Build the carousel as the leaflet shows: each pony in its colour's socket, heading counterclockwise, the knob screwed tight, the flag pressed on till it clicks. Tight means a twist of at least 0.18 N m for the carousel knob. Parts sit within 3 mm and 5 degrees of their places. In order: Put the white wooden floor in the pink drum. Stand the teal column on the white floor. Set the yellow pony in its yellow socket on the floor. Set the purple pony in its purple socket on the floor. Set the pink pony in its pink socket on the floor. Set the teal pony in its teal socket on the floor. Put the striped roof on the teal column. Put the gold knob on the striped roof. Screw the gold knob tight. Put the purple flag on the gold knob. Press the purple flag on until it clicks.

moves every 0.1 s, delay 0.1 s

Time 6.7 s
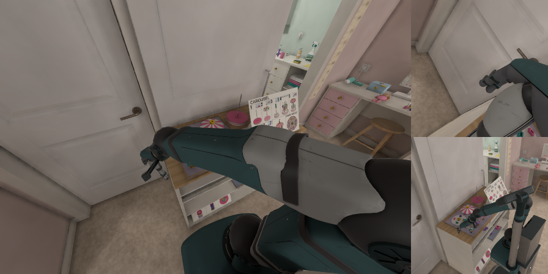C543 R452614331499600499420500560096t515488623i521606624m504606625e546535268

hold
Rm500498500
Ri498500500m500481499
Ri496500500m500456485
Ri495500500m501444462
Rm502458456
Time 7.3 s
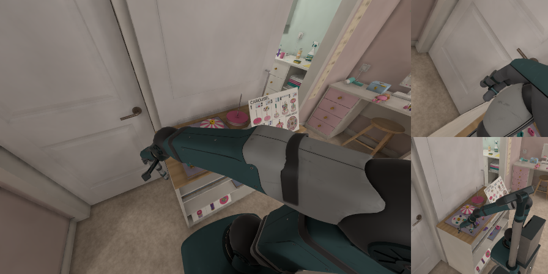C543 R452614331499600499420500560086t515488623i518605624m504574618e546535268

Ri498500500m502481468
hold
Rm501498493
Rt500501500i499500500m500500495
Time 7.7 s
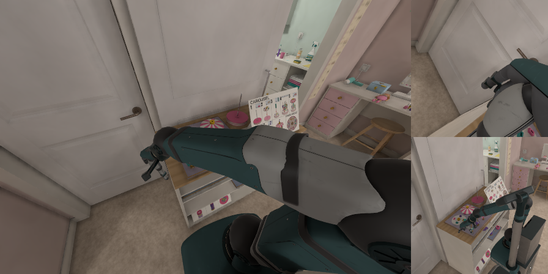C543 R452614331499600499420500560071t515488623i516605624m506544579e546535268

R503499505t500503501i499497501m500500496
R506499513502501499500t500509503i500490503m500500497
R512498525503502498500t500506502i500497501m500500499
R518497536505503496500t500502500i500499500
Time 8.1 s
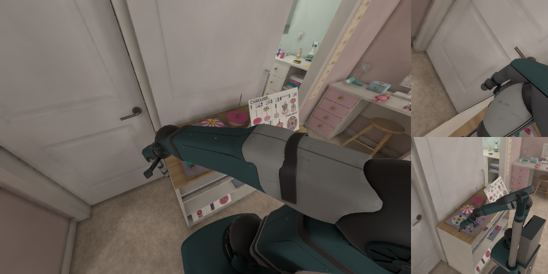C543 R453614334500600501420500560064t515493625i515600626m506543574e545535267

R524496545506503495500t500503501i500498501
R529495549506504495500t500518503i500483503m500500498
R534495548507504494500t500503500i500499499m500500501
R538495546507503494500t500499498i500501498m500500501
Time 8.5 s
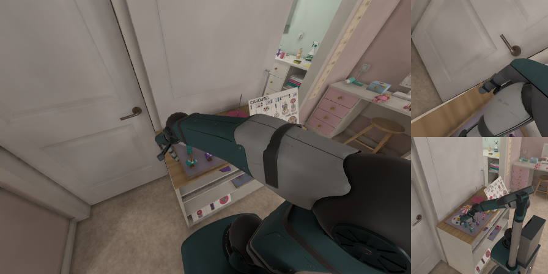C543 R463612352507599508424500565049t515503627i515590628m506544573e540534268

R542494543508503494500t500495499i500505499
R547495540507504494500t500510500i500489501m500500498
R551495535507505494500t500503499i500497499m500500501
R553495531507505493500t500501500i500499500m500500501
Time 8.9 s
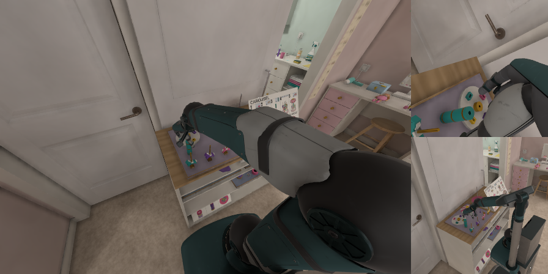C543 R480610369516597517427500568047t515504626i515588627m506544573e537534269

R554494528507505493500t500509500i500491500m500500499
R556494527507505493500t500502499i500497499m500501500
R556495527506506493500t500505499i500495499m499500500
R556495526506506493500t500504499i500496499m500500501
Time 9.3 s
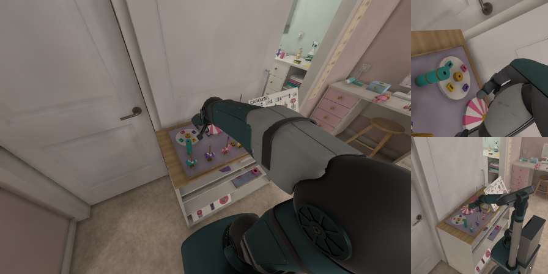C543 R501608380526593524432500573039t515509625i515583626m506544574e535534267

R556495526506506493500t500509500i500496500
R556495526506506493500t500509500i500495500
R556495526505506492500t500509500i500495500
R556495526505506492500t500503500i500494500
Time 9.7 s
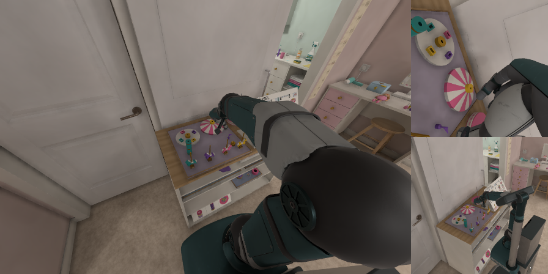C543 R522606391536589529439500579029t515517625i515579626m506544574e533534270

R556495525506506492500t500505499i500493499
R556495525506506492500t501516496i502482496m500500497
R554496524505505492500t500504500i500495500m499500500
R552496523504505493500t499502501i499498501m500500501
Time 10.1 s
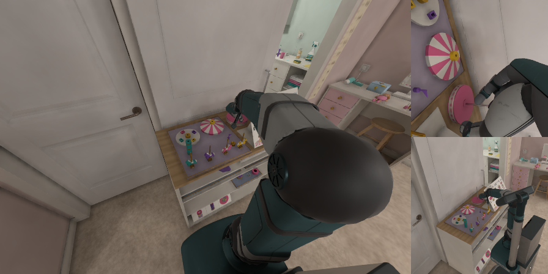C543 R544603402547582531445500584012t516528623i516566624m506544573e532534277

R543496519504504494500t499498502i499501502
R532497513503503495500t500502500i500497500
R519498507t501508498i501491498m500500499
Rt502518495i503482495m500500497
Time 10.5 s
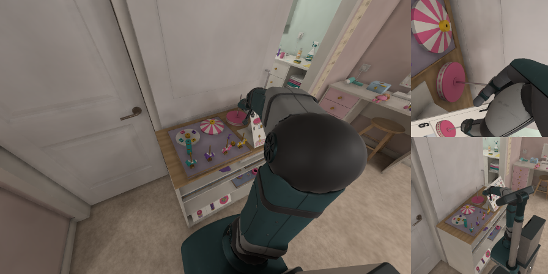C543 R559602409555577532449500586012t515527624i515565625m506544574e533534285

R503500500t500505499i500496499m500500499
R501501500501500500500t501508498i501493498m500500498
R501500500t499491503i498510503m500500502
Rt499493502i499507502
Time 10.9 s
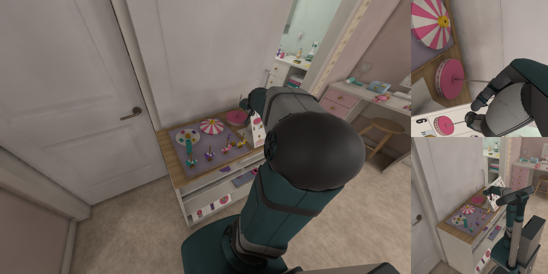C543 R560602409555577532450500586000t516538622i517555623m506544572e533534285

R501505501
R500513503500499499500t499499501i499502501
R501526507t500505499i500497499
R501538511501499498500t501518495i502484495m500500498
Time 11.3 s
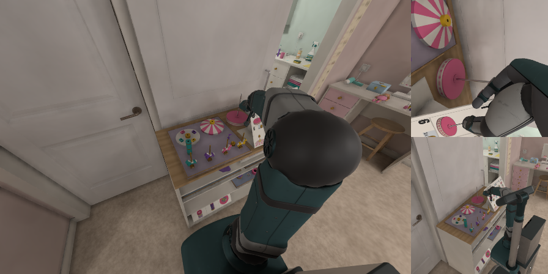C543 R560605410556576533449500586007t515531624i516563625m506544574e534534287

R502546512502498498500t500505500i500496500m499500500
R501548512502498498500m500500501
R501540510501498498500t499497502i499503502m500500501
R500529508t500501501i500498501
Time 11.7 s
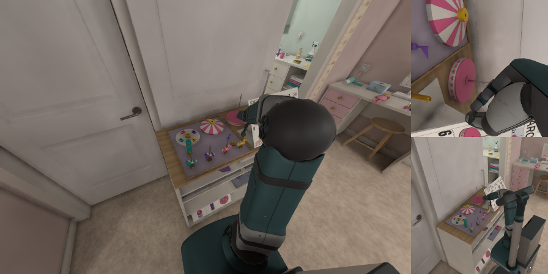C543 R561626415557574535447500585000t515538624i516557625m506544574e536537300

R500516504501499499500t500503500
R499506501t500504500i500496500
Ri500495500
R500500500t501512496i502487495m500500498
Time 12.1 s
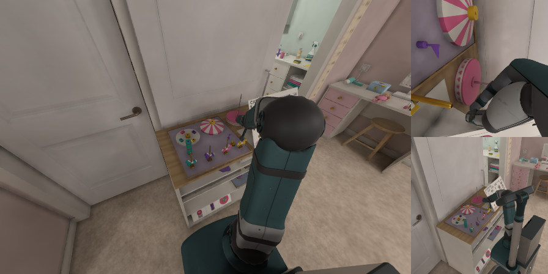C543 R561630416558573537447500585000t515541624i516554626m506544574e536538304

Rt503527487i505473486m500500497
R504500502500501500500t504530485i506471484m500500497
R510500505500502500500t503521490i504479490m500500497
R514501508500503500500t502512495i502488495m500500497
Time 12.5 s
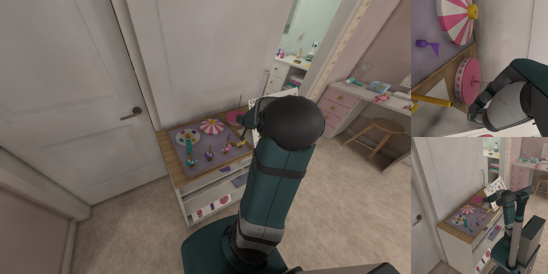C543 R563630417558573536447500585000t513543623i517551625m506544571e537538304

R515500508500503500500t502503498i501496498m500500497
R514500507t502500499i501499500m500500497
R512500506500502500500t501500499m500500497
R510500505500502500500i500499500
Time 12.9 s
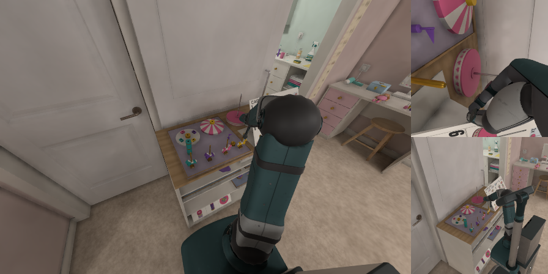C543 R568630420559573534450500587000t515542623i518553626m506544568e538539307

R510500504
R510500504500502500500m500500501
R510500505i500498499
R509500505500501500500
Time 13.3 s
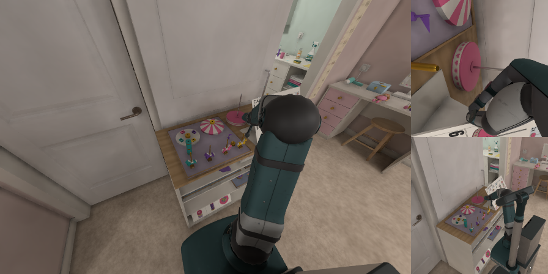C543 R572630422560573532453500588000t515541623i517553626m506544567e540540309

R509500505500501500500m500500501
R509500505500501500500
R510500504501501500500
R507499503501501500500
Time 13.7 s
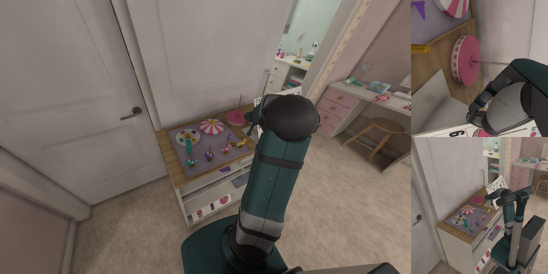C543 R576630424561573531454500589000t515541623i517553625m506544568e541541311

R504499502
hold
Rt500503500
hold
R496501498
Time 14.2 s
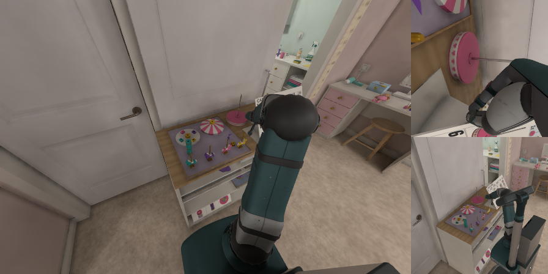C543 R577630425561573531455500589000t515541623i517553625m506544568e541541312

R490501495500498500500
R485496492t500501499i500499499m500500501
R482490491500497500500t501499500i500501500m500500503
R485486492t500488500i498511500m500500506
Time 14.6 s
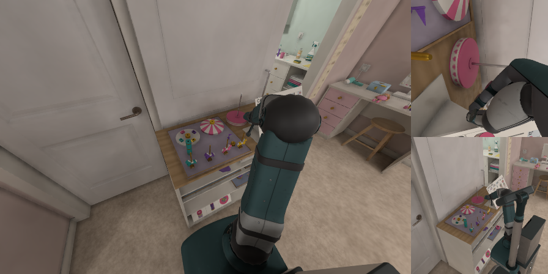C543 R573629422560573532453500588000t514541623i517553625m506544568e540540310

R491485496t500487501i498512501
R497489499
R499495500499500500500t500495500
hold
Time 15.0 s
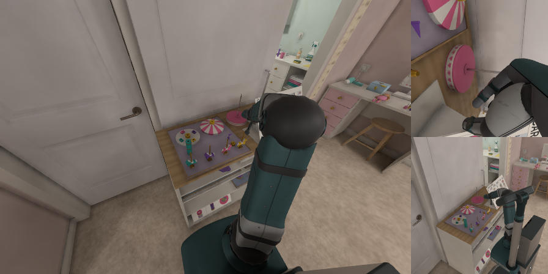C543 R570624421559573533451500587010t514529624i515565626m506544574e538538305

hold
hold
R500499500
R500497500e500497500
R500493500t501501501e500493500
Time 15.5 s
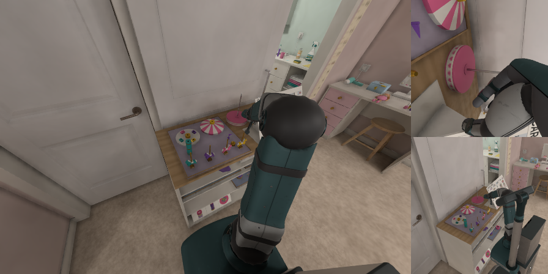C543 R570623421559573533451500587011t515528624i515565626m506544574e538538305

R500489500e500489500
R500486500e500486500
R500483500e500483500
R500480500e500480500
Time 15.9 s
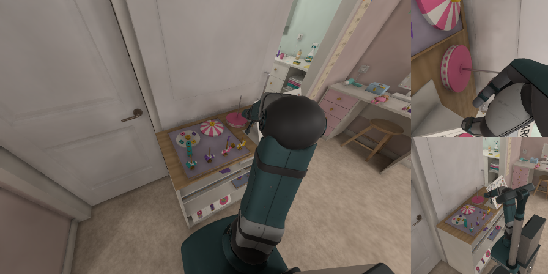C543 R570623421559573533451500587010t515529625i515565626m506544574e538539305

R500478500e500478500
R500475500e500477499
R500473500e499477498
R500474500e500478498
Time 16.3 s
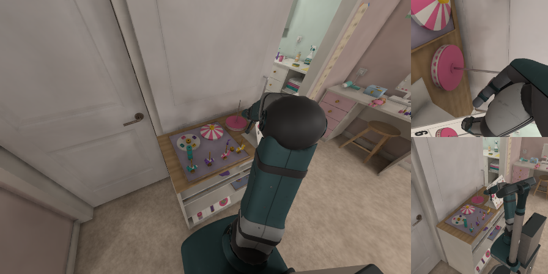C543 R570623421559573533451500587010t515529625i515565626m506544574e538539305

R500478500e500479499
R500480500e500479500
R500479500e500479500
R500480500e500479501
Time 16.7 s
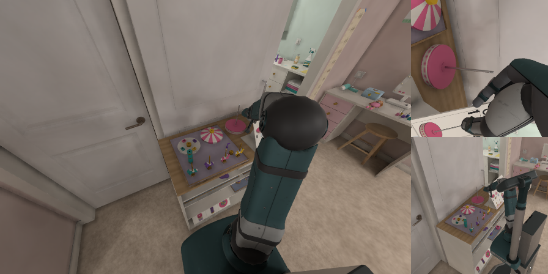C543 R570622421559573533451500587010t515529625i515565626m506544574e538539304

R500479500e500479501
R500478500e500478500
R500478500e500478500
R500478500e500478500
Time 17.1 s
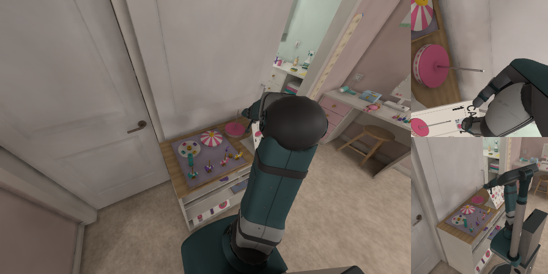C543 R570622421559573533451500587010t515529625i515565626m506544574e538539304

R500479500e500478500
R500478500e500478500
R500478500e500478500
R500478500e500478500
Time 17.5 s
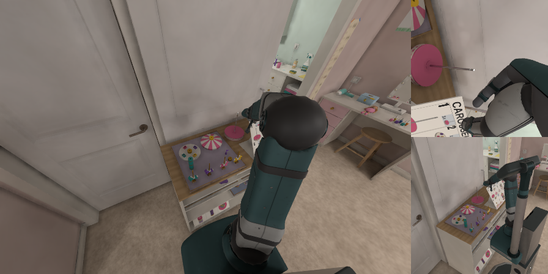C543 R570622421559573533451500587010t515529625i515565626m506544574e538539304

R500478500e500478500
R500478500e500478500
R500478500e500478500
R500477500e500478500
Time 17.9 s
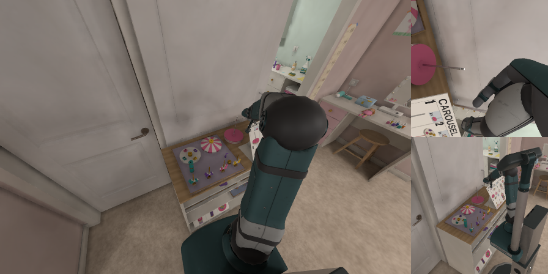C543 R570622421559573533451500587010t515529625i515565626m506544574e538539304

R500478500e500478500
R500479500e500478501
R500479500e500478500
R500478501e500478500
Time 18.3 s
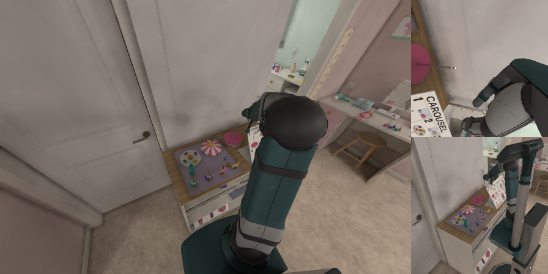C543 R570622421559573533451500587010t515529625i515565626m506544574e538539304

R500477500e500478500
R500477500e500478500
R500479500e500478500
R500479500e500479500
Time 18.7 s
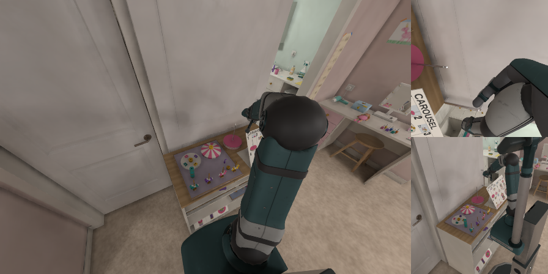C543 R570622421559573533451500587010t515529625i515565626m506544574e538539304

R500479500e500479500
R500478500e500479500
R500478500e500479500
R500479500e500479500
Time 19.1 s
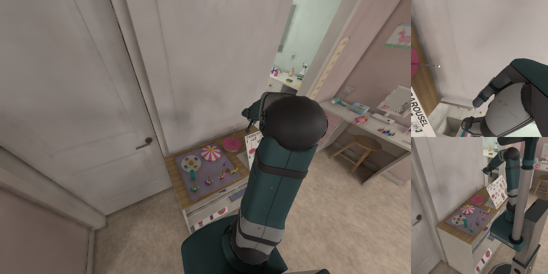C543 R570622421559573533451500587010t515529625i515565626m506544574e538538304

R500479500e500479500
R500480500e500479500
R500479500e500479500
R500479500e500479500
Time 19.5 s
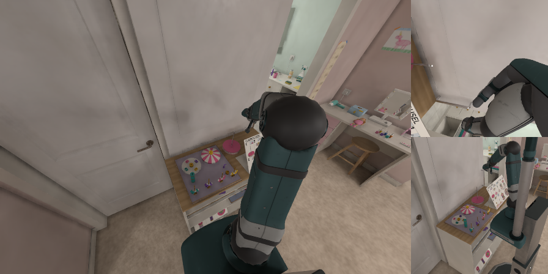C543 R570622421559573533451500587010t515529625i515565626m506544574e538539304

R500479500e500479500
R500480500e500479501
R500483500e500479502
R500487500e501481503
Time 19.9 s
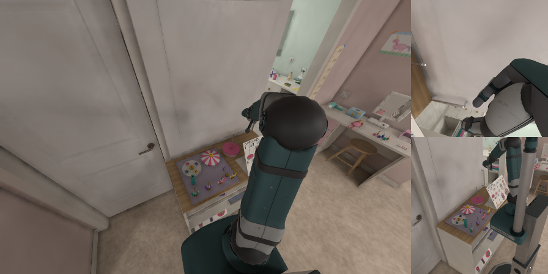C543 R570622421559573533451500587010t515529625i515565626m506544574e538539304

R500490500e500486502
R500493500e500492500
hold
hold
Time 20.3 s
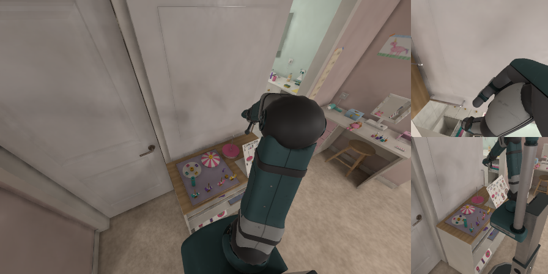C543 R570624421559573533451500587010t515529625i515565626m506544574e538539305

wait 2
B500500499
B500500493
B500500484
B500500474
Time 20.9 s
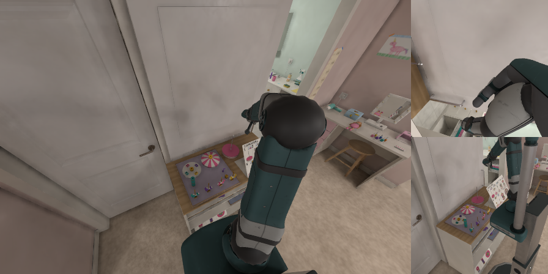C543 R570624421559573533451500587010t515529625i515565626m506544574e538538305

R501500500 B500500465
B500500456
R501499500 B500500448
B500500441
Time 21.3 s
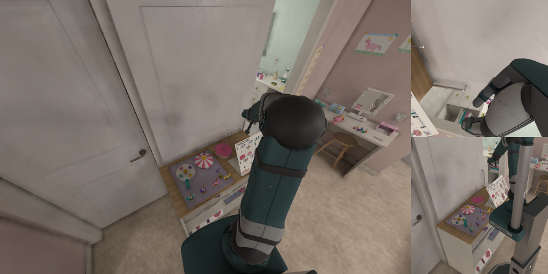C543 R570624421559573533451500587010t515529625i515565626m506544574e538538305

B500500435
R501500500 B500500428
B500500423
B500500419
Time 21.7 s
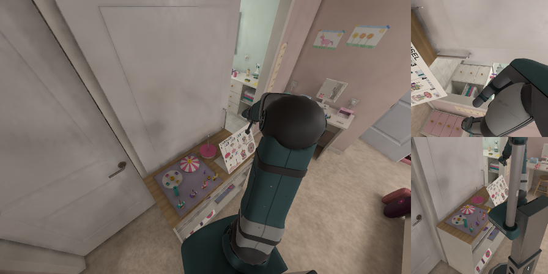C543 R570624421560573533451500587010t515529625i515565626m506544574e538538305

B500500417
B500500415
B500500414
B500500414
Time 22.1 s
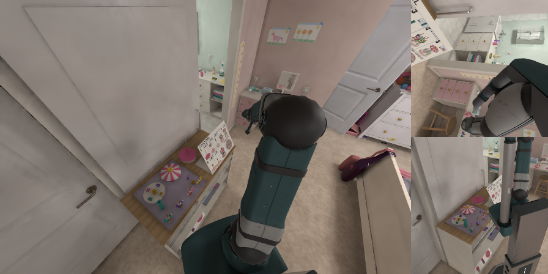C543 R570624421560573533451500587010t515529625i515565626m506544574e538538305

B500500416
B500500419
B500500423
B500500428
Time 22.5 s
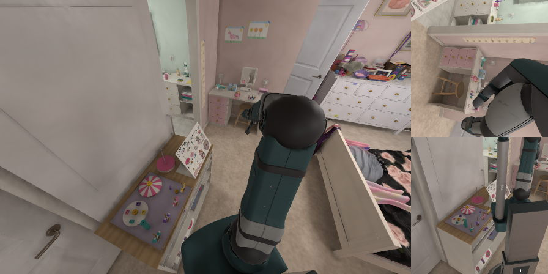C543 R570624421559573533451500587010t515529625i515565626m506544574e539538305

B500500433
B500500440
B500500447
B500500456
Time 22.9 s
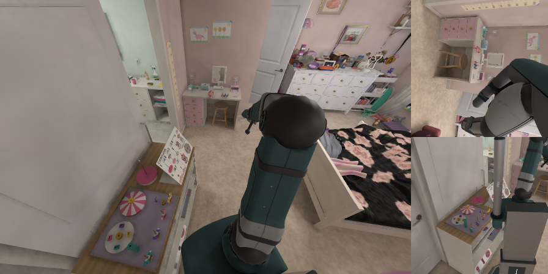C543 R570624421559573533451500587010t515529625i515565626m506544574e538538305

R499500500 B500500464
B500500474
B500500483
R499500500 B501500492
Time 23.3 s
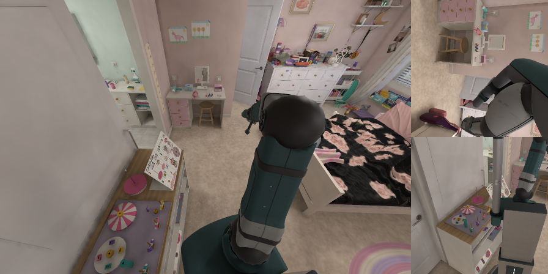C543 R570624421559573533451500587010t515529625i515565626m506544574e538538305

B508500498
B521500500
B537500501
B549500500
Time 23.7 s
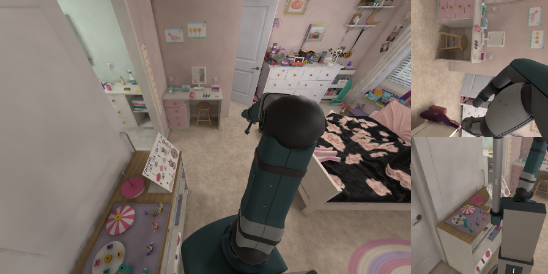C543 R569623421559573533451500587010t515529625i515565626m506544574e538538307

B556500500
B556500500
B550500500
B538500500
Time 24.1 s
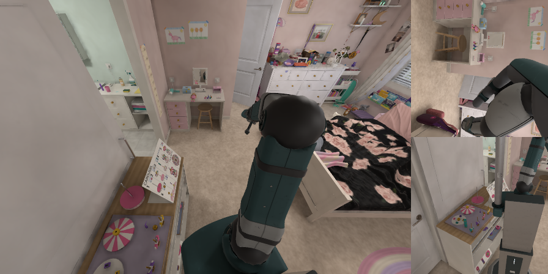C543 R570624421559573533451500587010t515529625i515565626m506544574e538538307

B523500500
B508500501
R501498495501500500500 B501500506
B499500514
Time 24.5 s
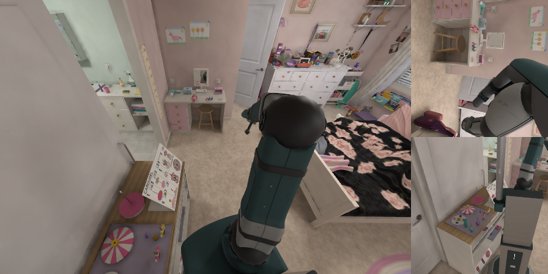C543 R570624420559573533451500587010t515529625i515565626m506544574e539538304

B500500524
R498501503 B500500532
R499500501 B500500540
B499500547
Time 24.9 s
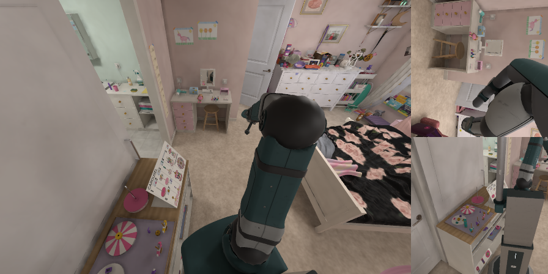C543 R570624421559573533451500587010t515529625i515565626m506544574e538538305

B500500554
R499500500 B500500560
B500500566
R499500501 B500500571
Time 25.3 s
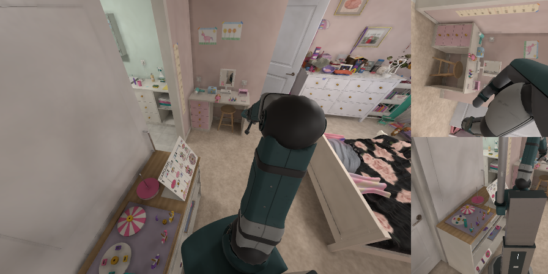C543 R569624421559573534451500587010t515529625i515565626m506544574e538538305

B500500575
B500500579
R499500500 B500500583
B500500585
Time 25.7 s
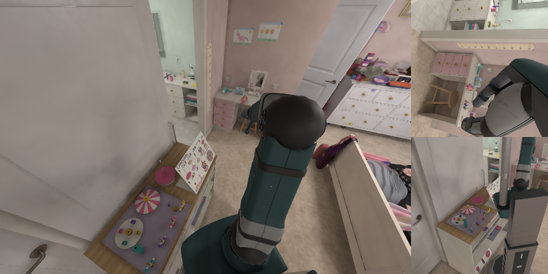C543 R569624421559573534451500587010t515529625i515565626m506544574e538538305

B500500586
B500500588
B500500587
B500500586
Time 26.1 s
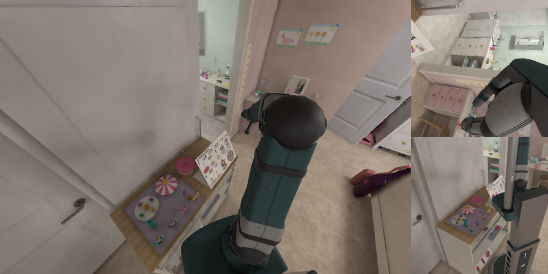C543 R569624421559573534451500587010t515529625i515565626m506544574e538538305

B500500584
B500500581
B500500577
B500500574
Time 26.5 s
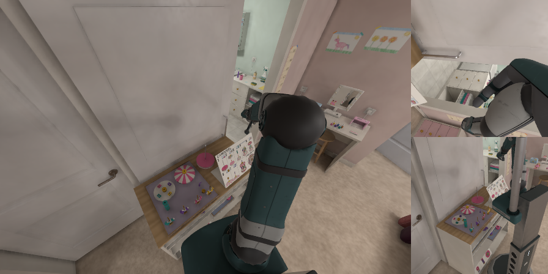C543 R569624421559573534451500587010t515529625i515565626m506544574e538538305

B500500569
R500500500 B500500563
B500500557
B500500550
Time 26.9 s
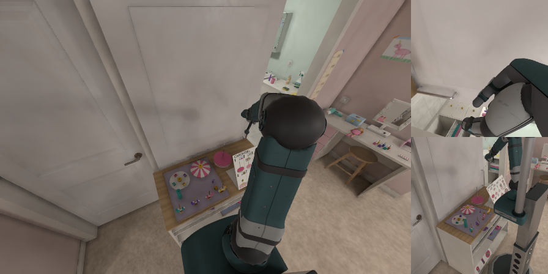C543 R569624421559573534451500587010t515529625i515565626m506544574e538538305

R500500500 B500500543
B500500535
R501500500 B500500527
B500500519
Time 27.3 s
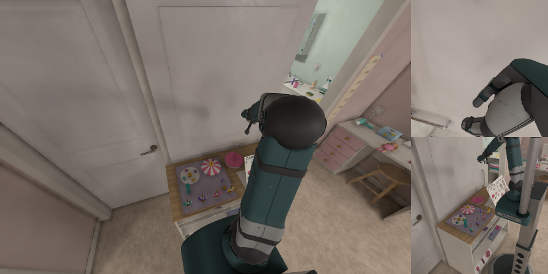C543 R569624421559573534451500587010t515529625i515565626m506544574e538538305

B500500511
R501500500
hold
hold
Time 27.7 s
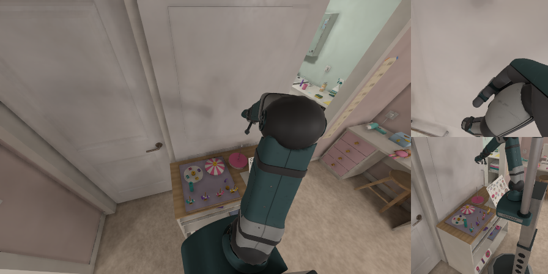C543 R570624421559573533451500587010t515529625i515565626m506544574e538538305

hold
R495506499500499500500t500499500
R488514497500498500500i500502500
R479525496500496500500
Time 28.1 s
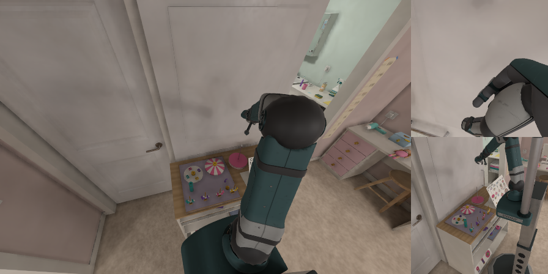C543 R568625420559573534450500587010t515529625i515565626m506544574e538538305

R472533495500494500500t500498500i500503500
R467539494500493500500
R464541493500493500500t500497500i500502500
R463542493500493500500
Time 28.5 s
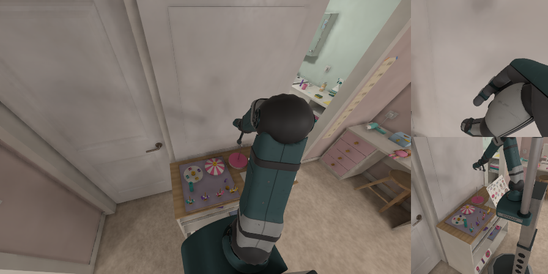C543 R557639418557573538444500583013t515527625i515568626m506544574e537540309

R462543493500492500500t500498500i500502500
R462543493501492500500
R462542493501492500500t500498500i500503500
R462542493500492500500
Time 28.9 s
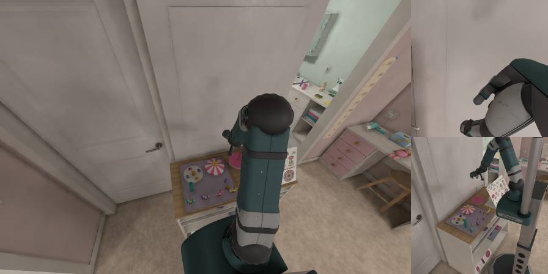C543 R542657416552572545435500576016t515525625i516570626m506544574e534544319

R462542492500492500500t500497500i499503500
R462542492500492500500
R463542493500492500500t500497500i500502500
R463542493500492500500
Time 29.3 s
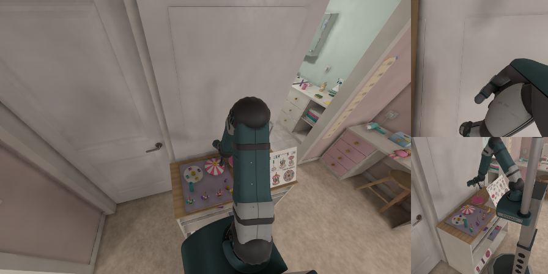C543 R527674413547572550427500568020t515523625i515573626m506544574e529552331

R463542493501492500500t500498500i500502500
R462542492501492500500
R462542492500492500500t500498500i499502500
R462542492500492500500
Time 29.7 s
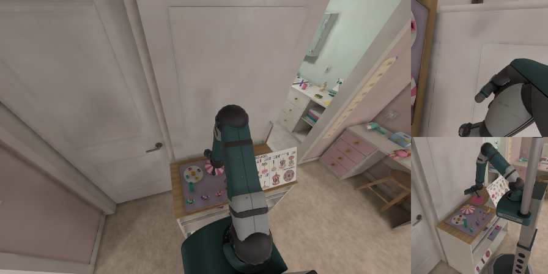C543 R512692410541572556420500560023t515521625i515575626m506544574e521565342

R462542492500491500500t500497500
R463542492501492500500
R463542492501492500500t500497500i500502500
R463542492500492500500
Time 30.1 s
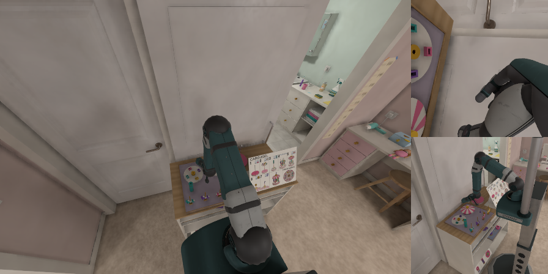C543 R497710407535571561413500550026t515518625i515576626m506544574e510580350

R462542492500492500500t500498500i500503500
R463542492500492500500
R463541492500492500500t500498500i500501499
R464539492501492500500
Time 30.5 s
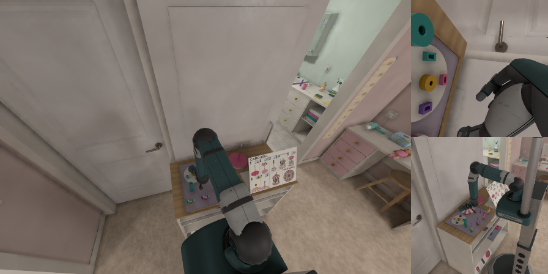C543 R482727404528571564408500540030t515516625i515578626m506544574e500597354

R467536493501493500500i501501500
R475528494500495500500t501499500
R483518496500497501500i500501500
R490509497500498501500
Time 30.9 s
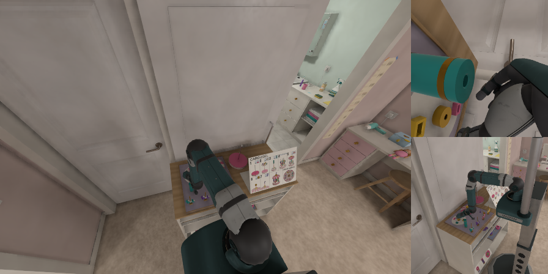C543 R471741402523571567405500532032t515515625i515579626m506544574e492612353

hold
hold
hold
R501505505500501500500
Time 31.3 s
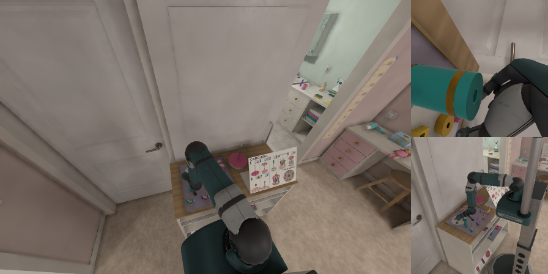C543 R469742402522571567405500531032t515515625i515579625m506544574e491615352

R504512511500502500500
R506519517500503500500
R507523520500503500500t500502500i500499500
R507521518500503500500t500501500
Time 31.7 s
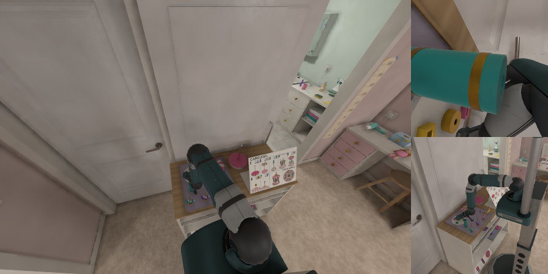C543 R471748407523571567406500533032t515515625i515579625m506544574e492619353

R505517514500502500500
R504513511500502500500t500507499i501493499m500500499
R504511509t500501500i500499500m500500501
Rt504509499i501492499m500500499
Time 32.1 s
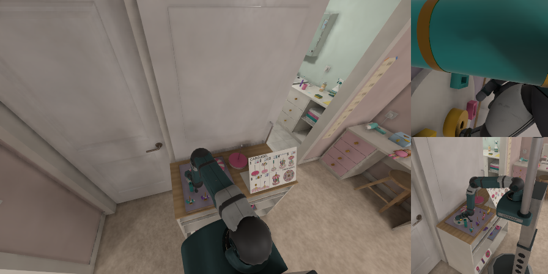C543 R474754414526571566407500537026t510518624i515575625m506544574e496629355

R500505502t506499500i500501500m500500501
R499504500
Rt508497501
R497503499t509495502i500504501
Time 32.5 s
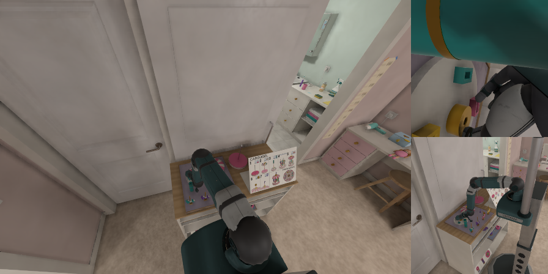C543 R474755415526570566407500537026t510519623i516575625m506544574e496629355

R496498495t510494502
R494492489500498501500t510494501i500503500
R492484481500497501500t509494501
R490477476499497501500
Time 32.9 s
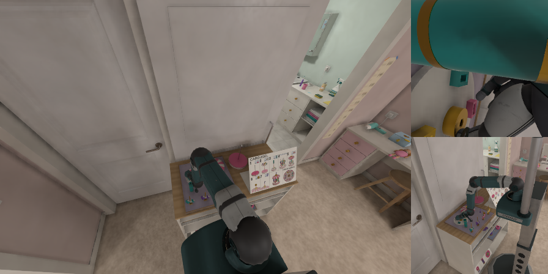C543 R473753411525571566407500535034t518513625i515579626m506544575e495627354

R494475474496499502500t500501500
R500478475494501502500t496502499
R504485481493503502500t495503499
R505491487494503502500t496502499
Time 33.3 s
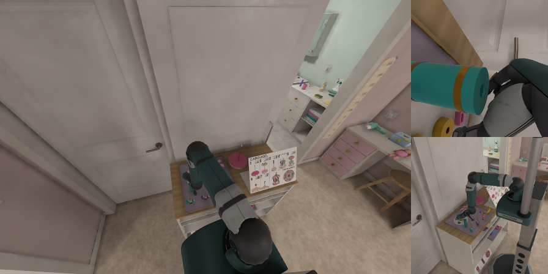C543 R471743401523575562406500535033t519513625i515579625m506544575e492615353

R503496493
R501498498499501501500
R501500500t499500500
hold
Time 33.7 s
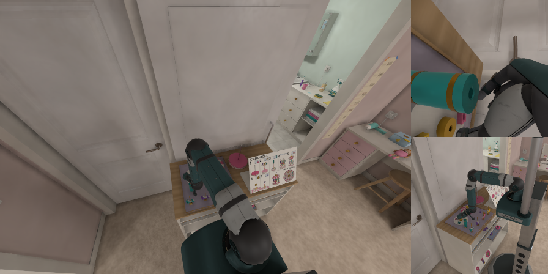C543 R472742398523578558407500537032t516514624i515579625m506544575e492611352

hold
hold
R502506505500501500500
R505513511500502500500
R508520517500503500500
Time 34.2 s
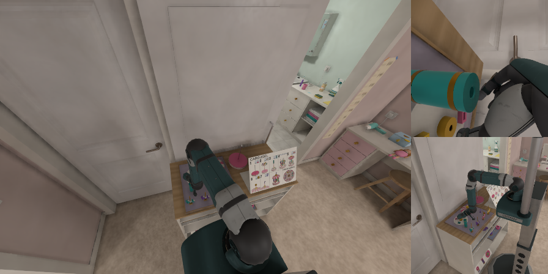C543 R472743399524578558407500538032t515514624i515579625m506544575e492612353

R509523520500503500500t500501500i500499500
R508522518500503500500t500505500i500495500m500500499
R507517514500502500500t500503500i500497500m500499500
R505513511500502500500t500510499i500491499m500500499
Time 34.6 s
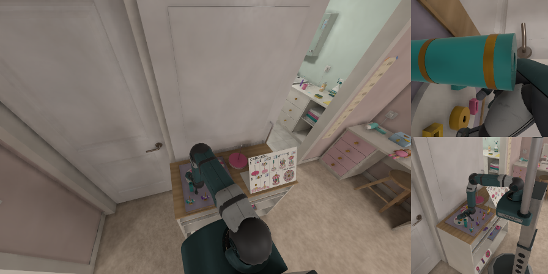C543 R476752406526578557409500542030t515515624i515578625m506544574e495621355

R504510509t500499500i500499500m500500501
R503507505500501500500t500499500i500502500m500501500
Rt500496501m500500501
hold
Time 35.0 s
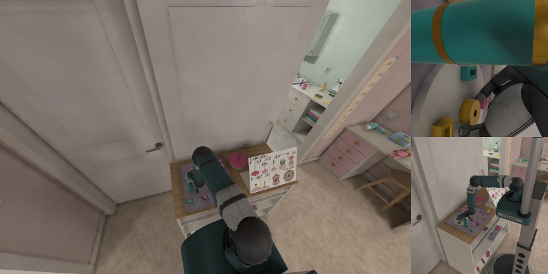C543 R478756410528578556410500544025t515519624i515574625m506544574e497626355

hold
Rt500506500i500496500
Rm500500499
Rt500506500i500496500
Rt500505500i500496500
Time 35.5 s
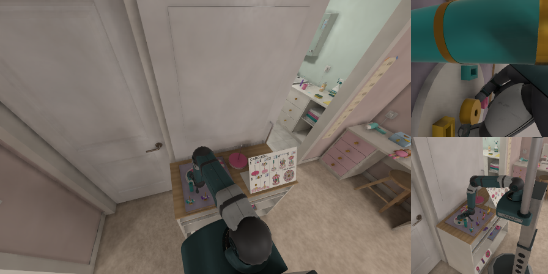C543 R478756410528578557410500544021t515522625i516573625m506544574e497626355

Rt500499500i500496500
Ri500496500
Rt500505499i500498500
Rt501513497i501491498m500500498
Rt502520495i502484495m500500497
Rt501520495i502482495m500500497
Ri502481495m500500497
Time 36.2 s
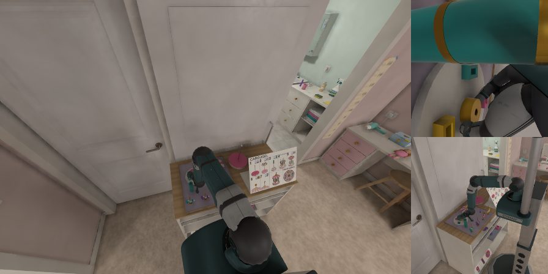C543 R478756410528578557410500544017t515524624i516570625m506544572e497626355

Rt501519495i502482495m500500497
Rm500500497
Rm500500497
hold
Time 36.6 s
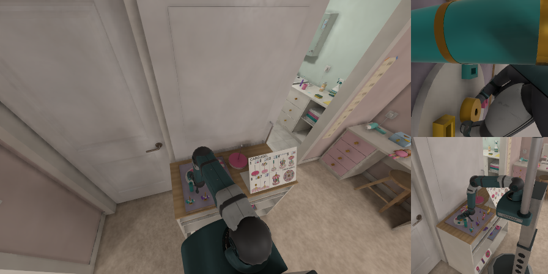C543 R478756410528578557410500544017t515525624i515569625m506544568e497626355

R500495500m500500497
R500487500
R502478501m500500497
R505473502500501500500
R513470506500503500500
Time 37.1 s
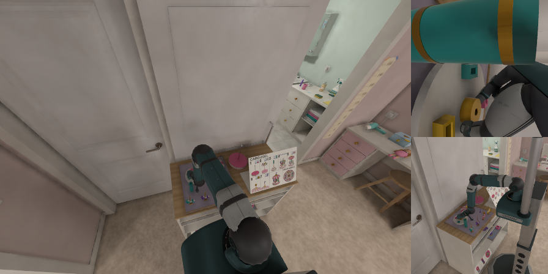C543 R478752410528578557410500544017t515525624i515569625m507544565e497621355

R524469510500505500500m500501499
R534468515500508500500
R541467517500509500500
R544466518500509500500
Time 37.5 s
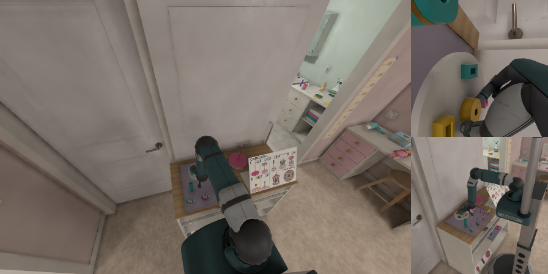C543 R489737415532578554414500551017t515525624i515569625m506545563e505606357

R545466519500509500500
R545467519500509500500
R545467519500509500500
R545467519500509500500
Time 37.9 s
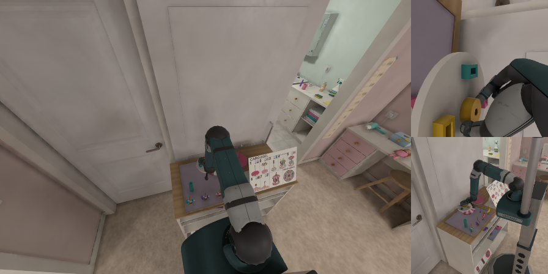C543 R504725421538578550421500561017t515525624i515569625m506545563e514596358

R545467519500509500500
R545467519500509500500
R545467518500509500500
R546467519500508500500
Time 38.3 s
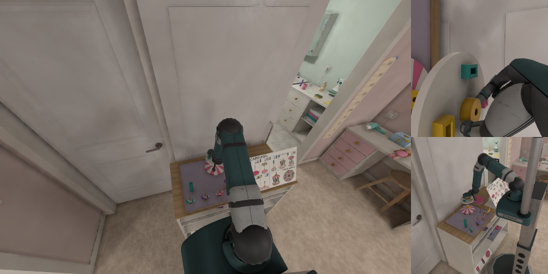C543 R522711429544578545429500571017t515525624i515569625m506545563e525586356

R546468519500508499500
R547471519500508500500
R549475519500509500500
R551481521500509500500
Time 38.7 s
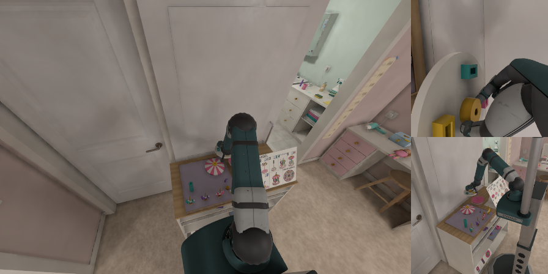C543 R541699436549578539438500579017t515525624i515569625m506545563e534578352

R553490522500508500500
R552499521500508500500
R549506520500507500500
R541510516500506500500
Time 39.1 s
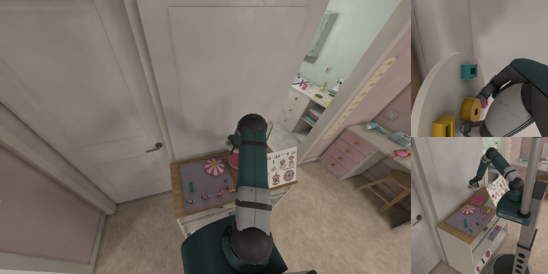C543 R562694445554578532449500586017t515525624i515569625m506545563e543580353

R528511510501504499500
R514509505
hold
R501501500500500500500
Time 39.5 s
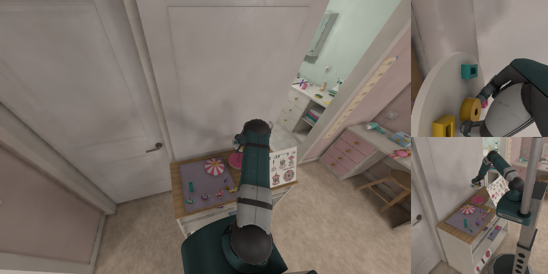C543 R575698450556578529454500589017t515525624i515569625m506545563e549588355

hold
hold
R500500500
R500502500
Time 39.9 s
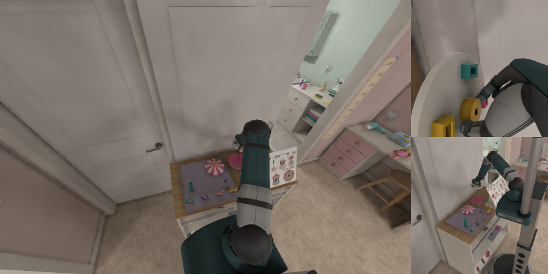C543 R575699450556578529454500589017t515525624i515569625m506545563e549588355

R500504499
R500505499
R500504499
R500504500
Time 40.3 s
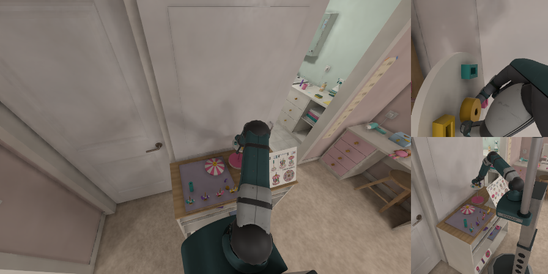C543 R575700450556578529454500589017t515525624i515569625m506545563e549589355

R500504500
R500505500
R500505499
R500504499
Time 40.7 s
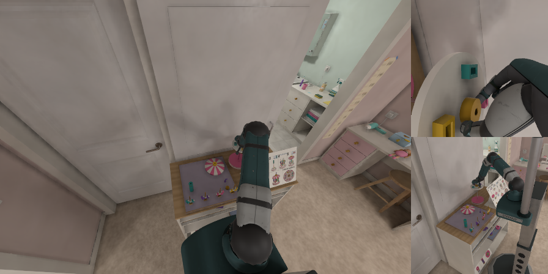C543 R575702450556578529454500589017t515525624i515569625m506545563e550591356

R500503500
hold
hold
hold
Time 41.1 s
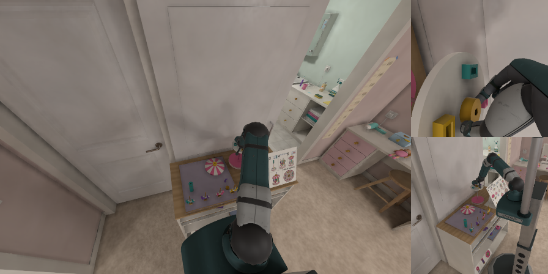C543 R575704450556578529454500589017t515525624i515569625m506545563e550592356

R500507499
R500517499
R500528500
R500536500
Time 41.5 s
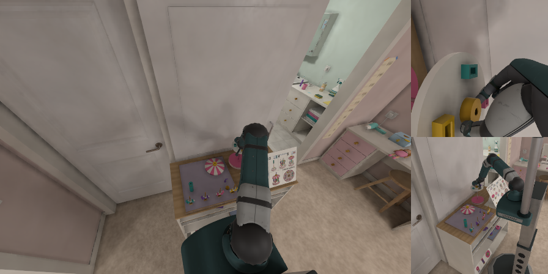C543 R575707450556578529454500589017t515525624i515569625m506545563e550594357

R500540500
R500541499
R499542499
R499542500
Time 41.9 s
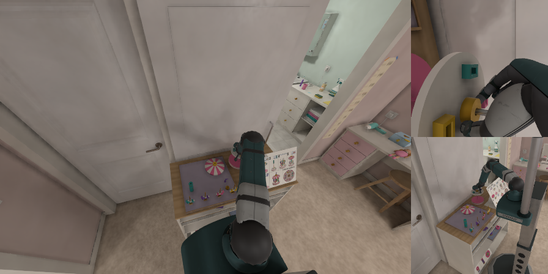C543 R575723450556578528454500589017t515525624i515569625m506545563e551608360

R499541500
R500540499
R499534499
R499527499
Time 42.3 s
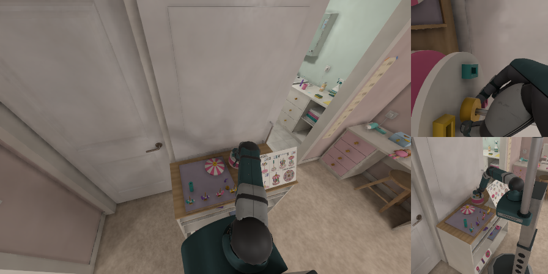C543 R575740450556578528454500589017t515525624i515569625m506545563e551625360

R499518500
R500512500
Rt500518495i503481495
R499501499
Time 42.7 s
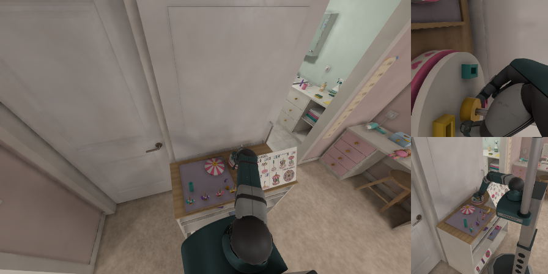C543 R575749450556578529454500589017t515525624i515569625m506545563e550635359

hold
hold
R500500500t501514497i502485496
Rt500505499i500495499
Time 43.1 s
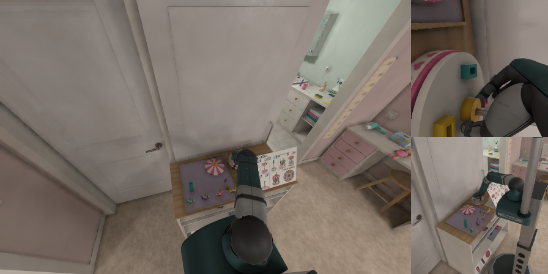C543 R575750450556578529454500589017t514525624i516570625m506545563e550636359

Rt500499500i500501500
Rt500497500i500503500
Rt500495500i500505500
Rt500493500i500507500m500499505
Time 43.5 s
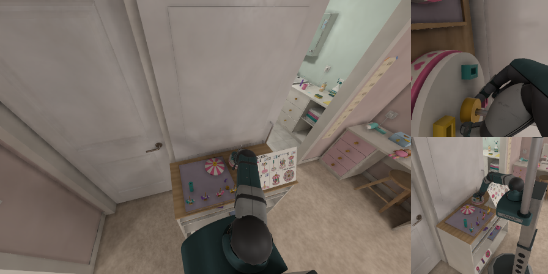C543 R575750450556578529454500589020t514523624i516572625m506545563e550636359

Ri500505500m500498507
Ri500502500m500499509
Rt501499500
Rm500501504
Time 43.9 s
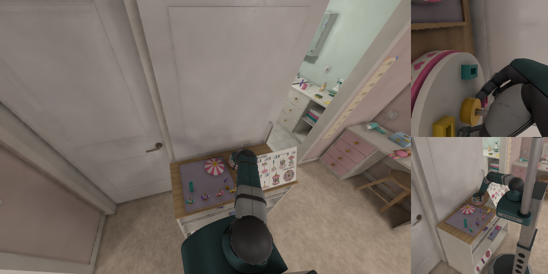C543 R575750450556578529454500589029t514516624i516578625m507543571e550636359

hold
Rm500500502
hold
R499499499
R495494497
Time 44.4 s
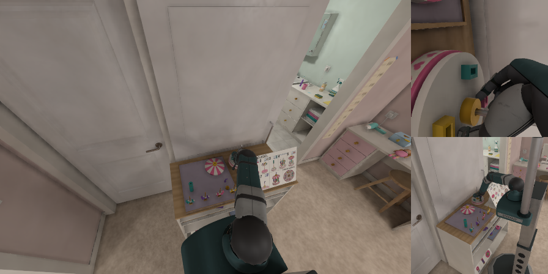C543 R575750450556578529454500589029t515516624i516577625m506543574e550636359

R490488495500499500500
R484481491500498500500
R478476488500497500500
R473477482500496499500
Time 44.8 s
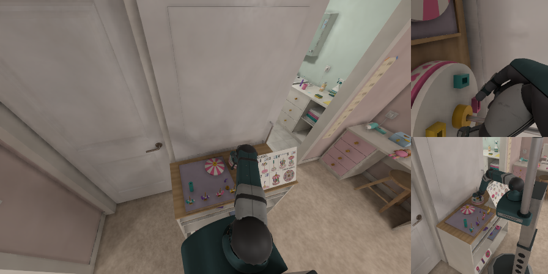C543 R570744447555578530452500588029t515516624i516577625m506543574e549628361

R469481477500495499500
R464486472500493499500
R460489468501492498500
R458492466501492498500
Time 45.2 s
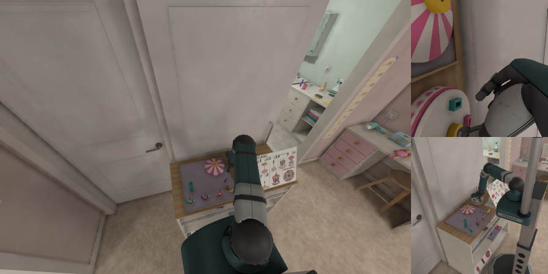C543 R556736437554577536445500583029t515516624i516577625m506543574e543614362

R458492465501491498500
R458492465501491498500
R458492465501491499500
R457493465501490499500
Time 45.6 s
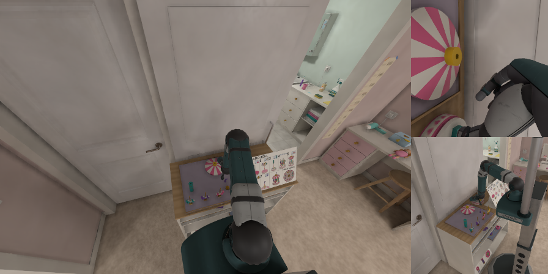C543 R537732421550574545433500575029t515516624i516577625m506543574e532604361

R457493465502490498500t500499500
R458494465502489498500
R458495466501489499500
R457496465501488499500
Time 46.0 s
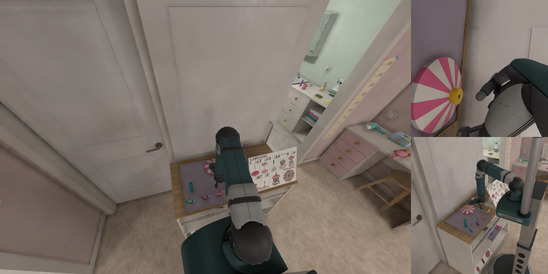C543 R519729407544572554423500563029t515516624i516577625m506543574e520600360

R457497465502488499500
R457497465502487499500
R458498465502487499500i499501500
R457499465502486499500
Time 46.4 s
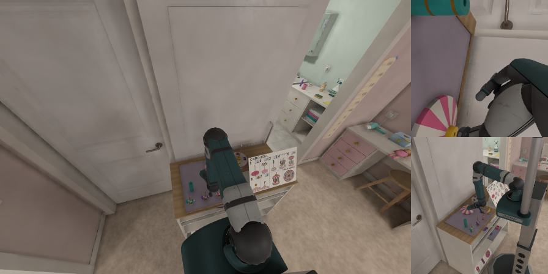C543 R503728394536570562414500550029t515516624i516577625m506543574e510600358

R457500465502486499500
R457499464502485499500
R458499464502485499500
R459499467502486500500
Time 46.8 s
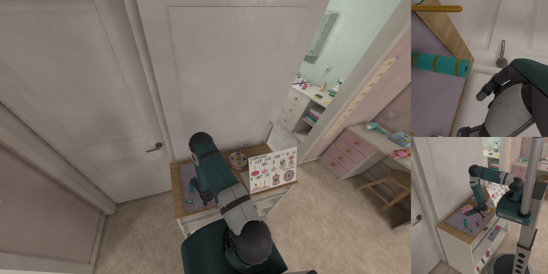C543 R484727378522567571404500529030t515516624i515578625m506543574e492602351

R463500470502487500500
R472500476501490500500
R480500483501493500500
R489500492500496500500
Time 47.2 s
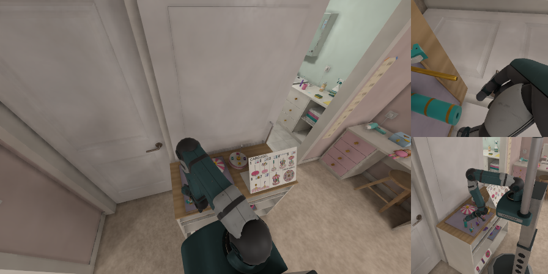C543 R472727369512566574401500516030t515516624i515578625m506543574e484603346

R496500497
hold
hold
R501505504500501500500
R501511510500502500500
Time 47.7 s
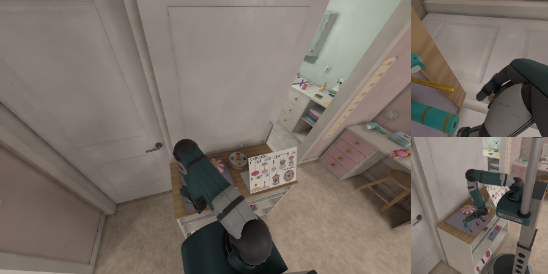C543 R470727368510566575401500513030t515516624i515578625m506543574e481603344

R502517516500503500500
R503521519500503500500t500501500i500499500
R503519518500503500500
R503516514500503500500
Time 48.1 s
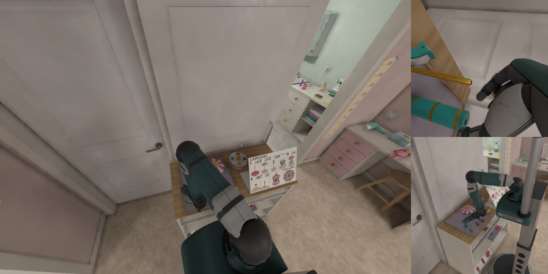C543 R471733374513566574401500517030t515516624i515578625m506543574e483609347

R502512510t500505500i501495500m500500499
R502510508500502500500t500501500i500499500m499500500
R501506505t500508499i501492499m500500499
Rt500499500i500501500m500500501
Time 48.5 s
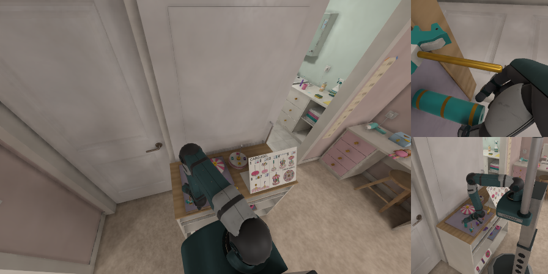C543 R472739379515566574402500520025t515519624i515575625m506543574e485614349

Rt500499500i500501500
hold
Rt500504500i500496500
Rt500504500i500496500
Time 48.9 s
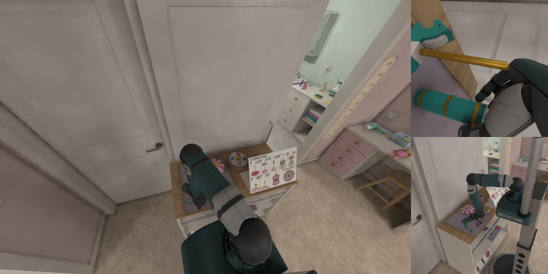C543 R472740379515566574402500520025t515519624i515575625m506543575e485615349

Rt500504500i500496500m500500499
Rt500503500i500496500
Rt500503500i500496500
Rt500503500i500496500
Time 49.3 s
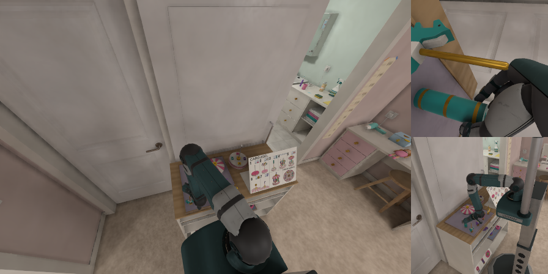C543 R472740379515566574402500520019t515523624i515570625m506543574e485615349

Rt500499500i500496500
Rt500505499i500494499
Rt501513497i502488497m500500497
Rt502520495i503483495
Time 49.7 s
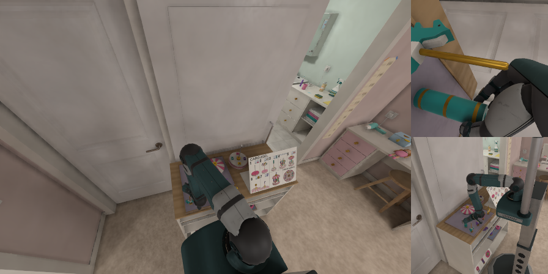C543 R472740379515566574402500520017t515523624i515567625m506543574e485615349

Rm500500497
Rt501519495i502482494m500500497
Rm500500497
Rm500500497
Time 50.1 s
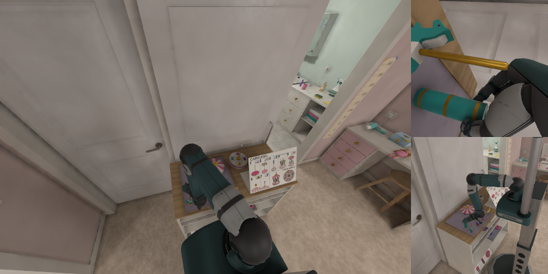C543 R472740379515566574402500520014t516526624i516567625m506543570e485615349

Rm500500497
R500498500
R500491500t502519495m500500497
R501483501
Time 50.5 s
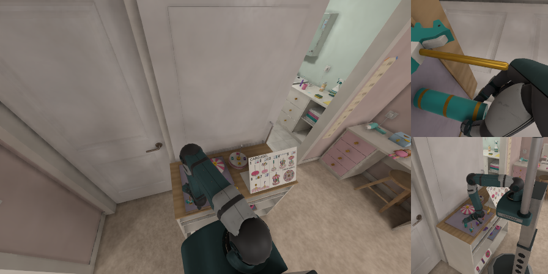C543 R472739379515566574402500520014t515526624i516566625m506543567e485615349

R504476503500501500500
R509473506500503500500m500501498
R519474514500506500500
R530476522500509500500
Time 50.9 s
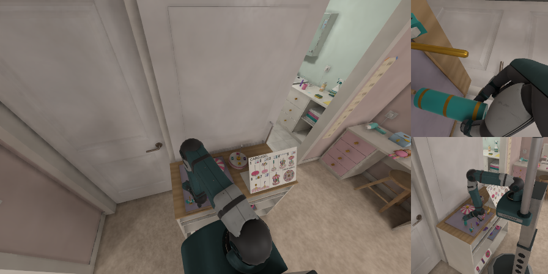C543 R474731380517566574402500522014t516526624i516567625m506544564e487606349

R538477528500511500500
R543478530500512500500
R544478531500513500500
R545478531500512500500
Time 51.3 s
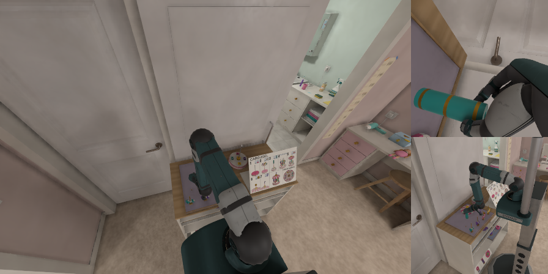C543 R488721390527566570407500536014t516526624i516567625m506544563e499595352

R545478531501512500500
R545478532501512500500
R545478532500511500500
R545478531500511499500
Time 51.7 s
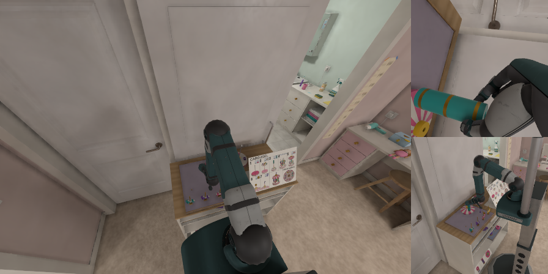C543 R506712403539566565414499552014t516526624i516567625m506544563e513586354

R545477531500511499500
R545477531500510500500
R545478531500510500500
R545478531500509500500
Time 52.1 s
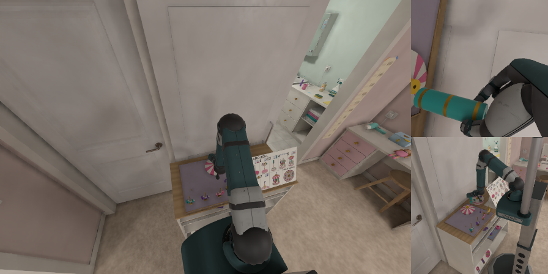C543 R525703416548566558423500564014t516526624i516567625m506544563e525579352

R545478530500509500500
R545477530500509500500
R544478530500508500500
R544478531500508500500
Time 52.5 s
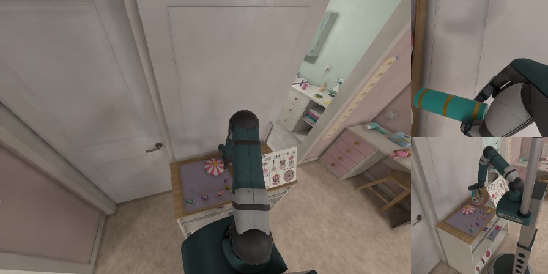C543 R543694428555566551432500573014t516526624i516567625m506544563e535574350

R544478531500507500500
R544478530500507499500
R542479528501506499500
R539481526501506500500
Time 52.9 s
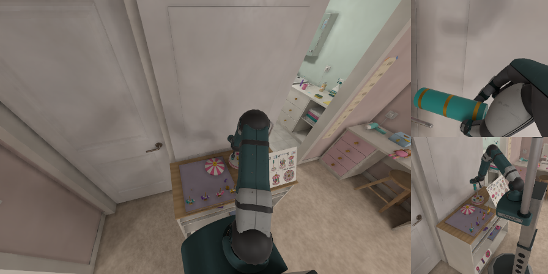C543 R561685441560566545440500580014t516526624i516567625m506544563e542573349

R529489519500504500500
R519497513500503500500
R509501506
hold
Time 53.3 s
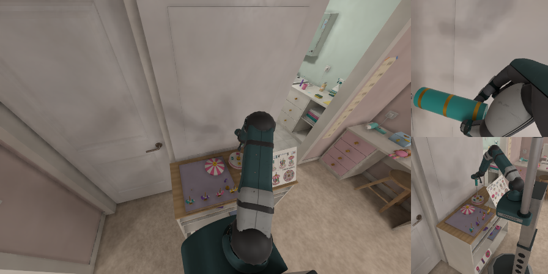C543 R574680450563566541446500584014t516526624i516567625m506544563e547576349

hold
hold
hold
hold
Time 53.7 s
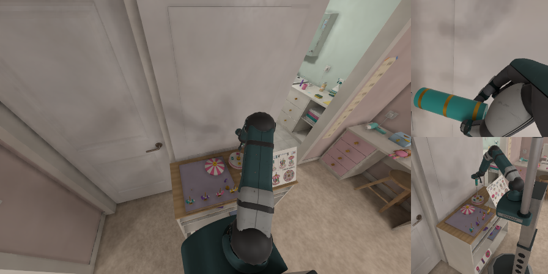C543 R575680450563566541446500584014t516526624i516567625m506544563e547576350

R500502500
R500504499
R500505499
R500505500
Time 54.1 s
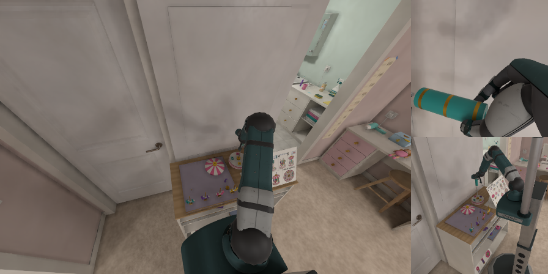C543 R575681450563566541446500584014t516526624i516567625m506544563e547576350

R499505500
R499506499
R499506499
R500506500
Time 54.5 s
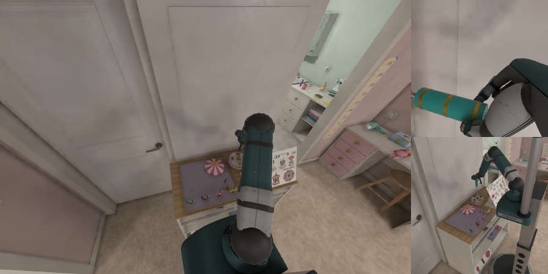C543 R574683450563566541446500584014t516526624i516567625m506544563e547578351

R500505500
R500505500
R500505500
R500505500
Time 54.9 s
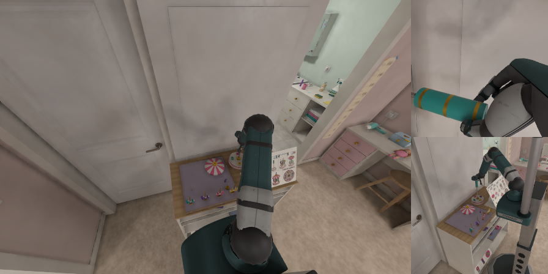C543 R574686449563566541446500584014t516526624i516567625m506544563e548579351

hold
hold
hold
R500508500
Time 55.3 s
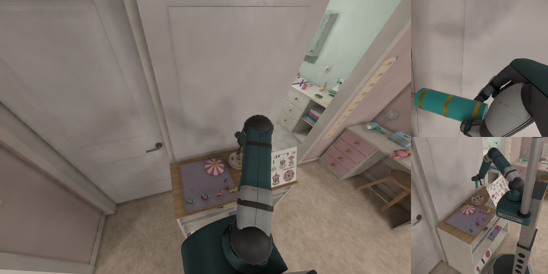C543 R575687450563566541446500584014t516526624i516567625m506544563e548580352

R500519500
R500531500
R500538499
R499542499
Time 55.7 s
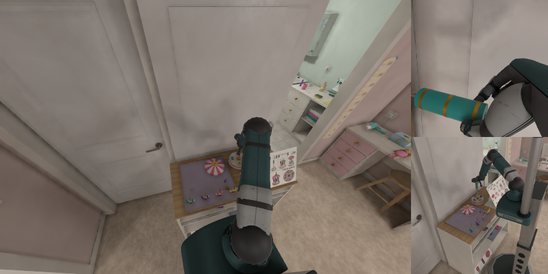C543 R575694450563566541446500584014t516526624i516567625m506544563e548586354

R499543499
R499544499
R499544499
R499537499
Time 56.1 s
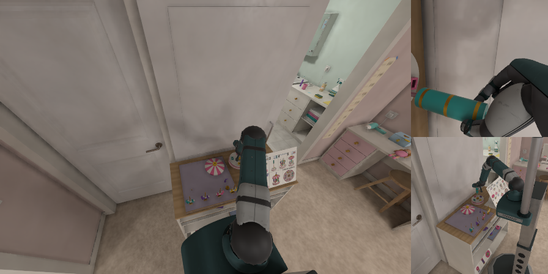C543 R575712450563566541446500584014t516526624i516567625m506544563e549600359

R499530499
R499520499
R499513499
R499507499
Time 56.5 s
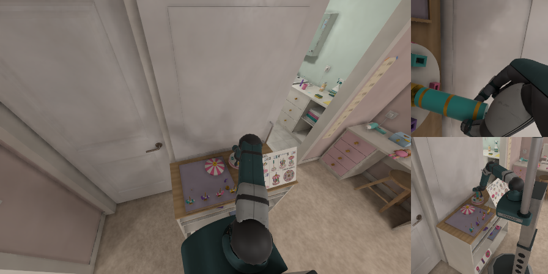C543 R575726449563566541446500584014t516527624i516567625m506544563e550613361

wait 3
Rt500509498i501490498
Rt501500500i500500501
Rt500498500i500502500
Rt500496500i500503500
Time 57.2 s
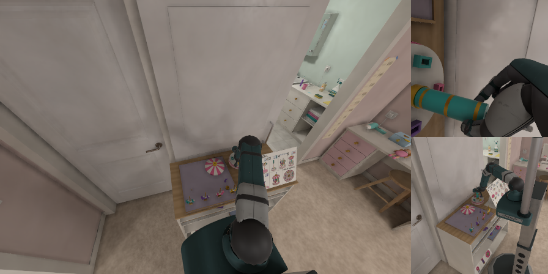C543 R575727449563566541446500584015t515526624i515568626m506544563e550614361

Rt500492500i500507499m500499503
Rt500492500i500507499m500500506
Rt500495500i500505500m500499508
Rm500500506
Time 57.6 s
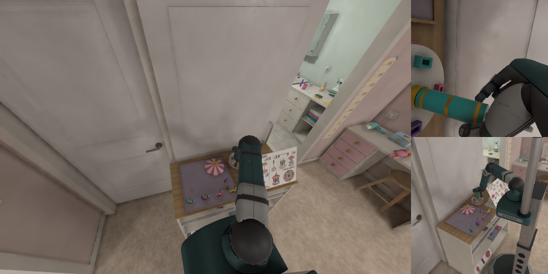C543 R575727449563566541446500584025t515519624i515575625m506544566e550614361

Rm500500505
Rm500500503
hold
Rm500500501
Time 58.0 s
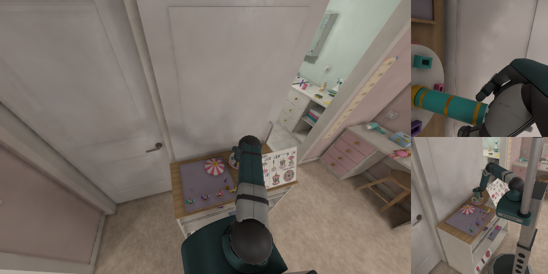C543 R575727449563566541446500584028t515517624i515577626m506543573e550614361

hold
R497497499
R494492496500499500500
R488485492500498500500i500499500
R483480488500498500500
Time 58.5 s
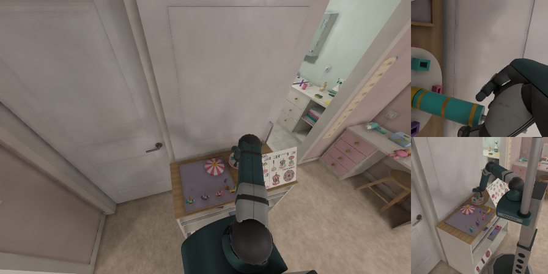C543 R573725448563566542445500584028t515517624i515577626m506543574e549612361

R481488484499498500500t500503500i500497500
R481505480499498501500t501509499i501491499m500500499
R483524478t500505500i500494500m500500501
R487537478499499502500t500504500i500496500
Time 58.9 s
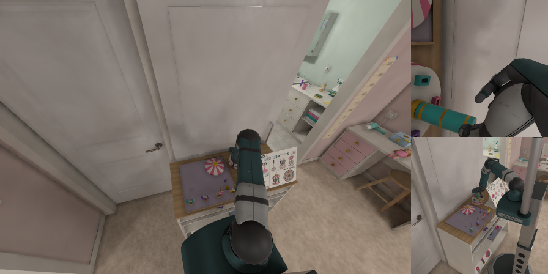C543 R565723441561567543442500582020t515522624i516571625m506543573e546604361

R489544479t500502500i500496500
R490545480498500502500t500503501i500495500
R491542483i500495500
R493537488t500503500i500496500
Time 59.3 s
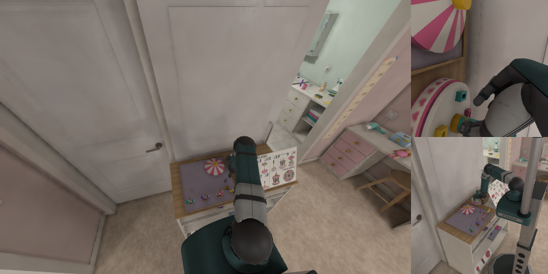C543 R560741433559569542442500582015t515525624i516566625m507543575e545616362

R496530493t500501500i500499500
R498523497t500507499i500494499m500500499
R499514499500500500500t500503500i500499500
Rt500507498i500493498
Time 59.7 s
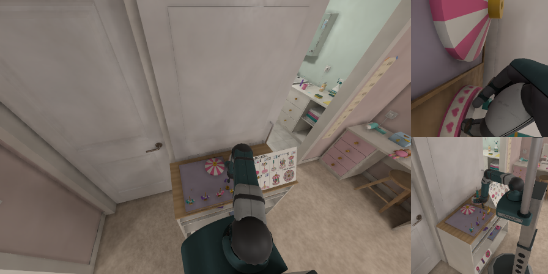C543 R559752430559569542442500581008t515529624i516562625m507543574e544628361

R500501500t499500500i500502500
Rt500499500m500500501
hold
R501500502
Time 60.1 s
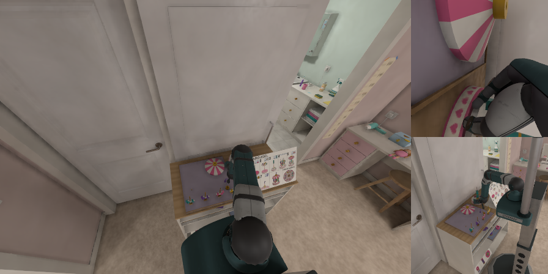C543 R559753430559569542442500581007t515531624i516562625m507543574e544629361

R503499505500501500500
R506499505
R507500502500501500500
R508500498500502500500
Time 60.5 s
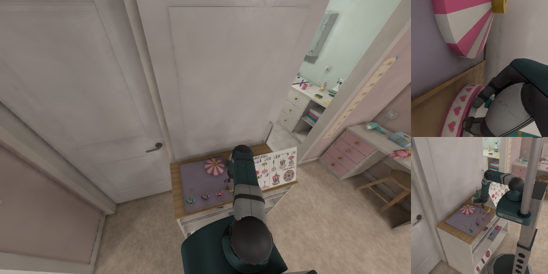C543 R561753432559569541443500582008t515530624i516563625m507543575e544630361

R509500495
R508500495500502500500i499502501
hold
R503500500i499503501
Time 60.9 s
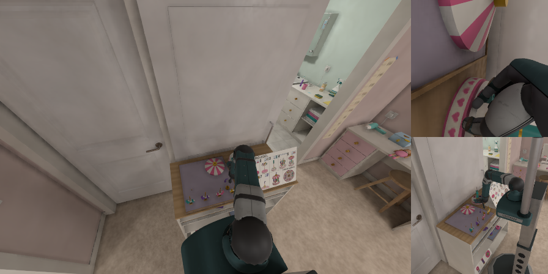C543 R564753430560569540444500583007t515530624i516562625m507543575e546629361

Ri499503501
Ri499504501
hold
R500498499500500500500
R497494494i499505501
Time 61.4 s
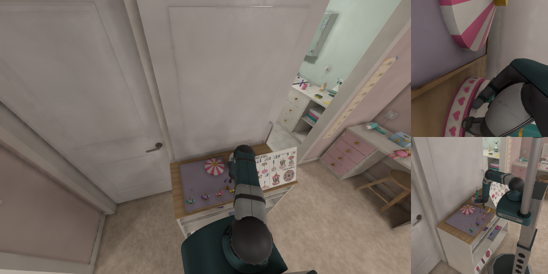C543 R564753429560569540444500583007t515530624i516562625m507543575e546629361

R495485490500499500500i499504501
R494473486i499500500
R493465480500499500500i500498499
R491462471
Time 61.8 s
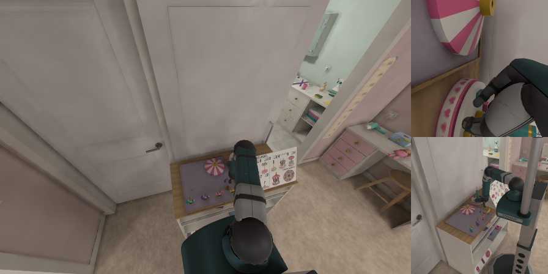C543 R561745425559569541444500583009t515530624i515566626m507543575e546622362

R490464462500499499500
R488469456501498499500
R487476452501498499500
R487481450500498499500
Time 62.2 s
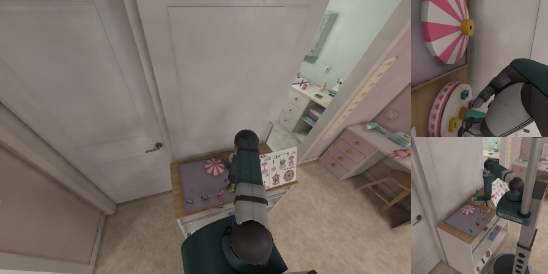C543 R556731409559569543442499581008t515530624i515563625m507543575e544605361

R487484448500498499500
R487486448501498499500
R487488449501497499500
R487489452500497499500
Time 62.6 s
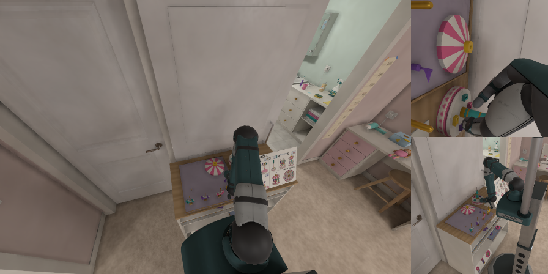C543 R550724388558568545439499579008t515530624i515563625m507543575e542599360

R489490459500498499500
R493493470500498499500
R496496482
hold
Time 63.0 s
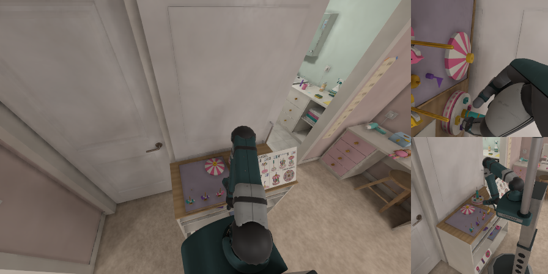C543 R546720372557567547436500577008t515530624i515563625m507543575e539600360

hold
hold
R504505501500502500500
R509511504500503501500
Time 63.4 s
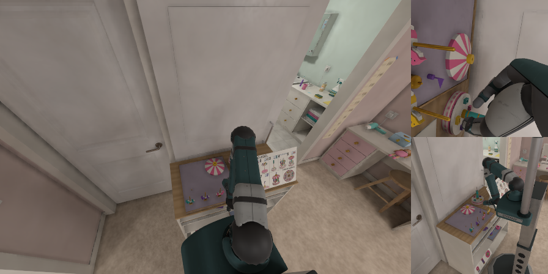C543 R546720372557567547437500577008t515530624i515563625m507543575e539600360

R513515506499504501500
R514516506499504501500t500499500
R510517504500503501500t500504499i501495499m500500499
R505516502t500502500i500498500
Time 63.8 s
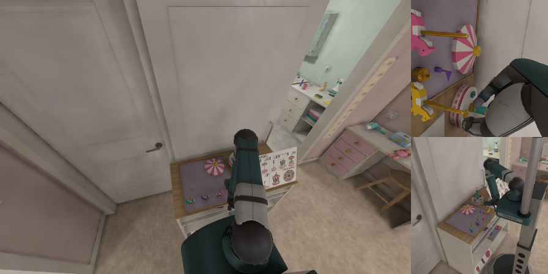C543 R551727374559568543441500581009t515530624i515563625m507543575e543604361

R502515501t500505499i501496499
R500512500500500500500t501510497i502491497m500500497
R500508500t500501500i500499500m499500500
Rt500505499i500495499m500500499
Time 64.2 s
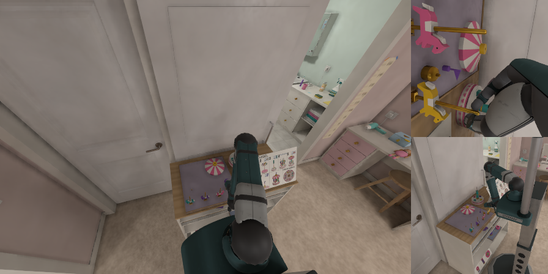C543 R552732374559568543442500581000t516537622i517556623m507544573e545611361

Rt501510497i501490497m500500497
Rt499495502i499505502m500500501
hold
Rm500500502
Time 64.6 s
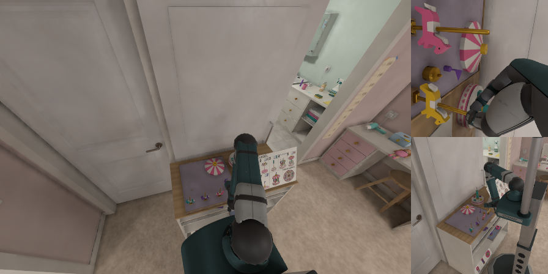C543 R552733374559568543442500581000t515536624i516558625m506543573e545612362

Rm500500501
hold
hold
hold
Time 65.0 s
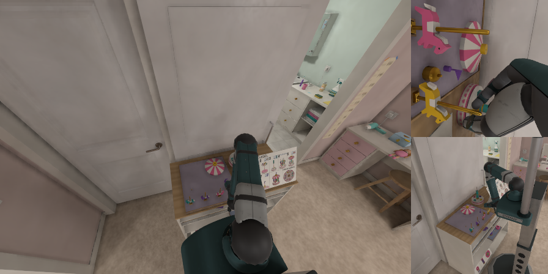C543 R552733374559568543442500581005t515532625i515561626m506543574e544612362

hold
R500492500
R499484500i500501500
R496478498499499500500
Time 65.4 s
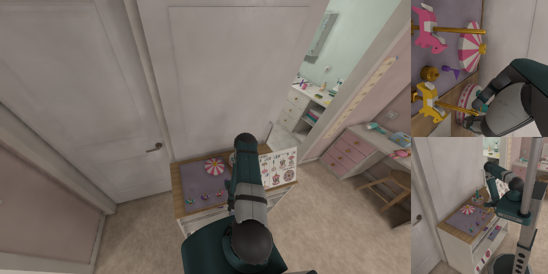C543 R552731374559568543442500581005t515532625i515561626m506543574e544610361

R492477496499498501500t501498500i500502500
R488479494499498501500t500499500
R488484494499497501500t500499500
R492491497
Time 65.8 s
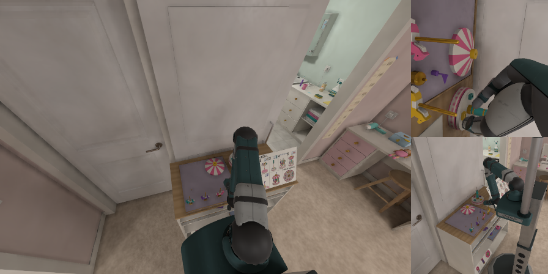C543 R548722373557569544440500580007t515531625i516563626m506543574e542601360

hold
hold
hold
R504504502501501500500
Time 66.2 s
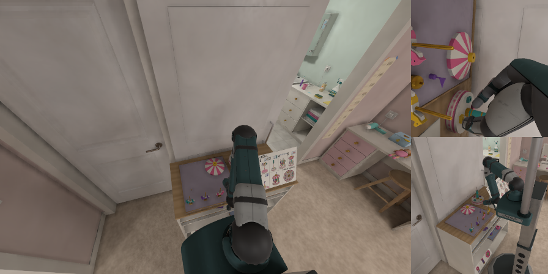C543 R547721372557570544439500579007t515531625i516563626m506543574e540598360

R508510504501502499500
R512515506501502499500
R512517506501502499500i500499500
R509516504501502499500
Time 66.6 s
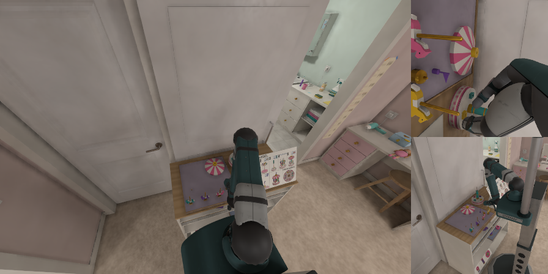C543 R551726374559568543441500581007t515531625i516563626m506543574e543604361

R505515502t500501500
R501515500
R500513500
R500507500
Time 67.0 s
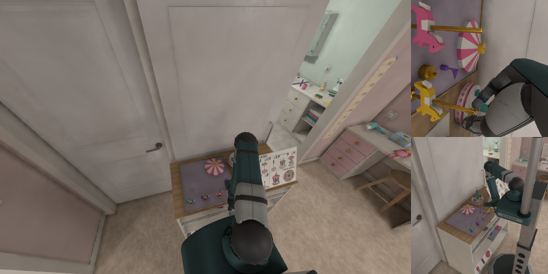C543 R552732375560568543442500581006t515531625i516562626m506543574e545611361

R500502500
hold
hold
R499500500
hold
R499500500
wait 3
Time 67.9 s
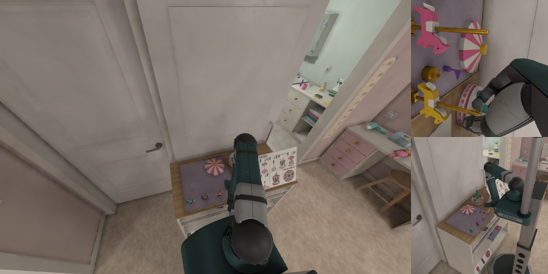C543 R552733375559568543442500581006t515532625i516562626m506543574e544611362

Rt500505500i500494500
hold
Rt500505500
Rt500505498i501495498
Rt500502500i500499500
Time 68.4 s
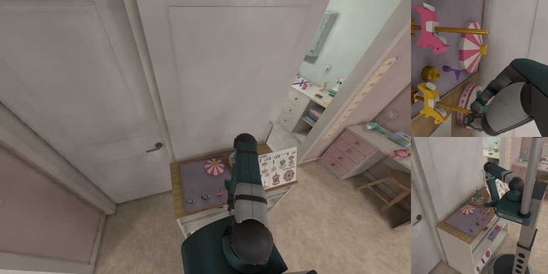C543 R552733375559568543442500581000t515536625i516557626m506543574e544611362

hold
Rt500499500
Rt500504498i501495498m500500499
Rt500503498m500500497
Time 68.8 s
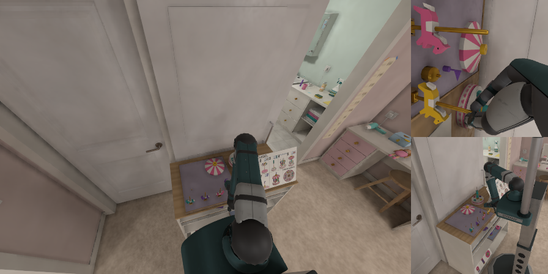C543 R552733375559568543442500581000t515537624i516556626m506543574e544611362

R500496500t500505499i501495498
R500488500t500505499m500500497
R500481502m500500497
R501478505t501506498i501495498m500500497
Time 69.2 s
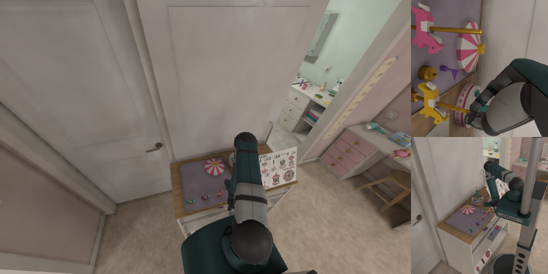C543 R552729375559568543442500581000t515538624i516555625m506544571e544609361

R502479514500499499500m500500497
R504483529m500500497
R505487542501499499500
R506490551501499499500m500500497
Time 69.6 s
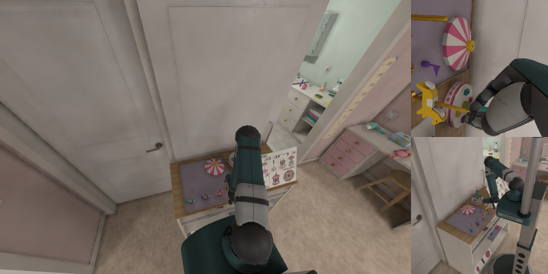C543 R553721386560567544441500580000t516538624i517555625m506544567e544596359

R508491554501499499500
R512491555501500499500
R517490554501501499500
R521490552501502499500
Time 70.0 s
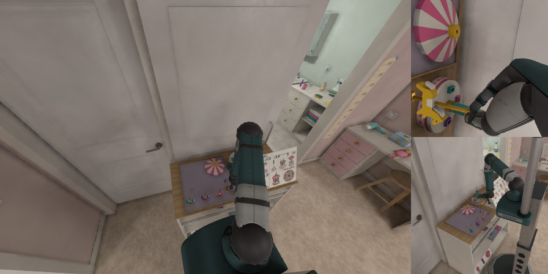C543 R557718406561565545441500580000t516538624i517555625m506544565e544593358

R525491550501503499500
R529491547501503499500
R528493542501503498500
R525495535501503499500
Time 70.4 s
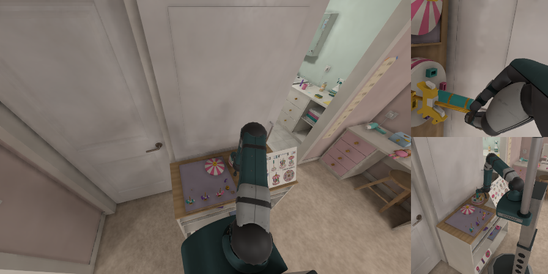C543 R569714426564563543444500583000t516538624i517555625m506544565e548592357

R518501525
R510507515
R505512507
R502514503
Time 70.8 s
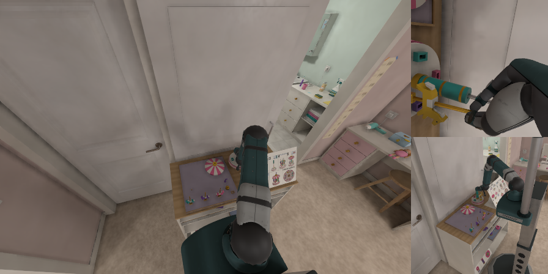C543 R575715436566563542446500584000t516538624i517555625m506544565e551597358

R500512500
hold
hold
hold
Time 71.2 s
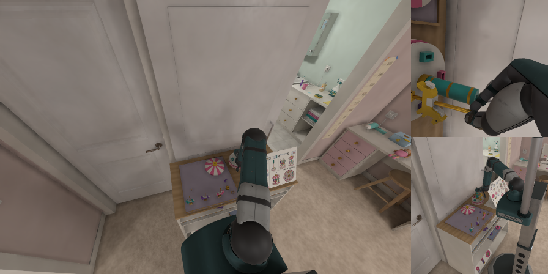C543 R576719436566563542446500584000t516538624i517555625m506544565e551601359

R500501501
R501503502500500500500
R501504501
R500504500
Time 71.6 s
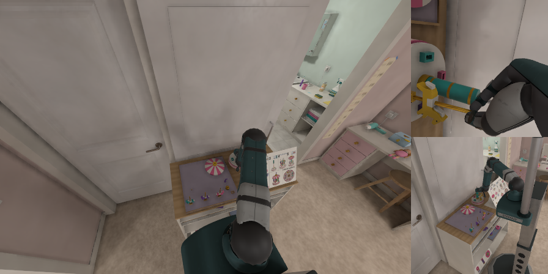C543 R576720436566563542446500584000t516538624i517555625m506544565e551602359

R500504500
R500504500
R500503500
hold
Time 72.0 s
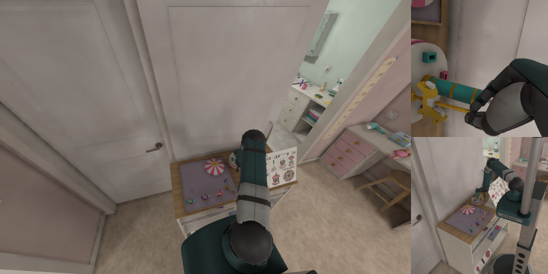C543 R576722436566563542446500584000t516538624i517555625m506544565e551604359

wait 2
R501501499
R503502499
R503503499
R502503499500500500500
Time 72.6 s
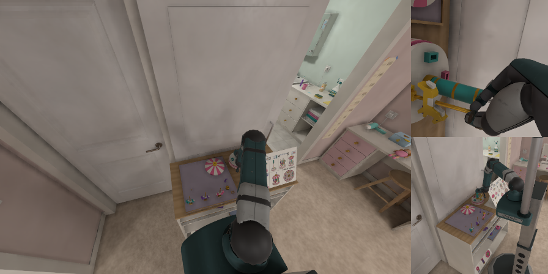C543 R576722436566563542446500584000t516538624i517555625m506544565e552604359

hold
R500501500
hold
hold
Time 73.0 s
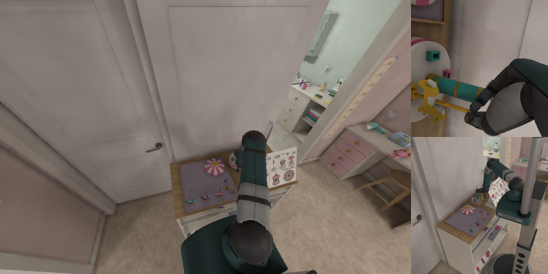C543 R577723436566563542446500584000t516538624i517555625m506544565e552605359

Rt501504499i500497499m500501500
Rt500501500i500499500m500501500
Rt500499500i500501500m500499500
Rt500497500i500503500m500499500
Rt500496500i500504500
hold
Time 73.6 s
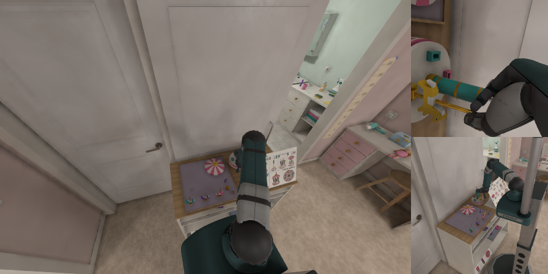C543 R577723436566563542446500584000t516536624i516557625m507544565e552605359

Rt500497500i499503500m500501503
Rt500497500i499503500m500500504
hold
Rm500498504
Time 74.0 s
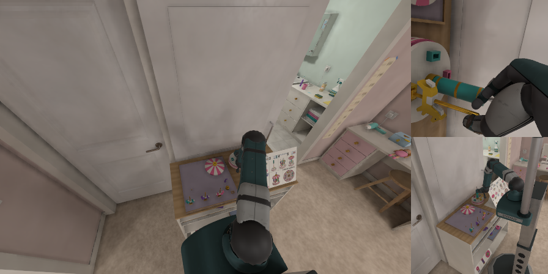C543 R577723436566563542446500584005t516533624i516561625m507544568e552605359

Rm500498504
hold
Rm500500502
hold
Rm500501501
R500499500m500501501
R500492500
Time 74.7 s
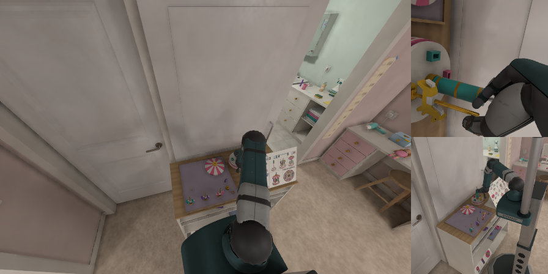C543 R577723436566563542446500584005t516532624i516562625m507542572e552605359

R499485499m500501501
R491485498500499501500m499501501
R482492496499498501500
R473510495499496502500
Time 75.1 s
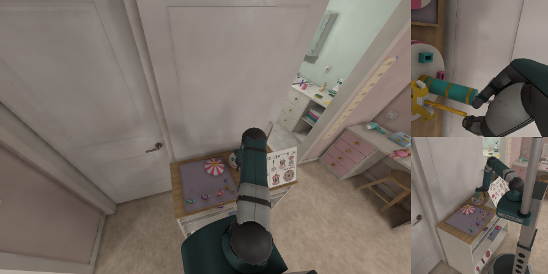C543 R574718436565563542446500584006t516532624i516562625m506543574e551601359

R466529496499496502500t500499500i500501500
R464540501498495503500
R465541509498495503500
R468539517498495503500
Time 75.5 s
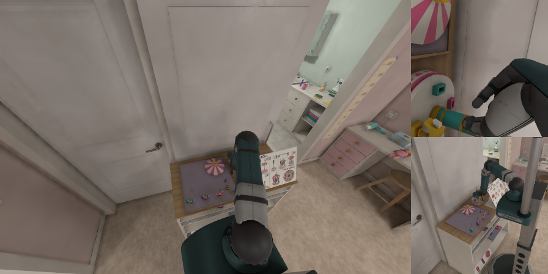C543 R561730435560566545441500580007t515531624i516563625m506543574e545607361

R470538523498496502500
R476536523499497502500
R483532518499498502500
R490526510
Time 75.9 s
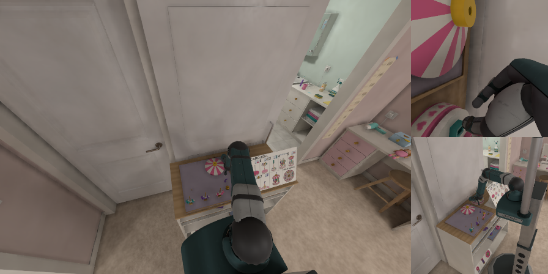C543 R551746444556569546437500577007t515531624i516563625m506543574e539625362

R496520505
R498511502
hold
R499500500
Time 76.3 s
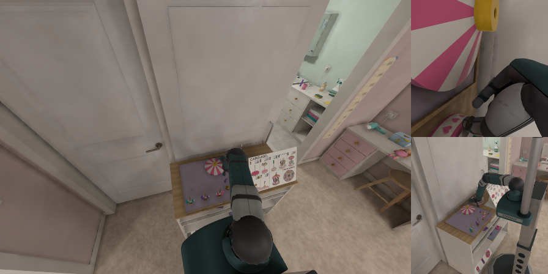C543 R549753446555570546436500577007t515531624i516563625m506543574e538635361

hold
R501500500
R505501501500501500500
R509501501
R511500494500502500500
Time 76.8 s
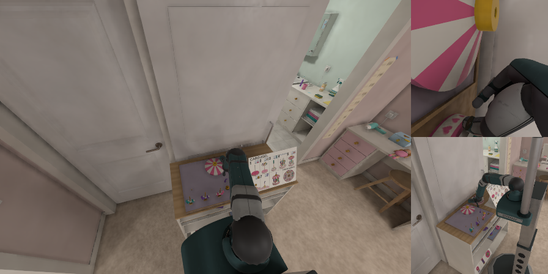C543 R550753446555570546436500577007t515531624i516563625m506543574e538635361

R510500486500502500500
R511500482500502500500t499498501
R513500482500503500500
R516499482500503500500
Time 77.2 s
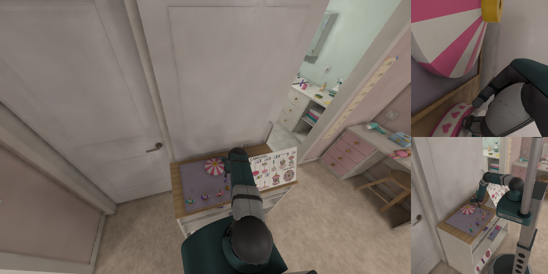C543 R554753441557570544439500579007t516531624i516563625m506543574e540633361

R516499482500503500500t498498500
R515499482500503500500t498499500
R517500484500503500500t499500500i499500500
R519500486500504500500t500501500
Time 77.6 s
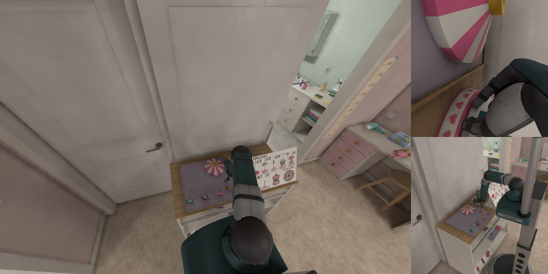C543 R560753434558570542442500581009t515529625i516563625m506543574e544630361

R520500487500504500500
R520500490500504500500i499503501
R517499493500503499500
R510499497i499504501
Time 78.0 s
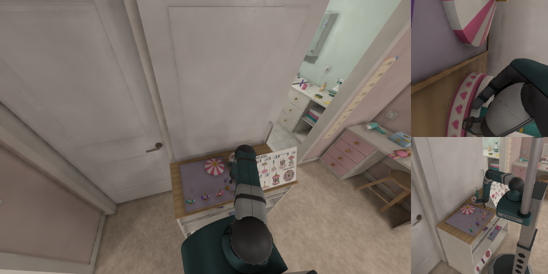C543 R566753428560570538446500584007t515530625i516561625m506543574e548629361

hold
R502500501i498504501
Ri498505501
hold
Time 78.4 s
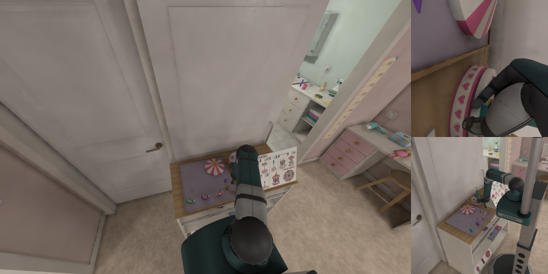C543 R569753426561569538447500585007t515530625i515561625m506543574e550629360

R500499500
R499496496i498506501
R497491490
R491482485499500502500i499503500
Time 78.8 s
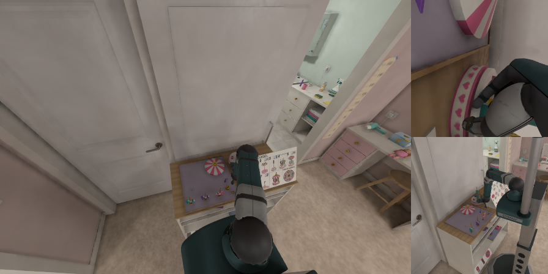C543 R569752426561569538447500585009t515530625i515564626m506544574e550628360

R485474481498501504500i500498500
R475474475496501507500i500497499
R466479468494501509500
R461483465493501510500i500498499
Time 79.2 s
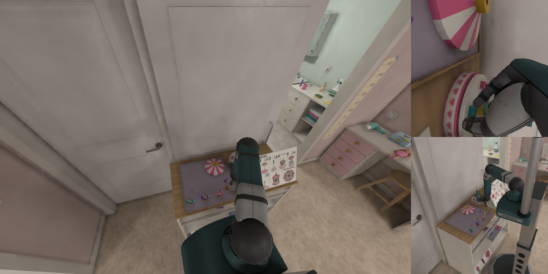C543 R561742416556575535448500585008t515530625i515564626m506544574e545612361

R460483464493501511500
R460483464493501511500
R460483463493501511500
R459484463493502511500
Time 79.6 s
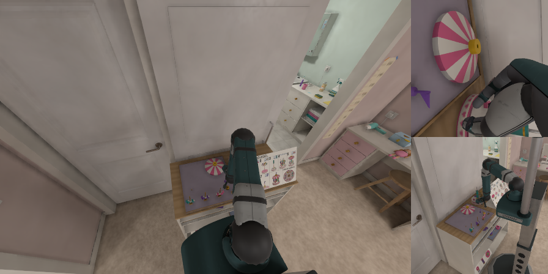C543 R546736403546584528449500586008t515530625i515563625m506544574e539602361

R459484463494502511500
R459484463494502511500
R459484464493502511500
R458484464493503511500
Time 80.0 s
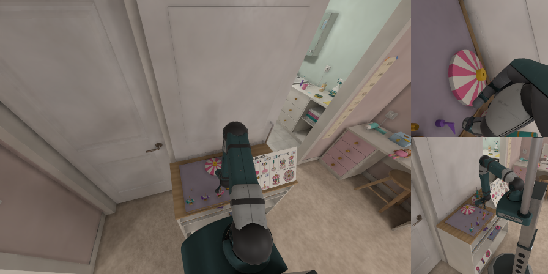C543 R529730387533592519451499587008t515530625i515563625m506544574e529592358

R458484464494503511500
R460485465494502511500
R463486468495502510500
R471489475496502508500
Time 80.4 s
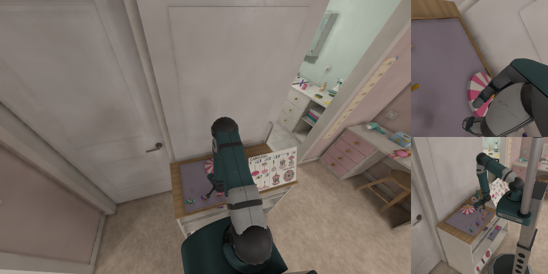C543 R512723372519598510454500589008t515530625i515563625m506544574e517584354

R480493483497501505500
R489496492498500503500i501500500
R496499497
hold
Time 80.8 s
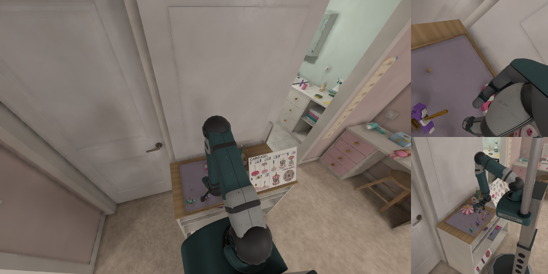C543 R504720364511599506456500590008t515530625i515563625m506544574e510580350

Ri499500500
R499501499
R497505497500499500500
R494510495500498500500
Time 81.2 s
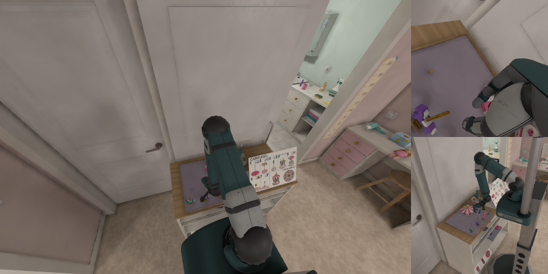C543 R503720364511599505456500590008t515530625i515563625m506544574e509580350

R492515494500497500500
R492518493500497500500
R494517495
R497516498500499500500
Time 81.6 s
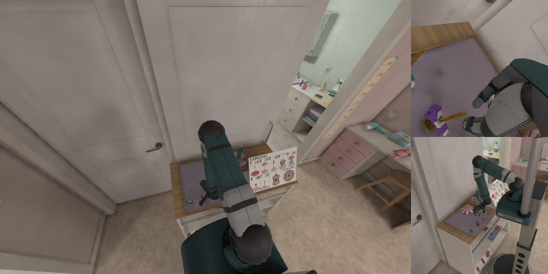C543 R500727361511599506452500588008t515530625i515563625m506544574e506587352

R499514499
R499512499
R499507499
hold
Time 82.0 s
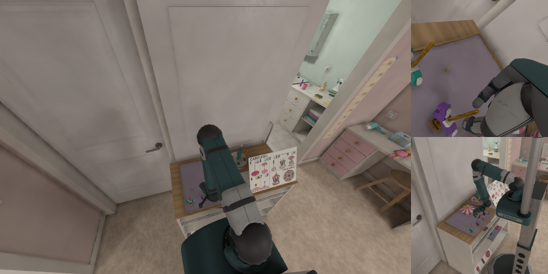C543 R500732361511599505452500588008t515530625i515563625m506544574e504593354

hold
hold
R501500502
R501500503
hold
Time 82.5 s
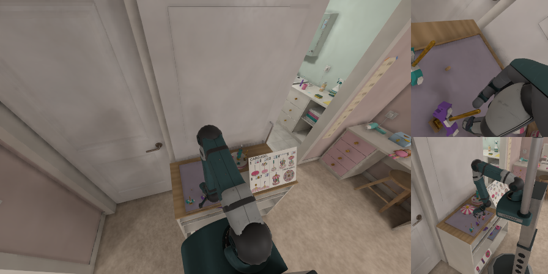C543 R500732361511599506452500588008t515530625i515563625m506544574e504594354

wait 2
Rt500506500i500496500
hold
Ri500496500
Rt500504500i500496500
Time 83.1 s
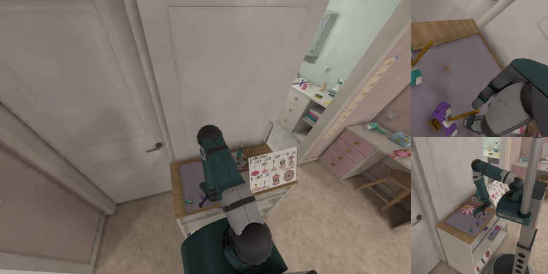C543 R500732361511599506452500588003t515534625i516560625m506543574e504594354

Rt501504499i501497499
Rt500501500i500497500
Rt500504499i500497499
Rt501506498i501494498m501500497
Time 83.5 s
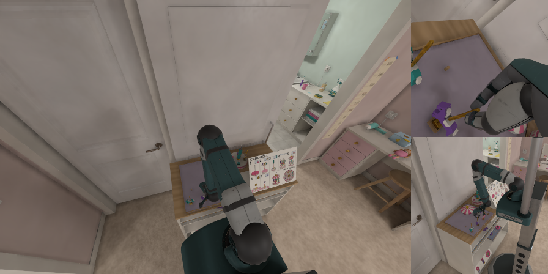C543 R500732361511599506452500588000t515538624i516557625m506543574e504594354

Ri501495498
Rt501506498i501495499m500500497
Rm500500497
Rm500500497
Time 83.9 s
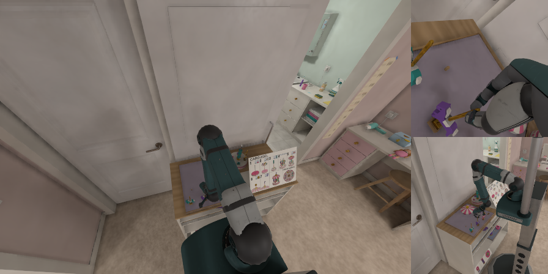C543 R500732361511599506452500588000t515539624i516556625m507544571e504594354

Rm500500497
R501496500
R501488500m500500497
R501481502500501500500
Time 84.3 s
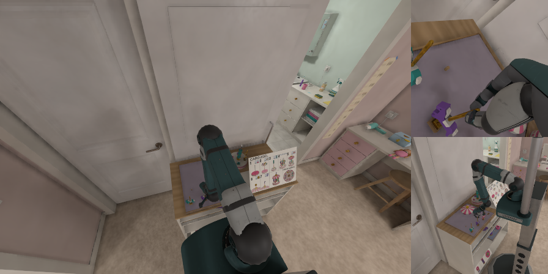C543 R500732361511599506452500588000t515539624i516556625m506544568e505593354

R502477504
R505479515500503500500m500501498
R511484528500505500500
R515488541500507499500
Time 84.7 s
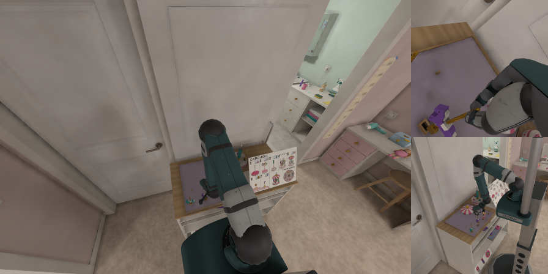C543 R501723366511599505455500589000t515539624i516556625m506544565e509582351

R519490549500507499500
R521490553501507499500
R521490554501507499500
R521491554501506499500
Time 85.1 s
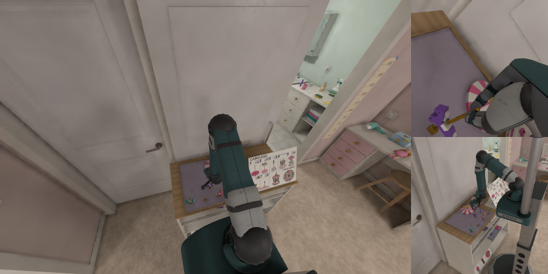C543 R508719383512599505463500593000t515539624i516556625m506545564e516578351

R522491554501505499500
R522491554500504499500
R521491554500504499500
R521491553501504499500
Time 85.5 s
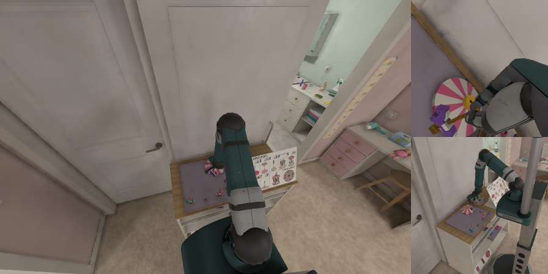C543 R517715408514599504471501596000t515539624i516556625m506545564e525579353

R521491554501503499500
R522491553501503499500
R522491553501503499500
R524492552501503499500
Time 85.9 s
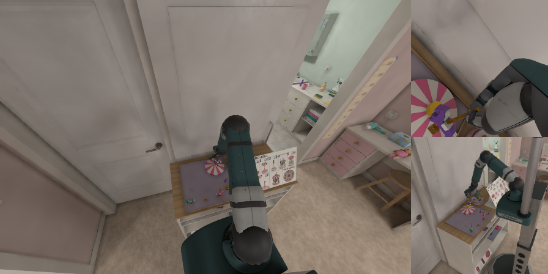C543 R524712428516599503475501597000t515539624i516556625m506545564e529583355

R528493550501503499500
R534495545501504499500
R541497540501505499500
R547500534501506499500
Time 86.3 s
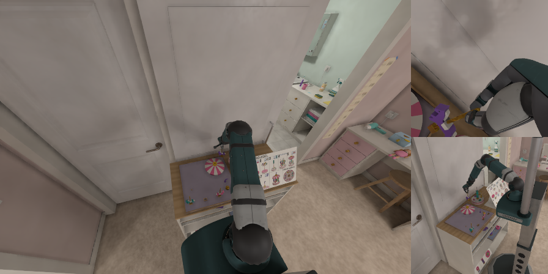C543 R536709449517598503480501598000t515539624i516556625m506545564e534593359

R551503526501506499500
R554505519501506498500
R556505515501507498500
R551506512501506499500
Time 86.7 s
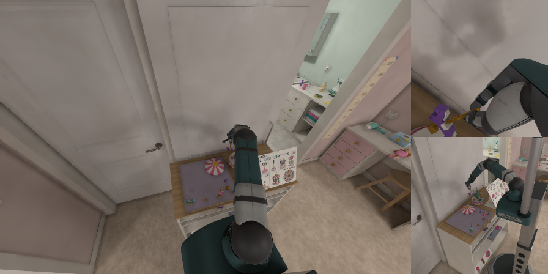C543 R556710460519598501489501599000t515539624i516556625m506545564e543605361

R543508509501505499500
R530510506501503499500
R518512503501502499500
R508514501t501505499i501494498
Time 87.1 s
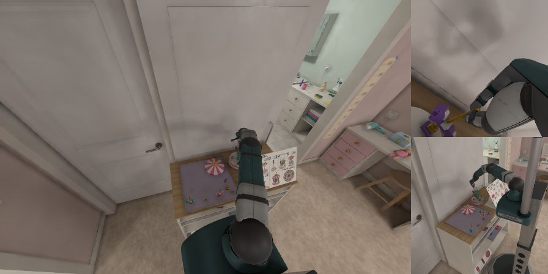C543 R574714465520598500496500600000t515539624i516556625m506545564e551619360

R504515500
R502512500
hold
hold
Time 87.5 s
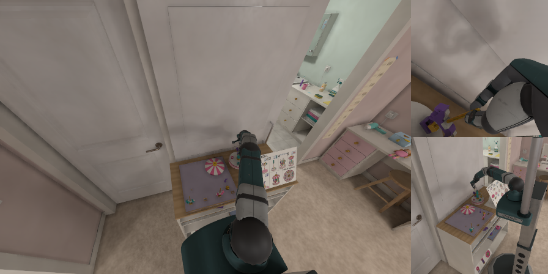C543 R576719465521598501497500600000t515539624i517555625m506545564e552624360

hold
hold
R499501502
R498502504
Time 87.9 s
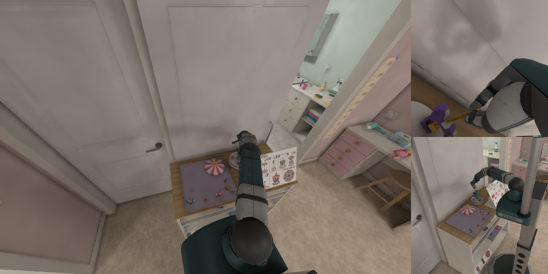C543 R576719465521598501497500600000t515539624i517555625m506545564e552625360

R498503503
R499503502
R499504501
R500504500
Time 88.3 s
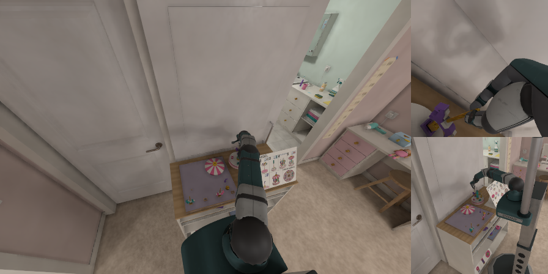C543 R576720466521598501496500600000t515539624i517555625m506545564e551629360

R500503500
R500501500
hold
hold
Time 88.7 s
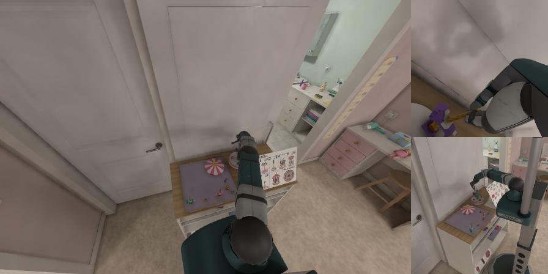C543 R575721466521598501496500600000t515539624i517555625m506545564e551630360

R502500498
R504501496500501500500
R505502496
R505503496
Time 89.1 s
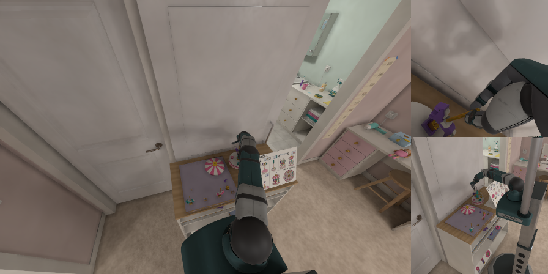C543 R576721465521598501497500600000t515539624i517555625m506545564e552629360

R503503498
R502503499
R501503499
hold
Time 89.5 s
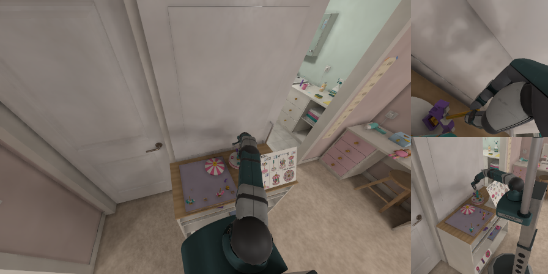C543 R578723464521598501497500600000t516539624i517555625m506545564e552629360

hold
hold
Rt500503499i500497499
Rt500501500i500499500
Rt500498500i500502500
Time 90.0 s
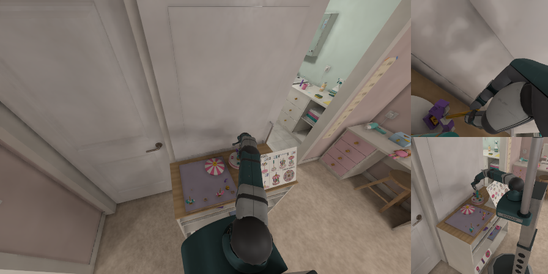C543 R578723464521598501497500600000t515538624i516555625m506545564e552629360

Rt500496500i500504500
Rt500493500i499507500m500500502
Rm500499505
Ri499503500m500500504
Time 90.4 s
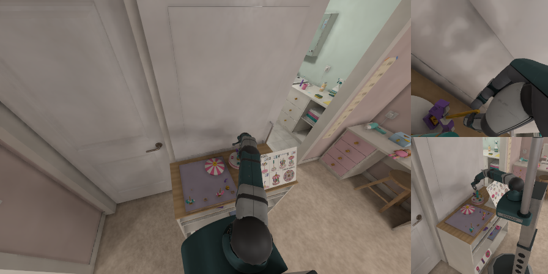C543 R578723464521598501497500600004t515533625i516561625m506545565e552629360

Rt500499500m500499506
Rm500499505
hold
Rm500500502
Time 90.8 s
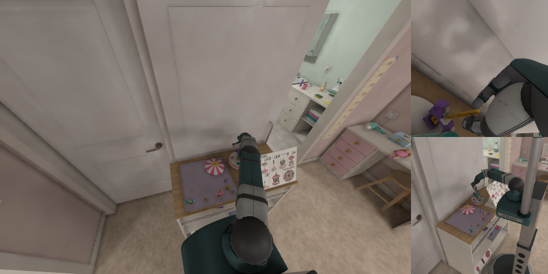C543 R578723464521598501497500600007t515531625i515562625m507543572e552629360

Rm500500502
hold
R500496500
R500488500
R497480499500499499500
R492476498500496498500
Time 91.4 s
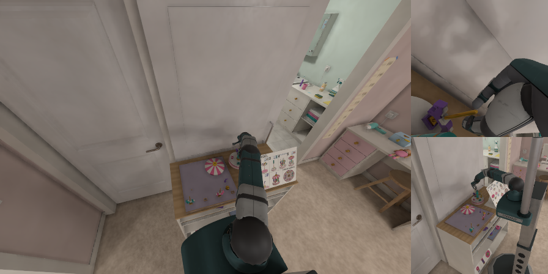C543 R578721464521598501497500600007t515531625i515562625m507543574e552627360

R485482495500492495500
R478493493500488493500
R475504492501486491500
R474510492502485490500
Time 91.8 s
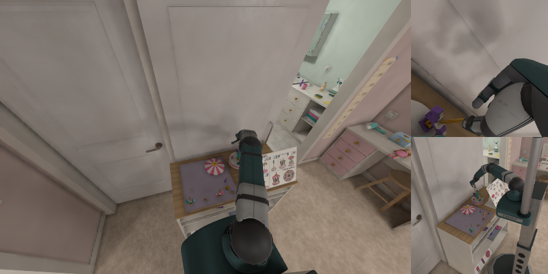C543 R572714463527596504487500599007t515531625i515562625m507543574e550614361

R475515492502486490500
R477519493503486490500
R478524493504486490500
R479527493504487490500
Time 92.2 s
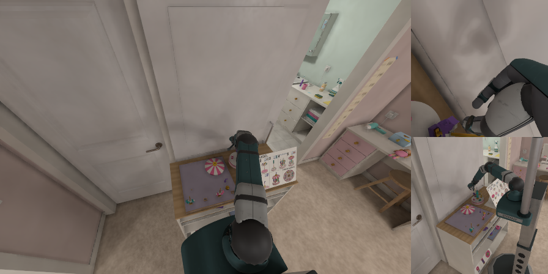C543 R563720460539591514466500594007t515531625i515562625m507543574e545612362

R480529493505487489500
R481532493506487489500
R480534493507488489500t500499500i500501500
R481536493507488489500
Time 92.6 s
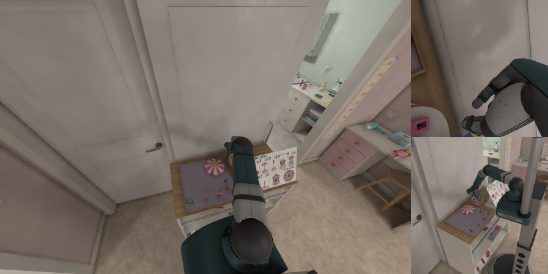C543 R554733457549581531447500585007t515531625i515562625m507543574e540622362

R483536493507490490500
R486535494506492492500
R491531496505495495500
R496525498503497497500
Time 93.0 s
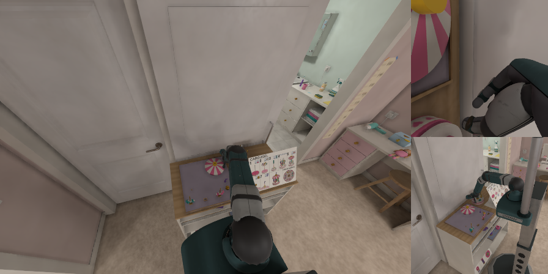C543 R549746455554572543437500578008t515530625i516563625m507543575e537633361

R498516499
hold
hold
R500500500
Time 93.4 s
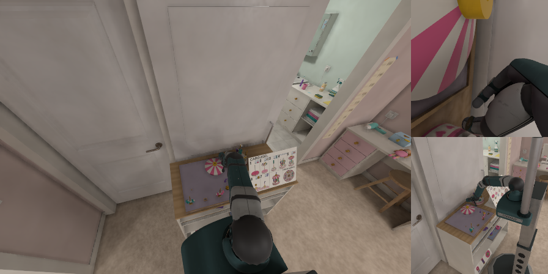C543 R548753455555570546435500576008t515530625i516563625m507543575e537642360

hold
R503500500
R508500499500501500500
R509500494500502500500
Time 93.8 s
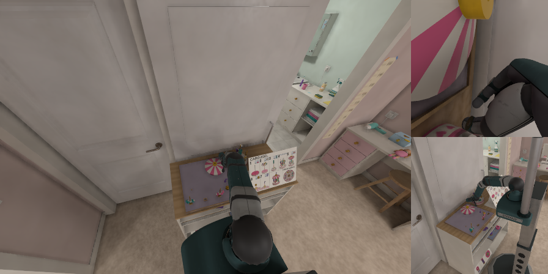C543 R548753455555569546435500576008t515530625i516563625m507543575e537642360

R506500486
R504500481
R505501478500501500500
R507500478500502500500
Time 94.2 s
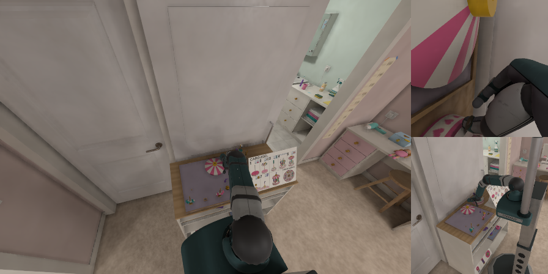C543 R550753450556569546437500577007t515531624i516563625m507543575e538638360

R510500478500502500500
R513500480500502500500t499498500
R515500481500503500500t498498500
R516500482500503500500
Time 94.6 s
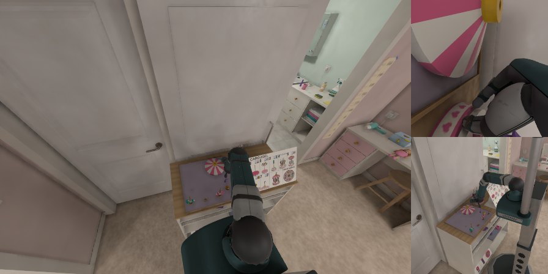C543 R554753441557569544439500579007t516531624i516563625m507543575e540633361

R516500482500503500500
R516500482500503500500
R518499484500503500500
R520500486500504500500t500501500i499500500
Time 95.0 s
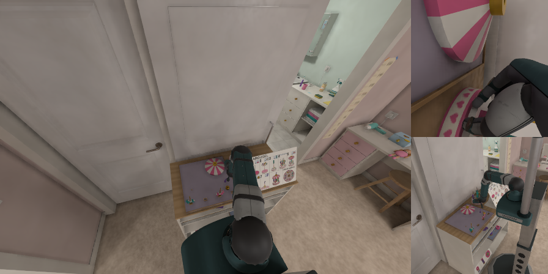C543 R560753433559569542442499582008t515530624i516563625m507543575e544630361

R521500488500504500500
R522500490500504500500i499503501
R520500493500504500500
R515500496i499504501
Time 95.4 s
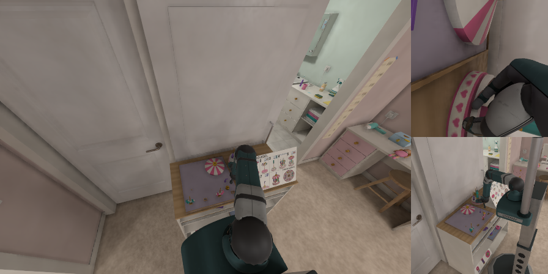C543 R567753427561570539447500585006t515531624i516561625m507543575e548629361

R508500499
R503500500i498504501
R501500501500500500500
Ri499505501
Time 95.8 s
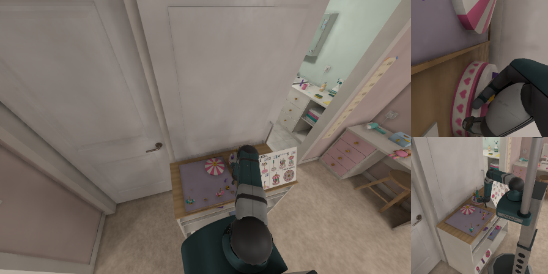C543 R571753426562570537449500586007t515531624i515562625m507543575e551629360

R501497498
R500493493
R496486487
R490477481500499500500i500499500
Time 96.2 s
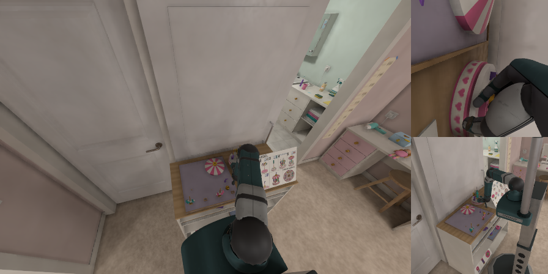C543 R571751424562569537449500586009t515531624i515566626m507543575e551627360

R481473474500497499500i500498499
R472476465500495499500
R467481458500494499500i500498499
R465483456501493499500
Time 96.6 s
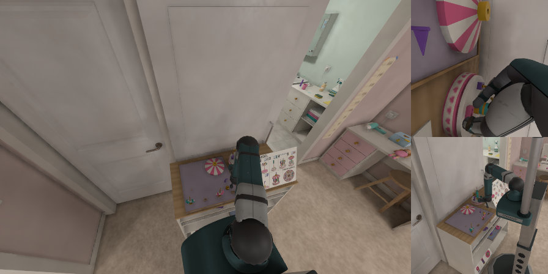C543 R561741412560569540445500583008t515531624i515564625m507543575e548615361

R465483456501493499500
R465482456501492499500
R465483457501492499500
R465483456500491499500
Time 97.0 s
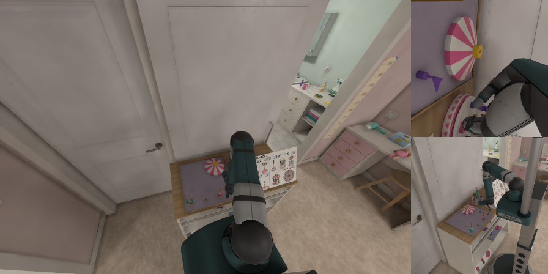C543 R547733394557567547436500577007t515531624i515563625m507543575e540608362

R464483456500490499500
R464483456501489499500
R465483457501489499500
R467484458501488499500
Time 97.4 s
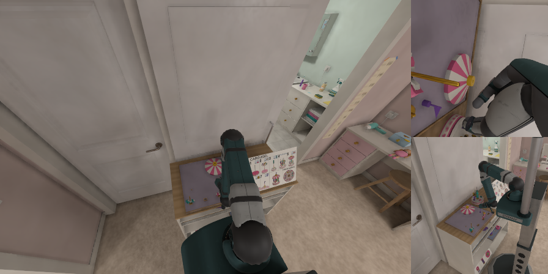C543 R532726376550566555426500567007t515531624i515563625m507543575e529605362

R472487465501489499500
R479491474501491500500
R487495485501495500500
R494498494
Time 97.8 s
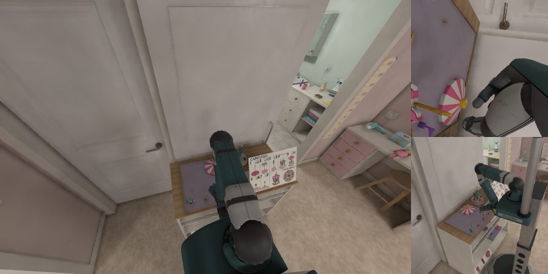C543 R522721363543565563417500556007t515531624i515563625m507543575e517607361

R499499499500499500500
R500500500
hold
R501503502500501500500
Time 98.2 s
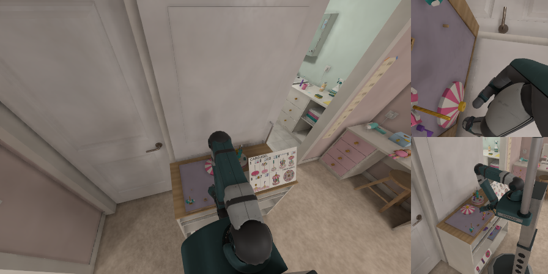C543 R521720362542565563417500556007t515531624i515563625m507543575e515607360

R505507506499503501500
R509511510498504501500
R511515512498505501500
R510517510499504501500
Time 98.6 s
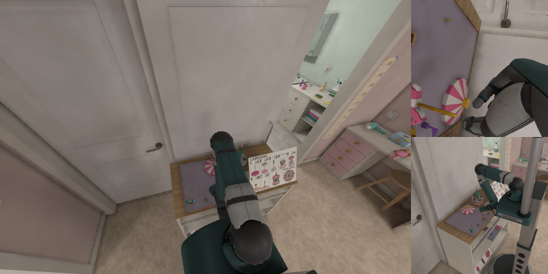C543 R523724365544567560419500559007t515531624i515563625m507543575e518608361

R506517506499503501500
R502515503
R501514501
R500510500
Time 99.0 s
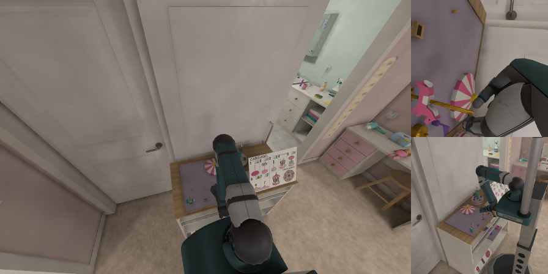C543 R526731368545568558421500562007t515531624i515563625m507543575e521613362

R500505500
hold
hold
Rt500505500i500496500
hold
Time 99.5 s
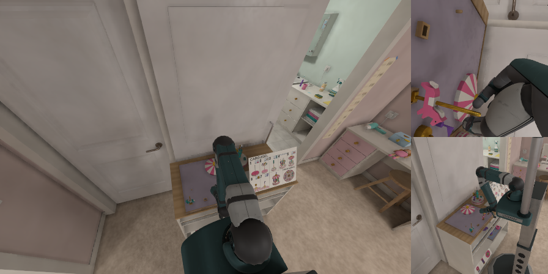C543 R526733368545568558421500562007t515531624i515563625m507543575e521616362

Rt500505500
Rt500504500i500496500
Rt500502499i500498499m500500499
Rt501506498i501494498m500500497
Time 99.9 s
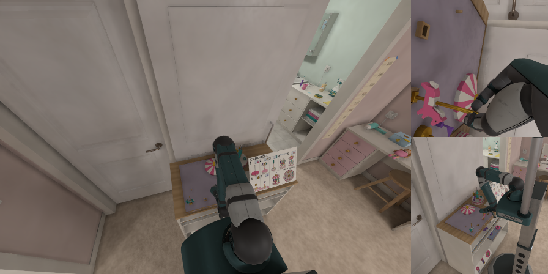C543 R526733368545568558421500562000t515537624i516558625m507543575e521615362

Rt500501500i500499500m499500500
Rt500504499i500496499m500500499
Rt501505499i501496499m500500497
hold
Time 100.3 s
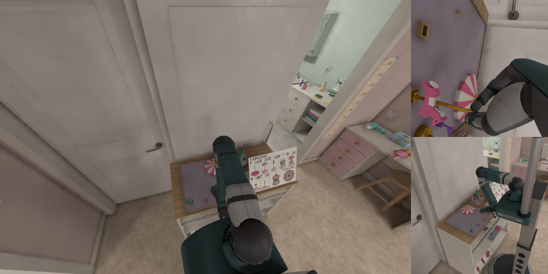C543 R526733368545568558421500562000t515538624i516556625m506543572e521615362

Rm500500497
Rt500504499i500496499m500500497
Rm500500497
R500499500m500500497
R500493500t501505499i501495499m500500497
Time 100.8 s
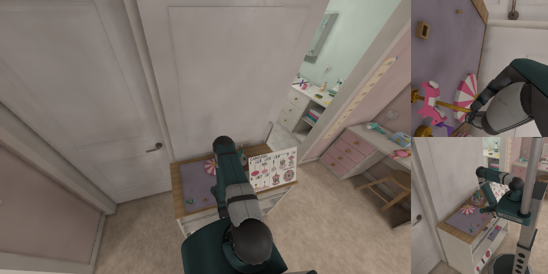C543 R526733368545568558421500562000t515539624i516556625m507544568e521615362

R500485500
R502479502
R504478506500501500500t500506498i501494498m500501499
R510480516500504500500
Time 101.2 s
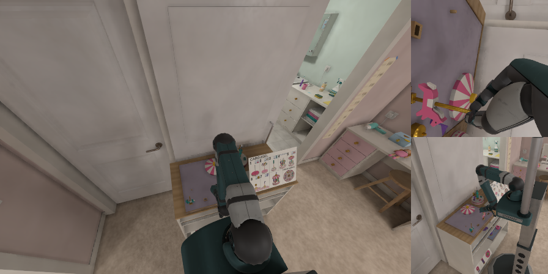C543 R526726368546568558422500562000t515539624i517555625m507544566e522607361

R517483525500506500500
R524485535500508500500
R529486542500509500500
R531487545500509500500
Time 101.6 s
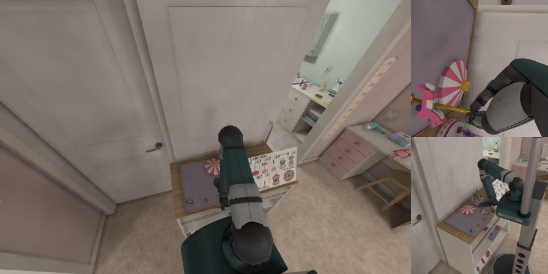C543 R532720377550568554426500568000t515539624i517555625m507545565e527598360

R531488545500508500500
R531489545500508500500
R531490545500507500500
R531492545500506500500
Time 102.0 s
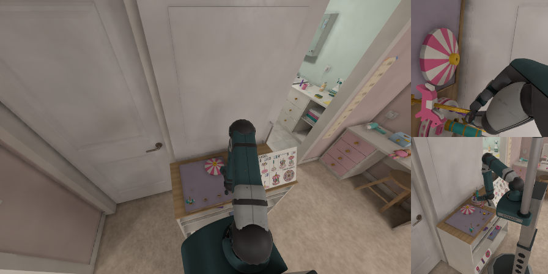C543 R547715398556568547436500577000t515539624i517555625m507545565e539587357

R531494545499506500500
R531496546500506501500
R531497545500505501500
R530498544500505500500
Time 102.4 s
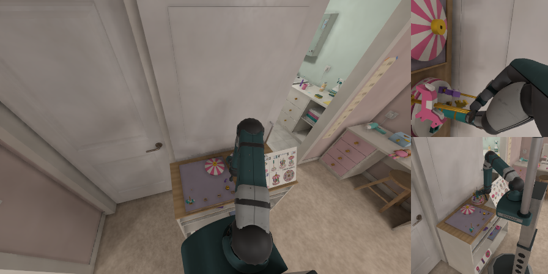C543 R558713415559568542442500581000t515539624i517555625m507545565e544587356

R529499543500504500500
R524501536500503500500
R518505527500502500500
R511509516500502500500
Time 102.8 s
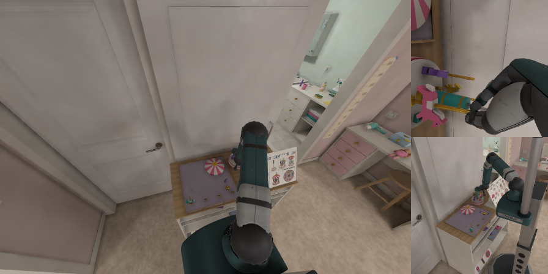C543 R571713433562569538447500585000t515539624i517555625m507545565e549593357

R505512508
R502513504
R500512502t502506498
R499508500
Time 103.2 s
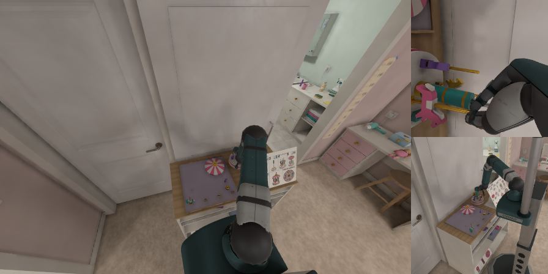C543 R573717437562569537448500586000t515539624i517555625m507545565e550598358

R499503500
hold
hold
R500501501
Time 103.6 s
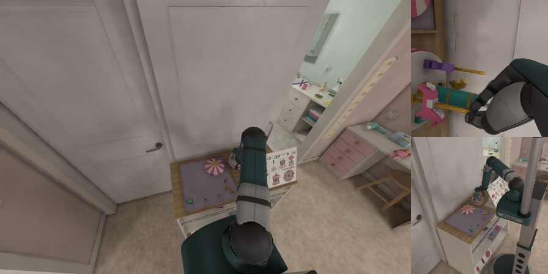C543 R573719437562569538448500586000t516539624i517555625m507545565e550600359

R501502503
R501503503
R501504501
R500504500
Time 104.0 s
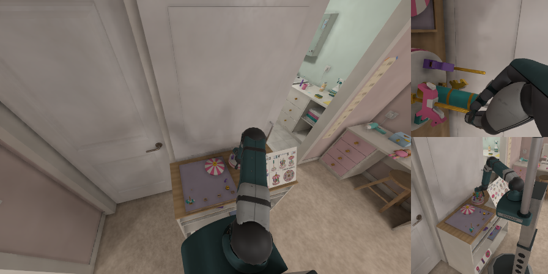C543 R574720438562569537448500586000t516539624i517555625m507545565e550601359

R500504500
hold
hold
hold
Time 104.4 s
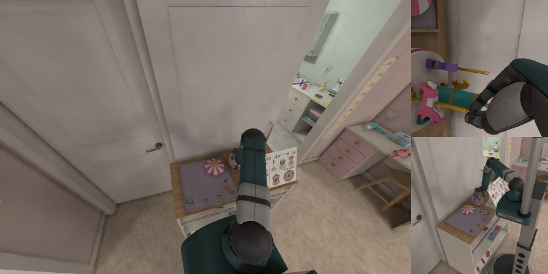C543 R574722438562569538448500586000t516539624i517555625m507545565e550602359

R499501497
R498503495
R498504495
R499505497
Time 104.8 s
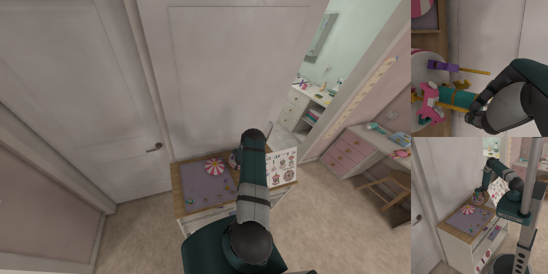C543 R573722437562569538448500586000t516539624i517555625m507545565e550602359

R500504498
hold
hold
hold
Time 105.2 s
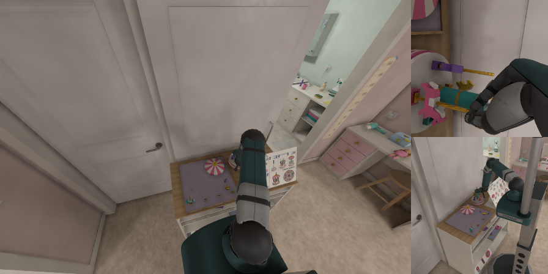C543 R573724436562569538448500586000t516539624i517555625m507545565e550603359

Rt500503499i500497499
Rt499500500i500499500
Rt500498500i500502500
Rt501496500i500504500
Rt500494500i499506500m500500502
Ri499506500
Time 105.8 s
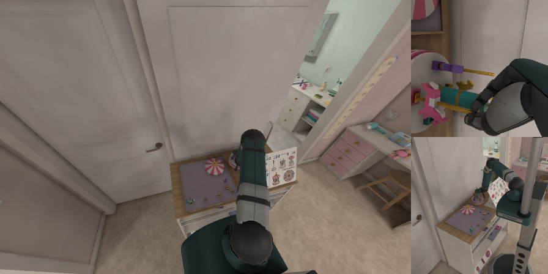C543 R573724436562569537448500586000t516536624i516558625m507545565e550603359

Rm500498505
Rm500498505
Rm500500503
Rm500500502
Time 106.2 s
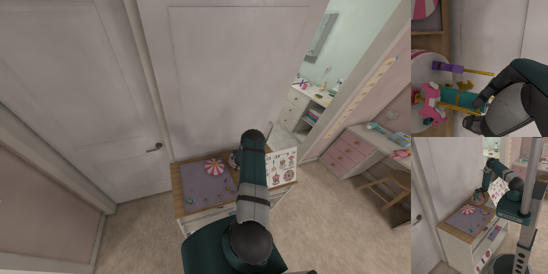C543 R573724436562569538448500586006t515532624i516562625m507543570e550603359

Rm500500502
Rm500500502
Rm500500502
R500496500m499500502
R500489500m499500502
R497485498500500500500
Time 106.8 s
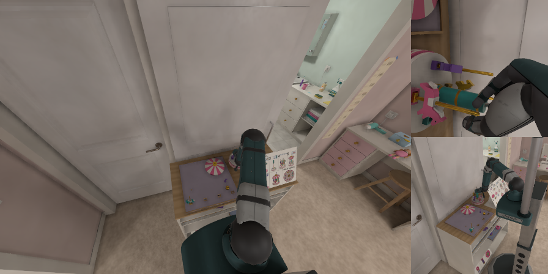C543 R573722436562569538448500586006t515532624i516563625m506543574e550603359

R491485494500499500500
R484497490500498500500t500499500
R477518486500497500500
R474535485500496500500
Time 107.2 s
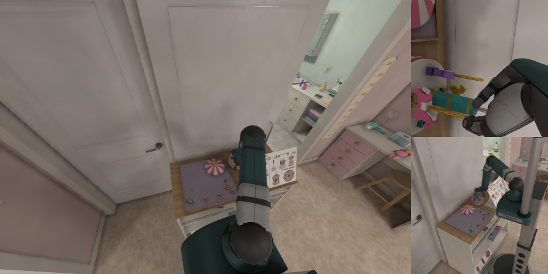C543 R568719433561569539446500584006t515531624i516563625m506543574e549597359

R474542489500496500500
R476543499500496500500
R479544509500496500500
R484540515500497500500
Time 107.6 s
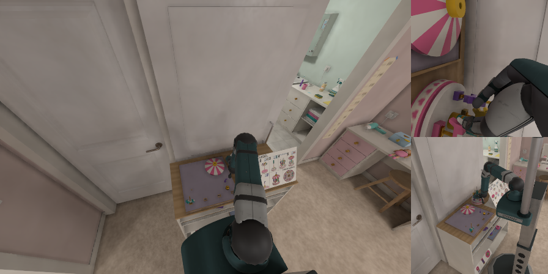C543 R559737430559569542441500581007t515531624i516563625m506543574e544611362

R489536514
R494528510500499501500
R497521505
R498514502
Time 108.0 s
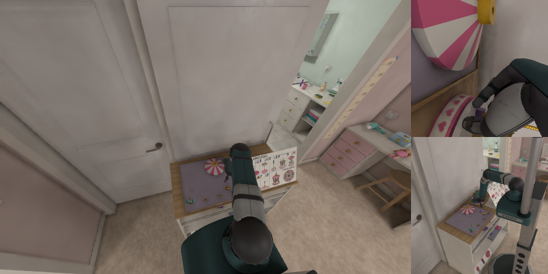C543 R555751435557569544440500580007t515531624i516563625m506543574e541627362

hold
R499501501
hold
R500500500
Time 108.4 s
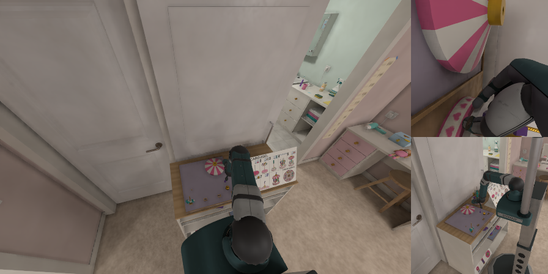C543 R555753436557569544440500580007t515531624i516563625m506543574e541631361

R502500501
R506500504500501500500
R509499503
R511499495500502500500
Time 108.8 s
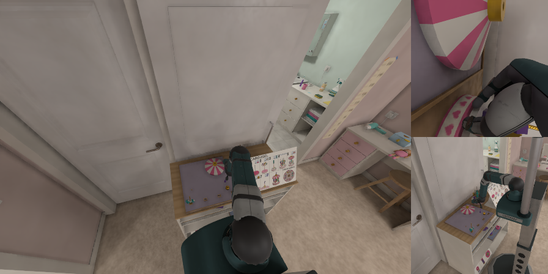C543 R556753437557569543440500580007t515531624i516563625m506543574e542632361

R512499488500502500500
R516499485500503500500
R519499485500504500500
R520499487500504500500i499502501
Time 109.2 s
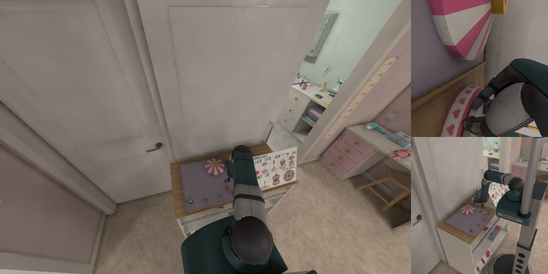C543 R562753431559570541443500582006t515531624i516561625m506543574e545629361

R520499489500504500500i498503501
R519499492500504500500i498504501
R515500495i498505501
Ri498506501
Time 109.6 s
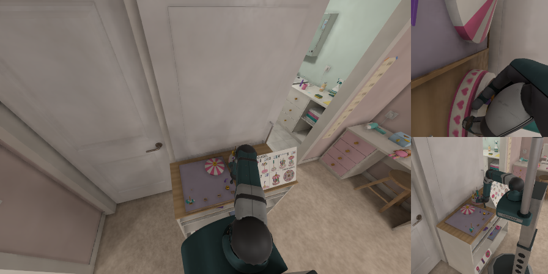C543 R568753427561570538447500585006t515531624i516560625m506543574e548629361

hold
Ri498506501
Ri498507501
R499499502i498507502
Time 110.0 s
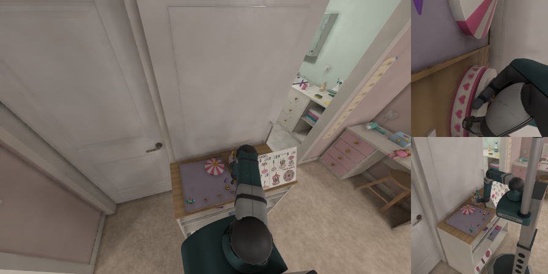C543 R569753426561570537448500585006t515531624i516561625m506543574e550629361

R495499504501499500500
R494499505i498507502
Ri498508501
hold
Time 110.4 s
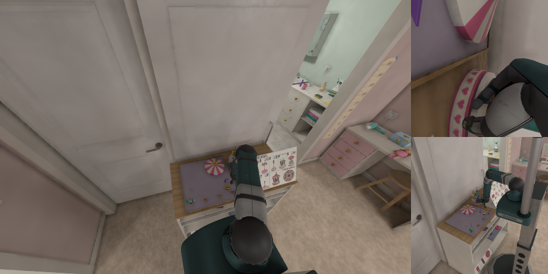C543 R567753427561570538447500585006t515531624i515561626m506543574e549629361

Ri498509501
hold
R500498500
R499494495i498509501
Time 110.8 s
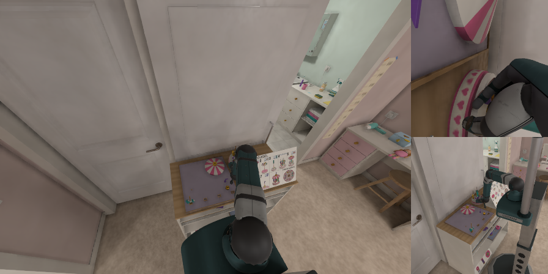C543 R567753427560570538447500585007t515531624i515562625m506543575e548629361

R495487490500499500500i498508501
R489478486499499501500i499503500
R479475481498498502500i501496499
R468480474498497503500i501494499
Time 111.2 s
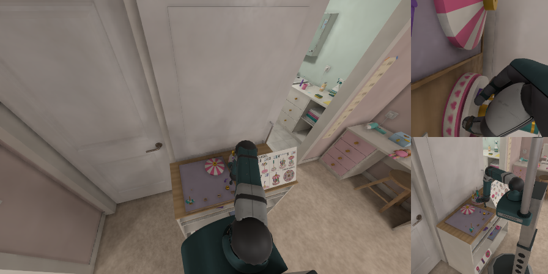C543 R563746422559571539446500584010t515531624i514570626m506543575e547622361

R461486469497496504500i501495499
R458488468497495505500i500497500
R458488468496495504500
R457488468496494504500
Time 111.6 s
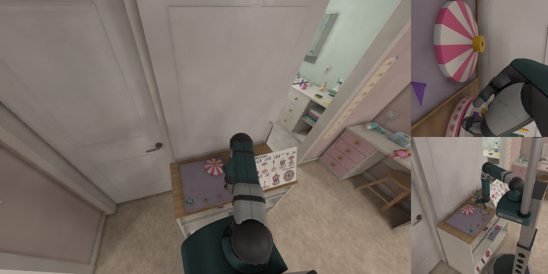C543 R547740410553575539441500580008t515531624i515564625m506543574e540611362

R457488468496494505500
R457489467496494505500
R457489467496494505500
R457488468496493504500
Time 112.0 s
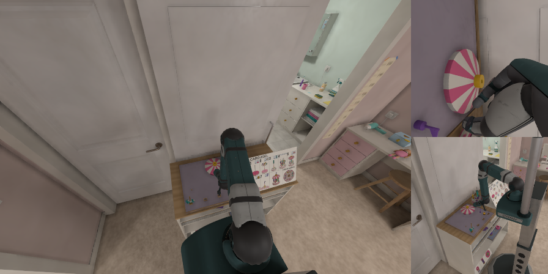C543 R530736396545580539434500575008t515531624i515564626m506543574e529603361

R457488468496492504500
R457488468496492504500
R457488468496492504500
R456488468496491504500
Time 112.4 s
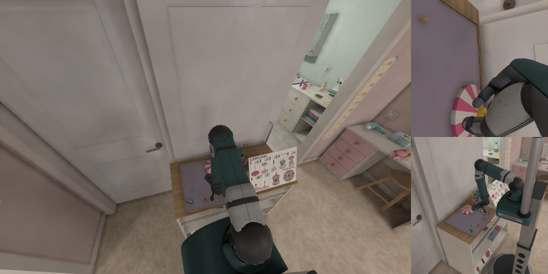C543 R512731383536585539426500567008t515531624i515564626m506543574e516597358

R456488468495491504500
R456489468495491504500
R456489467495490504500
R456488467495490503500
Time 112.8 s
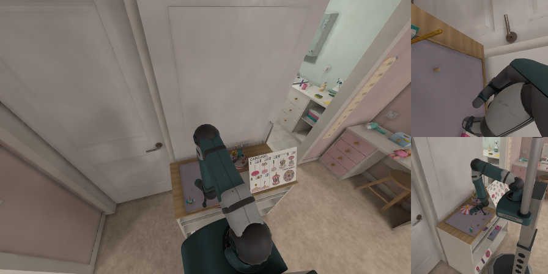C543 R494726370526589538418500557008t515531624i515564626m506543574e501591352

R458488468495490503500
R459489470495491503500
R466491475496492503500
R475494482497494502500
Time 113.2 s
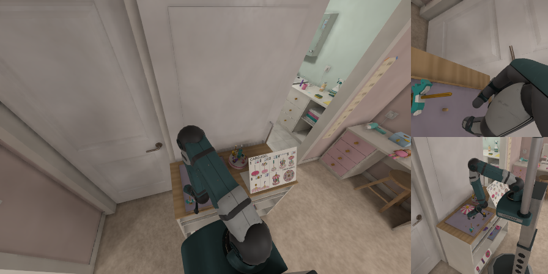C543 R477721357518592535411500546008t515531624i515564626m506543574e488585342

R485496489
R493499495
R497500498
hold
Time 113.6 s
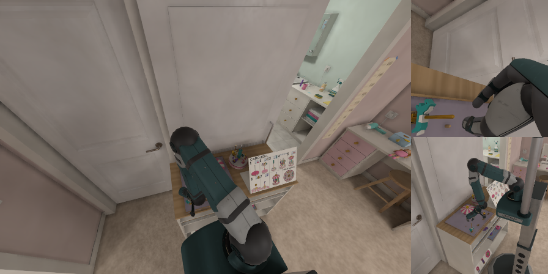C543 R472720353515593533409500542008t515531624i515564626m506543574e483582337

R499500500500500500500
R501503500
R502508500501499499500
R502514501502498499500
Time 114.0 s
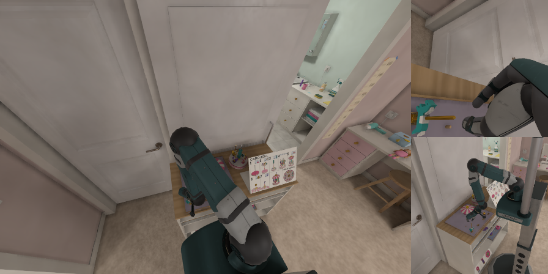C543 R472721353515593533409500542008t515531624i515564626m506543574e483583337

R502517501503498499500
R502518501
R502516501
R501515500
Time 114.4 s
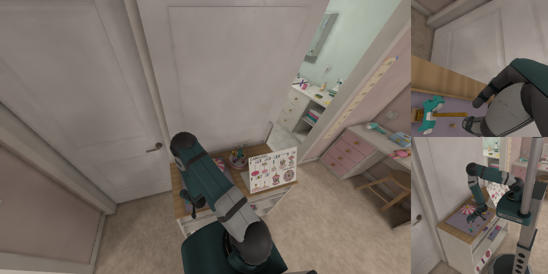C543 R473728353515592536408500540008t515531624i515564626m506543574e481590340

R500513500
R500509500
R500504500
hold
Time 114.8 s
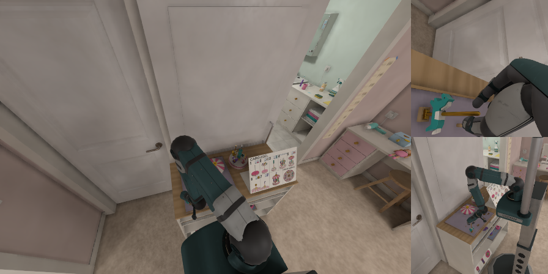C543 R473732354516592536408500540008t515531624i515564626m506543574e480596342

R500500499500499500500
hold
hold
R500500500500500500500t500504500i501494500
hold
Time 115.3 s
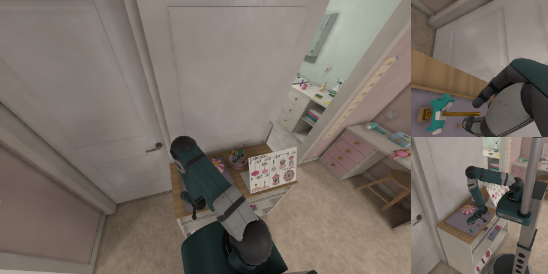C543 R473732353516592537408500539008t515531624i515564626m506543574e480597341

Rt500504500i501494500
Rt500504500i500496500
Rt500502499i500496499m500500499
Rt500506498i501493497m500500497
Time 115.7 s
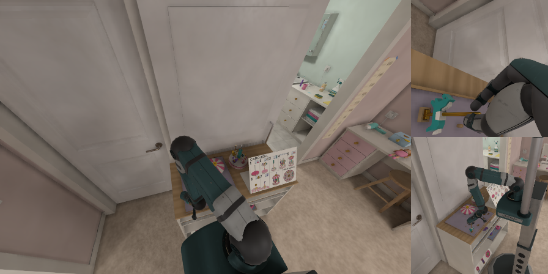C543 R473732353515592537408500539000t515535624i516557626m506543574e480597341

Rt500501499i500498499m500501500
Rt500505499i500496499m500500499
Rm501500497
Ri501495499
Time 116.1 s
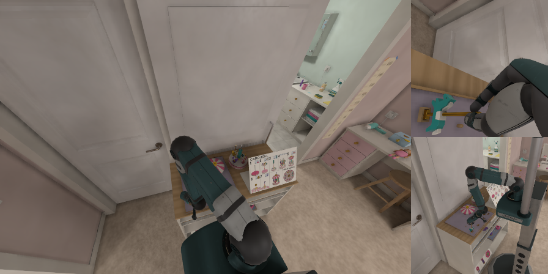C543 R473732353515592537408500539000t515537624i516555625m506544573e480597341

Rm500500497
Rt500502499i500498499m499500500
Rt500500499i500501500m499500502
Rt500498500i499503500m500500502
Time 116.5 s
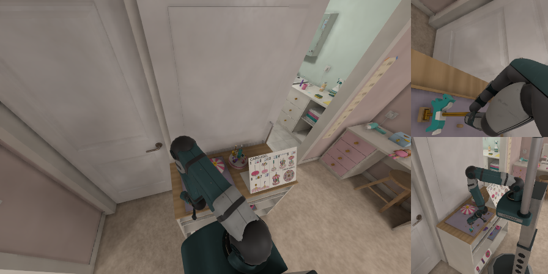C543 R473732353515592537408500539000t515537624i517554625m506543570e480597341

Rt500496500i499505500
Rt500494501i499508500m500500501
Rm500500502
hold
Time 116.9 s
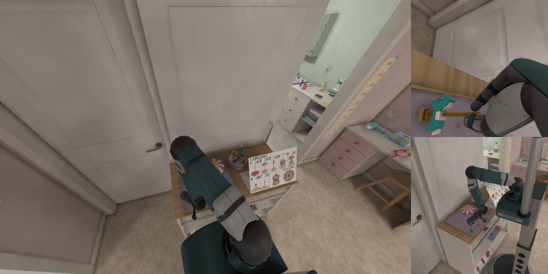C543 R473732353515592537408500539002t515534624i516558625m506544572e480597341

hold
Rm500500501
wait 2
R501500501
R502500501
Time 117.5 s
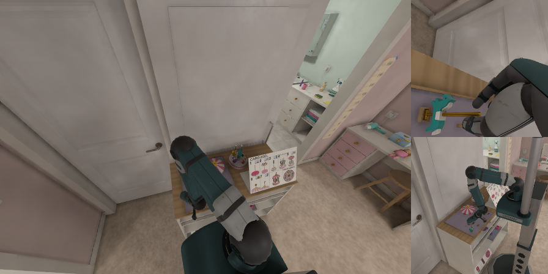C543 R473732353515592537408500539008t515530624i515563625m506544574e480597341

hold
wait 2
Rt500505500i500496500
hold
Rt500505500i500496500
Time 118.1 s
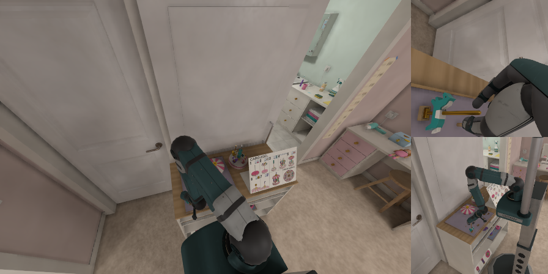C543 R473732354516592537408500539007t515531624i515562625m506544574e480597342

Ri500497500
Rt500504499i500496499m500500499
Rt500502500i501497500m500499500
Rt500504499i500497499m500500499
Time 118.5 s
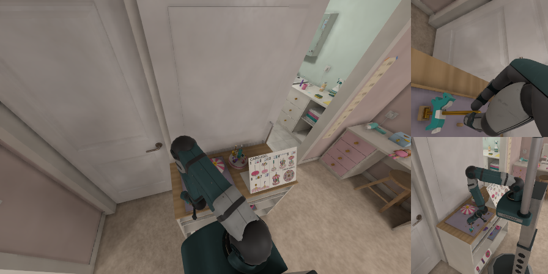C543 R473732354516592537408500539000t515536624i516557625m506544574e480597342

Rt500506498i501495498m500500497
Rm500500497
Rm500500497
Ri501495499m500500497
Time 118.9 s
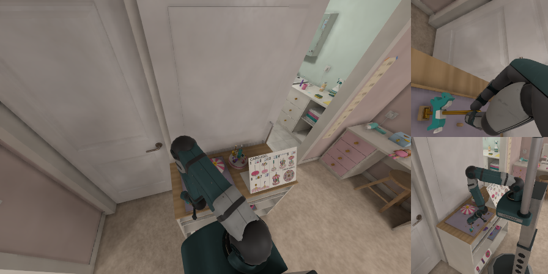C543 R473732354516592537408500539000t515538624i516556624m506544572e480597342

Rm500500497
Rm500500497
R500495500
R500488500t501505499m500500497
R501481501500501500500
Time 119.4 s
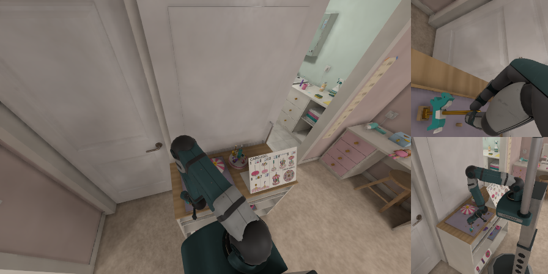C543 R473731354516592537408500539000t515538624i517555625m506544568e480596341

R501477503
R502474510500503500500t501506498m500501498
R504472519499505500500
R507469529499507500500
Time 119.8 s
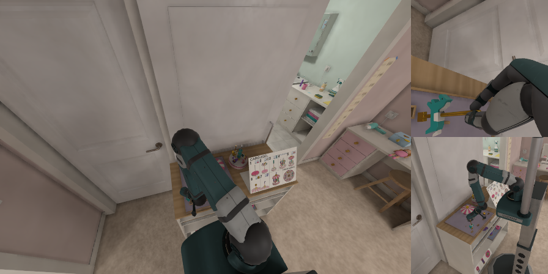C543 R474720358517592536410500543000t515539624i517555625m506545565e486583339

R509465537499509501500
R510463542499510501500
R511463544499510501500
R511463545499510500500
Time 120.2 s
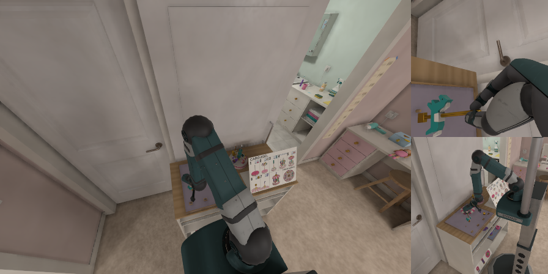C543 R477707371520593532415500553000t515539624i517555625m506545564e494571337

R512463545499509500500
R514465545499509501500
R517467545499510501500
R522472545499510501500
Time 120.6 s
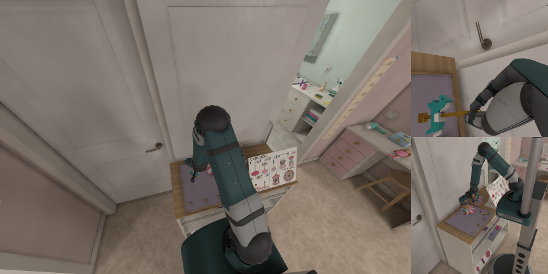C543 R483691392523594527425500566000t515539624i517555625m506545564e508558332

R527477546499511501500
R532482546499511501500
R537488544499512501500
R541493542499512501500
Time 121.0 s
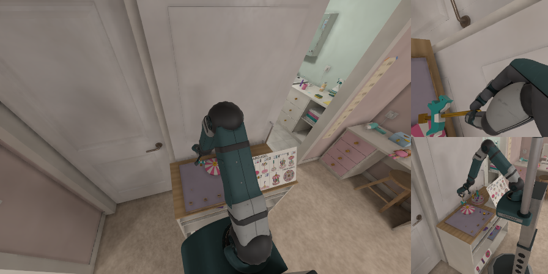C543 R493683408525594522434500575000t515539624i517555625m506545564e514557333

R543497541500512501500
R544499539500511501500
R544500539500511501500
R545500539500511501500
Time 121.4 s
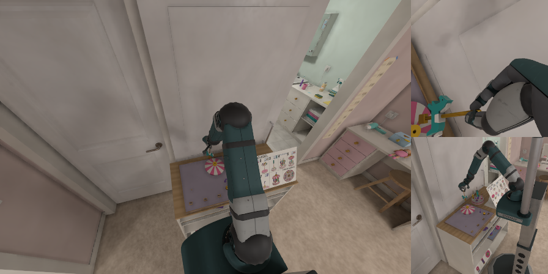C543 R510682424527595516448500585000t515539624i517555625m506545564e521561339

R545500539500510501500
R544500539500510501500
R544500538500509501500
R544499538500509501500
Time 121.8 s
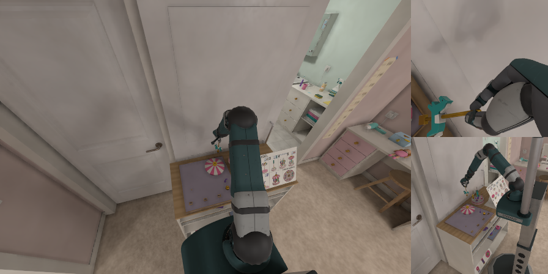C543 R528682441527596511461500592000t515539624i517555625m506545564e529568346

R544499538500509501500
R544500538500508501500
R544501538500508501500t502505499
R545503536501508501500
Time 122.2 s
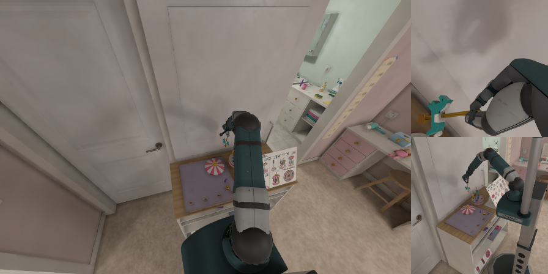C543 R545682456526596507473501596000t515539624i517555625m506545564e537579353

R547508532501509501500
R549516523501509501500
R549524513500509501500
R546531502500509501500
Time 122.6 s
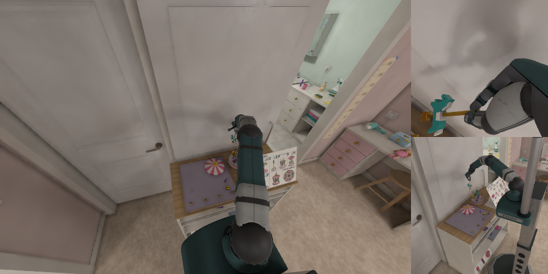C543 R565687468525597503485500599000t516539624i517555625m506545564e545596359

R542536492501508501500
R538538486501508501500
R535539483501508501500
R529535484500506501500
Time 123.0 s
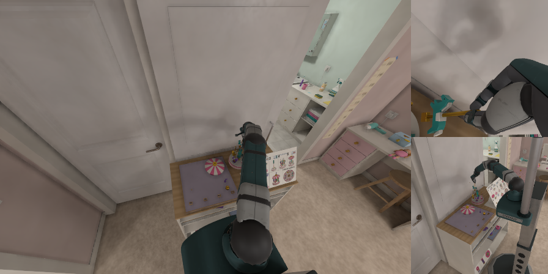C543 R582702465522597500497500600000t516539624i517555625m506545564e553609360

R522529488500504500500
R514522493501503500500
R508518495
R503516498500501500500
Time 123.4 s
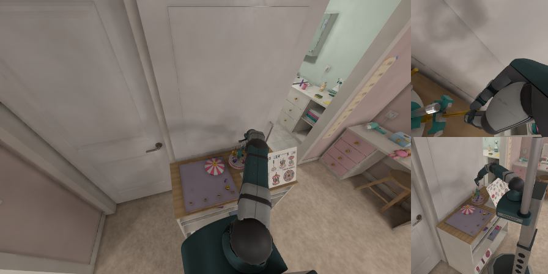C543 R590713460522598500503500600000t516539624i517555625m506545564e558617359

R501514499
R500511499
R501505500
hold
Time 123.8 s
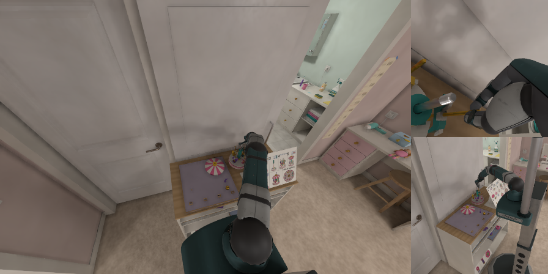C543 R590719460522598499503500600000t516539624i517555625m506545564e558622359

hold
hold
R498501500
R497502500
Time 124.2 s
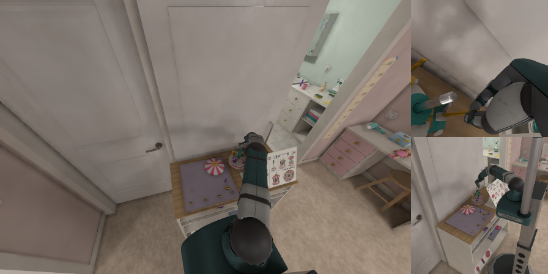C543 R590719460522598499503500600000t516539624i517555625m506545564e558623359

R498503500
R499504500
R500504500
R500504500
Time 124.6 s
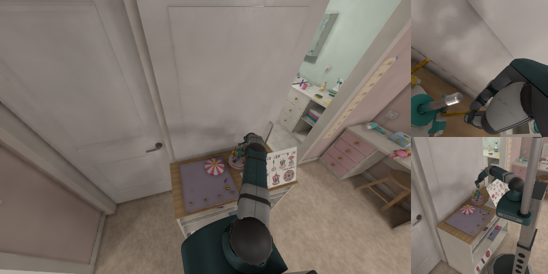C543 R590720460521598499503500600000t516539624i517555625m506545564e558624359

hold
hold
hold
R497500500500499500500
R494501499
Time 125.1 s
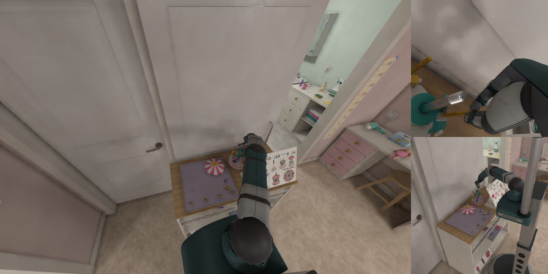C543 R590721460521598499503500600000t516539624i517555625m506545564e558625359

R492502498500499500500
R493503498
R495503499
R497504500
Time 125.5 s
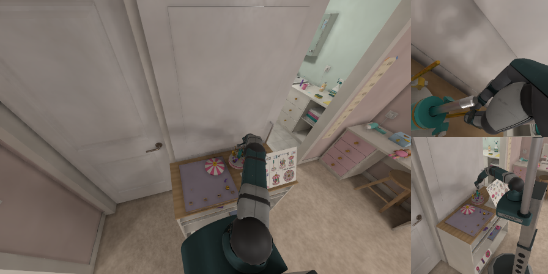C543 R587722459522598500502500600000t516539624i517555625m506545564e557623359

hold
hold
hold
R500500499t500504499i500496499
Rt500501500i500499500
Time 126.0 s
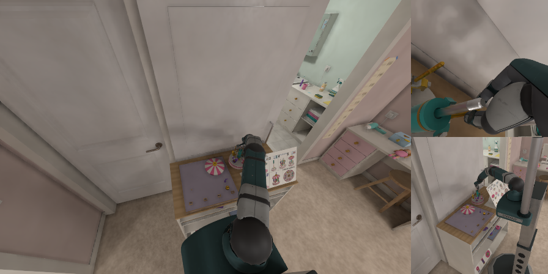C543 R586723459521598500502500600000t516539624i517555625m506545564e557624359

Rt500499500i500501500
Rt500497500i500503500
Rt501495500i500505500
Rt500496500
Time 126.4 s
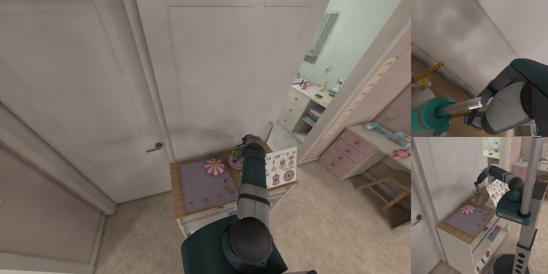C543 R587723459521598500502500600000t516537625i516557625m506545564e557624359

Rt500496500m500500502
Rt499498500i499502500m500497504
Rm500498505
Rt499499500m500500503
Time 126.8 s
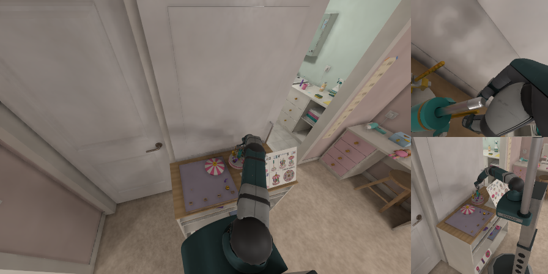C543 R587723459521598500502500600005t516532625i516561625m506544566e557624359

Rm500500503
hold
Rm500500502
Rm500500502
Rm500500502
R500498500m500500502
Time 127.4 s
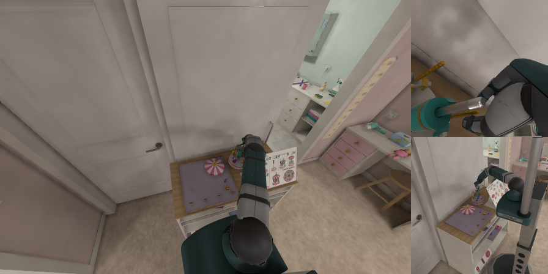C543 R587723459521598500502500600006t515532624i516562625m506543571e557624359

R500491500m500501502
R498482501500499499500t500499500i500501500
R493473504500497498500
R485469507500494497500t500498500i500502500
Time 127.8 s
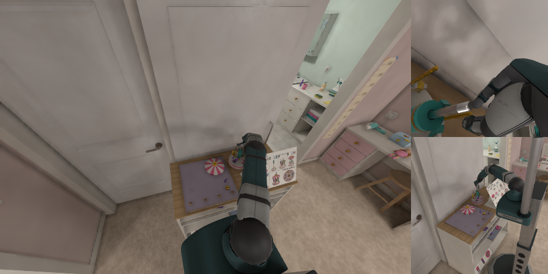C543 R586718459522598500501500600007t515531625i516563625m507543574e556620359

R473472513500489495500t500498500
R463479517500486493500t500497500i500503500
R458484519501484492500
R456486518502483491500t500496500i499504500
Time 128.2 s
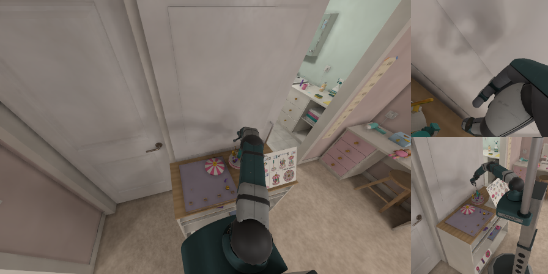C543 R574708465529595505484500599011t515529625i516565625m507544574e552612360

R456491511502483491500
R456497502503484491500t500496500i499504500
R457504491504485491500i500503500
R457510482504485491500t500496500i500504500
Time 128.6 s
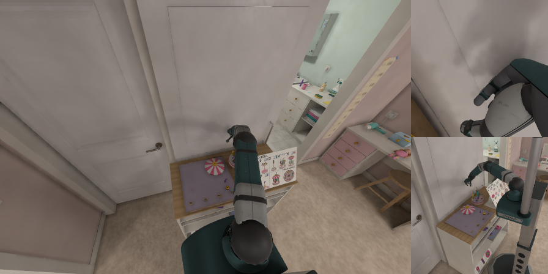C543 R557704469539590517461500592016t515525625i515569625m507544574e543608361

R459517472505485491500
R461523465505486491500t500496500i500504500
R464527461505487492500
R466527461505488492500t500496500i500504500
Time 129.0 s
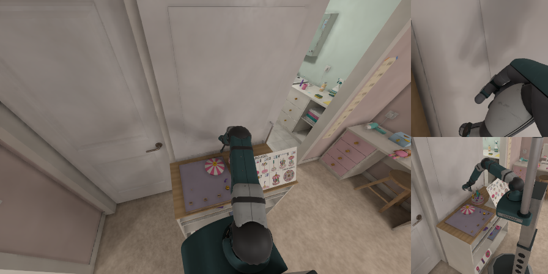C543 R541712457546583532443500582022t515521624i515573625m507544574e535600361

R466528460506488493500
R466528459506488493500t500496500i500504500
R466528460506488493500
R467527461507488493500t500496500i500503500
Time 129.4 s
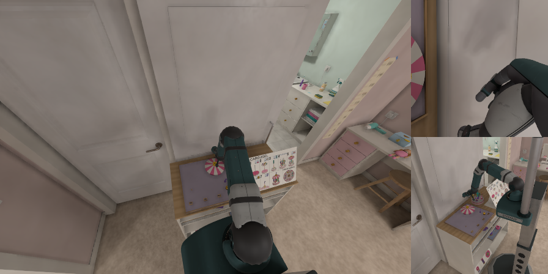C543 R525724439547573549428500569029t515517624i515578625m507544574e526602361

R469526462507489494500
R472525464507490495500i500502500
R477519473505492496500
R484513482503494497500
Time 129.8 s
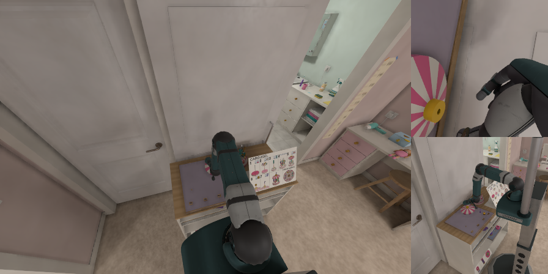C543 R514734425544565562419500558033t515514624i515580625m506544574e518610361

R492506491
R497502496501499500500
hold
hold
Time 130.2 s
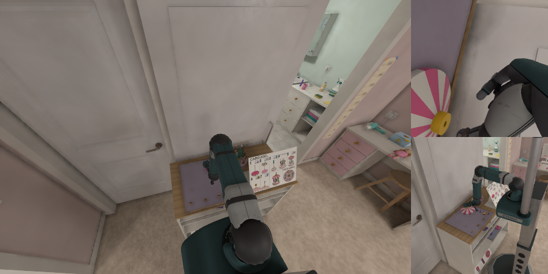C543 R512735423543563565417500556033t515514624i515580625m506544574e517612361

R503506505500501500500
R507513510500502500500
R511520514500503500500
R513523517500503500500t500501500i500499500
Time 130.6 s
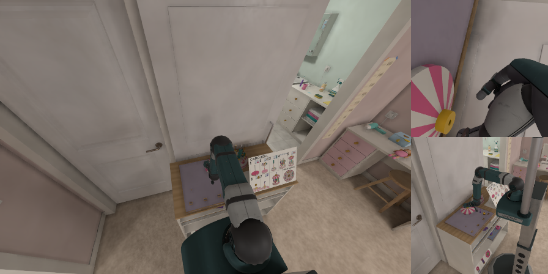C543 R514739426544563564418500557033t515514624i515580625m506544574e518615362

R512521516
R510516513500502500500
R507513509t500505500i500496500m500500499
R506511507500501500500t501500500i500499500m500500501
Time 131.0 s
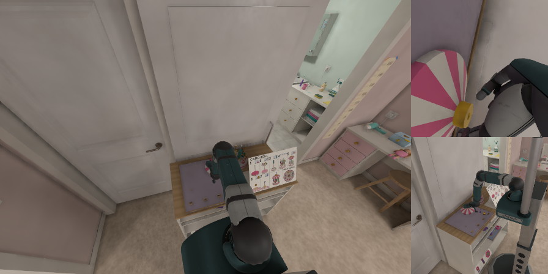C543 R519747432547563562420500560031t515515624i515579625m506544574e521624362

R503506504t500504500i500496500m500500499
R501502501t500499500i500500499m500500501
Ri500501500
Rt500499500i500501500
Rt500505500i500496501
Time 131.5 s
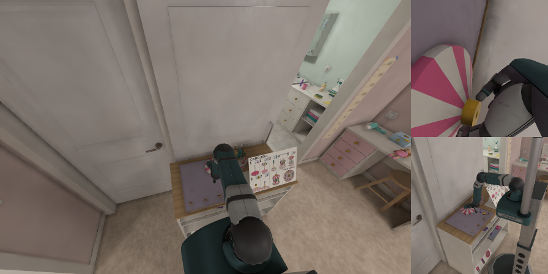C543 R520749433547563562421500561029t515516625i515577625m506544574e522628362

Ri500495500
Rt500505500i500495500
Rt500505500i500494500
Rt500504500
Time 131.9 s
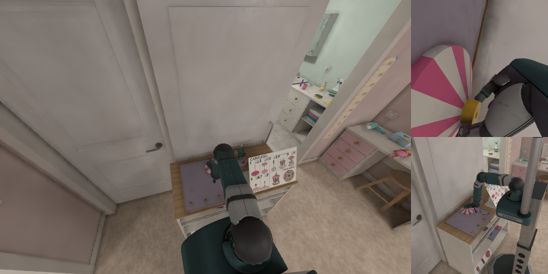C543 R520749433547563562421500561022t515521625i515573625m507544574e522628362

Rt500499500i500494500
Rt500503499i500496499
Rt501511497i501489497m500500498
Rt501520495i502483495m500500497
Rt502522494i503481494m500500497
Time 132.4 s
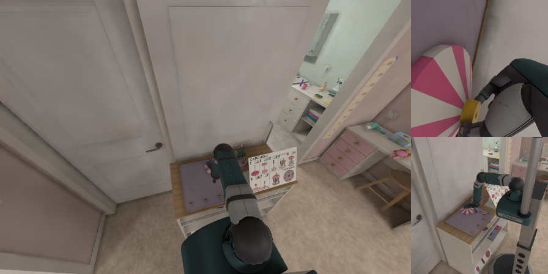C543 R520749433547563562421500561018t515523624i515568625m507544573e522628362

Rm500500497
Rm500500497
Rt501520495m500500497
Rm500500497
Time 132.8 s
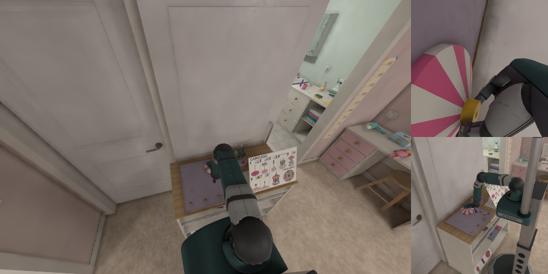C543 R520749433547563562421500561017t516524624i516568625m507544570e522628362

hold
R500499500m500500497
R500492500
R500484500m500500497
R502476501
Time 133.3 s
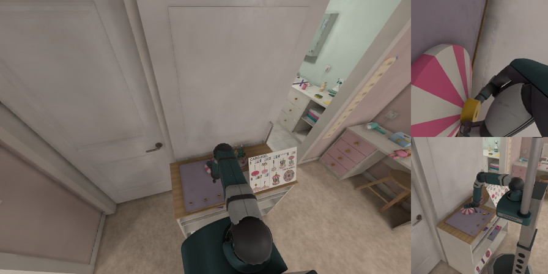C543 R520748433547563562421500561017t515524624i516568625m507544566e522627362

R504471501500501500500
R509466503500502500500m500501498
R515461505500503500500
R520456506500504500500
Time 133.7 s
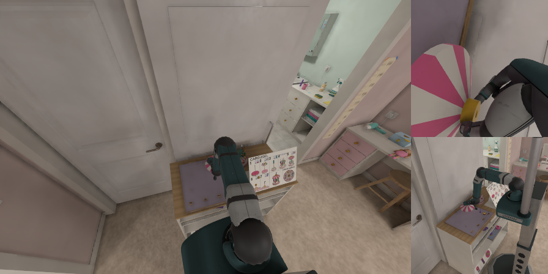C543 R522734434548563561422500562017t515524624i516568625m507544563e524611362

R523452507500504500500
R526451508500505500500
R526451508500505500500
R527451508499505500500
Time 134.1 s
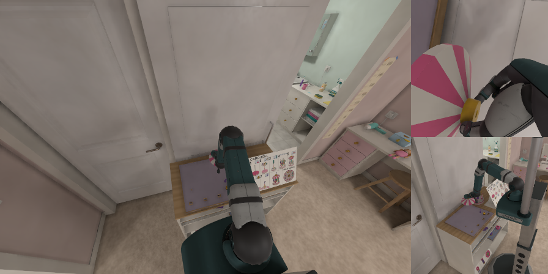C543 R530717436551563559425499566017t515524624i516568625m507545562e528598360

R527451509500505500500
R530453509500505500500
R534457510500506500500
R540466512500507500500
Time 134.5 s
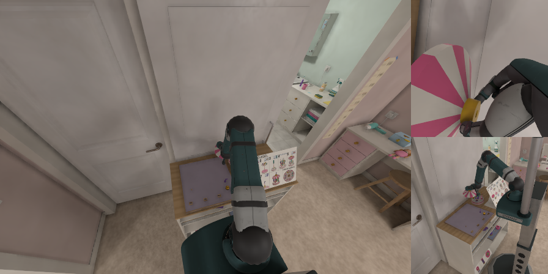C543 R541697440555563555430500571017t515524624i516568625m507545562e533582354

R546476514500508500500
R551490516500508500500
R551502516500508500500
R545510514500507500500
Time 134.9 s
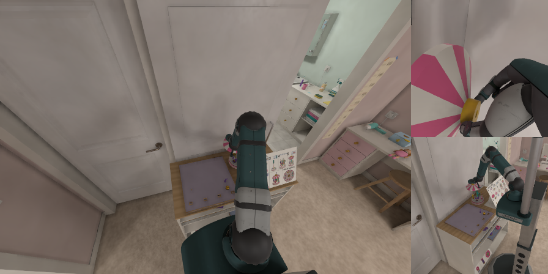C543 R559687445560563549438500578017t515524624i516568625m507545562e541577351

R536513511500505499500
R522516506500503499500
R510516502
R502510500
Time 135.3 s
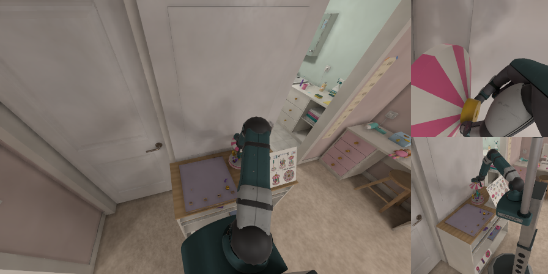C543 R574692450564563543444500583017t515524624i516568625m507545562e548584354

hold
R500500500
hold
hold
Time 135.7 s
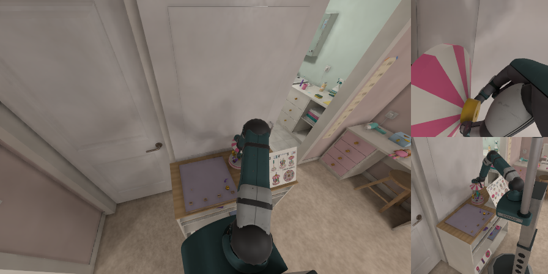C543 R575695450565563543444500583017t515524624i516568625m507545562e548587355

R500502500
R500504500
R500505500
R500505500
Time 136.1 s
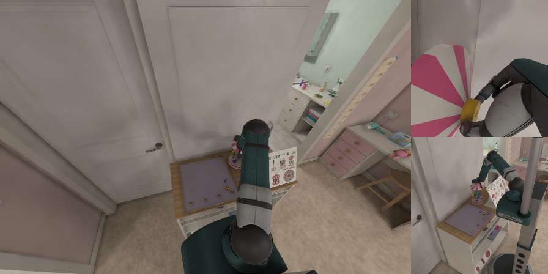C543 R575696450565563543444500583017t515524624i516568625m507545562e548587355

R500505500
R500505500
R499505500
R499504500
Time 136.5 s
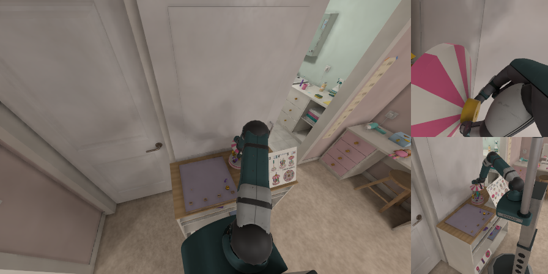C543 R575698450565563543444500583017t515524624i516568625m507545562e549589356

R500503500
hold
hold
hold
R500508499
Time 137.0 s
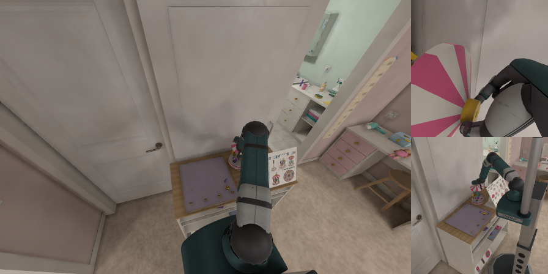C543 R575699450565563543444500583017t515524624i516568625m507545562e549590356

R500518499
R500526499
R499527499
R499522499
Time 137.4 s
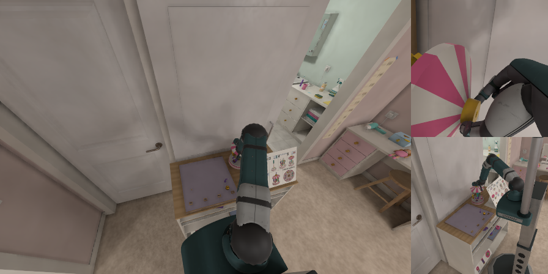C543 R575707450565563543444500583017t515524624i516568625m507545562e549598358

R500514500
R500506500
hold
hold
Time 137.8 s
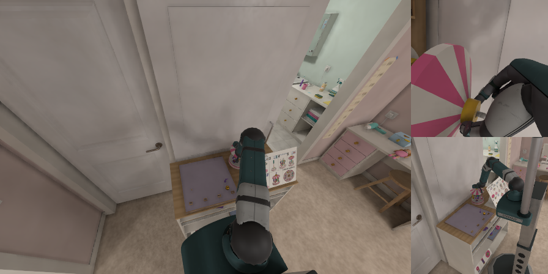C543 R575712450565563543444500583017t515524624i516568625m507545562e549601359

Rt501510498i501490498
Rt501500500i500499500
Rt500498500i500502500
Rt500496500i500504500
Rt499492500i500509500m500499503
Rt500492500i500509500m500499507
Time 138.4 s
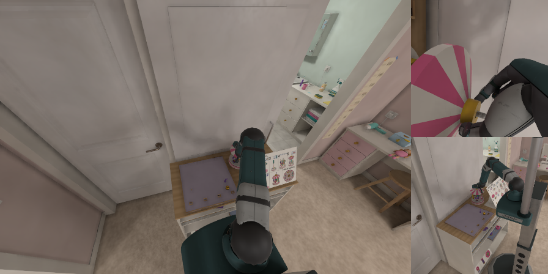C543 R575712450565563543444500583021t516521624i515571625m507545562e549601359

R500500500t500495500i500505500m500498507
Rt500499500m500499507
Rm500500505
hold
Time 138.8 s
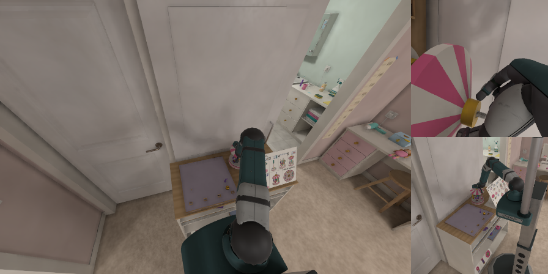C543 R575712450565563543444500583031t515515624i515578626m507543570e549601359

R500500500m499501502
hold
Rm500500501
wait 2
R495494497
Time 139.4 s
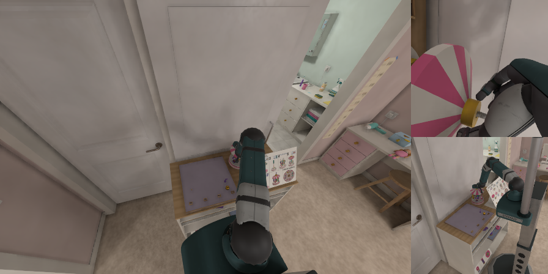C543 R575712450565563543444500583031t515515624i515578626m506543574e549601359

R490487493500499500500
R484480487500498501500
R481479482499499502500
R480488474496501506500
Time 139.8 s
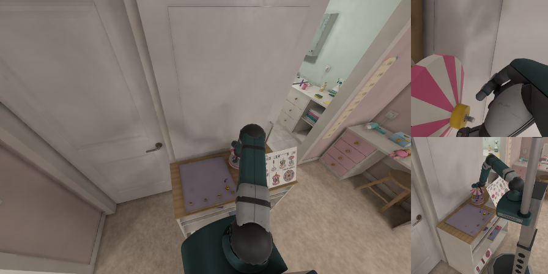C543 R569705445563564545443499582031t515515624i515578626m506543574e547592357

R482502466493503509500t500501500
R484514462492506512500
R487521463492508513500i500498500
R488525464492509514500i500499500
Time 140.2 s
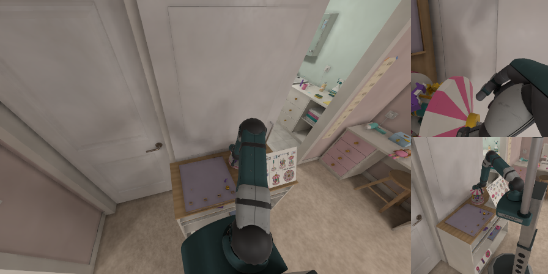C543 R561710430555577533449499586030t515516624i515578626m506543574e545586355

R489525465492510514500t500501500i500499500
R489525466493511514500
R490524467493512513500
R490524469494512513500
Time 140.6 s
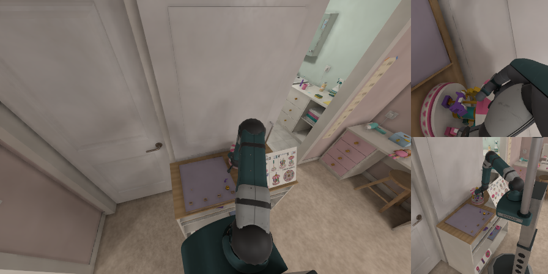C543 R557719417544588519461499592029t515516624i515577626m506543574e544587356

R491523470495513513500
R491522471496513512500
R491522472497513512500
R492521473498514512500
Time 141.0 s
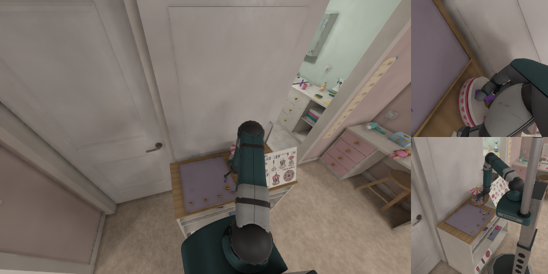C543 R553729404529595507478500598029t515516624i515577626m506543574e545591357

R492520474499514512500t500501500i500498500
R492520474499514511500i500499500
R493520474499514511500
R493519475500514510500
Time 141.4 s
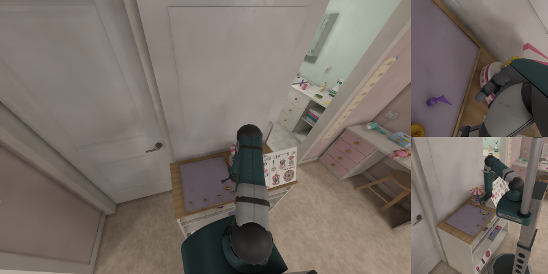C543 R549738393513599500498500600028t515517624i515576626m506543574e545596359

R494517477501513509500
R495513483501510507500
R497508489500506505500
R498504494500503502500
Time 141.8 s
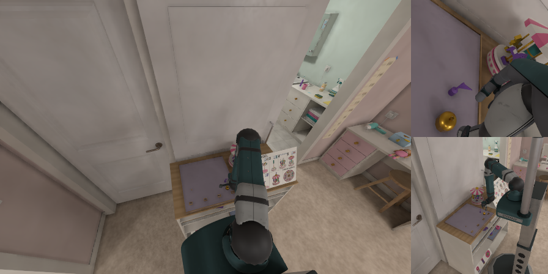C543 R546744384501600500515500599027t515517624i515576626m506543574e546603360

hold
hold
hold
R499509501
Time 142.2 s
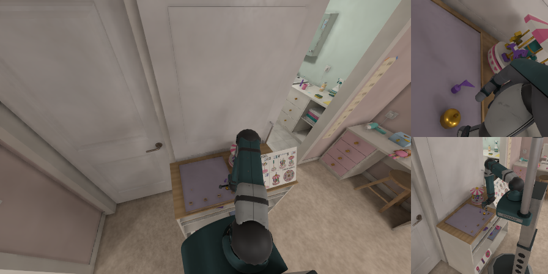C543 R546745383500600500516500599027t515517624i515576626m506543574e546604360

R498518501t500501500i500498500
R497525500500499500500i500499500
R497527501t499500500
R497524501500499500500t500506499i500494499m500500499
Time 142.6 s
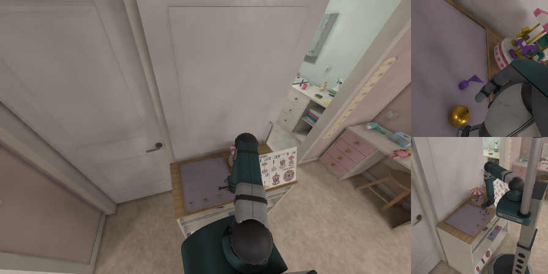C543 R545753384500600500516500599026t515518624i515575626m506543574e545611361

R497517501t500503500i500498500m499500500
R498509500t500507499i500493499m500500499
Rt500499500i500502500m500500501
hold
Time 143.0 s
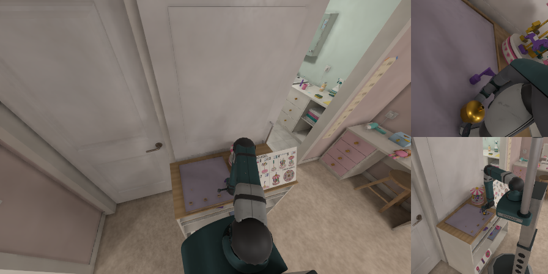C543 R544759384500600500515500599019t515523624i515570625m506543573e544618362

hold
Rt500503500i500496500
Ri500496500
hold
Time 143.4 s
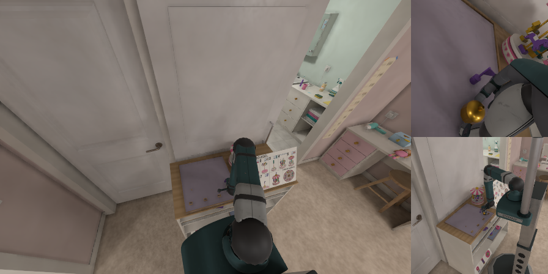C543 R544759384500600500515500599020t515522624i515571625m506543574e544618362

Rt500503500i500496500
hold
Rt500503500i500496500
Ri500501500
Rt500499500i500499500
Rt500504500i500494499m500500499
Rt500509498i501489497m500500497
Rt501512497i502487496
Rm500500497
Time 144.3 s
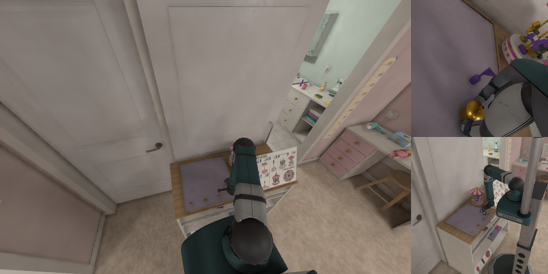C543 R544759384500600500515500599014t515526624i515566625m506543573e544618362

Rt501513497i501488497m500500497
Rm500500497
Rm500500497
hold
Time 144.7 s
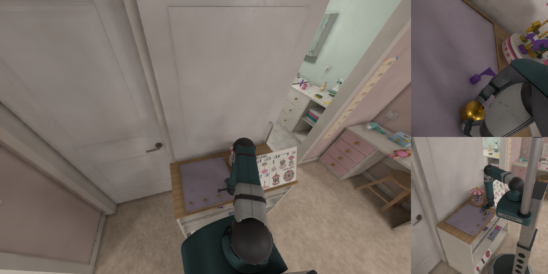C543 R544759384500600500515500599013t515526624i515565625m506543569e544618362

Rm500500497
R500496500
R500488500m500500497
R501480502
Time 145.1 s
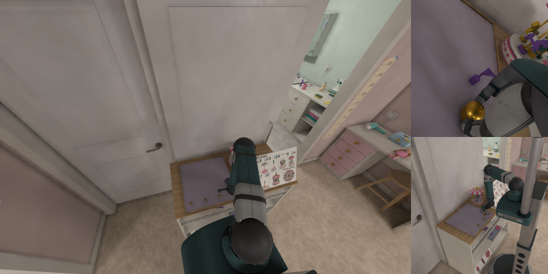C543 R544758384500600500515500599013t515527624i515565625m507543566e544618362

R502475503
R504472509m500501498
R508470518500501500500
R513468527500502500500
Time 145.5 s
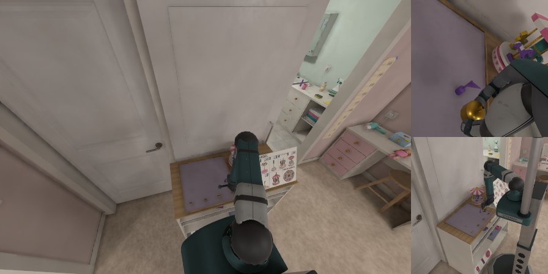C543 R545747387500600500515500599013t515527624i515565625m507544564e545608361

R517467533500503500500
R519466537500503500500
R519466538500503500500
R519465538500502500500
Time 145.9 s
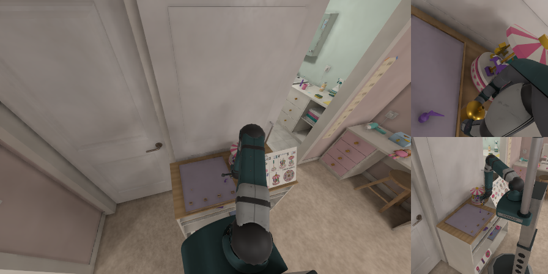C543 R553732402500600500520500598013t515527624i515565625m507544563e548593357

R519465537500502500500
R519465538500502500500
R519466538500502500500
R519466538500502500500
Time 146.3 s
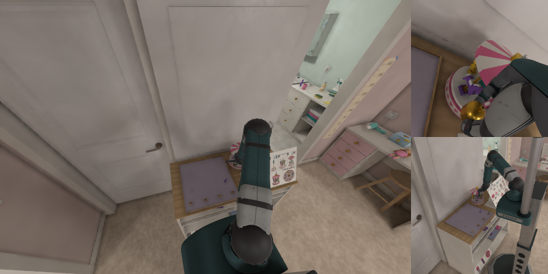C543 R559719416500600500522500598013t515527624i515565625m507544563e549586355

R519468539500502500500
R520470540
R521473542501502500500
R521478542
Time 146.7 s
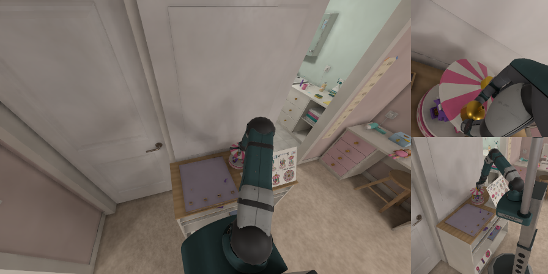C543 R567706433500600500525500597013t515527624i515565625m507544563e551583353

R521484541500501500500
R518492534500501500500
R512500524
R506504513
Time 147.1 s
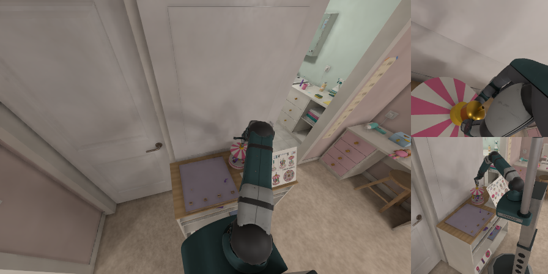C543 R575701448500600499527501596013t515527624i515565625m507544563e553590355

hold
hold
hold
R500501500t500511497i502489497m500501500
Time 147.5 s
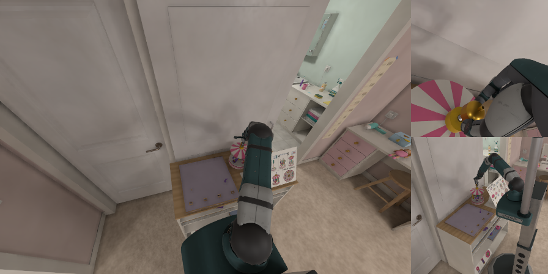C543 R576702450500600500527500596013t515527624i515565625m507544563e554593356

R500503501
R500505501
R500505500t500510498
R499506499i501490498
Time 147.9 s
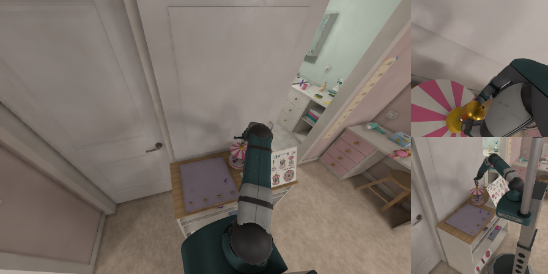C543 R576703451500600500527500596014t515527624i515566625m507545563e554594356

R499506499
R500506500
R500505500
R500504500
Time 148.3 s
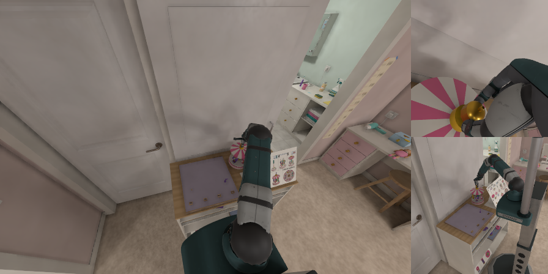C543 R576706450500600500527500596014t514527624i515566626m507545563e554596357

hold
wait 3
Rt500500499i500500499m500500502
Rt499495500i500505500m500500503
Rt495496500i504504500
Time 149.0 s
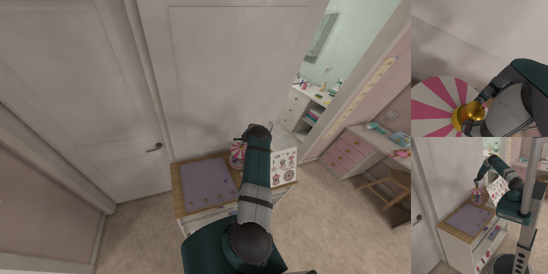C543 R576707450500600500527500596016t514525624i515567625m507545564e554597357

Rt489500500i510501500m500500502
Rt485505500i515495500m500500502
Rt486508500i514492500
Rt493509500i507491500m500500502
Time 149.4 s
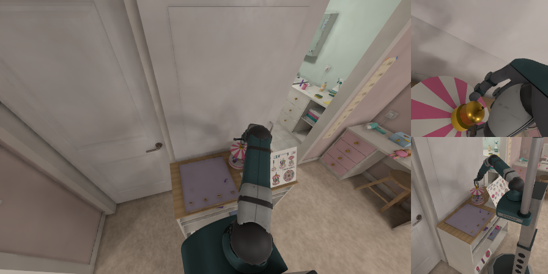C543 R576707451500600500527500596016t501525624i527567626m507545567e554597357

Rt502511500i499490499
Rt509512499i494488497
Rt511508500i493490497
Rt510506500m500500501
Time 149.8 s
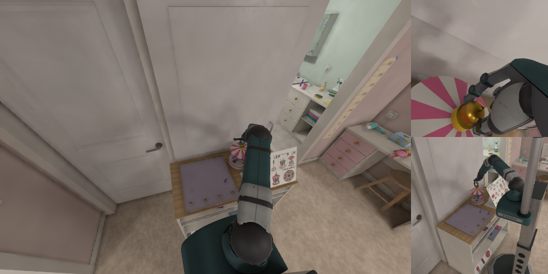C543 R576707450500600500527500596003t499534624i531559625m507545568e554597357

Rt510506499i493492497
Rt511506499i494492497
Rt511507498i493492496
Rt512508497i493492496
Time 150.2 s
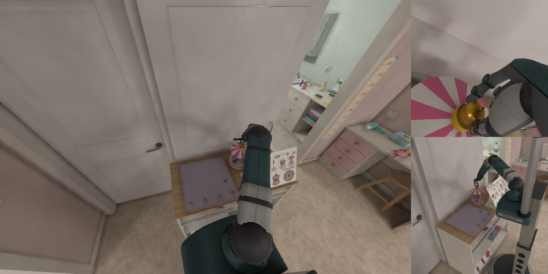C543 R576707451500600500527500596007t503531624i526561626m507545569e554597357

Rt512509497i493491496
Rt512510497i494490497
Rt511511497i496489497
Rt505499500i496501500
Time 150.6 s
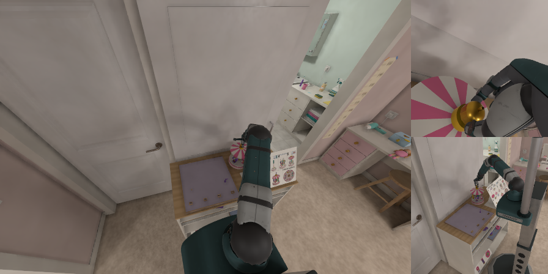C543 R576707450500600500527500596013t511527624i518565626m507545569e554597357

Rt502497500i498503500
Rt501495500i499505500
Rt499497500i502503500
Rt492499500i508501500
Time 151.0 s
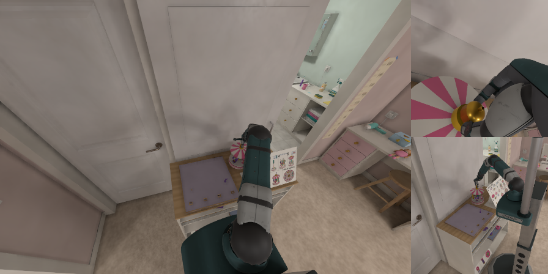C543 R576707451500600500527500596020t514523624i515569626m507545569e554597357

Rt486504500i514496500
Rt484508500i515493500
R501500500t490509500i510492500
Rt499510500i502491499
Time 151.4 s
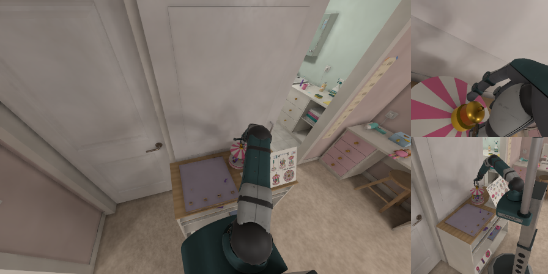C543 R576707451500600500527500596014t498526625i530565626m507545569e554597357

Rt507512499i495488497
R500500500500500500500t510512499i492488497
Rt510507499i493491497m500500501
Rt510505499
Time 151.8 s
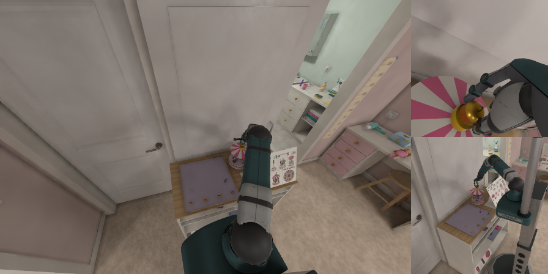C543 R576707451500600500527500596003t500534624i529560626m507545569e554597357

Rt511505499i494492497
Rt512506498i494492496
Rt512507498i493492496
Rt512508498i493491496
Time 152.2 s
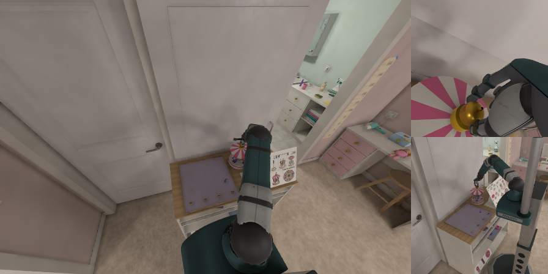C543 R576707451500600500527500596008t503530624i525562626m507545570e554597357

R499499499t512509498i493490497
Rt512510497i495490497
Ri497489497
Rt504498500i498501500
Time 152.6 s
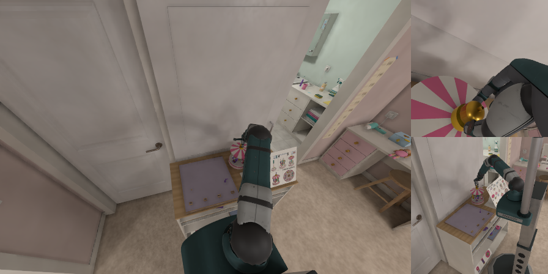C543 R576707450500600500527500596013t511527624i516565626m507545570e554597357

Rt502496500i499504500
Rt500496500i500505500
Rt495498500i505503500
R501500500t488502500i512498500
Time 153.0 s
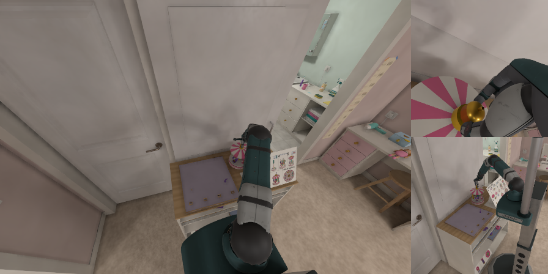C543 R576707450500600500527500596019t514523624i515569626m507545570e554597357

Rt484506500i515494500
R501500500t487508500i513492500
Rt495509500i505491499
Rt504511499i497489498
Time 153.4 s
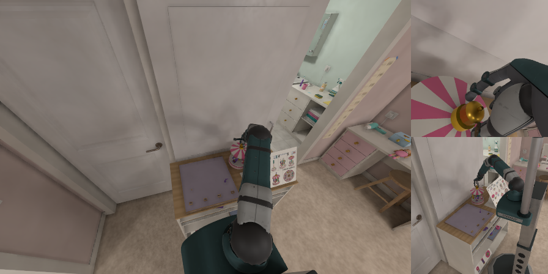C543 R576707451500600500527500596011t497528625i532564626m507545570e554597357

Rt510513499i493488497
Rt511507499
Ri494491497
Rt510505499i494492497
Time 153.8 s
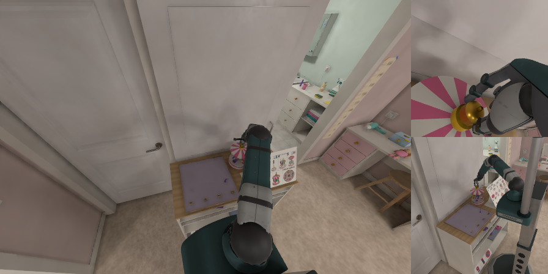C543 R576707451500600500527500596004t500534624i530560626m507545570e554597357

Rt510506499i493492497
R499500499t511507498i493492496
Rt512508498i493492496
Rt513508497i494491496
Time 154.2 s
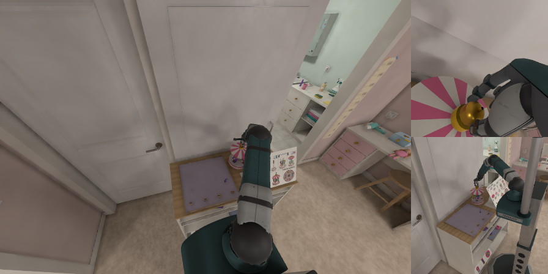C543 R576707451500600500527500596009t503530624i524563626m507545570e554597357

Rt513509498i495490497
Rt512511497i496489497
Rt506499500i496501500
Rt503496500i498503500
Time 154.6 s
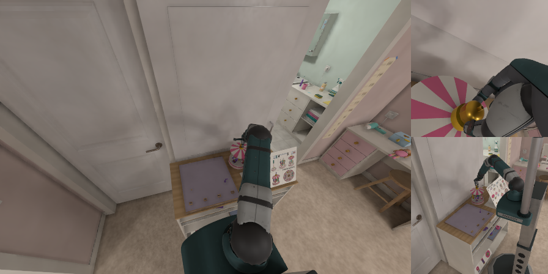C543 R576707450500600500527500596013t512527624i516566626m507545570e554597357

Rt501495500i499504500
Rt498497500i503503500
Rt491500500i509500500
R501500500t485505500i514495500
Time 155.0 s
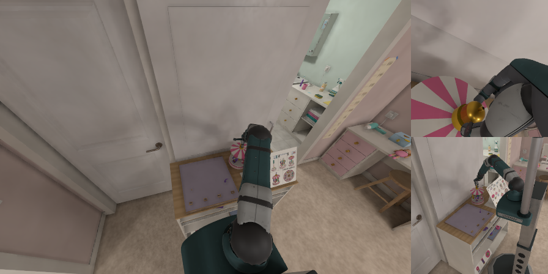C543 R576707450500600500527500596020t511523624i518570626m507545570e554597357

R502500500t485508500i515492500
R501500500t491509499i508492499
Rt501510499i500491498
Rt508512499i494488497
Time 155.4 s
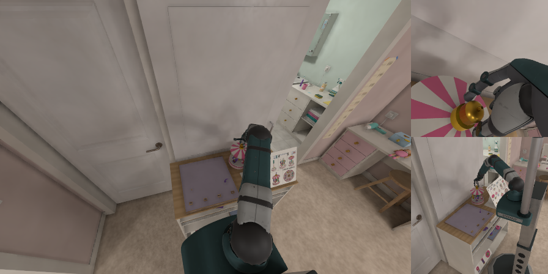C543 R576707450500600500527500596008t497530624i532562626m507545570e554597357

Rt510511499i493488497
Rt510506500i494491498
Ri494492497
Rt511505500i494492497
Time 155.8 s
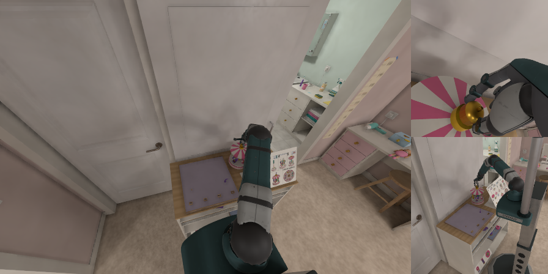C543 R576707451500600500527500596004t500534624i529560626m507545570e554597357

Rt511506498i493492496
Rt513507498i493492497
R499500499t513508497i493491496
Rt512509497i494490496
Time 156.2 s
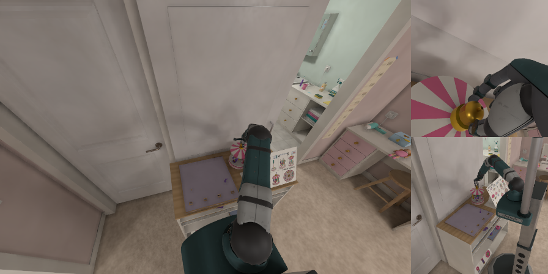C543 R576707451500600500527500596010t505529624i523564626m507545570e554597357

Rt511510497i495489497
Rt510511497i497489497
Rt504497500i498502500
Rt502495500i499505500
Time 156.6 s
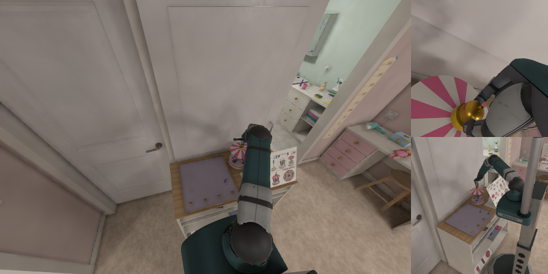C543 R576707450500600500527500596013t513527624i515566626m507545570e554597357

Rt500495500i502504500
Rt494498500i507502500
Rt488503500i513497500
R501500500t484507500i515493500
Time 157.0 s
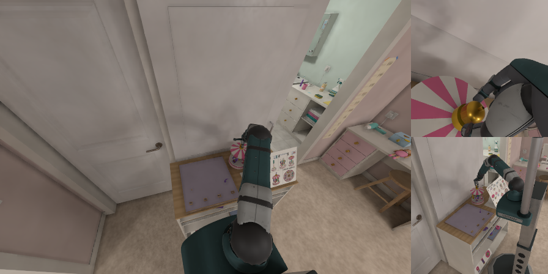C543 R576707450500600500527500596020t510522624i519570626m507545570e554597357

R501500500t488509500i511491500
R501500500t496510500i503491499
Rt506512500i496489498
Rt510512499i493488497
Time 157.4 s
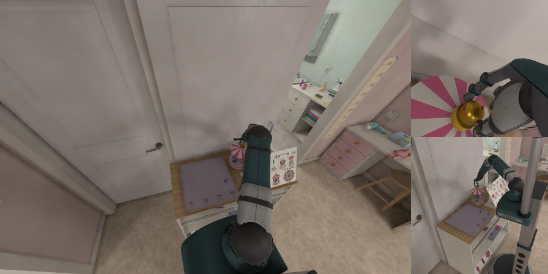C543 R576707450500600500527500596004t498534625i531560626m507545570e554597357

Rt511506499i494491497
Ri494492497
Rt510505499i493492496
Rt511506499i493492497
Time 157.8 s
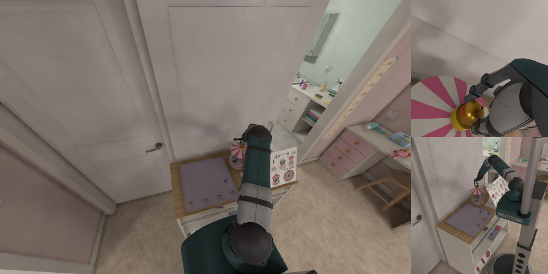C543 R576707450500600500527500596006t502532624i528561626m507545570e554597357

R499500500t512507498i493492496
Rt512508498i493491497
Rt512509497i493491496
Rt512510497i494490497
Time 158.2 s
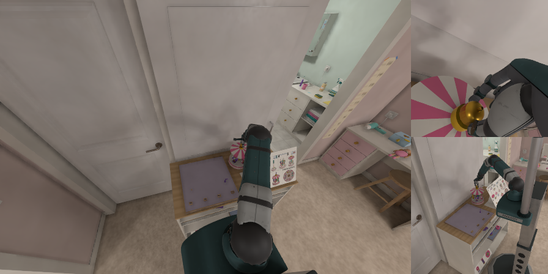C543 R576707451500600500527500596011t506528624i521564626m507545570e554597357

Rt511511497
Rt505499500i498502500
Rt503496500i499504500
R499499500t501496500i500505500
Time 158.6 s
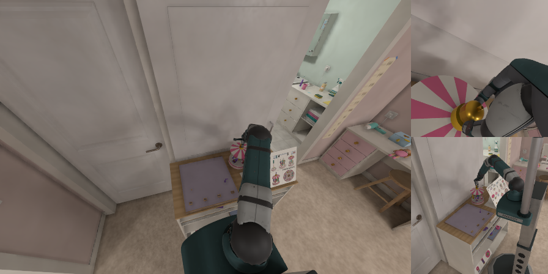C543 R576707451500600500527500596015t513526624i515566626m507545570e554597357

Rt497497500i504503500
Rt490501500i511499500
Rt485506500i515495500
R502500500t485509500i513492500
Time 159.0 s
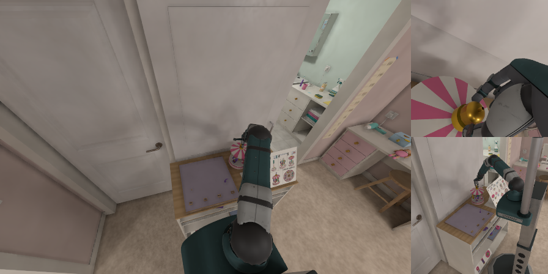C543 R576707451500600500527500596018t505524625i525568626m507545570e554597357

Rt493509499i506492499
Rt502511499i498490498
Rt509512499i494488497
Rt511507500i494490498
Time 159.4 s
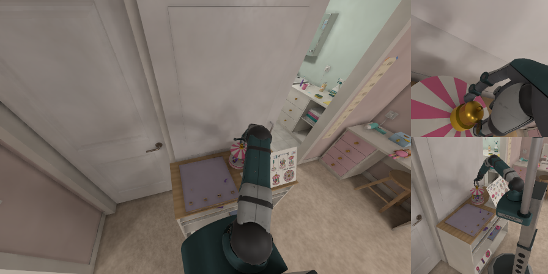C543 R576707451500600500527500596004t499534624i531560625m507545570e554597357

hold
Rt510505500i494492497
Rt510506499i493492496
R499501499t511506498i492492496
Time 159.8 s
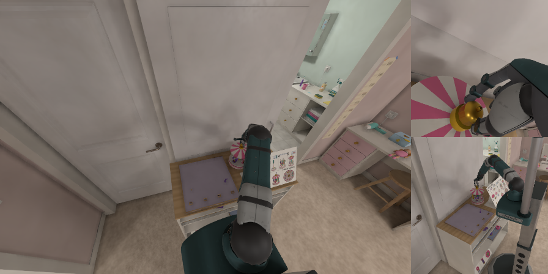C543 R576707451500600500527500596005t501532625i528560626m507545570e554597357

R499500499t512507498i492492497
Rt513508498i493491497
Rt513510497i495490496
Rt511511497i496489497
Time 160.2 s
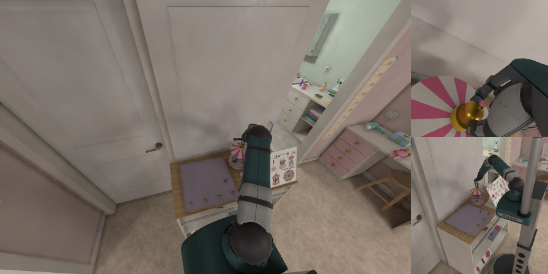C543 R576707451500600500527500596012t508528625i519564626m507545570e554597357

R499500500t506499500i497501500
Rt503497500i498503500
Rt502495500i500505500
Rt499496500i502504500
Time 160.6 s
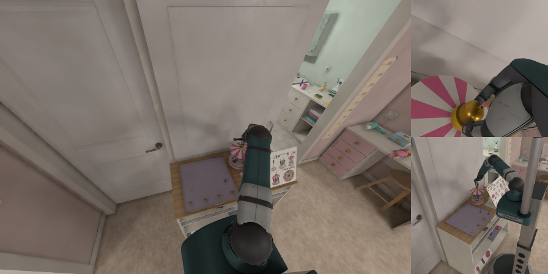C543 R576707450500600500527500596016t513525625i515567626m507545570e554597357

Rt493499500i508501500
Rt486504500i513496500
R501500499t485508500i515492500
Rt490509499i510491499
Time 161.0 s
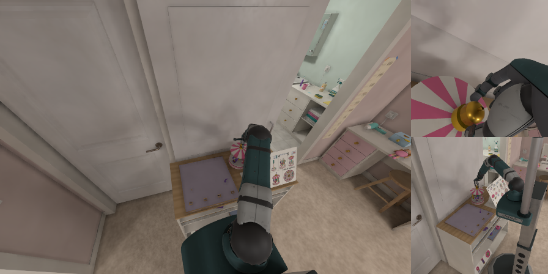C543 R576707450500600500527500596015t501525625i528566626m507545570e554597357

Rt499510500i502491499
Rt507512499i495489497
Rt510512499i493488497
Rt510506500i494491498
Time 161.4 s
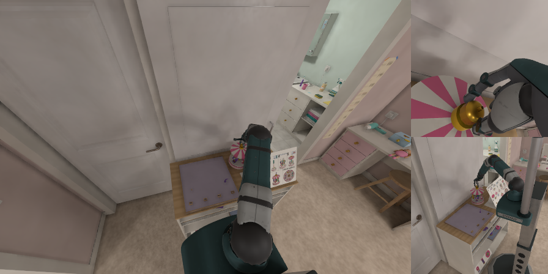C543 R576707450500600500527500596003t500535624i530559625m507545570e554597357

Ri494492497
Rt510505499i493492497
Rt511506498i493492496
R500500500t512507497i493492496
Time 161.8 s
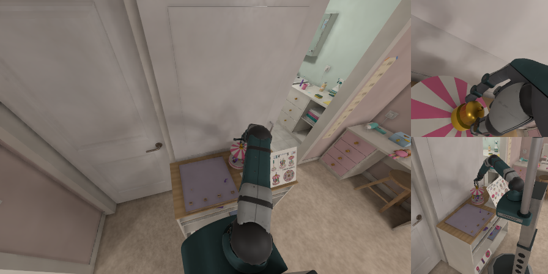C543 R576707450500600500527500596007t502532625i527561626m507545570e554597357

Rt512508497i493491496
Rt512509497i493491497
Rt511510497i494490497
hold
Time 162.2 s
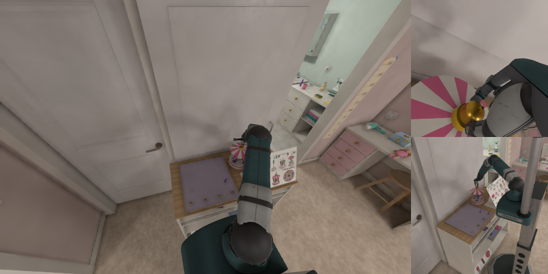C543 R576707450500600500527500596013t510527624i519565626m507545570e554597357

Rt503499500i497502500
Rt502496500i499505500
Rt500496500i500505500
Rt495498500i505503500
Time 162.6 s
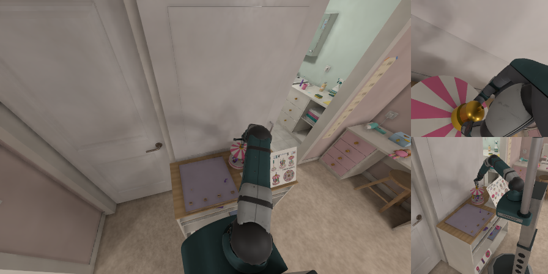C543 R576707450500600500527500596018t514524624i515568626m507545570e554597357

R500500500t488502500i511498500
Rt484506500i515494500
Rt487508500i513492500
Rt495509499i505491499
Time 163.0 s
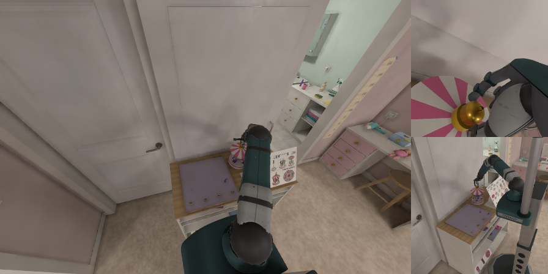C543 R576707450500600500527500596015t500525625i528566626m507545570e554597357

Rt504512499i497489498
R501500500t510513499i493488497
Rt511507500
hold
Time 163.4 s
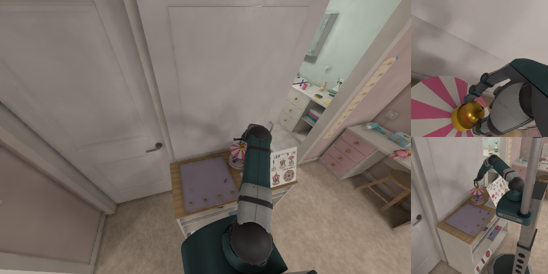C543 R576707450500600500527500596003t499534624i530559625m507545570e554597357

Rt510506499i494492497
Rt510506499i493492497
Rt511507498i492492496
Rt512508497i493492496
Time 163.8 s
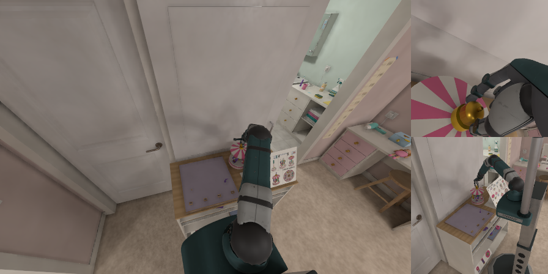C543 R576707451500600500527500596008t503530625i526562626m507545570e554597357

R500500499t512509497i493491496
Rt511510497i494490497
Rt510511497
Rt504499500i497501500
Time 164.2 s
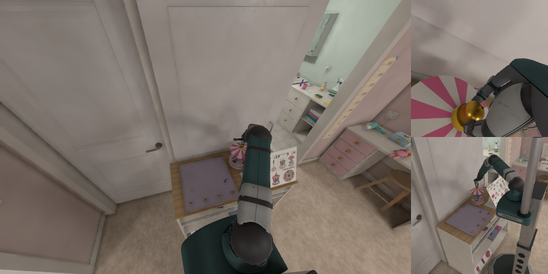C543 R576707450500600500527500596013t512527625i517565626m507545570e554597357

Rt502497500i499503500
Rt500495500i499505500
Rt497497500i503503500
R500500500t491500500i509500500
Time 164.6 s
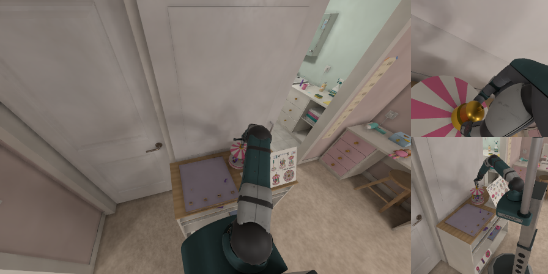C543 R576707450500600500527500596019t514523625i515569626m507545570e554597357

Rt485505500i514495500
Rt485508500i514492500
Rt491509499i508492499
Rt501510499i500491498
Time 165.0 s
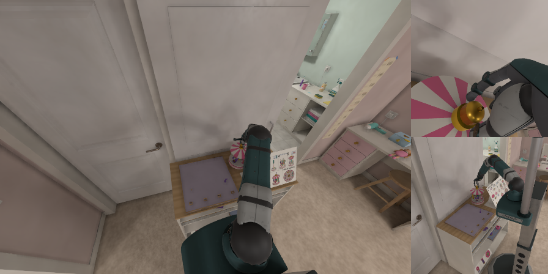C543 R576707450500600500527500596013t498527625i531564626m507545570e554597357

Rt508512499i494488497
Rt510511499i493488497
Rt510506500i494491498
hold
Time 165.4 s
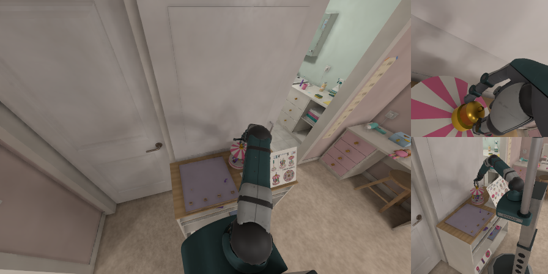C543 R576707450500600500527500596003t499534624i530559626m507545570e554597357

R501500500t511505499i494492497
Rt511506498i493492496
Rt512507498i492492496
Rt512509497i492491496
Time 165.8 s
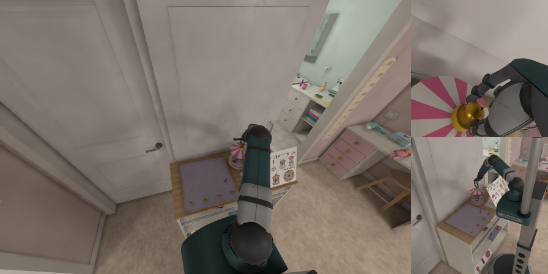C543 R576707451500600500527500596009t504530624i526562626m507545570e554597357

Rt512510497i494491497
Rt510511497i495490497
Rt508512497
Rt502498500i497502500
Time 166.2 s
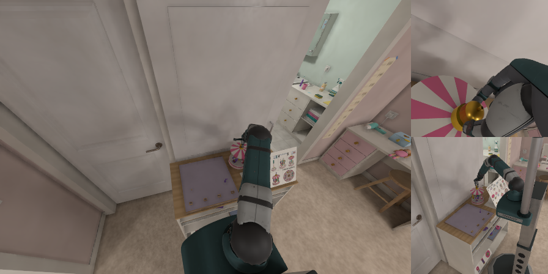C543 R576707450500600500527500596014t514527625i516565626m507545570e554597357

Rt501495500i499505500
Rt499496500i501505500
R500500500t494498500i507502500
Rt487503500i513497500
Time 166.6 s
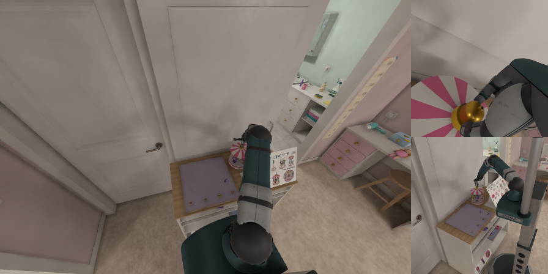C543 R576707451500600500527500596020t513522625i517570626m507545570e554597357

Rt484507500i515493500
Rt488509499i511492499
Rt497510499i503491499
Rt505512499i496489498
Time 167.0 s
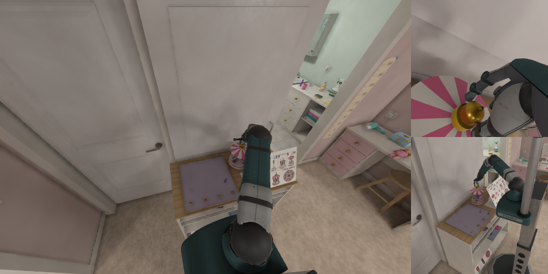C543 R576707451500600500527500596010t497529624i532563625m507545570e554597357

Rt509512499i493488497
Rt510507500i494491498
Rt510506500i494492497
Rt511505499i494492497
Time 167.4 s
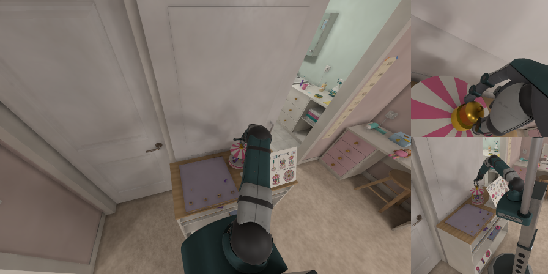C543 R576707451500600500527500596004t500534624i530560626m507545570e554597357

Rt511506499i493492497
Rt512506498i493492496
Rt513508498i493491496
Rt512509497i493491496
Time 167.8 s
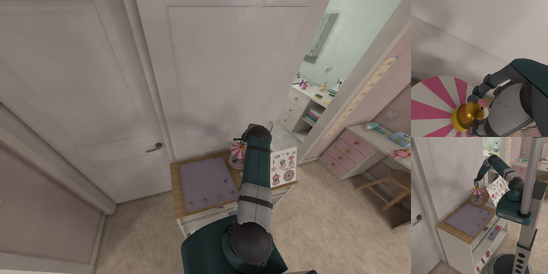C543 R576707451500600500527500596010t505529624i524563626m507545570e554597357

Rt511510497i494490497
Rt510511497
Rt504499500i497501500
Rt502496500i499504500
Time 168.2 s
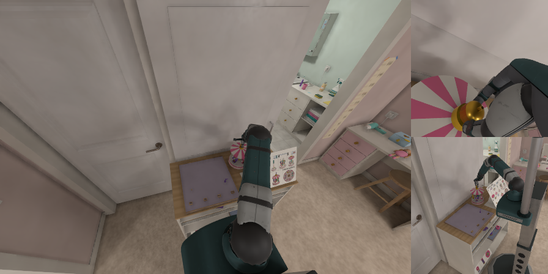C543 R576707450500600500527500596014t513527625i516566626m507545570e554597357

Rt500495500i500505500
Rt496497500i504503500
Rt489501500i510499500
Rt485506500i515494500
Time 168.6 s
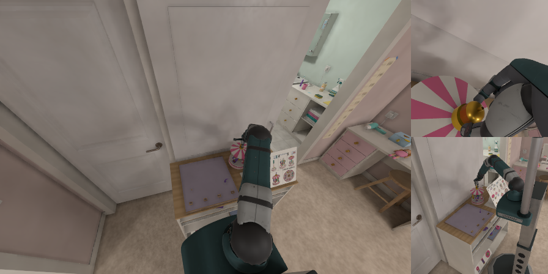C543 R576707451500600500527500596020t512522625i517570626m507545570e554597357

Rt486509500i514492500
Rt494509499i507492499
Rt502511499i498490498
Rt509512499i493488497
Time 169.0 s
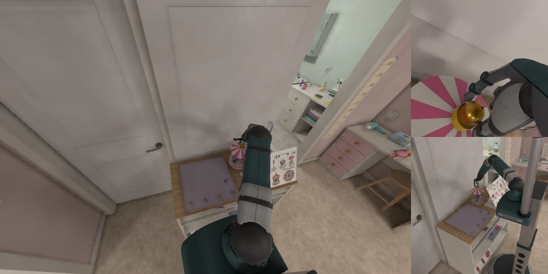C543 R576707451500600500527500596007t497531624i532561625m507545570e554597357

Rt511507500
hold
Rt510506499i494492497
Rt510506499i493492497
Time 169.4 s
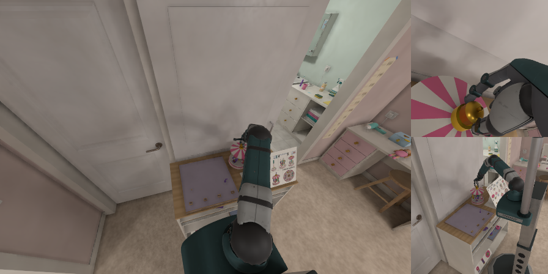C543 R576707451500600500527500596004t501533624i529560626m507545570e554597357

Rt511506498i492492496
Rt512507498i493492496
Rt513509497i494491496
Rt512510497i494490497
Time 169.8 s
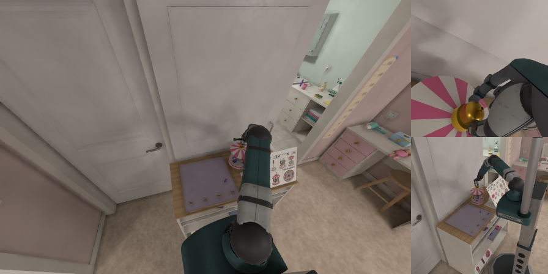C543 R576707451500600500527500596011t505529624i522564626m507545570e554597357

Rt511511497
Rt506499500i496501500
Rt503497500i498503500
Rt502495500i500505500
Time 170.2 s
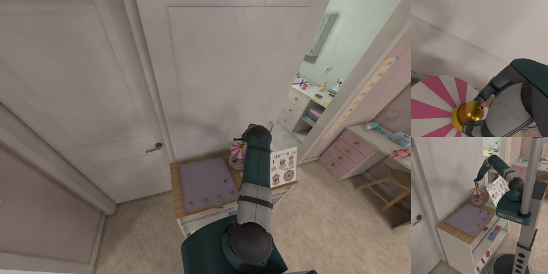C543 R576707451500600500527500596016t513525624i515567626m507545570e554597357

Rt499497500i502503500
R500500500t493499500i508501500
Rt486504500i513496500
Rt484508500i514492500
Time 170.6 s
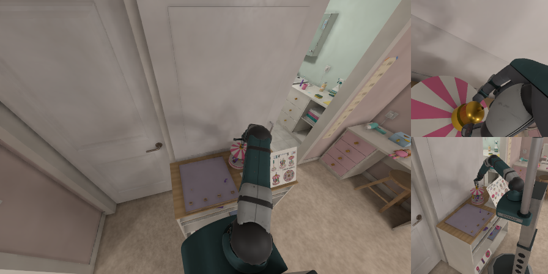C543 R576707451500600500527500596020t510522624i520570626m507545570e554597357

R501500500t489509500i509491500
Rt499510500i502491499
Rt507512499i495489497
Rt510512499i493488497
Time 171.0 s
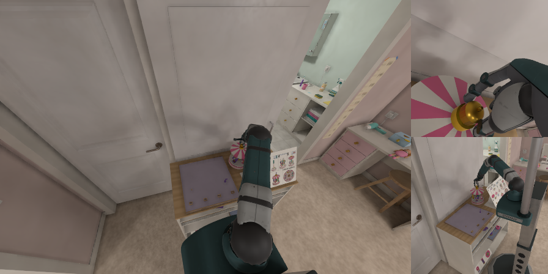C543 R576707451500600500527500596004t499534625i531559626m507545570e554597357

Rt510506499i494491497
hold
Rt511505499i494492497
R499500499t511506499i493492497
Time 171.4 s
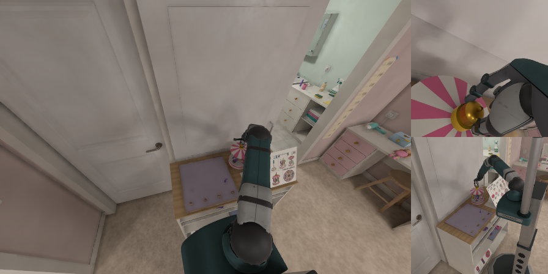C543 R576707451500600500527500596005t501533624i529560626m507545570e554597357

Rt512507498i492492496
Rt513508498i493492496
Rt513509497i494491496
Rt512510497i495490497
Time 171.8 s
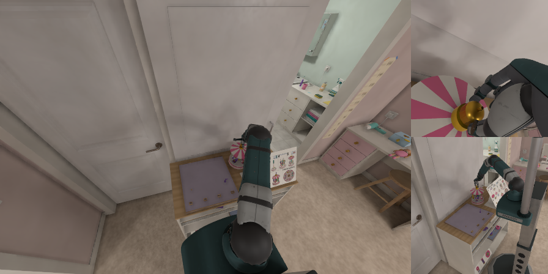C543 R576707450500600500527500596011t506529624i521564626m507545570e554597357

hold
R499499500t504498500i497502500
Rt502495500i499504500
Rt501495500i500505500
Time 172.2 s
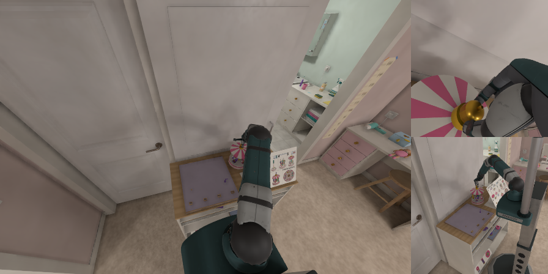C543 R576707450500600500527500596015t512526624i515567626m507545570e554597357

Rt496497500i505502500
Rt489502500i512498500
R501500500t485507500i516494500
R501500500t487509500i513492500
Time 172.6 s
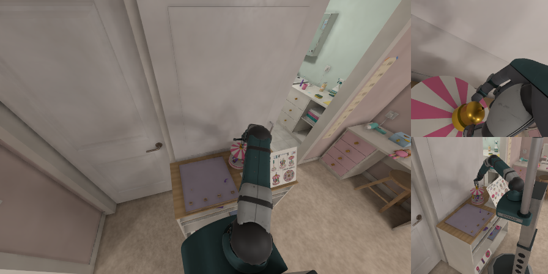C543 R576707451500600500527500596018t506523624i523569626m507545570e554597357

Rt495509500i505491499
Rt504511499i497489498
Rt510512499i493488497
Rt510507500
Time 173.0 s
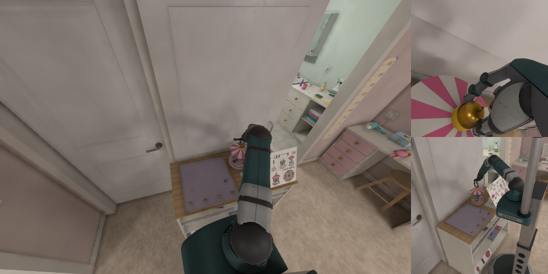C543 R576707451500600500527500596003t499534624i531559625m507545570e554597357

Rt510506500i494492498
Rt510506499i494492497
Rt511506499i493492497
Rt512507498i493492496
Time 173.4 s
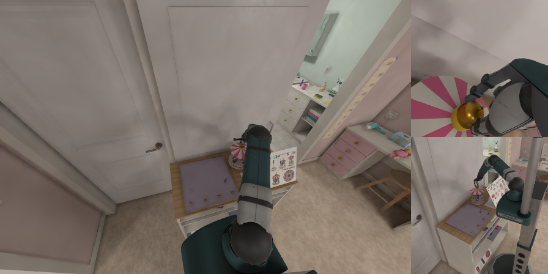C543 R576707451500600500527500596006t502532625i528560626m507545570e554597357

Rt512508497i492492496
R500500499t512509497i493491496
Rt512510497i494490497
Ri496489497
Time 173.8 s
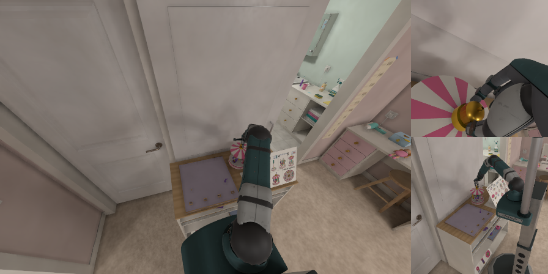C543 R576707450500600500527500596013t509527624i518565626m507545570e554597357

Rt505500500i497501500
Rt503497500i499503500
Rt501495500i500505500
Rt498497500i503503500
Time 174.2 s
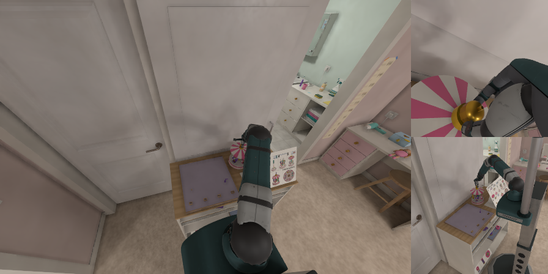C543 R576707450500600500527500596017t513524625i515568626m507545570e554597357

Rt491500500i509500500
Rt485505500i514495500
Rt484508500i514492500
Rt491509499i508492499
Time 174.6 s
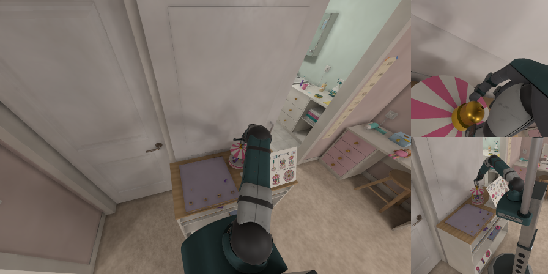C543 R576707450500600500527500596017t503525625i527567626m507545570e554597357

R501500500t501511499i500491498
Rt508512499i494489497
Rt510511499i493488497
Rt510506500i495491498
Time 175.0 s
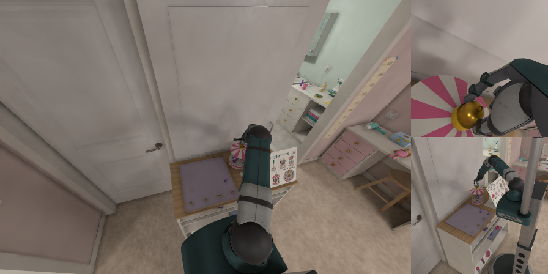C543 R576707450500600500527500596003t499534624i530559625m507545570e554597357

Ri494492498
Rt511505499i494492497
Rt511506498i492492496
Rt512507498i493492496
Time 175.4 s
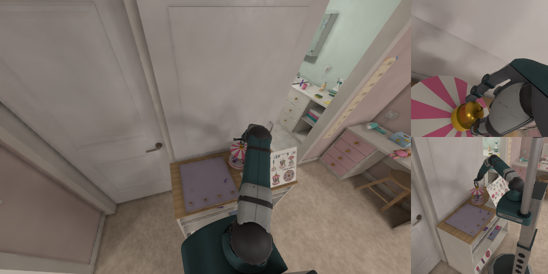C543 R576707451500600500527500596007t502531624i527561626m507545570e554597357

R500500499t513508497i493491496
Rt512510497i494490496
Rt511511497i495489497
R499500500i497489497
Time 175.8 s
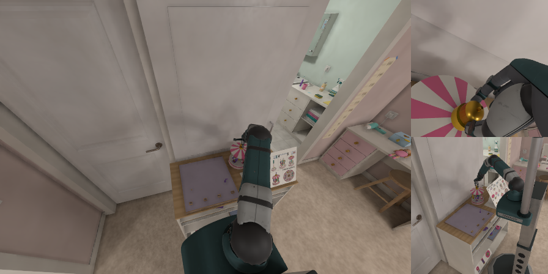C543 R576707450500600500527500596013t511527624i517565626m507545570e554597357

Rt503498500i498502500
Rt501495500i499505500
Rt500495500i501504500
Rt494498500i506502500
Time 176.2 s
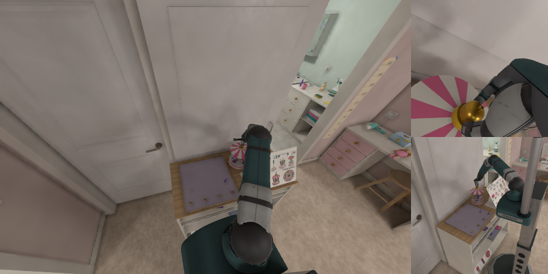C543 R576707450500600500527500596018t513524624i515568626m507545570e554597357

Rt488503500i513497500
Rt484508500i515493500
R501500500t488509500i511492500
R501500500t497510499i504491499
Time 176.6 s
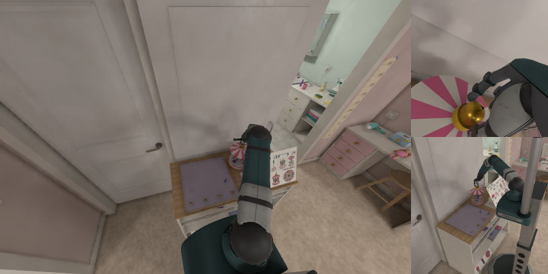C543 R576707450500600500527500596014t499526625i529565626m507545570e554597357

Rt506511499i496489498
Rt510512499i493488497
Rt510506500i494491497
Ri494492497
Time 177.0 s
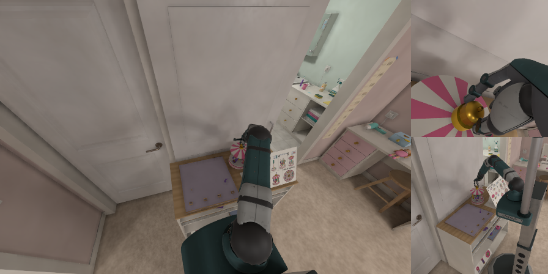C543 R576707451500600500527500596003t500534624i530559626m507545570e554597357

Rt511506499i494492497
Rt511506499i493492497
Rt512507498i493492496
Rt512508497i493491496
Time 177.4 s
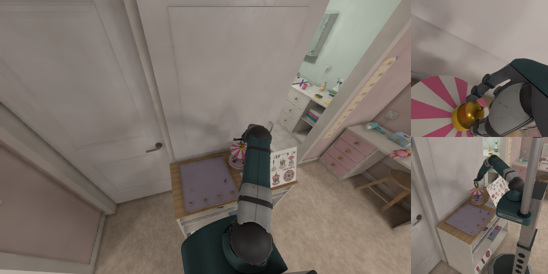C543 R576707451500600500527500596008t503531625i526562626m507545570e554597357

Rt512509497i493491496
Rt511510497i494490497
Rt510511497
Rt504499500i497501500
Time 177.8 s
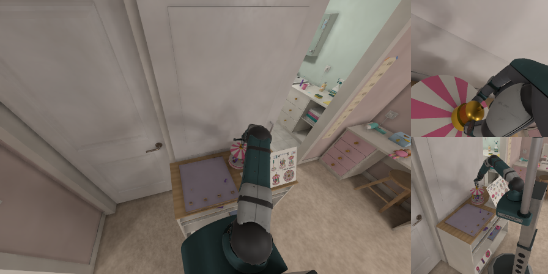C543 R576707450500600500527500596014t512526625i516565626m507545570e554597357

R499499500t502496500i499504500
Rt501496500i500505500
Rt496498500i504503500
Rt489501500i510499500
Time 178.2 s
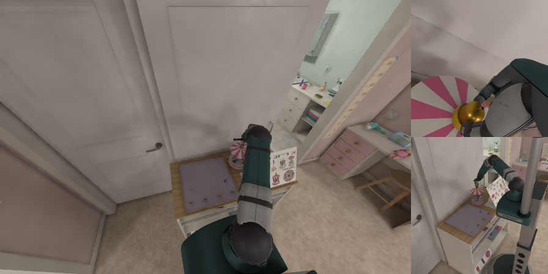C543 R576707450500600500527500596019t514523625i516569626m507545570e554597357

R501500500t484506500i514494500
Rt486508500i514492500
Rt494509499i507492499
Rt503511499i499490498
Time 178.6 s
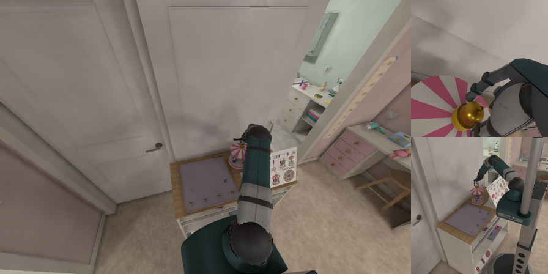C543 R576707451500600500527500596012t497528625i531564626m507545570e554597357

Rt509512499i493488497
Rt510507500
Rt510506500i494492498
R501500500i494492497
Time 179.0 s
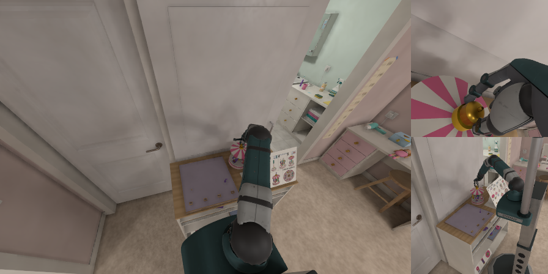C543 R576707451500600500527500596004t500533624i530559626m507545570e554597357

Rt510506499i493492497
Rt511507498i493492496
Rt512508497i493492496
R500500499t512509497i493491496
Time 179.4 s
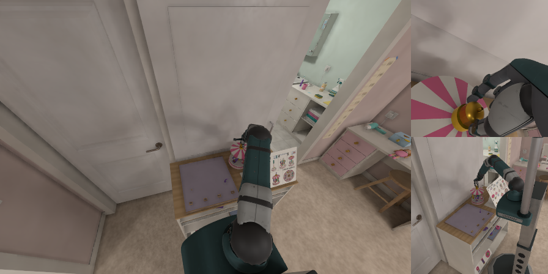C543 R576707451500600500527500596010t505529625i524563626m507545570e554597357

R500500499t511510497i494490497
Rt510511497i496489497
Rt504500500i496501500
Rt502497500i498503500
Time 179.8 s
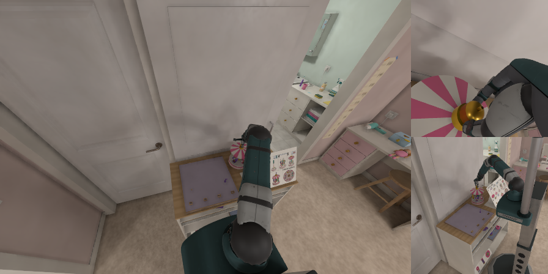C543 R576707450500600500527500596014t513527625i516565626m507545570e554597357

Rt501495500i499505500
Rt498497500i502503500
Rt492499500i508501500
Rt486504500i514496500
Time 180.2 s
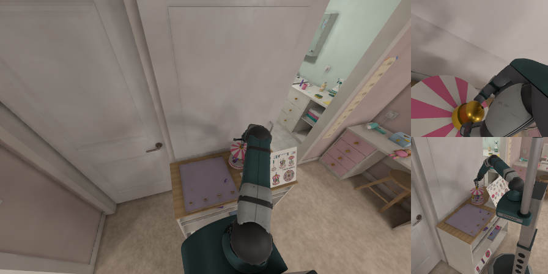C543 R576707450500600500527500596020t513522625i516570626m507545570e554597357

Rt485508499i515493499
Rt490509499i510492499
Rt499510500i502491499
Rt506511500i495489498
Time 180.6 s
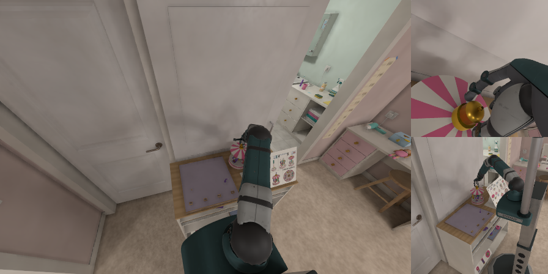C543 R576707450500600500527500596009t497530624i532562625m507545570e554597357

Rt509512499i492488497
Rt510507500i494491498
Ri494491497
Rt511505499i494492497
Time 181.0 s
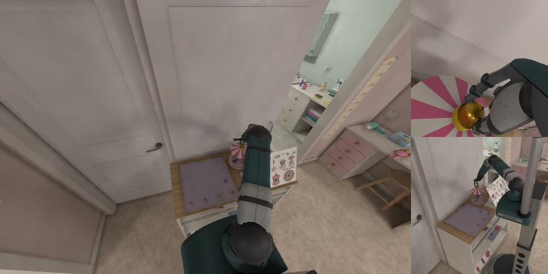C543 R576707451500600500527500596004t500534624i529560626m507545570e554597357

Rt511506498i493492496
Rt512507497i492492496
Rt512508497i493491496
Rt512509497i494490497
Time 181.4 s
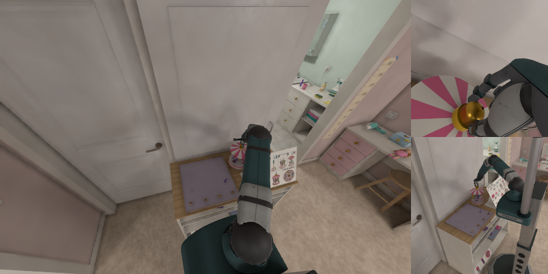C543 R576707450500600500527500596010t506529624i523564626m507545570e554597357

Rt511511497i495489497
hold
Rt503499500i497501500
Rt501496500i499504500
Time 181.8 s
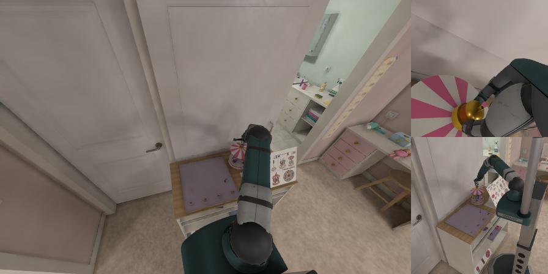C543 R576707450500600500527500596014t514527624i515566626m507545570e554597357

Rt500495500i501505500
R500500500t495497500i506503500
Rt488501500i511498500
Rt484507500i515493500
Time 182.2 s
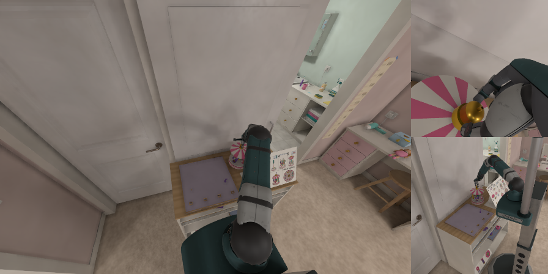C543 R576707450500600500527500596020t511522625i519570626m507545570e554597357

Rt486509500i512492500
Rt495510499i505491499
Rt504511499i497490498
Rt510512499i493488497
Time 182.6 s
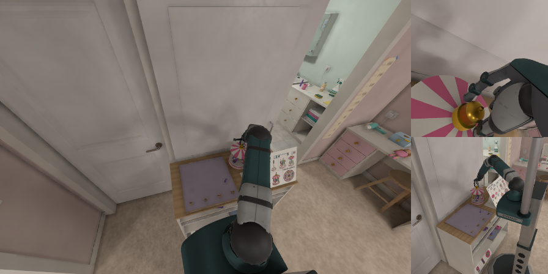C543 R576707450500600500527500596006t497532624i532561626m507545570e554597357

R501500500t511507500
Ri494491497
R500500500t510506500i494492497
Rt510506499i493492497
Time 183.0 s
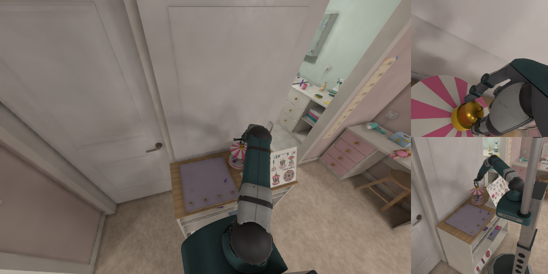C543 R576707451500600500527500596005t501533625i529560626m507545570e554598357

Rt512507498i493492496
R500500499t513507497i493492496
Rt513509497i494491496
Rt512510497i494490497
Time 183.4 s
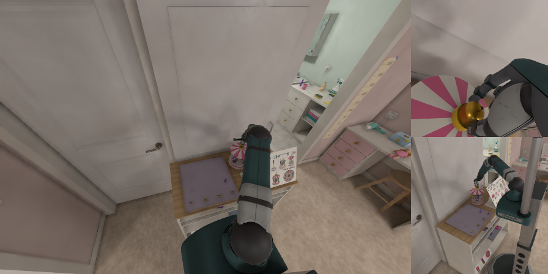C543 R576708450500600500527500596011t506529624i522564626m507545570e554598357

Rt510511497
Rt504499500i496501500
Rt502497500i499503500
Rt501495500i500504500
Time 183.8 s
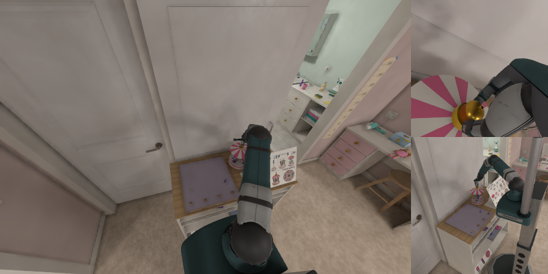C543 R576707450500600500527500596015t513526625i515567626m507545570e554598357

Rt498497500i503503500
R500500500t491500500i509500500
Rt485505500i514496500
Rt484508500i514492500
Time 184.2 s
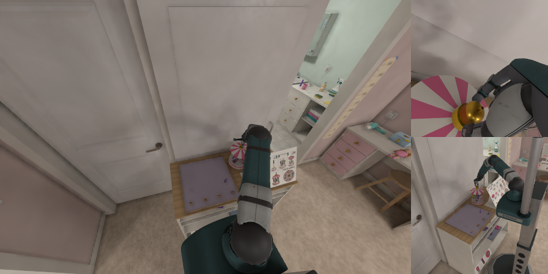C543 R576707451500600500527500596019t509523625i521569626m507545570e554597357

Rt491509499i508492499
R501500500t501510499i500490498
Rt508512499i494488497
Rt510511499i493488497
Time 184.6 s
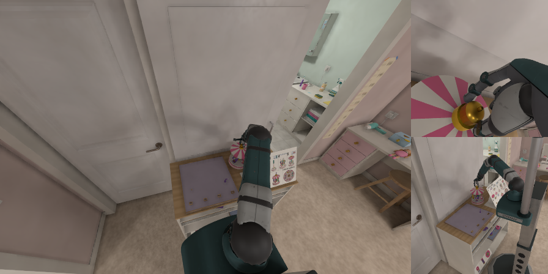C543 R576707451500600500527500596004t498533624i531560625m507545570e554598357

Rt510506500i494491498
hold
Rt511505499i494492497
Rt512506498i493492496
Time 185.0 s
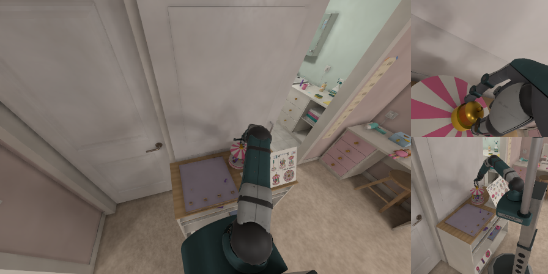C543 R576707451500600500527500596005t501533624i529560626m507545570e554598357

R499500499t512507498i492492496
R499500499t513508497i492492496
Rt512509497i493491496
Rt512510497i495489497
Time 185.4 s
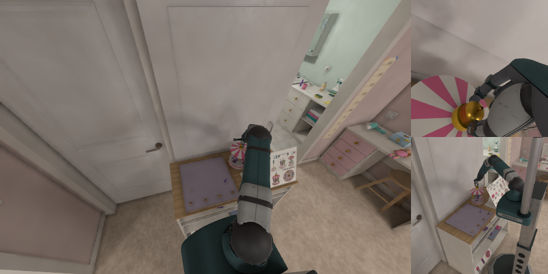C543 R576708450500600500527500596011t507528624i521565626m507545570e554597357

hold
Rt504498500i498502500
Rt502495500i499505500
Rt500495500i501504500
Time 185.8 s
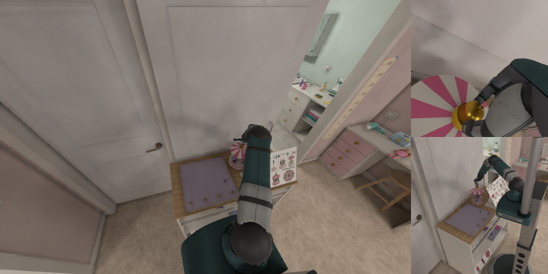C543 R576708450500600500527500596015t513526624i515567626m507545570e554597357

Rt494498500i506502500
Rt487503500i512497500
R501500500t484507500i515493500
R501500500t488509500i511492500
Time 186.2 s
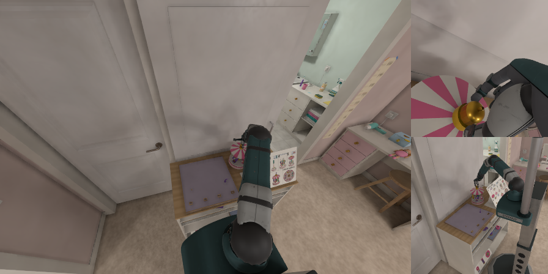C543 R576707450500600500527500596018t505524624i524568626m507545570e554597357

Rt497510500i504491499
Rt506512500i497489498
Rt510512499i493488497
Rt510507500i493491498
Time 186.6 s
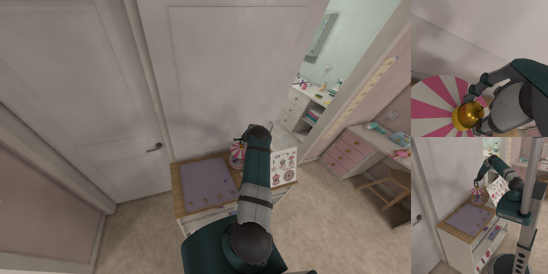C543 R576707450500600500527500596003t499534625i531559626m507545570e554598357

Rt510506499i494492497
Rt510505499i494492496
Rt511506498i494492496
Rt512507498i493492496
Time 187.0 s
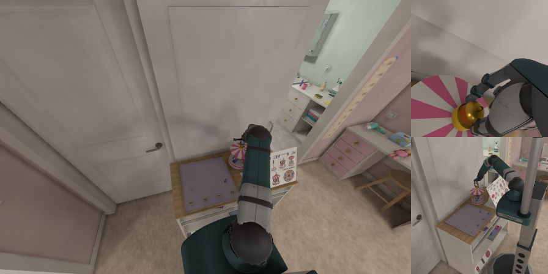C543 R576708450500600500527500596006t502532624i527561626m507545570e554598357

Rt512508498i493491497
Rt512509498i493491497
Rt511510497i494490497
Rt510511497
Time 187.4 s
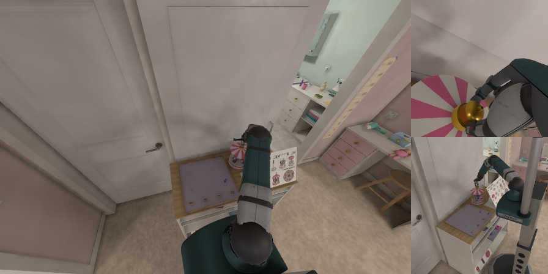C543 R576708450500600500527500596013t510527625i518565626m507545570e554598357

Rt504499500i497501500
R499499500t502496500i499504500
Rt501495500i500505500
Rt497497499i504503499
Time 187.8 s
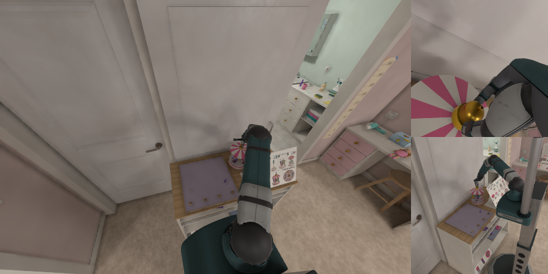C543 R576707451500600500527500596017t513524625i515568626m507545570e554598357

Rt490501500i511499500
Rt485506500i515495500
Rt486509500i514492500
Rt493509499i506492499
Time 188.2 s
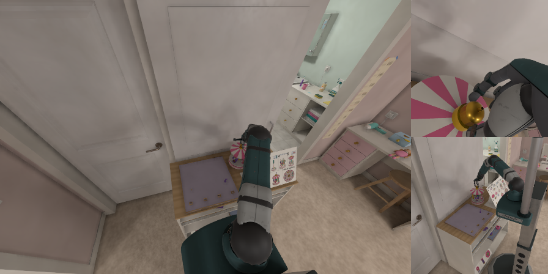C543 R576707451500600500527500596016t502525625i528567626m507545570e554597357

R501501500t502511499i498490498
Rt508512499i493488497
Rt511508500
Rt510506500i495492498
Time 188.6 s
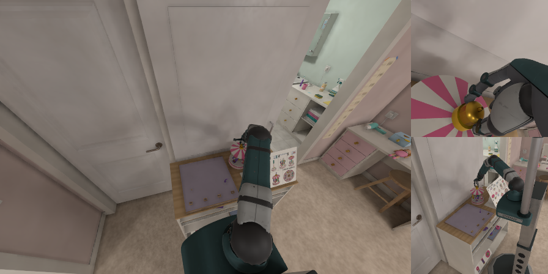C543 R576708451500600500527500596003t499534624i530559625m507545570e554598357

Rt510506500i494492498
Rt511506499i494492497
R500500499t511507498i493492496
R500500499t512508497i493492496
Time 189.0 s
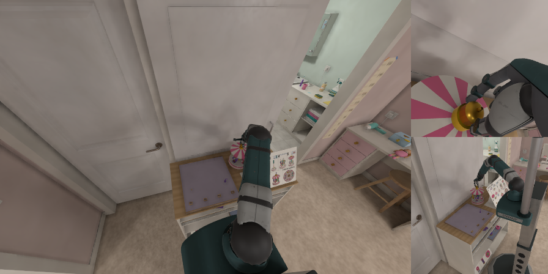C543 R576707451500600500527500596007t503531625i527561626m507545570e554598357

Rt512509497i493491496
R500500500t512510497i494490497
Rt511511497i496489497
Rt505499500i496501500
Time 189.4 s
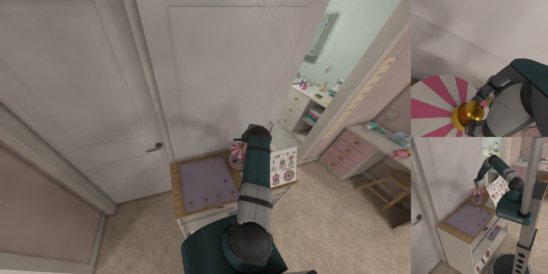C543 R576708451500600500527500596013t510527624i518565626m507545570e554598357

Rt503497500i498503500
Rt502495500i499505500
Rt500497500i502504500
Rt493500500i508501500
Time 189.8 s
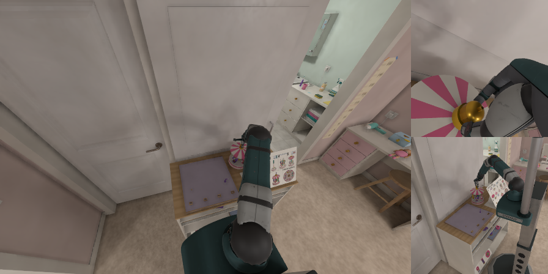C543 R576708451500600500527500596019t514523625i515569626m507545570e554598357

Rt486504500i513496500
Rt484508500i515492500
Rt489509500i509492500
Rt499510499i502491499
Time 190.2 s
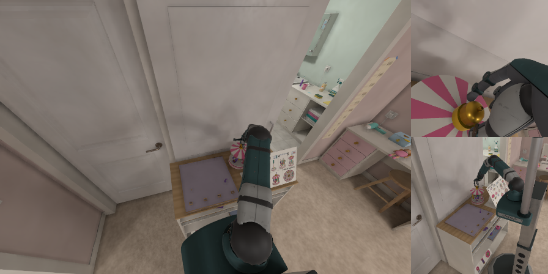C543 R576708451500600500527500596013t499527625i530565626m507545570e554598357

Rt507512499i495489498
Rt510512499i493488497
Rt510506500i494491498
Rt510506500i494492497
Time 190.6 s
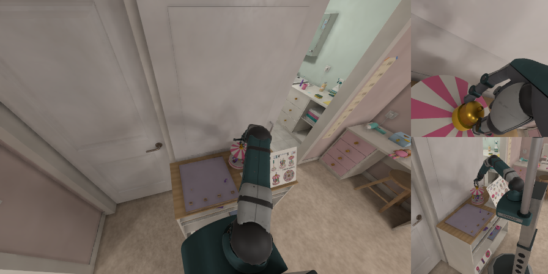C543 R576708451500600500527500596003t499534624i530559626m507545570e554598357

R501500499t511506499i494492496
R500500499t511506498i493492496
Rt512507497i493492496
Rt512508497i493491496
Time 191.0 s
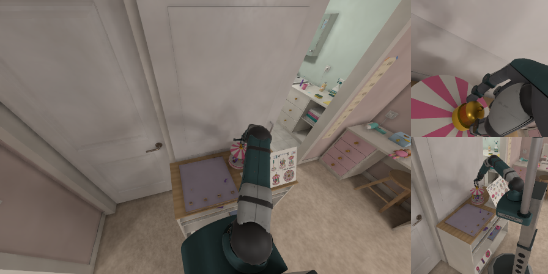C543 R576708450500600500527500596008t503531624i525562626m507545570e554598357

Rt512509497i493490496
R500499500t511510497i495490497
Rt510512497i497489497
Rt504499500i498502500
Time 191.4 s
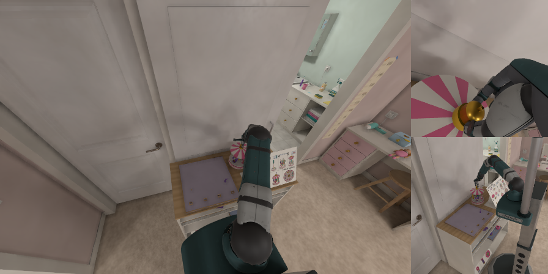C543 R576708450500600500527500596014t511526624i516565626m507545570e554598357

Rt502496500i499505500
Rt500496500i500505500
Rt495498500i505503500
Rt488502500i511498500
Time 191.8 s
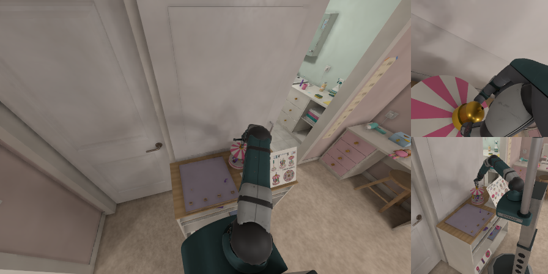C543 R576708451500600500527500596020t513523624i515570626m507545570e554598357

Rt484506500i515493500
Rt487508500i513492500
R501500499t495510499i505491499
Rt504512499i497490498
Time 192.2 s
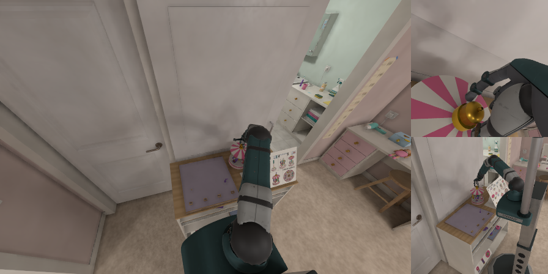C543 R576708451500600500527500596011t497528625i532563626m507545570e554598357

Rt510513499i493488497
R500500500t511507500
Rt510505500i494491497
Rt510505499i494491497
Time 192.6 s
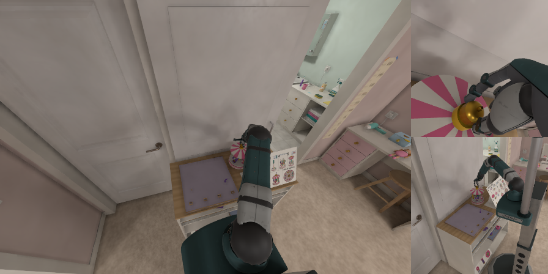C543 R576707451500600500527500596004t501534624i529560626m507545570e554598357

Rt510506499i493492497
R499500500t511506498i493492496
Rt512507498i493491496
Rt512508497i493491496
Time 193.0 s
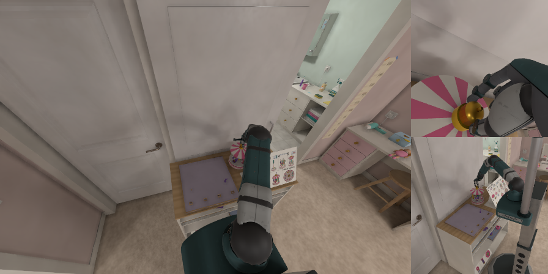C543 R576708451500600500527500596009t504530624i524563626m507545570e554598357

Rt512510497i494490497
Rt511511497i495490497
Rt505499500i496501500
Rt503497500i498503500
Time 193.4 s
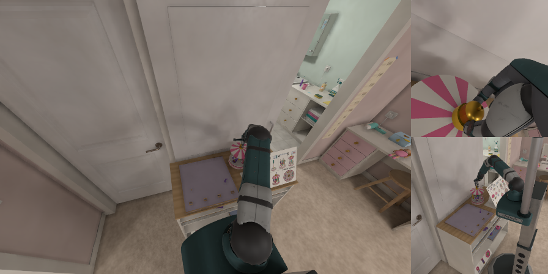C543 R576708451500600500527500596014t512527624i516565626m507545570e554598357

Rt502496500i500505500
R500500500t498497500i503503500
Rt491500500i509501500
Rt485505500i514496500
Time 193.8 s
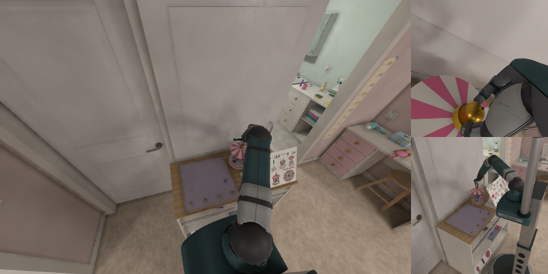C543 R576708451500600500527500596020t512523624i516570626m507545570e554598357

R501500500t485508500i515492500
Rt492509500i509491500
Rt501510500i501490499
Rt508512499i494488497
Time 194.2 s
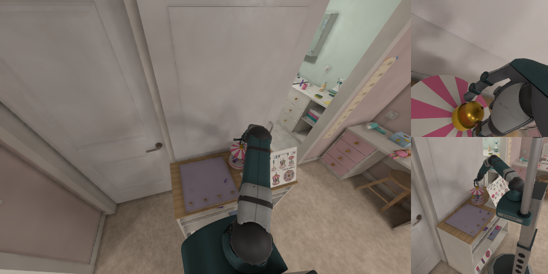C543 R576708451500600500527500596008t497530625i532562626m507545570e554598357

Rt509512499i492488497
Rt510506499i494491497
Ri494492497
Rt511506499i493492496
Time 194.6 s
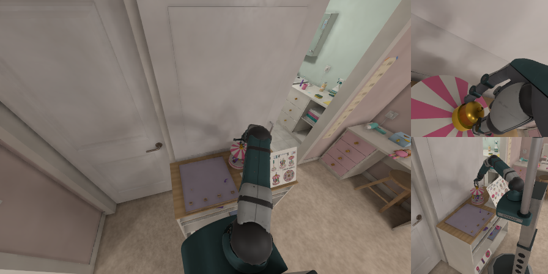C543 R576708451500600500527500596004t500533624i529560626m507545570e554598357

R500500499t512507498i493492496
Rt512508498i493492496
Rt512508497i493491496
Rt512509497i493490496
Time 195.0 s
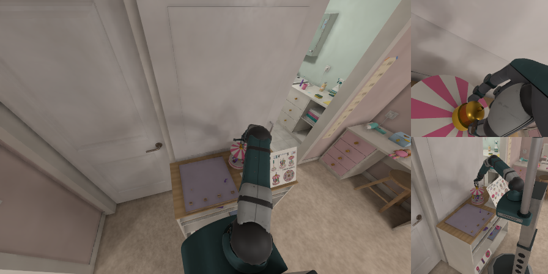C543 R576708450500600500527500596010t506529624i523564626m507545570e554598357

Rt511511497i495489497
hold
Rt503498500i498502500
R499499500t501495500i499505500
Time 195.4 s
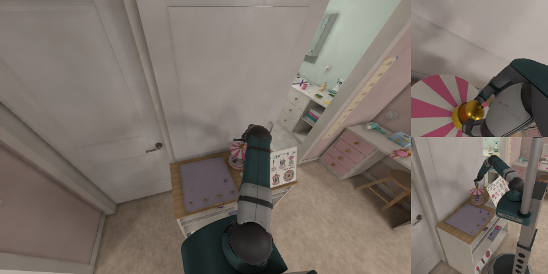C543 R576708450500600500527500596014t514527625i516566626m507545570e554598357

Rt499495500i501505500
Rt494498500i507502500
Rt487503500i513497500
R501500500t484508500i515493500
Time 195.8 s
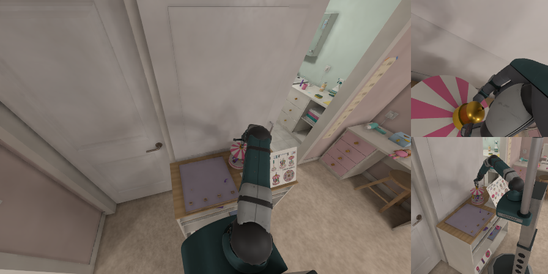C543 R576708450500600500527500596020t510522625i519570626m507545570e554598357

Rt488509500i511491500
R501500500t497510499i503491499
Rt506511499i496489498
Rt510512499i493488497
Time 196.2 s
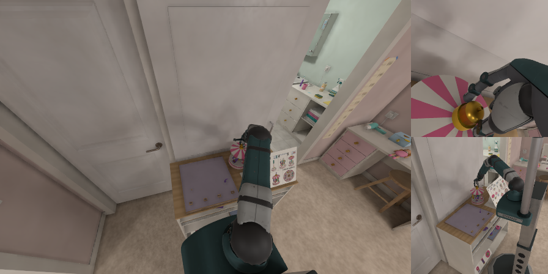C543 R576708451500600500527500596005t498533624i532560626m507545570e554598357

Rt510506500i493491497
hold
Rt510505499i493492496
Rt511506498
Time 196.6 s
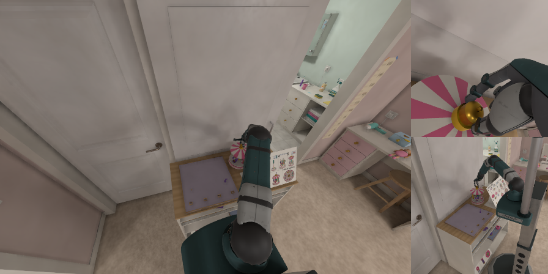C543 R576708451500600500527500596005t501533625i528561626m507545570e554598357

R499500499t512507498i493492496
Rt512507498i493491497
Rt513508498i493490497
Ri494489497
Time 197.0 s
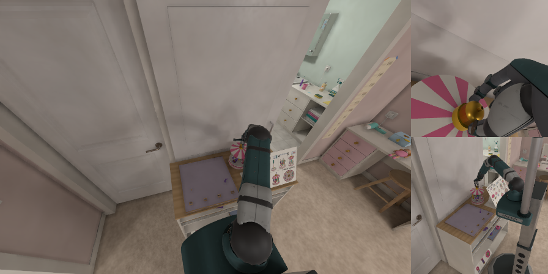C543 R576708450500600500527500596012t507528624i520565626m507545570e554598357

Rt511511497
Rt504499500i497501500
Rt502496500i499504500
Rt501495500
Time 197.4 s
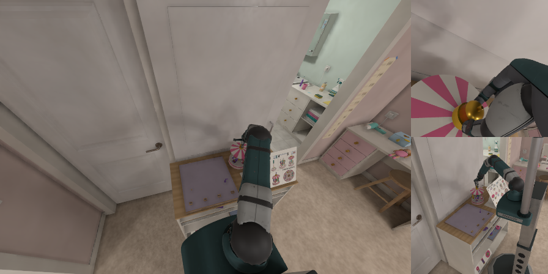C543 R576708450500600500527500596015t513526625i515567626m507545570e554598357

Rt497497499i505503499
Rt490501500i511499500
R501500500t484506500i515495500
R501500500t485508500i513492500
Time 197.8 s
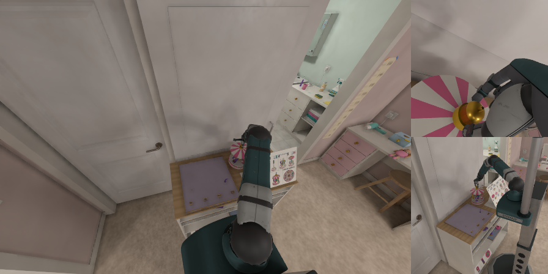C543 R576708450500600500527500596019t508523625i522569626m507545570e554598357

R501500500t493509499i507491499
Rt503511499i499490498
Rt509512499i494488497
Rt511508500i493490498
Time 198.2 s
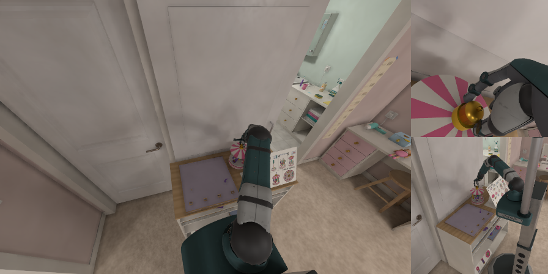C543 R576708450500600500527500596004t499534624i531560625m507545570e554598357

hold
Rt510505500i494492497
R499501500t510506499i493492496
Rt511506498i492492496
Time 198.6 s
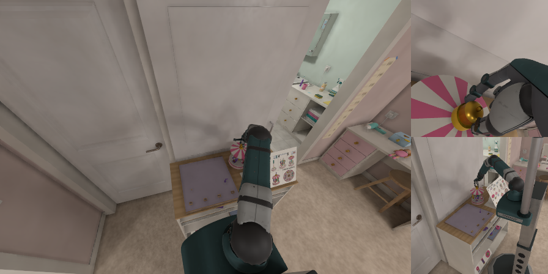C543 R576708451500600500527500596006t502532625i528561626m507545570e554598357

Rt512507498i492492497
Rt513508498i493491497
Rt513509497i495490496
Rt512511497i496489497
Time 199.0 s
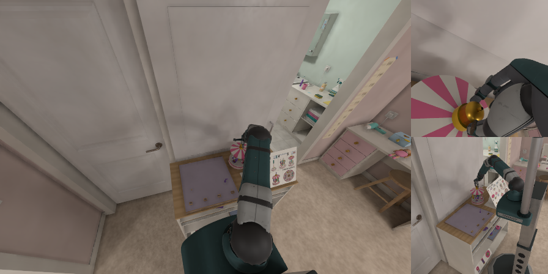C543 R576708451500600500527500596012t507528625i520564626m507545570e554598357

Rt506499500i496501500
Rt504497500i498503500
Rt503495500i500505500
Rt500496500i502503500
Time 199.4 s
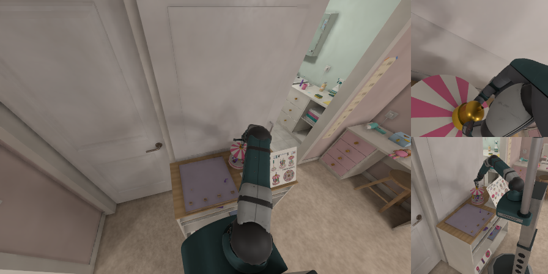C543 R576708451500600500527500596016t513525625i515567626m507545570e554598357

Rt493499500i508501500
Rt486504500i513496500
Rt484508500i515493500
R501500500t490509499i510492499
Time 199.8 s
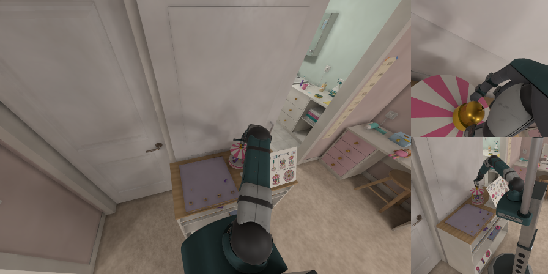C543 R576708451500600500527500596016t501525625i528566626m507545570e554598357

Rt499510500i502491499
Rt507512499i495489497
Rt510512499i493488497
Rt510507500i494491498
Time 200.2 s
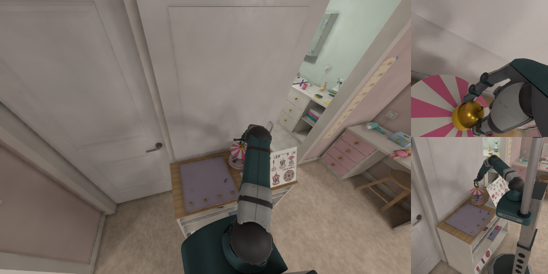C543 R576708451500600500527500596003t499534625i531559625m507545570e554598357

Rt510505500i494492498
Rt510505499i493492497
R499500500t511506498i493492496
Rt512507498i493492496
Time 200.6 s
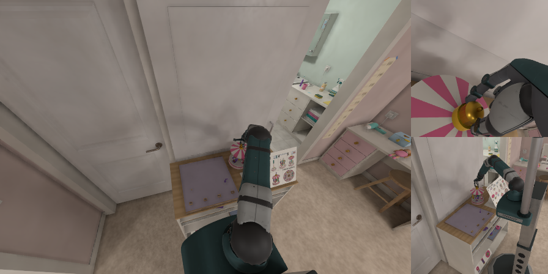C543 R576708451500600500527500596006t501532624i527561626m507545570e554598357

R500499499t513508498i493492497
Rt514509498i493492497
Rt514510497
Rt513511497i497490497
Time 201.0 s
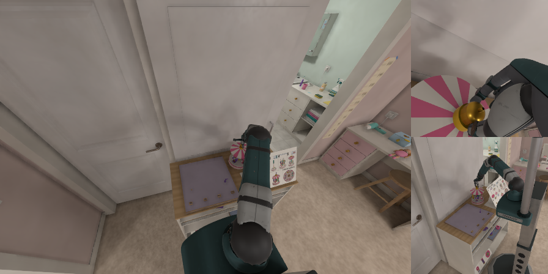C543 R575708451500600500526500596012t505528624i519564626m507545570e554598357

Rt508498500i497502500
Rt506495500i498505500
Ri499505500
Rt497498500i505503500
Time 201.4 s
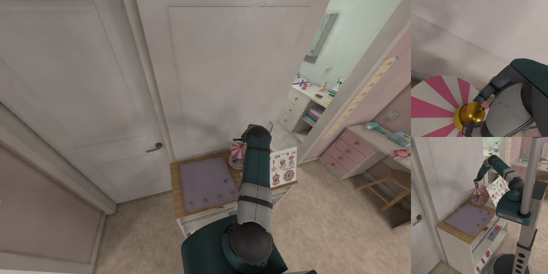C543 R576708451500600500526500596018t513524624i515568626m507545570e554598357

Rt488502500i511499500
Rt484506500i515494500
Rt486508500i513492500
Rt495510500i505491499
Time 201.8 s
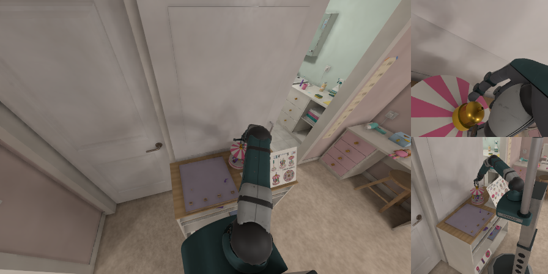C543 R576708451500600500527500596015t500525624i529566626m507545570e554598357

Rt504511500i497489498
Rt510513499i493488497
Rt511507500
Ri494492497
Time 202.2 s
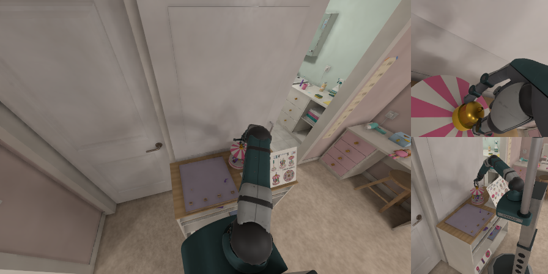C543 R576708451500600500527500596003t499534624i530559626m507545570e554598357

Rt510506499i494492497
Rt511506499i493493497
Rt513506498i493493496
Rt515506498i493493496
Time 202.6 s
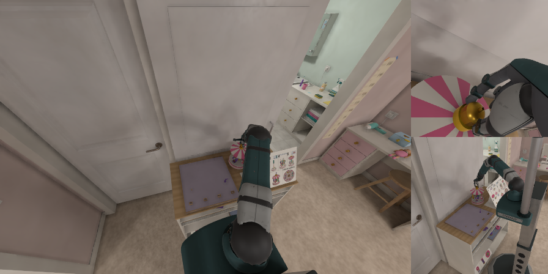C543 R575708451500600500527500596005t500533624i526560626m507545570e554598357

Rt516507498i493492497
Rt516508498i494492497
Rt516510498i495491497
Rt511498501i495502500
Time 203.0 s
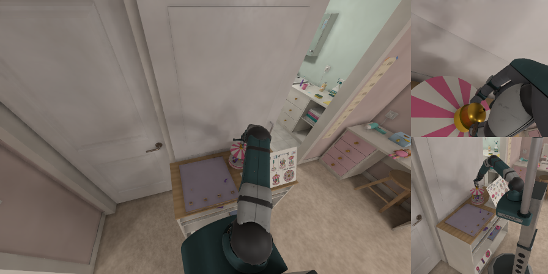C543 R575708451500600500526500597011t504528623i518564625m507545570e554598357

Rt510496501i497505500
R504499498t508495500i498506500
R503500499500501500500t501497500i503504500
R501501500t492500500i509500500
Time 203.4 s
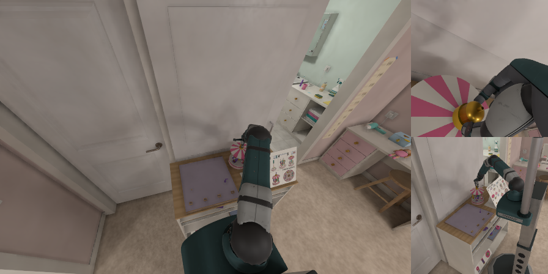C543 R576708451500600500527500596019t513523624i515569625m507545570e554598357

Rt486505500i514495500
Rt485508500i514492500
Rt491509500i508492500
Rt500510500i500491499
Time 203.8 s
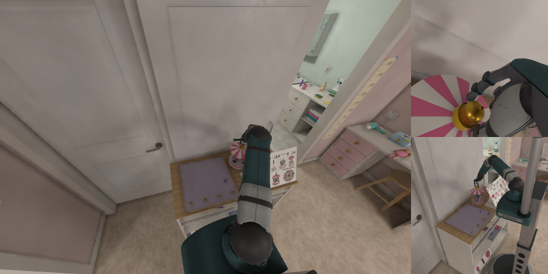C543 R576708451500600500527500596012t498527624i531564626m507545570e554598357

Rt508512499i495488497
Rt510512499i493488497
Rt510506500i494491498
Ri494492497
Rt511505499i494492496
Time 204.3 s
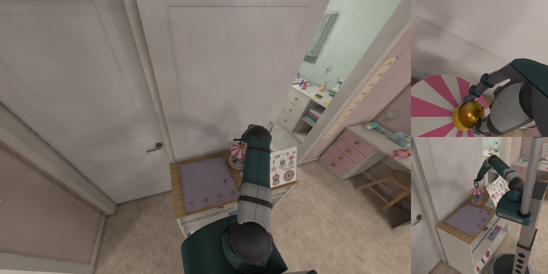C543 R576708451500600500527500596003t500534624i530560626m507545570e554598357

Rt512506499i494492496
Rt513506499i493492497
R500499499t514506499i493492497
Rt515506499i494492497
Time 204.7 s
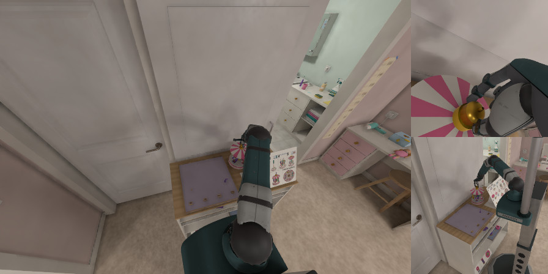C543 R576708451500600500527500596006t500533623i524562626m507545570e554598357

Rt515506499i495491497
Rt515508498
Rt511506499i498495498
R500500501500500500500t506498500i500504500
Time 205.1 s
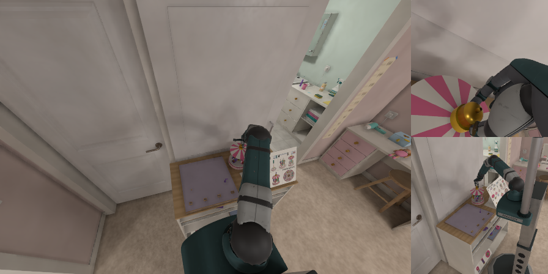C543 R575708451500600500527500596009t505529624i518561625m507545570e554598357

Rt504493501i501509501
Rt505494501
Rt506496501i499506501
Rt507500500i497502500
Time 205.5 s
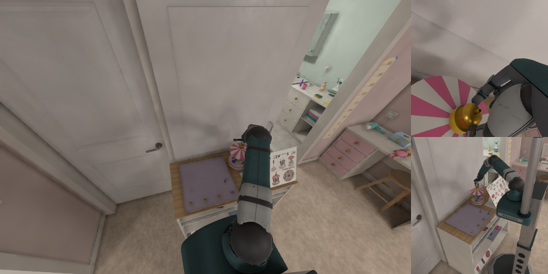C543 R576708451500600500526500596020t506522624i519568626m507545570e554598357

Rt506501500
R501500500t500501500i501500500
R501499500t501501500i500501500m500499502
R501499500t504503500i499501500m500498504
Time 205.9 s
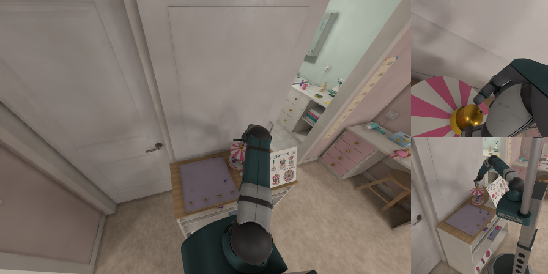C543 R576708451500600500527500596023t510519624i516570626m507545570e554598357

R501500500t506503500
Rt506504500
Rt505505500
Rt505505500
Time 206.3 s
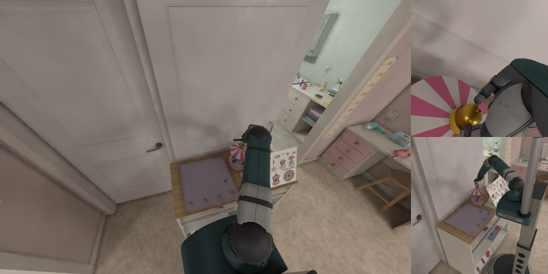C543 R576708450500600500527500596022t513520625i516571626m507543574e554598357

Rt505506500
R499500501
Rt505506499
Rt505507499
R498500502
R497500502
Rt506507499
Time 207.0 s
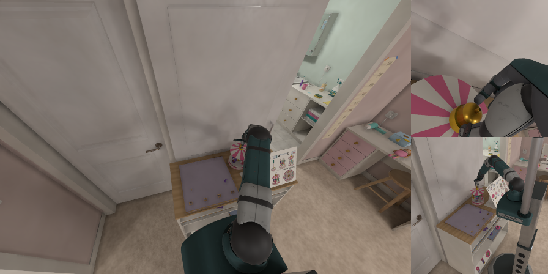C543 R576708450500600500527500596021t514521625i515571626m507543574e554598357

R498500501
Rt506507499
Rt504508498
hold
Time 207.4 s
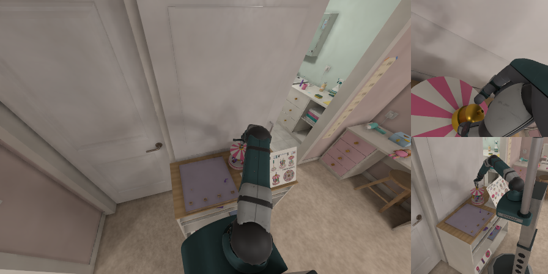C543 R575708450500600500526500596020t518522624i515571626m507543574e554598357

Rt499503500i500494500
R501499502t498501500
Rt498500500i500494500
Ri500494500
Ri500494500
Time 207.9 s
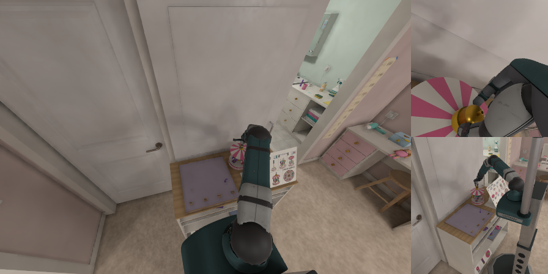C543 R575708450500600500527500596019t516520625i516565626m507543574e554598357

R501500500i500493500
Ri501493500
Rt499505499i501496499
Rt499510498i501493497m500500498
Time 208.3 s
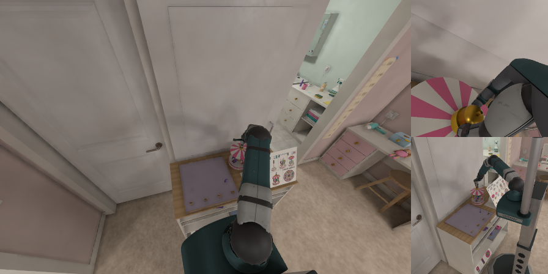C543 R575708451500600500527500596018t516519625i515560627m507543574e554598357

Rt499512498i501492496m500500497
Rm500500497
Rm500500497
Rm500500497
hold
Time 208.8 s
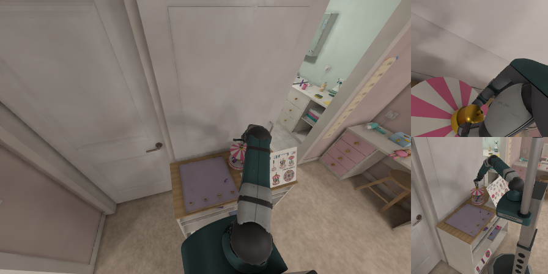C543 R575708450500600500527500596016t517520624i516560625m507543571e554598357

Rm500500497
hold
Rm500500497
hold
Rm500500497
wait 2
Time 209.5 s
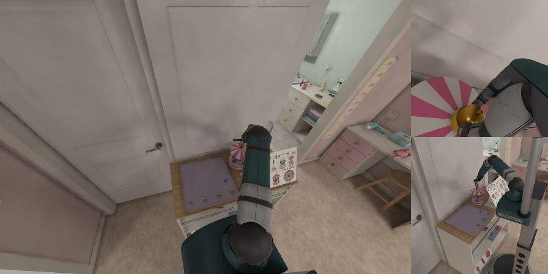C543 R575708450500600500527500596016t517520625i516560625m507544565e554598357

Rm500501498
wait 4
Rt500505499i501495498m500500501
Rt500496500i500504500m500500502
Rt499495500i501505500m500500503
R499500500t494497500i506503500
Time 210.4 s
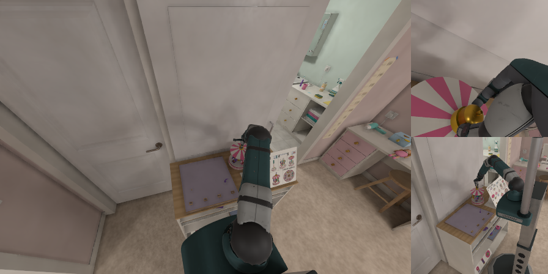C543 R575708450500600500527500596021t517517625i516562625m507545564e554598357

R499500500t487501500i511499500m500500503
Rt484505500i514495500
Rt488507500i510494500
Rt496508500i503493500m500500501
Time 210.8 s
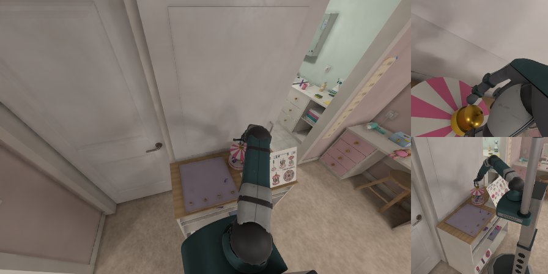C543 R575708451500600500527500596017t501520625i530560625m507545567e554598357

Rt504510500i497490498
Rt507511499i494489497m500499501
Rt509508500
Rt509506500m500500501
Ri495494498
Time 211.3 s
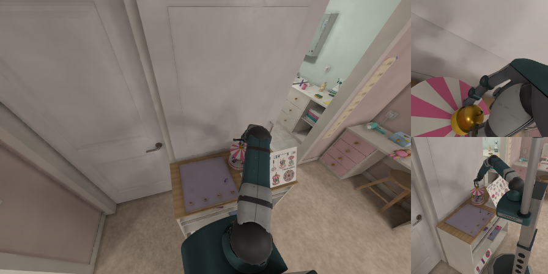C543 R575708450500600500527500596009t502525625i529554625m507544568e554598357

Rt510506499i493494497
Rt512506499i493495497
Rt513506499i493494497
Rt514508499i494494497
Rt513509498i494493497m500500501
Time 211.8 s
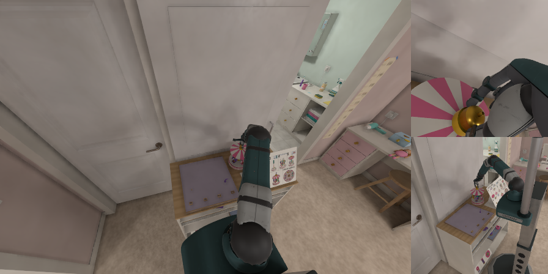C543 R575708451500600500526500596014t505522624i523557625m507544569e554598357

hold
Rt509499500i496502500
R502499499t508496500i498505500
Rt507496500i499506500
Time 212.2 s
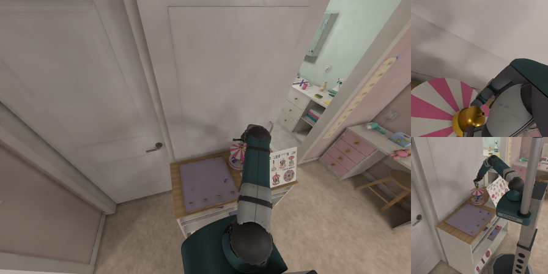C543 R575708451500600500526500597018t512518624i516559625m507544570e554598357

Rt499497500i504504500
Rt491500500i510501500
Rt486504500i514496500
Rt486507500i512494500
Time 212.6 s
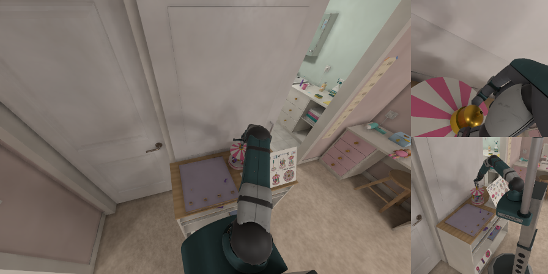C543 R575708451500600500527500596023t513516624i520564625m507544570e554598357

R500500500t493508501i506493500
Rt501510500i499491499
Rt507511500i495489498
R499500500t509508500i494491498
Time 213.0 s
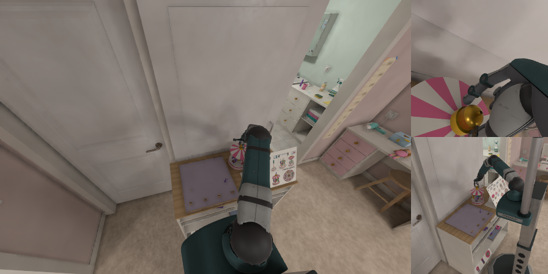C543 R575708451500600500527500596011t500524625i531556625m507544570e554598357

hold
Rt509506499i495494497
Rt510506499i494494496
Rt512506499i494495497
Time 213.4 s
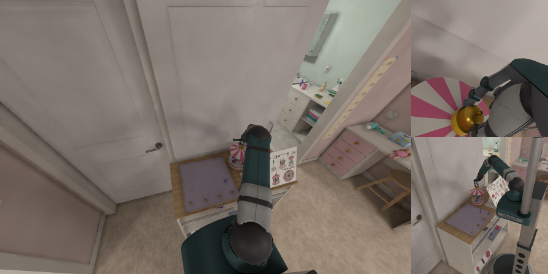C543 R575708451500600500526500596010t502524624i528554625m507544570e553598357

Rt513506499i493495497
Rt515507499i494494497
Rt513508499i494493497
Rt513509499i496493497
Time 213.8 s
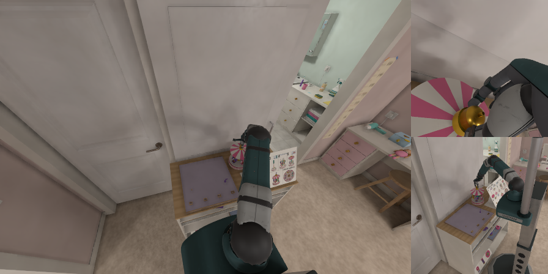C543 R575708451500600500526500596015t507521624i521557625m507544570e554598357

R502500499t510509499
Rt509506500i499497499
Rt509499500i499503500
Rt508495500i498506500
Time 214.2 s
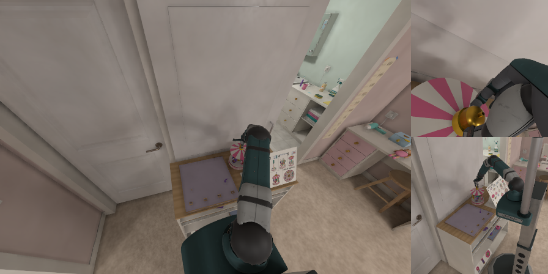C543 R575708451500600500526500597017t510519624i517559625m507544570e554598357

hold
Rt502497500
hold
R500499500
Rt500501500
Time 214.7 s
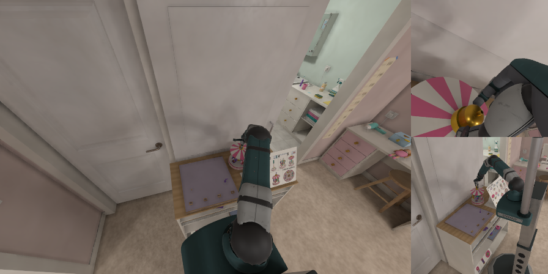C543 R575708450500600500527500596024t516515624i515564625m507544570e554598357

Rt499504500i500504500m500500502
Rt499507500i500507500m499499504
Rt499505500i500507500
Rt499500500i500508500m499500502
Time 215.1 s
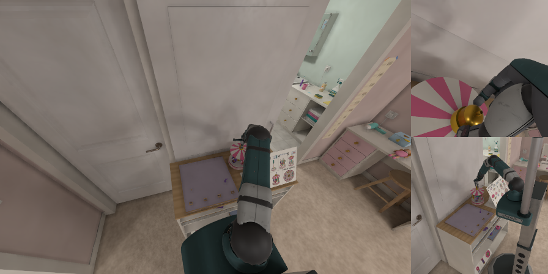C543 R575708450500600500527500596022t516518624i515567625m507544571e554598357

R499500499m500500501
Rm500500501
hold
R500500499
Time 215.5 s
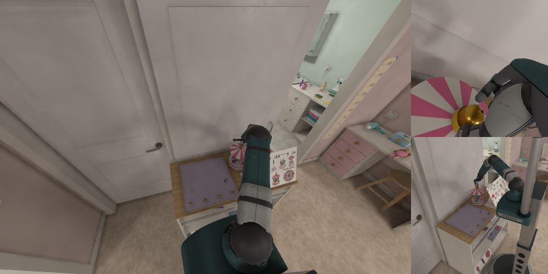C543 R575708450500600500527500596026t515518624i515575625m506543574e554597357

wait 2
R500496499
R500488497
R501479494500501500500
R504471491500502501500t500501500
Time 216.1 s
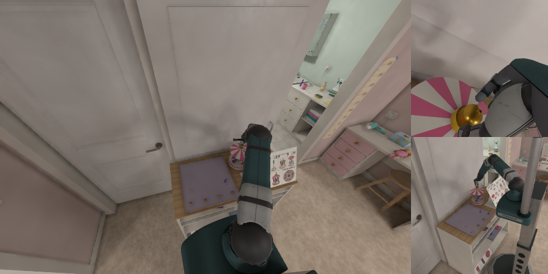C543 R575706449500600500527500596026t515518624i515575625m506543574e553595356

R499474484501505503500i500499500
R489483476502509507500i500500501
R478493469503512510500t500503500i500498500
R473497466504513511500t500508499i500494499m500500497
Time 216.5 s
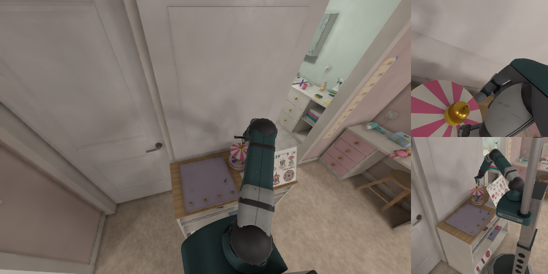C543 R574696443495600502534499594025t515519624i515575625m506543574e553583352

R473502464505514512500t500503500i500497500m500500499
R476506465506514512500t500499500i499500500m500500501
R479513466506513511500i500501500m500500502
R481519468507513511500t500499500
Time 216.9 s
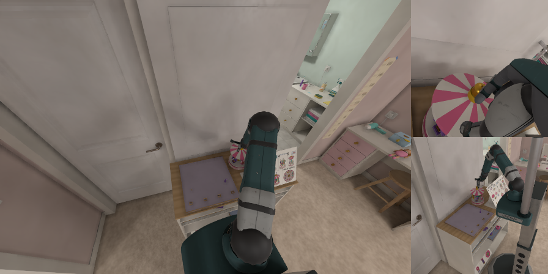C543 R563697429480597512552499586019t515523624i515572625m506543573e549574348

R484526469507513511500i500499500
R487531469508513511500i500500501
R490535470509512510500t500503500i500499500
R493541470510512510500t500507499i500494499m500500498
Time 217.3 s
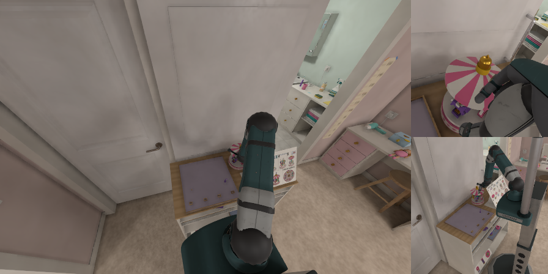C543 R555708415468590530568500573021t515522624i515573626m506543574e549579351

R494545471510511509500t500502500i500497500m500501500
R495548470511511509500t500504499i500494499m500500498
R496549470512511509500t500500501i500499500m500500501
R496550469513510509500t500498500m500500501
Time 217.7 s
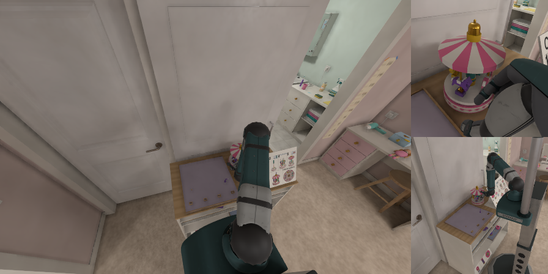C543 R553724405463581546578500563015t515526624i515569625m506544573e551595357

R495548470513509508500t500500501i500499500m500500501
R495545472512507508500t500499500i500501500m500500501
R496537477510506506500t500503500i500499500
R498527483507504504500t500499500i500501501
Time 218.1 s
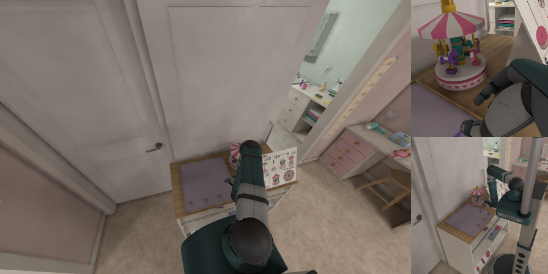C543 R551743393461567564585500552015t515526624i516568625m506543574e552624360

R500516490504502502500t500499500
R500506496502501501500
hold
hold
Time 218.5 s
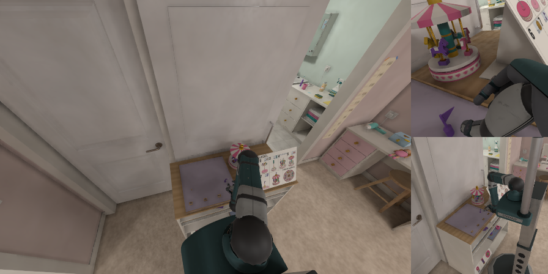C543 R550750388461560570587500549016t515525624i516569626m506543574e552636359

R500500501
R497503503500499500500
R493507507500498500500
R488512511500496500500
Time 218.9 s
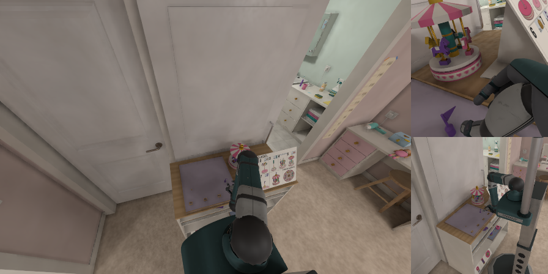C543 R549751389460560570587500550016t515525624i516569626m506543574e552637359

R485515514500495500500t500501500i500497499
R486514514500496500500i499498500
R489511512500497500500
R492508509500497500500t500504499i500496499m500500499
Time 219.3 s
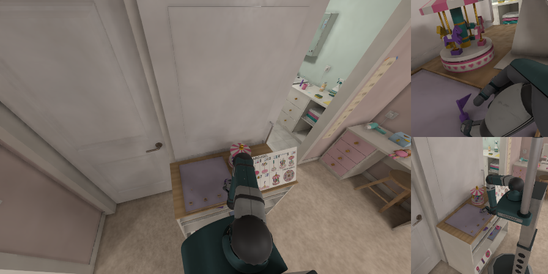C543 R544757395456560567584500554014t515526624i515567626m506543574e547641358

R494507507t500501500i500498500m500501500
R497504504t501504499i501495499m500500499
Rt501507498i501492498m500500497
Rt500500501i500501500m500500501
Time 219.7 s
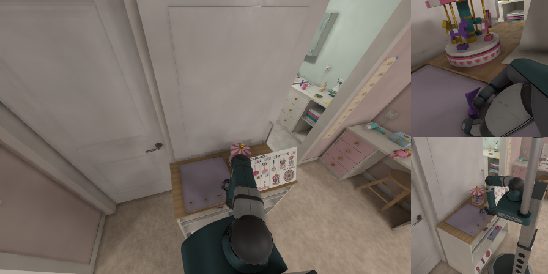C543 R541759397455560566583500556010t515529624i516564625m506544573e545643358

hold
Rt499497501i499505501
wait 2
R501500499
hold
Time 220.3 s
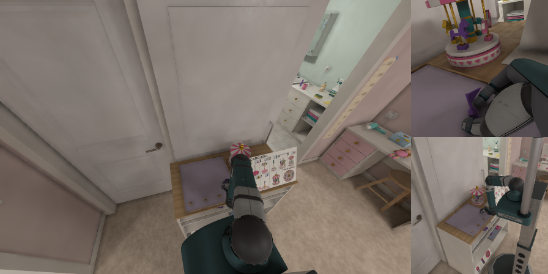C543 R541759397455560566583500556011t515529624i515565625m506544575e545643358

hold
hold
Rt500505500i500496500
hold
Ri500496500
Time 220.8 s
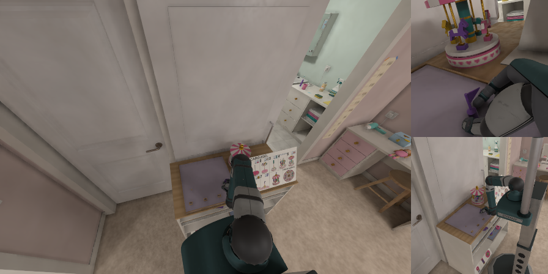C543 R542759397455560566583500556008t515531624i515564625m506544575e545643358

Rt500504500i501496500
Rt500499500i501496500
Ri501496500
Rt500502499i500498499
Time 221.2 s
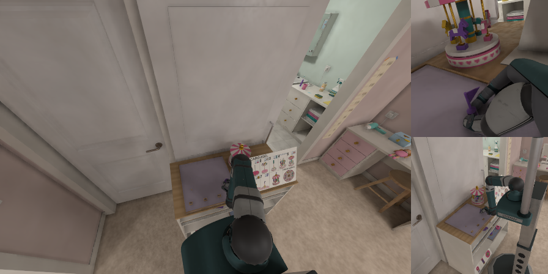C543 R542759397455560566583500556004t515532624i516560626m506544575e545643358

Rt501509498i501495498m500500498
Rt501514496i501491496m500500497
Rt501514496i501489496
Rm500500497
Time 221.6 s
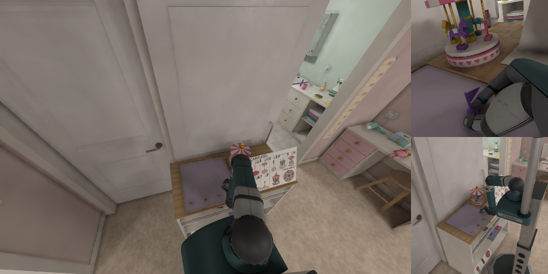C543 R542759397455560566583500556002t515534624i516558625m506544572e545643358

Rm500500497
Rm500500497
Rm500500497
hold
R500496500m500500497
R500488500
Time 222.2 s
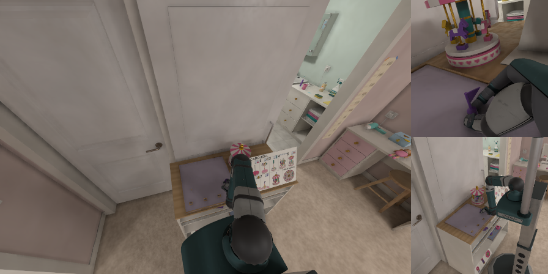C543 R542759397455560566583500556002t515534624i516558625m507544568e545643358

R501479501m500500497
R501473503
R503469509m500500497
R505465517500500500500
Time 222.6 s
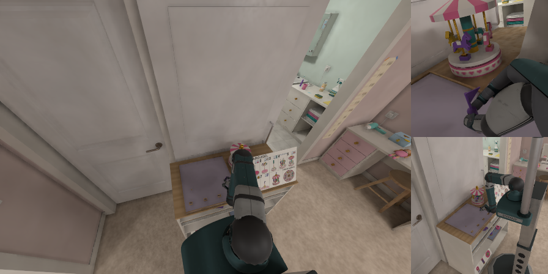C543 R542750398455560566583500556002t515535624i516558625m507544565e545636360

R508460525500501500500
R509457530
R510456533500501500500
R511456534
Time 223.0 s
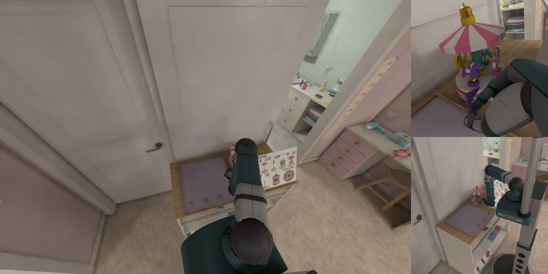C543 R546731410456560567584500555001t515535624i516558625m507544563e547614361

R513457534500501500500
R515458534500502500500
R519460535500502500500
R524463535500503500500
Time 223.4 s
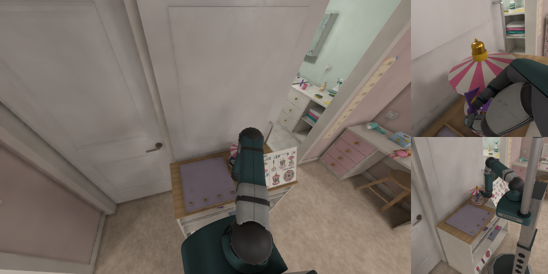C543 R551716423457560568585500553001t515535624i516558625m507544563e548601359

R530467535500504500500
R534472534500505500500
R537475533500505500500
R537479531500505500500
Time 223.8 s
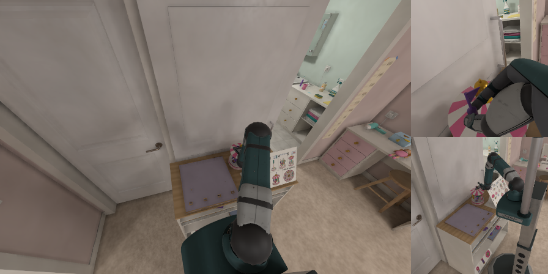C543 R563703437461560570588500548001t515535624i516558625m507544563e551591356

R532485526500504500500
R523495517
R514501508500502499500
R507501503
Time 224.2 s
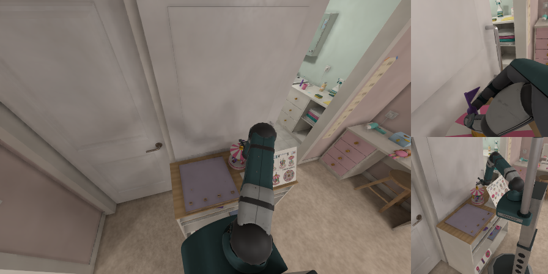C543 R575698447465560572590500544001t515535624i516558625m507544563e555591355

hold
hold
R500500499500500500500
R500501499
R499503500
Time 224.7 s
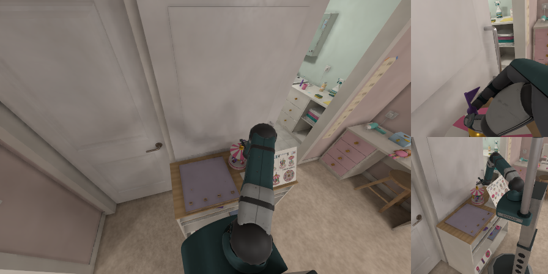C543 R576698447465560572590500544001t515535624i516558625m507544563e556592355

R499505500
R499505499
R500504499
R500504500
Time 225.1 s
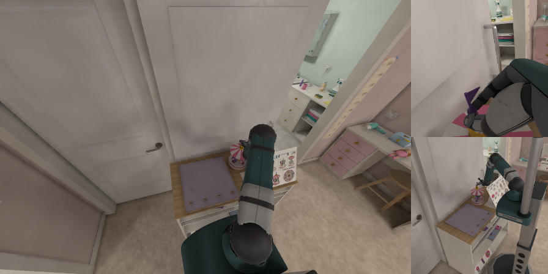C543 R575700447465560572590500544001t515535624i516558625m507544563e556593355

R500504500
R500505500
R500504500
hold
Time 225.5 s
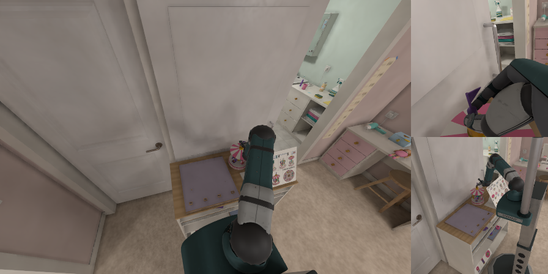C543 R576702447465560572590500544001t515535624i516558625m507544563e556595356

hold
hold
Rt501506498i501495498
Rt500499500i500499500
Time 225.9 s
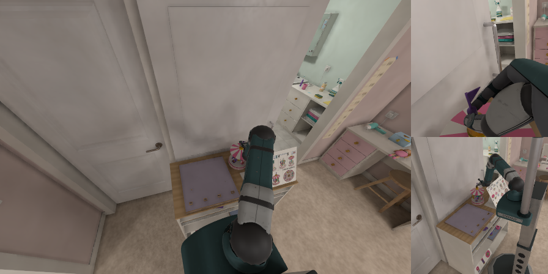C543 R576702447465560572590500544001t515535624i516558625m507544563e556595356

Rt500498500i500502500
Rt500498500
hold
hold
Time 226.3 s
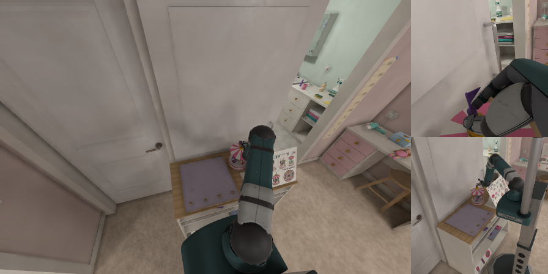C543 R576702447465560572590500544005t515532624i516561625m507544563e556595356

R500498498
R502495495
R502493495500501500500
R501494498m500500502
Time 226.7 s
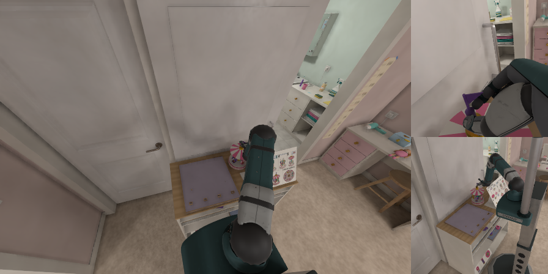C543 R576701446466560572590500543005t515532624i516561625m507544563e557594355

R499497502500500500500t500499500i499501500m500500504
R498500505m500499504
R498500505500499500500i500502500m500499507
hold
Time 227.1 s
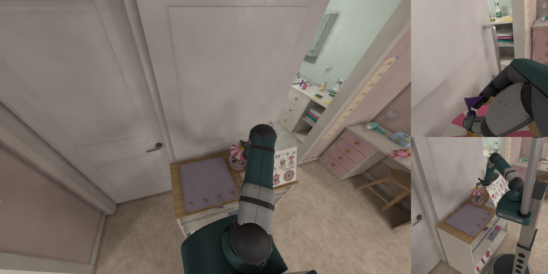C543 R576700447465560572590500543006t515532624i515562625m507543567e556593355

R499499501m499501504
Rt500504500i500497500m499501504
R500500500
hold
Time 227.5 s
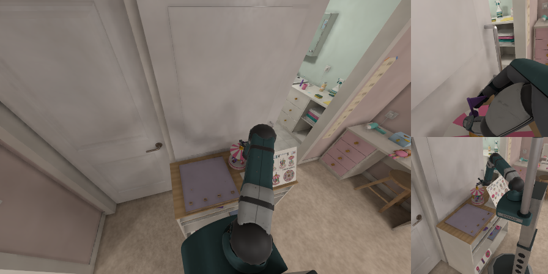C543 R575700447465560572590500544003t515534624i516561625m506544573e556593355

Rt500503500i500497500m500500501
Rt500503500i500497500
Rt500503500i500497500
Rt500501499i500499499
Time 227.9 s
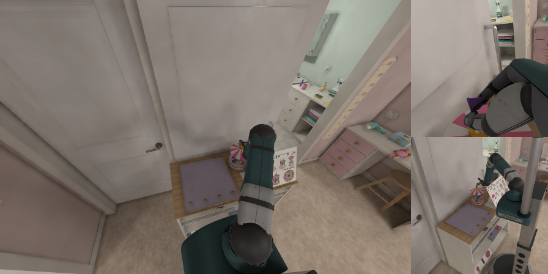C543 R575700447465560572590500544000t515536624i516559625m506543574e556593355

Rt501505498i501495498m500500498
Rt501506498i501495498m500500497
Rt500505499
Rt499503499i500499500m500500497
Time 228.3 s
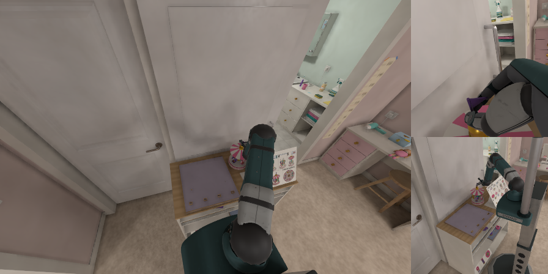C543 R575700447465560572590500544000t516538623i516556624m506544572e556593355

Ri500499500m500500497
Ri500498500m500500497
Rm500500497
R500502500m500500497
R500504500m500500497
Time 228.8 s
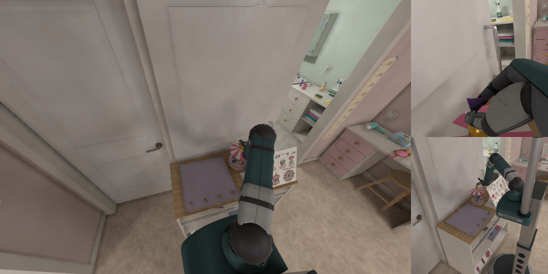C543 R575700447465560572590500544000t516538623i516556625m506544569e556593355

R500506500t500504499i501497499
R500508500t500505499i501496499m500501498
R500509500t499504499i500498499
R500510500
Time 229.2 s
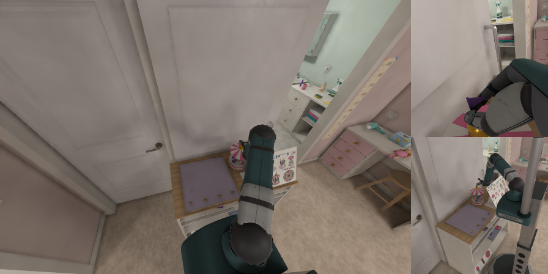C543 R576700448465560572590499544000t517539623i517555624m506544566e556594356

Rt497504499m500499501
R499510500m500499502
hold
Rt498503499m500500502
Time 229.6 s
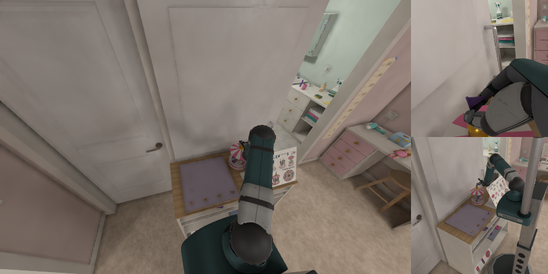C543 R576700448465559573590499544000t518539623i517555624m506544566e557595356

R500508500i500497499
R500504500
R500500500i500498499
R500499500t500501500i500499500
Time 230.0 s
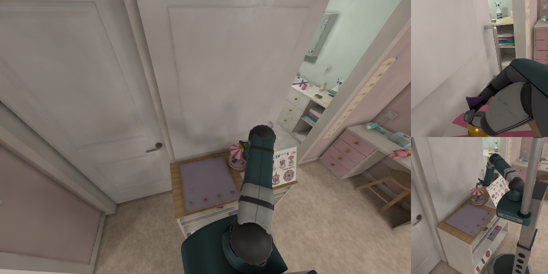C543 R576700448465559572590499544000t518539623i517556624m506544568e556594356

R500500500t501499500i500501500
Rt501497500i500503500
Rt501496500i500503500
Rt500497500
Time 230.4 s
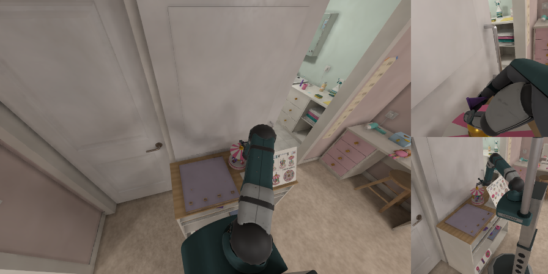C543 R575700447465560572590500544000t518538623i517557624m506544568e556594355

Ri500502500m500500499
R501500500i500502500
R501500499500500500500t499496500i499505500m500500501
R502499494500501500500t499495501i499506501m500499503
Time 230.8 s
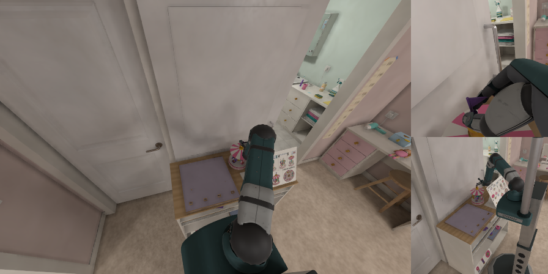C543 R576700447465560572590500544002t518535623i517560624m506544567e556594355

R505498488t498492501i499506501m500499504
R509497481500502500500i499505501m500499504
R512494475500503500500t498493500i499506500
R514486471500504500500t499495500i499505500m500500502
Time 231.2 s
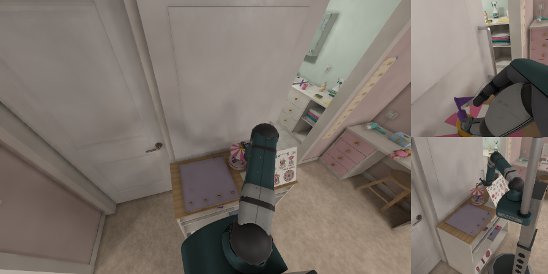C543 R578699441467560573591500541012t516527624i516566625m506543572e558592354

R514478469500504500500t499494500i499505500m500501502
R514476469500504500500i500504500
R513478472500504500500t500496500i500504500
R510483479500503501500
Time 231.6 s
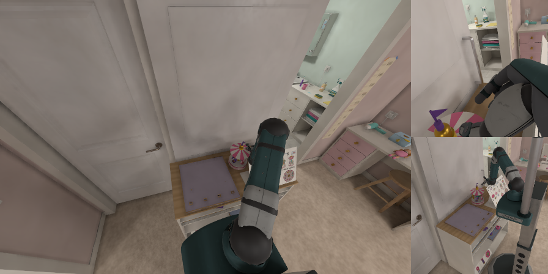C543 R584691429472560575593500536022t515521624i515572625m506544574e561581349

R506488487500502501500
R503494494500501500500
hold
hold
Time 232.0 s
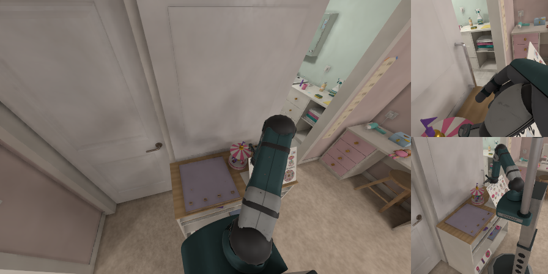C543 R587686424474560576594500533024t515520624i515574625m506544574e562575345

R500501500
hold
R497501499497499499500
R494502499495497498500t500501500
R489504500492494497500t499500500i500499500
R486506500489492496500t500501500i500501500
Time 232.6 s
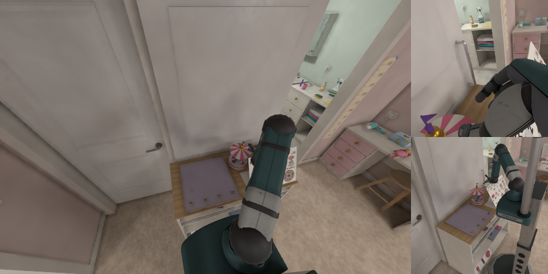C543 R586687423473563573594500535024t515520624i515574625m506544574e561574344

R484507500487490494500t500505499i500497500m500500499
R484508499487489494500t500501500i500499500m500499500
R485509498487489493500t500503500i500497500
R485508498487488493500t500498500i500501500m500500501
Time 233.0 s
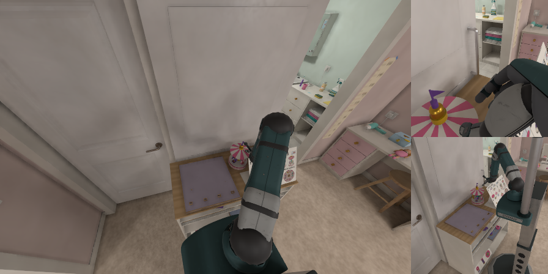C543 R580691423470576557588500547021t515523624i515573625m506544574e558572344

R485508498488487493500t500503500i500497500m500501500
R486508498489487492500t500499500i500501500
R488508498490487492500t500504500i500497500m500500499
R488508497490487492500t500499500i500501500m500500501
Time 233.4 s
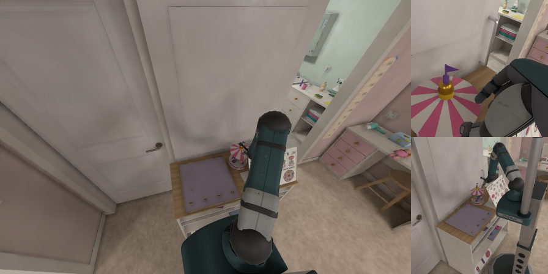C543 R574695421471588538579500562019t515523624i515572625m506544574e556571344

R488508497491486492500t500498500i500500501
R489508496492486491500t500498500m500500501
R490509496493485491500i500499500
R490509496493485491500i500498499
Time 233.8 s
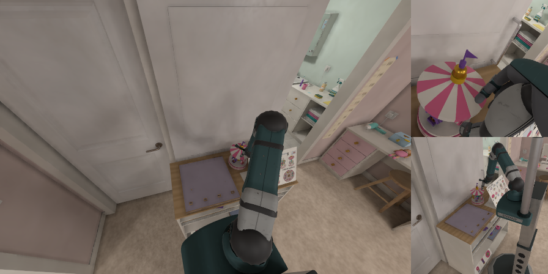C543 R569698419476595521565500576021t515522624i515573626m506544575e554572345

R491508495494485491500
R492508494494485491500i500499500
R493509493495485491500t500504500i500496500m500500499
R493509493496485491500t500499500i500501500m499500500
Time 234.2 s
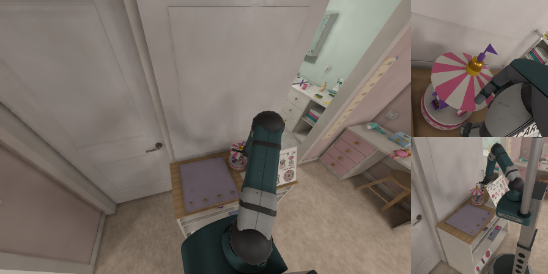C543 R566702416486599508547500588020t515522624i515571625m506544575e552573346

R493510493496485491500t500504500i500497500m500500499
R494510492497485490500t500499500i500501500m500500501
R495510491497485490500
R496509491498485490500
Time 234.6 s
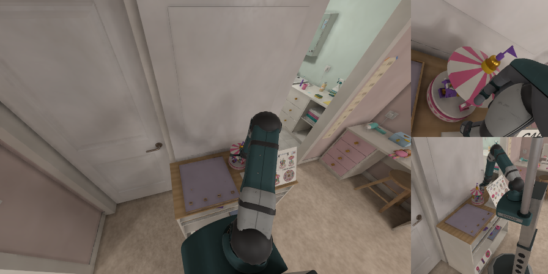C543 R564706413500600500527500596017t515525624i516569625m506544574e551574348

R497509491498485490500
R498510490499486489500m500500499
R499511490500486489500t500505499i500496499m500500498
R500511490500486489500t500499500i499501500m500500499
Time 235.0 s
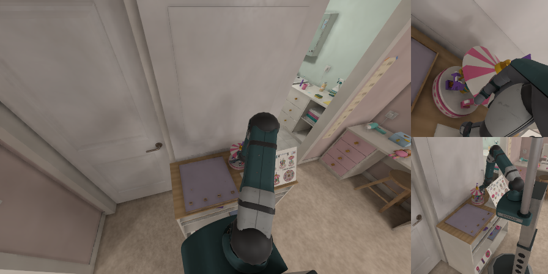C543 R564710409515599499505500600019t515523624i516570625m506544575e550576349

R500511489500486488500t500503500i500497500
R501511489501486488500t500498501i500502501m500500501
R502512488502487487500t500503500i500497500m499500500
R503512488503487487500t500499500i499500500m500500501
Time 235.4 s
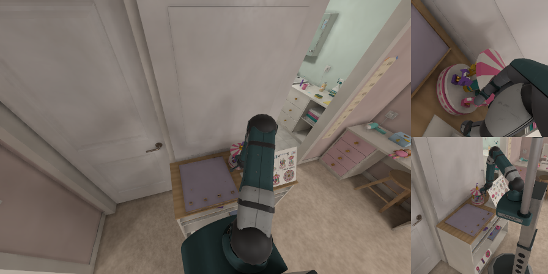C543 R564715405531595505485500599016t515525624i515568625m506544574e550579351

R504513487503488487500
R505513487504489486500t500501500i500499500
R507514486505489486500t500500501i501500500
R508515486506490485500t500500501
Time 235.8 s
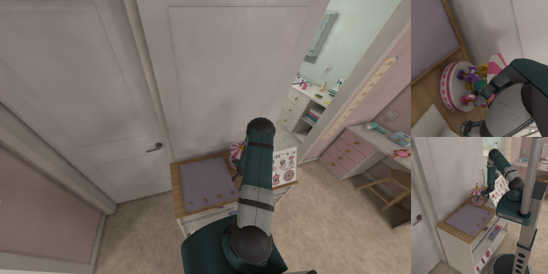C543 R567720400547587516468500595016t515525624i515568625m506543574e551585353

R509516486507491485500t500501500
R510516485507493485500i499500500
R510515485507494485500i499499500
R510514487507495486500
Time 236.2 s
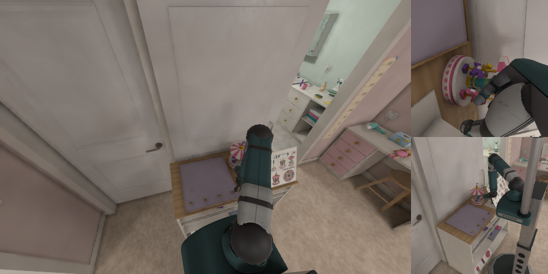C543 R571726395561573530456500590015t515526624i516568625m506543575e555596357

R508511490506497489500
R506508493504498493500
R503504496502499496500
hold
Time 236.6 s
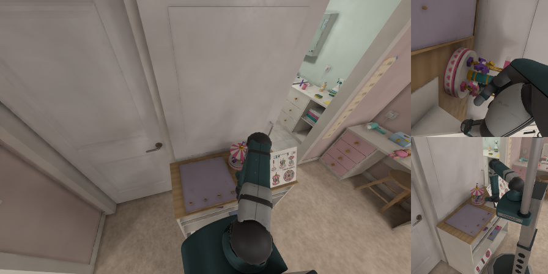C543 R574730391570560539451500587014t515526624i515568625m506543574e557607358

hold
hold
R507500502500502500500
R513500504500503500500
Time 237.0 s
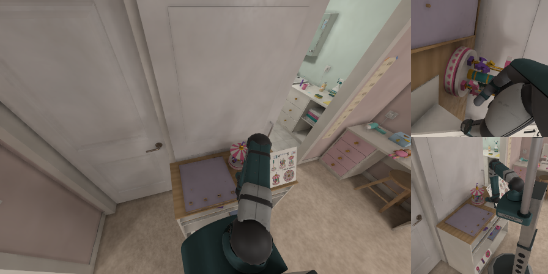C543 R575730390571559540451500587014t515526624i515568625m506543574e558608358

R515500505500503500500t500504499i500495499m500500499
R515500505500503500500t500503500i500497500m499500500
R513500504500503500500t500503499i500497499m500500499
R511500503t500501501i500499501m500500501
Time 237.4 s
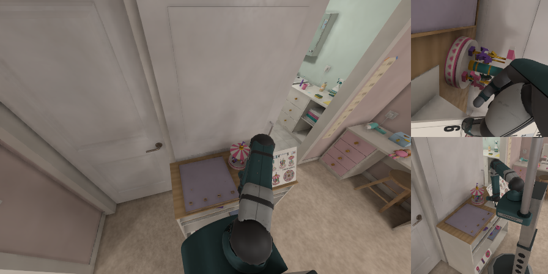C543 R581730392572559536455500589010t515529624i515565625m506543574e561608357

R507499502500501500500t500503499i501496499m500500499
Rt500498500i500501500m500500501
Rt500499500i500501500
Ri499502501
Rt500503501i500497501
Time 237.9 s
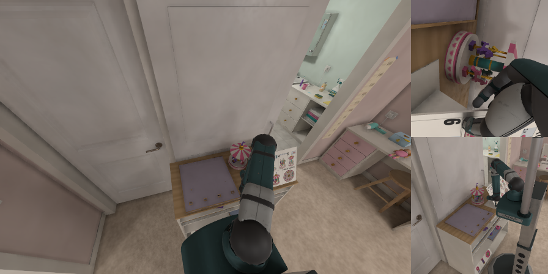C543 R583730393573559535456500590010t515529624i516564625m506543575e562608356

Rt500504500i500496500
Rt500505500i501494500
Rt500505500i501494500
Rt500501500i500499500
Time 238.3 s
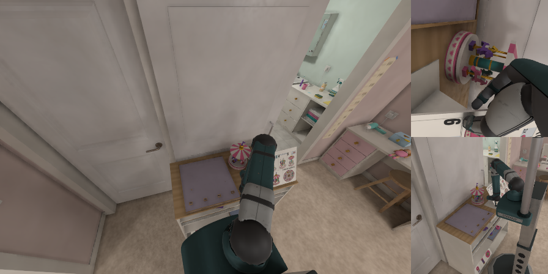C543 R583730393573559535456500590004t515532624i516560626m506543575e562608356

Rt500504498i500497498m500500498
Rt500504498i500496498m500500497
Rt501507498i501494498m500500497
Rm500500497
Rt500503500i500499500m500500497
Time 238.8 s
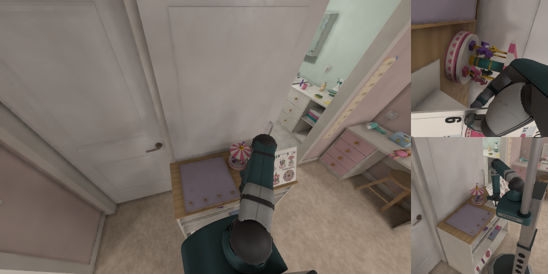C543 R583730393573559535456500590000t515536623i516554624m506544572e562608356

Rt500501500m500500497
Rm500500497
Rt500502500m500500497
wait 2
R496501499t500503499i500498500
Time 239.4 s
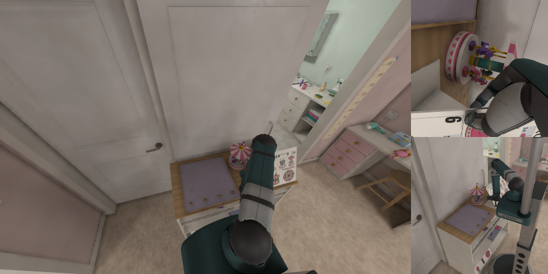C543 R583730393573559535456500590000t515537624i516554624m507544567e562608356

R492501498500499500500t501503499
R489500497500498500500t501504499i500497499m500500499
R489500496500498500500i501496499
R489500496500498500500
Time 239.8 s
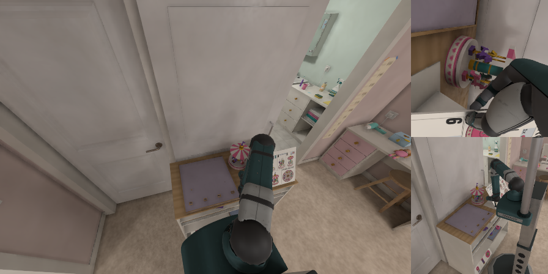C543 R579730392572559537454500589000t515538624i516554625m507544566e560608357

R489500496500498500500t501502499i500497499
R489500497500498500500t501503499
R489500497500498500500
R489500497500498500500m500500501
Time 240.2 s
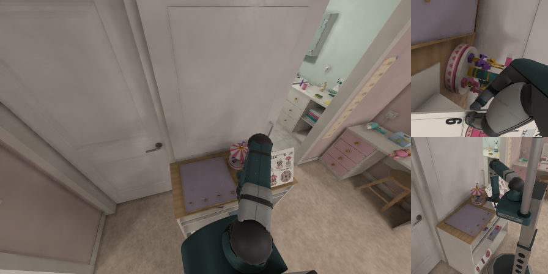C543 R576730391571559539452500588000t515537624i516554625m507544566e559608358

R490500497500498500500
R494500498
hold
hold
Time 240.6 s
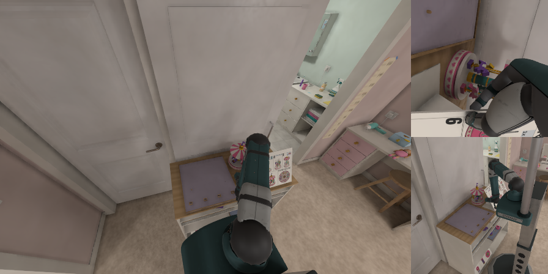C543 R572730390570559540450500587000t515538624i516554625m507544567e556609359

Rt501502500i500498500
Rt500501500i500499500
Rt500499500i500501500
Rt500497500i500503500
Rt500495500i499505500
Rt501491500i499509500m500500502
Rt501494500i499508500m500499504
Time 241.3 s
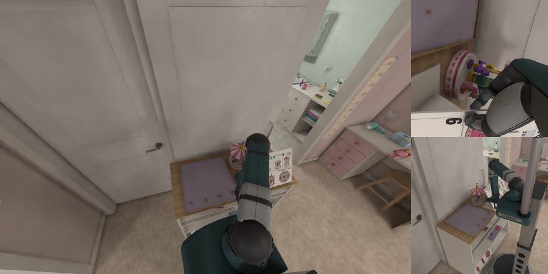C543 R572730390570559541450500587002t514534624i516558625m507544567e556609359

Rm500498504
Rm500499504
Rt500499501
hold
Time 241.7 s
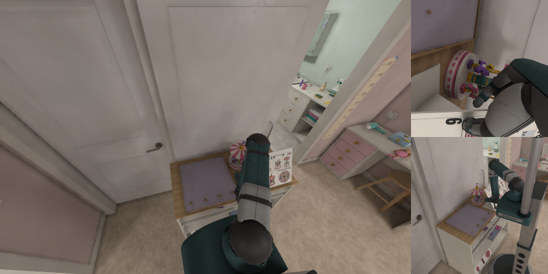C543 R572730390570559541450500587010t515529624i515565625m507542572e556609359

Ri500501500m500501502
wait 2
R491499497500498500500
R482497495500496500500t500498499i500502500
R475490492500494500500
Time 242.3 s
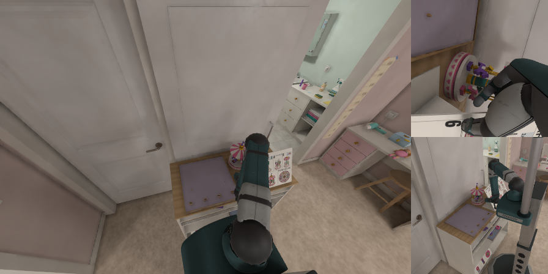C543 R570730389569559542448500586011t515528625i515566625m507543574e556609359

R472482491500494500500t500494500i500506501
R473471491500494500500t500494500i500505500
R476464493500494500500t500493500i500506500
R481468495500495500500t500496500
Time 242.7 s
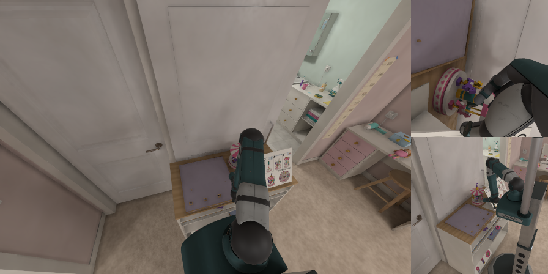C543 R559721386565559548441500581020t515523624i515571625m507543574e549602359

R487478496500497500500
R494489498
R498496500
hold
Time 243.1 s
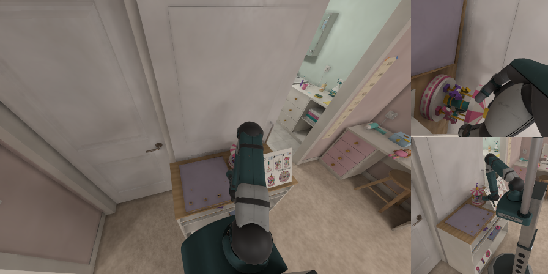C543 R555712384563559550438500579024t515519624i515574625m507543574e544592358

hold
hold
hold
hold
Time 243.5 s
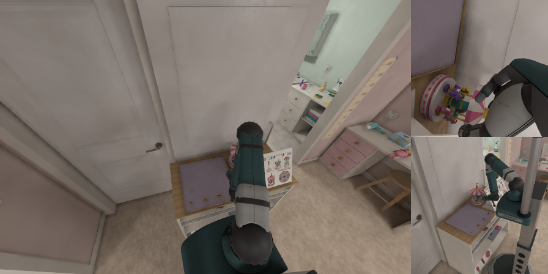C543 R554713384563559550438500579024t515519624i515574625m507543574e544592358

hold
hold
hold
hold
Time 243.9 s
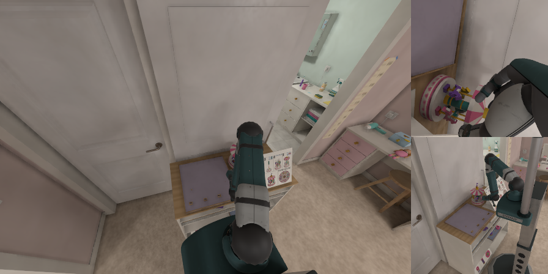C543 R554713384563559550438500579024t515519624i515574625m507543574e544592358

done
